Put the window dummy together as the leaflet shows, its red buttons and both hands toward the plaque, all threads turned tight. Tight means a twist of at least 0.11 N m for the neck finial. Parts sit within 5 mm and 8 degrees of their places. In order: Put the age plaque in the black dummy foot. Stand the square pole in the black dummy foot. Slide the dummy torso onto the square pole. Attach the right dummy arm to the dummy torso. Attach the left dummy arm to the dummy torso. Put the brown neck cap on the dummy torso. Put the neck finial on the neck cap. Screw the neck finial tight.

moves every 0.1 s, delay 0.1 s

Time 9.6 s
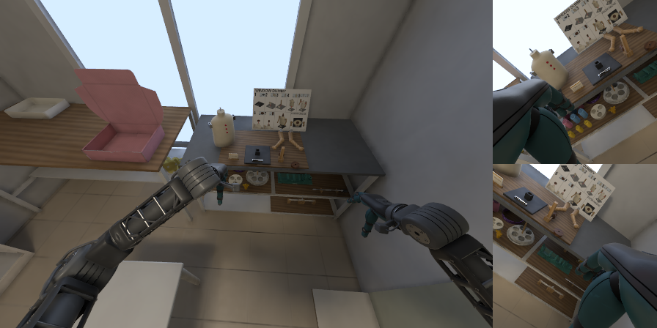C549 R595635308501600500506500600096t515488623i521606624m504606625r487607622e632609204 L478623330500600500494500400096t515512623i521394624m504394625r487393622e405614265

hold
B503500500
B509500502
B518500503
B528500505
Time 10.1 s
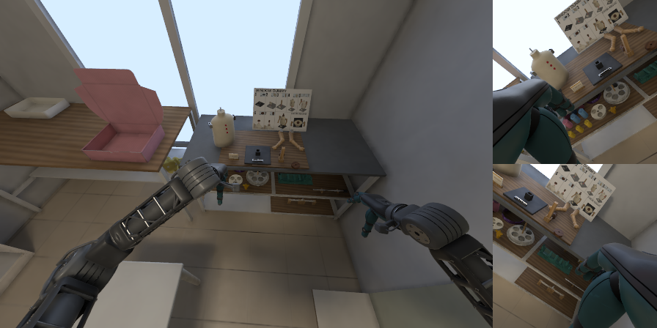C549 R593634310501600500506500600096t515488623i521606624m504606625r487607622e630608206 L476622332500600500494500400096t515512623i521394624m504394625r487393622e403614267

B537500506
B545499507
B551499508
B557499510
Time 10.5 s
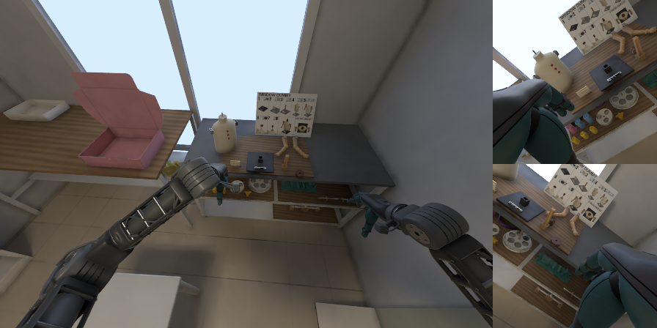C549 R598638315501600500505500600096t515488623i521606624m504606625r487607622e636612211 L481626336500600500495500400096t515512623i521394624m504394625r487393622e408618270

B562498511
B566497511
B568497511
B569497512
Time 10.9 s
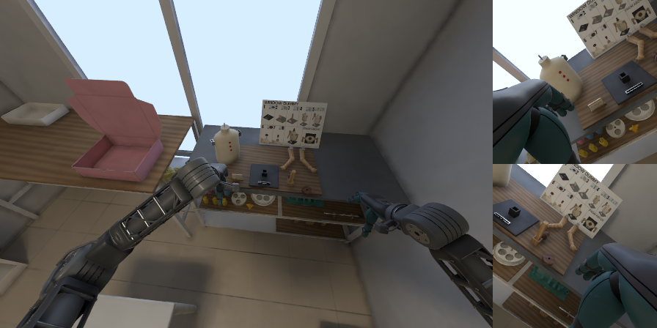C549 R595634317501600500504500600096t515488623i521606624m504606625r487607622e634608213 L478622336500600500497500400096t515512623i521394624m504394625r487393622e406614269

B569496512
B568495511
B565494511
B561494510
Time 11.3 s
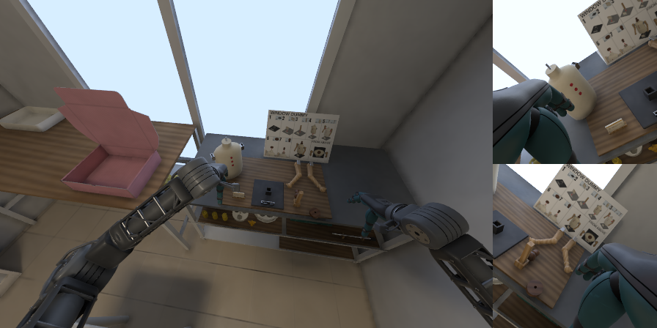C549 R594636316501600500505500600096t515488623i521606624m504606625r487607622e632610212 L477624337500600500495500400096t515512623i521394624m504394625r487393622e404616271

B556495510
B550495509
B543495507
B535496505
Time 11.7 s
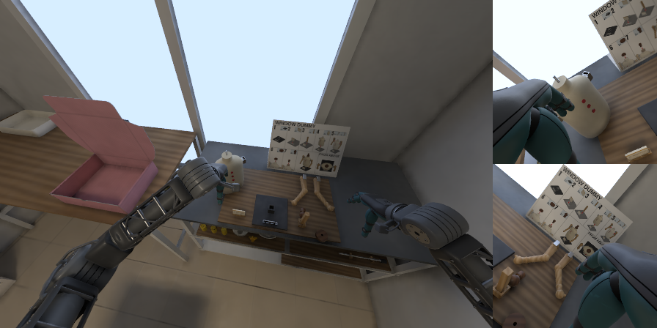C549 R595634313501600500505500600096t515488623i521606624m504606625r487607622e633608209 L479622335500600500495500400096t515512623i521394624m504394625r487393622e406613268

B527497504
B518498504
B508499502
hold
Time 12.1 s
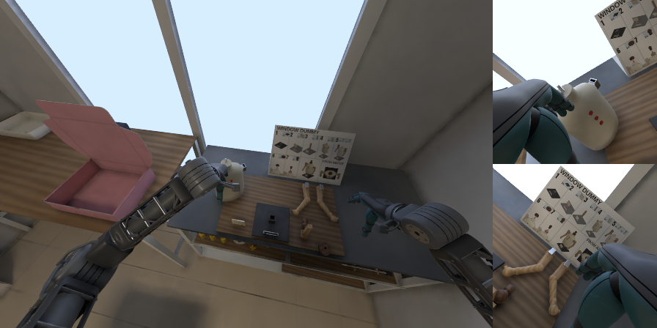C549 R595633312501600500506500600096t515488623i521606624m504606625r487607622e633607207 L479621334500600500495500400096t515512623i521394624m504394625r487393622e405613268

hold
hold
hold
hold
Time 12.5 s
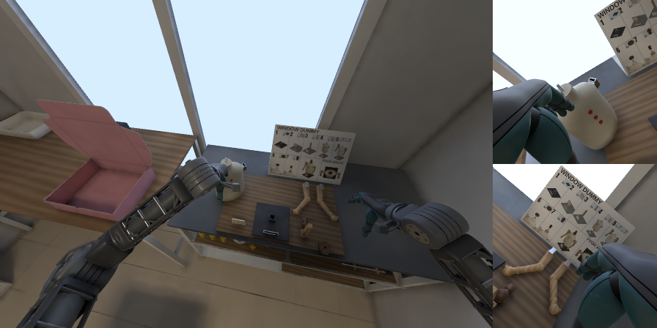C549 R595633311501600500506500600096t515488623i521606624m504606625r487607622e633607207 L479621333500600500494500400096t515512623i521394624m504394625r487393622e405613268

hold
hold
hold
Li501500500r500513502
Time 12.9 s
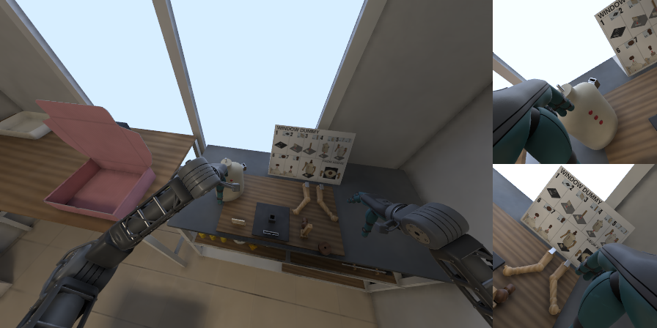C549 R595633311501600500506500600096t515488623i521606624m504606625r487607622e633607207 L479621333500600500494500400096t515512623i521394624m504394625r487393622e405613268

Li502500500m501500500r500540494
Li502500500m502500500r502560468
Lr503549450
Lr503521455
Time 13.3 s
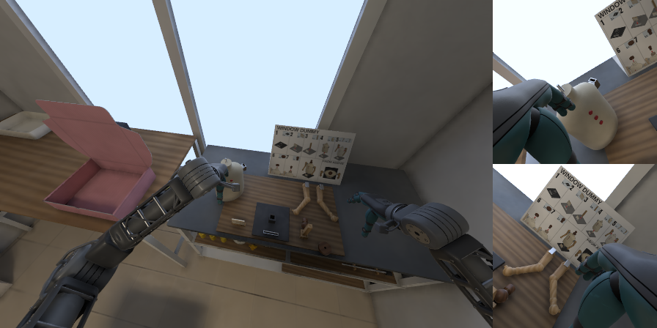C549 R595633311501600500506500600096t515488623i521606624m504606625r487607622e633607207 L479621333500600500494500400096t515512623i523394624m506394625r489456590e405613268

hold
Lr500500492
hold
Rm500497500 Lr500500499
Ri498500500m500480498r500487501
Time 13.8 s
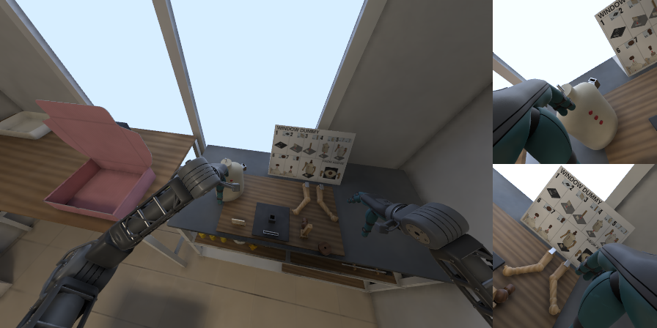C549 R595633311501600500506500600096t515488623i521606624m504606625r487607622e633607207 L479621333500600500494500400096t515512623i523394624m506394625r490460567e405613268

Ri496500500m501453483r500460494
Ri495500500m502445459r502440468
Rm502463455r503452451
Ri498500500m501487469r503479455
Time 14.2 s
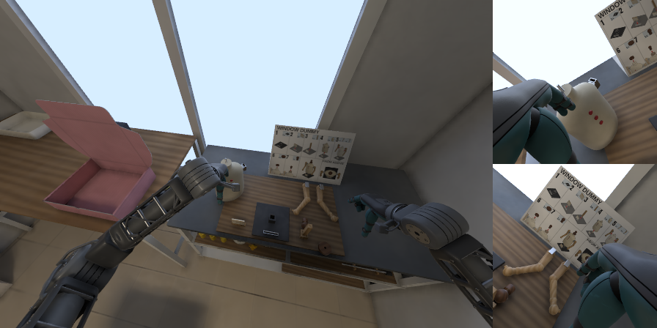C549 R595633311501600500506500600074t515488623i517605624m505549595r488550601e633607207 L479621333500600500494500400096t515512623i523394624m506394625r490460566e405613268

hold
Rr500500492
Rt500502501i500498501r500500498 Lt500498501i500503501m500502500
R496503501500495500500t500512501i500489501 L502507499t500488501i500515501m500512500
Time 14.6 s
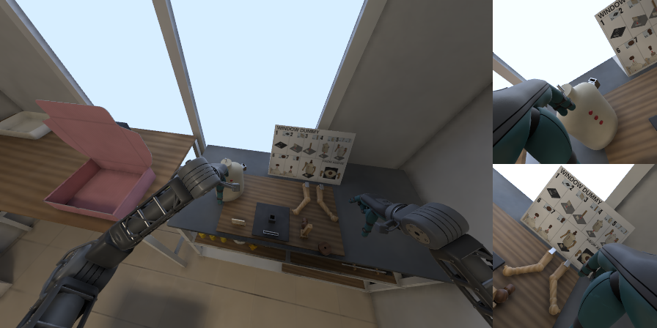C549 R595633311501600500506500600072t515488623i515605624m506544574r490540567e633607207 L479621333500600500494500400096t515512623i523395624m506394625r490460566e405613268

R491506501500488500500i500488501 L504518498500501500500t500489501
R487510501500481500500t500512501i500487500 L507530497500503500500t500487500i501511500m500512500
R483514502500476500500i500488500 L509538497500503500500t500488500i501510500m500512500
R480516503501473500500t500506499i500487500 L511544496500503500500t500487500i500511500m500512500
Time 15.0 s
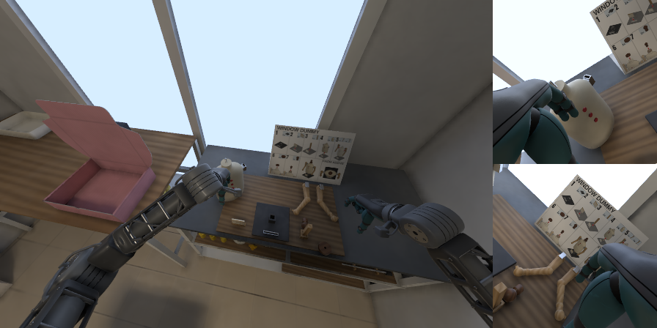C549 R591636311501600500485500599050t515502625i515590625m506544574r490540567e632608207 L481631332500600500492500400073t515497624i524411626m506408625r490460566e405617265

R478516504501471500500t500509499i500495500 L511546495500504500500t500486500i500511500m500512500
R479516503500471500500t500510500i500495500 L511547495500504500500t500489500i500512500m500512500
R478516503500471500500t500499500 L511547496500504500500t500490500i500507500m500512500e502512490
R479516503500470500500t500503500i500491499m500500499r500500498 L511547496500504500500t500493500i500506500m500505500e503511491
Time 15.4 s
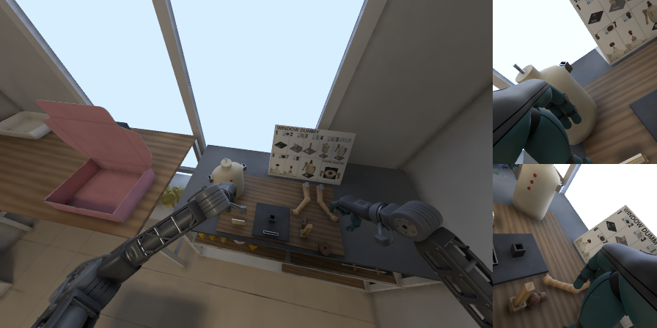C549 R582644313501600500445500584035t515511625i515580625m506544574r490540567e630611213 L486651331499600500486500401041t515482624i524426626m506425625r490460566e406624260

R479516504501470500500i500499500m501500500r500500499 L510545496500503500500t500498500m500504500e505511491
R479516504501471500500 L509541496500503500500t500501500m500501500
R479517503500472499500t500503500r500500501 L507536497t500496499i500504499m500504499r500500499
R480516503500474499500 L504529498500501500500t500499500i500501500m500501500r499500500
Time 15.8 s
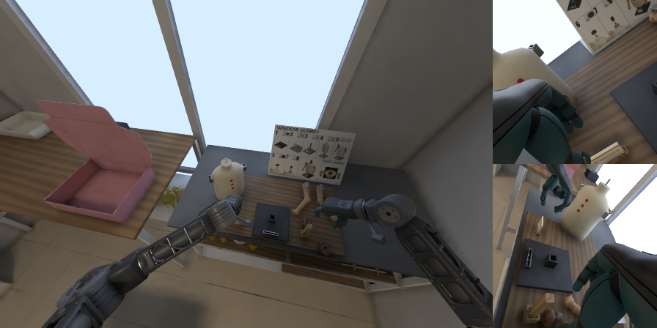C549 R573651314502600501415501552032t515513624i515577625m507544574r490540565e624616222 L490669329499600499482499402033t515478624i524430626m506430625r490460566e409628256

R483515502500477500500 L502522499t500495499i499503499m500503499r500500499
R489517502500484500500 L500514500t500500501i500499500m501499500r500500501
R495519501500492500500
R499514500 Lt500501500
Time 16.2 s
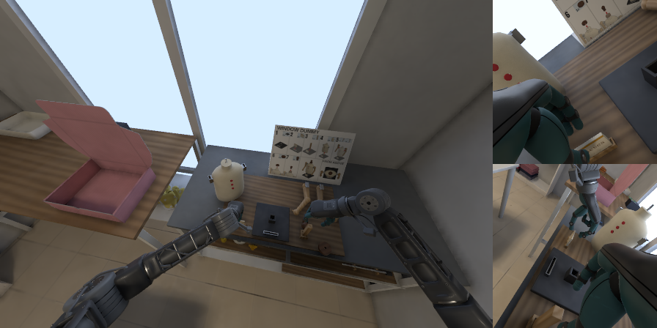C549 R566658315502600501403502525031t515515625i515578625m507544574r490540566e619619228 L491678329499600499481499402028t515475624i524432625m506431625r490460566e410630255

R500506500 Li500499500
L500500500r500500499
R500500500
Lt500499500i500502500m500502500
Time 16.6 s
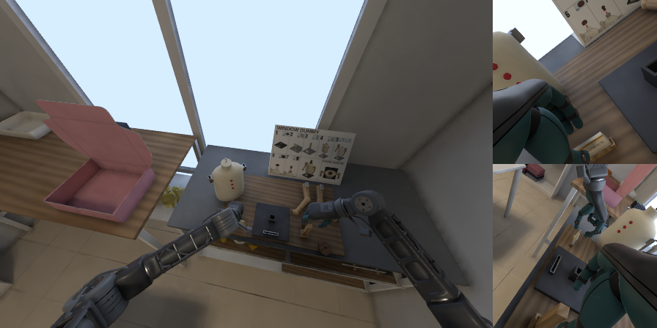C549 R566661315502600501403501524031t515515625i515578625m507544574r490540566e618620228 L491678329499600500481499402029t515475624i524431625m507431625r490460566e410630255

L500503499500501500500t500496500i500504500m500504500
L500509499500501499500i500504500m500504500
L500514499t500496500i500504500m500504500
L500515499t500497500i500504500m500504500
L500514499t500497500i500504500m500504500
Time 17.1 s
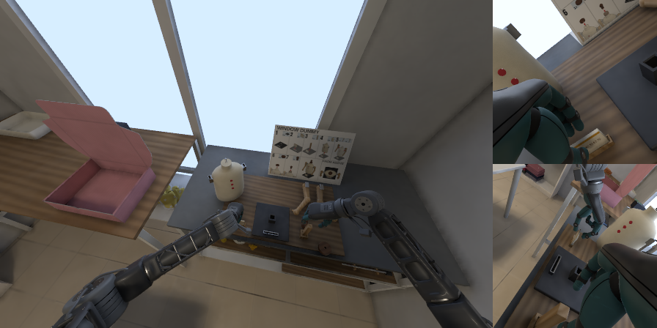C549 R566661315502600501403501525031t515515625i515578625m507544574r490540566e618620228 L491682328500600499480499402020t515471624i524436625m507436625r490460566e410631253

L500513500t500497500i500504500m500504500
L500508500t499497500i500505500m500504500
Lt499497500i500505500m500504500
Lt500497500i500505500m500505500
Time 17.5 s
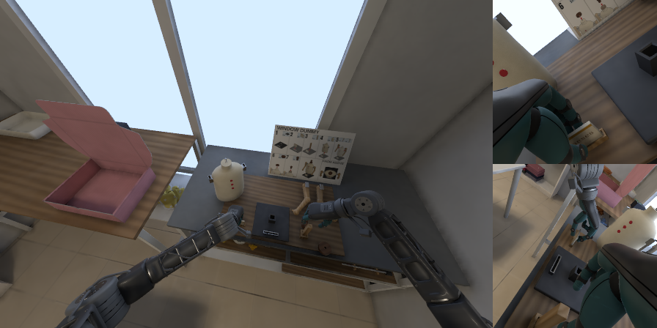C549 R566661315502600501403502525031t515515625i515578625m507544574r490540566e618620228 L491686328500600499480499402011t515467624i524442625m507441625r490460566e411632252

L500500500t500496500i500505500m500505500
Lt500501500i500505500m500505500
Li500504500m500505500
Lt500496499i499501499m499501499
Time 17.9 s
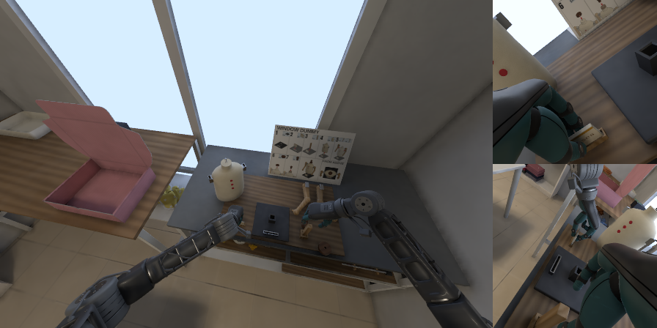C549 R566661315502600501403502525031t515515625i515578625m507544574r490540566e618620228 L491686328500600500480499402004t515466624i524447626m507447625r490460566e411632252

Lt501489497i499501498m499501498r500500498
Lt502486496i499503498m499502498r500500497
Lt501490497r500500497
Li499506498m500505498r500500497
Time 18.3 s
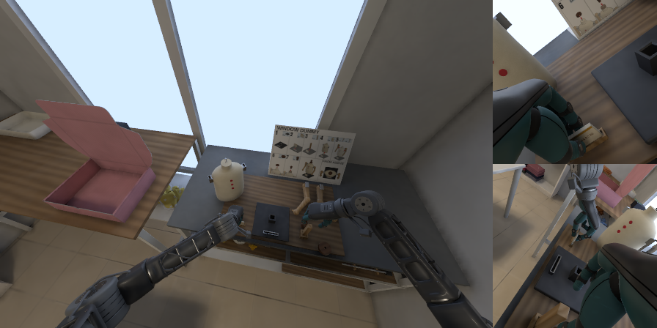C549 R566661315502600501403502525031t515515625i515578625m507544574r490540566e618620228 L491686328500600500480499402001t515462623i524446625m506446625r490460563e411632252

Lr500500497
Lr500500497
Lr500499497
hold
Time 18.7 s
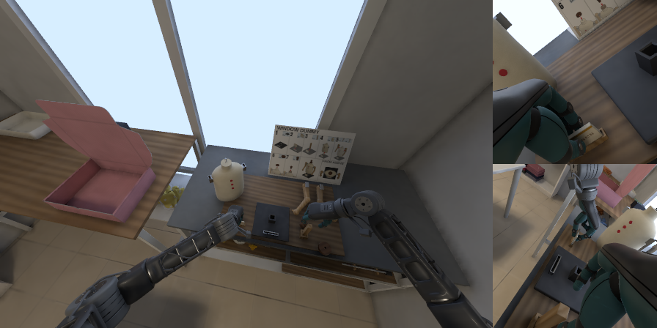C549 R566661315502600501403501525031t515515625i515578625m507544574r490540566e618620228 L491686328500600500480499402001t515462624i524447625m506447625r490460560e411632252

Lr500499498
hold
L500496500r500499498
L500490500
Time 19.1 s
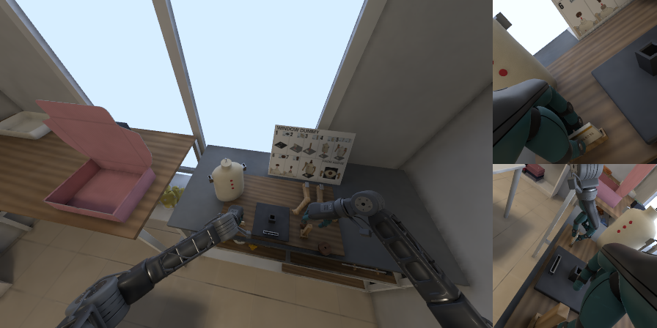C549 R566661315502600501403502525031t515515625i515578625m507544574r490540566e618620228 L491686328500600500480499402001t515463624i524447625m506447625r490458557e411632252

L500485500
L501483500e496494506
L509481498
L519480495
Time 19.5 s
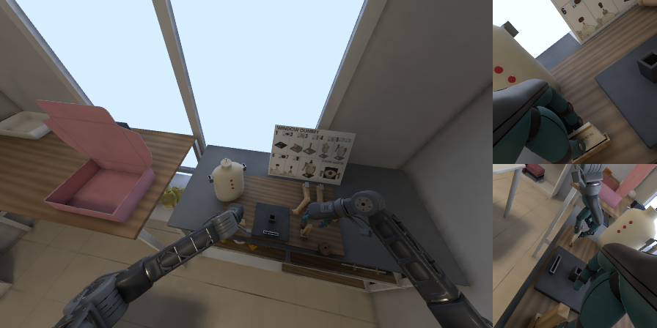C549 R566661315502600501403501525031t515515625i515578625m507544574r490540566e618620228 L491680328500600500480500402001t515462624i524447625m506446625r490458556e410630255

L534486490
L546494486
L551498483
L551498484
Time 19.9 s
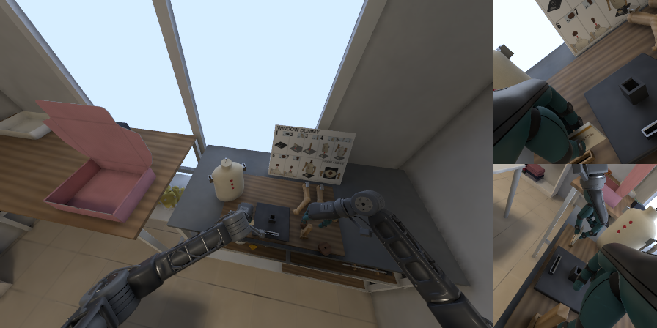C549 R566661315502600501403502525031t515515625i515578625m507544574r490540566e618620228 L507675323500600499480499402001t515462624i524447625m506446625r490458556e423632257

L546499486e537501505
L540500488e531499504
L526506492
L514512495500501500500
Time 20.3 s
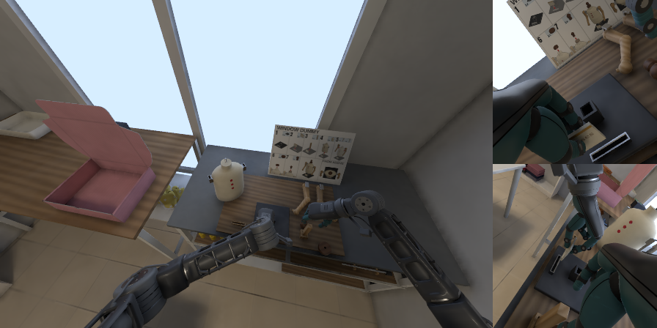C549 R566661315502600501403502525031t515515625i515578625m507544574r490540566e618620228 L526674318500600500480499402001t515462624i524447625m506446625r490458556e437633258

L505510497
L501504499
hold
hold
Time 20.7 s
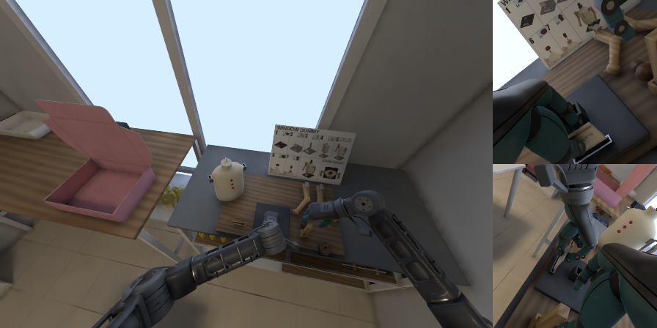C549 R566661315502600501403502525031t515515625i515578625m507544574r490540566e618620228 L528678317499600499480499402001t515462624i524447625m506446625r490458556e438633258

hold
L500501500500498500500
L500503500500497500500
L500504500
L500504500
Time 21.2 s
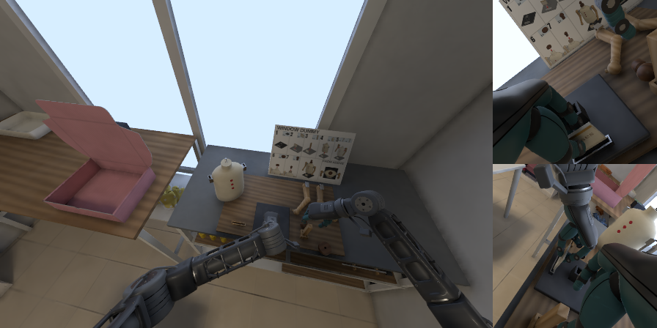C549 R566661315502600501403502525031t515515625i515578625m507544574r490540566e618620228 L528679317500600499482499402001t515462624i524447625m506446625r490458556e439634257

L500504500
L500505500
L500505500
L500505500
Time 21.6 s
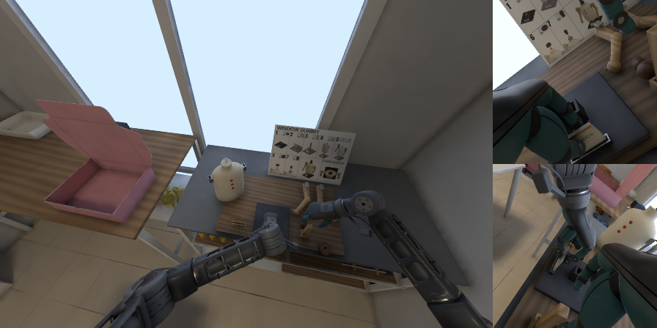C549 R566661315502600501403502525031t515515625i515578625m507544574r490540566e618620228 L528681317499600500482499402001t515462624i524447625m506446625r490458556e439634257

L500504500
L500504500
L500505500
L500505500
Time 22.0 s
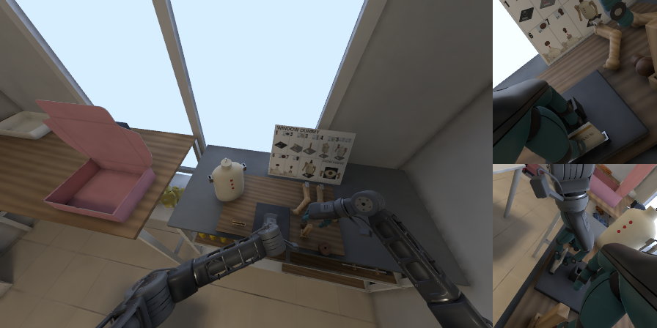C549 R566661315502600501403502525031t515515625i515578625m507544574r490540566e618620228 L528682317499600499482499402001t515462624i524447625m506446625r490458556e439634256

hold
hold
R499490501
R498481502
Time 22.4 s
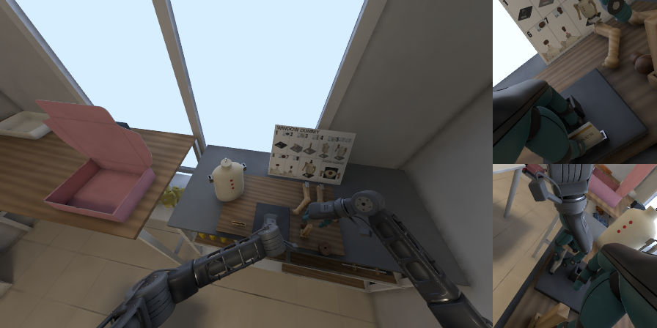C549 R566661315502600501403502525031t515515625i515578625m507544574r490540566e618619228 L528683317500600499482499402001t515462624i524447625m506447625r490458556e439634256

R497480501500499500500 L500501500
R497487499499499501500
R500505499
R503521500
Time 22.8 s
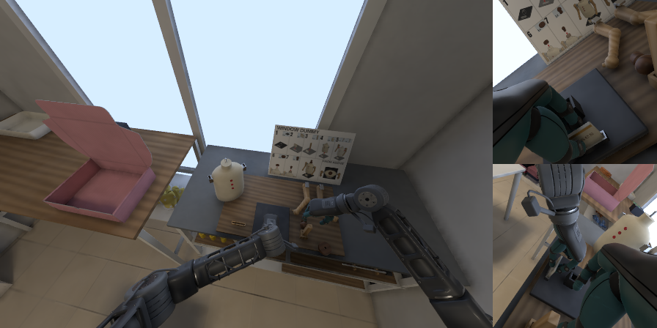C549 R565654315501600501403501524031t515515625i515578625m507544574r490540566e619618229 L528683317500600500482499402001t515462624i524447625m506447625r490458556e439634256

R503525500
R502520501
R502511501
R501504500
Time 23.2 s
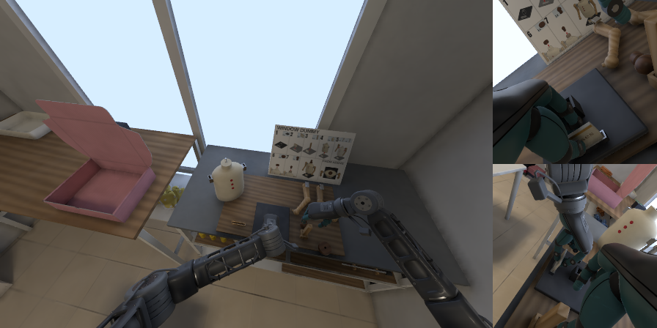C549 R566663316501600500403501524031t515515625i515578625m507544574r490540566e617621228 L528683317499600500482499402001t515462624i524447625m506447625r490458556e439634256

hold
hold
R499505499499500500500t500505500i500495500 Lt501494498i498504498m500503498r500499500
R499510499 L499500500t500498499i499502499m500501499r500499500
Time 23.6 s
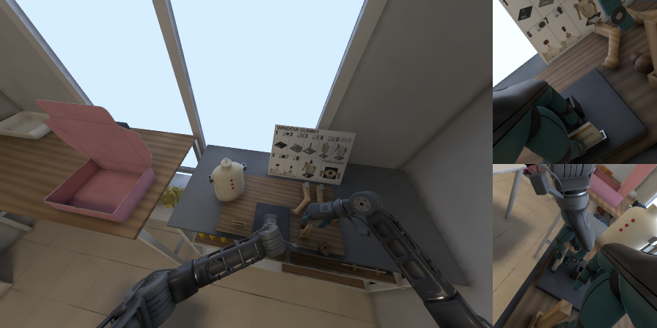C549 R566664316501600500403501524029t515516625i515576625m507544574r490540566e617621228 L528683317499600500482499402001t515463624i524447625m507447625r490457556e439634256

R499515500499500500500t500505500i500495500 L499494500t500501500i500499500m500499500r500501500
R500516500t500504500i500495500 L500487500t500503500i501497500m500497500r500501500
R500514500t500504500 L501480500t500504500i501495500m500495500
R500511500t500504500i500495500 L499477500t500517500i500482500m500482500r500501504
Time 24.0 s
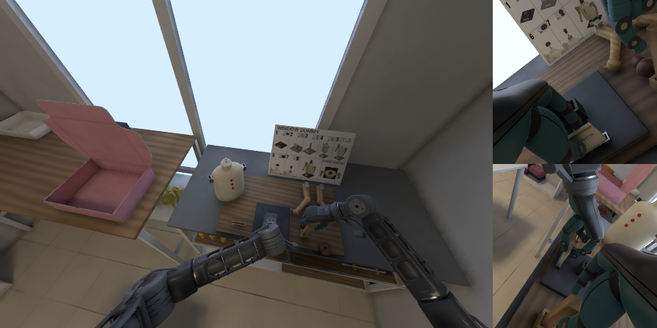C549 R566670315501600499403501524020t515522625i515570625m507544574r490540566e616622228 L528679317499600500482499402007t515466624i524444625m507443625r490458556e439634257

R500507500t500505500i500495500 L492474499t500527501i501471501m500472501r500501505
Rt500505500i500495500m499500500 L483471498t500525501i499475501m500476501r500500506e483495506
Rt500505500i500495500 L471471497500499500500t500515500i499483500m500483500r500501506e473495504
Rt500505500i500495500 L462472499500498500500
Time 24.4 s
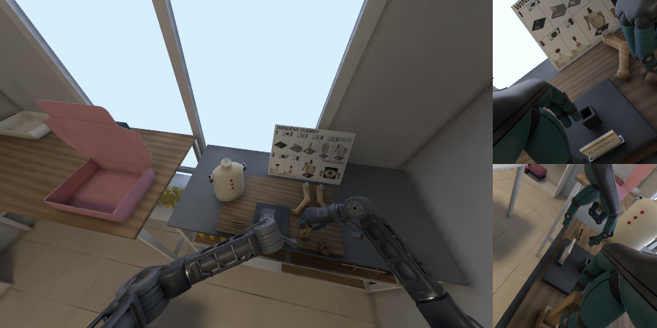C549 R566672315501600499403501524011t515528625i516564626m506544574r490540566e615623228 L521666316500600500483500402064t515493625i524414626m507414626r490459563e432632259

Rt499505500i500495500 L460471504r500501503
Rt499505500i500495500 L463467511500499500500
Rt500503499i500497499 L469464519500499500500
Rt501509497i501491497m500500498r500500498 L474464525500498501500
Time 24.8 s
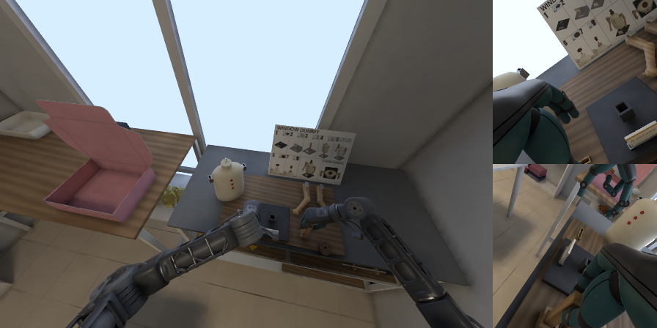C549 R566672315501600499403501524007t515531625i515561626m506544574r490540566e615623228 L505653320500600500485500401070t515495624i524411626m507411625r490460566e420629260

Rt502515495i503485494m500500497r500500497 L479464530
Rt502517494i503484494m500500497r500500497 L482465533500499500500e497480518
Rt502518495i503483494m500500497r500500497 L485466536500499500500e500478519
Rm500500497r500500497 L487467539500498500500e505478519
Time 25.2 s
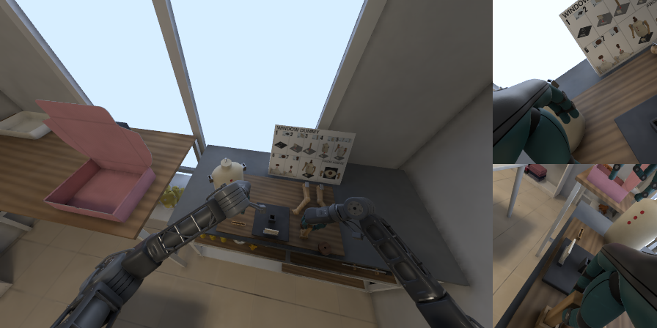C549 R566672315501600499403501524005t515532624i516559625m506544571r490541563e615623228 L497638334500600500486500401070t515495624i524411626m507411625r490460566e418621267

Rm500500497r500500497 L489469540
Rt502517494m500500497r500500497 L489471541
L487474542501499500500
Rm500500497r500501497 L485476543501498500500
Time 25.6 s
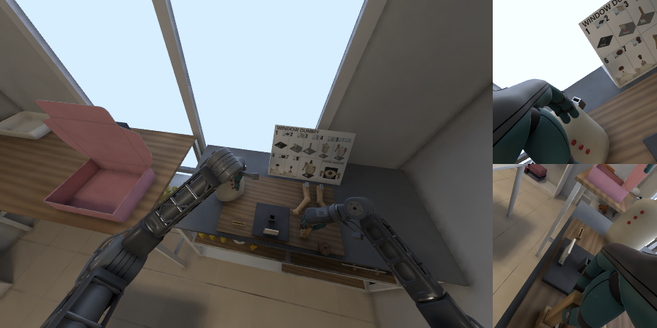C549 R566673315501600499403501524005t515532624i516560626m506544567r490541559e615623228 L492625352500600500488500401070t515495624i524411626m507411625r490460566e422611275

L481480543501498500500
Rm500500497 L478485541501498500500
Rr499501499 L474493533
Rm500501498 L474501524501499500500
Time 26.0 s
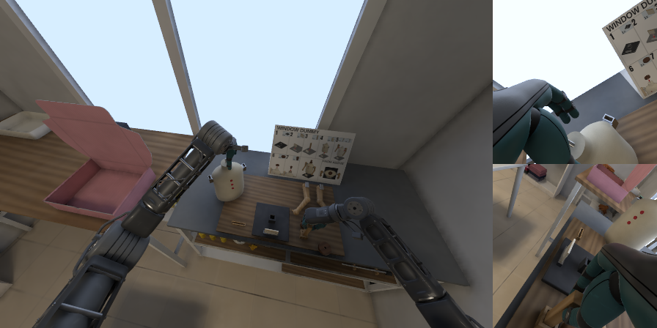C549 R566672315501600499403501524005t515532624i516560626m506544564r490542557e615623228 L483619369500600500491500400070t515495624i524411626m507410625r490460566e425603280

L482511513
L492516505
L498512501
hold
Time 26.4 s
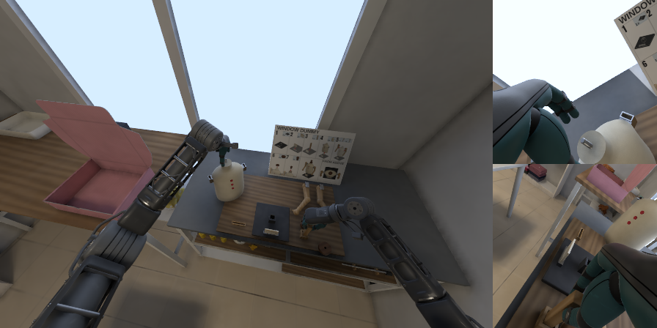C549 R566673315501600499403501524005t515532624i516560626m506545563r489542556e615623228 L478623372500600501491500400070t515495624i524411626m507410625r490460566e423604279

hold
R500496500 L501505500t500494500i500504500m500505500
R500491500 L503512501
R501486500 L503517501t500495500i500504500m500505500
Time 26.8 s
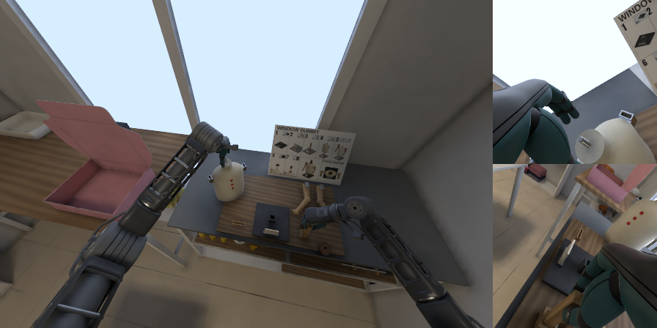C549 R566671315501600499403501524005t515532624i516560626m506545563r489542556e616623228 L478626373500600501491501400062t515491624i524414626m507414625r490460566e423605278

R501484500t503516494r500501500 L501518501500501500500t500496500i500504500m500505500
R500482500 L499518500t500496500i500504500m500505500
R498480501 L499514500t500496500i500504500m500505500e496503498
R491475504 L500508500t500496500i500504500m500505500
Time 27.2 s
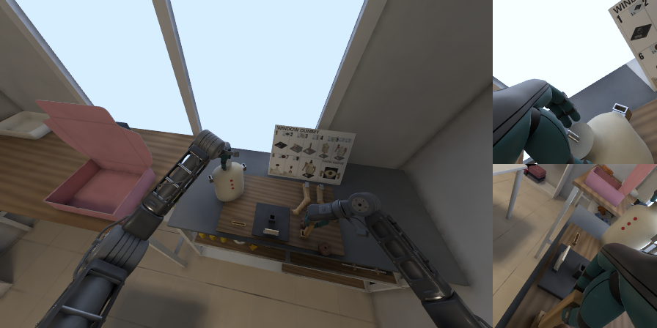C549 R566663315501600499403501524005t516532624i516560626m506545563r489543556e617621229 L478633373500600501490501400052t515486624i524419626m507420625r490460566e423607277

R482472508 Lt500496500i500505500m500505500
R468474515499499500500 Lt500496500i500505500m500505500
R458479520499498500500 Lt500496500i500506500m499500500
R452491524500498500500 Lt500499500i500501500m500501500
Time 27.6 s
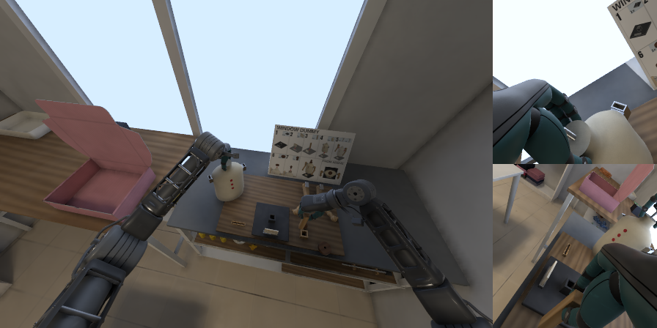C549 R553652321501600498403501522005t516532624i516560626m506545563r489543556e611620239 L478633373500600501490501400045t515484625i524424626m506424626r490460566e422607277

R453503525501498500500 Lt501493499i500503499m500504499r500500499
R456508522500498500500 Lt501486498i499506499m500508498r500500497
R462508518 Lt501483497i499509499m500509498
R474511511 Lr500500497
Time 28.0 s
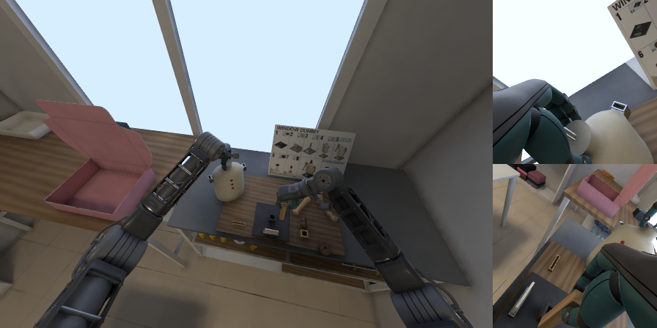C549 R535654331502600498402502520005t516532624i516560626m506545563r489543556e597621251 L478633373499600501490501400043t515482624i524424626m506425625r490460563e423607277

R486515505 Lt501482496i499510498m500510497r500500497
R495511502
Lr500500497
Lt501482497
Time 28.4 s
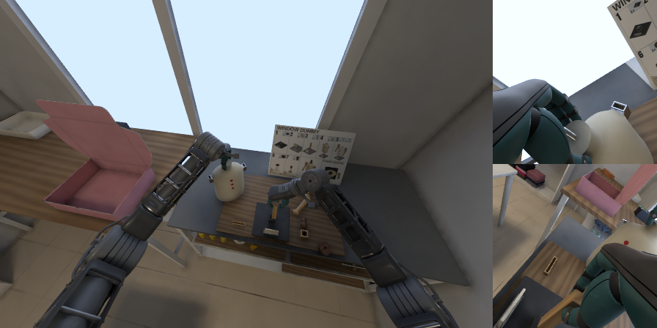C549 R531658333502600499402502520005t516532624i516560626m506545563r489543556e594622252 L478633373500600501490501400042t515482624i524425625m507425625r490460560e423607277

Lr500499497
R500500500501500501500
R501501500502501503500
R502503500502501504500 Lr500499499
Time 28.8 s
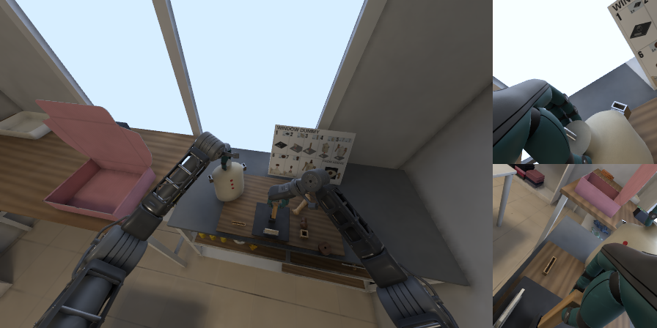C549 R531658333500600500402500520005t516532624i516560626m506545563r489543556e594622252 L478634373500600501490501400042t515482624i524425625m507425625r490459557e423607277

R502505500501501503500
R501505500
R500505501 Lr500499499
R500505501
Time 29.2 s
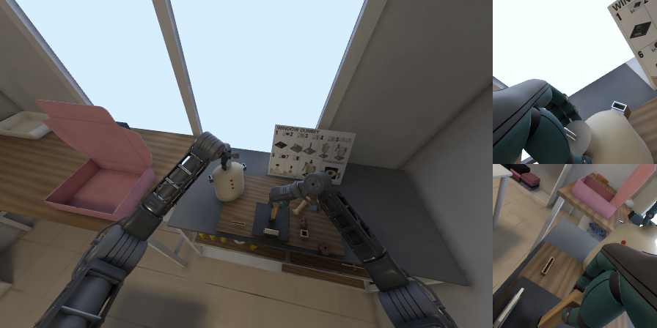C549 R531661333497600501402497521005t516532624i516560626m506545563r489543556e595624250 L478633373500600501490501400042t515482624i524425625m507425625r490458556e423607277

R500506500
R500506500
R499505500
R499505500
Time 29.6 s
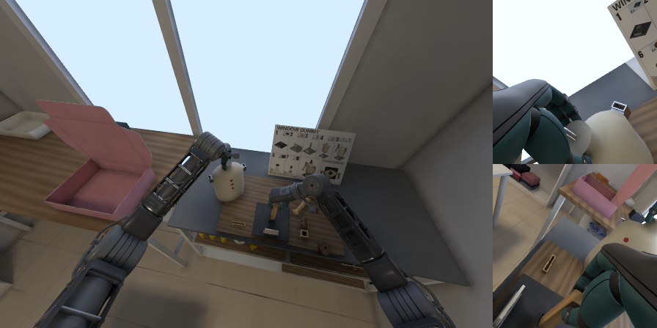C549 R531663333497600501402497521005t516532624i516560626m506545563r489543556e594624250 L478633373500600501490501400042t515482624i524425625m507425625r490457556e423607277

R500506500
R500506500
R500505500
R500505500
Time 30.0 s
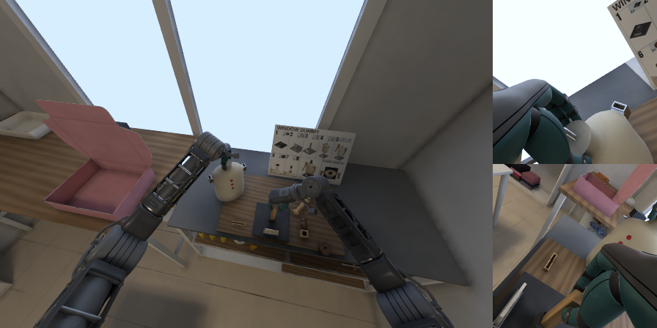C549 R531665333497600501402497521005t516532624i516560626m506545563r489543556e594625249 L478633373500600501490501400042t515482624i524425625m507425625r490457556e423607277

R500505500
R500505500
R500505500
R500506500
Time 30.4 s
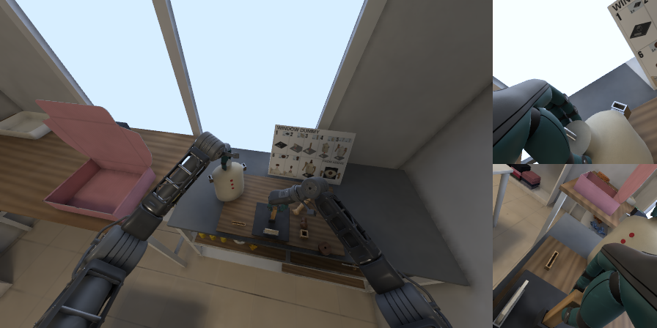C549 R531668333497600501402497521005t516532624i516560626m506545563r489543556e593625249 L478633373500600501490501400042t515482624i524425625m507425625r490457556e423607277

R500506500
R500505500
R500503500t501516496i502482493
hold
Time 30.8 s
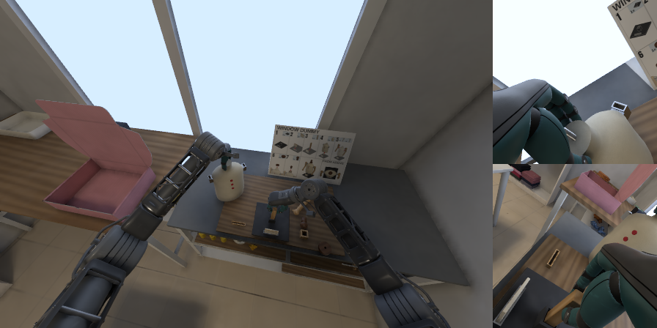C549 R531669333497600501402497521005t516532624i516560625m506545563r489543556e593626249 L478633373500600501490501400042t515482624i524425625m507425625r490457556e423607277

hold
Rt502514496i502489496
Rt501502500i501500500m500495508
Rt500482503i502522503m499505538r501499503
Rt499465501i505537501m498540559r501497506
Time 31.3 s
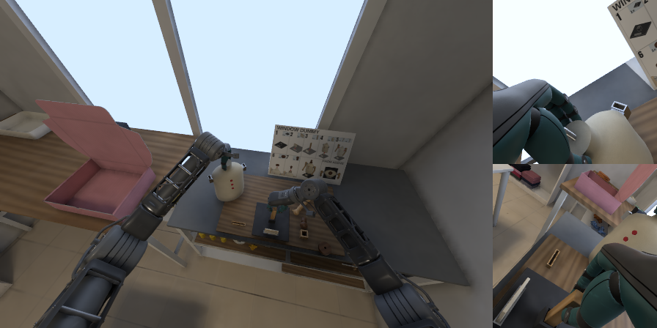C549 R531670333497600501402497521006t516531625i516562626m506541569r489543556e593626249 L478634373500600501490501400042t515482624i524425625m507425625r490457556e423607277

Rt499460498i504531500m500557549r500499506
Rt499473496i505522497m501549521r500499506
Ri504512497m501524502r500499505
Rm501513499r500499503
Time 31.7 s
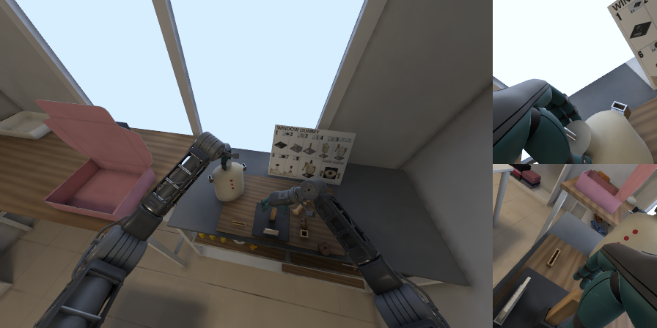C549 R531670333497600501402497521093t515490624i522600626m506596626r490541564e593626249 L478633373500600501490501400042t515482624i524425625m507425625r490457556e423607277

hold
Rm500505500
R500496500t500517502i500488501m500488500 L500497500t503473493i499513497m499513496
R500489500m500488500 L500494500t503468491i498516497m499515496
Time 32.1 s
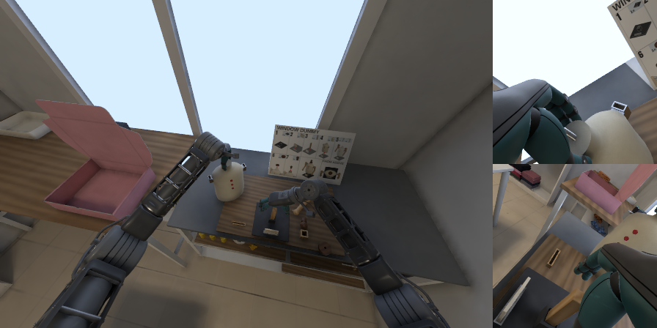C549 R531670333497600501402497521096t515489623i524605625m506605626r490540566e593626249 L478633373500600501490501400042t515482624i524425625m507425625r490457556e423607277

R500483500t500514501i500488500m500489500 L500489500t503467490m499516495
R500478501t500509500i500490500m500488500 L500485501i498517496
R503477505501501500500t500502500i500499500m500498500 L504479498500501500500
R508480511502504499500t501513499i500494500m500493499r500500498 L511471493500504500500
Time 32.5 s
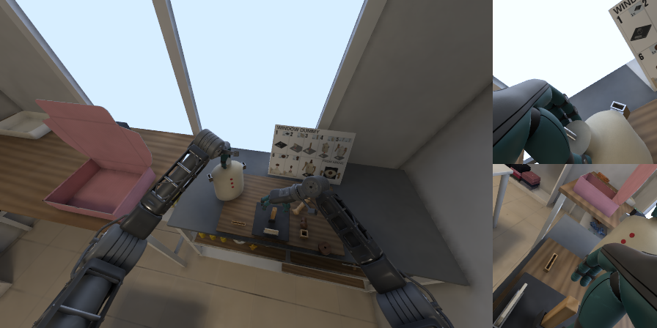C549 R531662333497600501402497521065t515508625i524587626m506588626r490540566e595624250 L478629373500600501490501400041t515481624i524425625m505426625r490457556e423605278

R517490517503508497500t500502500i500497500m500496500r501500500 L521466485500507500500
R526504523505513496500r500500501 L530464479500510500500
R534515524506515496500i500498500r500500501 L535464475500512500500
R538520521507516495500 L535463475500513500500
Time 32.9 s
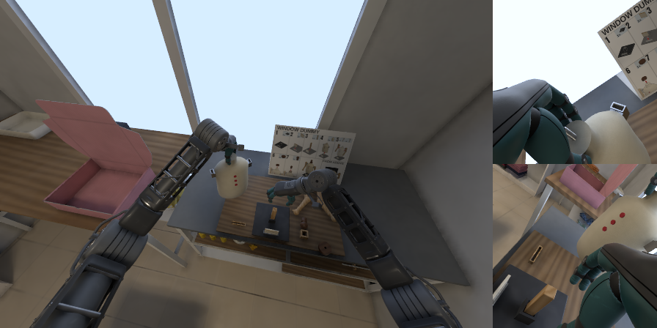C549 R540660341502600507406499535058t515511625i524585626m506584626r490540566e597622250 L488615365500600501478501402041t515481624i524425625m505426625r490457556e426602280

R541522518507516495500 L535462476500513500500
R541523515507516495500 L536463476499512500500
R542524512506515495500 L538466475499513500500
R542524511506515495500 L540469473500514500500e513479507
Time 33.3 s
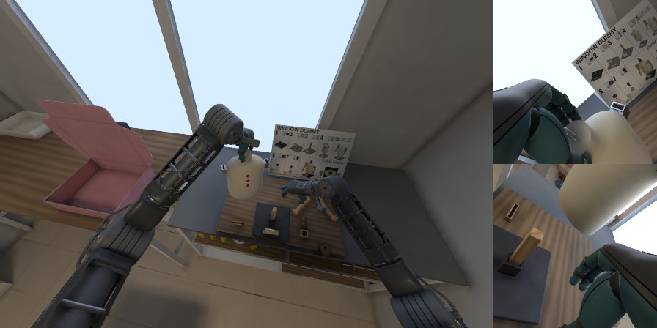C549 R558669349512598515417501556059t515510625i524583626m506584626r490540566e602624244 L504600354499600501461500408041t515481624i524425625m505426625r490457556e433596283

R539522512506514496500 L541477470500514500500e510480506
R532520512505511496500 L541487468499513500500e514488503
R523519508504508497500 L539498468499512500500
R512519504 L535506471500511499500
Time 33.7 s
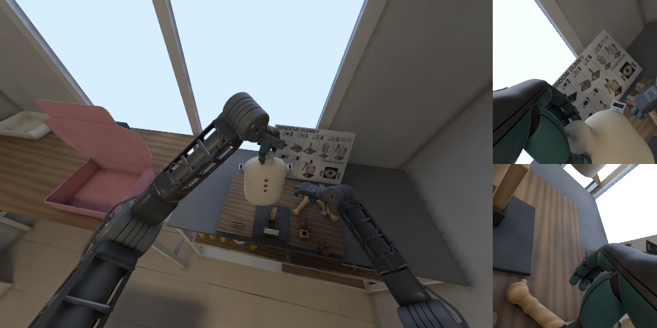C549 R574678353521596520429501570059t515510625i524583626m506584626r490540566e603625241 L521592341499600501443500418041t515481624i524425625m505426625r490457556e439591285

R503516501 L526513478500508499500
R499507501 L515517487500505500500
L507514494
hold
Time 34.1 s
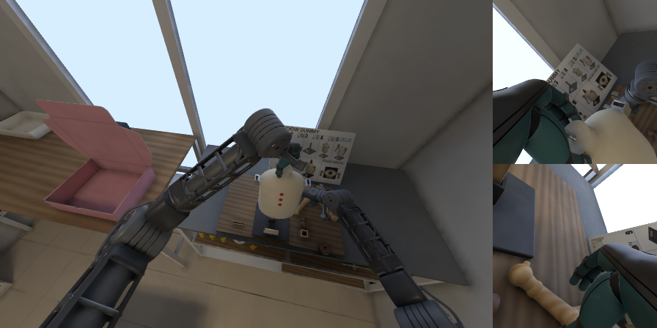C549 R576684354522595521430501571059t515510625i524583626m506584626r490540566e602626241 L531599333500600501434501425041t515481624i524425625m505426625r490457556e442595283

hold
Lt501468490
R500500500
L500500501498501499500
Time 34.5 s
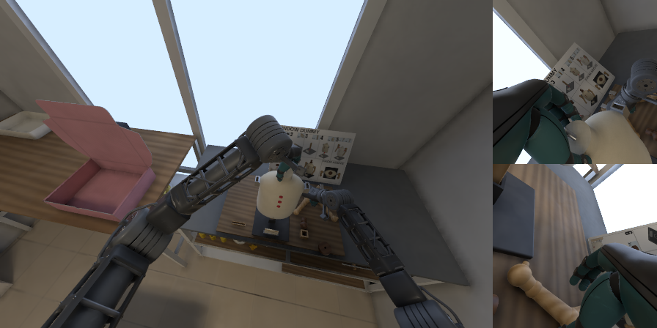C549 R576684354522595521430501571059t515510625i524583626m506584626r490540566e602626241 L531600332500600501434501425041t515481624i524425625m505426625r490457556e442595283

L500501502497502497500
R500500501500501500500 L500502502497502497500
L500503501498501499500
L501504500
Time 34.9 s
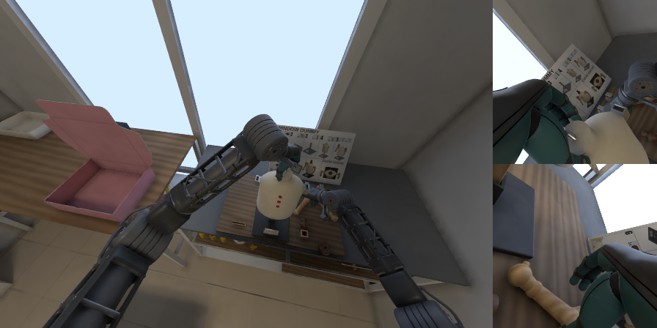C549 R576684354522595520430501572059t515510625i524583626m506584626r490540566e601626241 L531601333503600497433500426041t514481624i524425625m505426625r490457556e441597283

L501504500
L500504500
L499506500
L499508500
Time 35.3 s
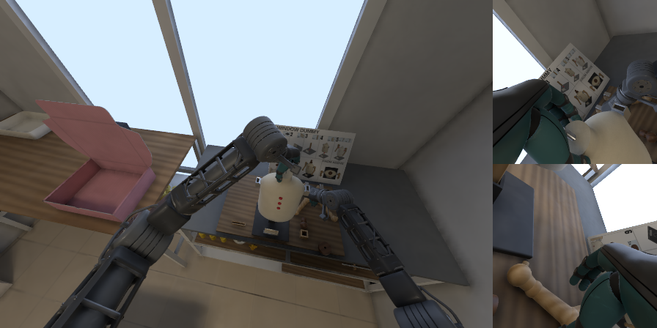C549 R576684354522595520430501572059t515510625i524583626m506584626r490540566e601626241 L531602333503600497432500426041t514481624i524425625m505426625r490457556e441597282

L500499499
hold
L500499500
Lt504468490m501516495
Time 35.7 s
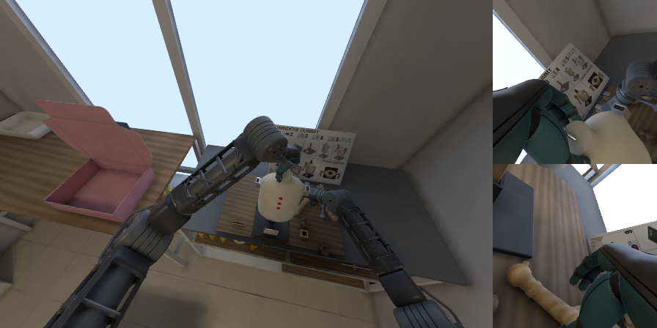C549 R576684354522595520430501572059t515510625i524583626m506584626r490540566e601626241 L531602332502600497432499426041t514481624i524425625m505426625r490457556e442597283

hold
hold
L498497501500498500500
L497495503500497500500
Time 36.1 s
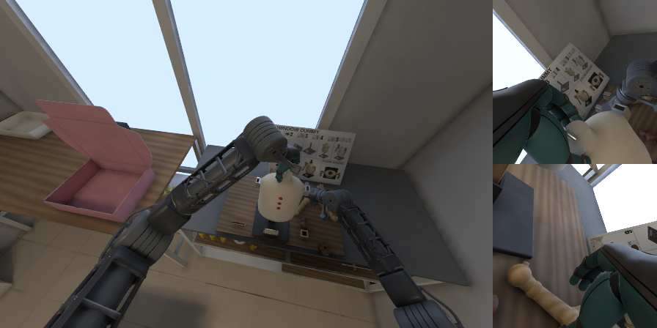C549 R576684354522595520430501572059t515510625i524583626m506584626r490540566e601626241 L531602333502600497433499426041t515482624i524425625m507426625r490457556e441597283

hold
L499497501
hold
hold
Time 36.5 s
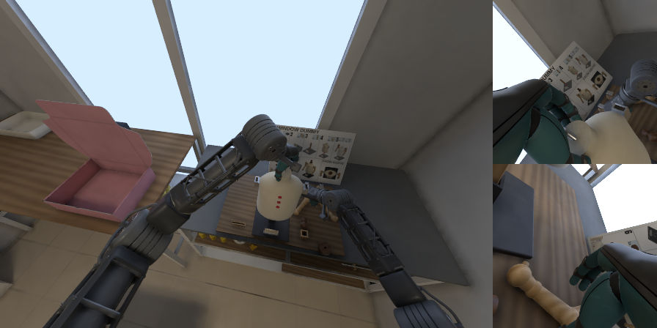C549 R576684354522595520430501572059t515510625i524583626m506584626r490540566e601626241 L530601333502600497435499424041t515482624i524425625m507426625r490457556e441597283

hold
L501499501500499500500
L502500500
L501501500
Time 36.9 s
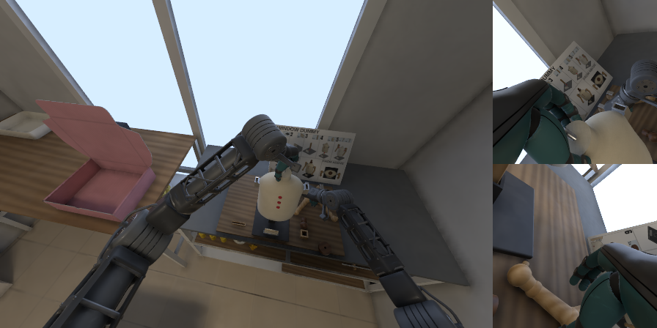C549 R576684354522595520430501572059t515510625i524583626m506584626r490540566e601626241 L530601333502600497435499424041t515482624i524425625m507426625r490457556e441597283

L500503500
L500504500
L500504500
L500504500
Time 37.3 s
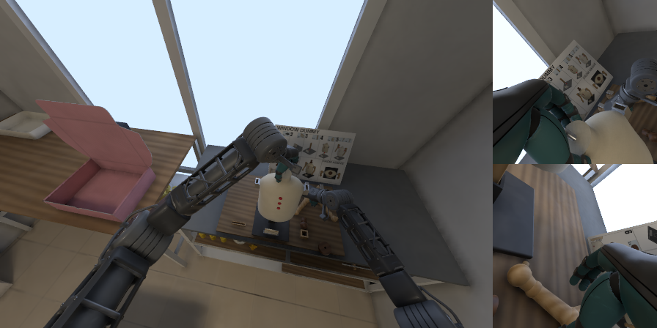C549 R576684354522595520430501572059t515510625i524583626m506584626r490540566e601626241 L531603333502600497435499424041t515482624i524425625m507426625r490457556e441598282

L500504501t504467490i497517496
L500504501
L500504500
L500503500
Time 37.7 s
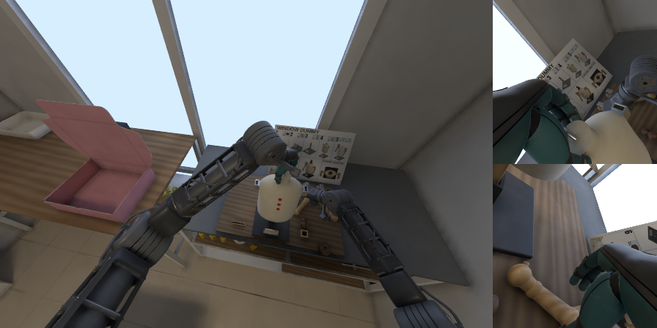C549 R576684354522595520430501572059t515510625i524583626m506584626r490540566e601626241 L531605333502600497435499424041t515482624i524425625m507426625r490457556e441599282

L500503501
L500504501
L500504500
L500504500
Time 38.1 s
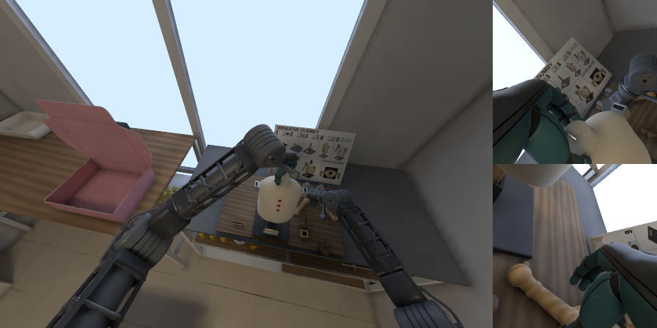C549 R576684354522595520430501572059t515510625i524583626m506584626r490540566e601626241 L531608333502600497435499424041t515482624i524425625m507426625r490457556e440600281

L500504500
L500504500
L500504500
L500504501
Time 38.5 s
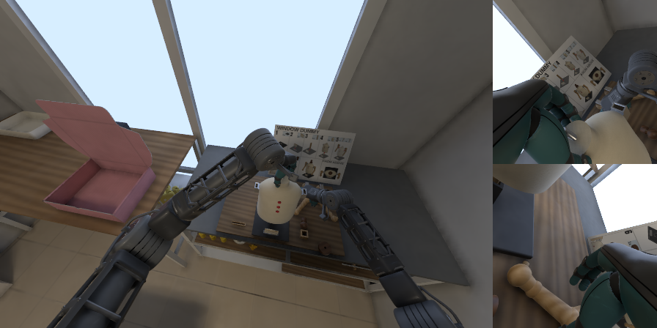C549 R576684354522595520430501572059t515510625i524583626m506584626r490540566e601626241 L531610333502600497435499424041t515482624i524425625m507426625r490457556e440602281

L500503501
L500503500
L500504500
L500504500
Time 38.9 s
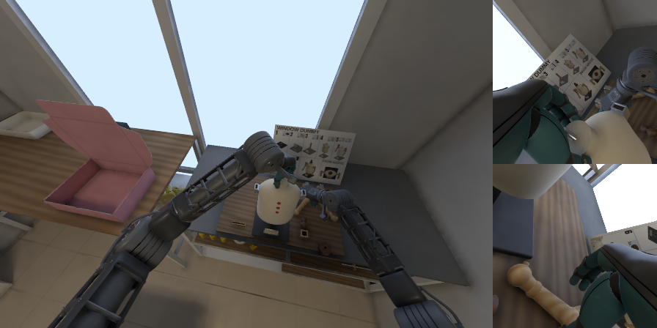C549 R576684354522595520430501572059t515510625i524583626m506584626r490540566e601626241 L531612333502600497435499424041t515482624i524425625m507426625r490457556e440603281

L500504500
hold
hold
hold
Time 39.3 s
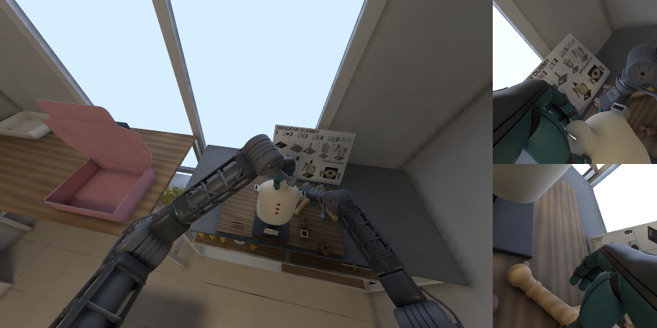C549 R576684354522595520430501572059t515510625i524583626m506584626r490540566e601626241 L531613333502600497435499424041t515482624i524425625m507426625r490457556e439603280

R500504500t500503500i500496500m500495500 L500501500t502475494i499513498m499512497
R499509501 L500501500500499500500t501491499i499504499m500504499
R500513502i500496500m500495500 Lt500501500i500499500m500499500
R502515503t500503500i500495500m500494500 L500500500500500500500t500503500i500497500m501497500
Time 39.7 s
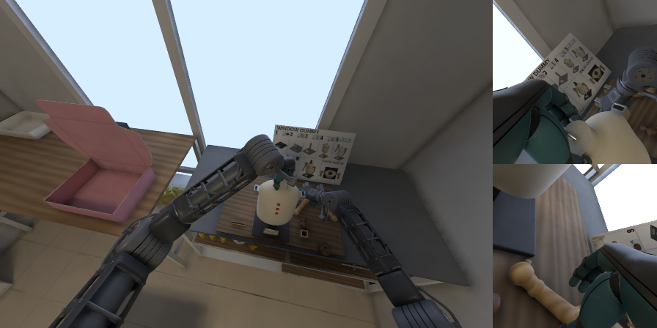C549 R576687354522595520430501572052t515512625i524579626m506579626r490540566e600627242 L531613333502600497436499423044t515483624i524424625m506425625r490457556e439603280

R503515503t500503500i500495500m500494500 L500493500t500504500i500495500m500495500
R503512503t500504500i500494500m500494500 L500483500t500510500i500489500m500489500r500502504
R502507502t500505500i500494500m500494500 L500474500t500507500i500493500m500493500r500503506
Rt500505500i500494500m500494500 L500473501t500503500i500498500r500502506
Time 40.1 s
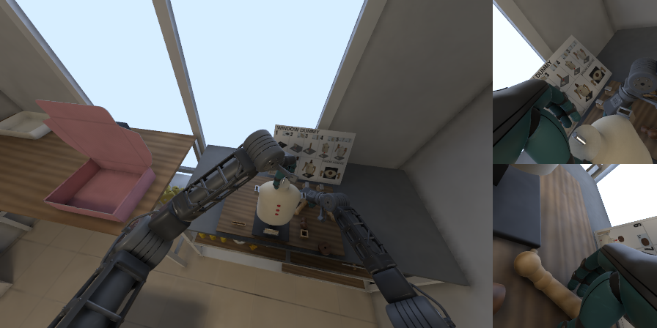C549 R577692356522595520430501572040t515517625i524572626m506571626r490540566e598627243 L531607333502600497436499424061t515492624i524415626m507415625r490459559e441600281

Rt500506500i500494500m500494500 L500482501r500500506
Rt500506500i500494500m500494500 L500493500
Rt500507500i500493500m500494500
Rt500507499i500493499m500499499 Lr500500501
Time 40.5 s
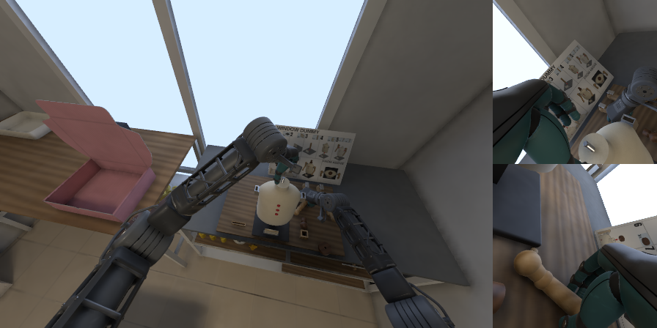C549 R577692355522595520430501572025t515524625i524564626m506564626r490540566e598627243 L531602333502600497436499424061t515491624i524416626m507415625r490459565e442598282

R500500500t500507499i500493499
Rt500502499i500499499m500498499
Rt500508498i499496499m500494499r500500499
Rt501514496i499493498m500492498r500500497
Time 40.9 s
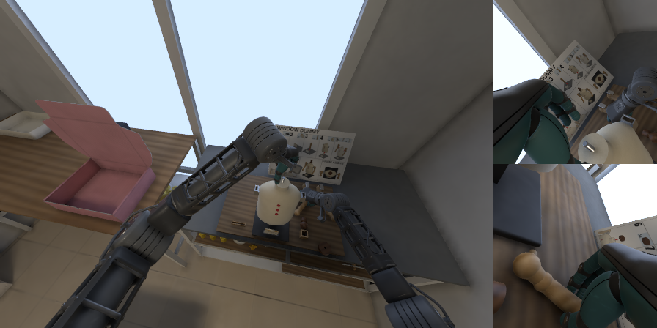C549 R577692355522595520430501572021t515526625i524561625m506563625r490540566e598627243 L531602333502600497436499424061t515491624i524416626m507415625r490460566e442598282

Rt501519495i498491497m500491497
Rr500500497
Ri499491497r500500497
Ri499491497r500500497
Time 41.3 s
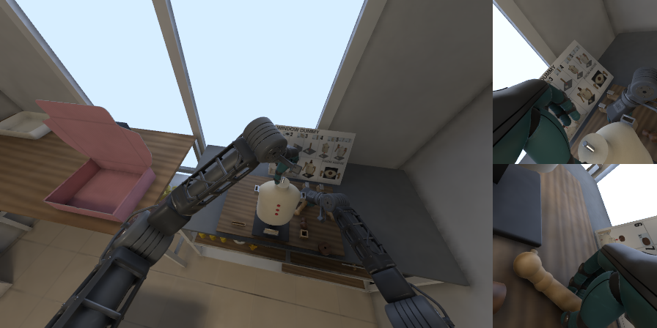C549 R577692355522595520430501572018t515528624i523561625m507562625r490540562e598627243 L531602333502600497436499424061t515491624i524416626m507415625r490460566e442598282

Rr500500497
hold
R500498500t502518495r500501497 L501499499t500499500
R500493500 L505490495499503497500t500494500i500502500m499503500
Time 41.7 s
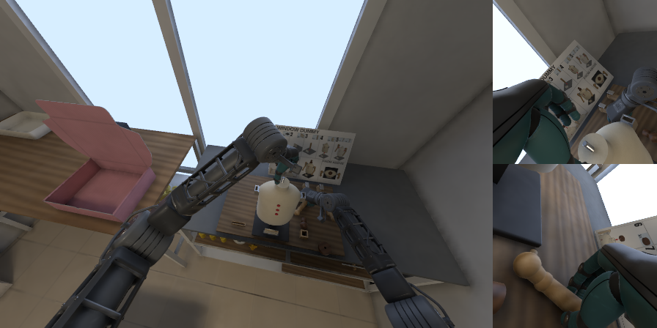C549 R577692355522595520430501572018t515528624i524560625m507562625r490541558e598627243 L531602333502600497436499424060t515491624i524416626m507415625r490460566e442598282

R500486500 L509480489498505494500t500499500i500499500m499500500
R500480500t502517495m499491496r500501499 L513477482497508490500i500501500m500501500
R500476499501500500500 L515480477496510488500e496500500
R500471494504497501500 L515491474495511487500i500501500e490505499
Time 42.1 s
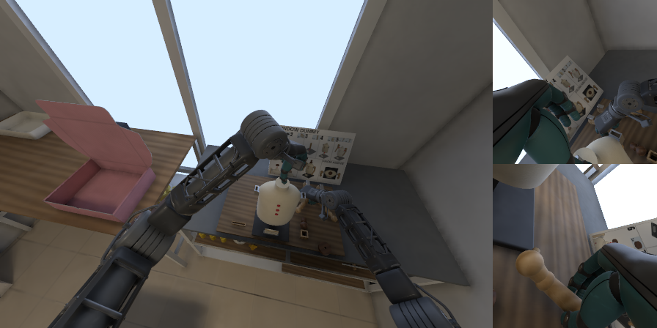C549 R577684355522595521430500572018t516528624i524560625m506562625r490542557e601626242 L537594326515599492428505431058t515490624i524417626m506417625r490460566e442597282

R499467488508494502500r500501499 L514502474495511486500e486511497
R500465477514489502500 L513508474495511487500e486514495
R499464468519485503500 L510506478496509489500e491514494
R500464463522484504500 L509508484497506492500e497514494
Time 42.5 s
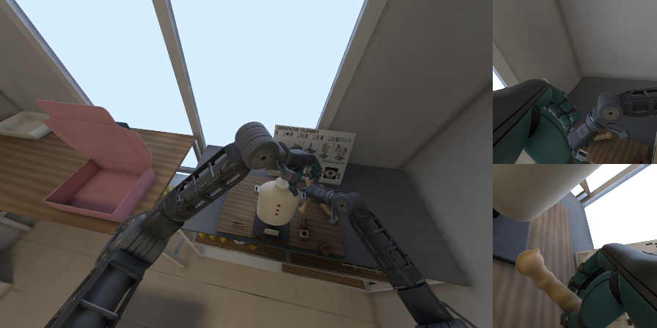C549 R576669347514590542421485559018t516528624i524560625m506562625r490543556e613625228 L542595315531594482420515443058t515490624i524417626m507417625r490460566e437602281

R501464462522484504500 L508510490498504496500
R501466462522483504500 L505507494499502498500
R500467462522483505500
R499468461522483505500
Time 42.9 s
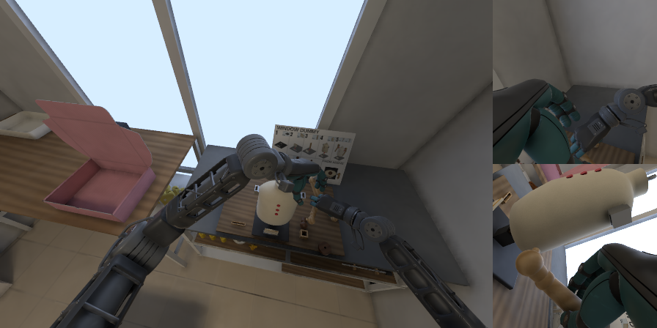C549 R575656333498575566412468534018t516528624i524560625m506562625r490543556e623620212 L545598312534592480418518445058t515490624i524417626m507417625r490460566e437606279

R497469461523483504500
R493472461523483504500
R489475462523483505500
R483479465523484505500
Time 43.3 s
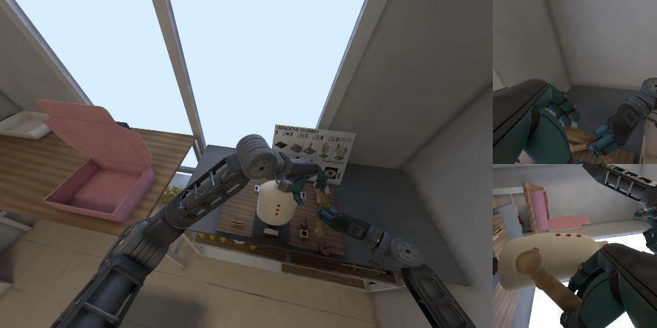C549 R571641315471546584410456493018t516528624i524560625m506562625r490543556e616629190 L545598312534592479418518445058t515490624i524417626m507417625r490460566e437606279

R476484468523484504500e471521483
R472490475519486504500e477516492
R473493483515489503500e481513498
R479491492510493502500e488509502
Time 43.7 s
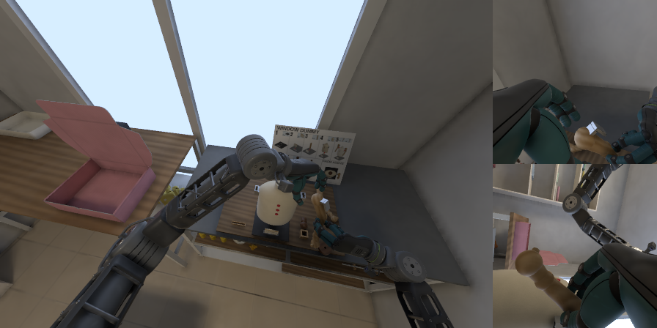C549 R559634304452520586417458463018t516528624i524560625m506562625r490543556e606636185 L545598312534592480418518445058t515490624i524417626m507417625r490460566e437606279

R486488498505496501500
R494492500
hold
R500500500
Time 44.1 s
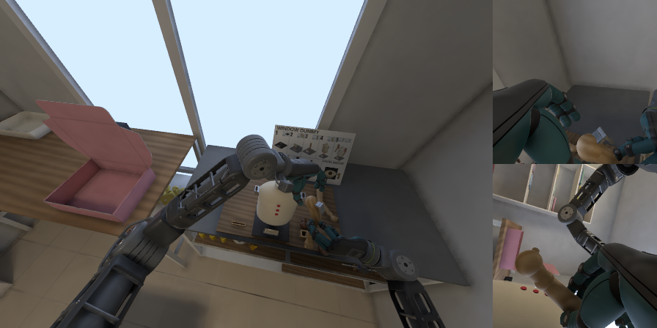C549 R555631303449516585419459459018t516528624i524560625m506562625r490543556e605637186 L545598312534592480418518445058t515490624i524417626m507417625r490460566e437606279

hold
Lt500495500i500505500m500505500
L502503500
L504507499t500495500i500505500m500505500
L505512498t500496500i500505500m500505500
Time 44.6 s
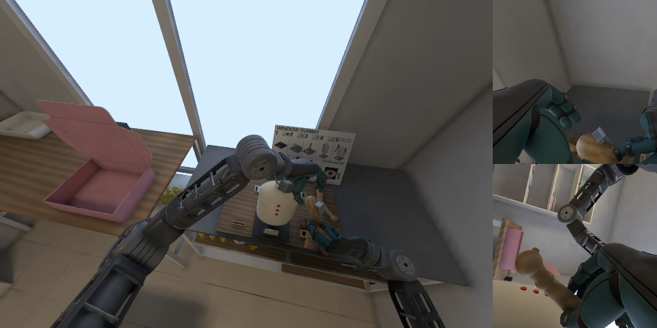C549 R555631303449516585419459459018t516528624i524560625m506562625r490543556e605637186 L545599312534592480418518445049t515486624i524421626m506421626r490460566e437606279

L506515497t500496500i500505500m500505500
L507517496t500496500i500506500m500506500
L507517496t500496500i500506500m500506500
L505515496t500496500i500506500m500506500
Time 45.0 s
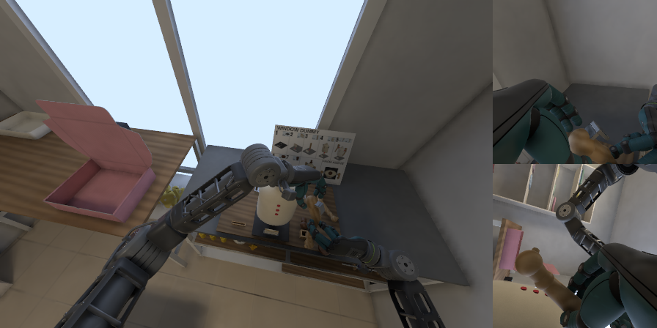C549 R555631303449516585419459459018t516528624i524560625m506562625r490543556e605637186 L548605310534592480418518445038t515481624i524428626m506428626r490460566e438610277

L504512497t500496500i500506500m500506500
L502507499t500495500i500506500m500506500
Rt500517495i499492497m499491496 Lt500495500i500506500m500506500
Lt500499500i500502500m500501500
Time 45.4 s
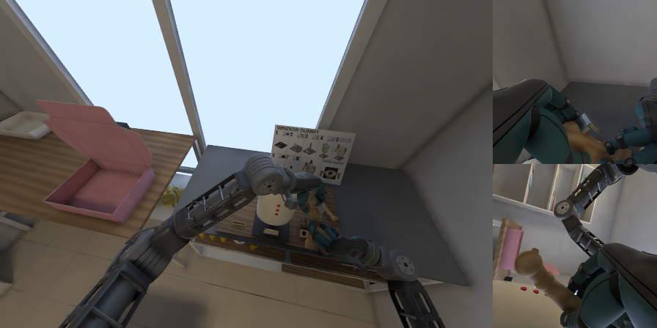C549 R555631303449516585419459459018t516528624i524560625m506562625r490543556e605637186 L549609310534592480418518445027t515477625i524435626m506435626r490460566e438611276

Lt500493498i499504498m500503498
Lt501486497i499507498m500506497r500500497
Lt501482495i498509497m499509496
Lr500500497
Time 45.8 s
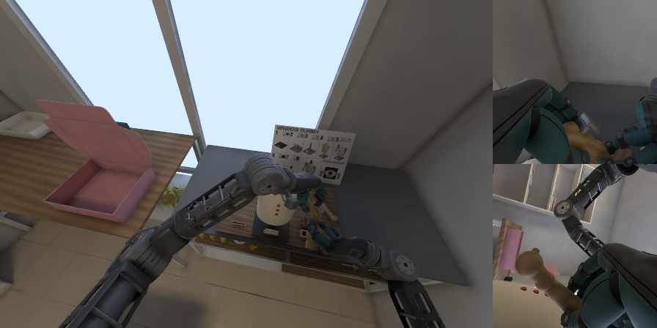C549 R555631303449516585419459459018t515528624i524560625m506562625r490543556e605637186 L549609310534592480418518445024t515475624i524436626m507435625r490460564e438612276

Lt501483496i498510497m499509497r500500497
hold
Lm500509497r500500497
Rt501513497i499494499m500493497
Rt500504499i500498499m500497499 Lr500499497
Rt500499500i500501500m500501500
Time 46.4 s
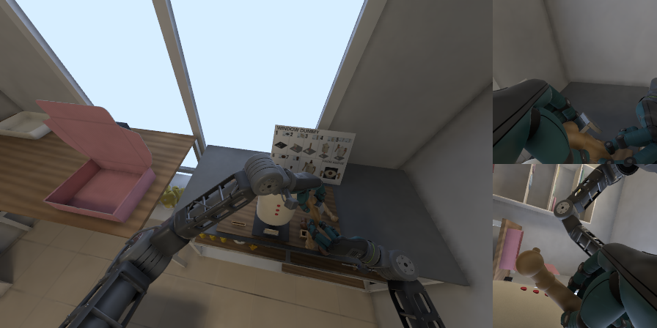C549 R555631303449516585419459459020t515527624i524561625m506562625r490543556e605637186 L549609310534592480418518445024t515475624i523436625m506436625r490459558e438612276

Rt500497500i500503500m500503500
Rt500495500i500505500m500505500 Lr500499499
R502499497t500484500i500519500m500518500r500498504
R504499493i500520500m500520500r500499505
R506499489i499514500m500513500r500499505
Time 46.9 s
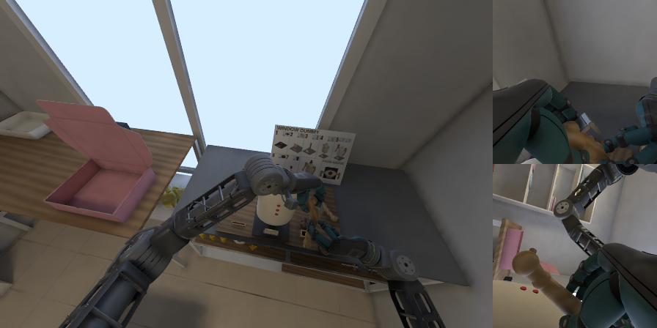C549 R555631302449516585419459459044t515516625i524575626m506575626r490542558e605637185 L549610310534592480418518445024t515475624i523436625m506436625r490458557e438612276

R508498486r500499506 L499499499
R509497485t500499500r500499505 L488496499500498502500
R511497484e503493484 L475494499501494504500
R518498483498501499500e506490481 L461492500502491506500
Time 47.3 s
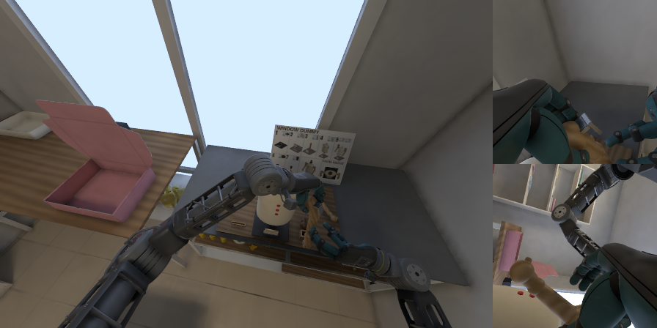C549 R559630296449516585419459459059t515510625i523583626m506583625r490540565e606635178 L546609309533593481419517443024t515475624i523436625m506436625r490458556e434611276

R527502485496503497500r500500501e508487480 L452493501502490507500
R534509498493506494500e513486490 L448495502501489508500
R536517514491508492500e518487503 L447498505501488508500
R532523528490508491500 L447502510502487509500
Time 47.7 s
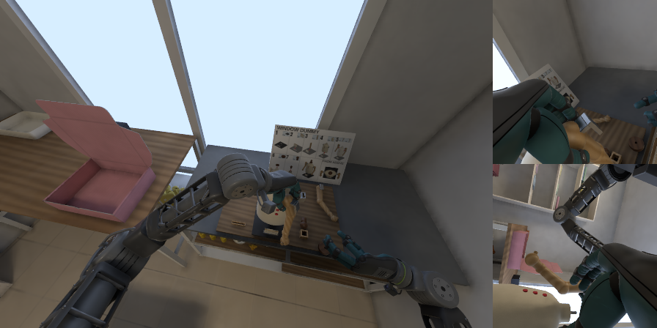C549 R572633293456526586414461468059t515510625i523583626m506583625r490540566e611629174 L525606310526596488428511431024t515475624i523436625m506436625r490458556e419610275

R525527535490508491500 L449505514503486509500
R518529539490509492500 L455509519502485510500
R513530540490509492500 L463513525502484511500
R511530542491508492500e512495536 L477515532503484511500
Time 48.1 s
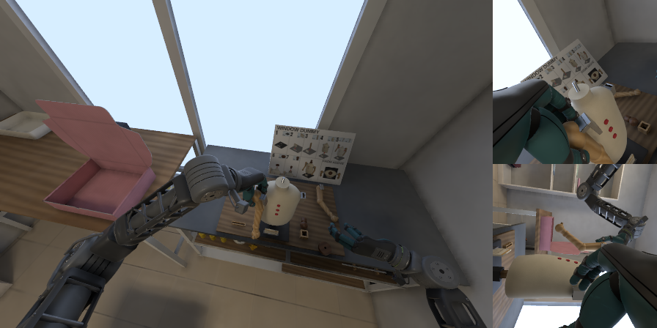C549 R582645308471543586406469484059t515510625i523583626m506583625r490540566e618627186 L504609317514599496444505417024t515475624i523436625m506436625r490458556e408608272

R511530543491507493500e509495538 L491516537503485510500
R510530543491507493500 L504515538503487509500
R508530542491508492500 L511514535502489508500
R508531542491508492500 L510515523502493505500
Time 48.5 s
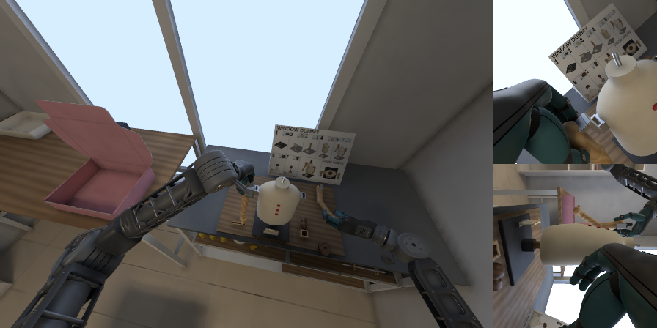C549 R587659326485556581402478497059t515510625i523583626m506583625r490540566e619626204 L501616333500600501462501407024t515475624i523436625m506436625r490458556e416605277

R509531542491508492500 L506516512501496502500
R509531541490508492500 L503512504
R510530540490508492500 L501504501501500500500
R511527536491508493500 Lt500483495r500499499
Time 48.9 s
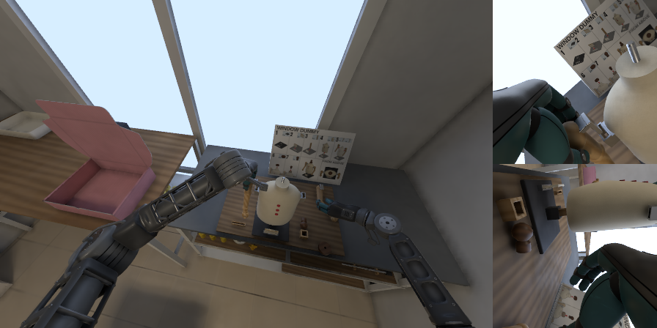C549 R593673344501568573401491511059t515510625i523583626m506583625r490540566e614626223 L503622338497600502467501405024t515475624i523436625m506436625r490458556e418606277

R510525529492507494500
R506524517495504496500
R502521507
R500513501499501499500
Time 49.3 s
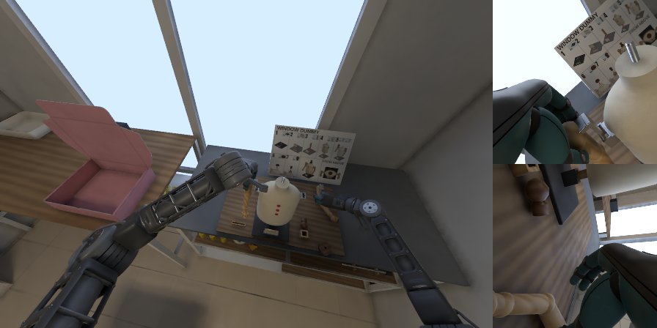C549 R597683354512574566402499519059t515510625i523583626m506583625r490540566e608626234 L503622338497600503467502406023t514475624i523436625m506436625r490457556e418606277

R500504500
hold
hold
L500500500
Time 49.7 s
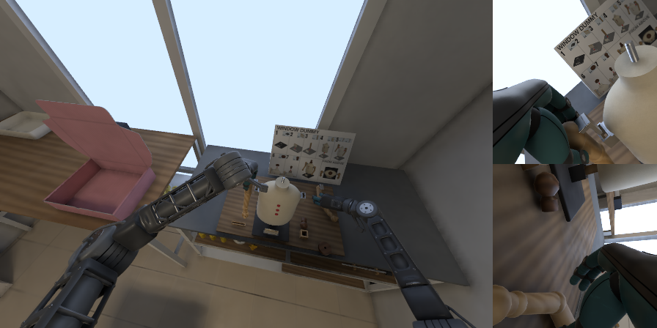C549 R597685354513574566402500519059t515510625i523583626m506583625r490540566e608626234 L503622338497600503467502406023t514475624i523436625m506436625r490457556e418606277

L501502500
L501504500
L501505500
L500505500
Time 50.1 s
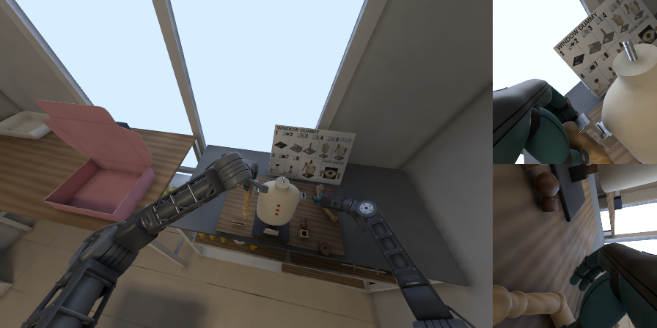C549 R597685354513574566402500519059t515510625i523583626m506583625r490540566e608626234 L503623338497600503467502406023t514475624i523436625m506436625r490457556e418606277

L500505500
L500506501
L500506501
L500505500
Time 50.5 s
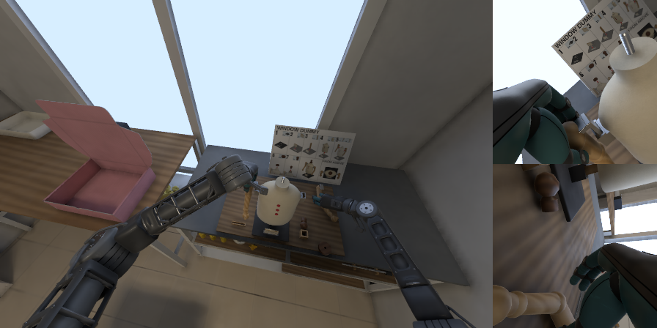C549 R597685354513574566402500519059t515510625i523583626m506583625r490540566e608626234 L503626338497600503467501406023t514475624i523436625m506436625r490457556e418607276

L500505500
L500505500
L499505500
L499505500
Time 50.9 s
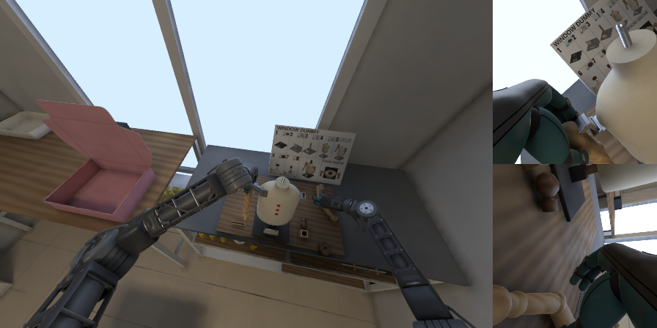C549 R597685354513574566402500519059t515510625i523583626m506583625r490540566e608626234 L503628338497600503467502406023t514475624i523436625m506436625r490457556e418608275

L500506500
L500506500
L500505500t502483496
L500504501
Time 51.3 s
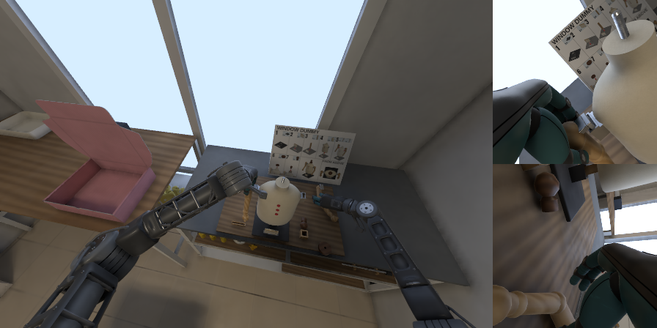C549 R597685354513574566402500519059t515510625i523583626m506583625r490540566e608626234 L503631338497600503467502406023t514475624i523436625m506436625r490457556e418609275

L500503501
hold
R500500500
hold
R500501501t500505500i500495500m500495500 Lt502487497i499507498m500507497
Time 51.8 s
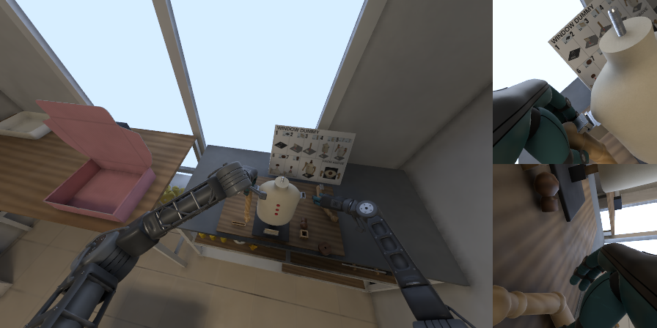C549 R597685354513574566402500519059t515510625i523583626m506583625r490540566e608626234 L503631338497600503467502406023t514475624i523436625m506436625r490457556e418610275

R501503504501499499500 L500501500500499500500t501496499i500502499m500502499
R502506507501498499500i500495500m500495500 Lt500501500i500499500m500499500
R502510510t500504500i500495500m500495500 Lt500503500i500497500m500497500
R502512512t500504500i500495500m500495500 L501498500t500504500i500495500m500495500
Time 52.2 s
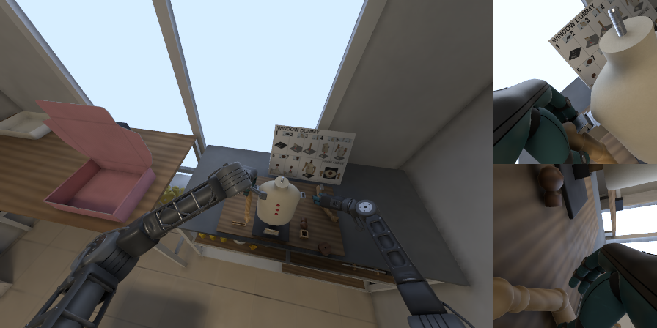C549 R598688357513573567402501517047t515515625i523577626m506577625r490540566e605626238 L503631338497600503468502405028t514477624i524435625m506434626r490457556e418610275

R501512511t500504500i500495500m500495500 L501490500t501516500i500482500m500481499r500502504e500493504
R501509508t500504500i500494500m500495500 L500480500t501513500m500483500r500503506
R501505505t500504500i500494500m500495500 L499472500t501507500m500489500r500503507
Rt500505500i500494500m500495500 L500470500t500501500r500501506
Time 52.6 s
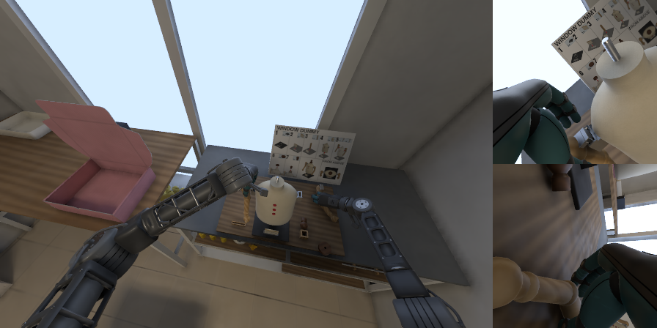C549 R598692360512573567402501517035t515520625i523570626m506570625r490540566e600625245 L503624338497600503468502405058t515490624i524418625m506417625r490460561e418606277

Rt500505500i500494500m500495500 L501480500r500500504
Rt500505500i500499500m500495500 L501493500
Rt499502500m500495500 Lr500500501
Ri500497499m500499499
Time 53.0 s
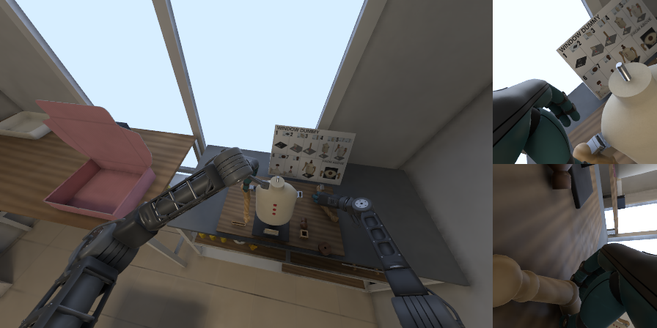C549 R598692360513573567402501517028t515524625i524567626m506565626r490540566e600625245 L503619338497600503468502405058t515490624i524417625m506416625r490460566e419604278

Rt500508498i500493499m500497498r500500499
Rt501515496i499491498m500494497r500500497
Rt502519495i499490497m500492497
Rr500500497
Rm500492497r500500497
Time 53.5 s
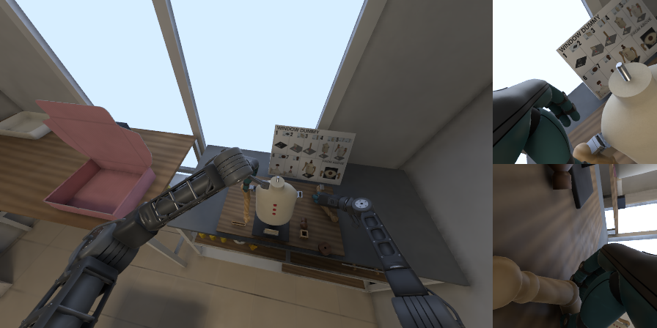C549 R598692360513574567402501517025t515525624i524565626m506565625r490541563e600625245 L503619338497600503468502405058t515490624i524417625m506416625r490460566e419604278

Rt502518495r500500497
Rr500500497
hold
Ri498490497r500501497
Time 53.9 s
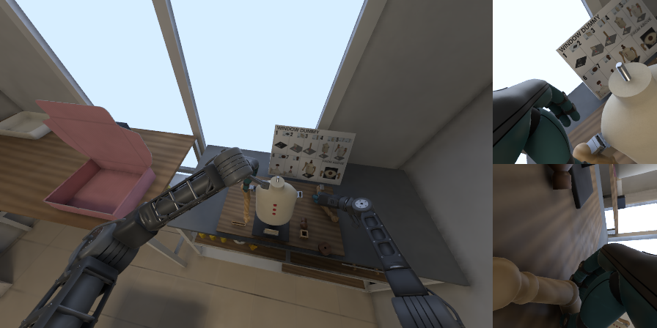C549 R598692360513573567402501517025t515525624i524565625m507565625r490541558e600625245 L503619338497600503468502405058t515490624i524417625m506416625r490460566e419604278

hold
R500499500 L501498500499500500500
R500493500r500501499 L505488498498500499500
R500486500 L510475496496500498500
R501480500 L516464493494500496500
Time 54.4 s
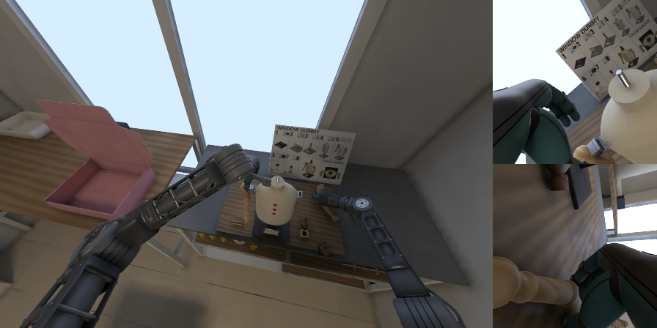C549 R598689360513573567402501517025t516525624i524565625m506564625r490542556e602625243 L505614337498600500468499405058t515490624i524417625m506416625r490460566e422602279

R500476499500500499500 L521458490492500494500
R497471495502501497500e521496482 L525456487491500493500e521472512
R492468489504503493500 L529458484490499493500e515461513
R485469481507505489500 L529464482490499493500e512460511
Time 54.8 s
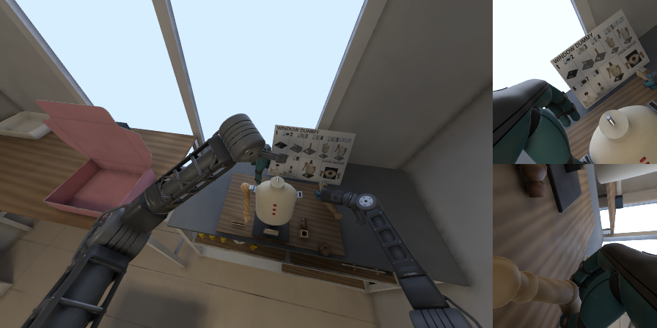C549 R598679359516571568402504519025t516525624i524565625m506564625r490542556e607624239 L514598332506599488468491406058t515490624i524417625m506416625r490460566e429595283

R480471475509506485500 L529469482490499493500e512463508
R478474473510506485500 L529474481490500493500e510467505
R478474474511506486500 L529478482491500493500e510472503
R479475475511506485500e492521469 L529482483491499493500e514479502
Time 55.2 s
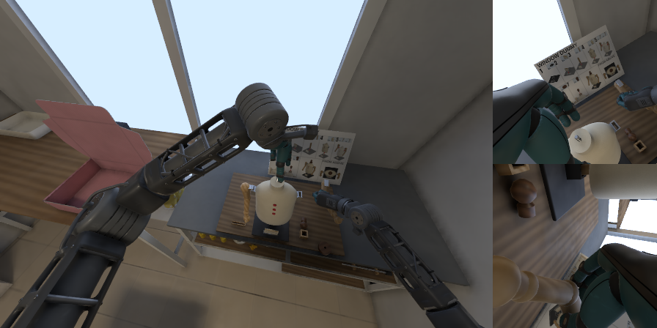C549 R589665348538553575408523530025t516525624i524565625m506564625r490542556e619623221 L529584322517595473467480408058t515490624i524417625m506416625r490460566e435576287

R480474472512507483500e477533466 L530484482490499493500
R481471468513508481500e470535464 L530486481490499493500
R481470465513509480500 L524495483493500495500
R481470465514510479500 L516503488496500497500
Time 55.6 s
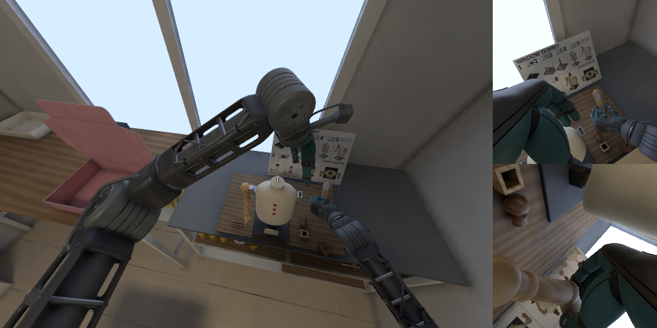C549 R580651334557526578420539545025t516525624i524565625m506564625r490542556e608636206 L542578314526588461465470411058t515490624i524417625m506416625r490460566e443573287

R480470466514510479500 L508505494
R478470467514510479500 L503502498499500499500
R478470469514509479500
R477469470514509479500 L500500500
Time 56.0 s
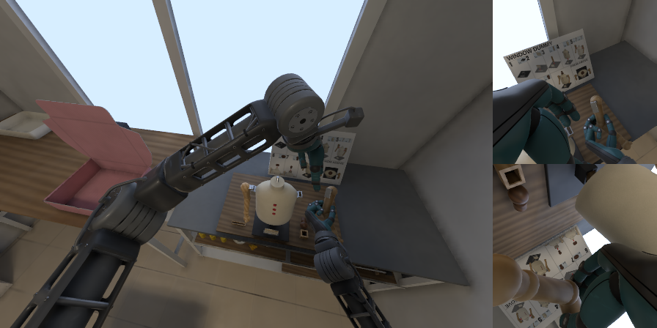C549 R571636320569491571440548564025t516525624i524565625m506564625r490542556e594644194 L544580312527587459465469412058t515490624i524417625m506416625r490460566e445574287

R476468471514509479500
R475468473514509480500
R474467477513509480500
R474466480513509480500
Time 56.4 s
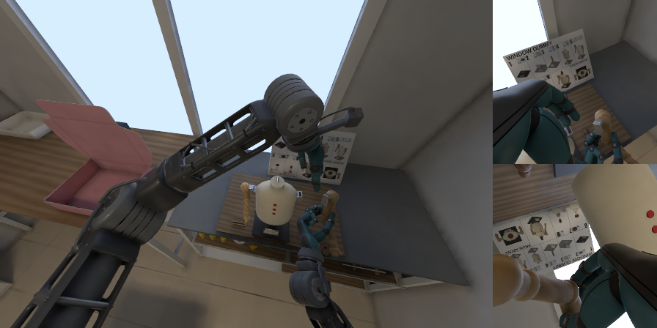C549 R560621307570457557464548580025t516525624i524565625m506564625r490542556e583648189 L544580312527587459465469412058t515490624i524417625m506416625r490460566e445574287

R475468485512508483500
R478472489510506486500
R485475496507504490500
R492480501503502494500
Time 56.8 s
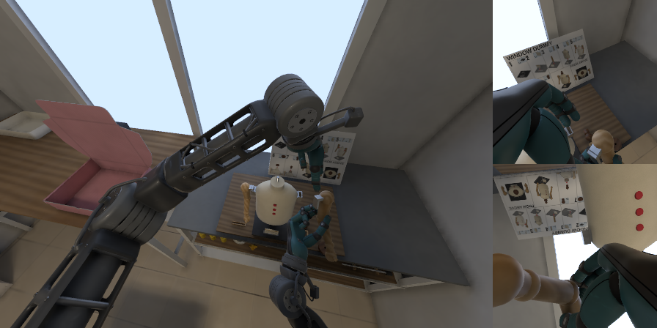C549 R551609302564437544479541589025t516525624i524565625m506564625r490542556e578650192 L544580312527587459465469412058t515490624i524417625m506416625r490460566e445574287

R496488503
hold
R500500500501500500500
hold
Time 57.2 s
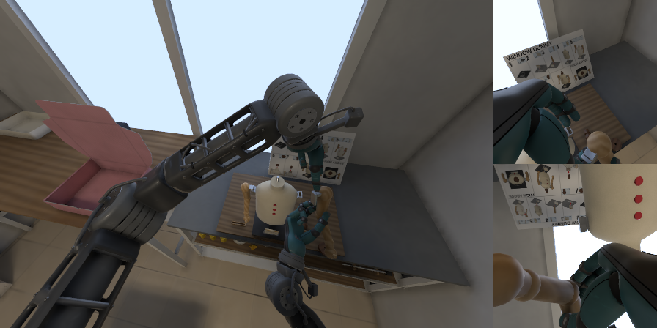C549 R550604302563434542482540590025t516525624i524565625m506564625r490542556e576650195 L544580312527587459465469412058t515490624i524417625m506416625r490460566e445574287

hold
L505502499500501501500
L509505497501502502500
L511505496501502502500
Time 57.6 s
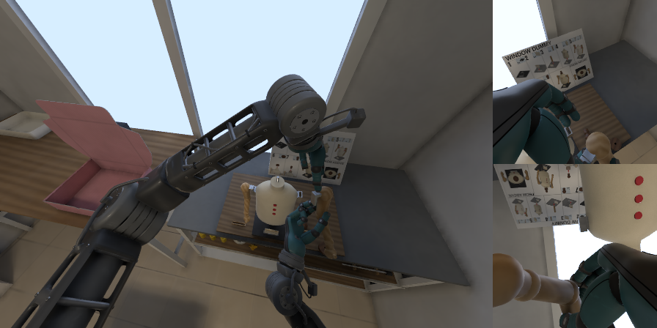C549 R550605302563434542482540590025t516525624i524565625m506564625r490542556e576650195 L546581312526587459464469412058t515490624i524417625m506416625r490460566e447574287

L509504498500501502500
L505502499500501501500
hold
hold
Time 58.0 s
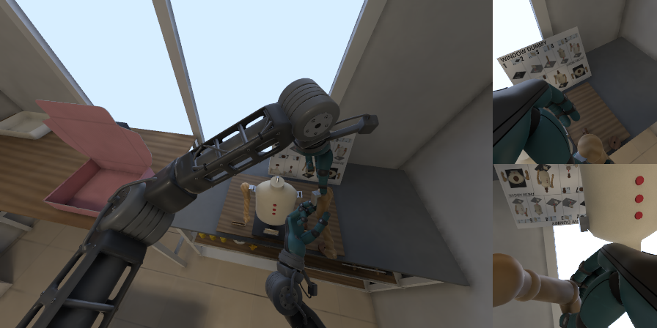C549 R550605302563434542482540590025t516525624i524565625m506564625r490542556e576650195 L548582311523588459463469412058t515490624i524417625m506416625r490460566e449573286

L501503498t500495500i500505500m501505500
L502507497
L503511495t500495500i500505500m500505500
L503514494t500496500i500505500m500505500
L504515493t500496500i500505500m500505500
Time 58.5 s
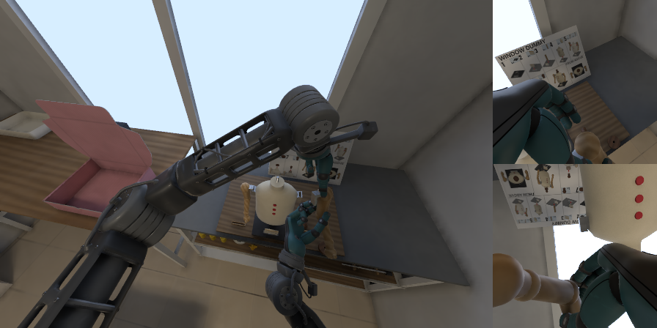C549 R550604302563434542482540590025t516525624i524565625m506564625r490542556e576650195 L549585309524588459463469412048t515485624i524422625m506422626r490460566e449576286

L504516492t500496500i500505500m500505500
L504514493t500496500i500505500m500505500
Rt502518495m499493498r500501499 L503512495t500496500i500505500m500505500
L502507497t500496500i500505500m500506500
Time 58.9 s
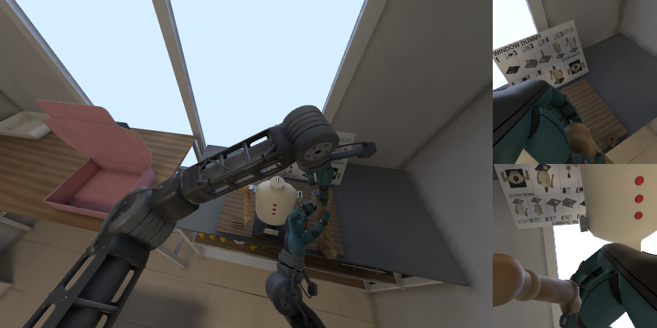C549 R550605302563434542482540590025t516525624i524565625m506564625r490542556e576650195 L551591306524588459463469412036t515480624i524429625m506428626r490460566e448580286

Lt500496500i500505500m500506500
Lt500495500i500505500m500506500
Lt500495500i500505500m500501500
Lt500497499i500502499m500502499
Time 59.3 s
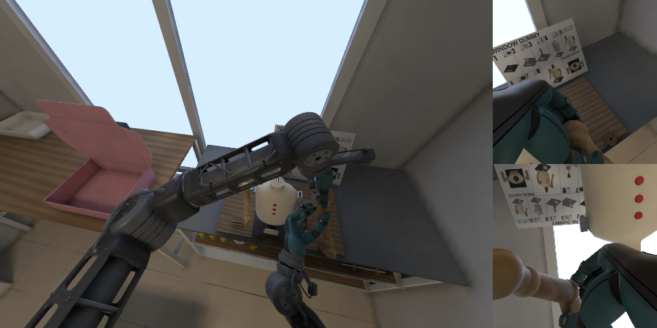C549 R550604302563434542482540590025t517525624i524565625m506564625r490543555e576650195 L551593306524588459463469412027t515476625i524434626m506434626r490460566e448580286

Lt501491498i499504499m500506498r500499498
Lt501485496i499507498m499509497r500500497
Lt501489497i499506498m499507497r500500497
Lr500500497
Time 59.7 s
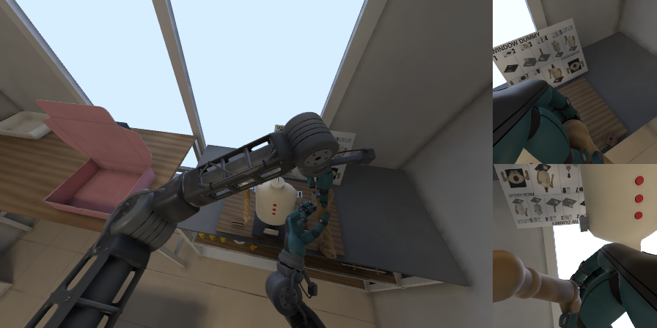C549 R550604302562434542482540590025t516525624i524565625m506564625r490543555e576650195 L551593306524588459463469412024t515474624i524435625m506435626r490460563e448580286

Li499506498r500500497
Lt501489498r500500497
Lt501488498r500499497
Rt500514497i499492498m500495499 Lr500499497
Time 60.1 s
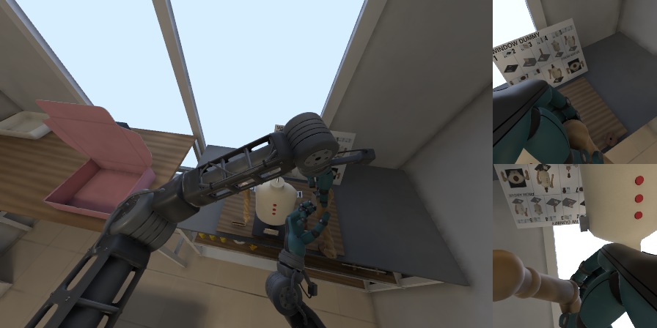C549 R550604302563434542482540590025t517525624i524565625m506564625r490543555e576650195 L551593306524588459463469412024t515474624i524435625m506435625r490459559e448580286

Rt500505499i500497499m500498499 Lt501487497i499507498
Rt500499500i500501500m500501500 Lm500507498r500499498
Rt500497500i500503500m500503500
R500500500t500496500i500505500m500505500 Lr500499499
R498502498t499484500i500517500m500518500r500498504 Lr500499499
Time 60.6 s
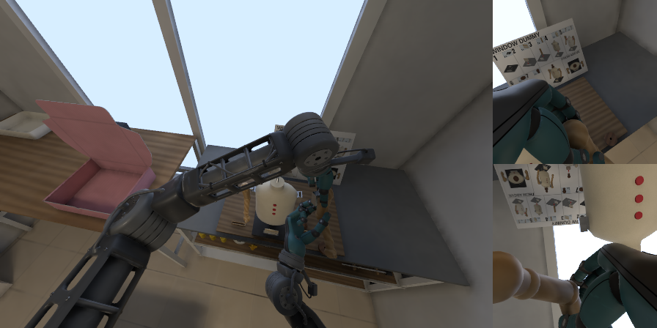C549 R550604302563434542482540590030t516522625i524568626m506567625r490543555e576650195 L551593306524588459463469412024t515474624i524435625m506435625r490458556e448580286

R495506497t499478500i500524500m500525500r500497506
R492509495t499483500r500497507
R490510493t500492499r500499506 L501500501501500500500t500486496
R489512492r500500504 L502504505503502500500
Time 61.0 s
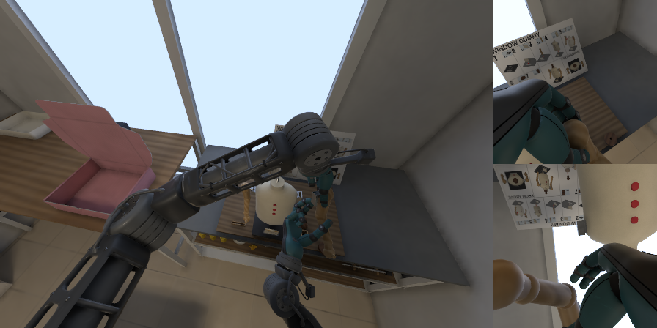C549 R547607301562434542482540590075t515502625i524591626m506591625r490540562e575650194 L551593306524588459463469412024t515474624i524435625m506435625r490457555e448580286

R488514492 L504509510506505500500i499508498m500508497
R486522492499500500500r500500501 L508515513509508499500t501486496
R486531493498500501500r500500501 L512518514511510498500t501485496
R491541495496500502500 L513520515513511498500
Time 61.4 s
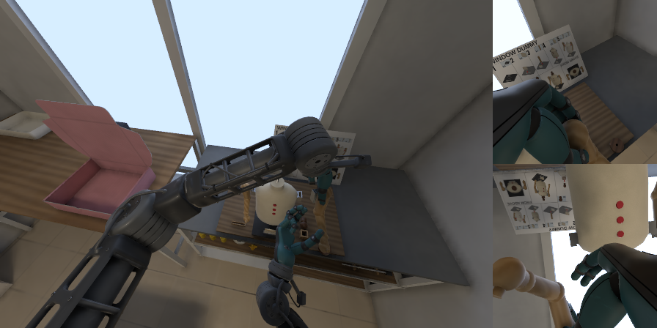C549 R542615297563435543482541589076t515501624i524592626m506592625r490540565e574650191 L554598311521592466455478413024t515474624i524435625m506435625r490457555e449582285

R499547497494499504500e504498494 L511523516513511499500e499506499
R509548496491498507500 L507525519513511498500
R519545494488498509500 L502526523513510498500
R527540492484497512500 L497526524511509498500
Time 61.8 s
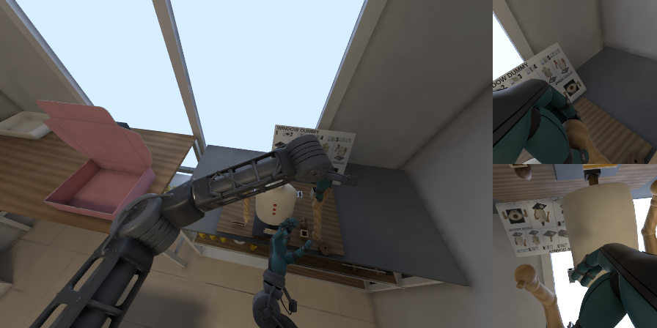C549 R543636296566445550477548584077t515501624i524592626m506592625r490540566e577649186 L558608319519596481441496420024t515474624i524435625m506435625r490457555e448586285

R534535491482496514500 L495524522509508499500
R538529491479496516500 L496521515506505499500
R539524492477495517500 L498518507
R536519493477495517500e537481488 L499511502
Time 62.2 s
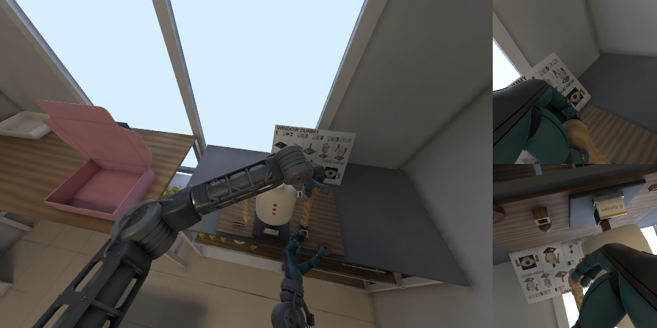C549 R558651293572476566461564566077t515501624i524592626m506592625r490540566e588643175 L556618327519598490433506426024t515474624i524435625m506435625r490457555e446591284

R534516495477495517500
R531514498476495518500
R527512500476495518500m501500500
R523511502477495518500
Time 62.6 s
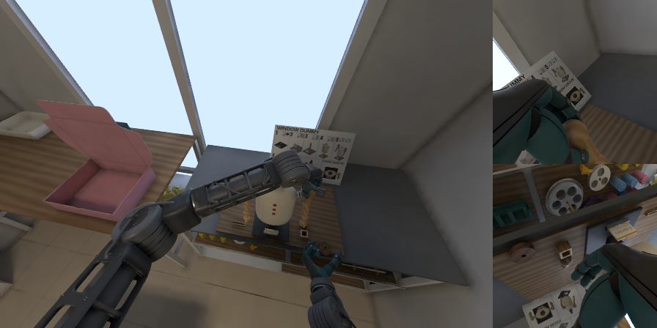C549 R573660291567518572440570539077t515501624i524592626m506592625r490540566e606634176 L556620327519598490433506426024t515474624i524435625m506435625r490457555e445592284

R521511503476495518500
R519511504476495518500
R517511506476495518500
R514511508475495518500e516489531
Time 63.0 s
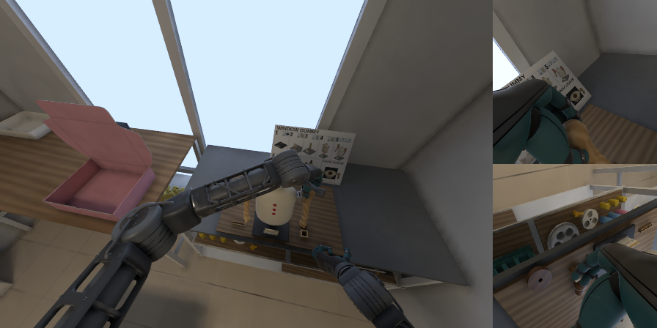C549 R582667292552558563421560511077t515501624i524592626m507592625r490540566e620624187 L556620327519598490433506426024t515474624i524435625m506435625r490457555e446592284

R512511510475495518500e507497533
R509512512476496518500e500503536
R507512513476496518500e495507540 Lt502485496i498509497
R503513514476495518500e488510544
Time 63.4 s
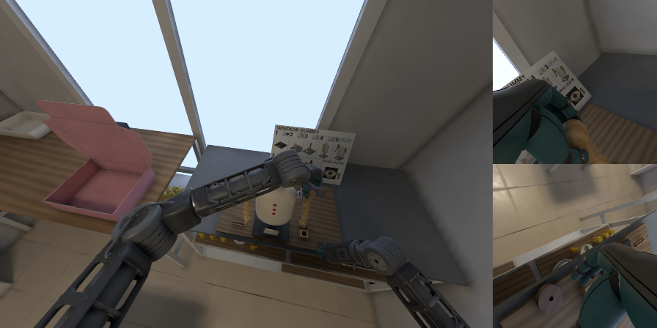C549 R586673296530587539408537487077t515501624i524592626m507592625r490540566e621624202 L556620327519598490433506426024t515474624i524435625m506435625r490457555e446592284

R501513515477495518500
R499514515479496516500
R499514513482496513500
R499517508488497508500 L500500500
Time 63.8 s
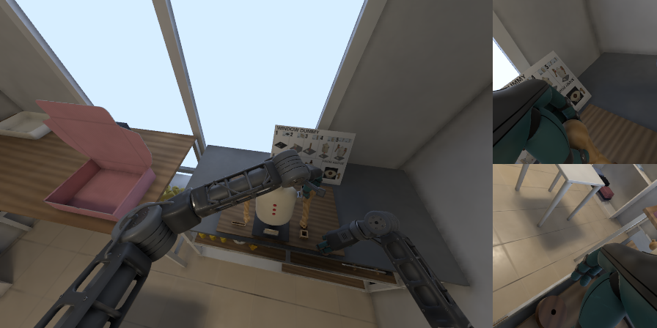C549 R586679301504600509404507473077t515501624i524592626m507592625r490540566e614628221 L556620327519598490433506426024t515474624i523435625m506435625r490457555e446591284

R499519503494499504500
R500514500
hold
hold
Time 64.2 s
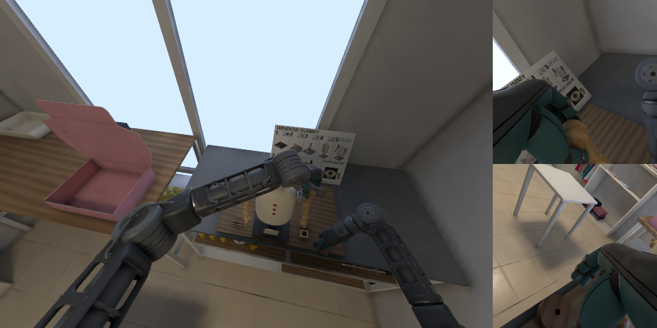C549 R585685302498600500404498471077t515501624i524592626m507592625r490540566e611629225 L556620327519598490433506426024t515474624i523435625m506435625r490457555e446591284

R500500500
hold
L500501501500501500500
L500502501499502500500
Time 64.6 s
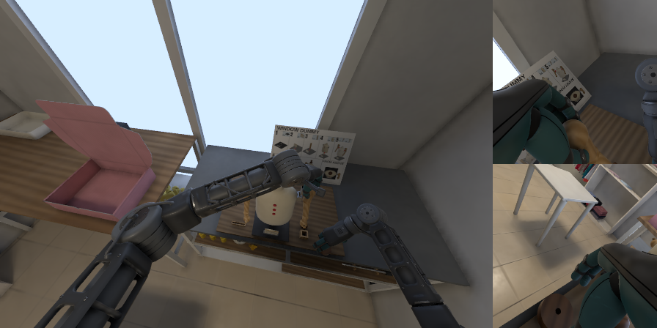C549 R585685302499600500404499471077t515501624i524592626m507592625r490540566e611629225 L556620327519598490433506426024t515474624i523435625m506435625r490457555e446592284

L500502501499503500500
L501502501499502499500
L501504501499501499500
L500505501
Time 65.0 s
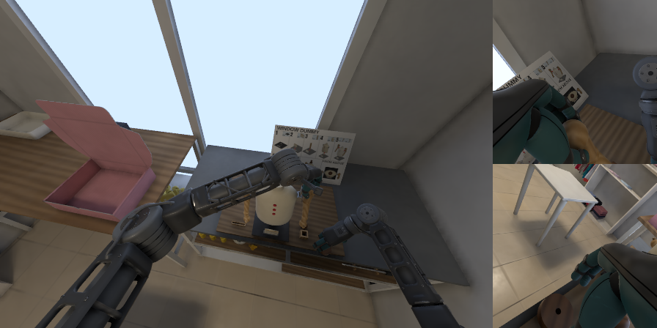C549 R585685302499600500404499471077t515501624i524592626m507592625r490540566e611629225 L556621328519597488431505428024t515474624i523435625m506435625r490457555e446592284

L500505500
L500506500
L500506500
L500505500
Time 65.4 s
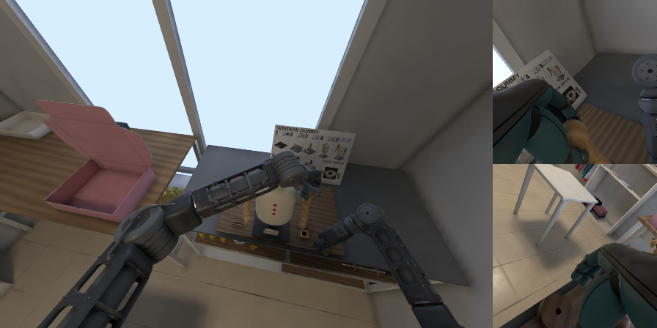C549 R585685302499600500404499471077t515501624i524592626m507592625r490540566e611629225 L556624328519597488431505428024t515474624i523435625m506435625r490457555e446594283

L501505500
L501505500
L501505500
L500506500
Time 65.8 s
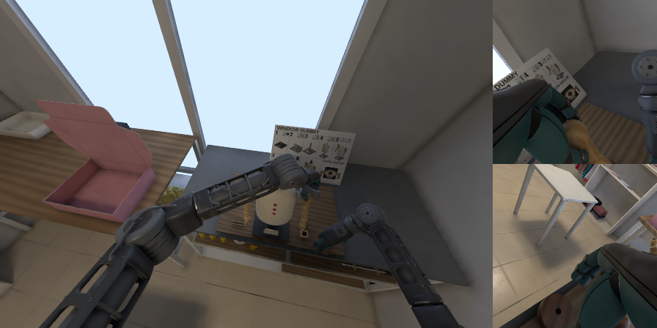C549 R585685302499600500404499471077t515501624i524592626m507592625r490540566e611629225 L556626328519597488431505428024t515474624i523435625m506435625r490457555e446595283

L500506500
L500505500
L501505500
L501505500
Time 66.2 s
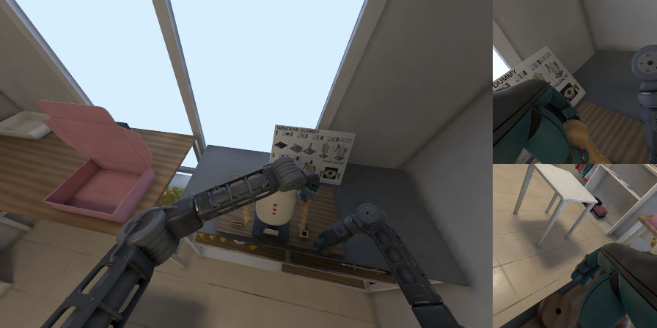C549 R585685302499600500404499471077t515501624i524592626m507592625r490540566e611629225 L556628328519597488431505428024t515474624i523435625m506435625r490457555e446596283

L500503500
hold
hold
hold
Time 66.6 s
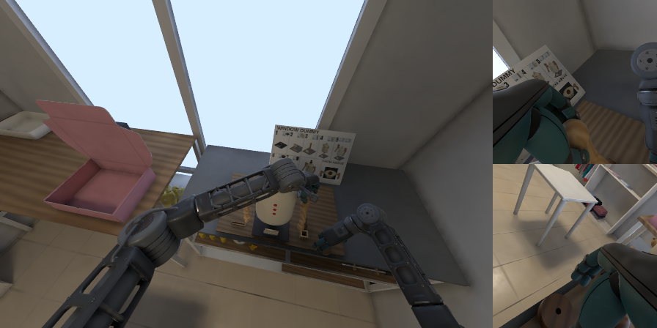C549 R585685302499600500404499471077t515501624i524592626m507592625r490540566e611629225 L557629328519597488431505428024t515474624i523435625m506435625r490457555e446596282

R502507499499501499500t500507500i500496500m500495500 Lt500488497i499507498m501506497
R503513498499502499500 Lt500495499i500503499m500502499
R502515498t499507500i500496500m500495500 Lt500501500i500499500m500499500
R501514499500501499500t499506500i500496500m500495500 L500499500t500503500i500497500m499497500
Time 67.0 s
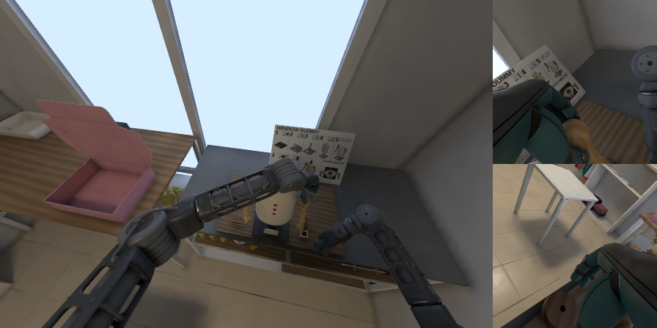C549 R586689301500600499404500473067t516507624i524589626m507588625r490540566e610629224 L557629328519597488431505428025t515475624i524435625m506435625r490457555e446596282

R500512500t500505500i500496500m500495500 L500491501t500505500i500495500m500495500e500492503
R499509500500500500500t500505500i500496500m500495500 L500480501t500516500i500484500m500483500r500502504
Rt500504500i500495500m500495500 L500472500t500513500i500485500r500503506
R500501500t500504500i500495500m500495500 L501469499r500502508
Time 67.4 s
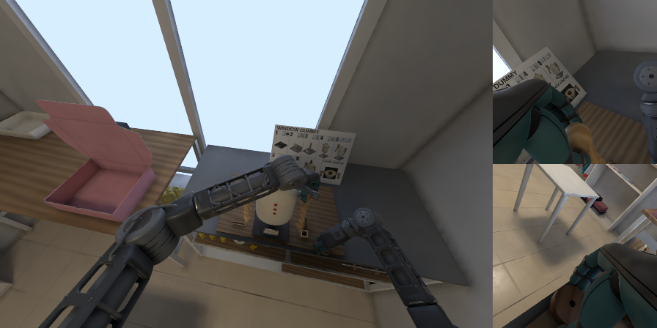C549 R586694301500600499404500473055t515513624i524584626m507582625r490540566e609630225 L556624328519597488431505428048t515486624i524423625m506422625r490458558e446592284

Rt500504500i500495500m500495500 L501480499t500502500
Rt500504500i500495500m500495500 Lr500500504
Ri500495500m500495500
Rt500499500i500494500m499500500 L500500500
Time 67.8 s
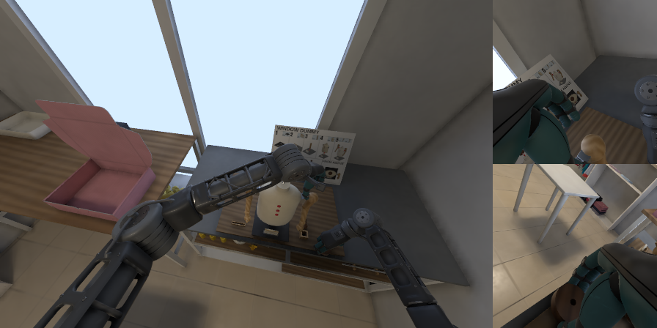C549 R586694301500600499404500473047t515516624i524578626m507576625r490540566e609630225 L557617328519597488431505428058t515490624i524417625m506417625r490460565e447590284

Rt500503500i499499500m500499500 Lr500500501
Rt501509499i499498499m500497499r500500498
Rt501514498i499496499m500494498r500500497
Rt501512498r500500497
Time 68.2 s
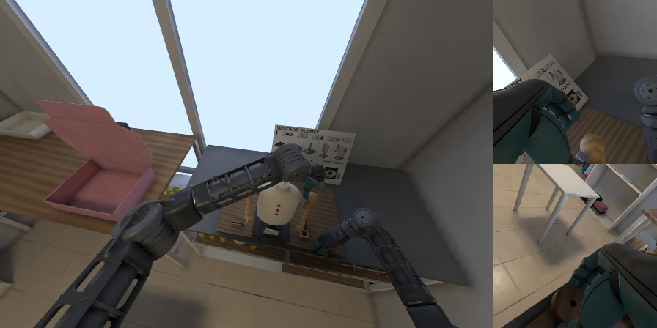C549 R586694301500600499404500473046t515516624i524577626m506576625r490540566e609630225 L557617328519597488431505428058t515490624i524417625m506417625r490460566e447590284

Rt501512499i500494500m500494499r500500497
Rr500500497
Ri499494499r500500497
hold
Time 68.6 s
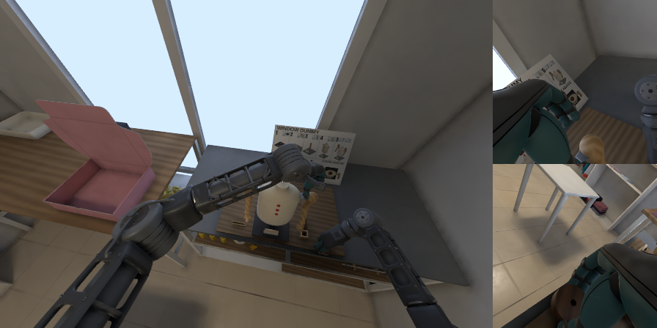C549 R586694301500600499404500473044t515517624i524576626m506575625r490540561e609630225 L557617328519597488431505428058t515490624i524417625m506417625r490460566e447590284

Rr500501497
L499500500i500499500m500499500
R500497500 L494495494500500501500
R500492500t500512498r500501498 L486488487
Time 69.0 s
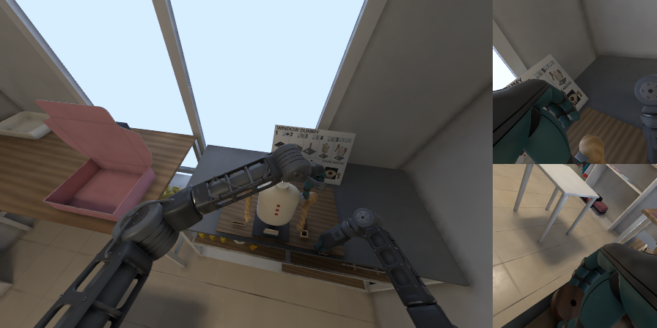C549 R586693301500600499404500473044t515517624i524576625m506575625r490541558e610630225 L556617327519597488431505428059t515490624i524416625m506416625r490460566e446590284

R500487500 L478481480501500501500
R500483500 L471477474501500502500
R496476500 L465475473
R492468500 L460476475500501502500e462491500
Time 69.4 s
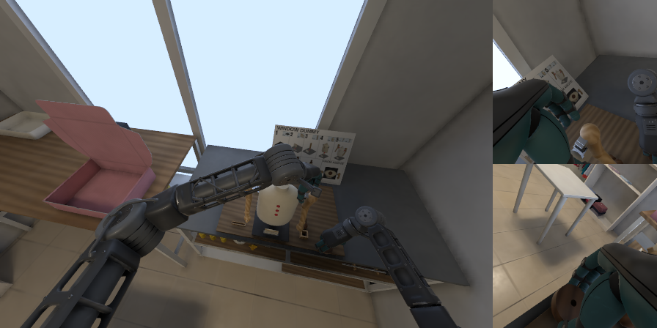C549 R586688301500600500404500473044t515517624i524576625m506575625r490542556e611629224 L548610320518598490431505428059t515490624i524416625m506416625r490460566e437589285

R483461501500501500500 L456479479501501503500
R476457501 L454481484501500503500
R473456501500501500500 L451485491501500503500
R473455501e501494509 L449490498501500503500
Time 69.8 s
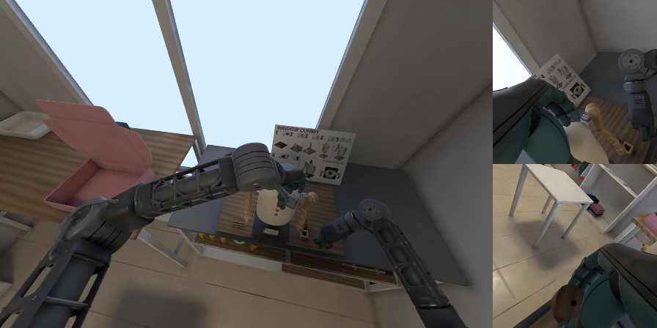C549 R578670301501600500403500474044t515517624i524576625m506575625r490542556e613627225 L527600310514599492431504428059t515490624i524416625m506416625r490460566e416585283

R473455500499501500500e505488512 L448496506501500503500
R474455500e504488514 L450502514501500503500
R475455501e505485517 L455508522501501504500
R474455502500501500500e504484519 L459513529501500504500
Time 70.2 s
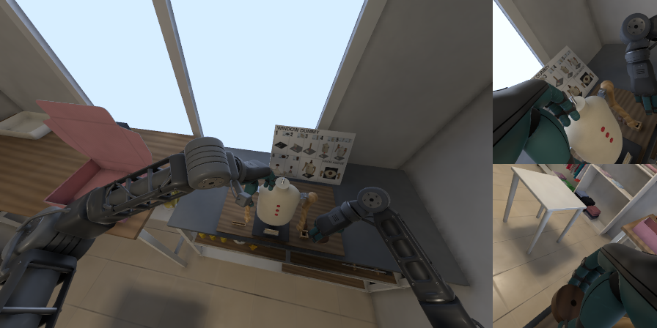C549 R566651302501600500403501476044t515517624i524576625m506575625r490542556e615622231 L505599314510599494431503428059t515490624i524416625m506416625r490460566e399586277

R475454504e504480522 L465517535502500503500
R474455504e500482524 L471521538502500503500
R474455505500501501500e496482526 L478523541502500503500
R474455507e494480527 L484525543502500503500
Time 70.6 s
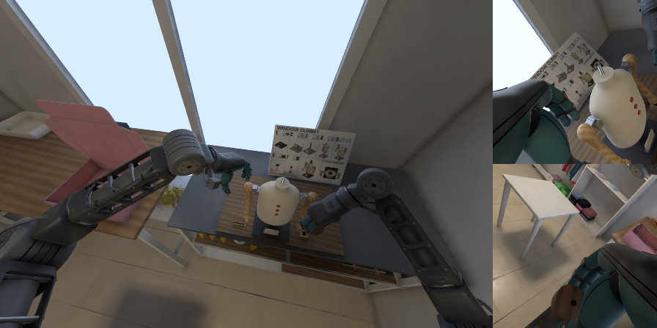C549 R555631303501600500403501477044t515517624i524576625m506575625r490542556e615614241 L490607330505600496430501428059t515490624i524416625m506416625r490460566e395588274

R475455510e490479530 L491526544502500502500
R474457512500501500500e489475531 L497527544502500502500
R474459516e485474532 L501525540502499502500
R474460520500501501500e479476532 L505521535502499502500
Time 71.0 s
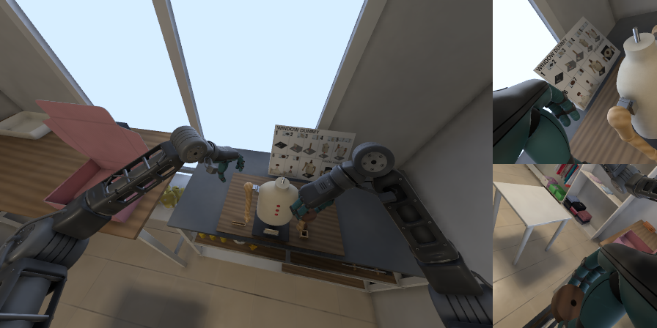C549 R544611308501600500402501479044t515517624i524576625m506575625r490542556e610603255 L487618348502600498430500429059t515490624i524416625m506416625r490460566e402590277

R475466528500501501500 L505517528
R477473535500502500500 L505513522502500501500
R482485538 L503507513
R487496536
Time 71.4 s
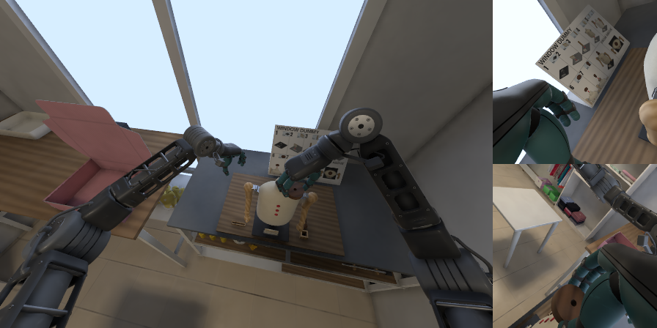C549 R533598321501600500402501481044t515517624i524576625m506575625r490542556e597594268 L489625360500600500430500428059t515490624i524416625m506416625r490460566e409591280

R493508527 L500500500
R497514515501501501500 L500500499500500500500
R500512506
R500505502
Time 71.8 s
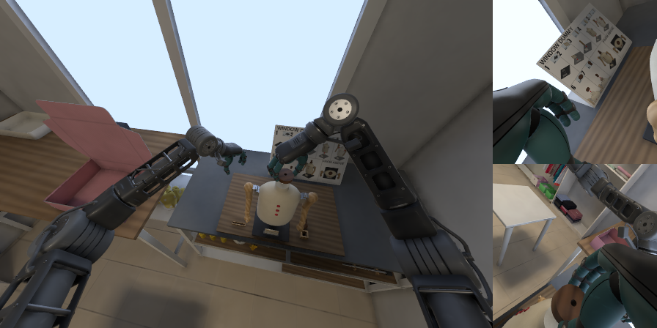C549 R531601331501600500402501482044t515517624i524576625m506575625r490542556e593593270 L489625360500600500430500428059t515490624i524416625m506416625r490460566e409591280

hold
hold
hold
R501502500501500499500
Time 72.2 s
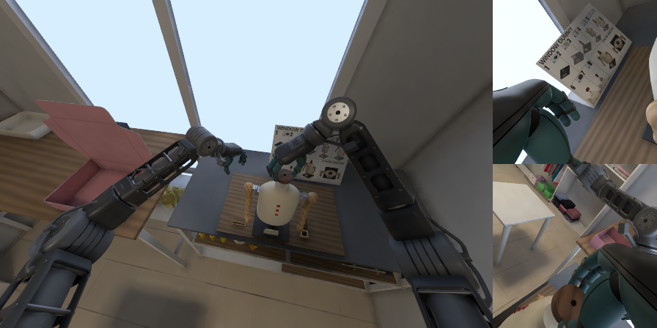C549 R531602331501600500402501482044t515517624i524576625m506575625r490542556e592593270 L489625360500600500430500428059t515490624i524416625m506416625r490460566e409591280

R501503501503500499500
R500504500
R500504500
R500505501
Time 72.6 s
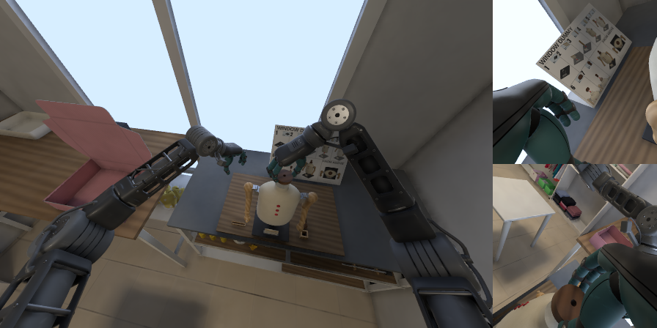C549 R531603331502600503402502482044t515517624i524576625m506575625r490542556e593594269 L489625360500600500430500428059t515490624i524416625m506416625r490460566e409591280

R500505501
R500505500
R501506499
R500507499
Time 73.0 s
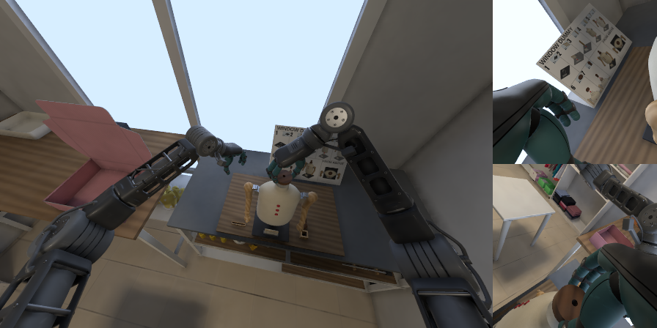C549 R531605332501600503402502482043t515518624i524575625m506576626r490542556e593595269 L489625360500600500430500428059t515490624i524416625m506416625r490460566e409591280

R500506500i500497500m500493498r500501500
R500506501
R500506500
R500505500t501509499i499495499m500494499
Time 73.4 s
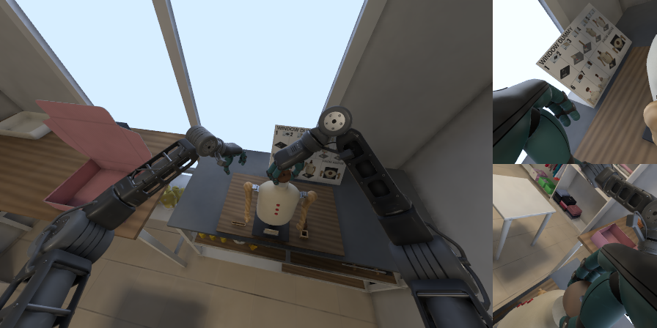C549 R531608332502600503402502482030t515526623i524572625m506569624r490543556e594596268 L489625360500600500430500428059t515490624i524416625m506416625r490460566e409591280

R500505500t500502500
R500505500t500501500i500496500
R500505500t500502500i500497500m500498500
Rt500499501i500499501m500499501r500500501
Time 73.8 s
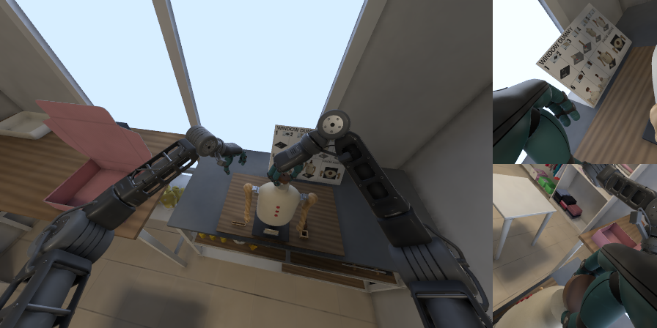C549 R531610332501600503402502482023t516529623i523567625m506566624r490543556e594597268 L489625360500600500430500428059t515490624i524416625m506416625r490460566e409591280

Rt500500501r500499502
Rt500501500i500499500m500499500
Ri500497500m500498500r500499502
Rm500498500
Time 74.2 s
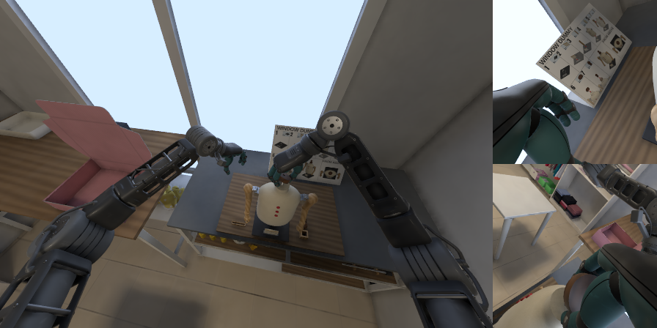C549 R531610332501600503402502482022t516529624i523567625m506565624r490542558e594597268 L489625360500600500430500428059t515490624i524416625m506416625r490460566e409591280

hold
Rm500499500r500500501
R500499500t500501500m500499500
R500498500r500500501
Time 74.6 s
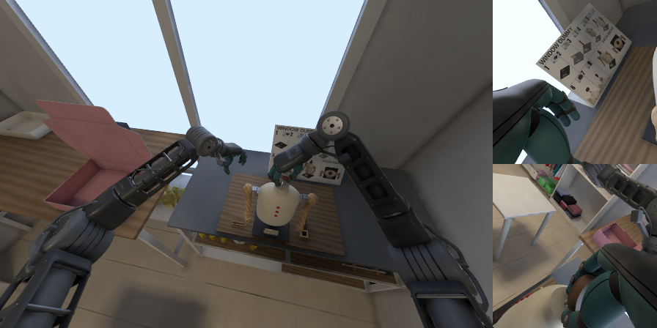C549 R531610332502600503402502482019t516530623i523565625m506563624r490542559e594597268 L489625360500600500430500428059t515490624i524416625m506416625r490460566e409591280

R500497500t499501500i500499499m500499500
R500497500t499502501i501495500m500497501r500498506
Ri501496500m500497501
Rt500503501i500497501m500496501
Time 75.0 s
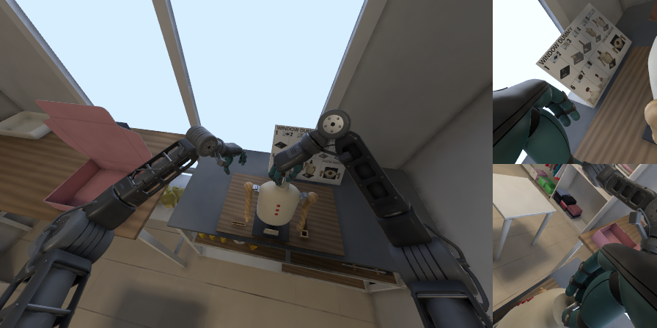C549 R531609332501600503402502482015t515531624i524561625m506561625r490540564e594597268 L489625360500600500430500428059t515490624i524416625m506416625r490460566e409591280

Rt500502500m500499500
Rt500505499i499497500m500497499
Rt500508498i499495498m500495498r500500497
hold
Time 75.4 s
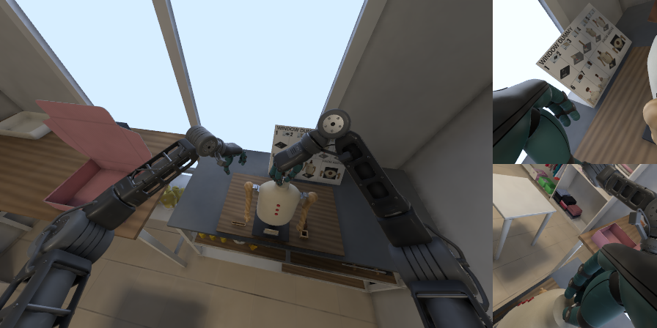C549 R531609332501600503402502482006t515537624i523557625m506557625r490540565e594597268 L489625360500600500430500428059t515490624i524416625m506416625r490460566e409591280

Rt500499501i501501501m500501501r500500501
Rt500497501i501503501m500503501
Rt500497501r500500503
Rr500501502
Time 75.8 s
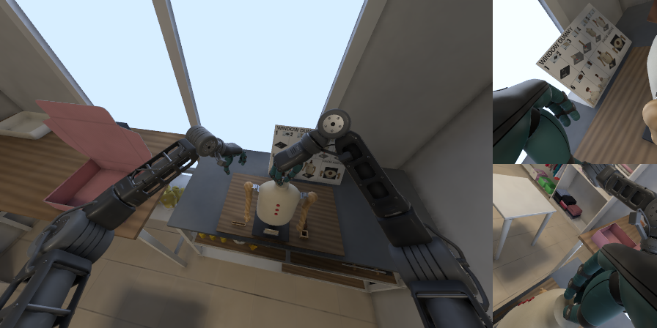C549 R531609332501600503402502482008t515535624i524558625m506559626r490540566e594597268 L489625360500600500430500428059t515490624i524416625m506416625r490460566e409591280

hold
Rm500499500
Rr500500499
hold
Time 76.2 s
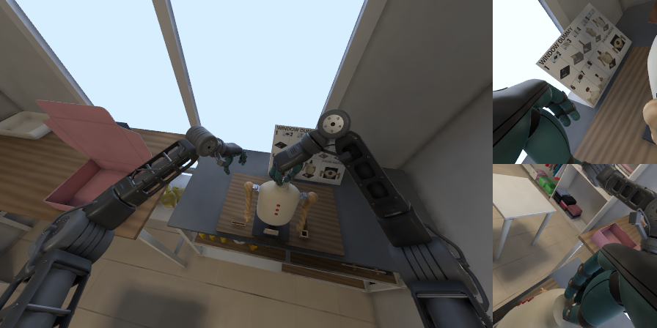C549 R531609332501600503402502482009t515535625i524559625m506559626r490541567e594597268 L489625360500600500430500428059t515490624i524416625m506416625r490460566e409591280

Rt500501500
hold
Lt500497500i500503500m500502500
L502498498500499497500t500493500i500508500m500509500
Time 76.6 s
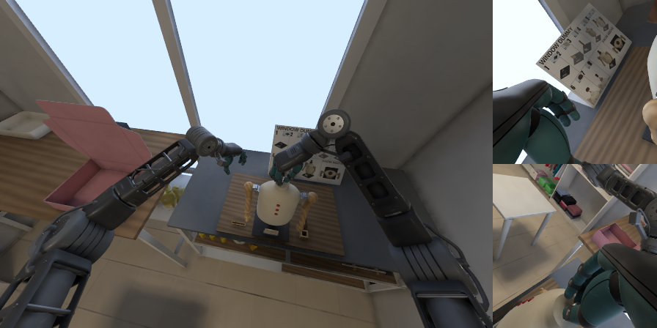C549 R531609332501600503402502482008t515535625i524559625m506558626r490540566e594597268 L489625360500600500430500428058t515490624i524417625m506416625r490460566e409591280

L504494494501498493500t500495500i500503500m500502500r500500499
L507491491501497489500t500496500i500505500m500505500r499500500
L509490488501496486500t500496500i500505500m500505500r500500501
L510488486501495484500r500500501
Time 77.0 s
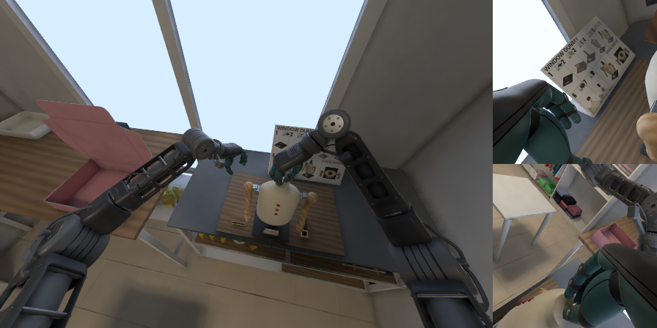C549 R531609332501600503402502482008t515535625i524559625m506558626r490540566e594597268 L492622357515599502435511425045t515483624i524424625m506423625r490460566e405594277

L511487485501495482500t500496500i500504500m501504500
L511487485502495482500t500499500i500501500m500501500
L512487485502495482500t500495500i500502500m500503500r500500498
L513487485501495481500t499500500i500499500m500501500r500500499
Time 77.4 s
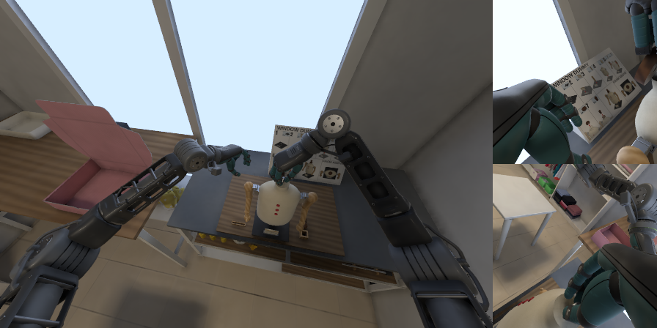C549 R531609332501600503402502482008t515535625i524559625m506558626r490540566e594597268 L498616350540591507446529421037t515480624i524427625m506427625r490460566e398601271

L512487485501495481500t500496500i500502500m500503500
L512487484502495482500t500501500i500500501m500499500r500500501
L512488484502495482500t501500500i500500501m500499500
L512489485501495482500t500501500i500499500
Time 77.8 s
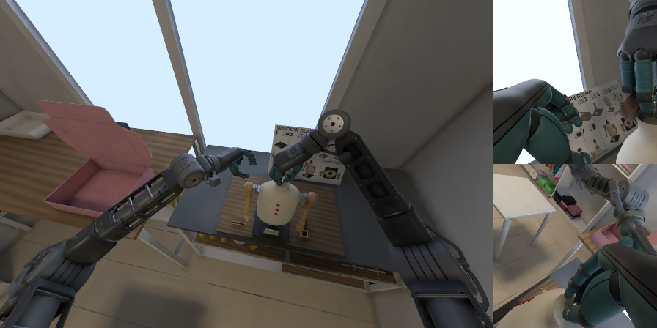C549 R531609332501600503402502482008t515535625i524559625m506558626r490540566e594597268 L504609344563577513462544419036t515479624i524428626m506428625r490460566e395609265

L512489486501495483500
L512490487502496485500
L510492489502497487500e507521488
L508493491501497490500e508518489
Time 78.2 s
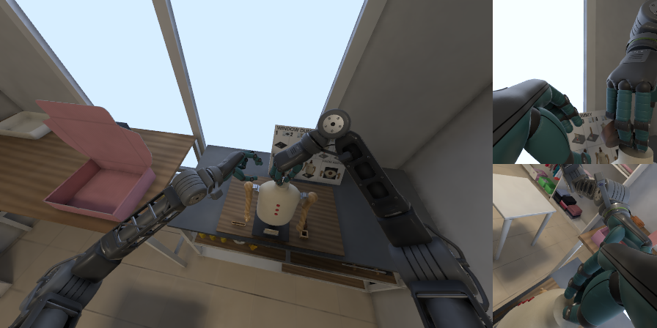C549 R531609332501600503402502482008t515535625i524559625m506558626r490540566e594597268 L510604338577560518478553418036t515479624i524427626m506428625r490460566e398619259

L506494493500497492500e509516490
L504497496500499495500
L501500499
L500500500500500499500
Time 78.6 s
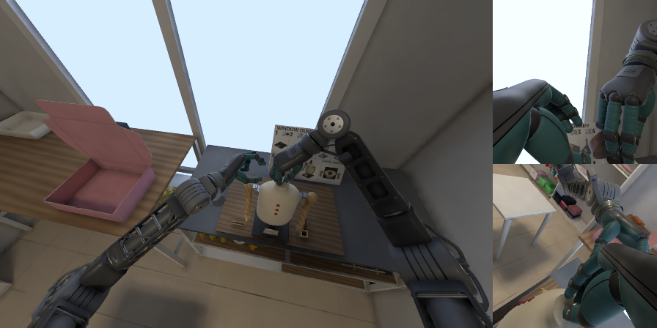C549 R531609332501600503402502482008t515535625i524559625m506558626r490540566e594597268 L511603337582554520485554417036t515479624i524427626m506428625r490460566e400623256

L500500500
hold
hold
hold
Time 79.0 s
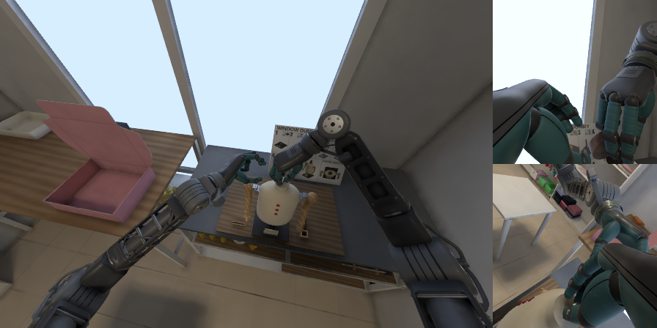C549 R531609332501600503402502482008t515535625i524559625m506558626r490540566e594597268 L511603337582554520485554417036t515479624i524427626m506428625r490460566e400623256

hold
L503503501498502496500t500497500i500503500m500503500
L507506502496504491500t500496500m500502500r500500499
L509508502495506488500t500499500i500501500m501500500r501500500
L510508502495506487500t499500500i500501500m500501500r501500500
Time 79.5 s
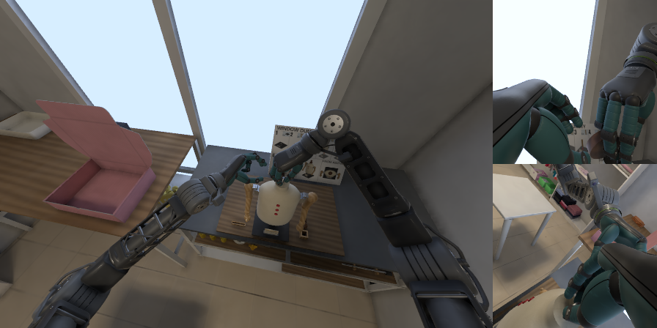C549 R531609332501600503402502482008t515535625i524559625m506558626r490540566e594597268 L514604337587547515486552416031t515476624i524430626m506430625r490460566e400623257

L511508503496504490500m500501500r500500501
L514507502498502495500r499500500
L514506501499501498500
L511505501
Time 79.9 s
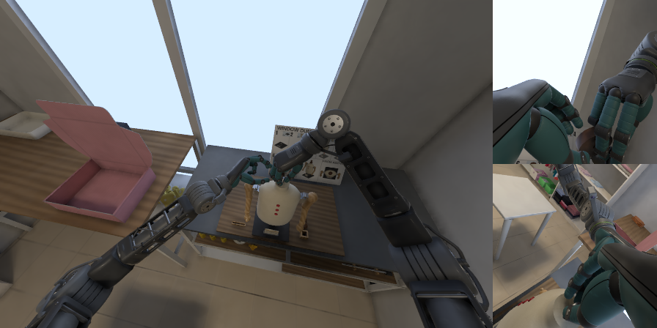C549 R531609332502600503402502482008t515535625i524559625m506558626r490540566e594597268 L519607337593537508487550414031t515476624i524430625m506430625r490460566e403623258

L506503500
hold
hold
hold
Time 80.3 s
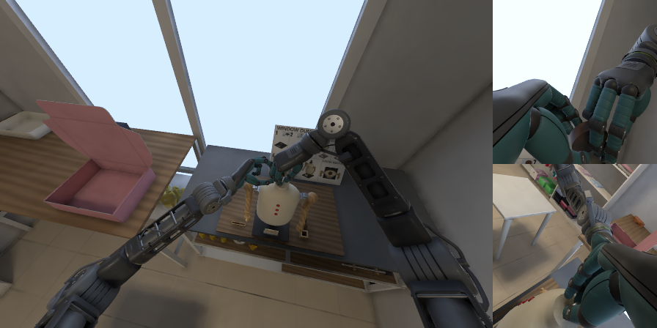C549 R531609332501600503402502482008t515535625i524559625m506558626r490540566e594597268 L521608337593537507487549414031t515476624i524430625m506430625r490460566e405624258

Lt500495500i500505500m500505500
hold
Lt500495500i500506500m500505500
Lt500495500i500506500m500505500
Li500506500m500505500
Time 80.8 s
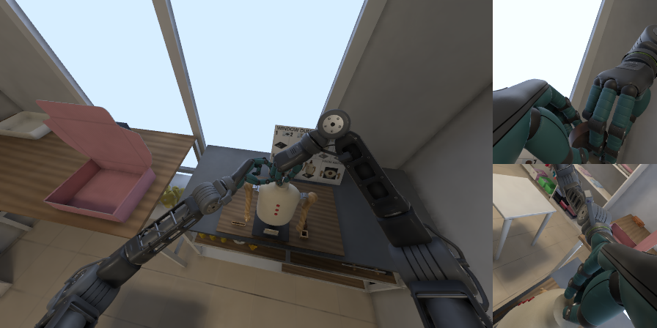C549 R531609332501600503402502482008t515535625i524559625m506558626r490540566e594597268 L521608337593537508487549414020t515471624i524437626m506436625r490460566e405624258

Lt500496500i500506500m500505500
Lt500496500i500501500m500505500
Lt500495500m500505500
Lt500498499i499504499m500501499
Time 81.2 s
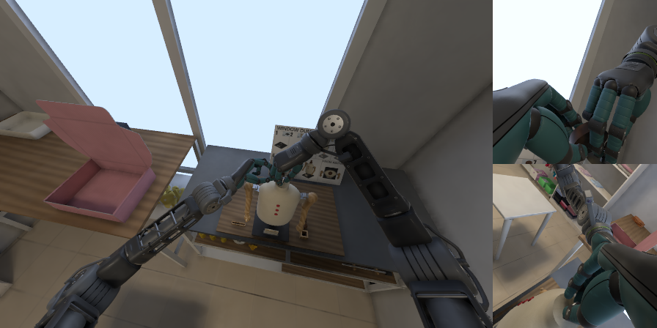C549 R531609332501600503402502482008t515535625i524559625m506558626r490540566e594597268 L521608338593537508487549414012t515467625i524440626m506441626r490460566e405624258

Lt501494498i499507498m500502498r500500499
Lt501489496i499509497m499505497r500500497
Lt501488496
Rm500500499 Lr500500497
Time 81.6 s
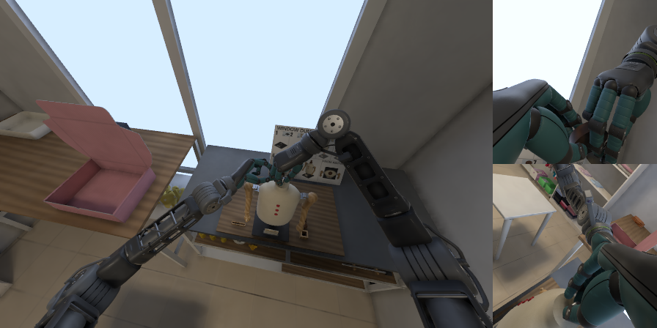C549 R531609332501600503402502482008t515535625i524559625m506558626r490540566e594597268 L521608338593537508487549414010t515466624i524441626m506442625r490460564e405624258

L500500500m500505498r500500497
hold
Lr500499497
hold
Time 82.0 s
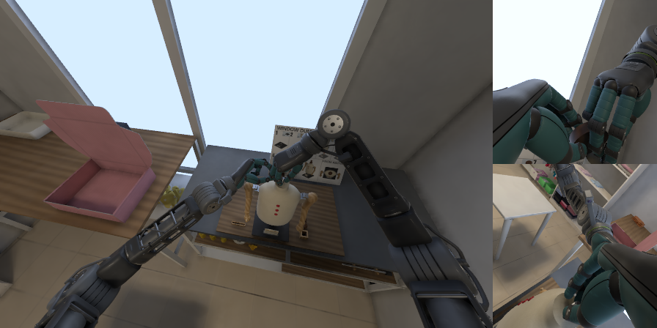C549 R531609332502600503402502482008t515535625i524559625m507559625r490540566e594597268 L521608338593537508487549414009t515466624i524442626m506442625r490459560e405624258

Lr500499497
hold
R500499499m499500501
R501497498 Lr500499498
R501494496
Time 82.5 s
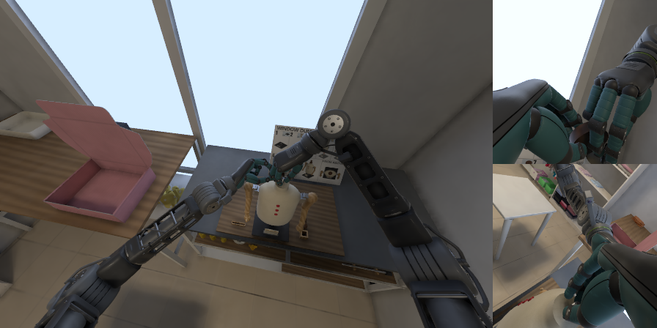C549 R531609331502600503402502482009t515535625i524559625m506559626r490540566e594597268 L521608338593537508487549414009t515466624i524442626m506442625r490458557e405624258

R501492495m500499500
R502490493
R503488491
R503486491
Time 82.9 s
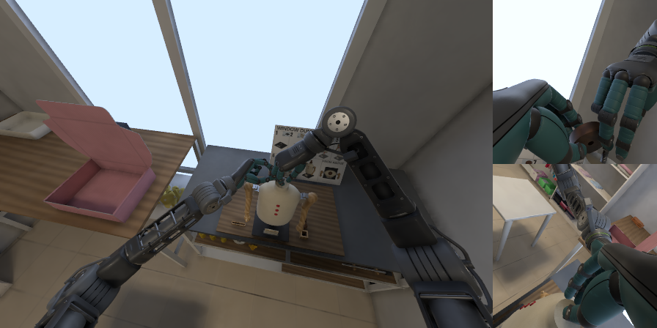C549 R532604328501600503402502482008t515536625i524559625m506558626r490540566e596596268 L521608338593537508487549414009t514466624i524442625m506442625r490458556e405624258

R503486491
R502488492
R501492494
R500495496
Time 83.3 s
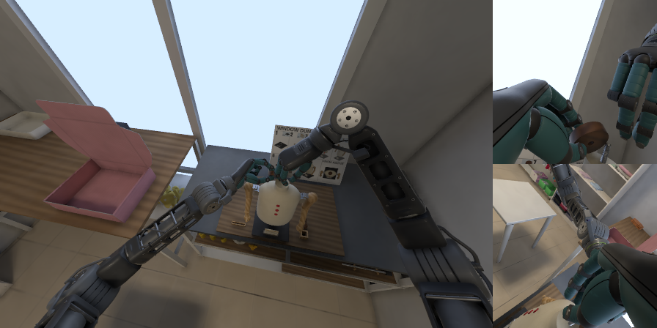C549 R533599325501600503402502482008t515536625i524559625m506558626r490540566e597595267 L521608338593537508487549414009t514466624i524442625m506442625r490458556e405624258

hold
hold
hold
R501497501500504500500t500488500i500511501m501512500
R502494501500508500500t500476500i500521501m501524500
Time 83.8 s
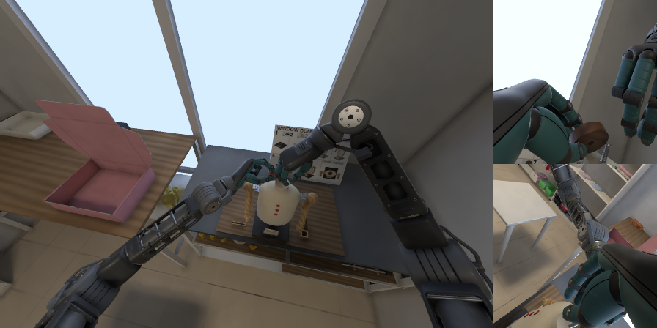C549 R533599325501600503402502482009t515535625i524559625m506559626r490540566e597595267 L521608338593537508487549414009t514466624i524442625m506442625r490458556e405624258

R504491501500512500500t500472500i500527500m500527500
R504489501500514500500
R505487501500516500500 L499498500504499500500
R505486501499518501500 L497496499508497500500
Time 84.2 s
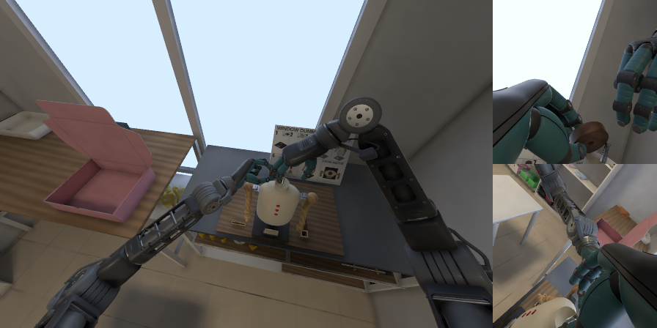C549 R534595325502600503400502501066t515507625i524587626m506587626r490540566e601594266 L521608338593537508488550414009t514466624i524442625m506442625r490458556e405624258

R505486502499518501500 L496494498511496501500
R505486502500518500500 L495494498514495501500
R504486502500518500500 L493492499516494501500
R504487501500518500500 L494492499517494501500
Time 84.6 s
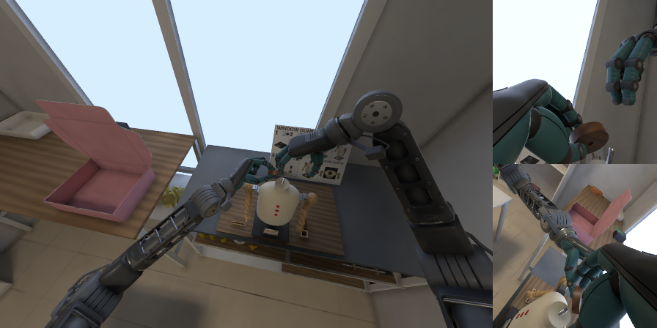C549 R536588326502600502404501528068t515505625i524588626m506588626r490540566e604592264 L519605338591535521492565424009t514466624i524442625m506442625r490458556e407630253

R504487501500518501500 L496492498517494501500
R503488502500518501500 L498492497517494501500
R500493503499518500500 L501492495518493501500
R497497503499518500500 L504492494518493501500
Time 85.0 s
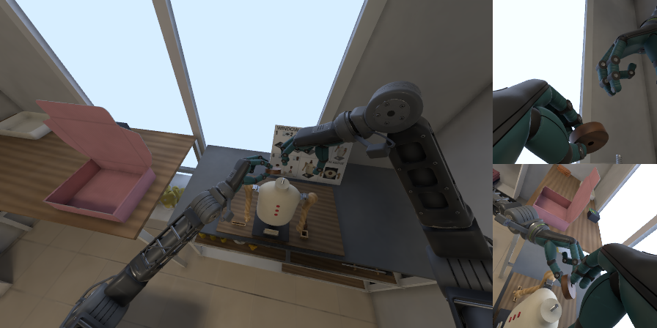C549 R538583327501600501415500553068t515505625i524588626m506588626r490540566e606590263 L517601337588529537497582443009t514466624i524442625m506442625r490458556e412636247

R495499503500518500500 L507492493517494501500
R494500504500518500500 L507492494517494502500
R493501504500518500500 L508493494517494502500t503489497i498507498r500499500
R493502504500518501500 L508493493517494501500
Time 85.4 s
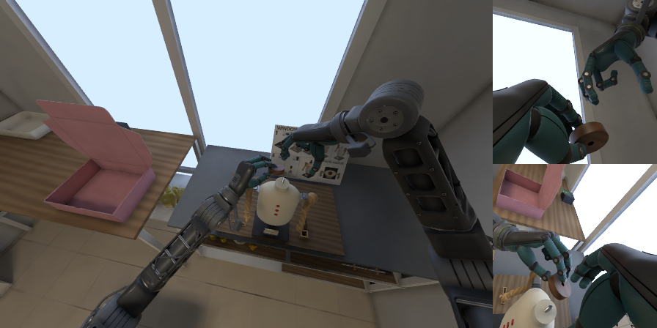C549 R536583328501600500433500574068t515505625i524588626m506588626r490540566e605589264 L520597335583519552499594466009t514466624i524442625m506442625r490457556e420641243

R494502504500518501500 L507493493516494500500
R494502504500518500500 L507494494515495501500
R493501504500518500500 L506494496513496501500
R493501504499517500500 L505495497511496501500
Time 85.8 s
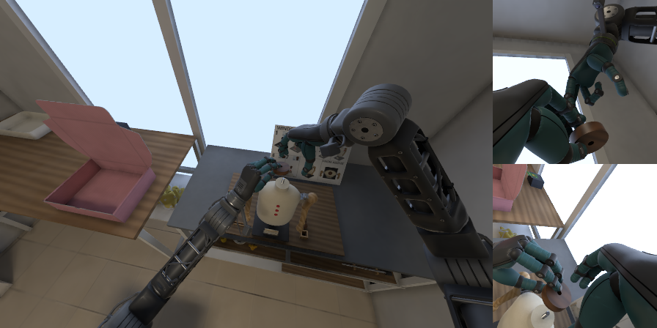C549 R533583330500600501455500589068t515505625i524588626m506588626r490540566e603588266 L523594333578507562500599489010t515467624i524442626m506442625r490457556e426643241

R494501503499516500500 L504496497508497500500
R495502503500515500500 L503498498506498500500
R495501503500513500500 L501499499
R495501502500511500500
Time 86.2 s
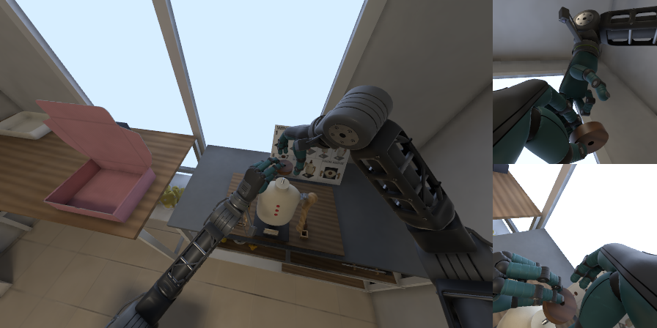C549 R530584331500600500477500597068t515505625i524588626m506588626r490540566e599587268 L524592332575500566500600500010t515467624i524442626m506442625r490457556e428644240

R497501502500509500500 L500500500500500500500
R498500501500507500500
hold
hold
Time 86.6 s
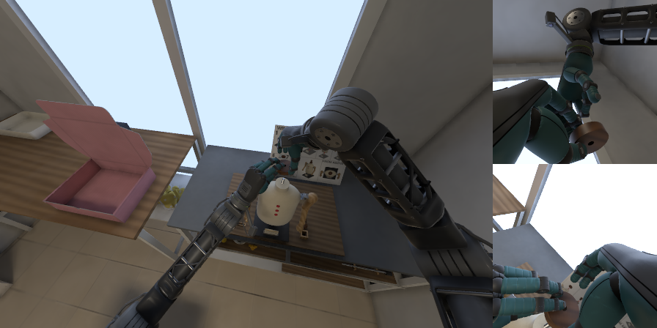C549 R529584332499600500490500599068t515505625i524588626m506588626r490540566e598587269 L524592332575500566500600501010t515467624i524442626m506442625r490457556e428644240

hold
R500505503499503499500t500504500i500496500m500496500
R500509505499507498500
R500512504499506498500
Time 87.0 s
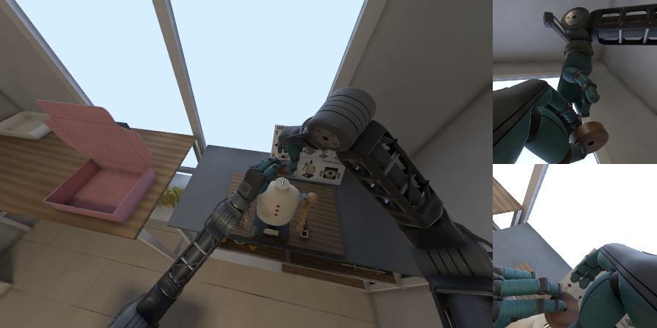C549 R529585333500600499493501600064t515507625i524586626m506586626r490540566e596587270 L524592332575500566500600500010t515467624i524442626m506442625r490457556e428644240

R500513502499503499500t500503500i500498500m500498499
R500513501t500501500i500499500m500500499
R500511500t500503500i500498500m500498500
R501508500t499500500i500501500m500501501
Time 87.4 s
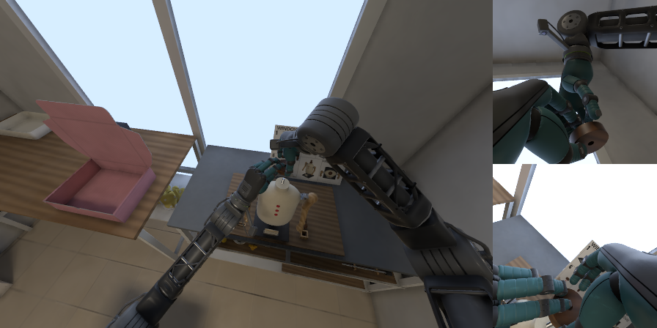C549 R529591334502600498497502600059t515510625i524584626m506584625r490540566e597589269 L524592332575500566500600500010t515467624i524442626m506442625r490457556e428644240

R501504500t500499500i500501500
R500501500m500501500
Lt501489497
hold
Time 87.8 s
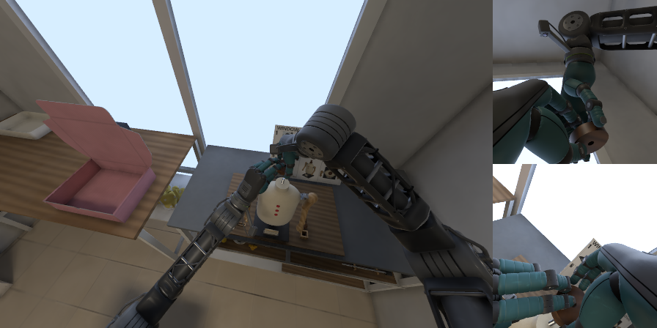C549 R529592334502600498497502600060t515509625i524584626m506584626r490540566e597590269 L524592332575500566500600500010t515467624i524442626m506442625r490457556e428644240

hold
Rt500504500i500495500m500495500
hold
Rt500504500i500495500m500495500
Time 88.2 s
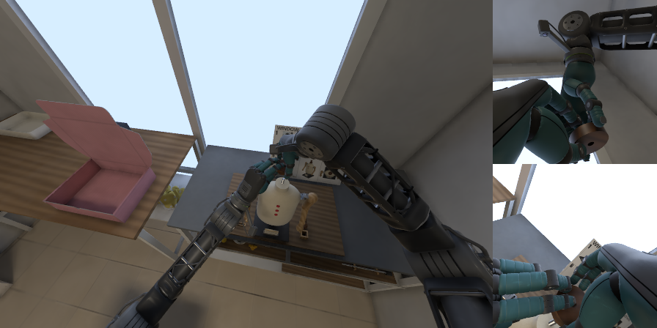C549 R529592334502600498497502600056t515511625i524581626m506581626r490540566e597590269 L524592332575500566500600500010t514467624i524442626m506442625r490457556e428644240

Rt500504500i500495500m500495500
Rt500504500i500495500m500495500
Rt500504500i500495500m500495500
Rt500499500i500494500m500499500
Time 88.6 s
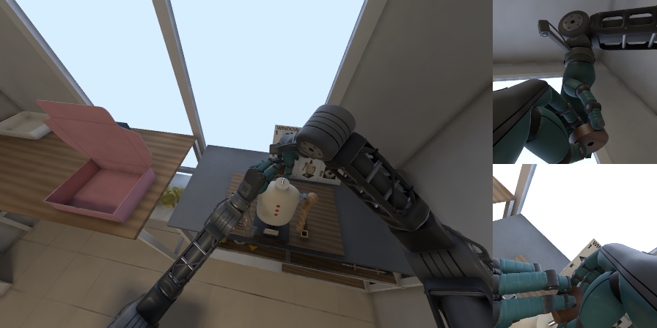C549 R529592334502600498497502600046t515514625i524575626m506576626r490540566e597590269 L524592332575500566500600500010t514467624i524442626m506442625r490457556e428644240

Rt500503499i500498499m500498499
Rt500511498i499496499m500495498r500500498
Rt501518497i499494499m500493498r500500497
Rt501519497i499492499m500492498r500500497
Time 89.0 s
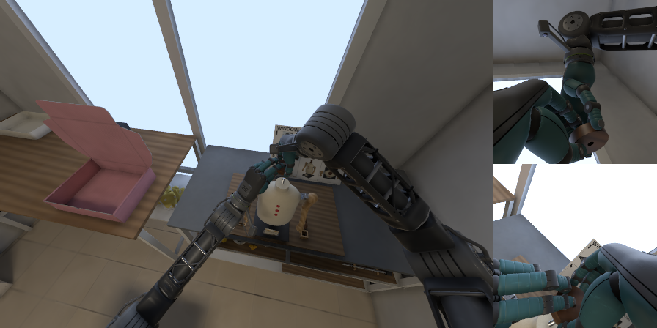C549 R529592334502600498497502600044t515515624i524574625m506575625r490540565e597590269 L524592332575500566500600500010t514467624i524442626m506442625r490457556e428644240

Ri499491498m500491498r500500497
Rm500490498r500500497 Lt502491497i499505498m500504498
Rr500500497 Lt501497499i500502499m500501499
Rr500500497 Lt500501500i500499500m500499500
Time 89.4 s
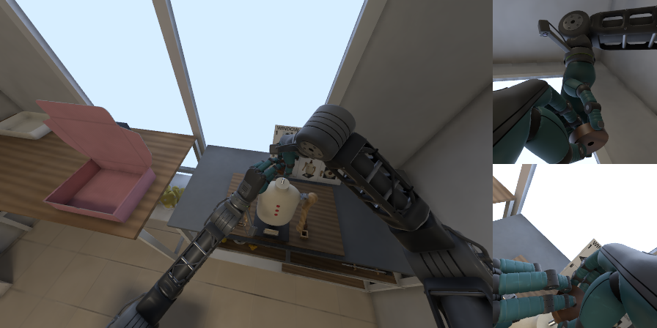C549 R529592334502600498497502600043t515516624i523573625m506574625r490540561e597590269 L524592332575500566500600500010t514467624i524442626m506442625r490457556e428644240

Lt500503500i500497500m500497500
Rr500501498 Lt500505500i500495500m500495500
Lt500508500i500490500m500491500r500502504
L499500499t501505500i500492500m500493500r500503506
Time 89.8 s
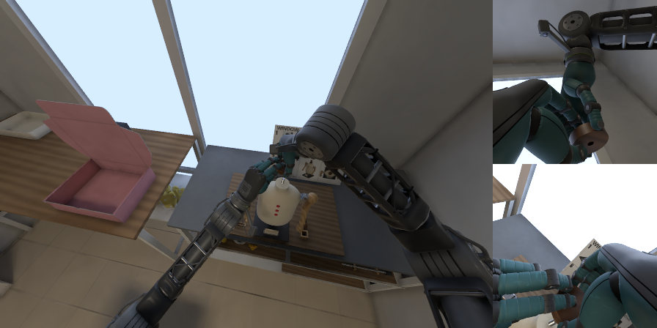C549 R529592334502600498497502600043t515516624i523573625m506574625r490541558e597590269 L524592332575500566500600500019t514471624i524437626m506437625r490457556e428644240

Rr499501499 L494500494i500496500r500503507
L487500489r500501506
L481503484
Rr500501499 L478506481
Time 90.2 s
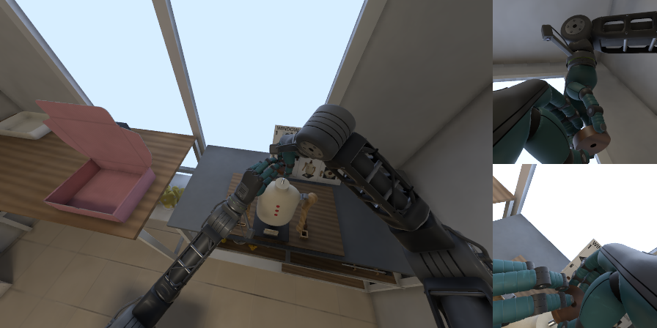C549 R529592334502600498497502600043t515516624i523573625m506574625r489542557e597590269 L520592329575500566500600500028t515475624i524431626m506432625r490460564e423645236

L480510482r500500501
R501501500 L483512485
R502507499 L486511488
R503514499501501500500e507505495 L490508491
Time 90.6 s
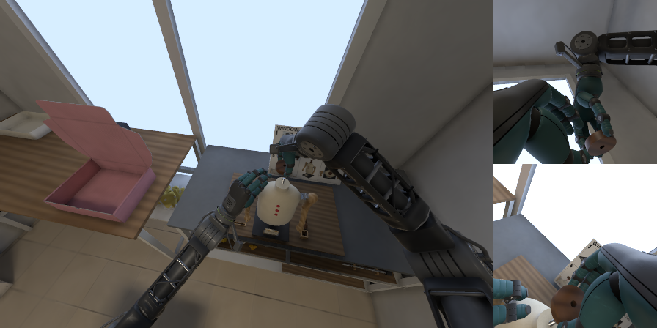C549 R529593334502600498497502600043t515516624i523573625m506574625r490543556e597590268 L512597321575500566500600500028t515475624i524431626m506432625r490460566e416646227

R503518498502501500500 L495504495
R503518498
R503514499501500500500
R502511499
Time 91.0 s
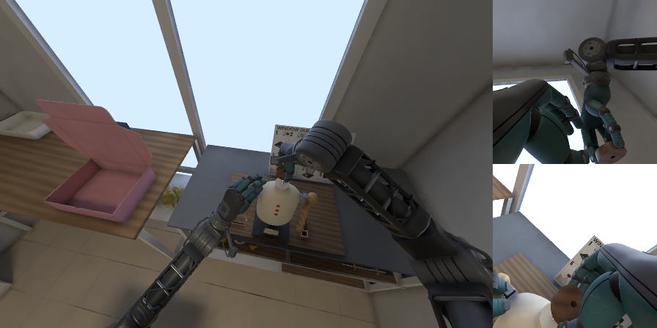C549 R531600333502600500498500600043t515516624i523573625m506574625r490543556e601594266 L510598319575500566500600500028t515475624i524431626m506432625r490460566e415646226

R501506499 L500501500
hold
hold
hold
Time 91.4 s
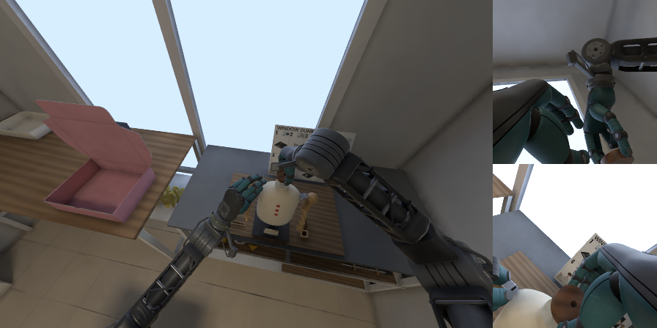C549 R531602333502600501498499600043t515516624i523573625m506574625r490543556e601594265 L510598320575500566500600500028t515475624i524431626m506432625r490460566e415646226

R500501500
R500502500
R499503500
R499504500
R500505500
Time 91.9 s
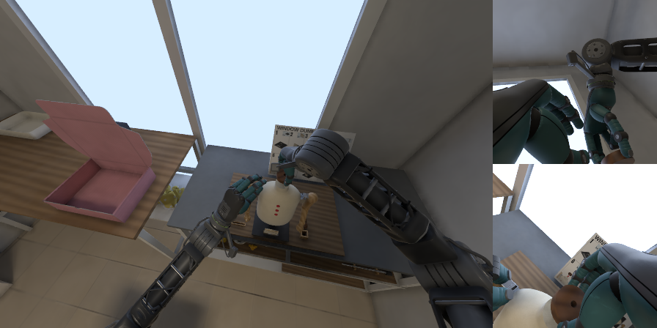C549 R531603333502600501498499600043t515516624i523573625m506574625r490543556e601595265 L510598319575500566500600500028t515475624i524431626m506432625r490460566e415646226

R501505500
R500504501
R500504501
R500504500
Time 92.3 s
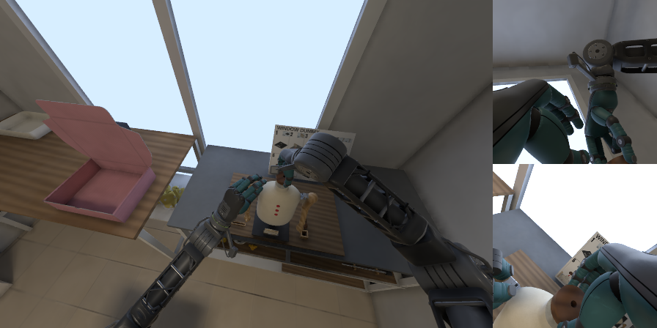C549 R531605333502600501498499600043t515516624i523573625m506574625r490543556e601596264 L510598319575500566500600500028t515475624i524431626m506432625r490460566e415646226

hold
hold
hold
R500501500
R500503500
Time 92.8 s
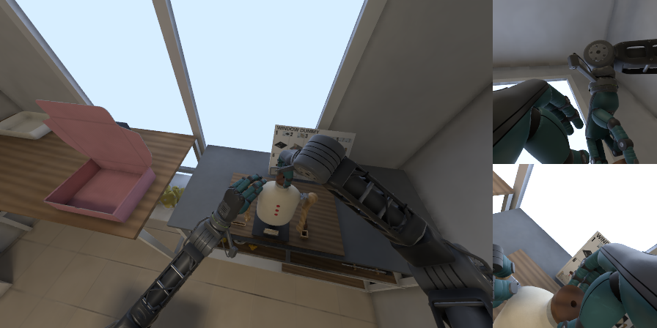C549 R531606333502600501498499600043t515516624i523573625m506574625r490543556e602596264 L510598319575500566500600500028t515475624i524431626m506432625r490460566e415646226

R500505500
R500506500
R500506500
R500506500
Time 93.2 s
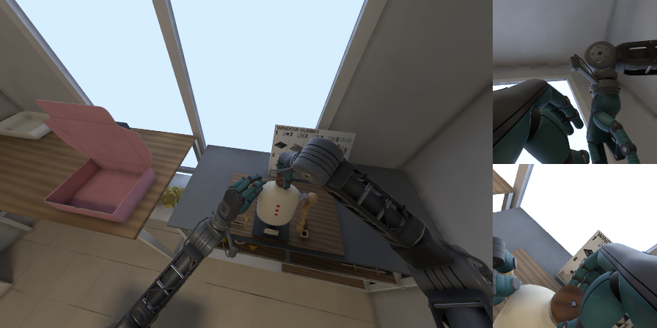C549 R531608333502600501498500600043t515516624i523573625m506574625r490543556e602597263 L510598319575500566500600500028t515475624i524431626m506432625r490460566e415646226

R500505501
R500504501
R500503500
R500503500
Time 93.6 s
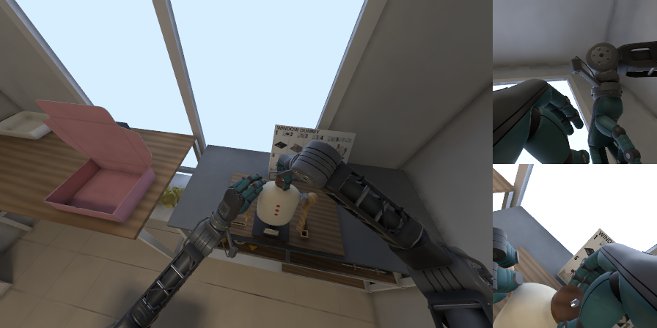C549 R531610333502600501498500600043t515516624i523573625m506574625r490543556e602598263 L510598319575500566500600500028t515475624i524431626m506432625r490460566e415646226

R500502500
hold
hold
Rt500509499i500496500m500495499 L492501493
Rt500499500i500499500m500499500 L483502485
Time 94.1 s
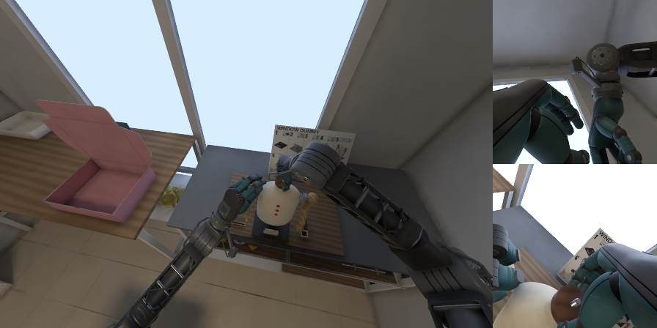C549 R531611333502600501498499600043t515516624i523573625m506574625r490543556e602598263 L510598319575500566500600500028t515475624i524431626m506432625r490460566e415646226

Rt500498500i500502500m500502500 L475503479
Rt500496500i500504500m500504500 L473504476
R500495500t500493500i500510500m500511500r500499502 L475503477
R500488500t500495500m500509500r500498506 L478503480
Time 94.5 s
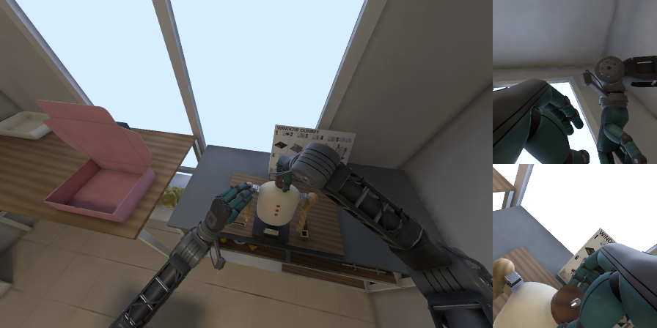C549 R531611333502600500498500600051t515512624i524577625m506578626r490543556e602598263 L499600310575500566500600500028t515475624i524431626m506432625r490460566e403644214

R500482500t500498500m500505500r501497507 L482502485
R502480500500499500500t500501500r500499506 L487501489
R511481500501495501500r500500504 L493501494
R524484499501491501500 L498501498
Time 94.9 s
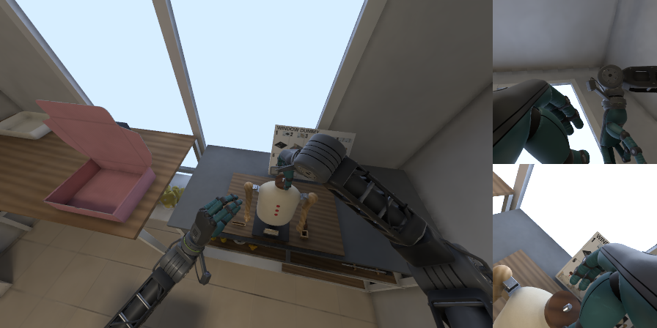C549 R532603333501600501496499600061t515509624i524584625m506585626r490540564e603595264 L492600304575500566500600500028t515475624i524431626m506432625r490460566e398642207

R537496499501487502500r500500502e533498476
R546509501501483503500
R548520503501481503500
R545527505501481503500
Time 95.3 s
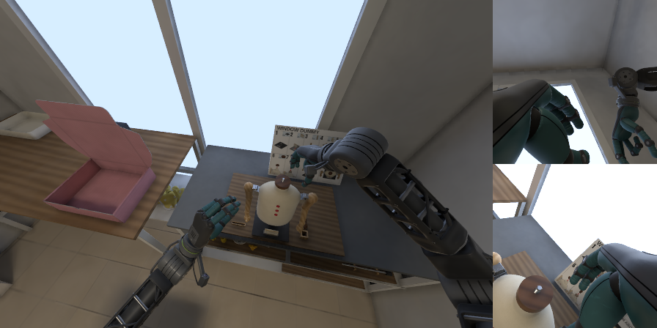C549 R546602333498600502479498598061t515509624i524584625m506585626r490541566e614595255 L492601304575500566500600501028t515475624i524431626m506432625r490460566e398642207

R540532507502481503500
R538537508502481503500
R535542508502481503500
R531546508502481503500
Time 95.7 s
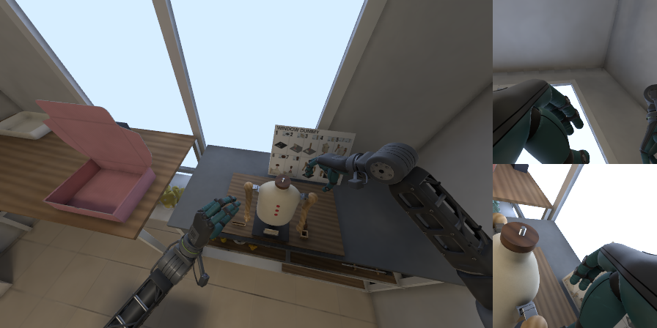C549 R566618336493600502449494586060t515509624i524584625m506585626r490541566e625600239 L492601304575500566500600500028t515475624i524431626m506432625r490460566e398642207

R526548506501481503500
R522550504501481502500
R517552500502482502500
R513554497502482503500
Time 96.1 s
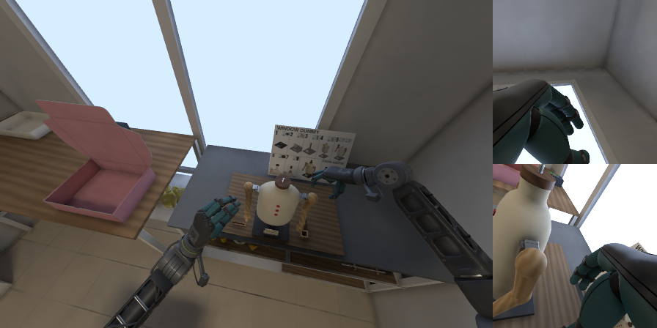C549 R576640338489599501427491568060t515509624i524584625m506585626r490541566e623607237 L492601304575500566500600501028t515475624i524431626m506432625r490460566e398642207

R508554492502482503500e490515501
R503553487502482502500
R499551481502482502500
R494549478501483502500
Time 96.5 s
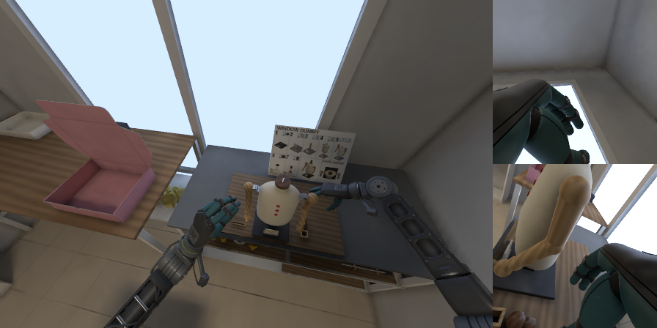C549 R579663333484599499412486546060t515509624i524584625m506585626r490541566e618614236 L492601304575500566500600501028t515475624i524431626m506432625r490460566e398642207

R486542481501488501500
R480534488501493500500
R479524495500496500500
R482517499
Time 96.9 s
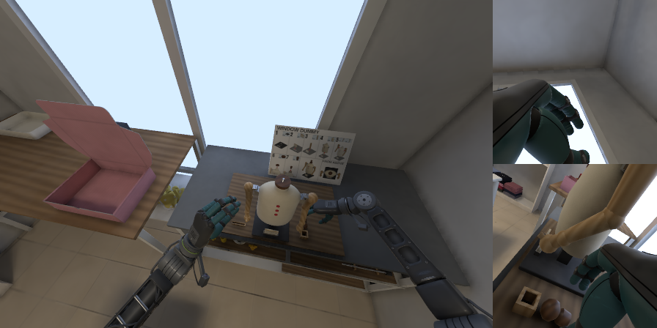C549 R572680326483598498406484531060t515509624i524584625m506585626r490541566e613620236 L492601304575500566500600500028t515475624i524431626m506432625r490460566e398642207

R490508502
hold
hold
hold
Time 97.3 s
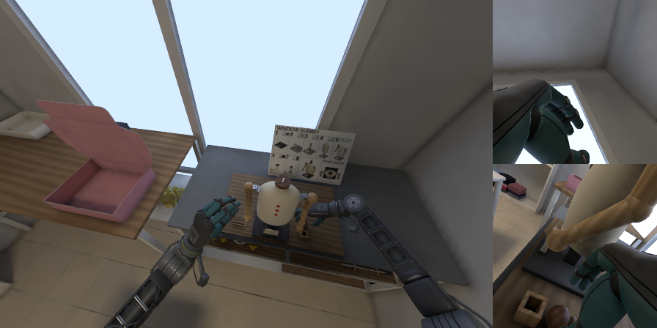C549 R569683326483598497406484530060t515509624i524584625m506585626r490541566e611621237 L492601304575500566500600501028t515475624i524431626m506432625r490460566e398642207

R501506498501500499500t500505500i500495500m500495500
R502512497
R502516497t500505500i500495500m500495500
R500516499500501499500t500504500i500495500m500494500
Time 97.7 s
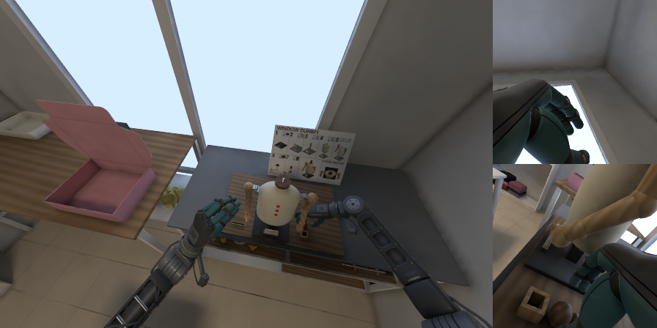C549 R569686325484599498406485530052t515513624i524580625m506580626r490541566e611622236 L492601304575500566500600500028t515475624i524431626m506432625r490460566e398642207

R498515500t500504500i500495500m500494500
R497512500t500504500i500495500m500494500
Rt500504500i500495500m500494500
R500502500t500504500i500495500m500494500
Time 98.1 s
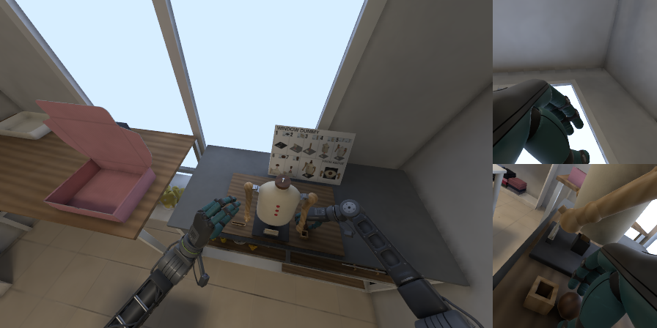C549 R569692325485599498406486530041t515518624i524573625m506573626r490541566e609624237 L492601304575500566500600501028t515475624i524431626m506432625r490460566e398642207

Rt500504500i500495500m500494500
Rt500504500i500495500m500494500
Rt500504500i500495500m500494499
Rt500501500i500499500m500498499
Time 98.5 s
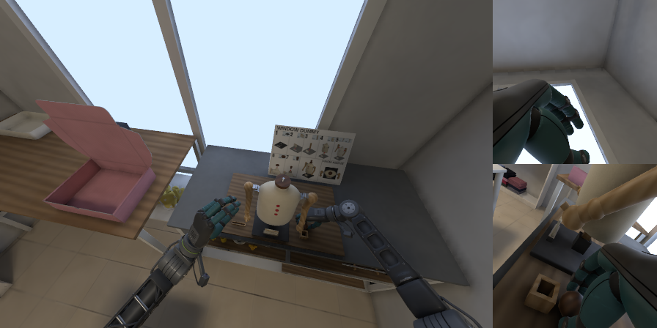C549 R569692325485599498406486530031t515521625i524568626m506566626r490541566e609624237 L492601304575500566500600501028t515475624i524431626m506432625r490460566e398642207

Rt500506499i500499499m500498499r500500499
Rt500510498i499497499m500496498r500500497
Rt501513497i499495499m500495498
Rr500500497
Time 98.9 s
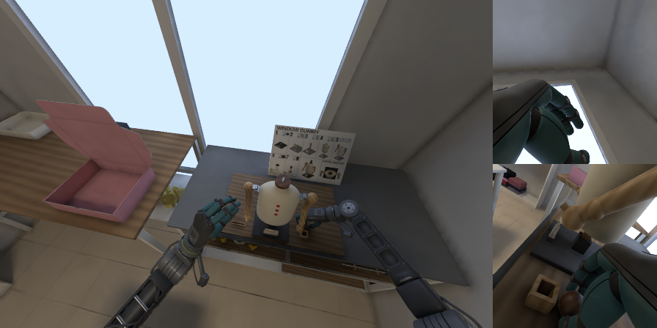C549 R569692325485599498406486530029t515522624i524567625m506565625r490541564e609624237 L492601304575500566500600501028t515475624i524431626m506432625r490460566e398642207

Ri499494499m500494498r500500497
Rm500493498
R501499500i499493498r500500497
R505495499
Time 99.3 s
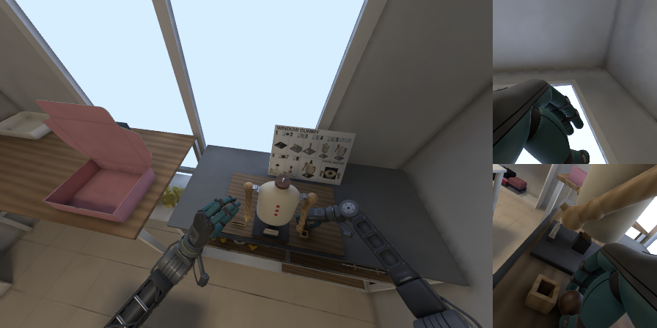C549 R569692325485599498406486530028t516523624i524567625m506565625r490541561e609624237 L492601304575500566500600501028t515475624i524431626m506432625r490460566e398642207

R510490498t500512498m500494498r500501497
R514486497e512491496
R517482497
R519474498497500502500i499495499r500501498
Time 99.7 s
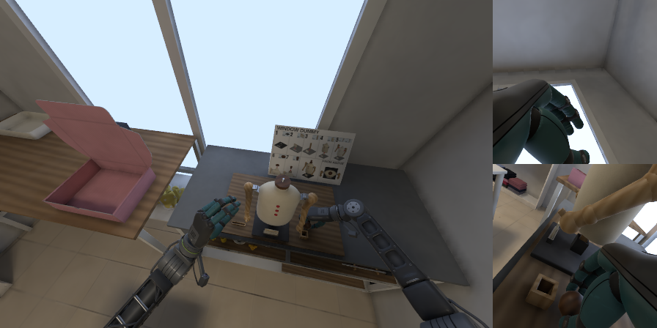C549 R573688324485599498406486531028t515522624i524566625m506565625r490542558e613620235 L492601304575500566500600501028t515475624i524431626m506432625r490460566e398642207

R520467499494501504500
R518459501489503507500
R515453502485504509500
R510451503484504509500
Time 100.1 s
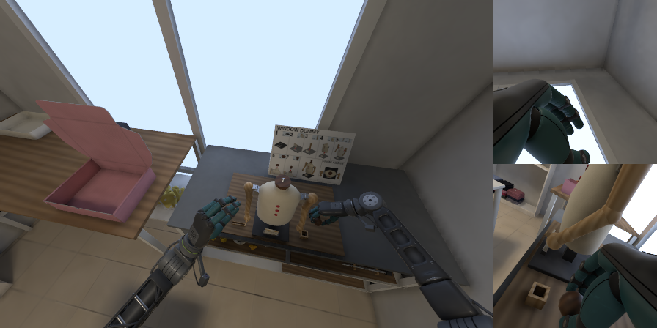C549 R581672323477596487408483536028t515523624i524567625m506565625r490542556e617615237 L492601304575500566500600500028t515475624i524431626m506432625r490460566e398642207

R507450503484504509500
R504449503483504510500
R501449503483504510500e499484516
R496449504483504509500e499484515
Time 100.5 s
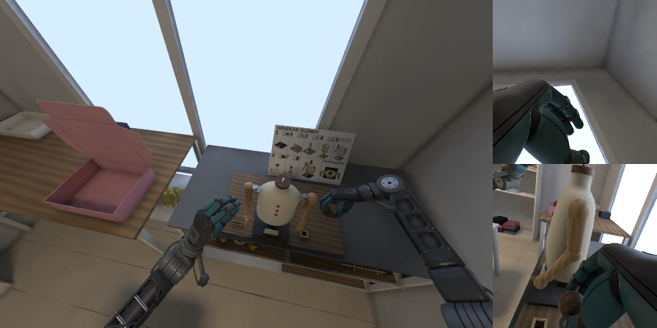C549 R583650324462586467414480547028t515523624i524567625m506565625r490542556e616609244 L492601304575500566500600501028t515475624i524431626m506432625r490460566e398642207

R494449503483504509500
R489449503484504510500
R485450504484504510500
R480452504483504509500
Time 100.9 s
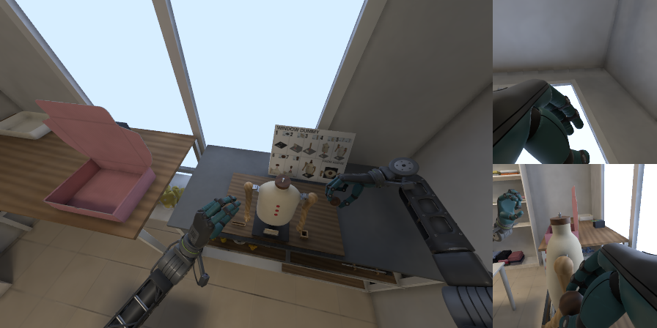C549 R579627325448570451420481557028t515523624i524567625m506565625r490542556e615604249 L492601304575500566500600500028t515475624i524431626m506432625r490460566e398642207

R476454504483504509500
R471457504484504510500
R466461504484504510500e494499506
R461466504484504509500
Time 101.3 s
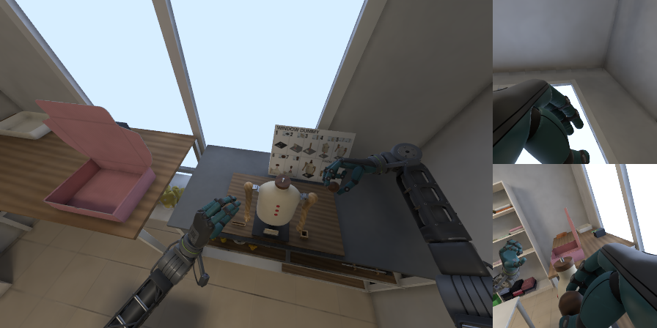C549 R567606327436548440427485566028t515523624i524567625m506565625r490542556e612602253 L492601304575500566500600501028t515475624i524431626m506432625r490460566e398642207

R457470505484504509500
R453477505485504509500 L500500500
R451483505486504508500
R454490505488504507500
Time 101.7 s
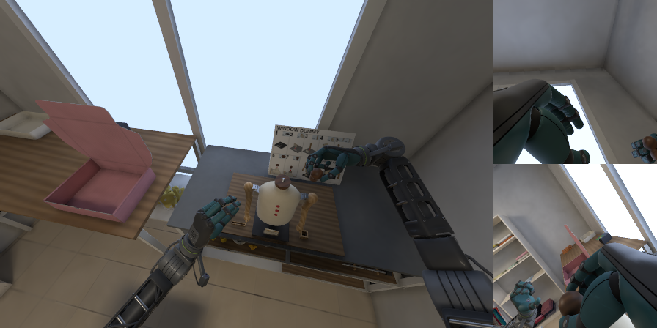C549 R547594329428525436432492573028t515523624i524567625m506565625r490542556e607606256 L492601304575500566500600500028t515475624i524431626m506432625r490460566e398642207

R460496504490503506500e489509503
R472504503493503504500
R484511502496502502500
R493510501
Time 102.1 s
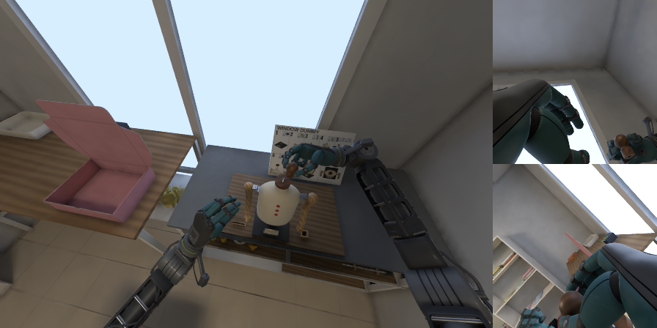C549 R532593330423512437436497577028t515523624i524567625m506565625r490542556e603609256 L492601304575500566500600501028t515475624i524431626m506432625r490460566e398642207

hold
hold
hold
hold
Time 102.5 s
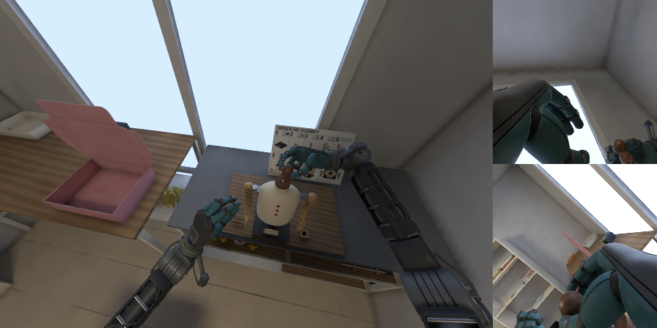C549 R531595331423511437436497577028t515523624i524567625m506565625r490542556e602610256 L492601304575500566500600501028t515475624i524431626m506432625r490460566e398642207

R500504502499500500500
R500509504498500499500
R500509504498500498500
R500507504498500499500
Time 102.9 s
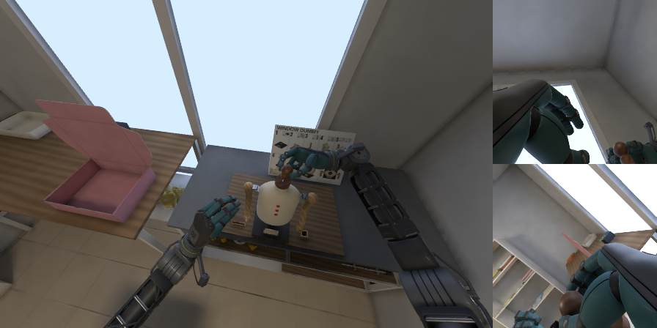C549 R531597331423510437436499577028t515523624i524567625m506565625r490542556e602610257 L492601304575500566500600501028t515475624i524431626m506432625r490460566e398642207

hold
hold
R500500500
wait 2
R500501500
R500503500
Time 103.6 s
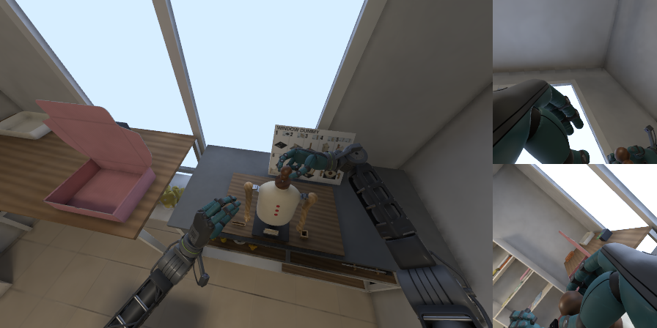C549 R531598332423510437436501577028t515523624i524567625m506565625r490542556e601610257 L492601304575500566500600501028t515475624i524431626m506432625r490460566e398642207

R500504500
R500505500
R500505500
R500505500
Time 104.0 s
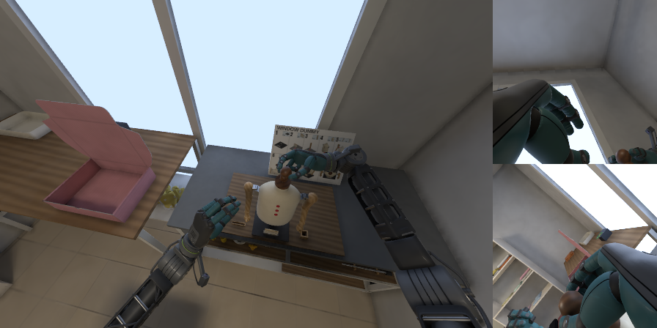C549 R531600332423510437436501577028t515523624i524567625m506565625r490542556e601611257 L492601304575500566500600501028t515475624i524431626m506432625r490460566e398642207

R500505500
R500505500
hold
R500500500i499494498m500496498r500501500
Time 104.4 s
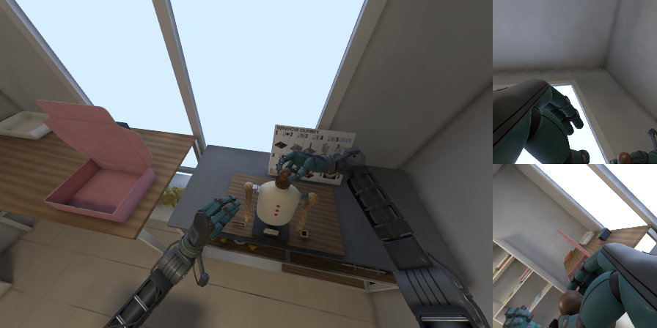C549 R531602332423510437436500577028t516523624i524567625m506564625r490542556e600611257 L492601304575500566500600501028t515475624i524431626m506432625r490460566e398642207

hold
hold
hold
hold
hold
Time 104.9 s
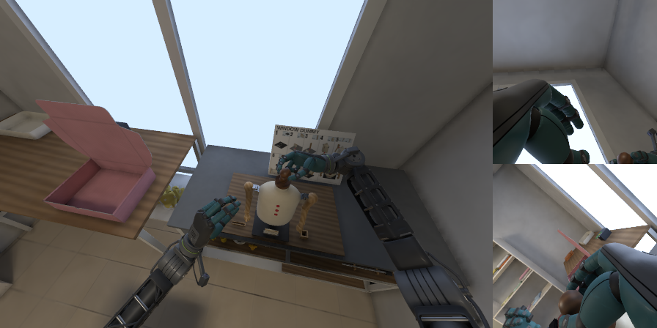C549 R531602332423510437436501577028t516523624i524567625m506565625r490543556e600611257 L492601304575500566500600501028t515475624i524431626m506432625r490460566e398642207

Rt500507498i500496499m500497499
Rt500501500i500499500m500499500
Rt500498500i500502500m500502500
Rt500497500i500504500m500504500
Rt500493500i500508500m500511500r500499502
R500499500500500498500t499491500i500510500m500513500r500499505
R501497501502500490500t499495500m500509500r500499505
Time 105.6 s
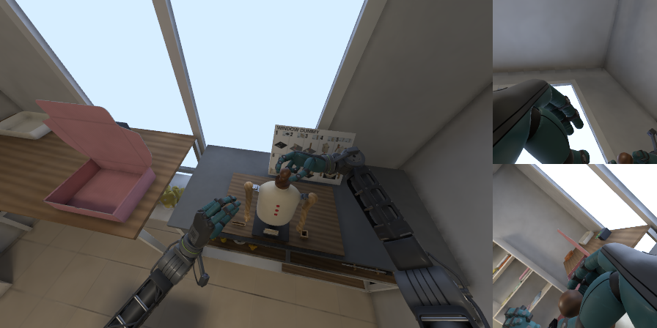C549 R531602332423510437436501577041t516517625i524574625m506573625r490543557e600611257 L492601304575500566500600501028t515475624i524431626m506432625r490460566e398642207

R502494501504501480500r500499505
R502492502506501473500r500499505
R501492502507501471500r500498504
R499492501511499472500
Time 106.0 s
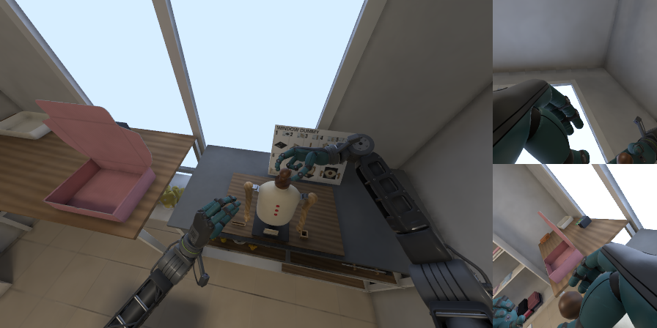C549 R532600333432542439441517579051t515514624i524579625m506579625r490541565e605600260 L492601304575500566500600501028t515475624i524431626m506432625r490460566e398642207

R497492500515496473500
R496492499518493476500r500500501
R495492499519489478500
R494493498519486480500e495475510
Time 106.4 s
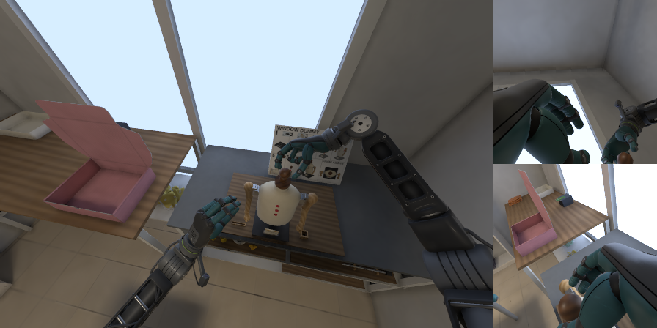C549 R532598334460576449440520577051t515514624i524579625m506579625r490540566e605589264 L492601304575500566500600501028t515475624i524431626m506432625r490460566e398642207

R493493498519484481500e494477509
R493494497518482482500
R493495496517480482500
R493496496515478483500
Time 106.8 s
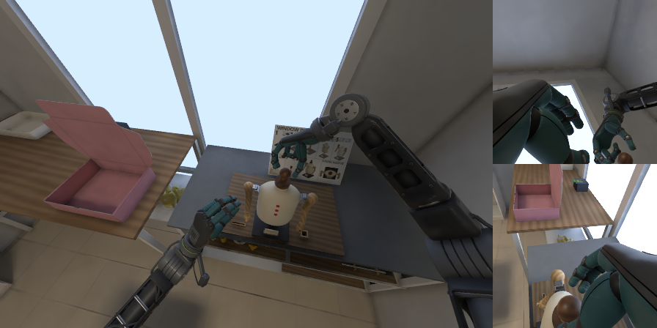C549 R531596333495594466426519564051t515514624i524579625m506579625r490540566e601580268 L492601304575500566500600500028t515475624i524431626m506432625r490460566e398642207

R492497495513477484500
R492499495512476484500
R493499495511475485500
R494500494509474486500
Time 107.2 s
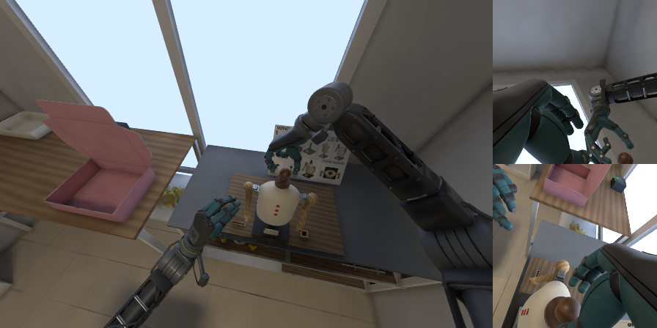C549 R529595332527596488413530539051t515514624i524579625m506579625r490540566e596575272 L492601304575500566500600501028t515475624i524431626m506432625r490460566e398642207

R495501494507473486500
R496501494505472487500
R497502494504472489500e494490503
R498502495503471491500e495491503
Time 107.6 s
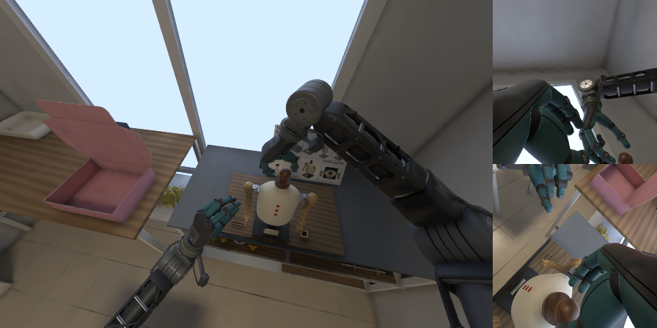C549 R528595330545588511411545505051t515514624i524579625m506579625r490540566e592571274 L492601304575500566500600501028t515475624i524431626m506432625r490460566e398642207

R500502495501470492500e496496502
R501501495500469494500
R502501495500469496500
R504501496499469497500
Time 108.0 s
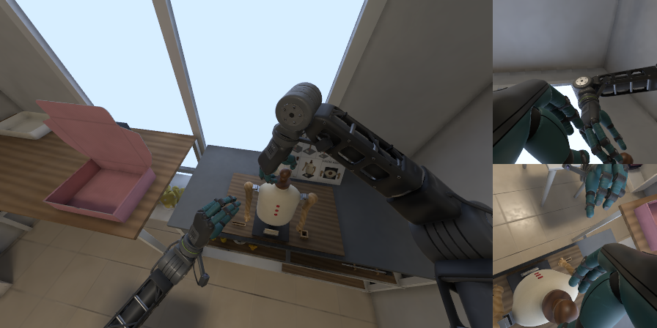C549 R528596329544584533423554466051t515514624i524579625m506579625r490540566e591571274 L492601304575500566500600501028t515475624i524431626m506432625r490460566e398642207

R504501497498469498500e506491498 Le500500501
R504501498498469499500e508489496
R505501498499469499500e508489496
R505502498499469498500e504490498
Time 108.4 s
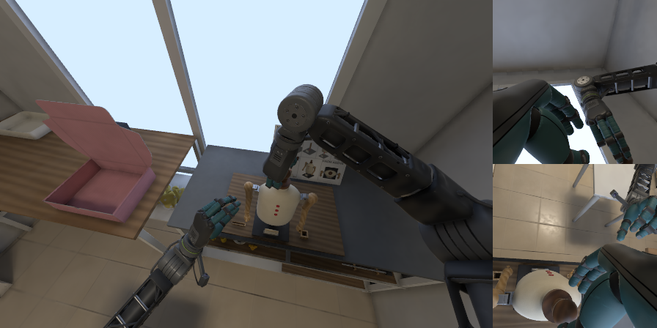C549 R529596328527584548448554434051t515514624i524579625m506579625r490540566e594567273 L492601304575500566500600500028t515475624i524431626m506432625r490460566e398642207

R505502499498469498500e505491497
R505502500498469498500e503489498
R504501501498469499500e504490497
R504503502498469499500e503490497
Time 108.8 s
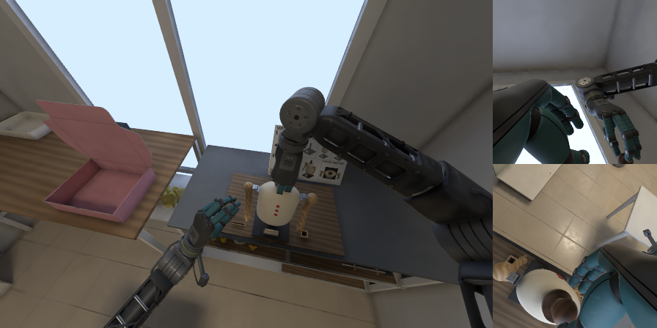C549 R531597328505585553485553416051t515514624i524579625m506579625r490540566e595563272 L492601304575500566500600501028t515475624i524431626m506432625r490460566e398642207

R504502502499469498500e501488498
R504502503499469498500e500492499
R503503503499469498500e500492499
R502504503499470499500e500491499
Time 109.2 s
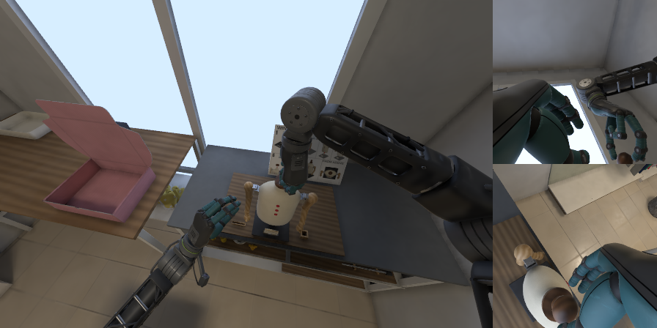C549 R531598329484586548526551418051t515514624i524579625m506579625r490540566e596558271 L492600304575500566500600501028t515475624i524431626m506432625r490460566e398642207

R502503503499472499500e500494499
R501503503498476499500
R500502503499481499500
R500501502500489499500
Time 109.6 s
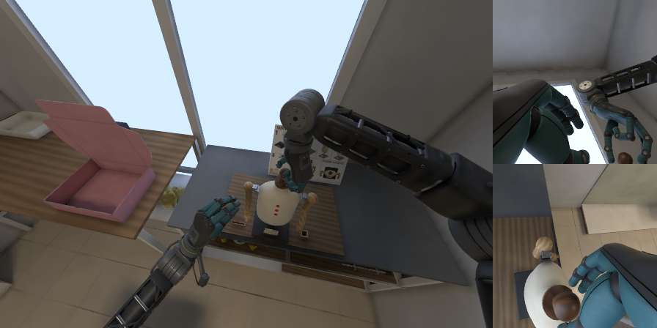C549 R531599330470588538555548432051t515514624i524579625m506579625r490540566e595557271 L492600304575500566500600500028t515475624i524431626m506432625r490460566e398642207

hold
hold
R501499502t500505500i500495500m500495500
R501499504
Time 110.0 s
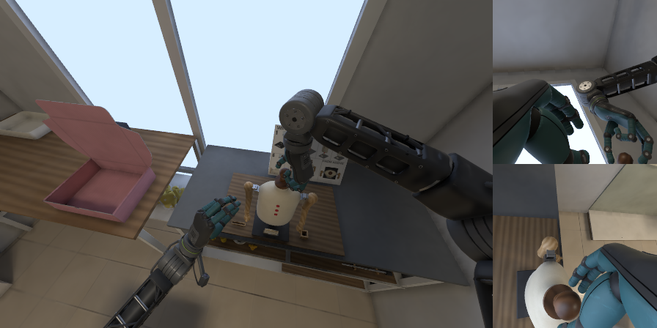C549 R532599331469588537557548434049t515515624i524578625m506578625r490540566e595557271 L492600304575500566500600501028t515475624i524431626m506432625r490460566e398642207

R501499503t500505500i500495500m500495500
Rt500504500i500495500m500495500
R500500500500501500500t500504500i500495500m500495500
Rt500504500i500496500m500495500
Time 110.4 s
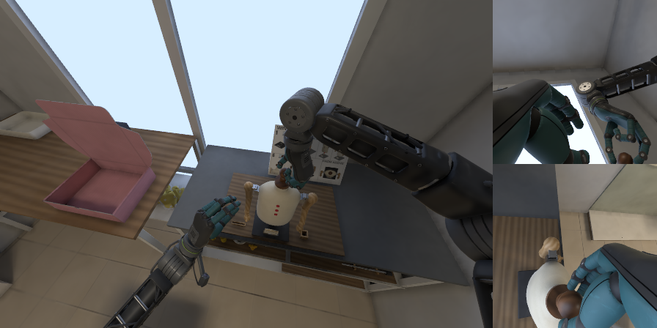C549 R532599332470588537557548433035t515521625i524571625m506571625r490540566e595557271 L492601304575500566500600501028t515475624i524431626m506432625r490460566e398642207

Rt500505500i500496500m500495500
Rt500505500i500496500m500495500
R500500500500501500500t500500499i500495500m500498500
Rt500504499i499499500
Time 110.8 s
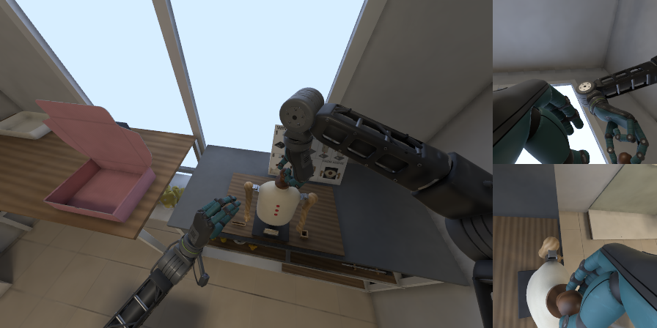C549 R532599332470588537556548433030t515523625i524567626m506567626r490540566e595557271 L492601304575500566500600501028t515475624i524431626m506432625r490460566e398642207

Rt500510498i499498499m500497498r500500498
R500500500500503500500t501515497i499496499m500495498r500500497
R499500499500514500500i499494498m500494497r500500497
R498500498500528501500m500493497r500500497e498498501
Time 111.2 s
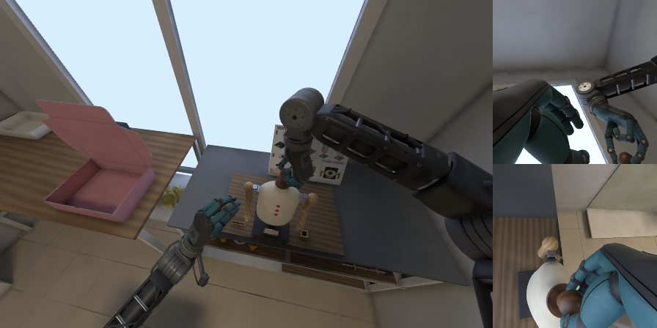C549 R532599332473588540550548428027t515525624i524568625m506567625r490540563e595558272 L492600304575500566500600501028t515475624i524431626m506432625r490460566e398642207

R496500498500542501500r500500497
R496500499499552500500m500493498r500500497
R495500500499556501500i499494499r500501497e495498502
R495500501499557501500e496496501
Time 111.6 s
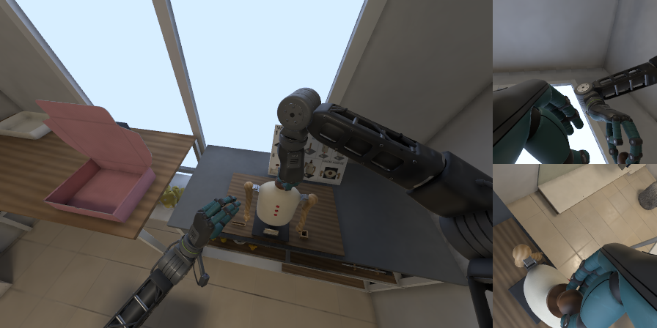C549 R531599332505587549489549413027t514525624i524568625m506567625r490541560e593557272 L492601304575500566500600501028t515475624i524431626m506432625r490460566e398642207

R496500502500557501500r500501497e498496500
R496499502500557501500
R497500503499557501500
R497500504499557501500t503512497r500501499
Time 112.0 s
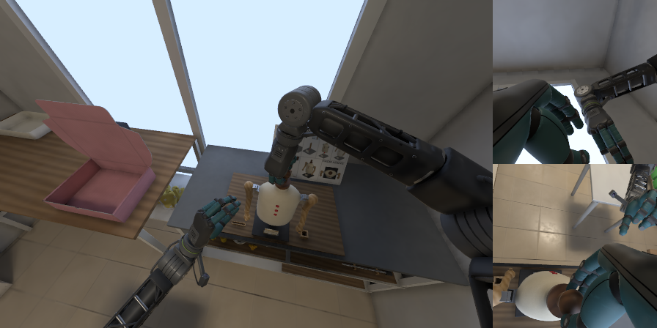C549 R531599332539587530427549452027t514525624i524568625m506567625r490542557e592556272 L492600304575500566500600500028t515475624i524431626m506432625r490460566e398642207

R498500505500557501500e502493498
R499500504500557501500e504492497
R501500504500557501500e505492496
R501500504500557501500e505492496
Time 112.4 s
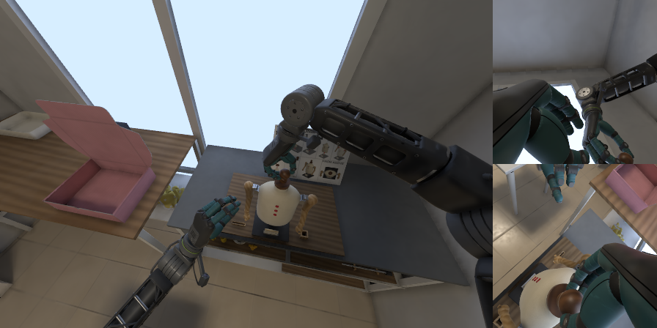C549 R531599332547588492415547523027t515525624i524568625m506567625r490542556e593553271 L492601304575500566500600501028t515475624i524431626m506432625r490460566e398642207

R502500504500558501500e505492496
R503500504500557501500e506492495
R504500503500557501500e506493495
R504500502500557501500e505491495
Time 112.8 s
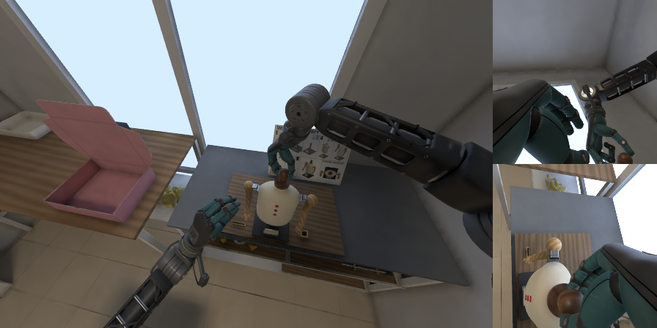C549 R531599333523589461461546580027t516525624i524568625m506567625r490542556e595550269 L492601304575500566500600501028t515475624i524431626m506432625r490460566e398642207

R505500501500557501500e504490495
R505500500500557500500e503491495
R504500499500558500500e502492496
R503500498500558501500e501492497
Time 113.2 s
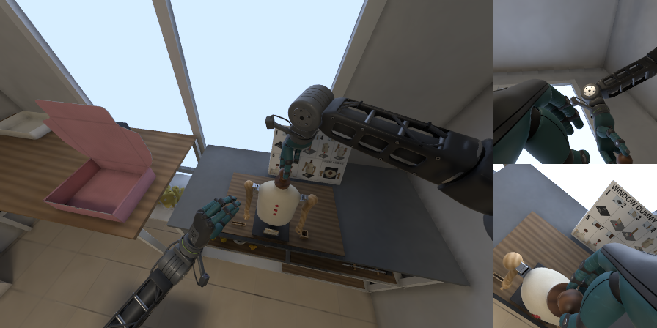C549 R532599333485590458534545583027t516525624i524568625m506566625r490542556e596546268 L492600304575500566500600500028t515475624i524431626m506432625r490460566e398642207

R504500497499557501500
R503500496499557500500
R502500496499557500500t501512498r500501500e496492499
R500500495500557500500e495492499
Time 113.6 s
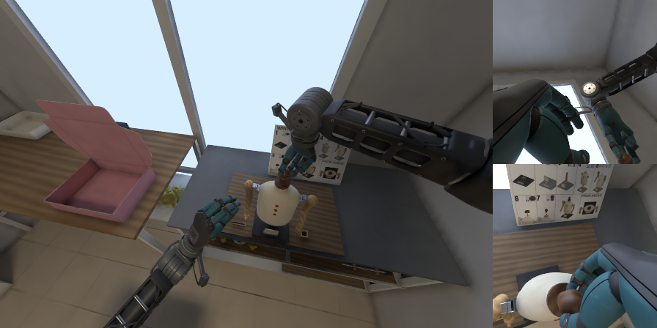C549 R532599332457589485584546529027t516525624i524568625m506566625r490543556e596543267 L492601304575500566500600501028t515475624i524431626m506432625r490460566e398642207

R500500495500557500500e495494500
R500501496499553500500e494496501
R500501498499534500500
R500500499
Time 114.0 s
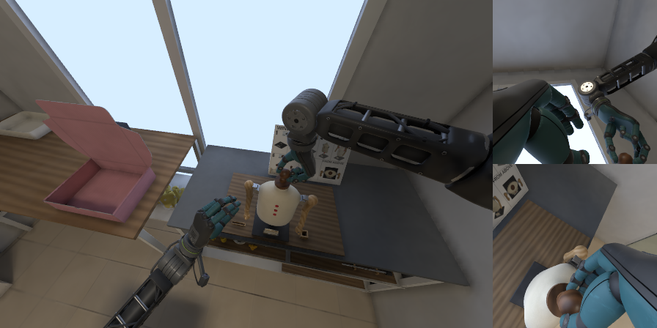C549 R532599332457588518582547468027t515525624i524567625m506566625r490543556e594541267 L492601304575500566500600500028t515475624i524431626m506432625r490460566e398642207

hold
hold
R501500500t501510498i500495499m500495499
R502500500500498500500t500503500i500498500m500498500
R502500501500489500500t500499500i500501500m500501500
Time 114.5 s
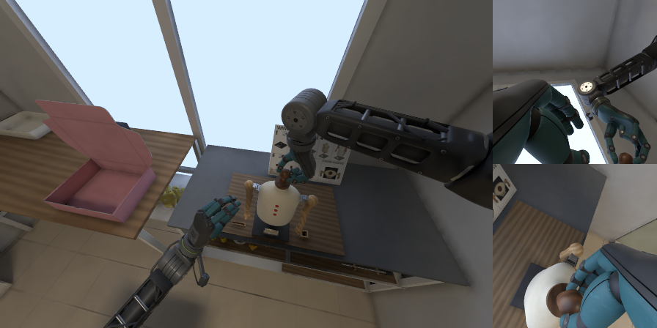C549 R532599332457588518582547467027t515525624i524568625m506567626r490543556e595541267 L492600304575500566500600501028t515475624i524431626m506432625r490460566e398642207

R501501502500477500500t500497500i499503500m500503500
R500500504500462499500t500495500i500505500m500505500
R500500505500450499500t500492500i500509500m500510500r500498504e502502500
R499500505501444500500t500495500i500506500m500507500r500499505e504502499
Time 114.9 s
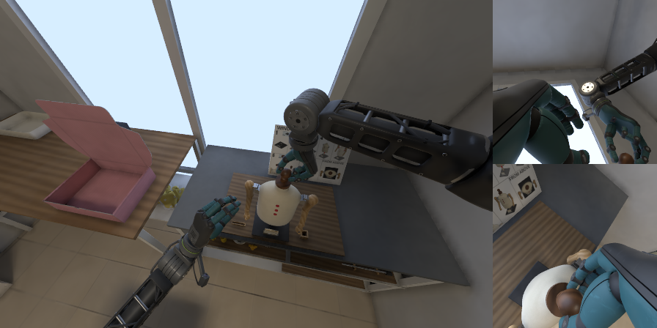C549 R532599332454589498589546504036t515520625i524572626m506571626r490543556e596543267 L492600304575500566500600501028t515475624i524431626m506432625r490460566e398642207

R498499504501443500500r500499505e504504500
R497500504500443499500r500499505e502506501
R496500504500443499500r500499504e500507502
R495500502501442500500r500499503e500508503
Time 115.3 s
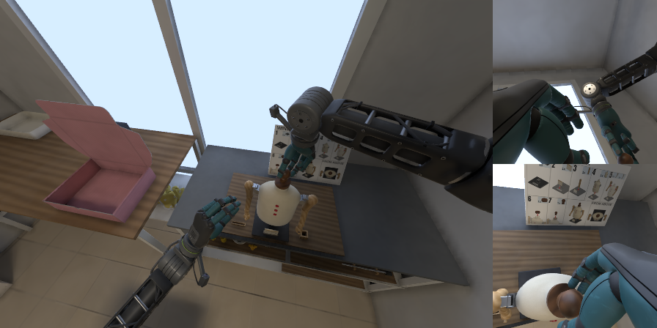C549 R532600333469589468563545563045t515516625i524577626m506577626r490541562e596544267 L492601304575500566500600501028t515475624i524431626m506432625r490460566e398642207

R495499501501443500500r500499502e500508503
R495500500501443499500e499507503
R495501499500443499500e497508504
R496500498500443500500e498510504
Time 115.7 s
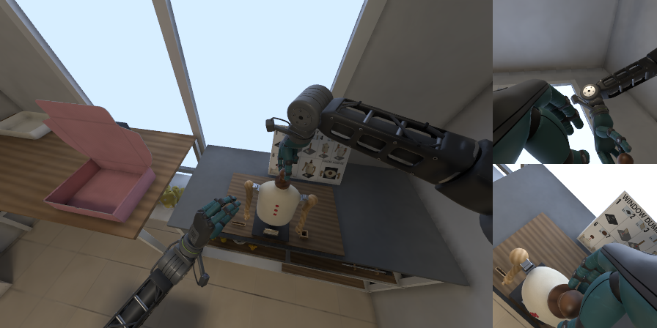C549 R531599333511589457486545588046t515516625i524577626m506577626r490540566e595548269 L492600304575500566500600501028t515475624i524431626m506432625r490460566e398642207

R497500497500443500500e498510504
R497499496501442500500
R497500496500442499500
R499501495500443499500e495507504
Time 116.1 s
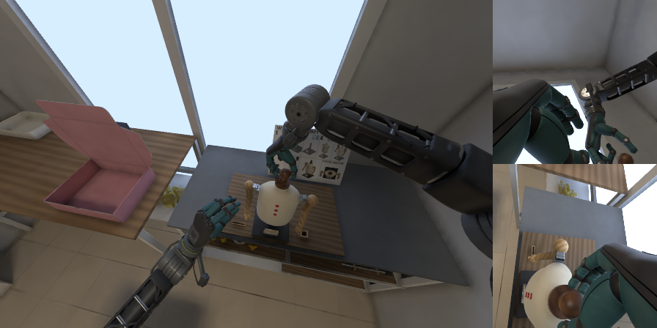C549 R531600332541589480425546547046t515516625i524577626m506577626r490540566e594553271 L492601304575500566500600501028t515475624i524431626m506432625r490460566e398642207

R500500495500443499500e496503502
R501500495500443499500e497505502
R502500495500443500500e499508502
R502500496500443500500e498504502
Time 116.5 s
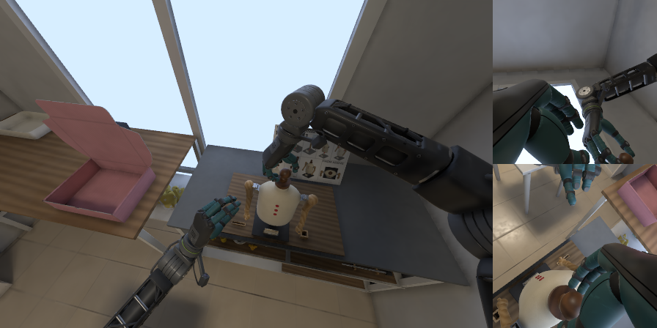C549 R531599332545588518416548474046t515516625i524577626m506577626r490540566e593555272 L492600304575500566500600500028t515475624i524431626m506432625r490460566e398642207

R504500497500443499500e499503501
R505500497500443499500e500504501
R505501498500443499500e501503500
R505500500500443499500e502502499
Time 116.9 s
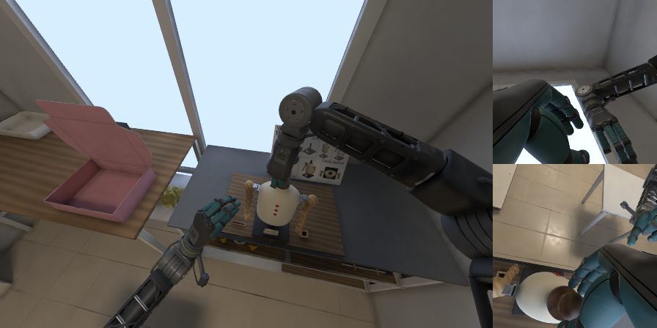C549 R532600331517588545465548420046t515516625i524577626m506577626r490540566e593557272 L492601304575500566500600501028t515475624i524431626m506432625r490460566e398642207

R505500501500443499500e502500499
R505500501500443499500e504499498
R504500502500447499500e504500498
R502499501500466500500e502499499
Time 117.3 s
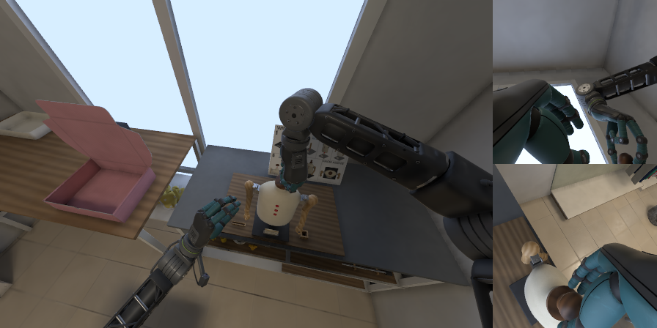C549 R533599331480588543538548421046t515516625i524577626m506577626r490540566e595557271 L492601304575500566500600501028t515475624i524431626m506432625r490460566e398642207

hold
hold
hold
R499500501t500506500i500494500m500494500
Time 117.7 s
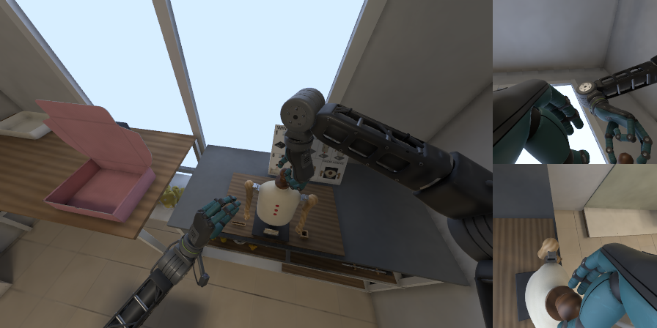C549 R532599331472588538553547430046t515516625i524577626m506577626r490540566e595557271 L492600304575500566500600500028t515475624i524431626m506432625r490460566e398642207

R498500501
R498500501t500506500i500494500m500494500
Rt500505500i500494500m500494500
R500500500500501500500t500505500i500494500m500494500
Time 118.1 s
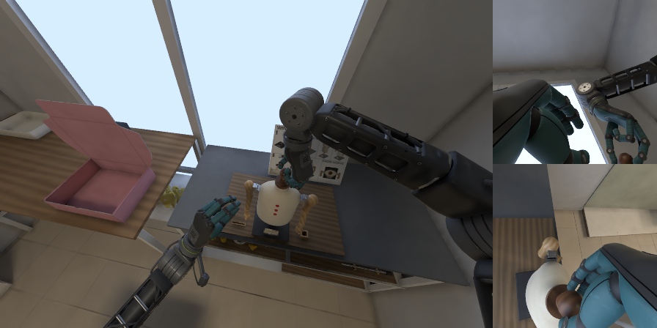C549 R532599332472588538553547430033t515522625i524570626m506570626r490540566e594557271 L492600304575500566500600501028t515475624i524431626m506432625r490460566e398642207

Rt500502500i500494500m500494500
Rt500505499i500498499m500498499
Rt501511498i499497499m500497498r500501498
R500500500500501500500t501516496i499495498m500495497r500500497
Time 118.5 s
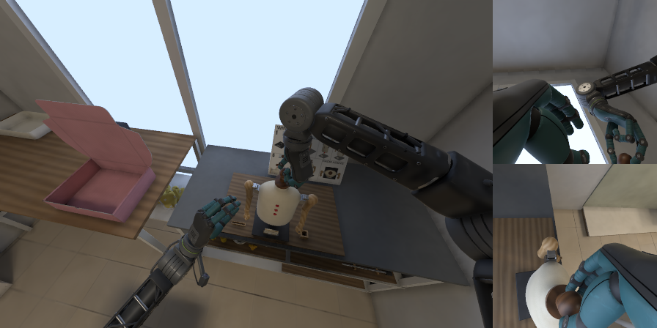C549 R532599332472588538552547429029t515524625i524567626m506567626r490540565e594557271 L492600304575500566500600500028t515475624i524431626m506432625r490460566e398642207

R500500500500503500500i499493498m500494497r500500497
R499500499500514500500t501515496i499491498m500492497r500500497
R497500499500528500500t501514497r500500497
R496500499500542500500t502514497r500500497
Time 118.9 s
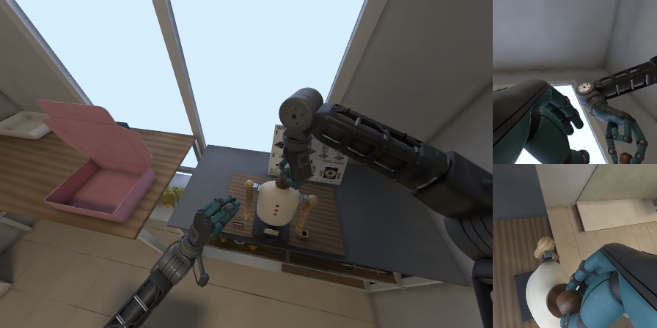C549 R532599332481588544536548420027t514525624i524567626m507567625r490540561e594557272 L492600304575500566500600500028t515475624i524431626m506432625r490460566e398642207

R496500499499551501500r500501497e496499502
R496500500499556501500e497497501
R496499501499557500500t503515497r500501497e496496501
R495499502500557501500e499499500
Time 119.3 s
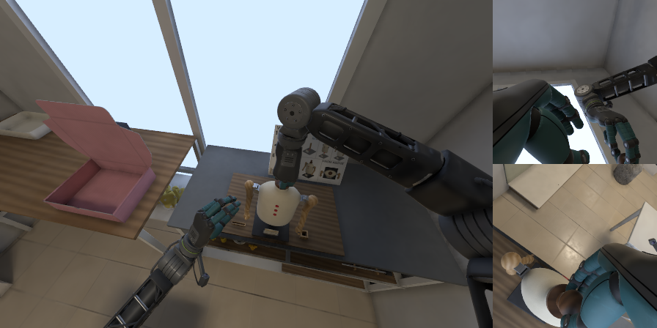C549 R531600332517588545467548419027t514525625i524567626m507567625r490541558e592557272 L492601304575500566500600501028t515475624i524431626m506432625r490460566e398642207

R496500503500556501500e501499499
R497500503499556501500r500501499e501496499
R498499504499557501500
R499500504500557501500
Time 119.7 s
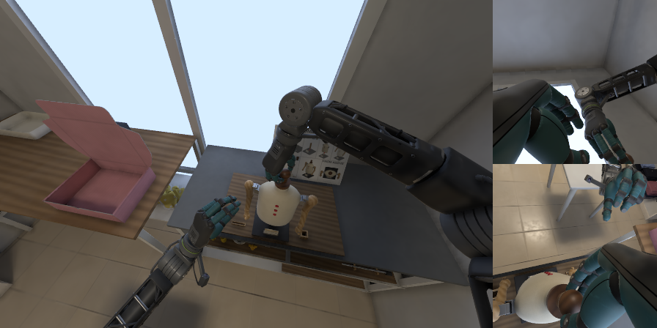C549 R531600332544588519417548472027t515525625i524567626m507567625r490542556e592555272 L492601304575500566500600501028t515475624i524431626m506432625r490460566e398642207

R499500504500557501500e505494496
R500500504500556501500e505492496
R502499504500556501500e505491496
R503500504500557501500t504515496r500501500e506491495
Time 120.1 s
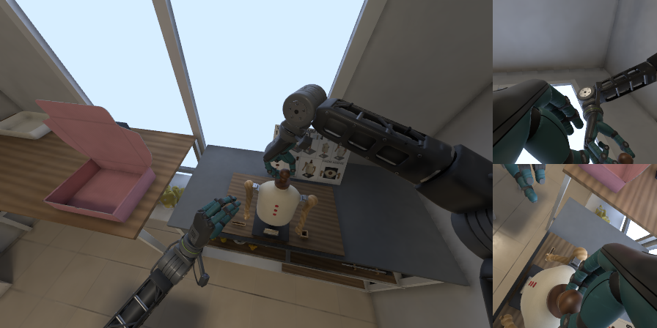C549 R531599333542588481423546544027t515525625i524567626m507567625r490543556e594552271 L492600304575500566500600501028t515475624i524431626m506432625r490460566e398642207

R503500503500557501500e505490495
R503500502500557501500
R504500502500557501500
R504500501500557501500e503491496
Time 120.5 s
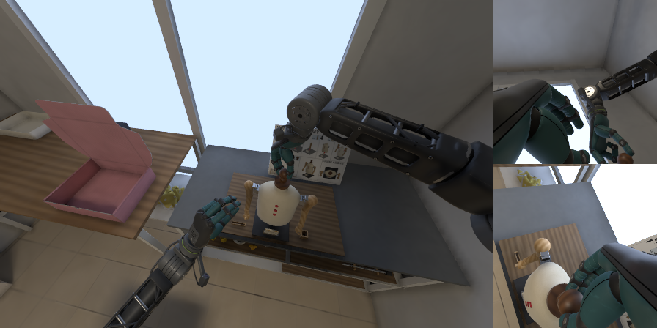C549 R532600333512589457482545588027t516525625i524567626m507566625r490544556e596549269 L492601304575500566500600500028t515475624i524431626m506432625r490460566e398642207

R504500500500557501500e502490496
R504500499500556500500e501491496
R504500498500556500500e500492497
R503500497500557500500e498492498
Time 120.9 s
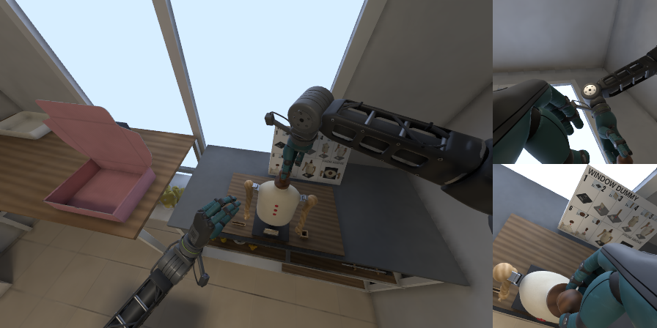C549 R532600333475590464552544573027t516525625i524567626m507566625r490544556e597545267 L492601304575500566500600500028t515475624i524431626m506432625r490460566e398642207

R503500496499557500500
R502500496499557501500
R501500496500557501500e495493500
R500500495500556500500
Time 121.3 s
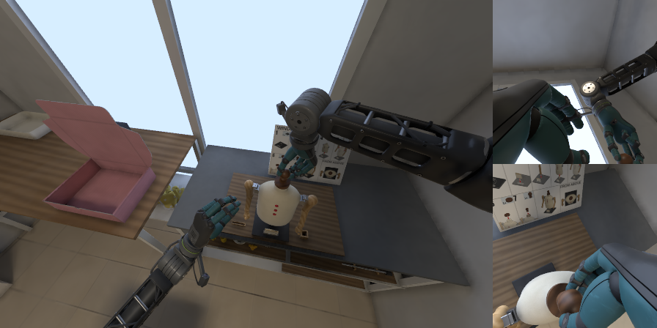C549 R532600332454589496588546509027t516525625i524567626m507566625r490544556e596543267 L492601304575500566500600500028t515475624i524431626m506432625r490460566e398642207

R499500496499552500500
R500500498499533500500
R500500499499513500500
hold
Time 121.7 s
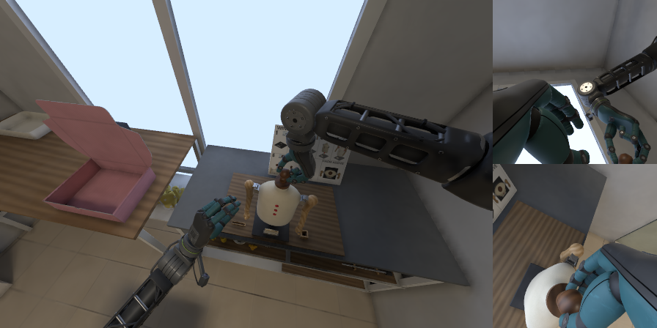C549 R532600332458589519581547465027t516525625i524567626m507566625r490544556e594542267 L492601304575500566500600501028t515475624i524431626m506432625r490460566e398642207

hold
R501500500t501511498i499493499m499495499
R502500501500497500500t500504500i500498500m500498500
R502500501500488499500t500499500i500501500m500501500
R501500502500477499500t500497500i500503500m500503500e501499499
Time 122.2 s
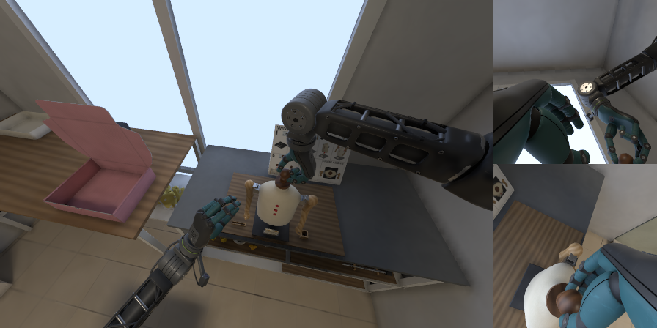C549 R533600332457588518582547466028t516524625i524567626m506566626r490544556e594542267 L492601304575500566500600501028t515475624i524431626m506432625r490460566e398642207

R500500504500462500500t500496499i500505499m500505499
R500500505501450500500t499492499i500510499m500510499r500498504e505503499
R499500505501444500500t499495500i499507500m500508500r500497506e505504499
R498499504500442499500r500497507e503504500
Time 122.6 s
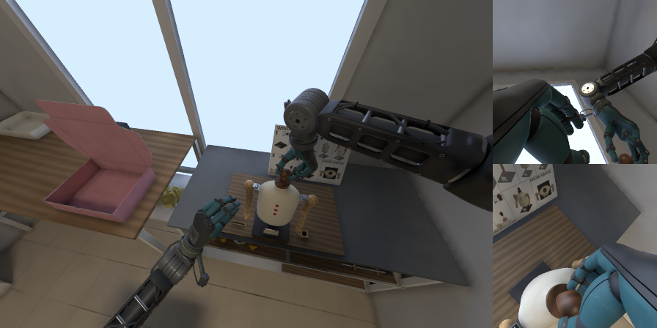C549 R533600332456589490587545521043t516518624i524576625m506575625r490542558e596543267 L492601304575500566500600501028t515475624i524431626m506432625r490460566e398642207

R497500504500442499500m500501500r500499505e502506501
R496500504501443500500r500500504e503507501
R496500503501443500500e502508502
R496499501500443500500e500508503
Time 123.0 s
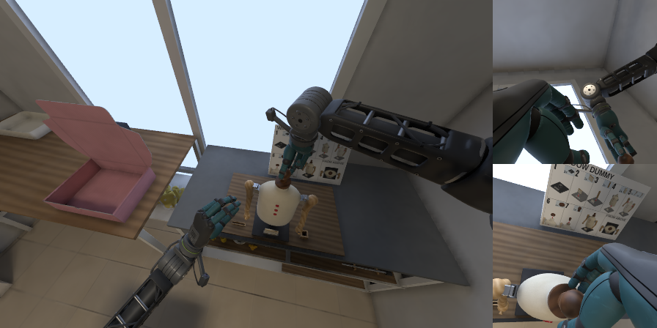C549 R532600333481590460541544580046t515516625i523577626m506577625r490540565e596546268 L492601304575500566500600501028t515475624i524431626m506432625r490460566e398642207

R495500500500443499500e499509503
R495500499501442499500e498510504
R495500498500442500500e497509504
R496500497500443500500e497509504
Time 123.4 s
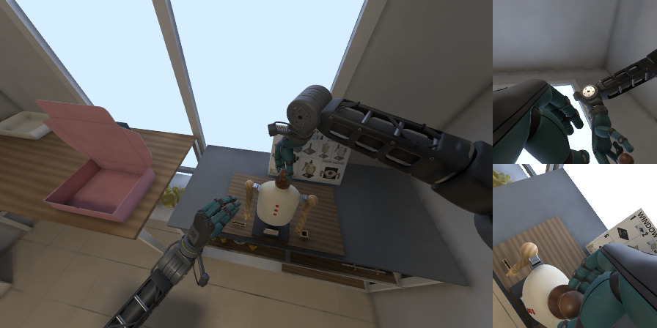C549 R531600333520589460468545583046t515516625i523577626m506577625r490540566e595550269 L492601304575500566500600500028t515475624i524431626m506432625r490460566e398642207

R497500496500443500500e497507503
R498500496500442499500
R499500496500442499500
R499501495500443500500e497508503
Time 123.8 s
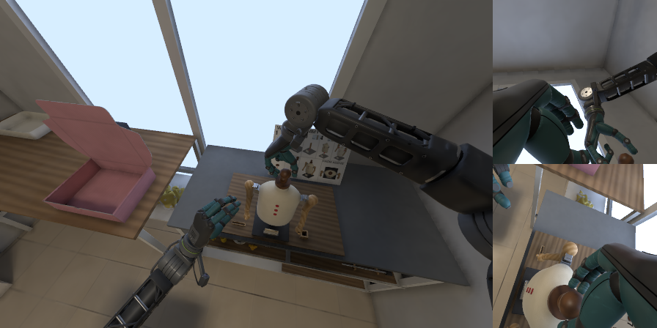C549 R531600332545588489417547530046t515516625i523577626m506577625r490540566e593554271 L492601304575500566500600500028t515475624i524431626m506432625r490460566e398642207

R501500495500443500500e498506502
R502500495501442499500e498505502
R503500496500442499500e497504502
R504500496500443499500e499503501
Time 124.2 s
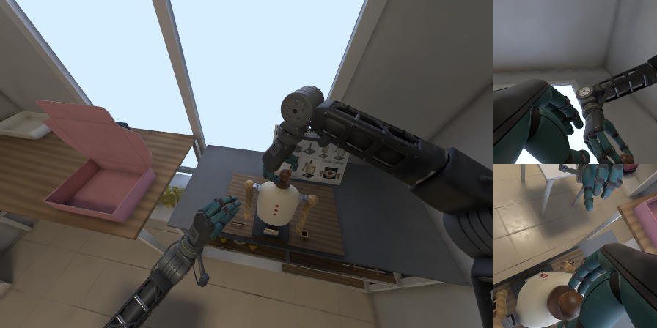C549 R531600332540588527424548457046t515516625i523577626m506577625r490540566e593556272 L492601304575500566500600501028t515475624i524431626m506432625r490460566e398642207

R504500497500443499500e500502500
R505500498500443499500e501502500
R505500500500443499500e501502500
R505500501500443499500e502500499
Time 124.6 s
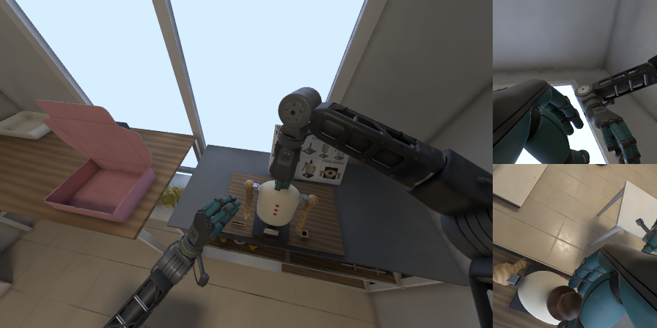C549 R532599331508588548483548414046t515516625i523577626m506577625r490540566e593557272 L492600304575500566500600501028t515475624i524431626m506432625r490460566e398642207

R505500501500442499500e504500498
R505500502500446499500e504499498
R502500501500467500500
R500500500500488500500
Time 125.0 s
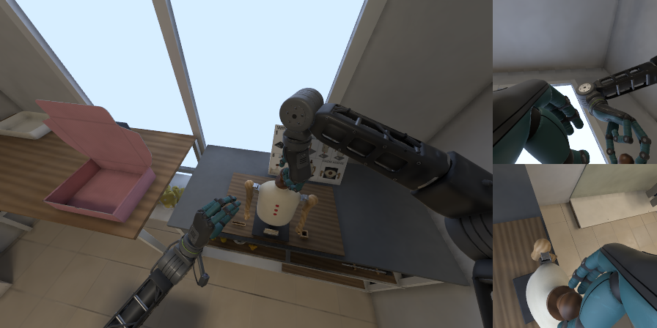C549 R533600332473588539551547428046t515516625i523577626m506577625r490540566e595557271 L492601304575500566500600500028t515475624i524431626m506432625r490460566e398642207

hold
hold
R499500501t500505499i500494499m500495500
R498500501
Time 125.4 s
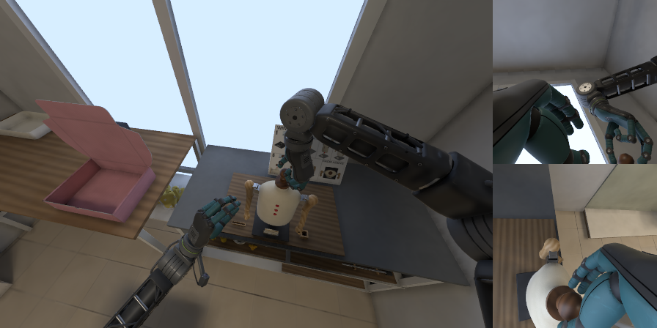C549 R532599332472588538554547430044t515517624i523576626m506576625r490540566e595557271 L492600304575500566500600501028t515475624i524431626m506432625r490460566e398642207

R498500501500501500500t500505500i500494500m500495500
R499500500t500503500i500496500m500495500
Rt500503500i500496500m500495500
Rt500503500i500495500m500495500
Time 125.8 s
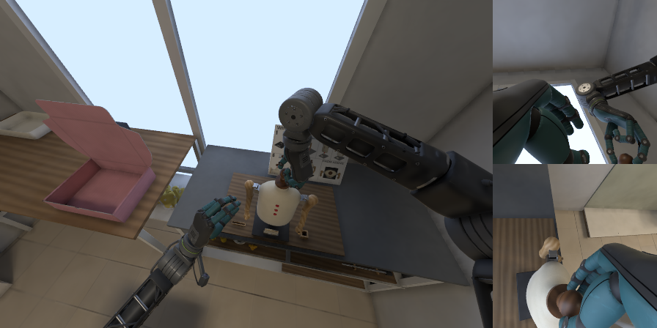C549 R532599332472588538553547430032t515522624i523569625m506569625r490540566e594557272 L492600304575500566500600501028t515475624i524431626m506432625r490460566e398642207

R500500500500501500500t500504500m500495500
Rt500501500i500499500m500499500
Rt500506499i500498499m500498499r500500499
R500500500500503500500t501511498i500496499m500496498r500500497
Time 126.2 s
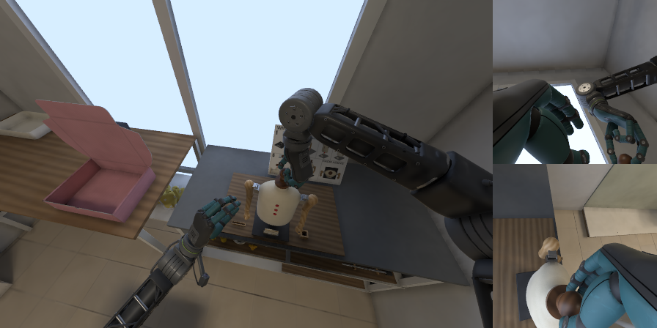C549 R532600332472588538553547429030t515523624i524567626m506567626r490540565e594557272 L492600304575500566500600501028t515475624i524431626m506432625r490460566e398642207

R499500499500514500500t501513497i499494498m500495498
R498500499500528501500r500500497
R496500499500542501500t502513497i499493498m499493498r500500497
R496500499499552500500e495498502
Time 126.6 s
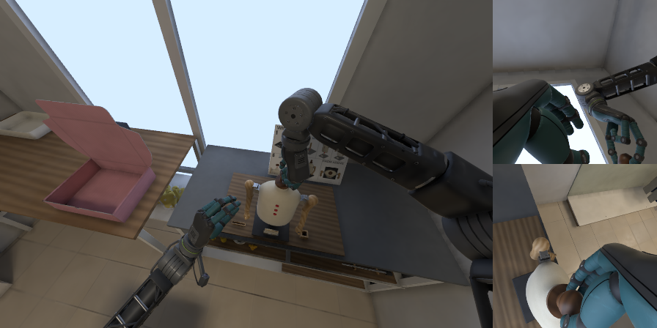C549 R532600332488588547522548415028t515525624i524567625m506567625r490540561e593558272 L492600304575500566500600500028t515475624i524431626m506432625r490460566e398642207

R495500500499556501500r500501497e496495501
R496499501499556501500
R496499502499556501500
R496500503500557501500r500501498
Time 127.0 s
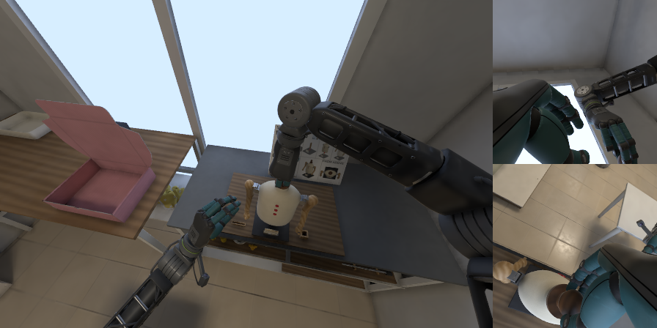C549 R531600332525588541451548427027t515525624i524567625m506566625r490541559e592557273 L492600304575500566500600500028t515475624i524431626m506432625r490460566e398642207

R496500503500557501500e501494499
R498499503499557501500
R499499504499557501500r500501499
R500500505500557501500
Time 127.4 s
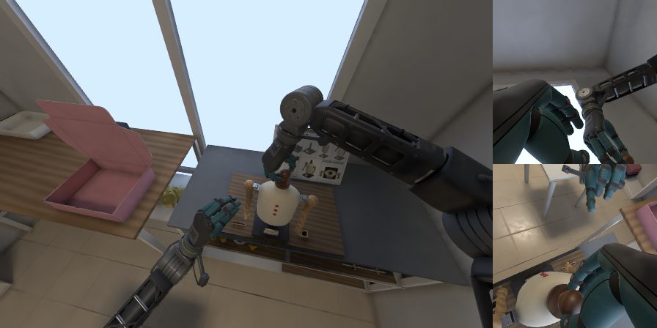C549 R531600332546588509412547490027t515525624i524567625m506566626r490543557e593555272 L492600304575500566500600501028t515475624i524431626m506432625r490460566e398642207

R500500505500557501500e505492496
R501499504500557501500e506489495
R503500503500556501500e506490495
R503500503500556501500
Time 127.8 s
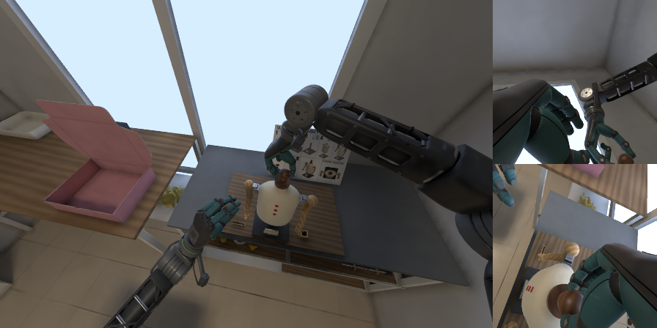C549 R531600333537589473434545560027t515525624i524567625m506566625r490543556e595551270 L492601304575500566500600501028t515475624i524431626m506432625r490460566e398642207

R503500503500557501500
R504500502500557501500e504489495
R505500500500557501500
R505500500500557500500
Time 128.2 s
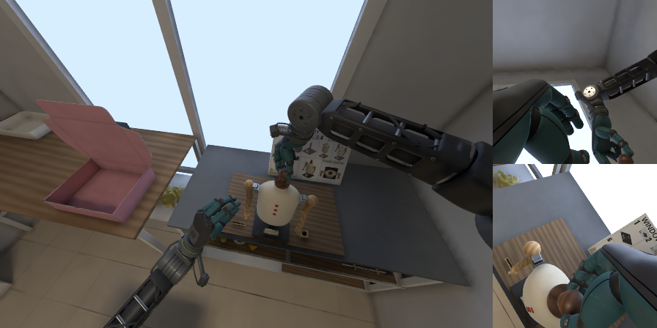C549 R532600333502590456500544590027t515525624i524567625m506566625r490543556e597548268 L492600304575500566500600501028t515475624i524431626m506432625r490460566e398642207

R504500499499557500500e500492497
R503500498500557501500e499492498
R503500497500557500500
R503500496500557500500e497493499
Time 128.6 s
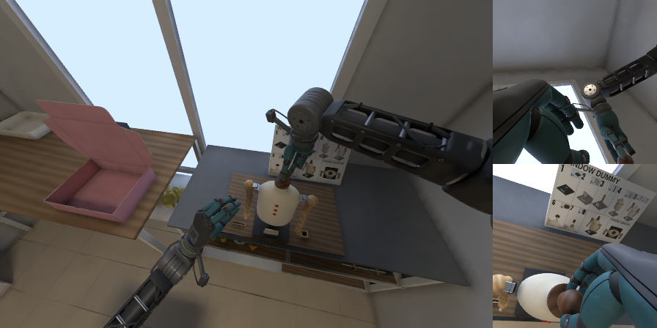C549 R532600333467590470567544560027t515525624i524567625m506566625r490543556e597545267 L492601304575500566500600500028t515475624i524431626m506432625r490460566e398642207

R501500496500557500500e495492499
R501500496499556500500e494493500
R501500496499556501500e494495501
R500500496500553500500
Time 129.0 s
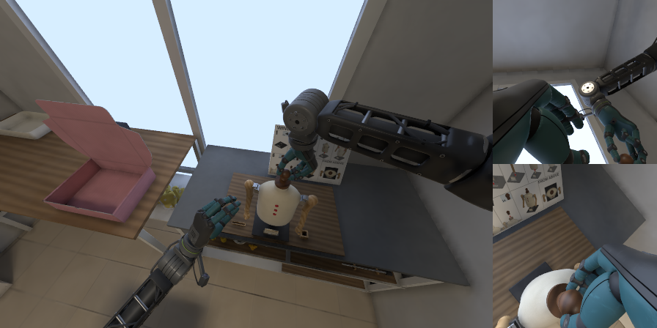C549 R532600332454589506588546491027t515525624i524567625m506566625r490543556e595542267 L492600304575500566500600501028t515475624i524431626m506432625r490460566e398642207

R499500497500534500500
hold
R500500500499502500500t503512497i498492498
hold
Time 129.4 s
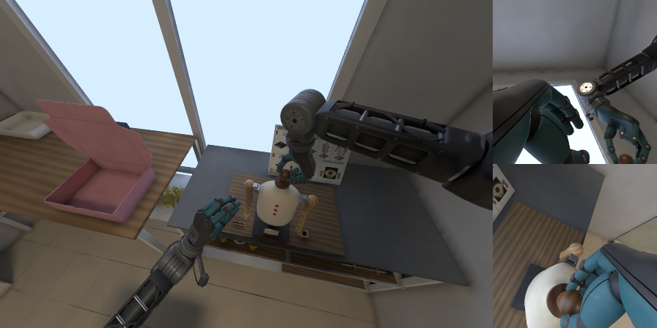C549 R532600332458589519581546465027t515525624i524567625m506566625r490543556e594542267 L492600304575500566500600500028t515475624i524431626m506432625r490460566e398642207

hold
R501500500t502509498i499494499m500495498
R502500500500498500500t500503500i500498500m500498500
R502500501500489500500t500499500i500501500m500501500
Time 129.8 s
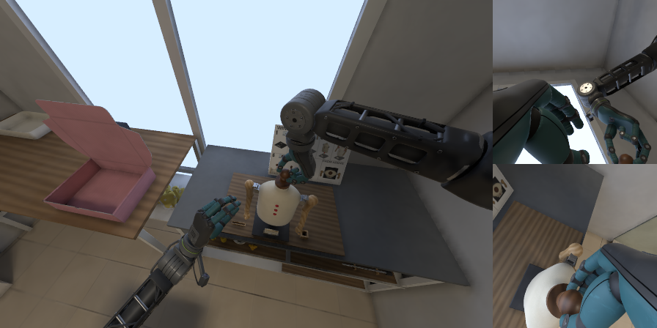C549 R533600332458589519582546466028t516524624i523568625m506566626r490543556e594542267 L492600304575500566500600501028t515475624i524431626m506432625r490460566e398642207

R501500502500477500500t500497500i500503500m500503500
R500500503500461499500t499496500i500505500m500505500e503501499
R500500504501449499500t499493500i500508500m500510500r500498504
R499500505501444500500t500495500i500506500r500499505e505504499
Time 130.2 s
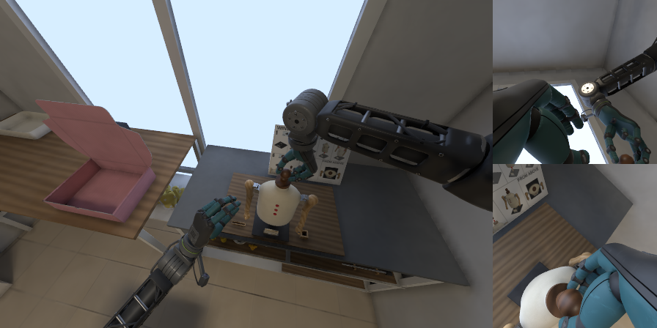C549 R533600332455589499589545503036t515520624i523572625m506570626r490543556e595543267 L492600304575500566500600501028t515475624i524431626m506432625r490460566e398642207

R498500505500443500500t500498500r500499505e503504500
R497499504500443499500r500499505e502505501
R496499503500442499500m501500500r500499504e502508502
R496500502500442500500r500499503e501507502
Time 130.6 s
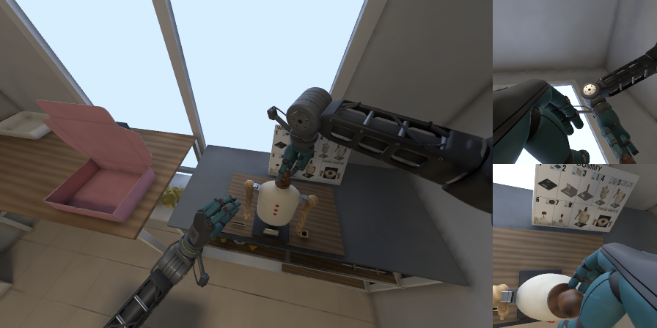C549 R532600333477590462550544575045t515517624i523577625m506577626r490541564e596546268 L492601304575500566500600501028t515475624i524431626m506432625r490460566e398642207

R496500502500443500500e500507502
R495500501501443500500e500509503
R495500499501442500500r500500501e499509504
R496500498500442500500e497508504
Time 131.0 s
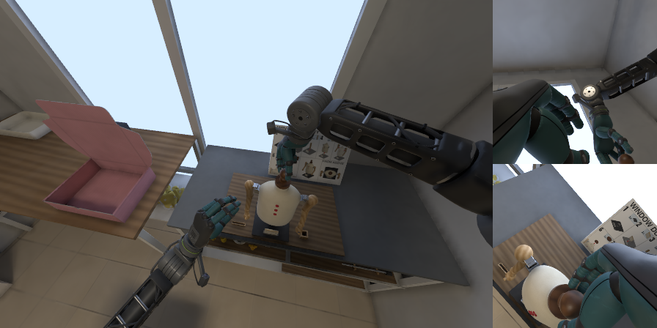C549 R532600333515590458477544587045t515517624i523577625m507577626r490540566e596549269 L492600304575500566500600501028t515475624i524431626m506432625r490460566e398642207

R496500497500443499500
R497500496500443499500
R498500495500443500500e496510505
R498500495500442500500e496505503
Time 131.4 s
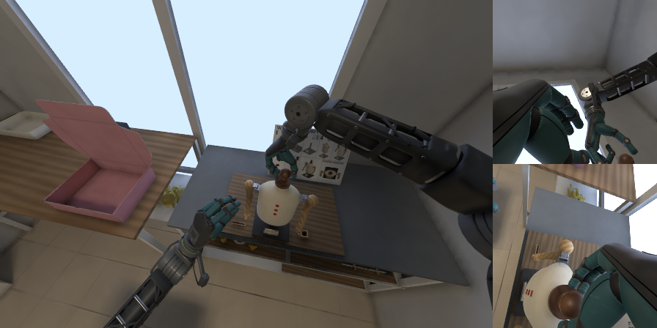C549 R531600332543589483421546540045t515517624i523577625m507577626r490540566e594553271 L492600304575500566500600500028t515475624i524431626m506432625r490460566e398642207

R499500495501442499500
R501500495500443499500
R502501496500443499500e497507503
R503500496500442499500e497502502
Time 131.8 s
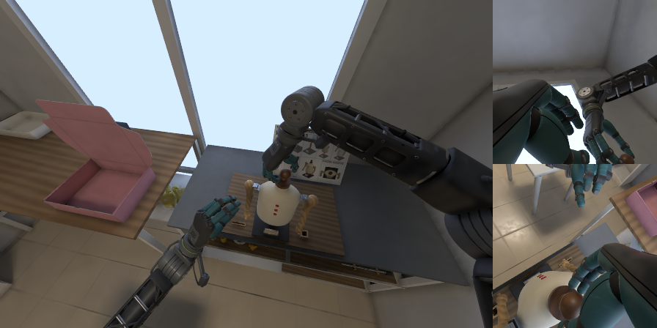C549 R531600332545588518416548475045t515517624i523577625m507577626r490540566e593555272 L492600304575500566500600500028t515475624i524431626m506432625r490460566e398642207

R504500496500442499500e499502501
R504500497500443499500e499502501
R505500499500443499500e501503500
R505500500500443499500e502502499
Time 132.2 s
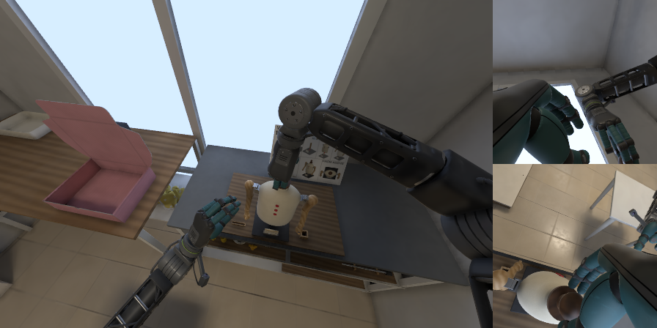C549 R532600331513587547474549417045t515517624i523577625m507577626r490540566e593557272 L492601304575500566500600500028t515475624i524431626m506432625r490460566e398642207

R505500500500443499500e503501499
R505500501500443499500e504500498
R504500502500447499500e504499498
R502500501500466500500
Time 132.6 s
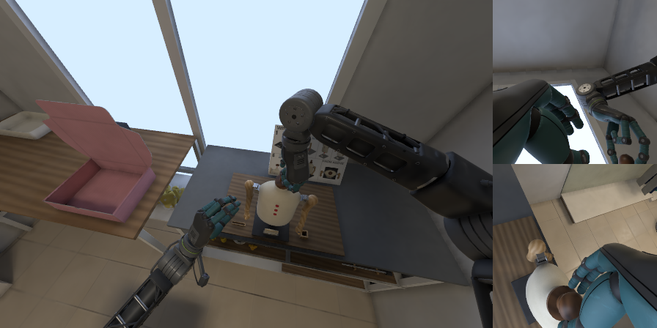C549 R533600332476588541545548425045t515517624i523577625m507577626r490540566e595557271 L492601304575500566500600500028t515475624i524431626m506432625r490460566e398642207

hold
R500501501500498500500
hold
R500500500
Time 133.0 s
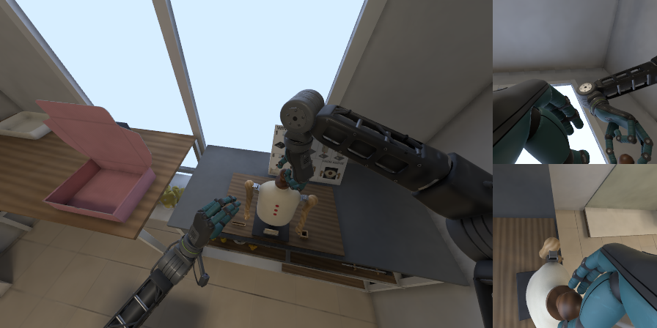C549 R532600332471588538554547430045t515517624i523577625m507577626r490540566e595557271 L492601304575500566500600501028t515475624i524431626m506432625r490460566e398642207

Rt500505500i500495500m500494500
hold
R499500501500501500500i500495500m500494500
Rt500504500i500495500m500494500
R499500500i500495500m500494500
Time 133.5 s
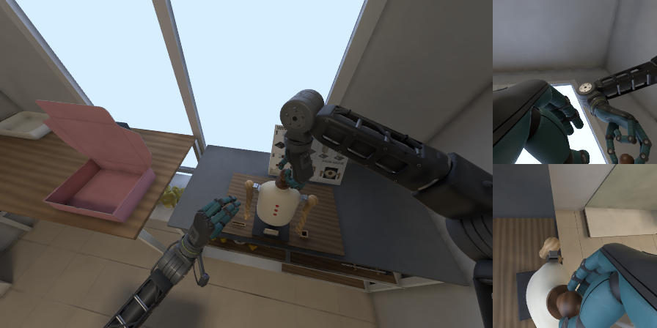C549 R532600332472588538553547430034t515522624i523571625m507570626r490540566e595557271 L492601304575500566500600500028t515475624i524431626m506432625r490460566e398642207

Rt500504500i500495500m500494500
R500500500500501500500t500499500i500494500m500499499
Rt500503500i500499500m500497499
Rt500509498i500498499m499496498r500500498
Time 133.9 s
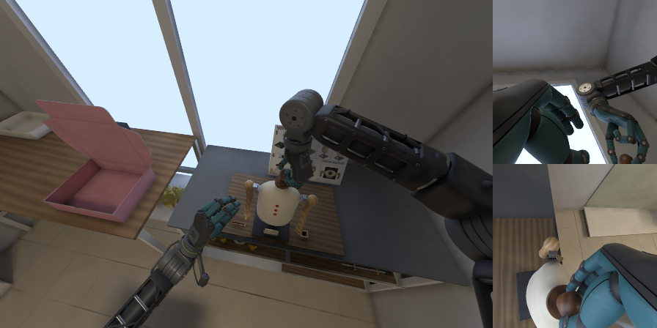C549 R532600332472588538552547429030t515521625i524566626m507567626r490540566e595557271 L492601304575500566500600500028t515475624i524431626m506432625r490460566e398642207

Rt501515497i499496498m499494498r500500497
R500499499500503500500i499494498m500493498r500500497
R499499499500514500500t501514497i499493498m500492497r500500497
R498500499500528500500r500500497
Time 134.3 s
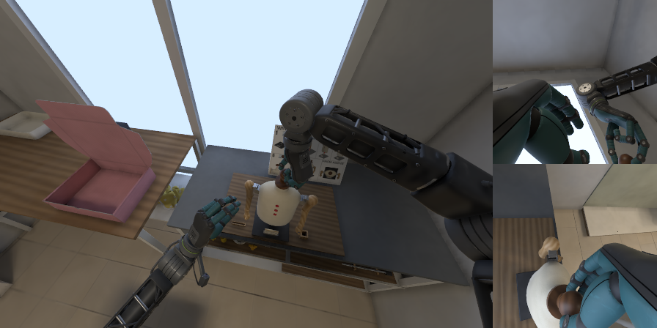C549 R532600332474588540549548427028t515524624i524567625m506567626r490540563e595558272 L492601304575500566500600500028t515475624i524431626m506432625r490460566e398642207

R496500499500542500500r500500497e495498502
R495500499500552501500r500500497e497499501
R496499500499556501500e497499501
R496499501499557501500r500501497e497498501
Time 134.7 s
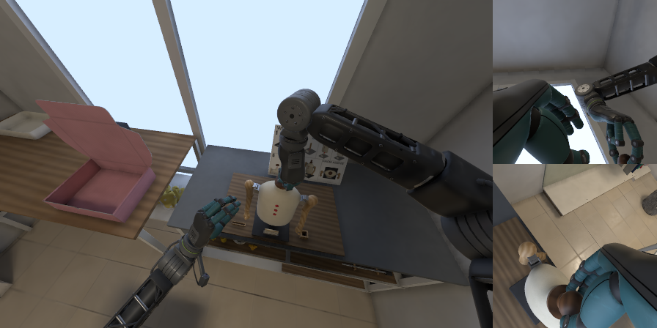C549 R532600332502587549494549413028t515524624i524566625m506566625r490540559e593557272 L492601304575500566500600501028t515475624i524431626m506432625r490460566e398642207

R496499502500557501500e499498500
R496499503500556501500e499496500
R497499503499556501500t502513497r500501499
R497499504499557501500
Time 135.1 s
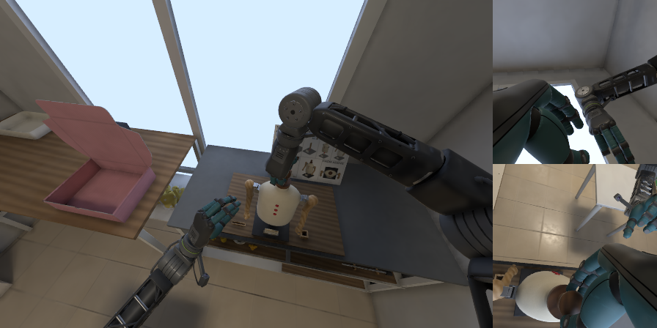C549 R531600332537587532430548447028t515524624i524566625m506566625r490541557e592556272 L492600304575500566500600500028t515475624i524431626m506432625r490460566e398642207

R498500504500557501500e503495498
R499499504500557501500e505492496
R501499504500557501500e505492496
R502500504500557501500e506494496
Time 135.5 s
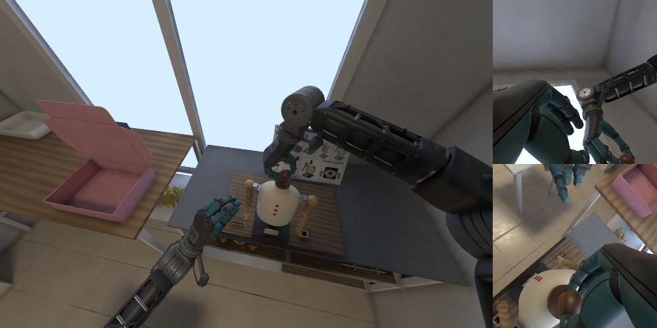C549 R531600332547588495414547518027t515524624i524566625m506566625r490542556e594553271 L492601304575500566500600501028t515475624i524431626m506432625r490460566e398642207

R502500504500556501500e505492496
R503500504500556501500e505490495
R504500503500557501500e505491495
R504499501500557501500e504492496
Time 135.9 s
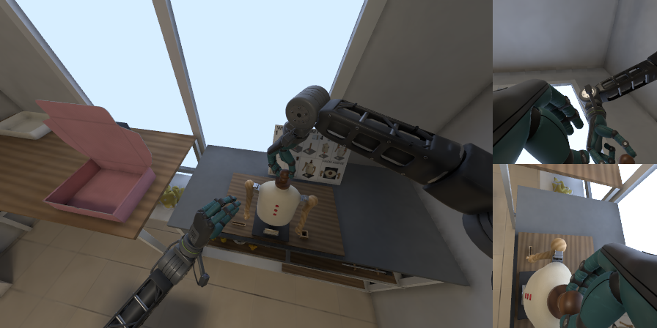C549 R532600333526589463455545577027t515524624i524566625m506566625r490542556e596550269 L492601304575500566500600501028t515475624i524431626m506432625r490460566e398642207

R504500500500557501500e503491496
R504500500500557501500e502491496
R504500499500557500500e500491497
R504500498499557500500e499492498
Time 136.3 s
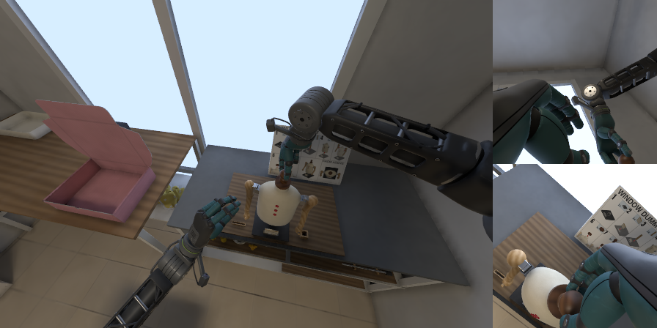C549 R532600333488590457528544585027t515524624i524566625m506566625r490542556e597546267 L492601304575500566500600500028t515475624i524431626m506432625r490460566e398642207

R503500497500557501500e499493498
R503500497500557500500
R502500496499557500500
R501500496499556500500e495494500
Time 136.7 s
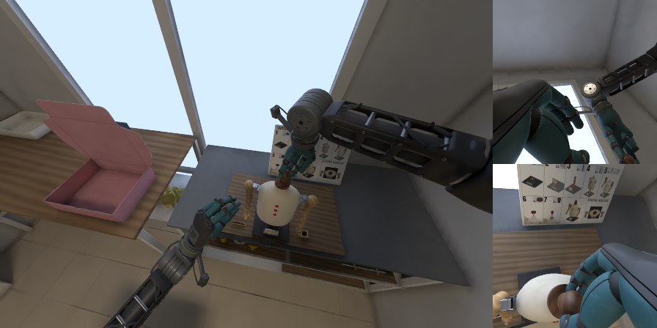C549 R533600332459589482582545536027t515524624i524566625m506566625r490542556e596544267 L492601304575500566500600500028t515475624i524431626m506432625r490460566e398642207

R500500496500556500500e494492500
R500500496500553500500e494494501
R500500497499534500500
R500500499
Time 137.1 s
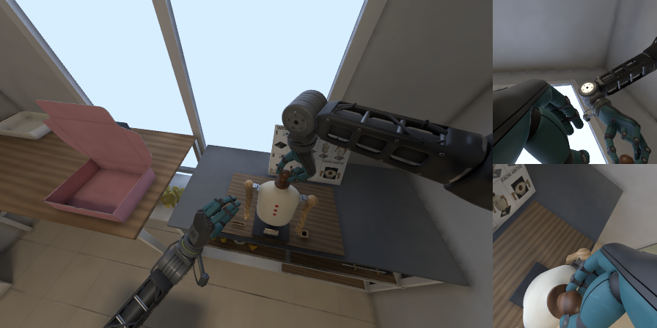C549 R532600332457589518583547469027t515524624i524566625m506566625r490542556e594542267 L492601304575500566500600501028t515475624i524431626m506432625r490460566e398642207

hold
R500500500500500500500
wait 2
R500500499t502510498i499495499m500495499r500501500
R500500499500498500500t501503500i500498500m500498500
R501500500500489499500t500499500i500501500m500501500r500499500
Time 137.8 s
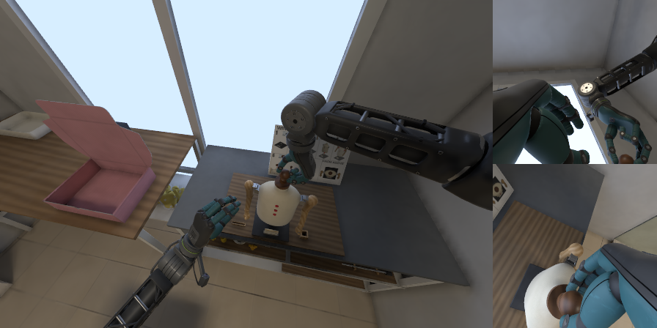C549 R532600332458588519581547465028t515524624i524566625m506566626r490543556e594542267 L492601304575500566500600501028t515475624i524431626m506432625r490460566e398642207

R501500502500477499500t500497500i500503500m500503500r500499500
R500500504500463498500t499496500i500505500m500505500
R499500505500451498500t499492500i500509500m500510500r500499504e501501500
R499500505500446498500t499496500i500507500r500499505e502500499
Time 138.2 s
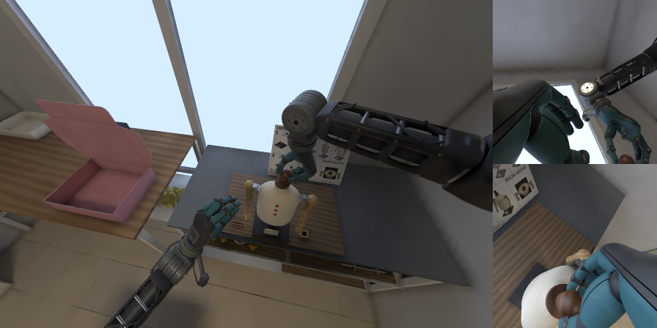C549 R533600332456590500590544501036t515520625i524571625m506571626r490542556e595543267 L492601304575500566500600500028t515475624i524431626m506432625r490460566e398642207

R498499504501446497500m500504500r500499505e503502499
R497500503502446498500t500501500r500499506e505504499
R496499503502445498500
R497500502502445498500
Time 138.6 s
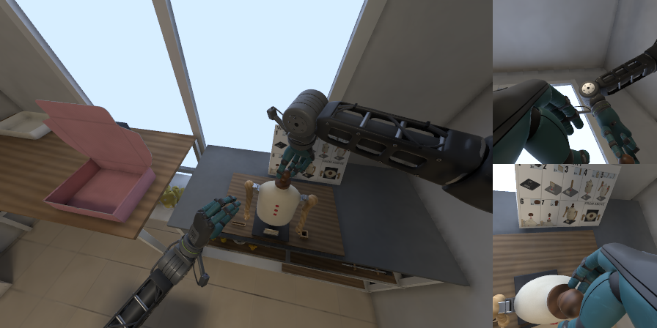C549 R532600333473592470562540567045t515517625i524577625m506577626r490540564e596544267 L492601304575500566500600500028t515475624i524431626m506432625r490460566e398642207

R496500501501445499500e506507499
R496500500501446499500r500500501e506505498
R496499499502446500500e505507500
R496500498502445500500e506511500
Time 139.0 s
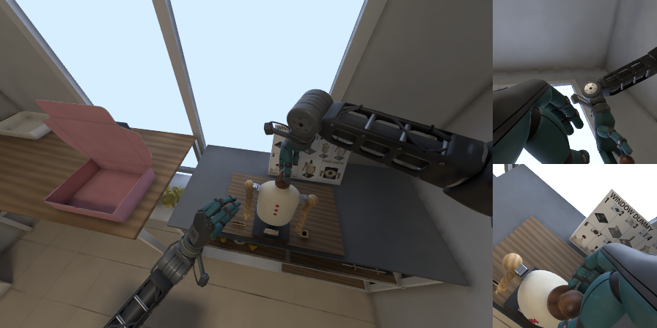C549 R532600333506592462495538592045t515517625i524577625m506577626r490540566e598547267 L492600304575500566500600500028t515475624i524431626m506432625r490460566e398642207

R497500498502445500500e504513502
R497500497502445501500
R498499497501445501500e500512503
R499500496501446501500
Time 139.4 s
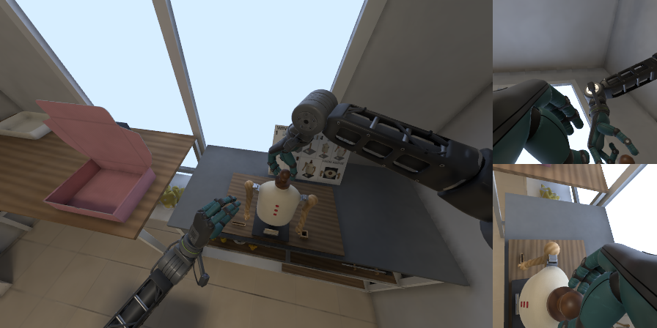C549 R531600332532593480429537560045t515517625i524577625m506577626r490540566e599553268 L492601304575500566500600501028t515475624i524431626m506432625r490460566e398642207

R500500496501446501500
R500500497500445501500e492509506
R501500497500445501500
R502500497500445501500
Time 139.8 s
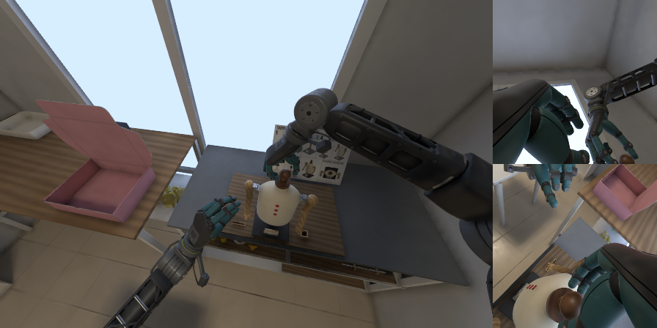C549 R531600332536593509408537489045t515517625i524577625m506577626r490540566e597557271 L492600304575500566500600501028t515475624i524431626m506432625r490460566e398642207

R502500497499445501500e486505507
R503500498499445500500
R503500499499445500500e484501507
R503500499498446500500
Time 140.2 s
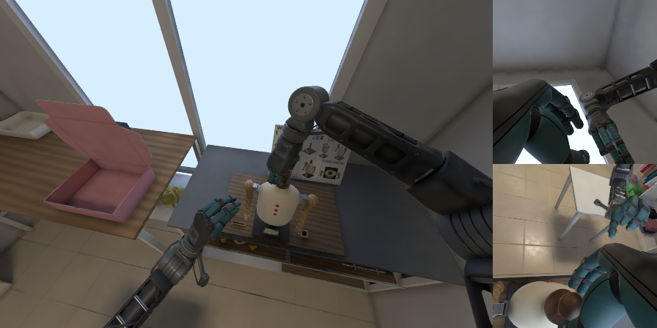C549 R532600331518594530445535424045t515517625i524577625m506577626r490540566e591559274 L492600304575500566500600500028t515475624i524431626m506432625r490460566e398642207

R503500499498446499500e485485503
R503501500499445499500e488477500
R503500502499449499500e489481500
R501501501499468499500
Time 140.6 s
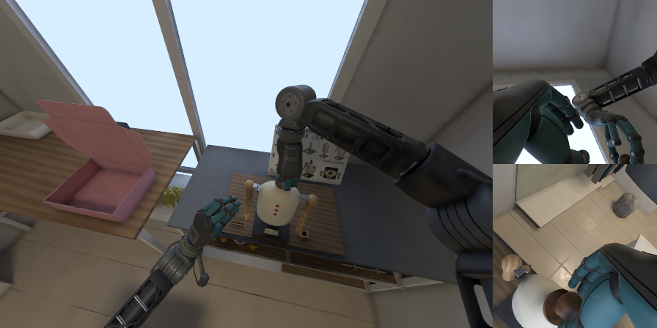C549 R532600331493595532518533407045t515517625i524577625m506577626r490540566e586553274 L492600304575500566500600501028t515475624i524431626m506432625r490460566e398642207

R501500500
hold
R500500500500500500500
hold
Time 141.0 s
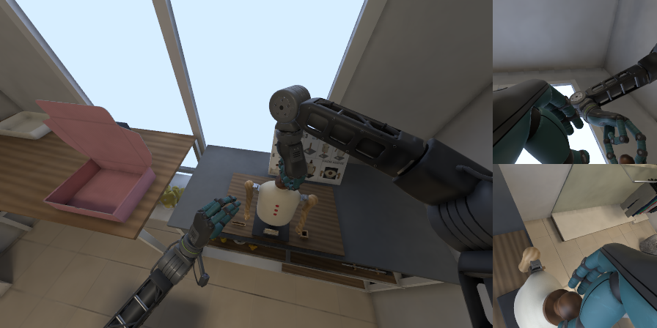C549 R532600331489595529535531412045t515517625i524577625m506577626r490540566e585553274 L492601304575500566500600500028t515475624i524431626m506432625r490460566e398642207

Rt500506500i500495500m500494500
R499499501
R499499502t500505500i500495500m500494500
R499499501500501500500t500505500i500495500m500494500
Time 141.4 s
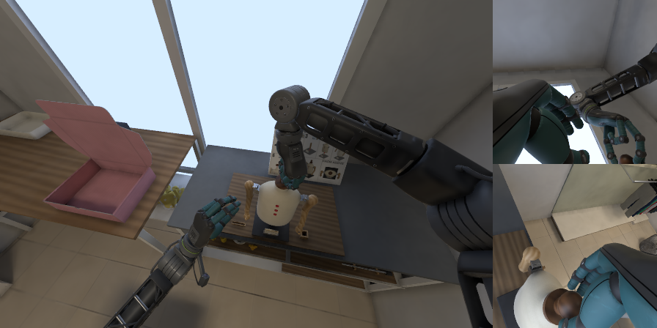C549 R532600332488595529535531412035t515522625i524572625m506571626r490540566e585553274 L492601304575500566500600501028t515475624i524431626m506432625r490460566e398642207

Rt500505500i500495500m500494500
Rt500500499i500497500m500498499
Rt501513497i499494499m500494497r500500499
R500500500500501500500t503527492i498489497m499488495r500500497
Rt504535487i498484495m499484493
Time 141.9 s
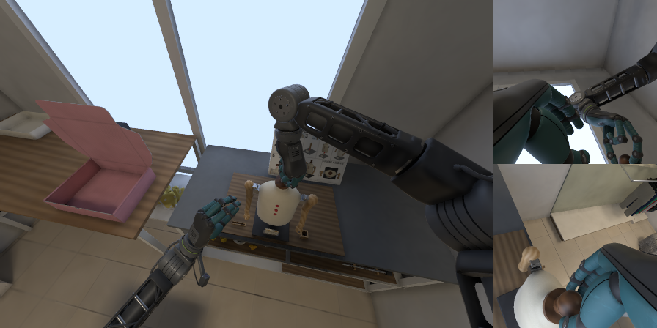C549 R532600332489595529535531412029t515524624i524569626m506567625r490540566e584553275 L492601304575500566500600500028t515475624i524431626m506432625r490460566e398642207

Rr500500497
R500500500500504500500t504533487i498482494m500483493r500500497
R499500500500523500500r500500497
R497500500500543500500r500500497
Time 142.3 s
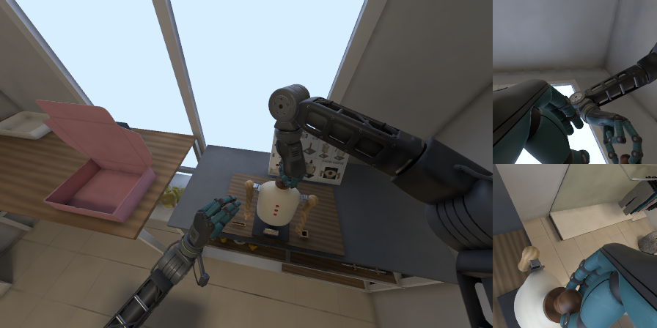C549 R532600332491595530528532409027t515526624i525568626m506567625r490540561e585553274 L492601304575500566500600501028t515475624i524431626m506432625r490460566e398642207

R497500500499552501500e508502498
R497500501499554501500r500501497
R498500501499554501500e515498494
R498500501500554501500
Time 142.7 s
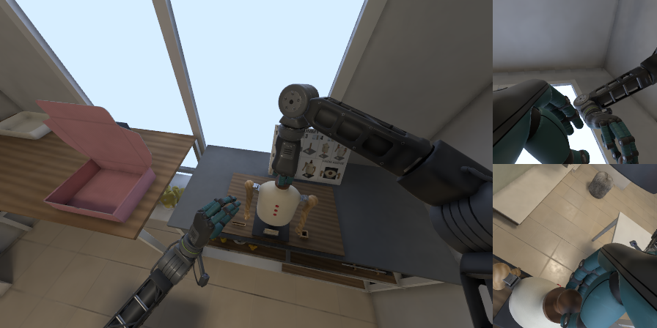C549 R531600332513595529457532416027t515526624i525568626m507567625r490541558e589554273 L492601304575500566500600501028t515475624i524431626m506432625r490460566e398642207

R499500501500554501500r500501499
R498500502499554501500e519495490
R499500502499554501500
R499500503500554501500r500501499e517488488
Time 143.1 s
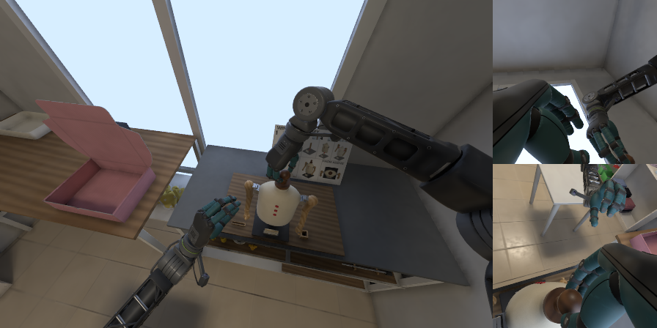C549 R531600332529595512409532473027t515526624i525568626m507567625r490542557e597551269 L492600304575500566500600501028t515475624i524431626m506432625r490460566e398642207

R500500503500554501500
R501500502500554501500e511483488
R501501502500554501500
R501501502500554501500e503480490
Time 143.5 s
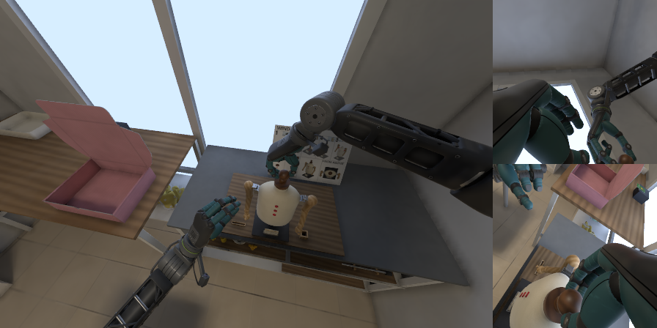C549 R531600333528595489417530548027t515526624i525568626m507567625r490543556e602545264 L492601304575500566500600501028t515475624i524431626m506432625r490460566e398642207

R502501502500555502500
R502501501500555501500e494478493
R502501500500554501500
R502502500500552501500e486481498
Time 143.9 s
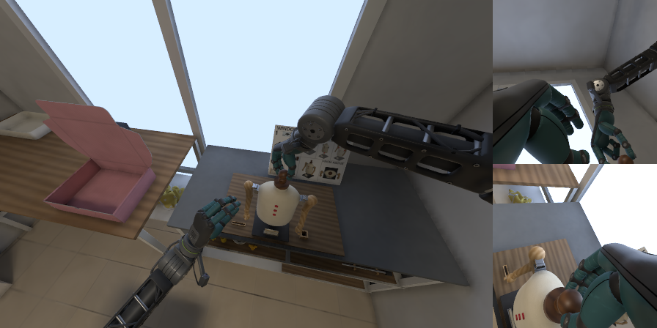C549 R532600333510596474477528593027t515526624i525568625m507567625r490543556e599536261 L492601304575500566500600501028t515475624i524431626m506432625r490460566e398642207

R502502500500539501500
R501502499500524500500t505533487i496482494m499484494
R501502499500517500500
R501502499500516500500
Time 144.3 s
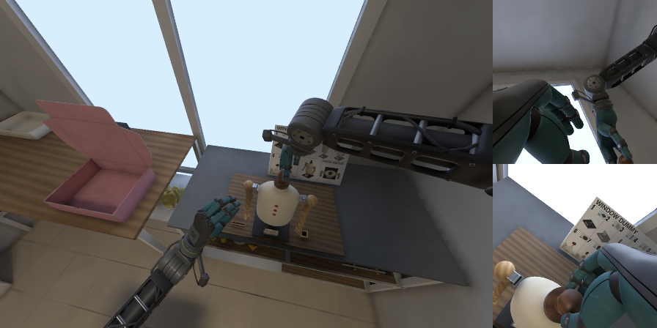C549 R532600333495596473525527593027t515526624i524568625m507567625r490543556e595532261 L492601304575500566500600501028t515475624i524431626m506432625r490460566e398642207

R500502499500516500500
R500502499500516500500
R500502499500516500500e491495501
R501502499499516500500
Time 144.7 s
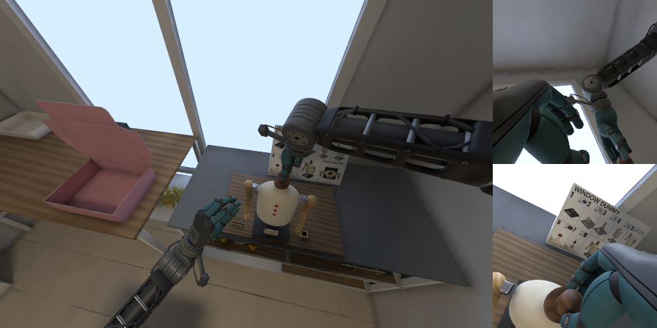C549 R532600333488596476546527585027t514526624i524568625m506567625r490543556e593530262 L492601304575500566500600501028t515475624i524431626m506432625r490460566e398642207

R500502499499516500500
R500502499500515500500
R500502499500511500500
R500502499500507500500t508533487
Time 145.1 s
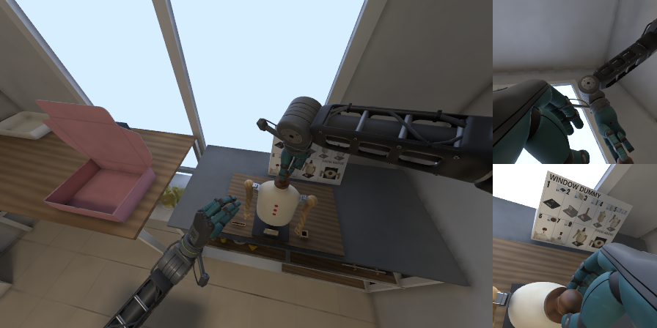C549 R532600333482596479563527572027t513526624i524568625m506567625r490543556e590529262 L492601304575500566500600501028t515475624i524431626m506432625r490460566e398642207

R500502499500504500500
R500502499500503500500
R499502499499503500500
R500500500500499500500
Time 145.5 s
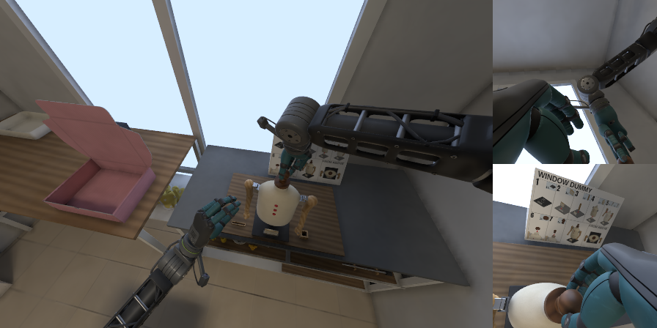C549 R532600333481596481568527569027t514526624i524568625m506567625r490543556e590529262 L492601304575500566500600501028t515475624i524431626m506432625r490460566e398642207

hold
hold
hold
hold
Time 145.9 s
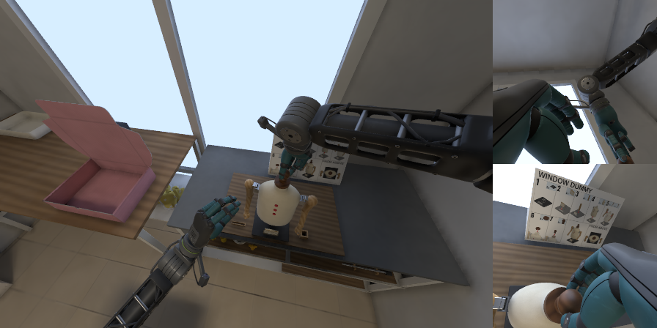C549 R532600333481596480566527570027t514526624i524568625m506567625r490543556e590529262 L492601304575500566500600501028t515475624i524431626m506432625r490460566e398642207

R499500500500504500500
R500500499500507500500
R500501499500508500500
R500501499500508500500
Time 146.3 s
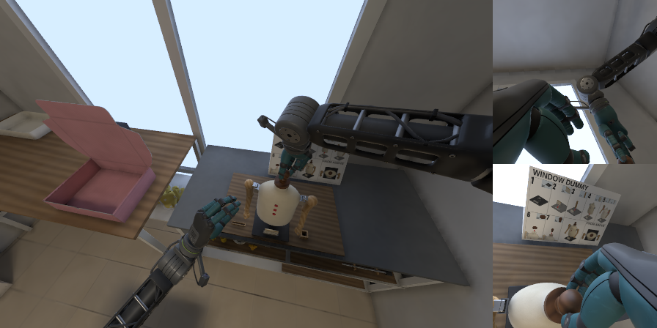C549 R532600333479596482571528564027t514526624i524568625m506567625r490543556e589529263 L492601304575500566500600501028t515475624i524431626m506432625r490460566e398642207

R500500500500506500500
R500500500500504500500
R500501500500503500500
R500500500500499500500t509533487
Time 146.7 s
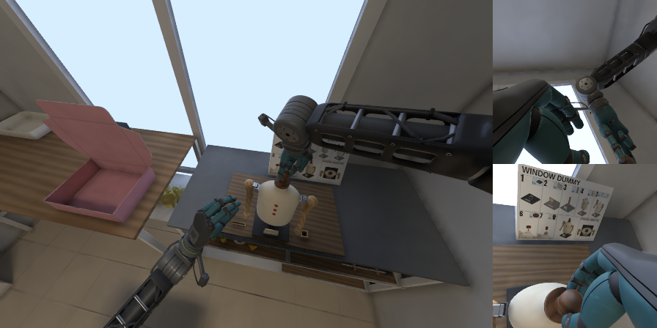C549 R532600333478596483575528560027t513526624i524568625m507567625r490543556e589529263 L492601304575500566500600501028t515475624i524431626m506432625r490460566e398642207

hold
hold
hold
hold
R501500503500495500500
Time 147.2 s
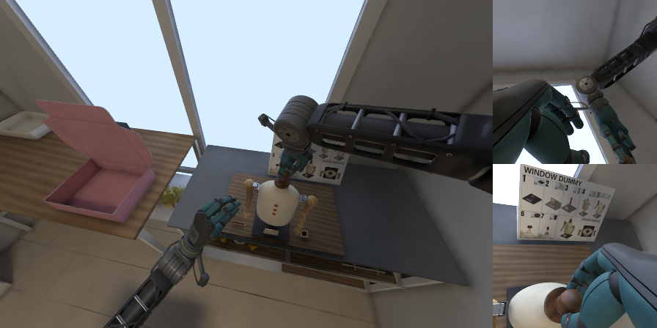C549 R532600333478596482574528561027t514526624i524568625m506567625r490543556e589529263 L492601304575500566500600501028t515475624i524431626m506432625r490460566e398642207

R502500505499490501500
R502500506498487501500
R502500507498487501500
R502500507499487502500
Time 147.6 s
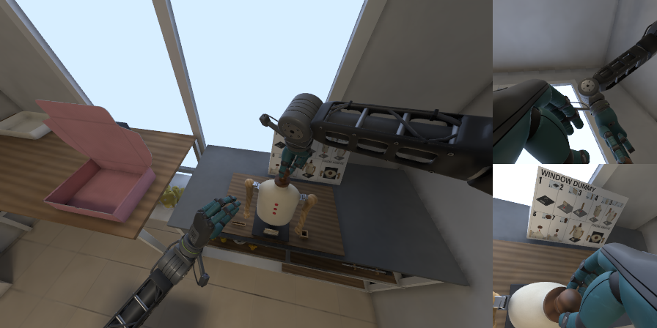C549 R533600335481595476561531573027t518525624i524568625m506565625r490543556e591532264 L492601304575500566500600500028t515475624i524431626m506432625r490460566e398642207

R502500506499488502500
R501500504500493501500t502534487i498481493m499487495
hold
hold
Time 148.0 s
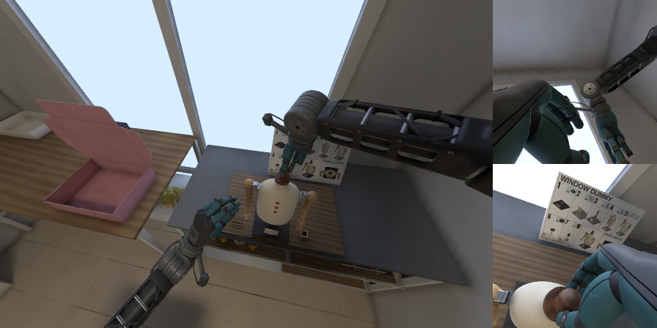C549 R534600336482595473552532579027t520525624i524568625m505565625r490543556e592533264 L492601304575500566500600500028t515475624i524431626m506432625r490460566e398642207

Rt500534487
R501499500500499500500
R501499500500498500500
R502500500501497500500t499534487e502497497
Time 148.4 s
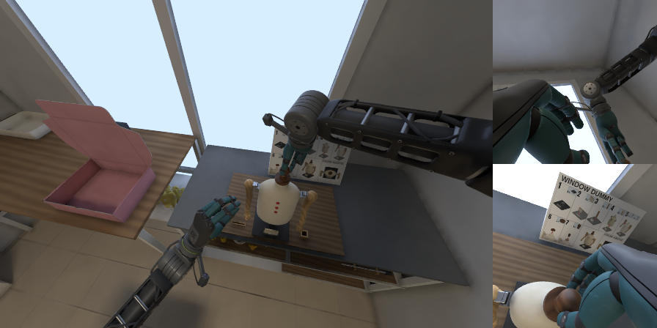C549 R534600336482595473551533579027t519525624i524569625m505565625r490543556e593534264 L492601304575500566500600500028t515475624i524431626m506432625r490460566e398642207

R502499500501497500500
R501499500
hold
hold
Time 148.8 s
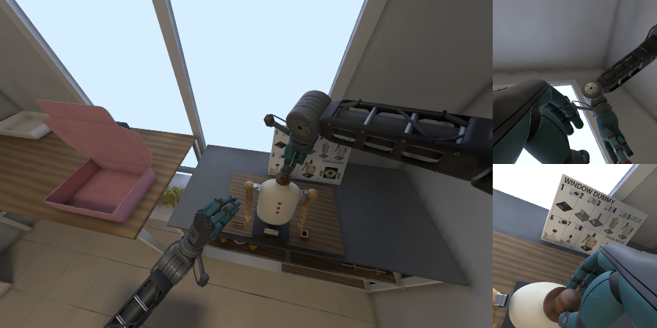C549 R534600336483595473549532581027t517525624i524568625m505565625r490543556e593533263 L492600304575500566500600500028t515475624i524431626m506432625r490460566e398642208

Rt499533487i497481494
R500500500500501500500
R500500500500504500500
R501500500500507500500
R501500500500508500500
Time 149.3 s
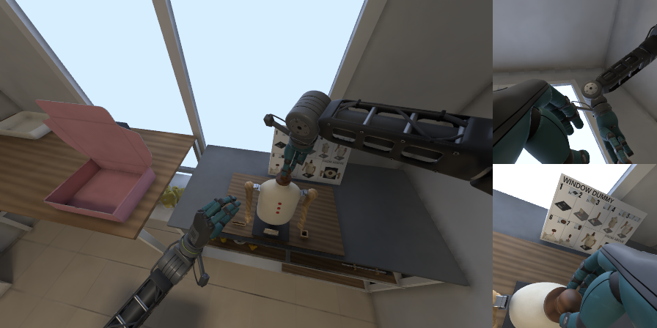C549 R534600336482595473552532579027t516525624i524568625m505566625r490543556e593533263 L492600304575500566500600501028t515475624i524431626m506432625r490460566e398642207

R500500500500506500500
R500500500500503500500
hold
hold
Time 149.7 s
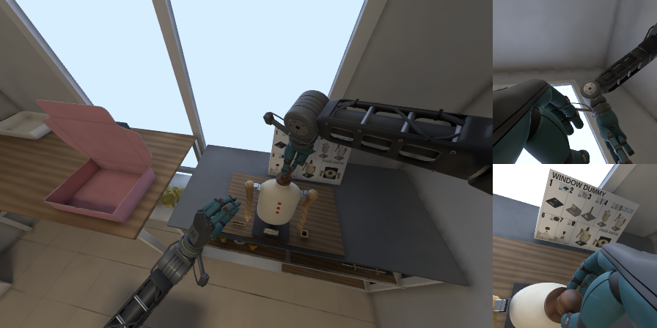C549 R534600336480595474558532575027t514526624i524568625m505566625r490543556e592532263 L492600304575500566500600501028t515475624i524431626m506432625r490460566e398642207

Rt501517496i499490498m501492498 L493500500t500512500i500488499m500488500
Rt501500500i500499500m500499500 L485500499t500516500i500484499m500484500
R499500500t500498500i500502500m500502500 L481500499i500487500
R499499500t500497500i500504500m499504500 L482500499
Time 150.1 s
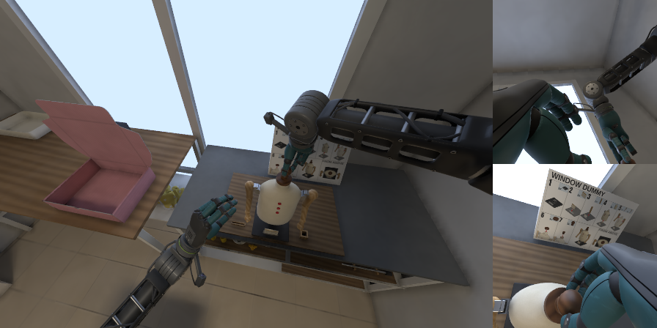C549 R534600336480595475558532575029t514524624i524569626m506567626r490543556e592532263 L489601304575500566500600501048t515485624i524421625m506421625r490460566e395641206

R500493500t500491500i500511500m500511500r500499502 L485499499
R500486500t500484499i500517499m500517499r500499505 L488500499
R500481500t501488500i500510500m501513500r500499505 L493500499
R501478499t501495500m501506500r500499506 L498500500
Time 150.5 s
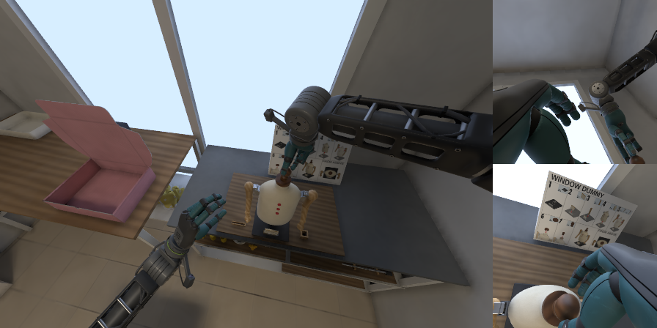C549 R534596336480595475558532575056t514511624i524583625m505581625r490542559e592531263 L482601303575500566500600501060t515491624i524415626m506416625r490460566e390637204

R508478497502496500500m501501500r500499505e507490490
R516482495504491499500r500499504
R529492490507485498500
R539501486509480498500r500500501
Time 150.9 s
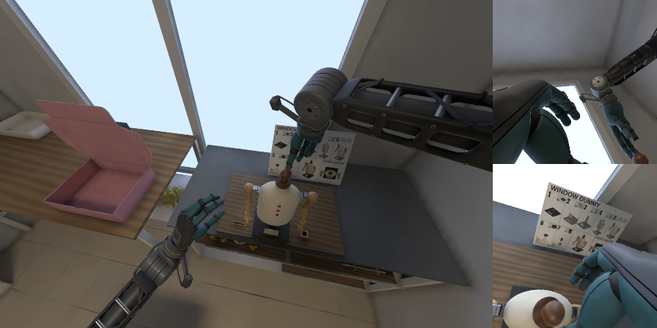C549 R539587335483596477551528581060t515509624i524584626m506584625r490540565e600528256 L482600303575500566500600501060t515491624i524415626m506416625r490460566e390638204

R545506484510477498500e552512465
R545507484510476498500e550517462
R544506484510477498500e546522460
R542506485509478498500e542527460
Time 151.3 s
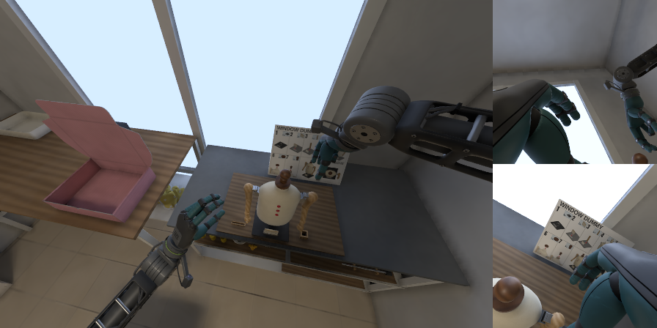C549 R558590328493599487521514597060t515509624i524584626m506584625r490540566e621536240 L482601303575500566500600501060t515491624i524415626m506416625r490460566e390638204

R538505487508480498500e534527463
R533505489507483498500e527525467
R525504491506487498500
R519503493504490499500
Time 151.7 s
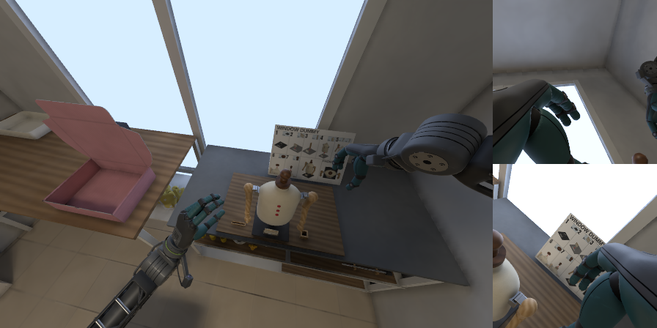C549 R574592323499600498493502600060t515509624i524584626m506584625r490540566e633546226 L482600303575500566500600501060t515491624i524415626m506416625r490460566e390637204

R511501496502494500500
hold
hold
hold
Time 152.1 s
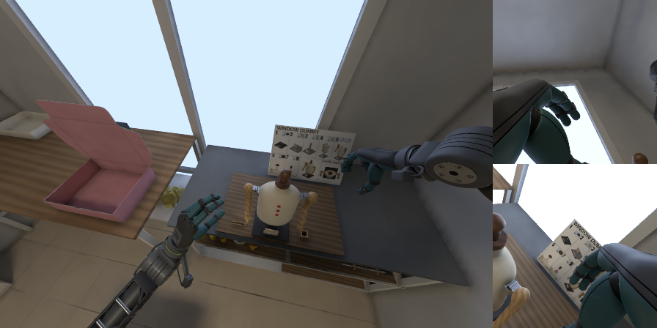C549 R578593321499600500486500599060t515509624i524584626m506584625r490540566e635549223 L482601303575500566500600501060t515491624i524415626m506416625r490460566e390638204

L507507507
L514514515
L521519522
L524524526
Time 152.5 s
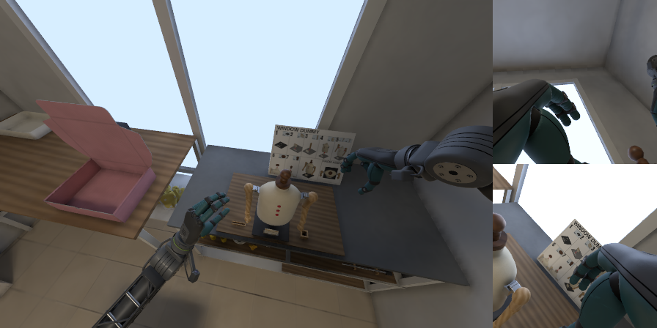C549 R578593321499600500486500599060t515509624i524584626m506584625r490540566e635549223 L487606309575500566500600501060t515491624i524415626m506416625r490460566e396641209

L525525527
L524523526
L520518525
L514513524
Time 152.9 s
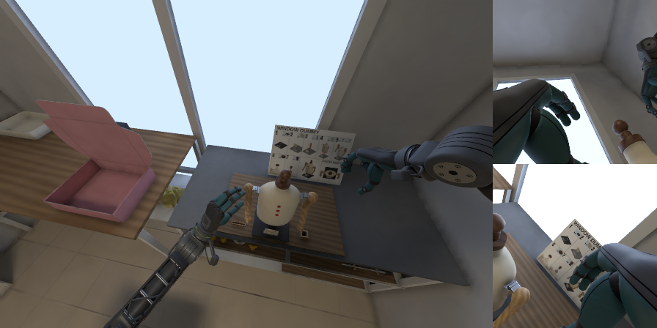C549 R578593321499600500486500599060t515509624i524584626m506584625r490540566e635549223 L497616320575499566500600501060t515491624i524415626m506416625r490460566e406645220

L509507521
L506503516
L503501508
hold
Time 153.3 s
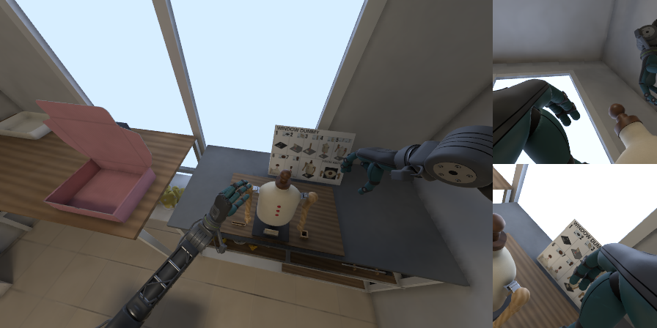C549 R578593321499600500486500599060t515509624i524584626m506584625r490540566e635549223 L501618327575500566500600501060t515491624i524415626m506416625r490460566e410645226

hold
L499500500
hold
hold
L500500502
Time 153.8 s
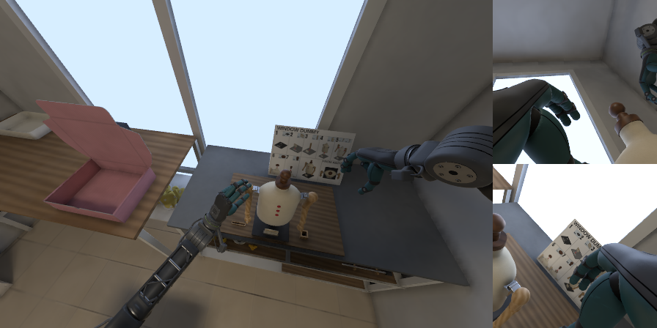C549 R578593321499600500486500599060t515509624i524584626m506584625r490540566e635549223 L500618327575500566500600500060t515491624i524415626m506416625r490460566e410645226

L501500504
L501500504
L501500504
hold
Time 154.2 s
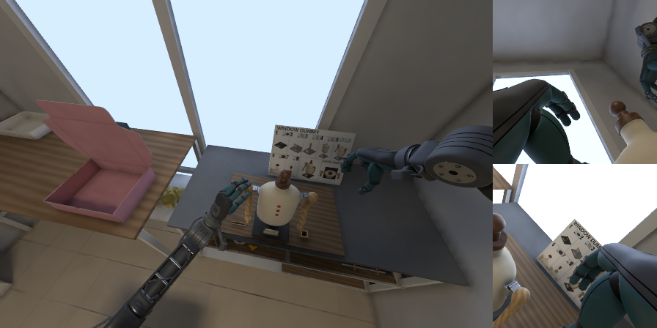C549 R578593321499600500486500599060t515509624i524584626m506584625r490540566e635549223 L501618329575500566500600500060t515491624i524415626m506416625r490460566e410644228

L500500502
hold
L500500501
hold
hold
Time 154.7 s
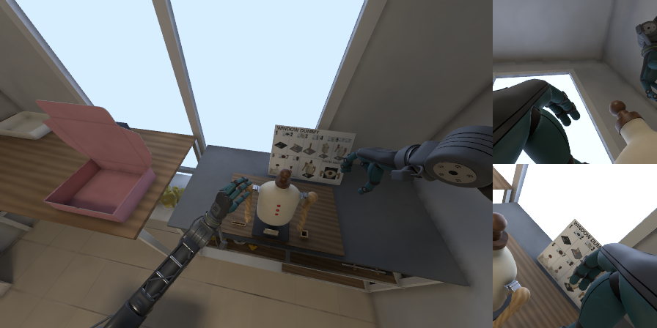C549 R578593321499600500486500599060t515509624i524584626m506584625r490540566e635549223 L501618330575500566500600500060t515491624i524415626m506416625r490460566e411644228

hold
L498500493
L495499485
L489497478
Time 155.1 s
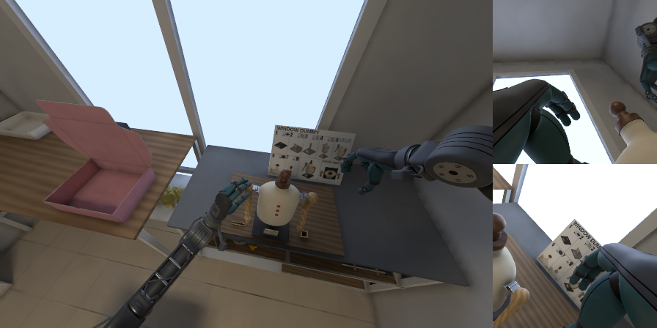C549 R578593321499600500486500599060t515509624i524584626m506584625r490540566e635549223 L500617326575500566500600500060t515491624i524415626m506416625r490460566e409645225

L483493473
L477489469
L472485467
L473485469
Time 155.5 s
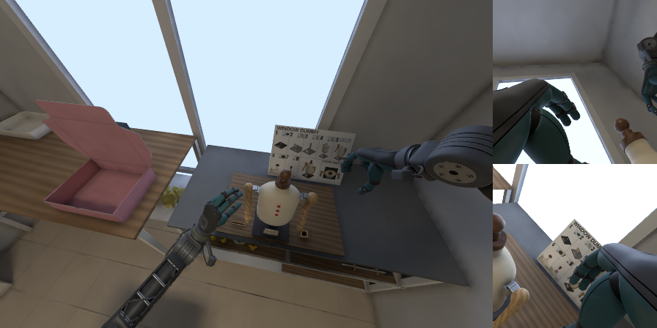C549 R578593321499600500486500599060t515509624i524584626m506584625r490540566e635549223 L490613314575500566499600500060t515491624i524415626m506416625r490460566e399642213

L476486473
L480489478
L485491483
L492495490
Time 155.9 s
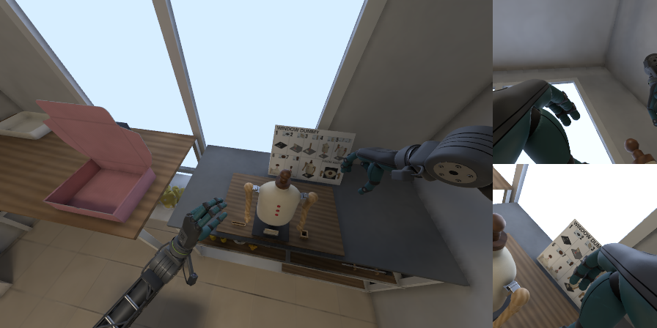C549 R578593321499600500486500599060t515509624i524584626m506584625r490540566e635549223 L481608304575500566499600500060t515491624i524415626m506416625r490460566e390638203

hold
hold
L500500501
hold
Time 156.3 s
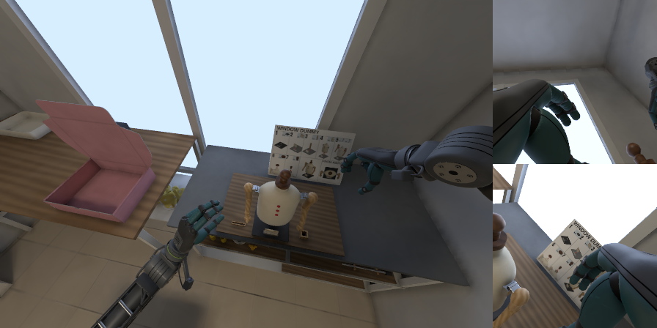C549 R578593321499600500486500599060t515509624i524584626m506584625r490540566e635549223 L481608303575500566500600500060t515491624i524415626m506416625r490460566e390637202

hold
L500500500
hold
hold
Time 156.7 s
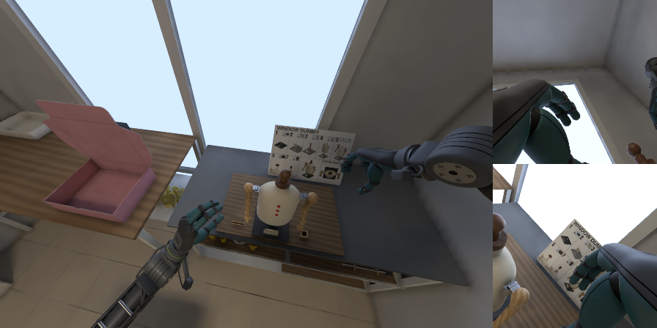C549 R578593321499600500486500599060t515509624i524584626m506584625r490540566e635549223 L481608303575500566500600501060t515491624i524415626m506416625r490460566e390637202

hold
hold
hold
hold
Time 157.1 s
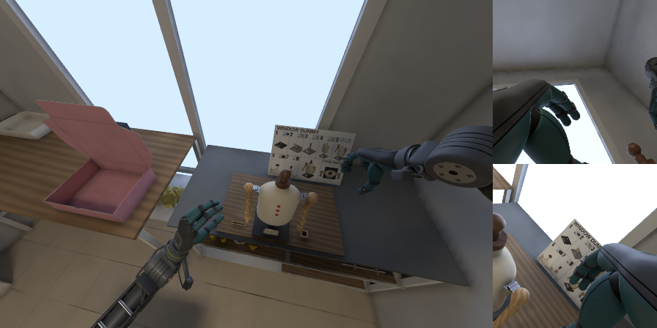C549 R578593321499600500486500599060t515509624i524584626m506584625r490540566e635549223 L481608303575500566500600501060t515491624i524415626m506416625r490460566e390637202

done
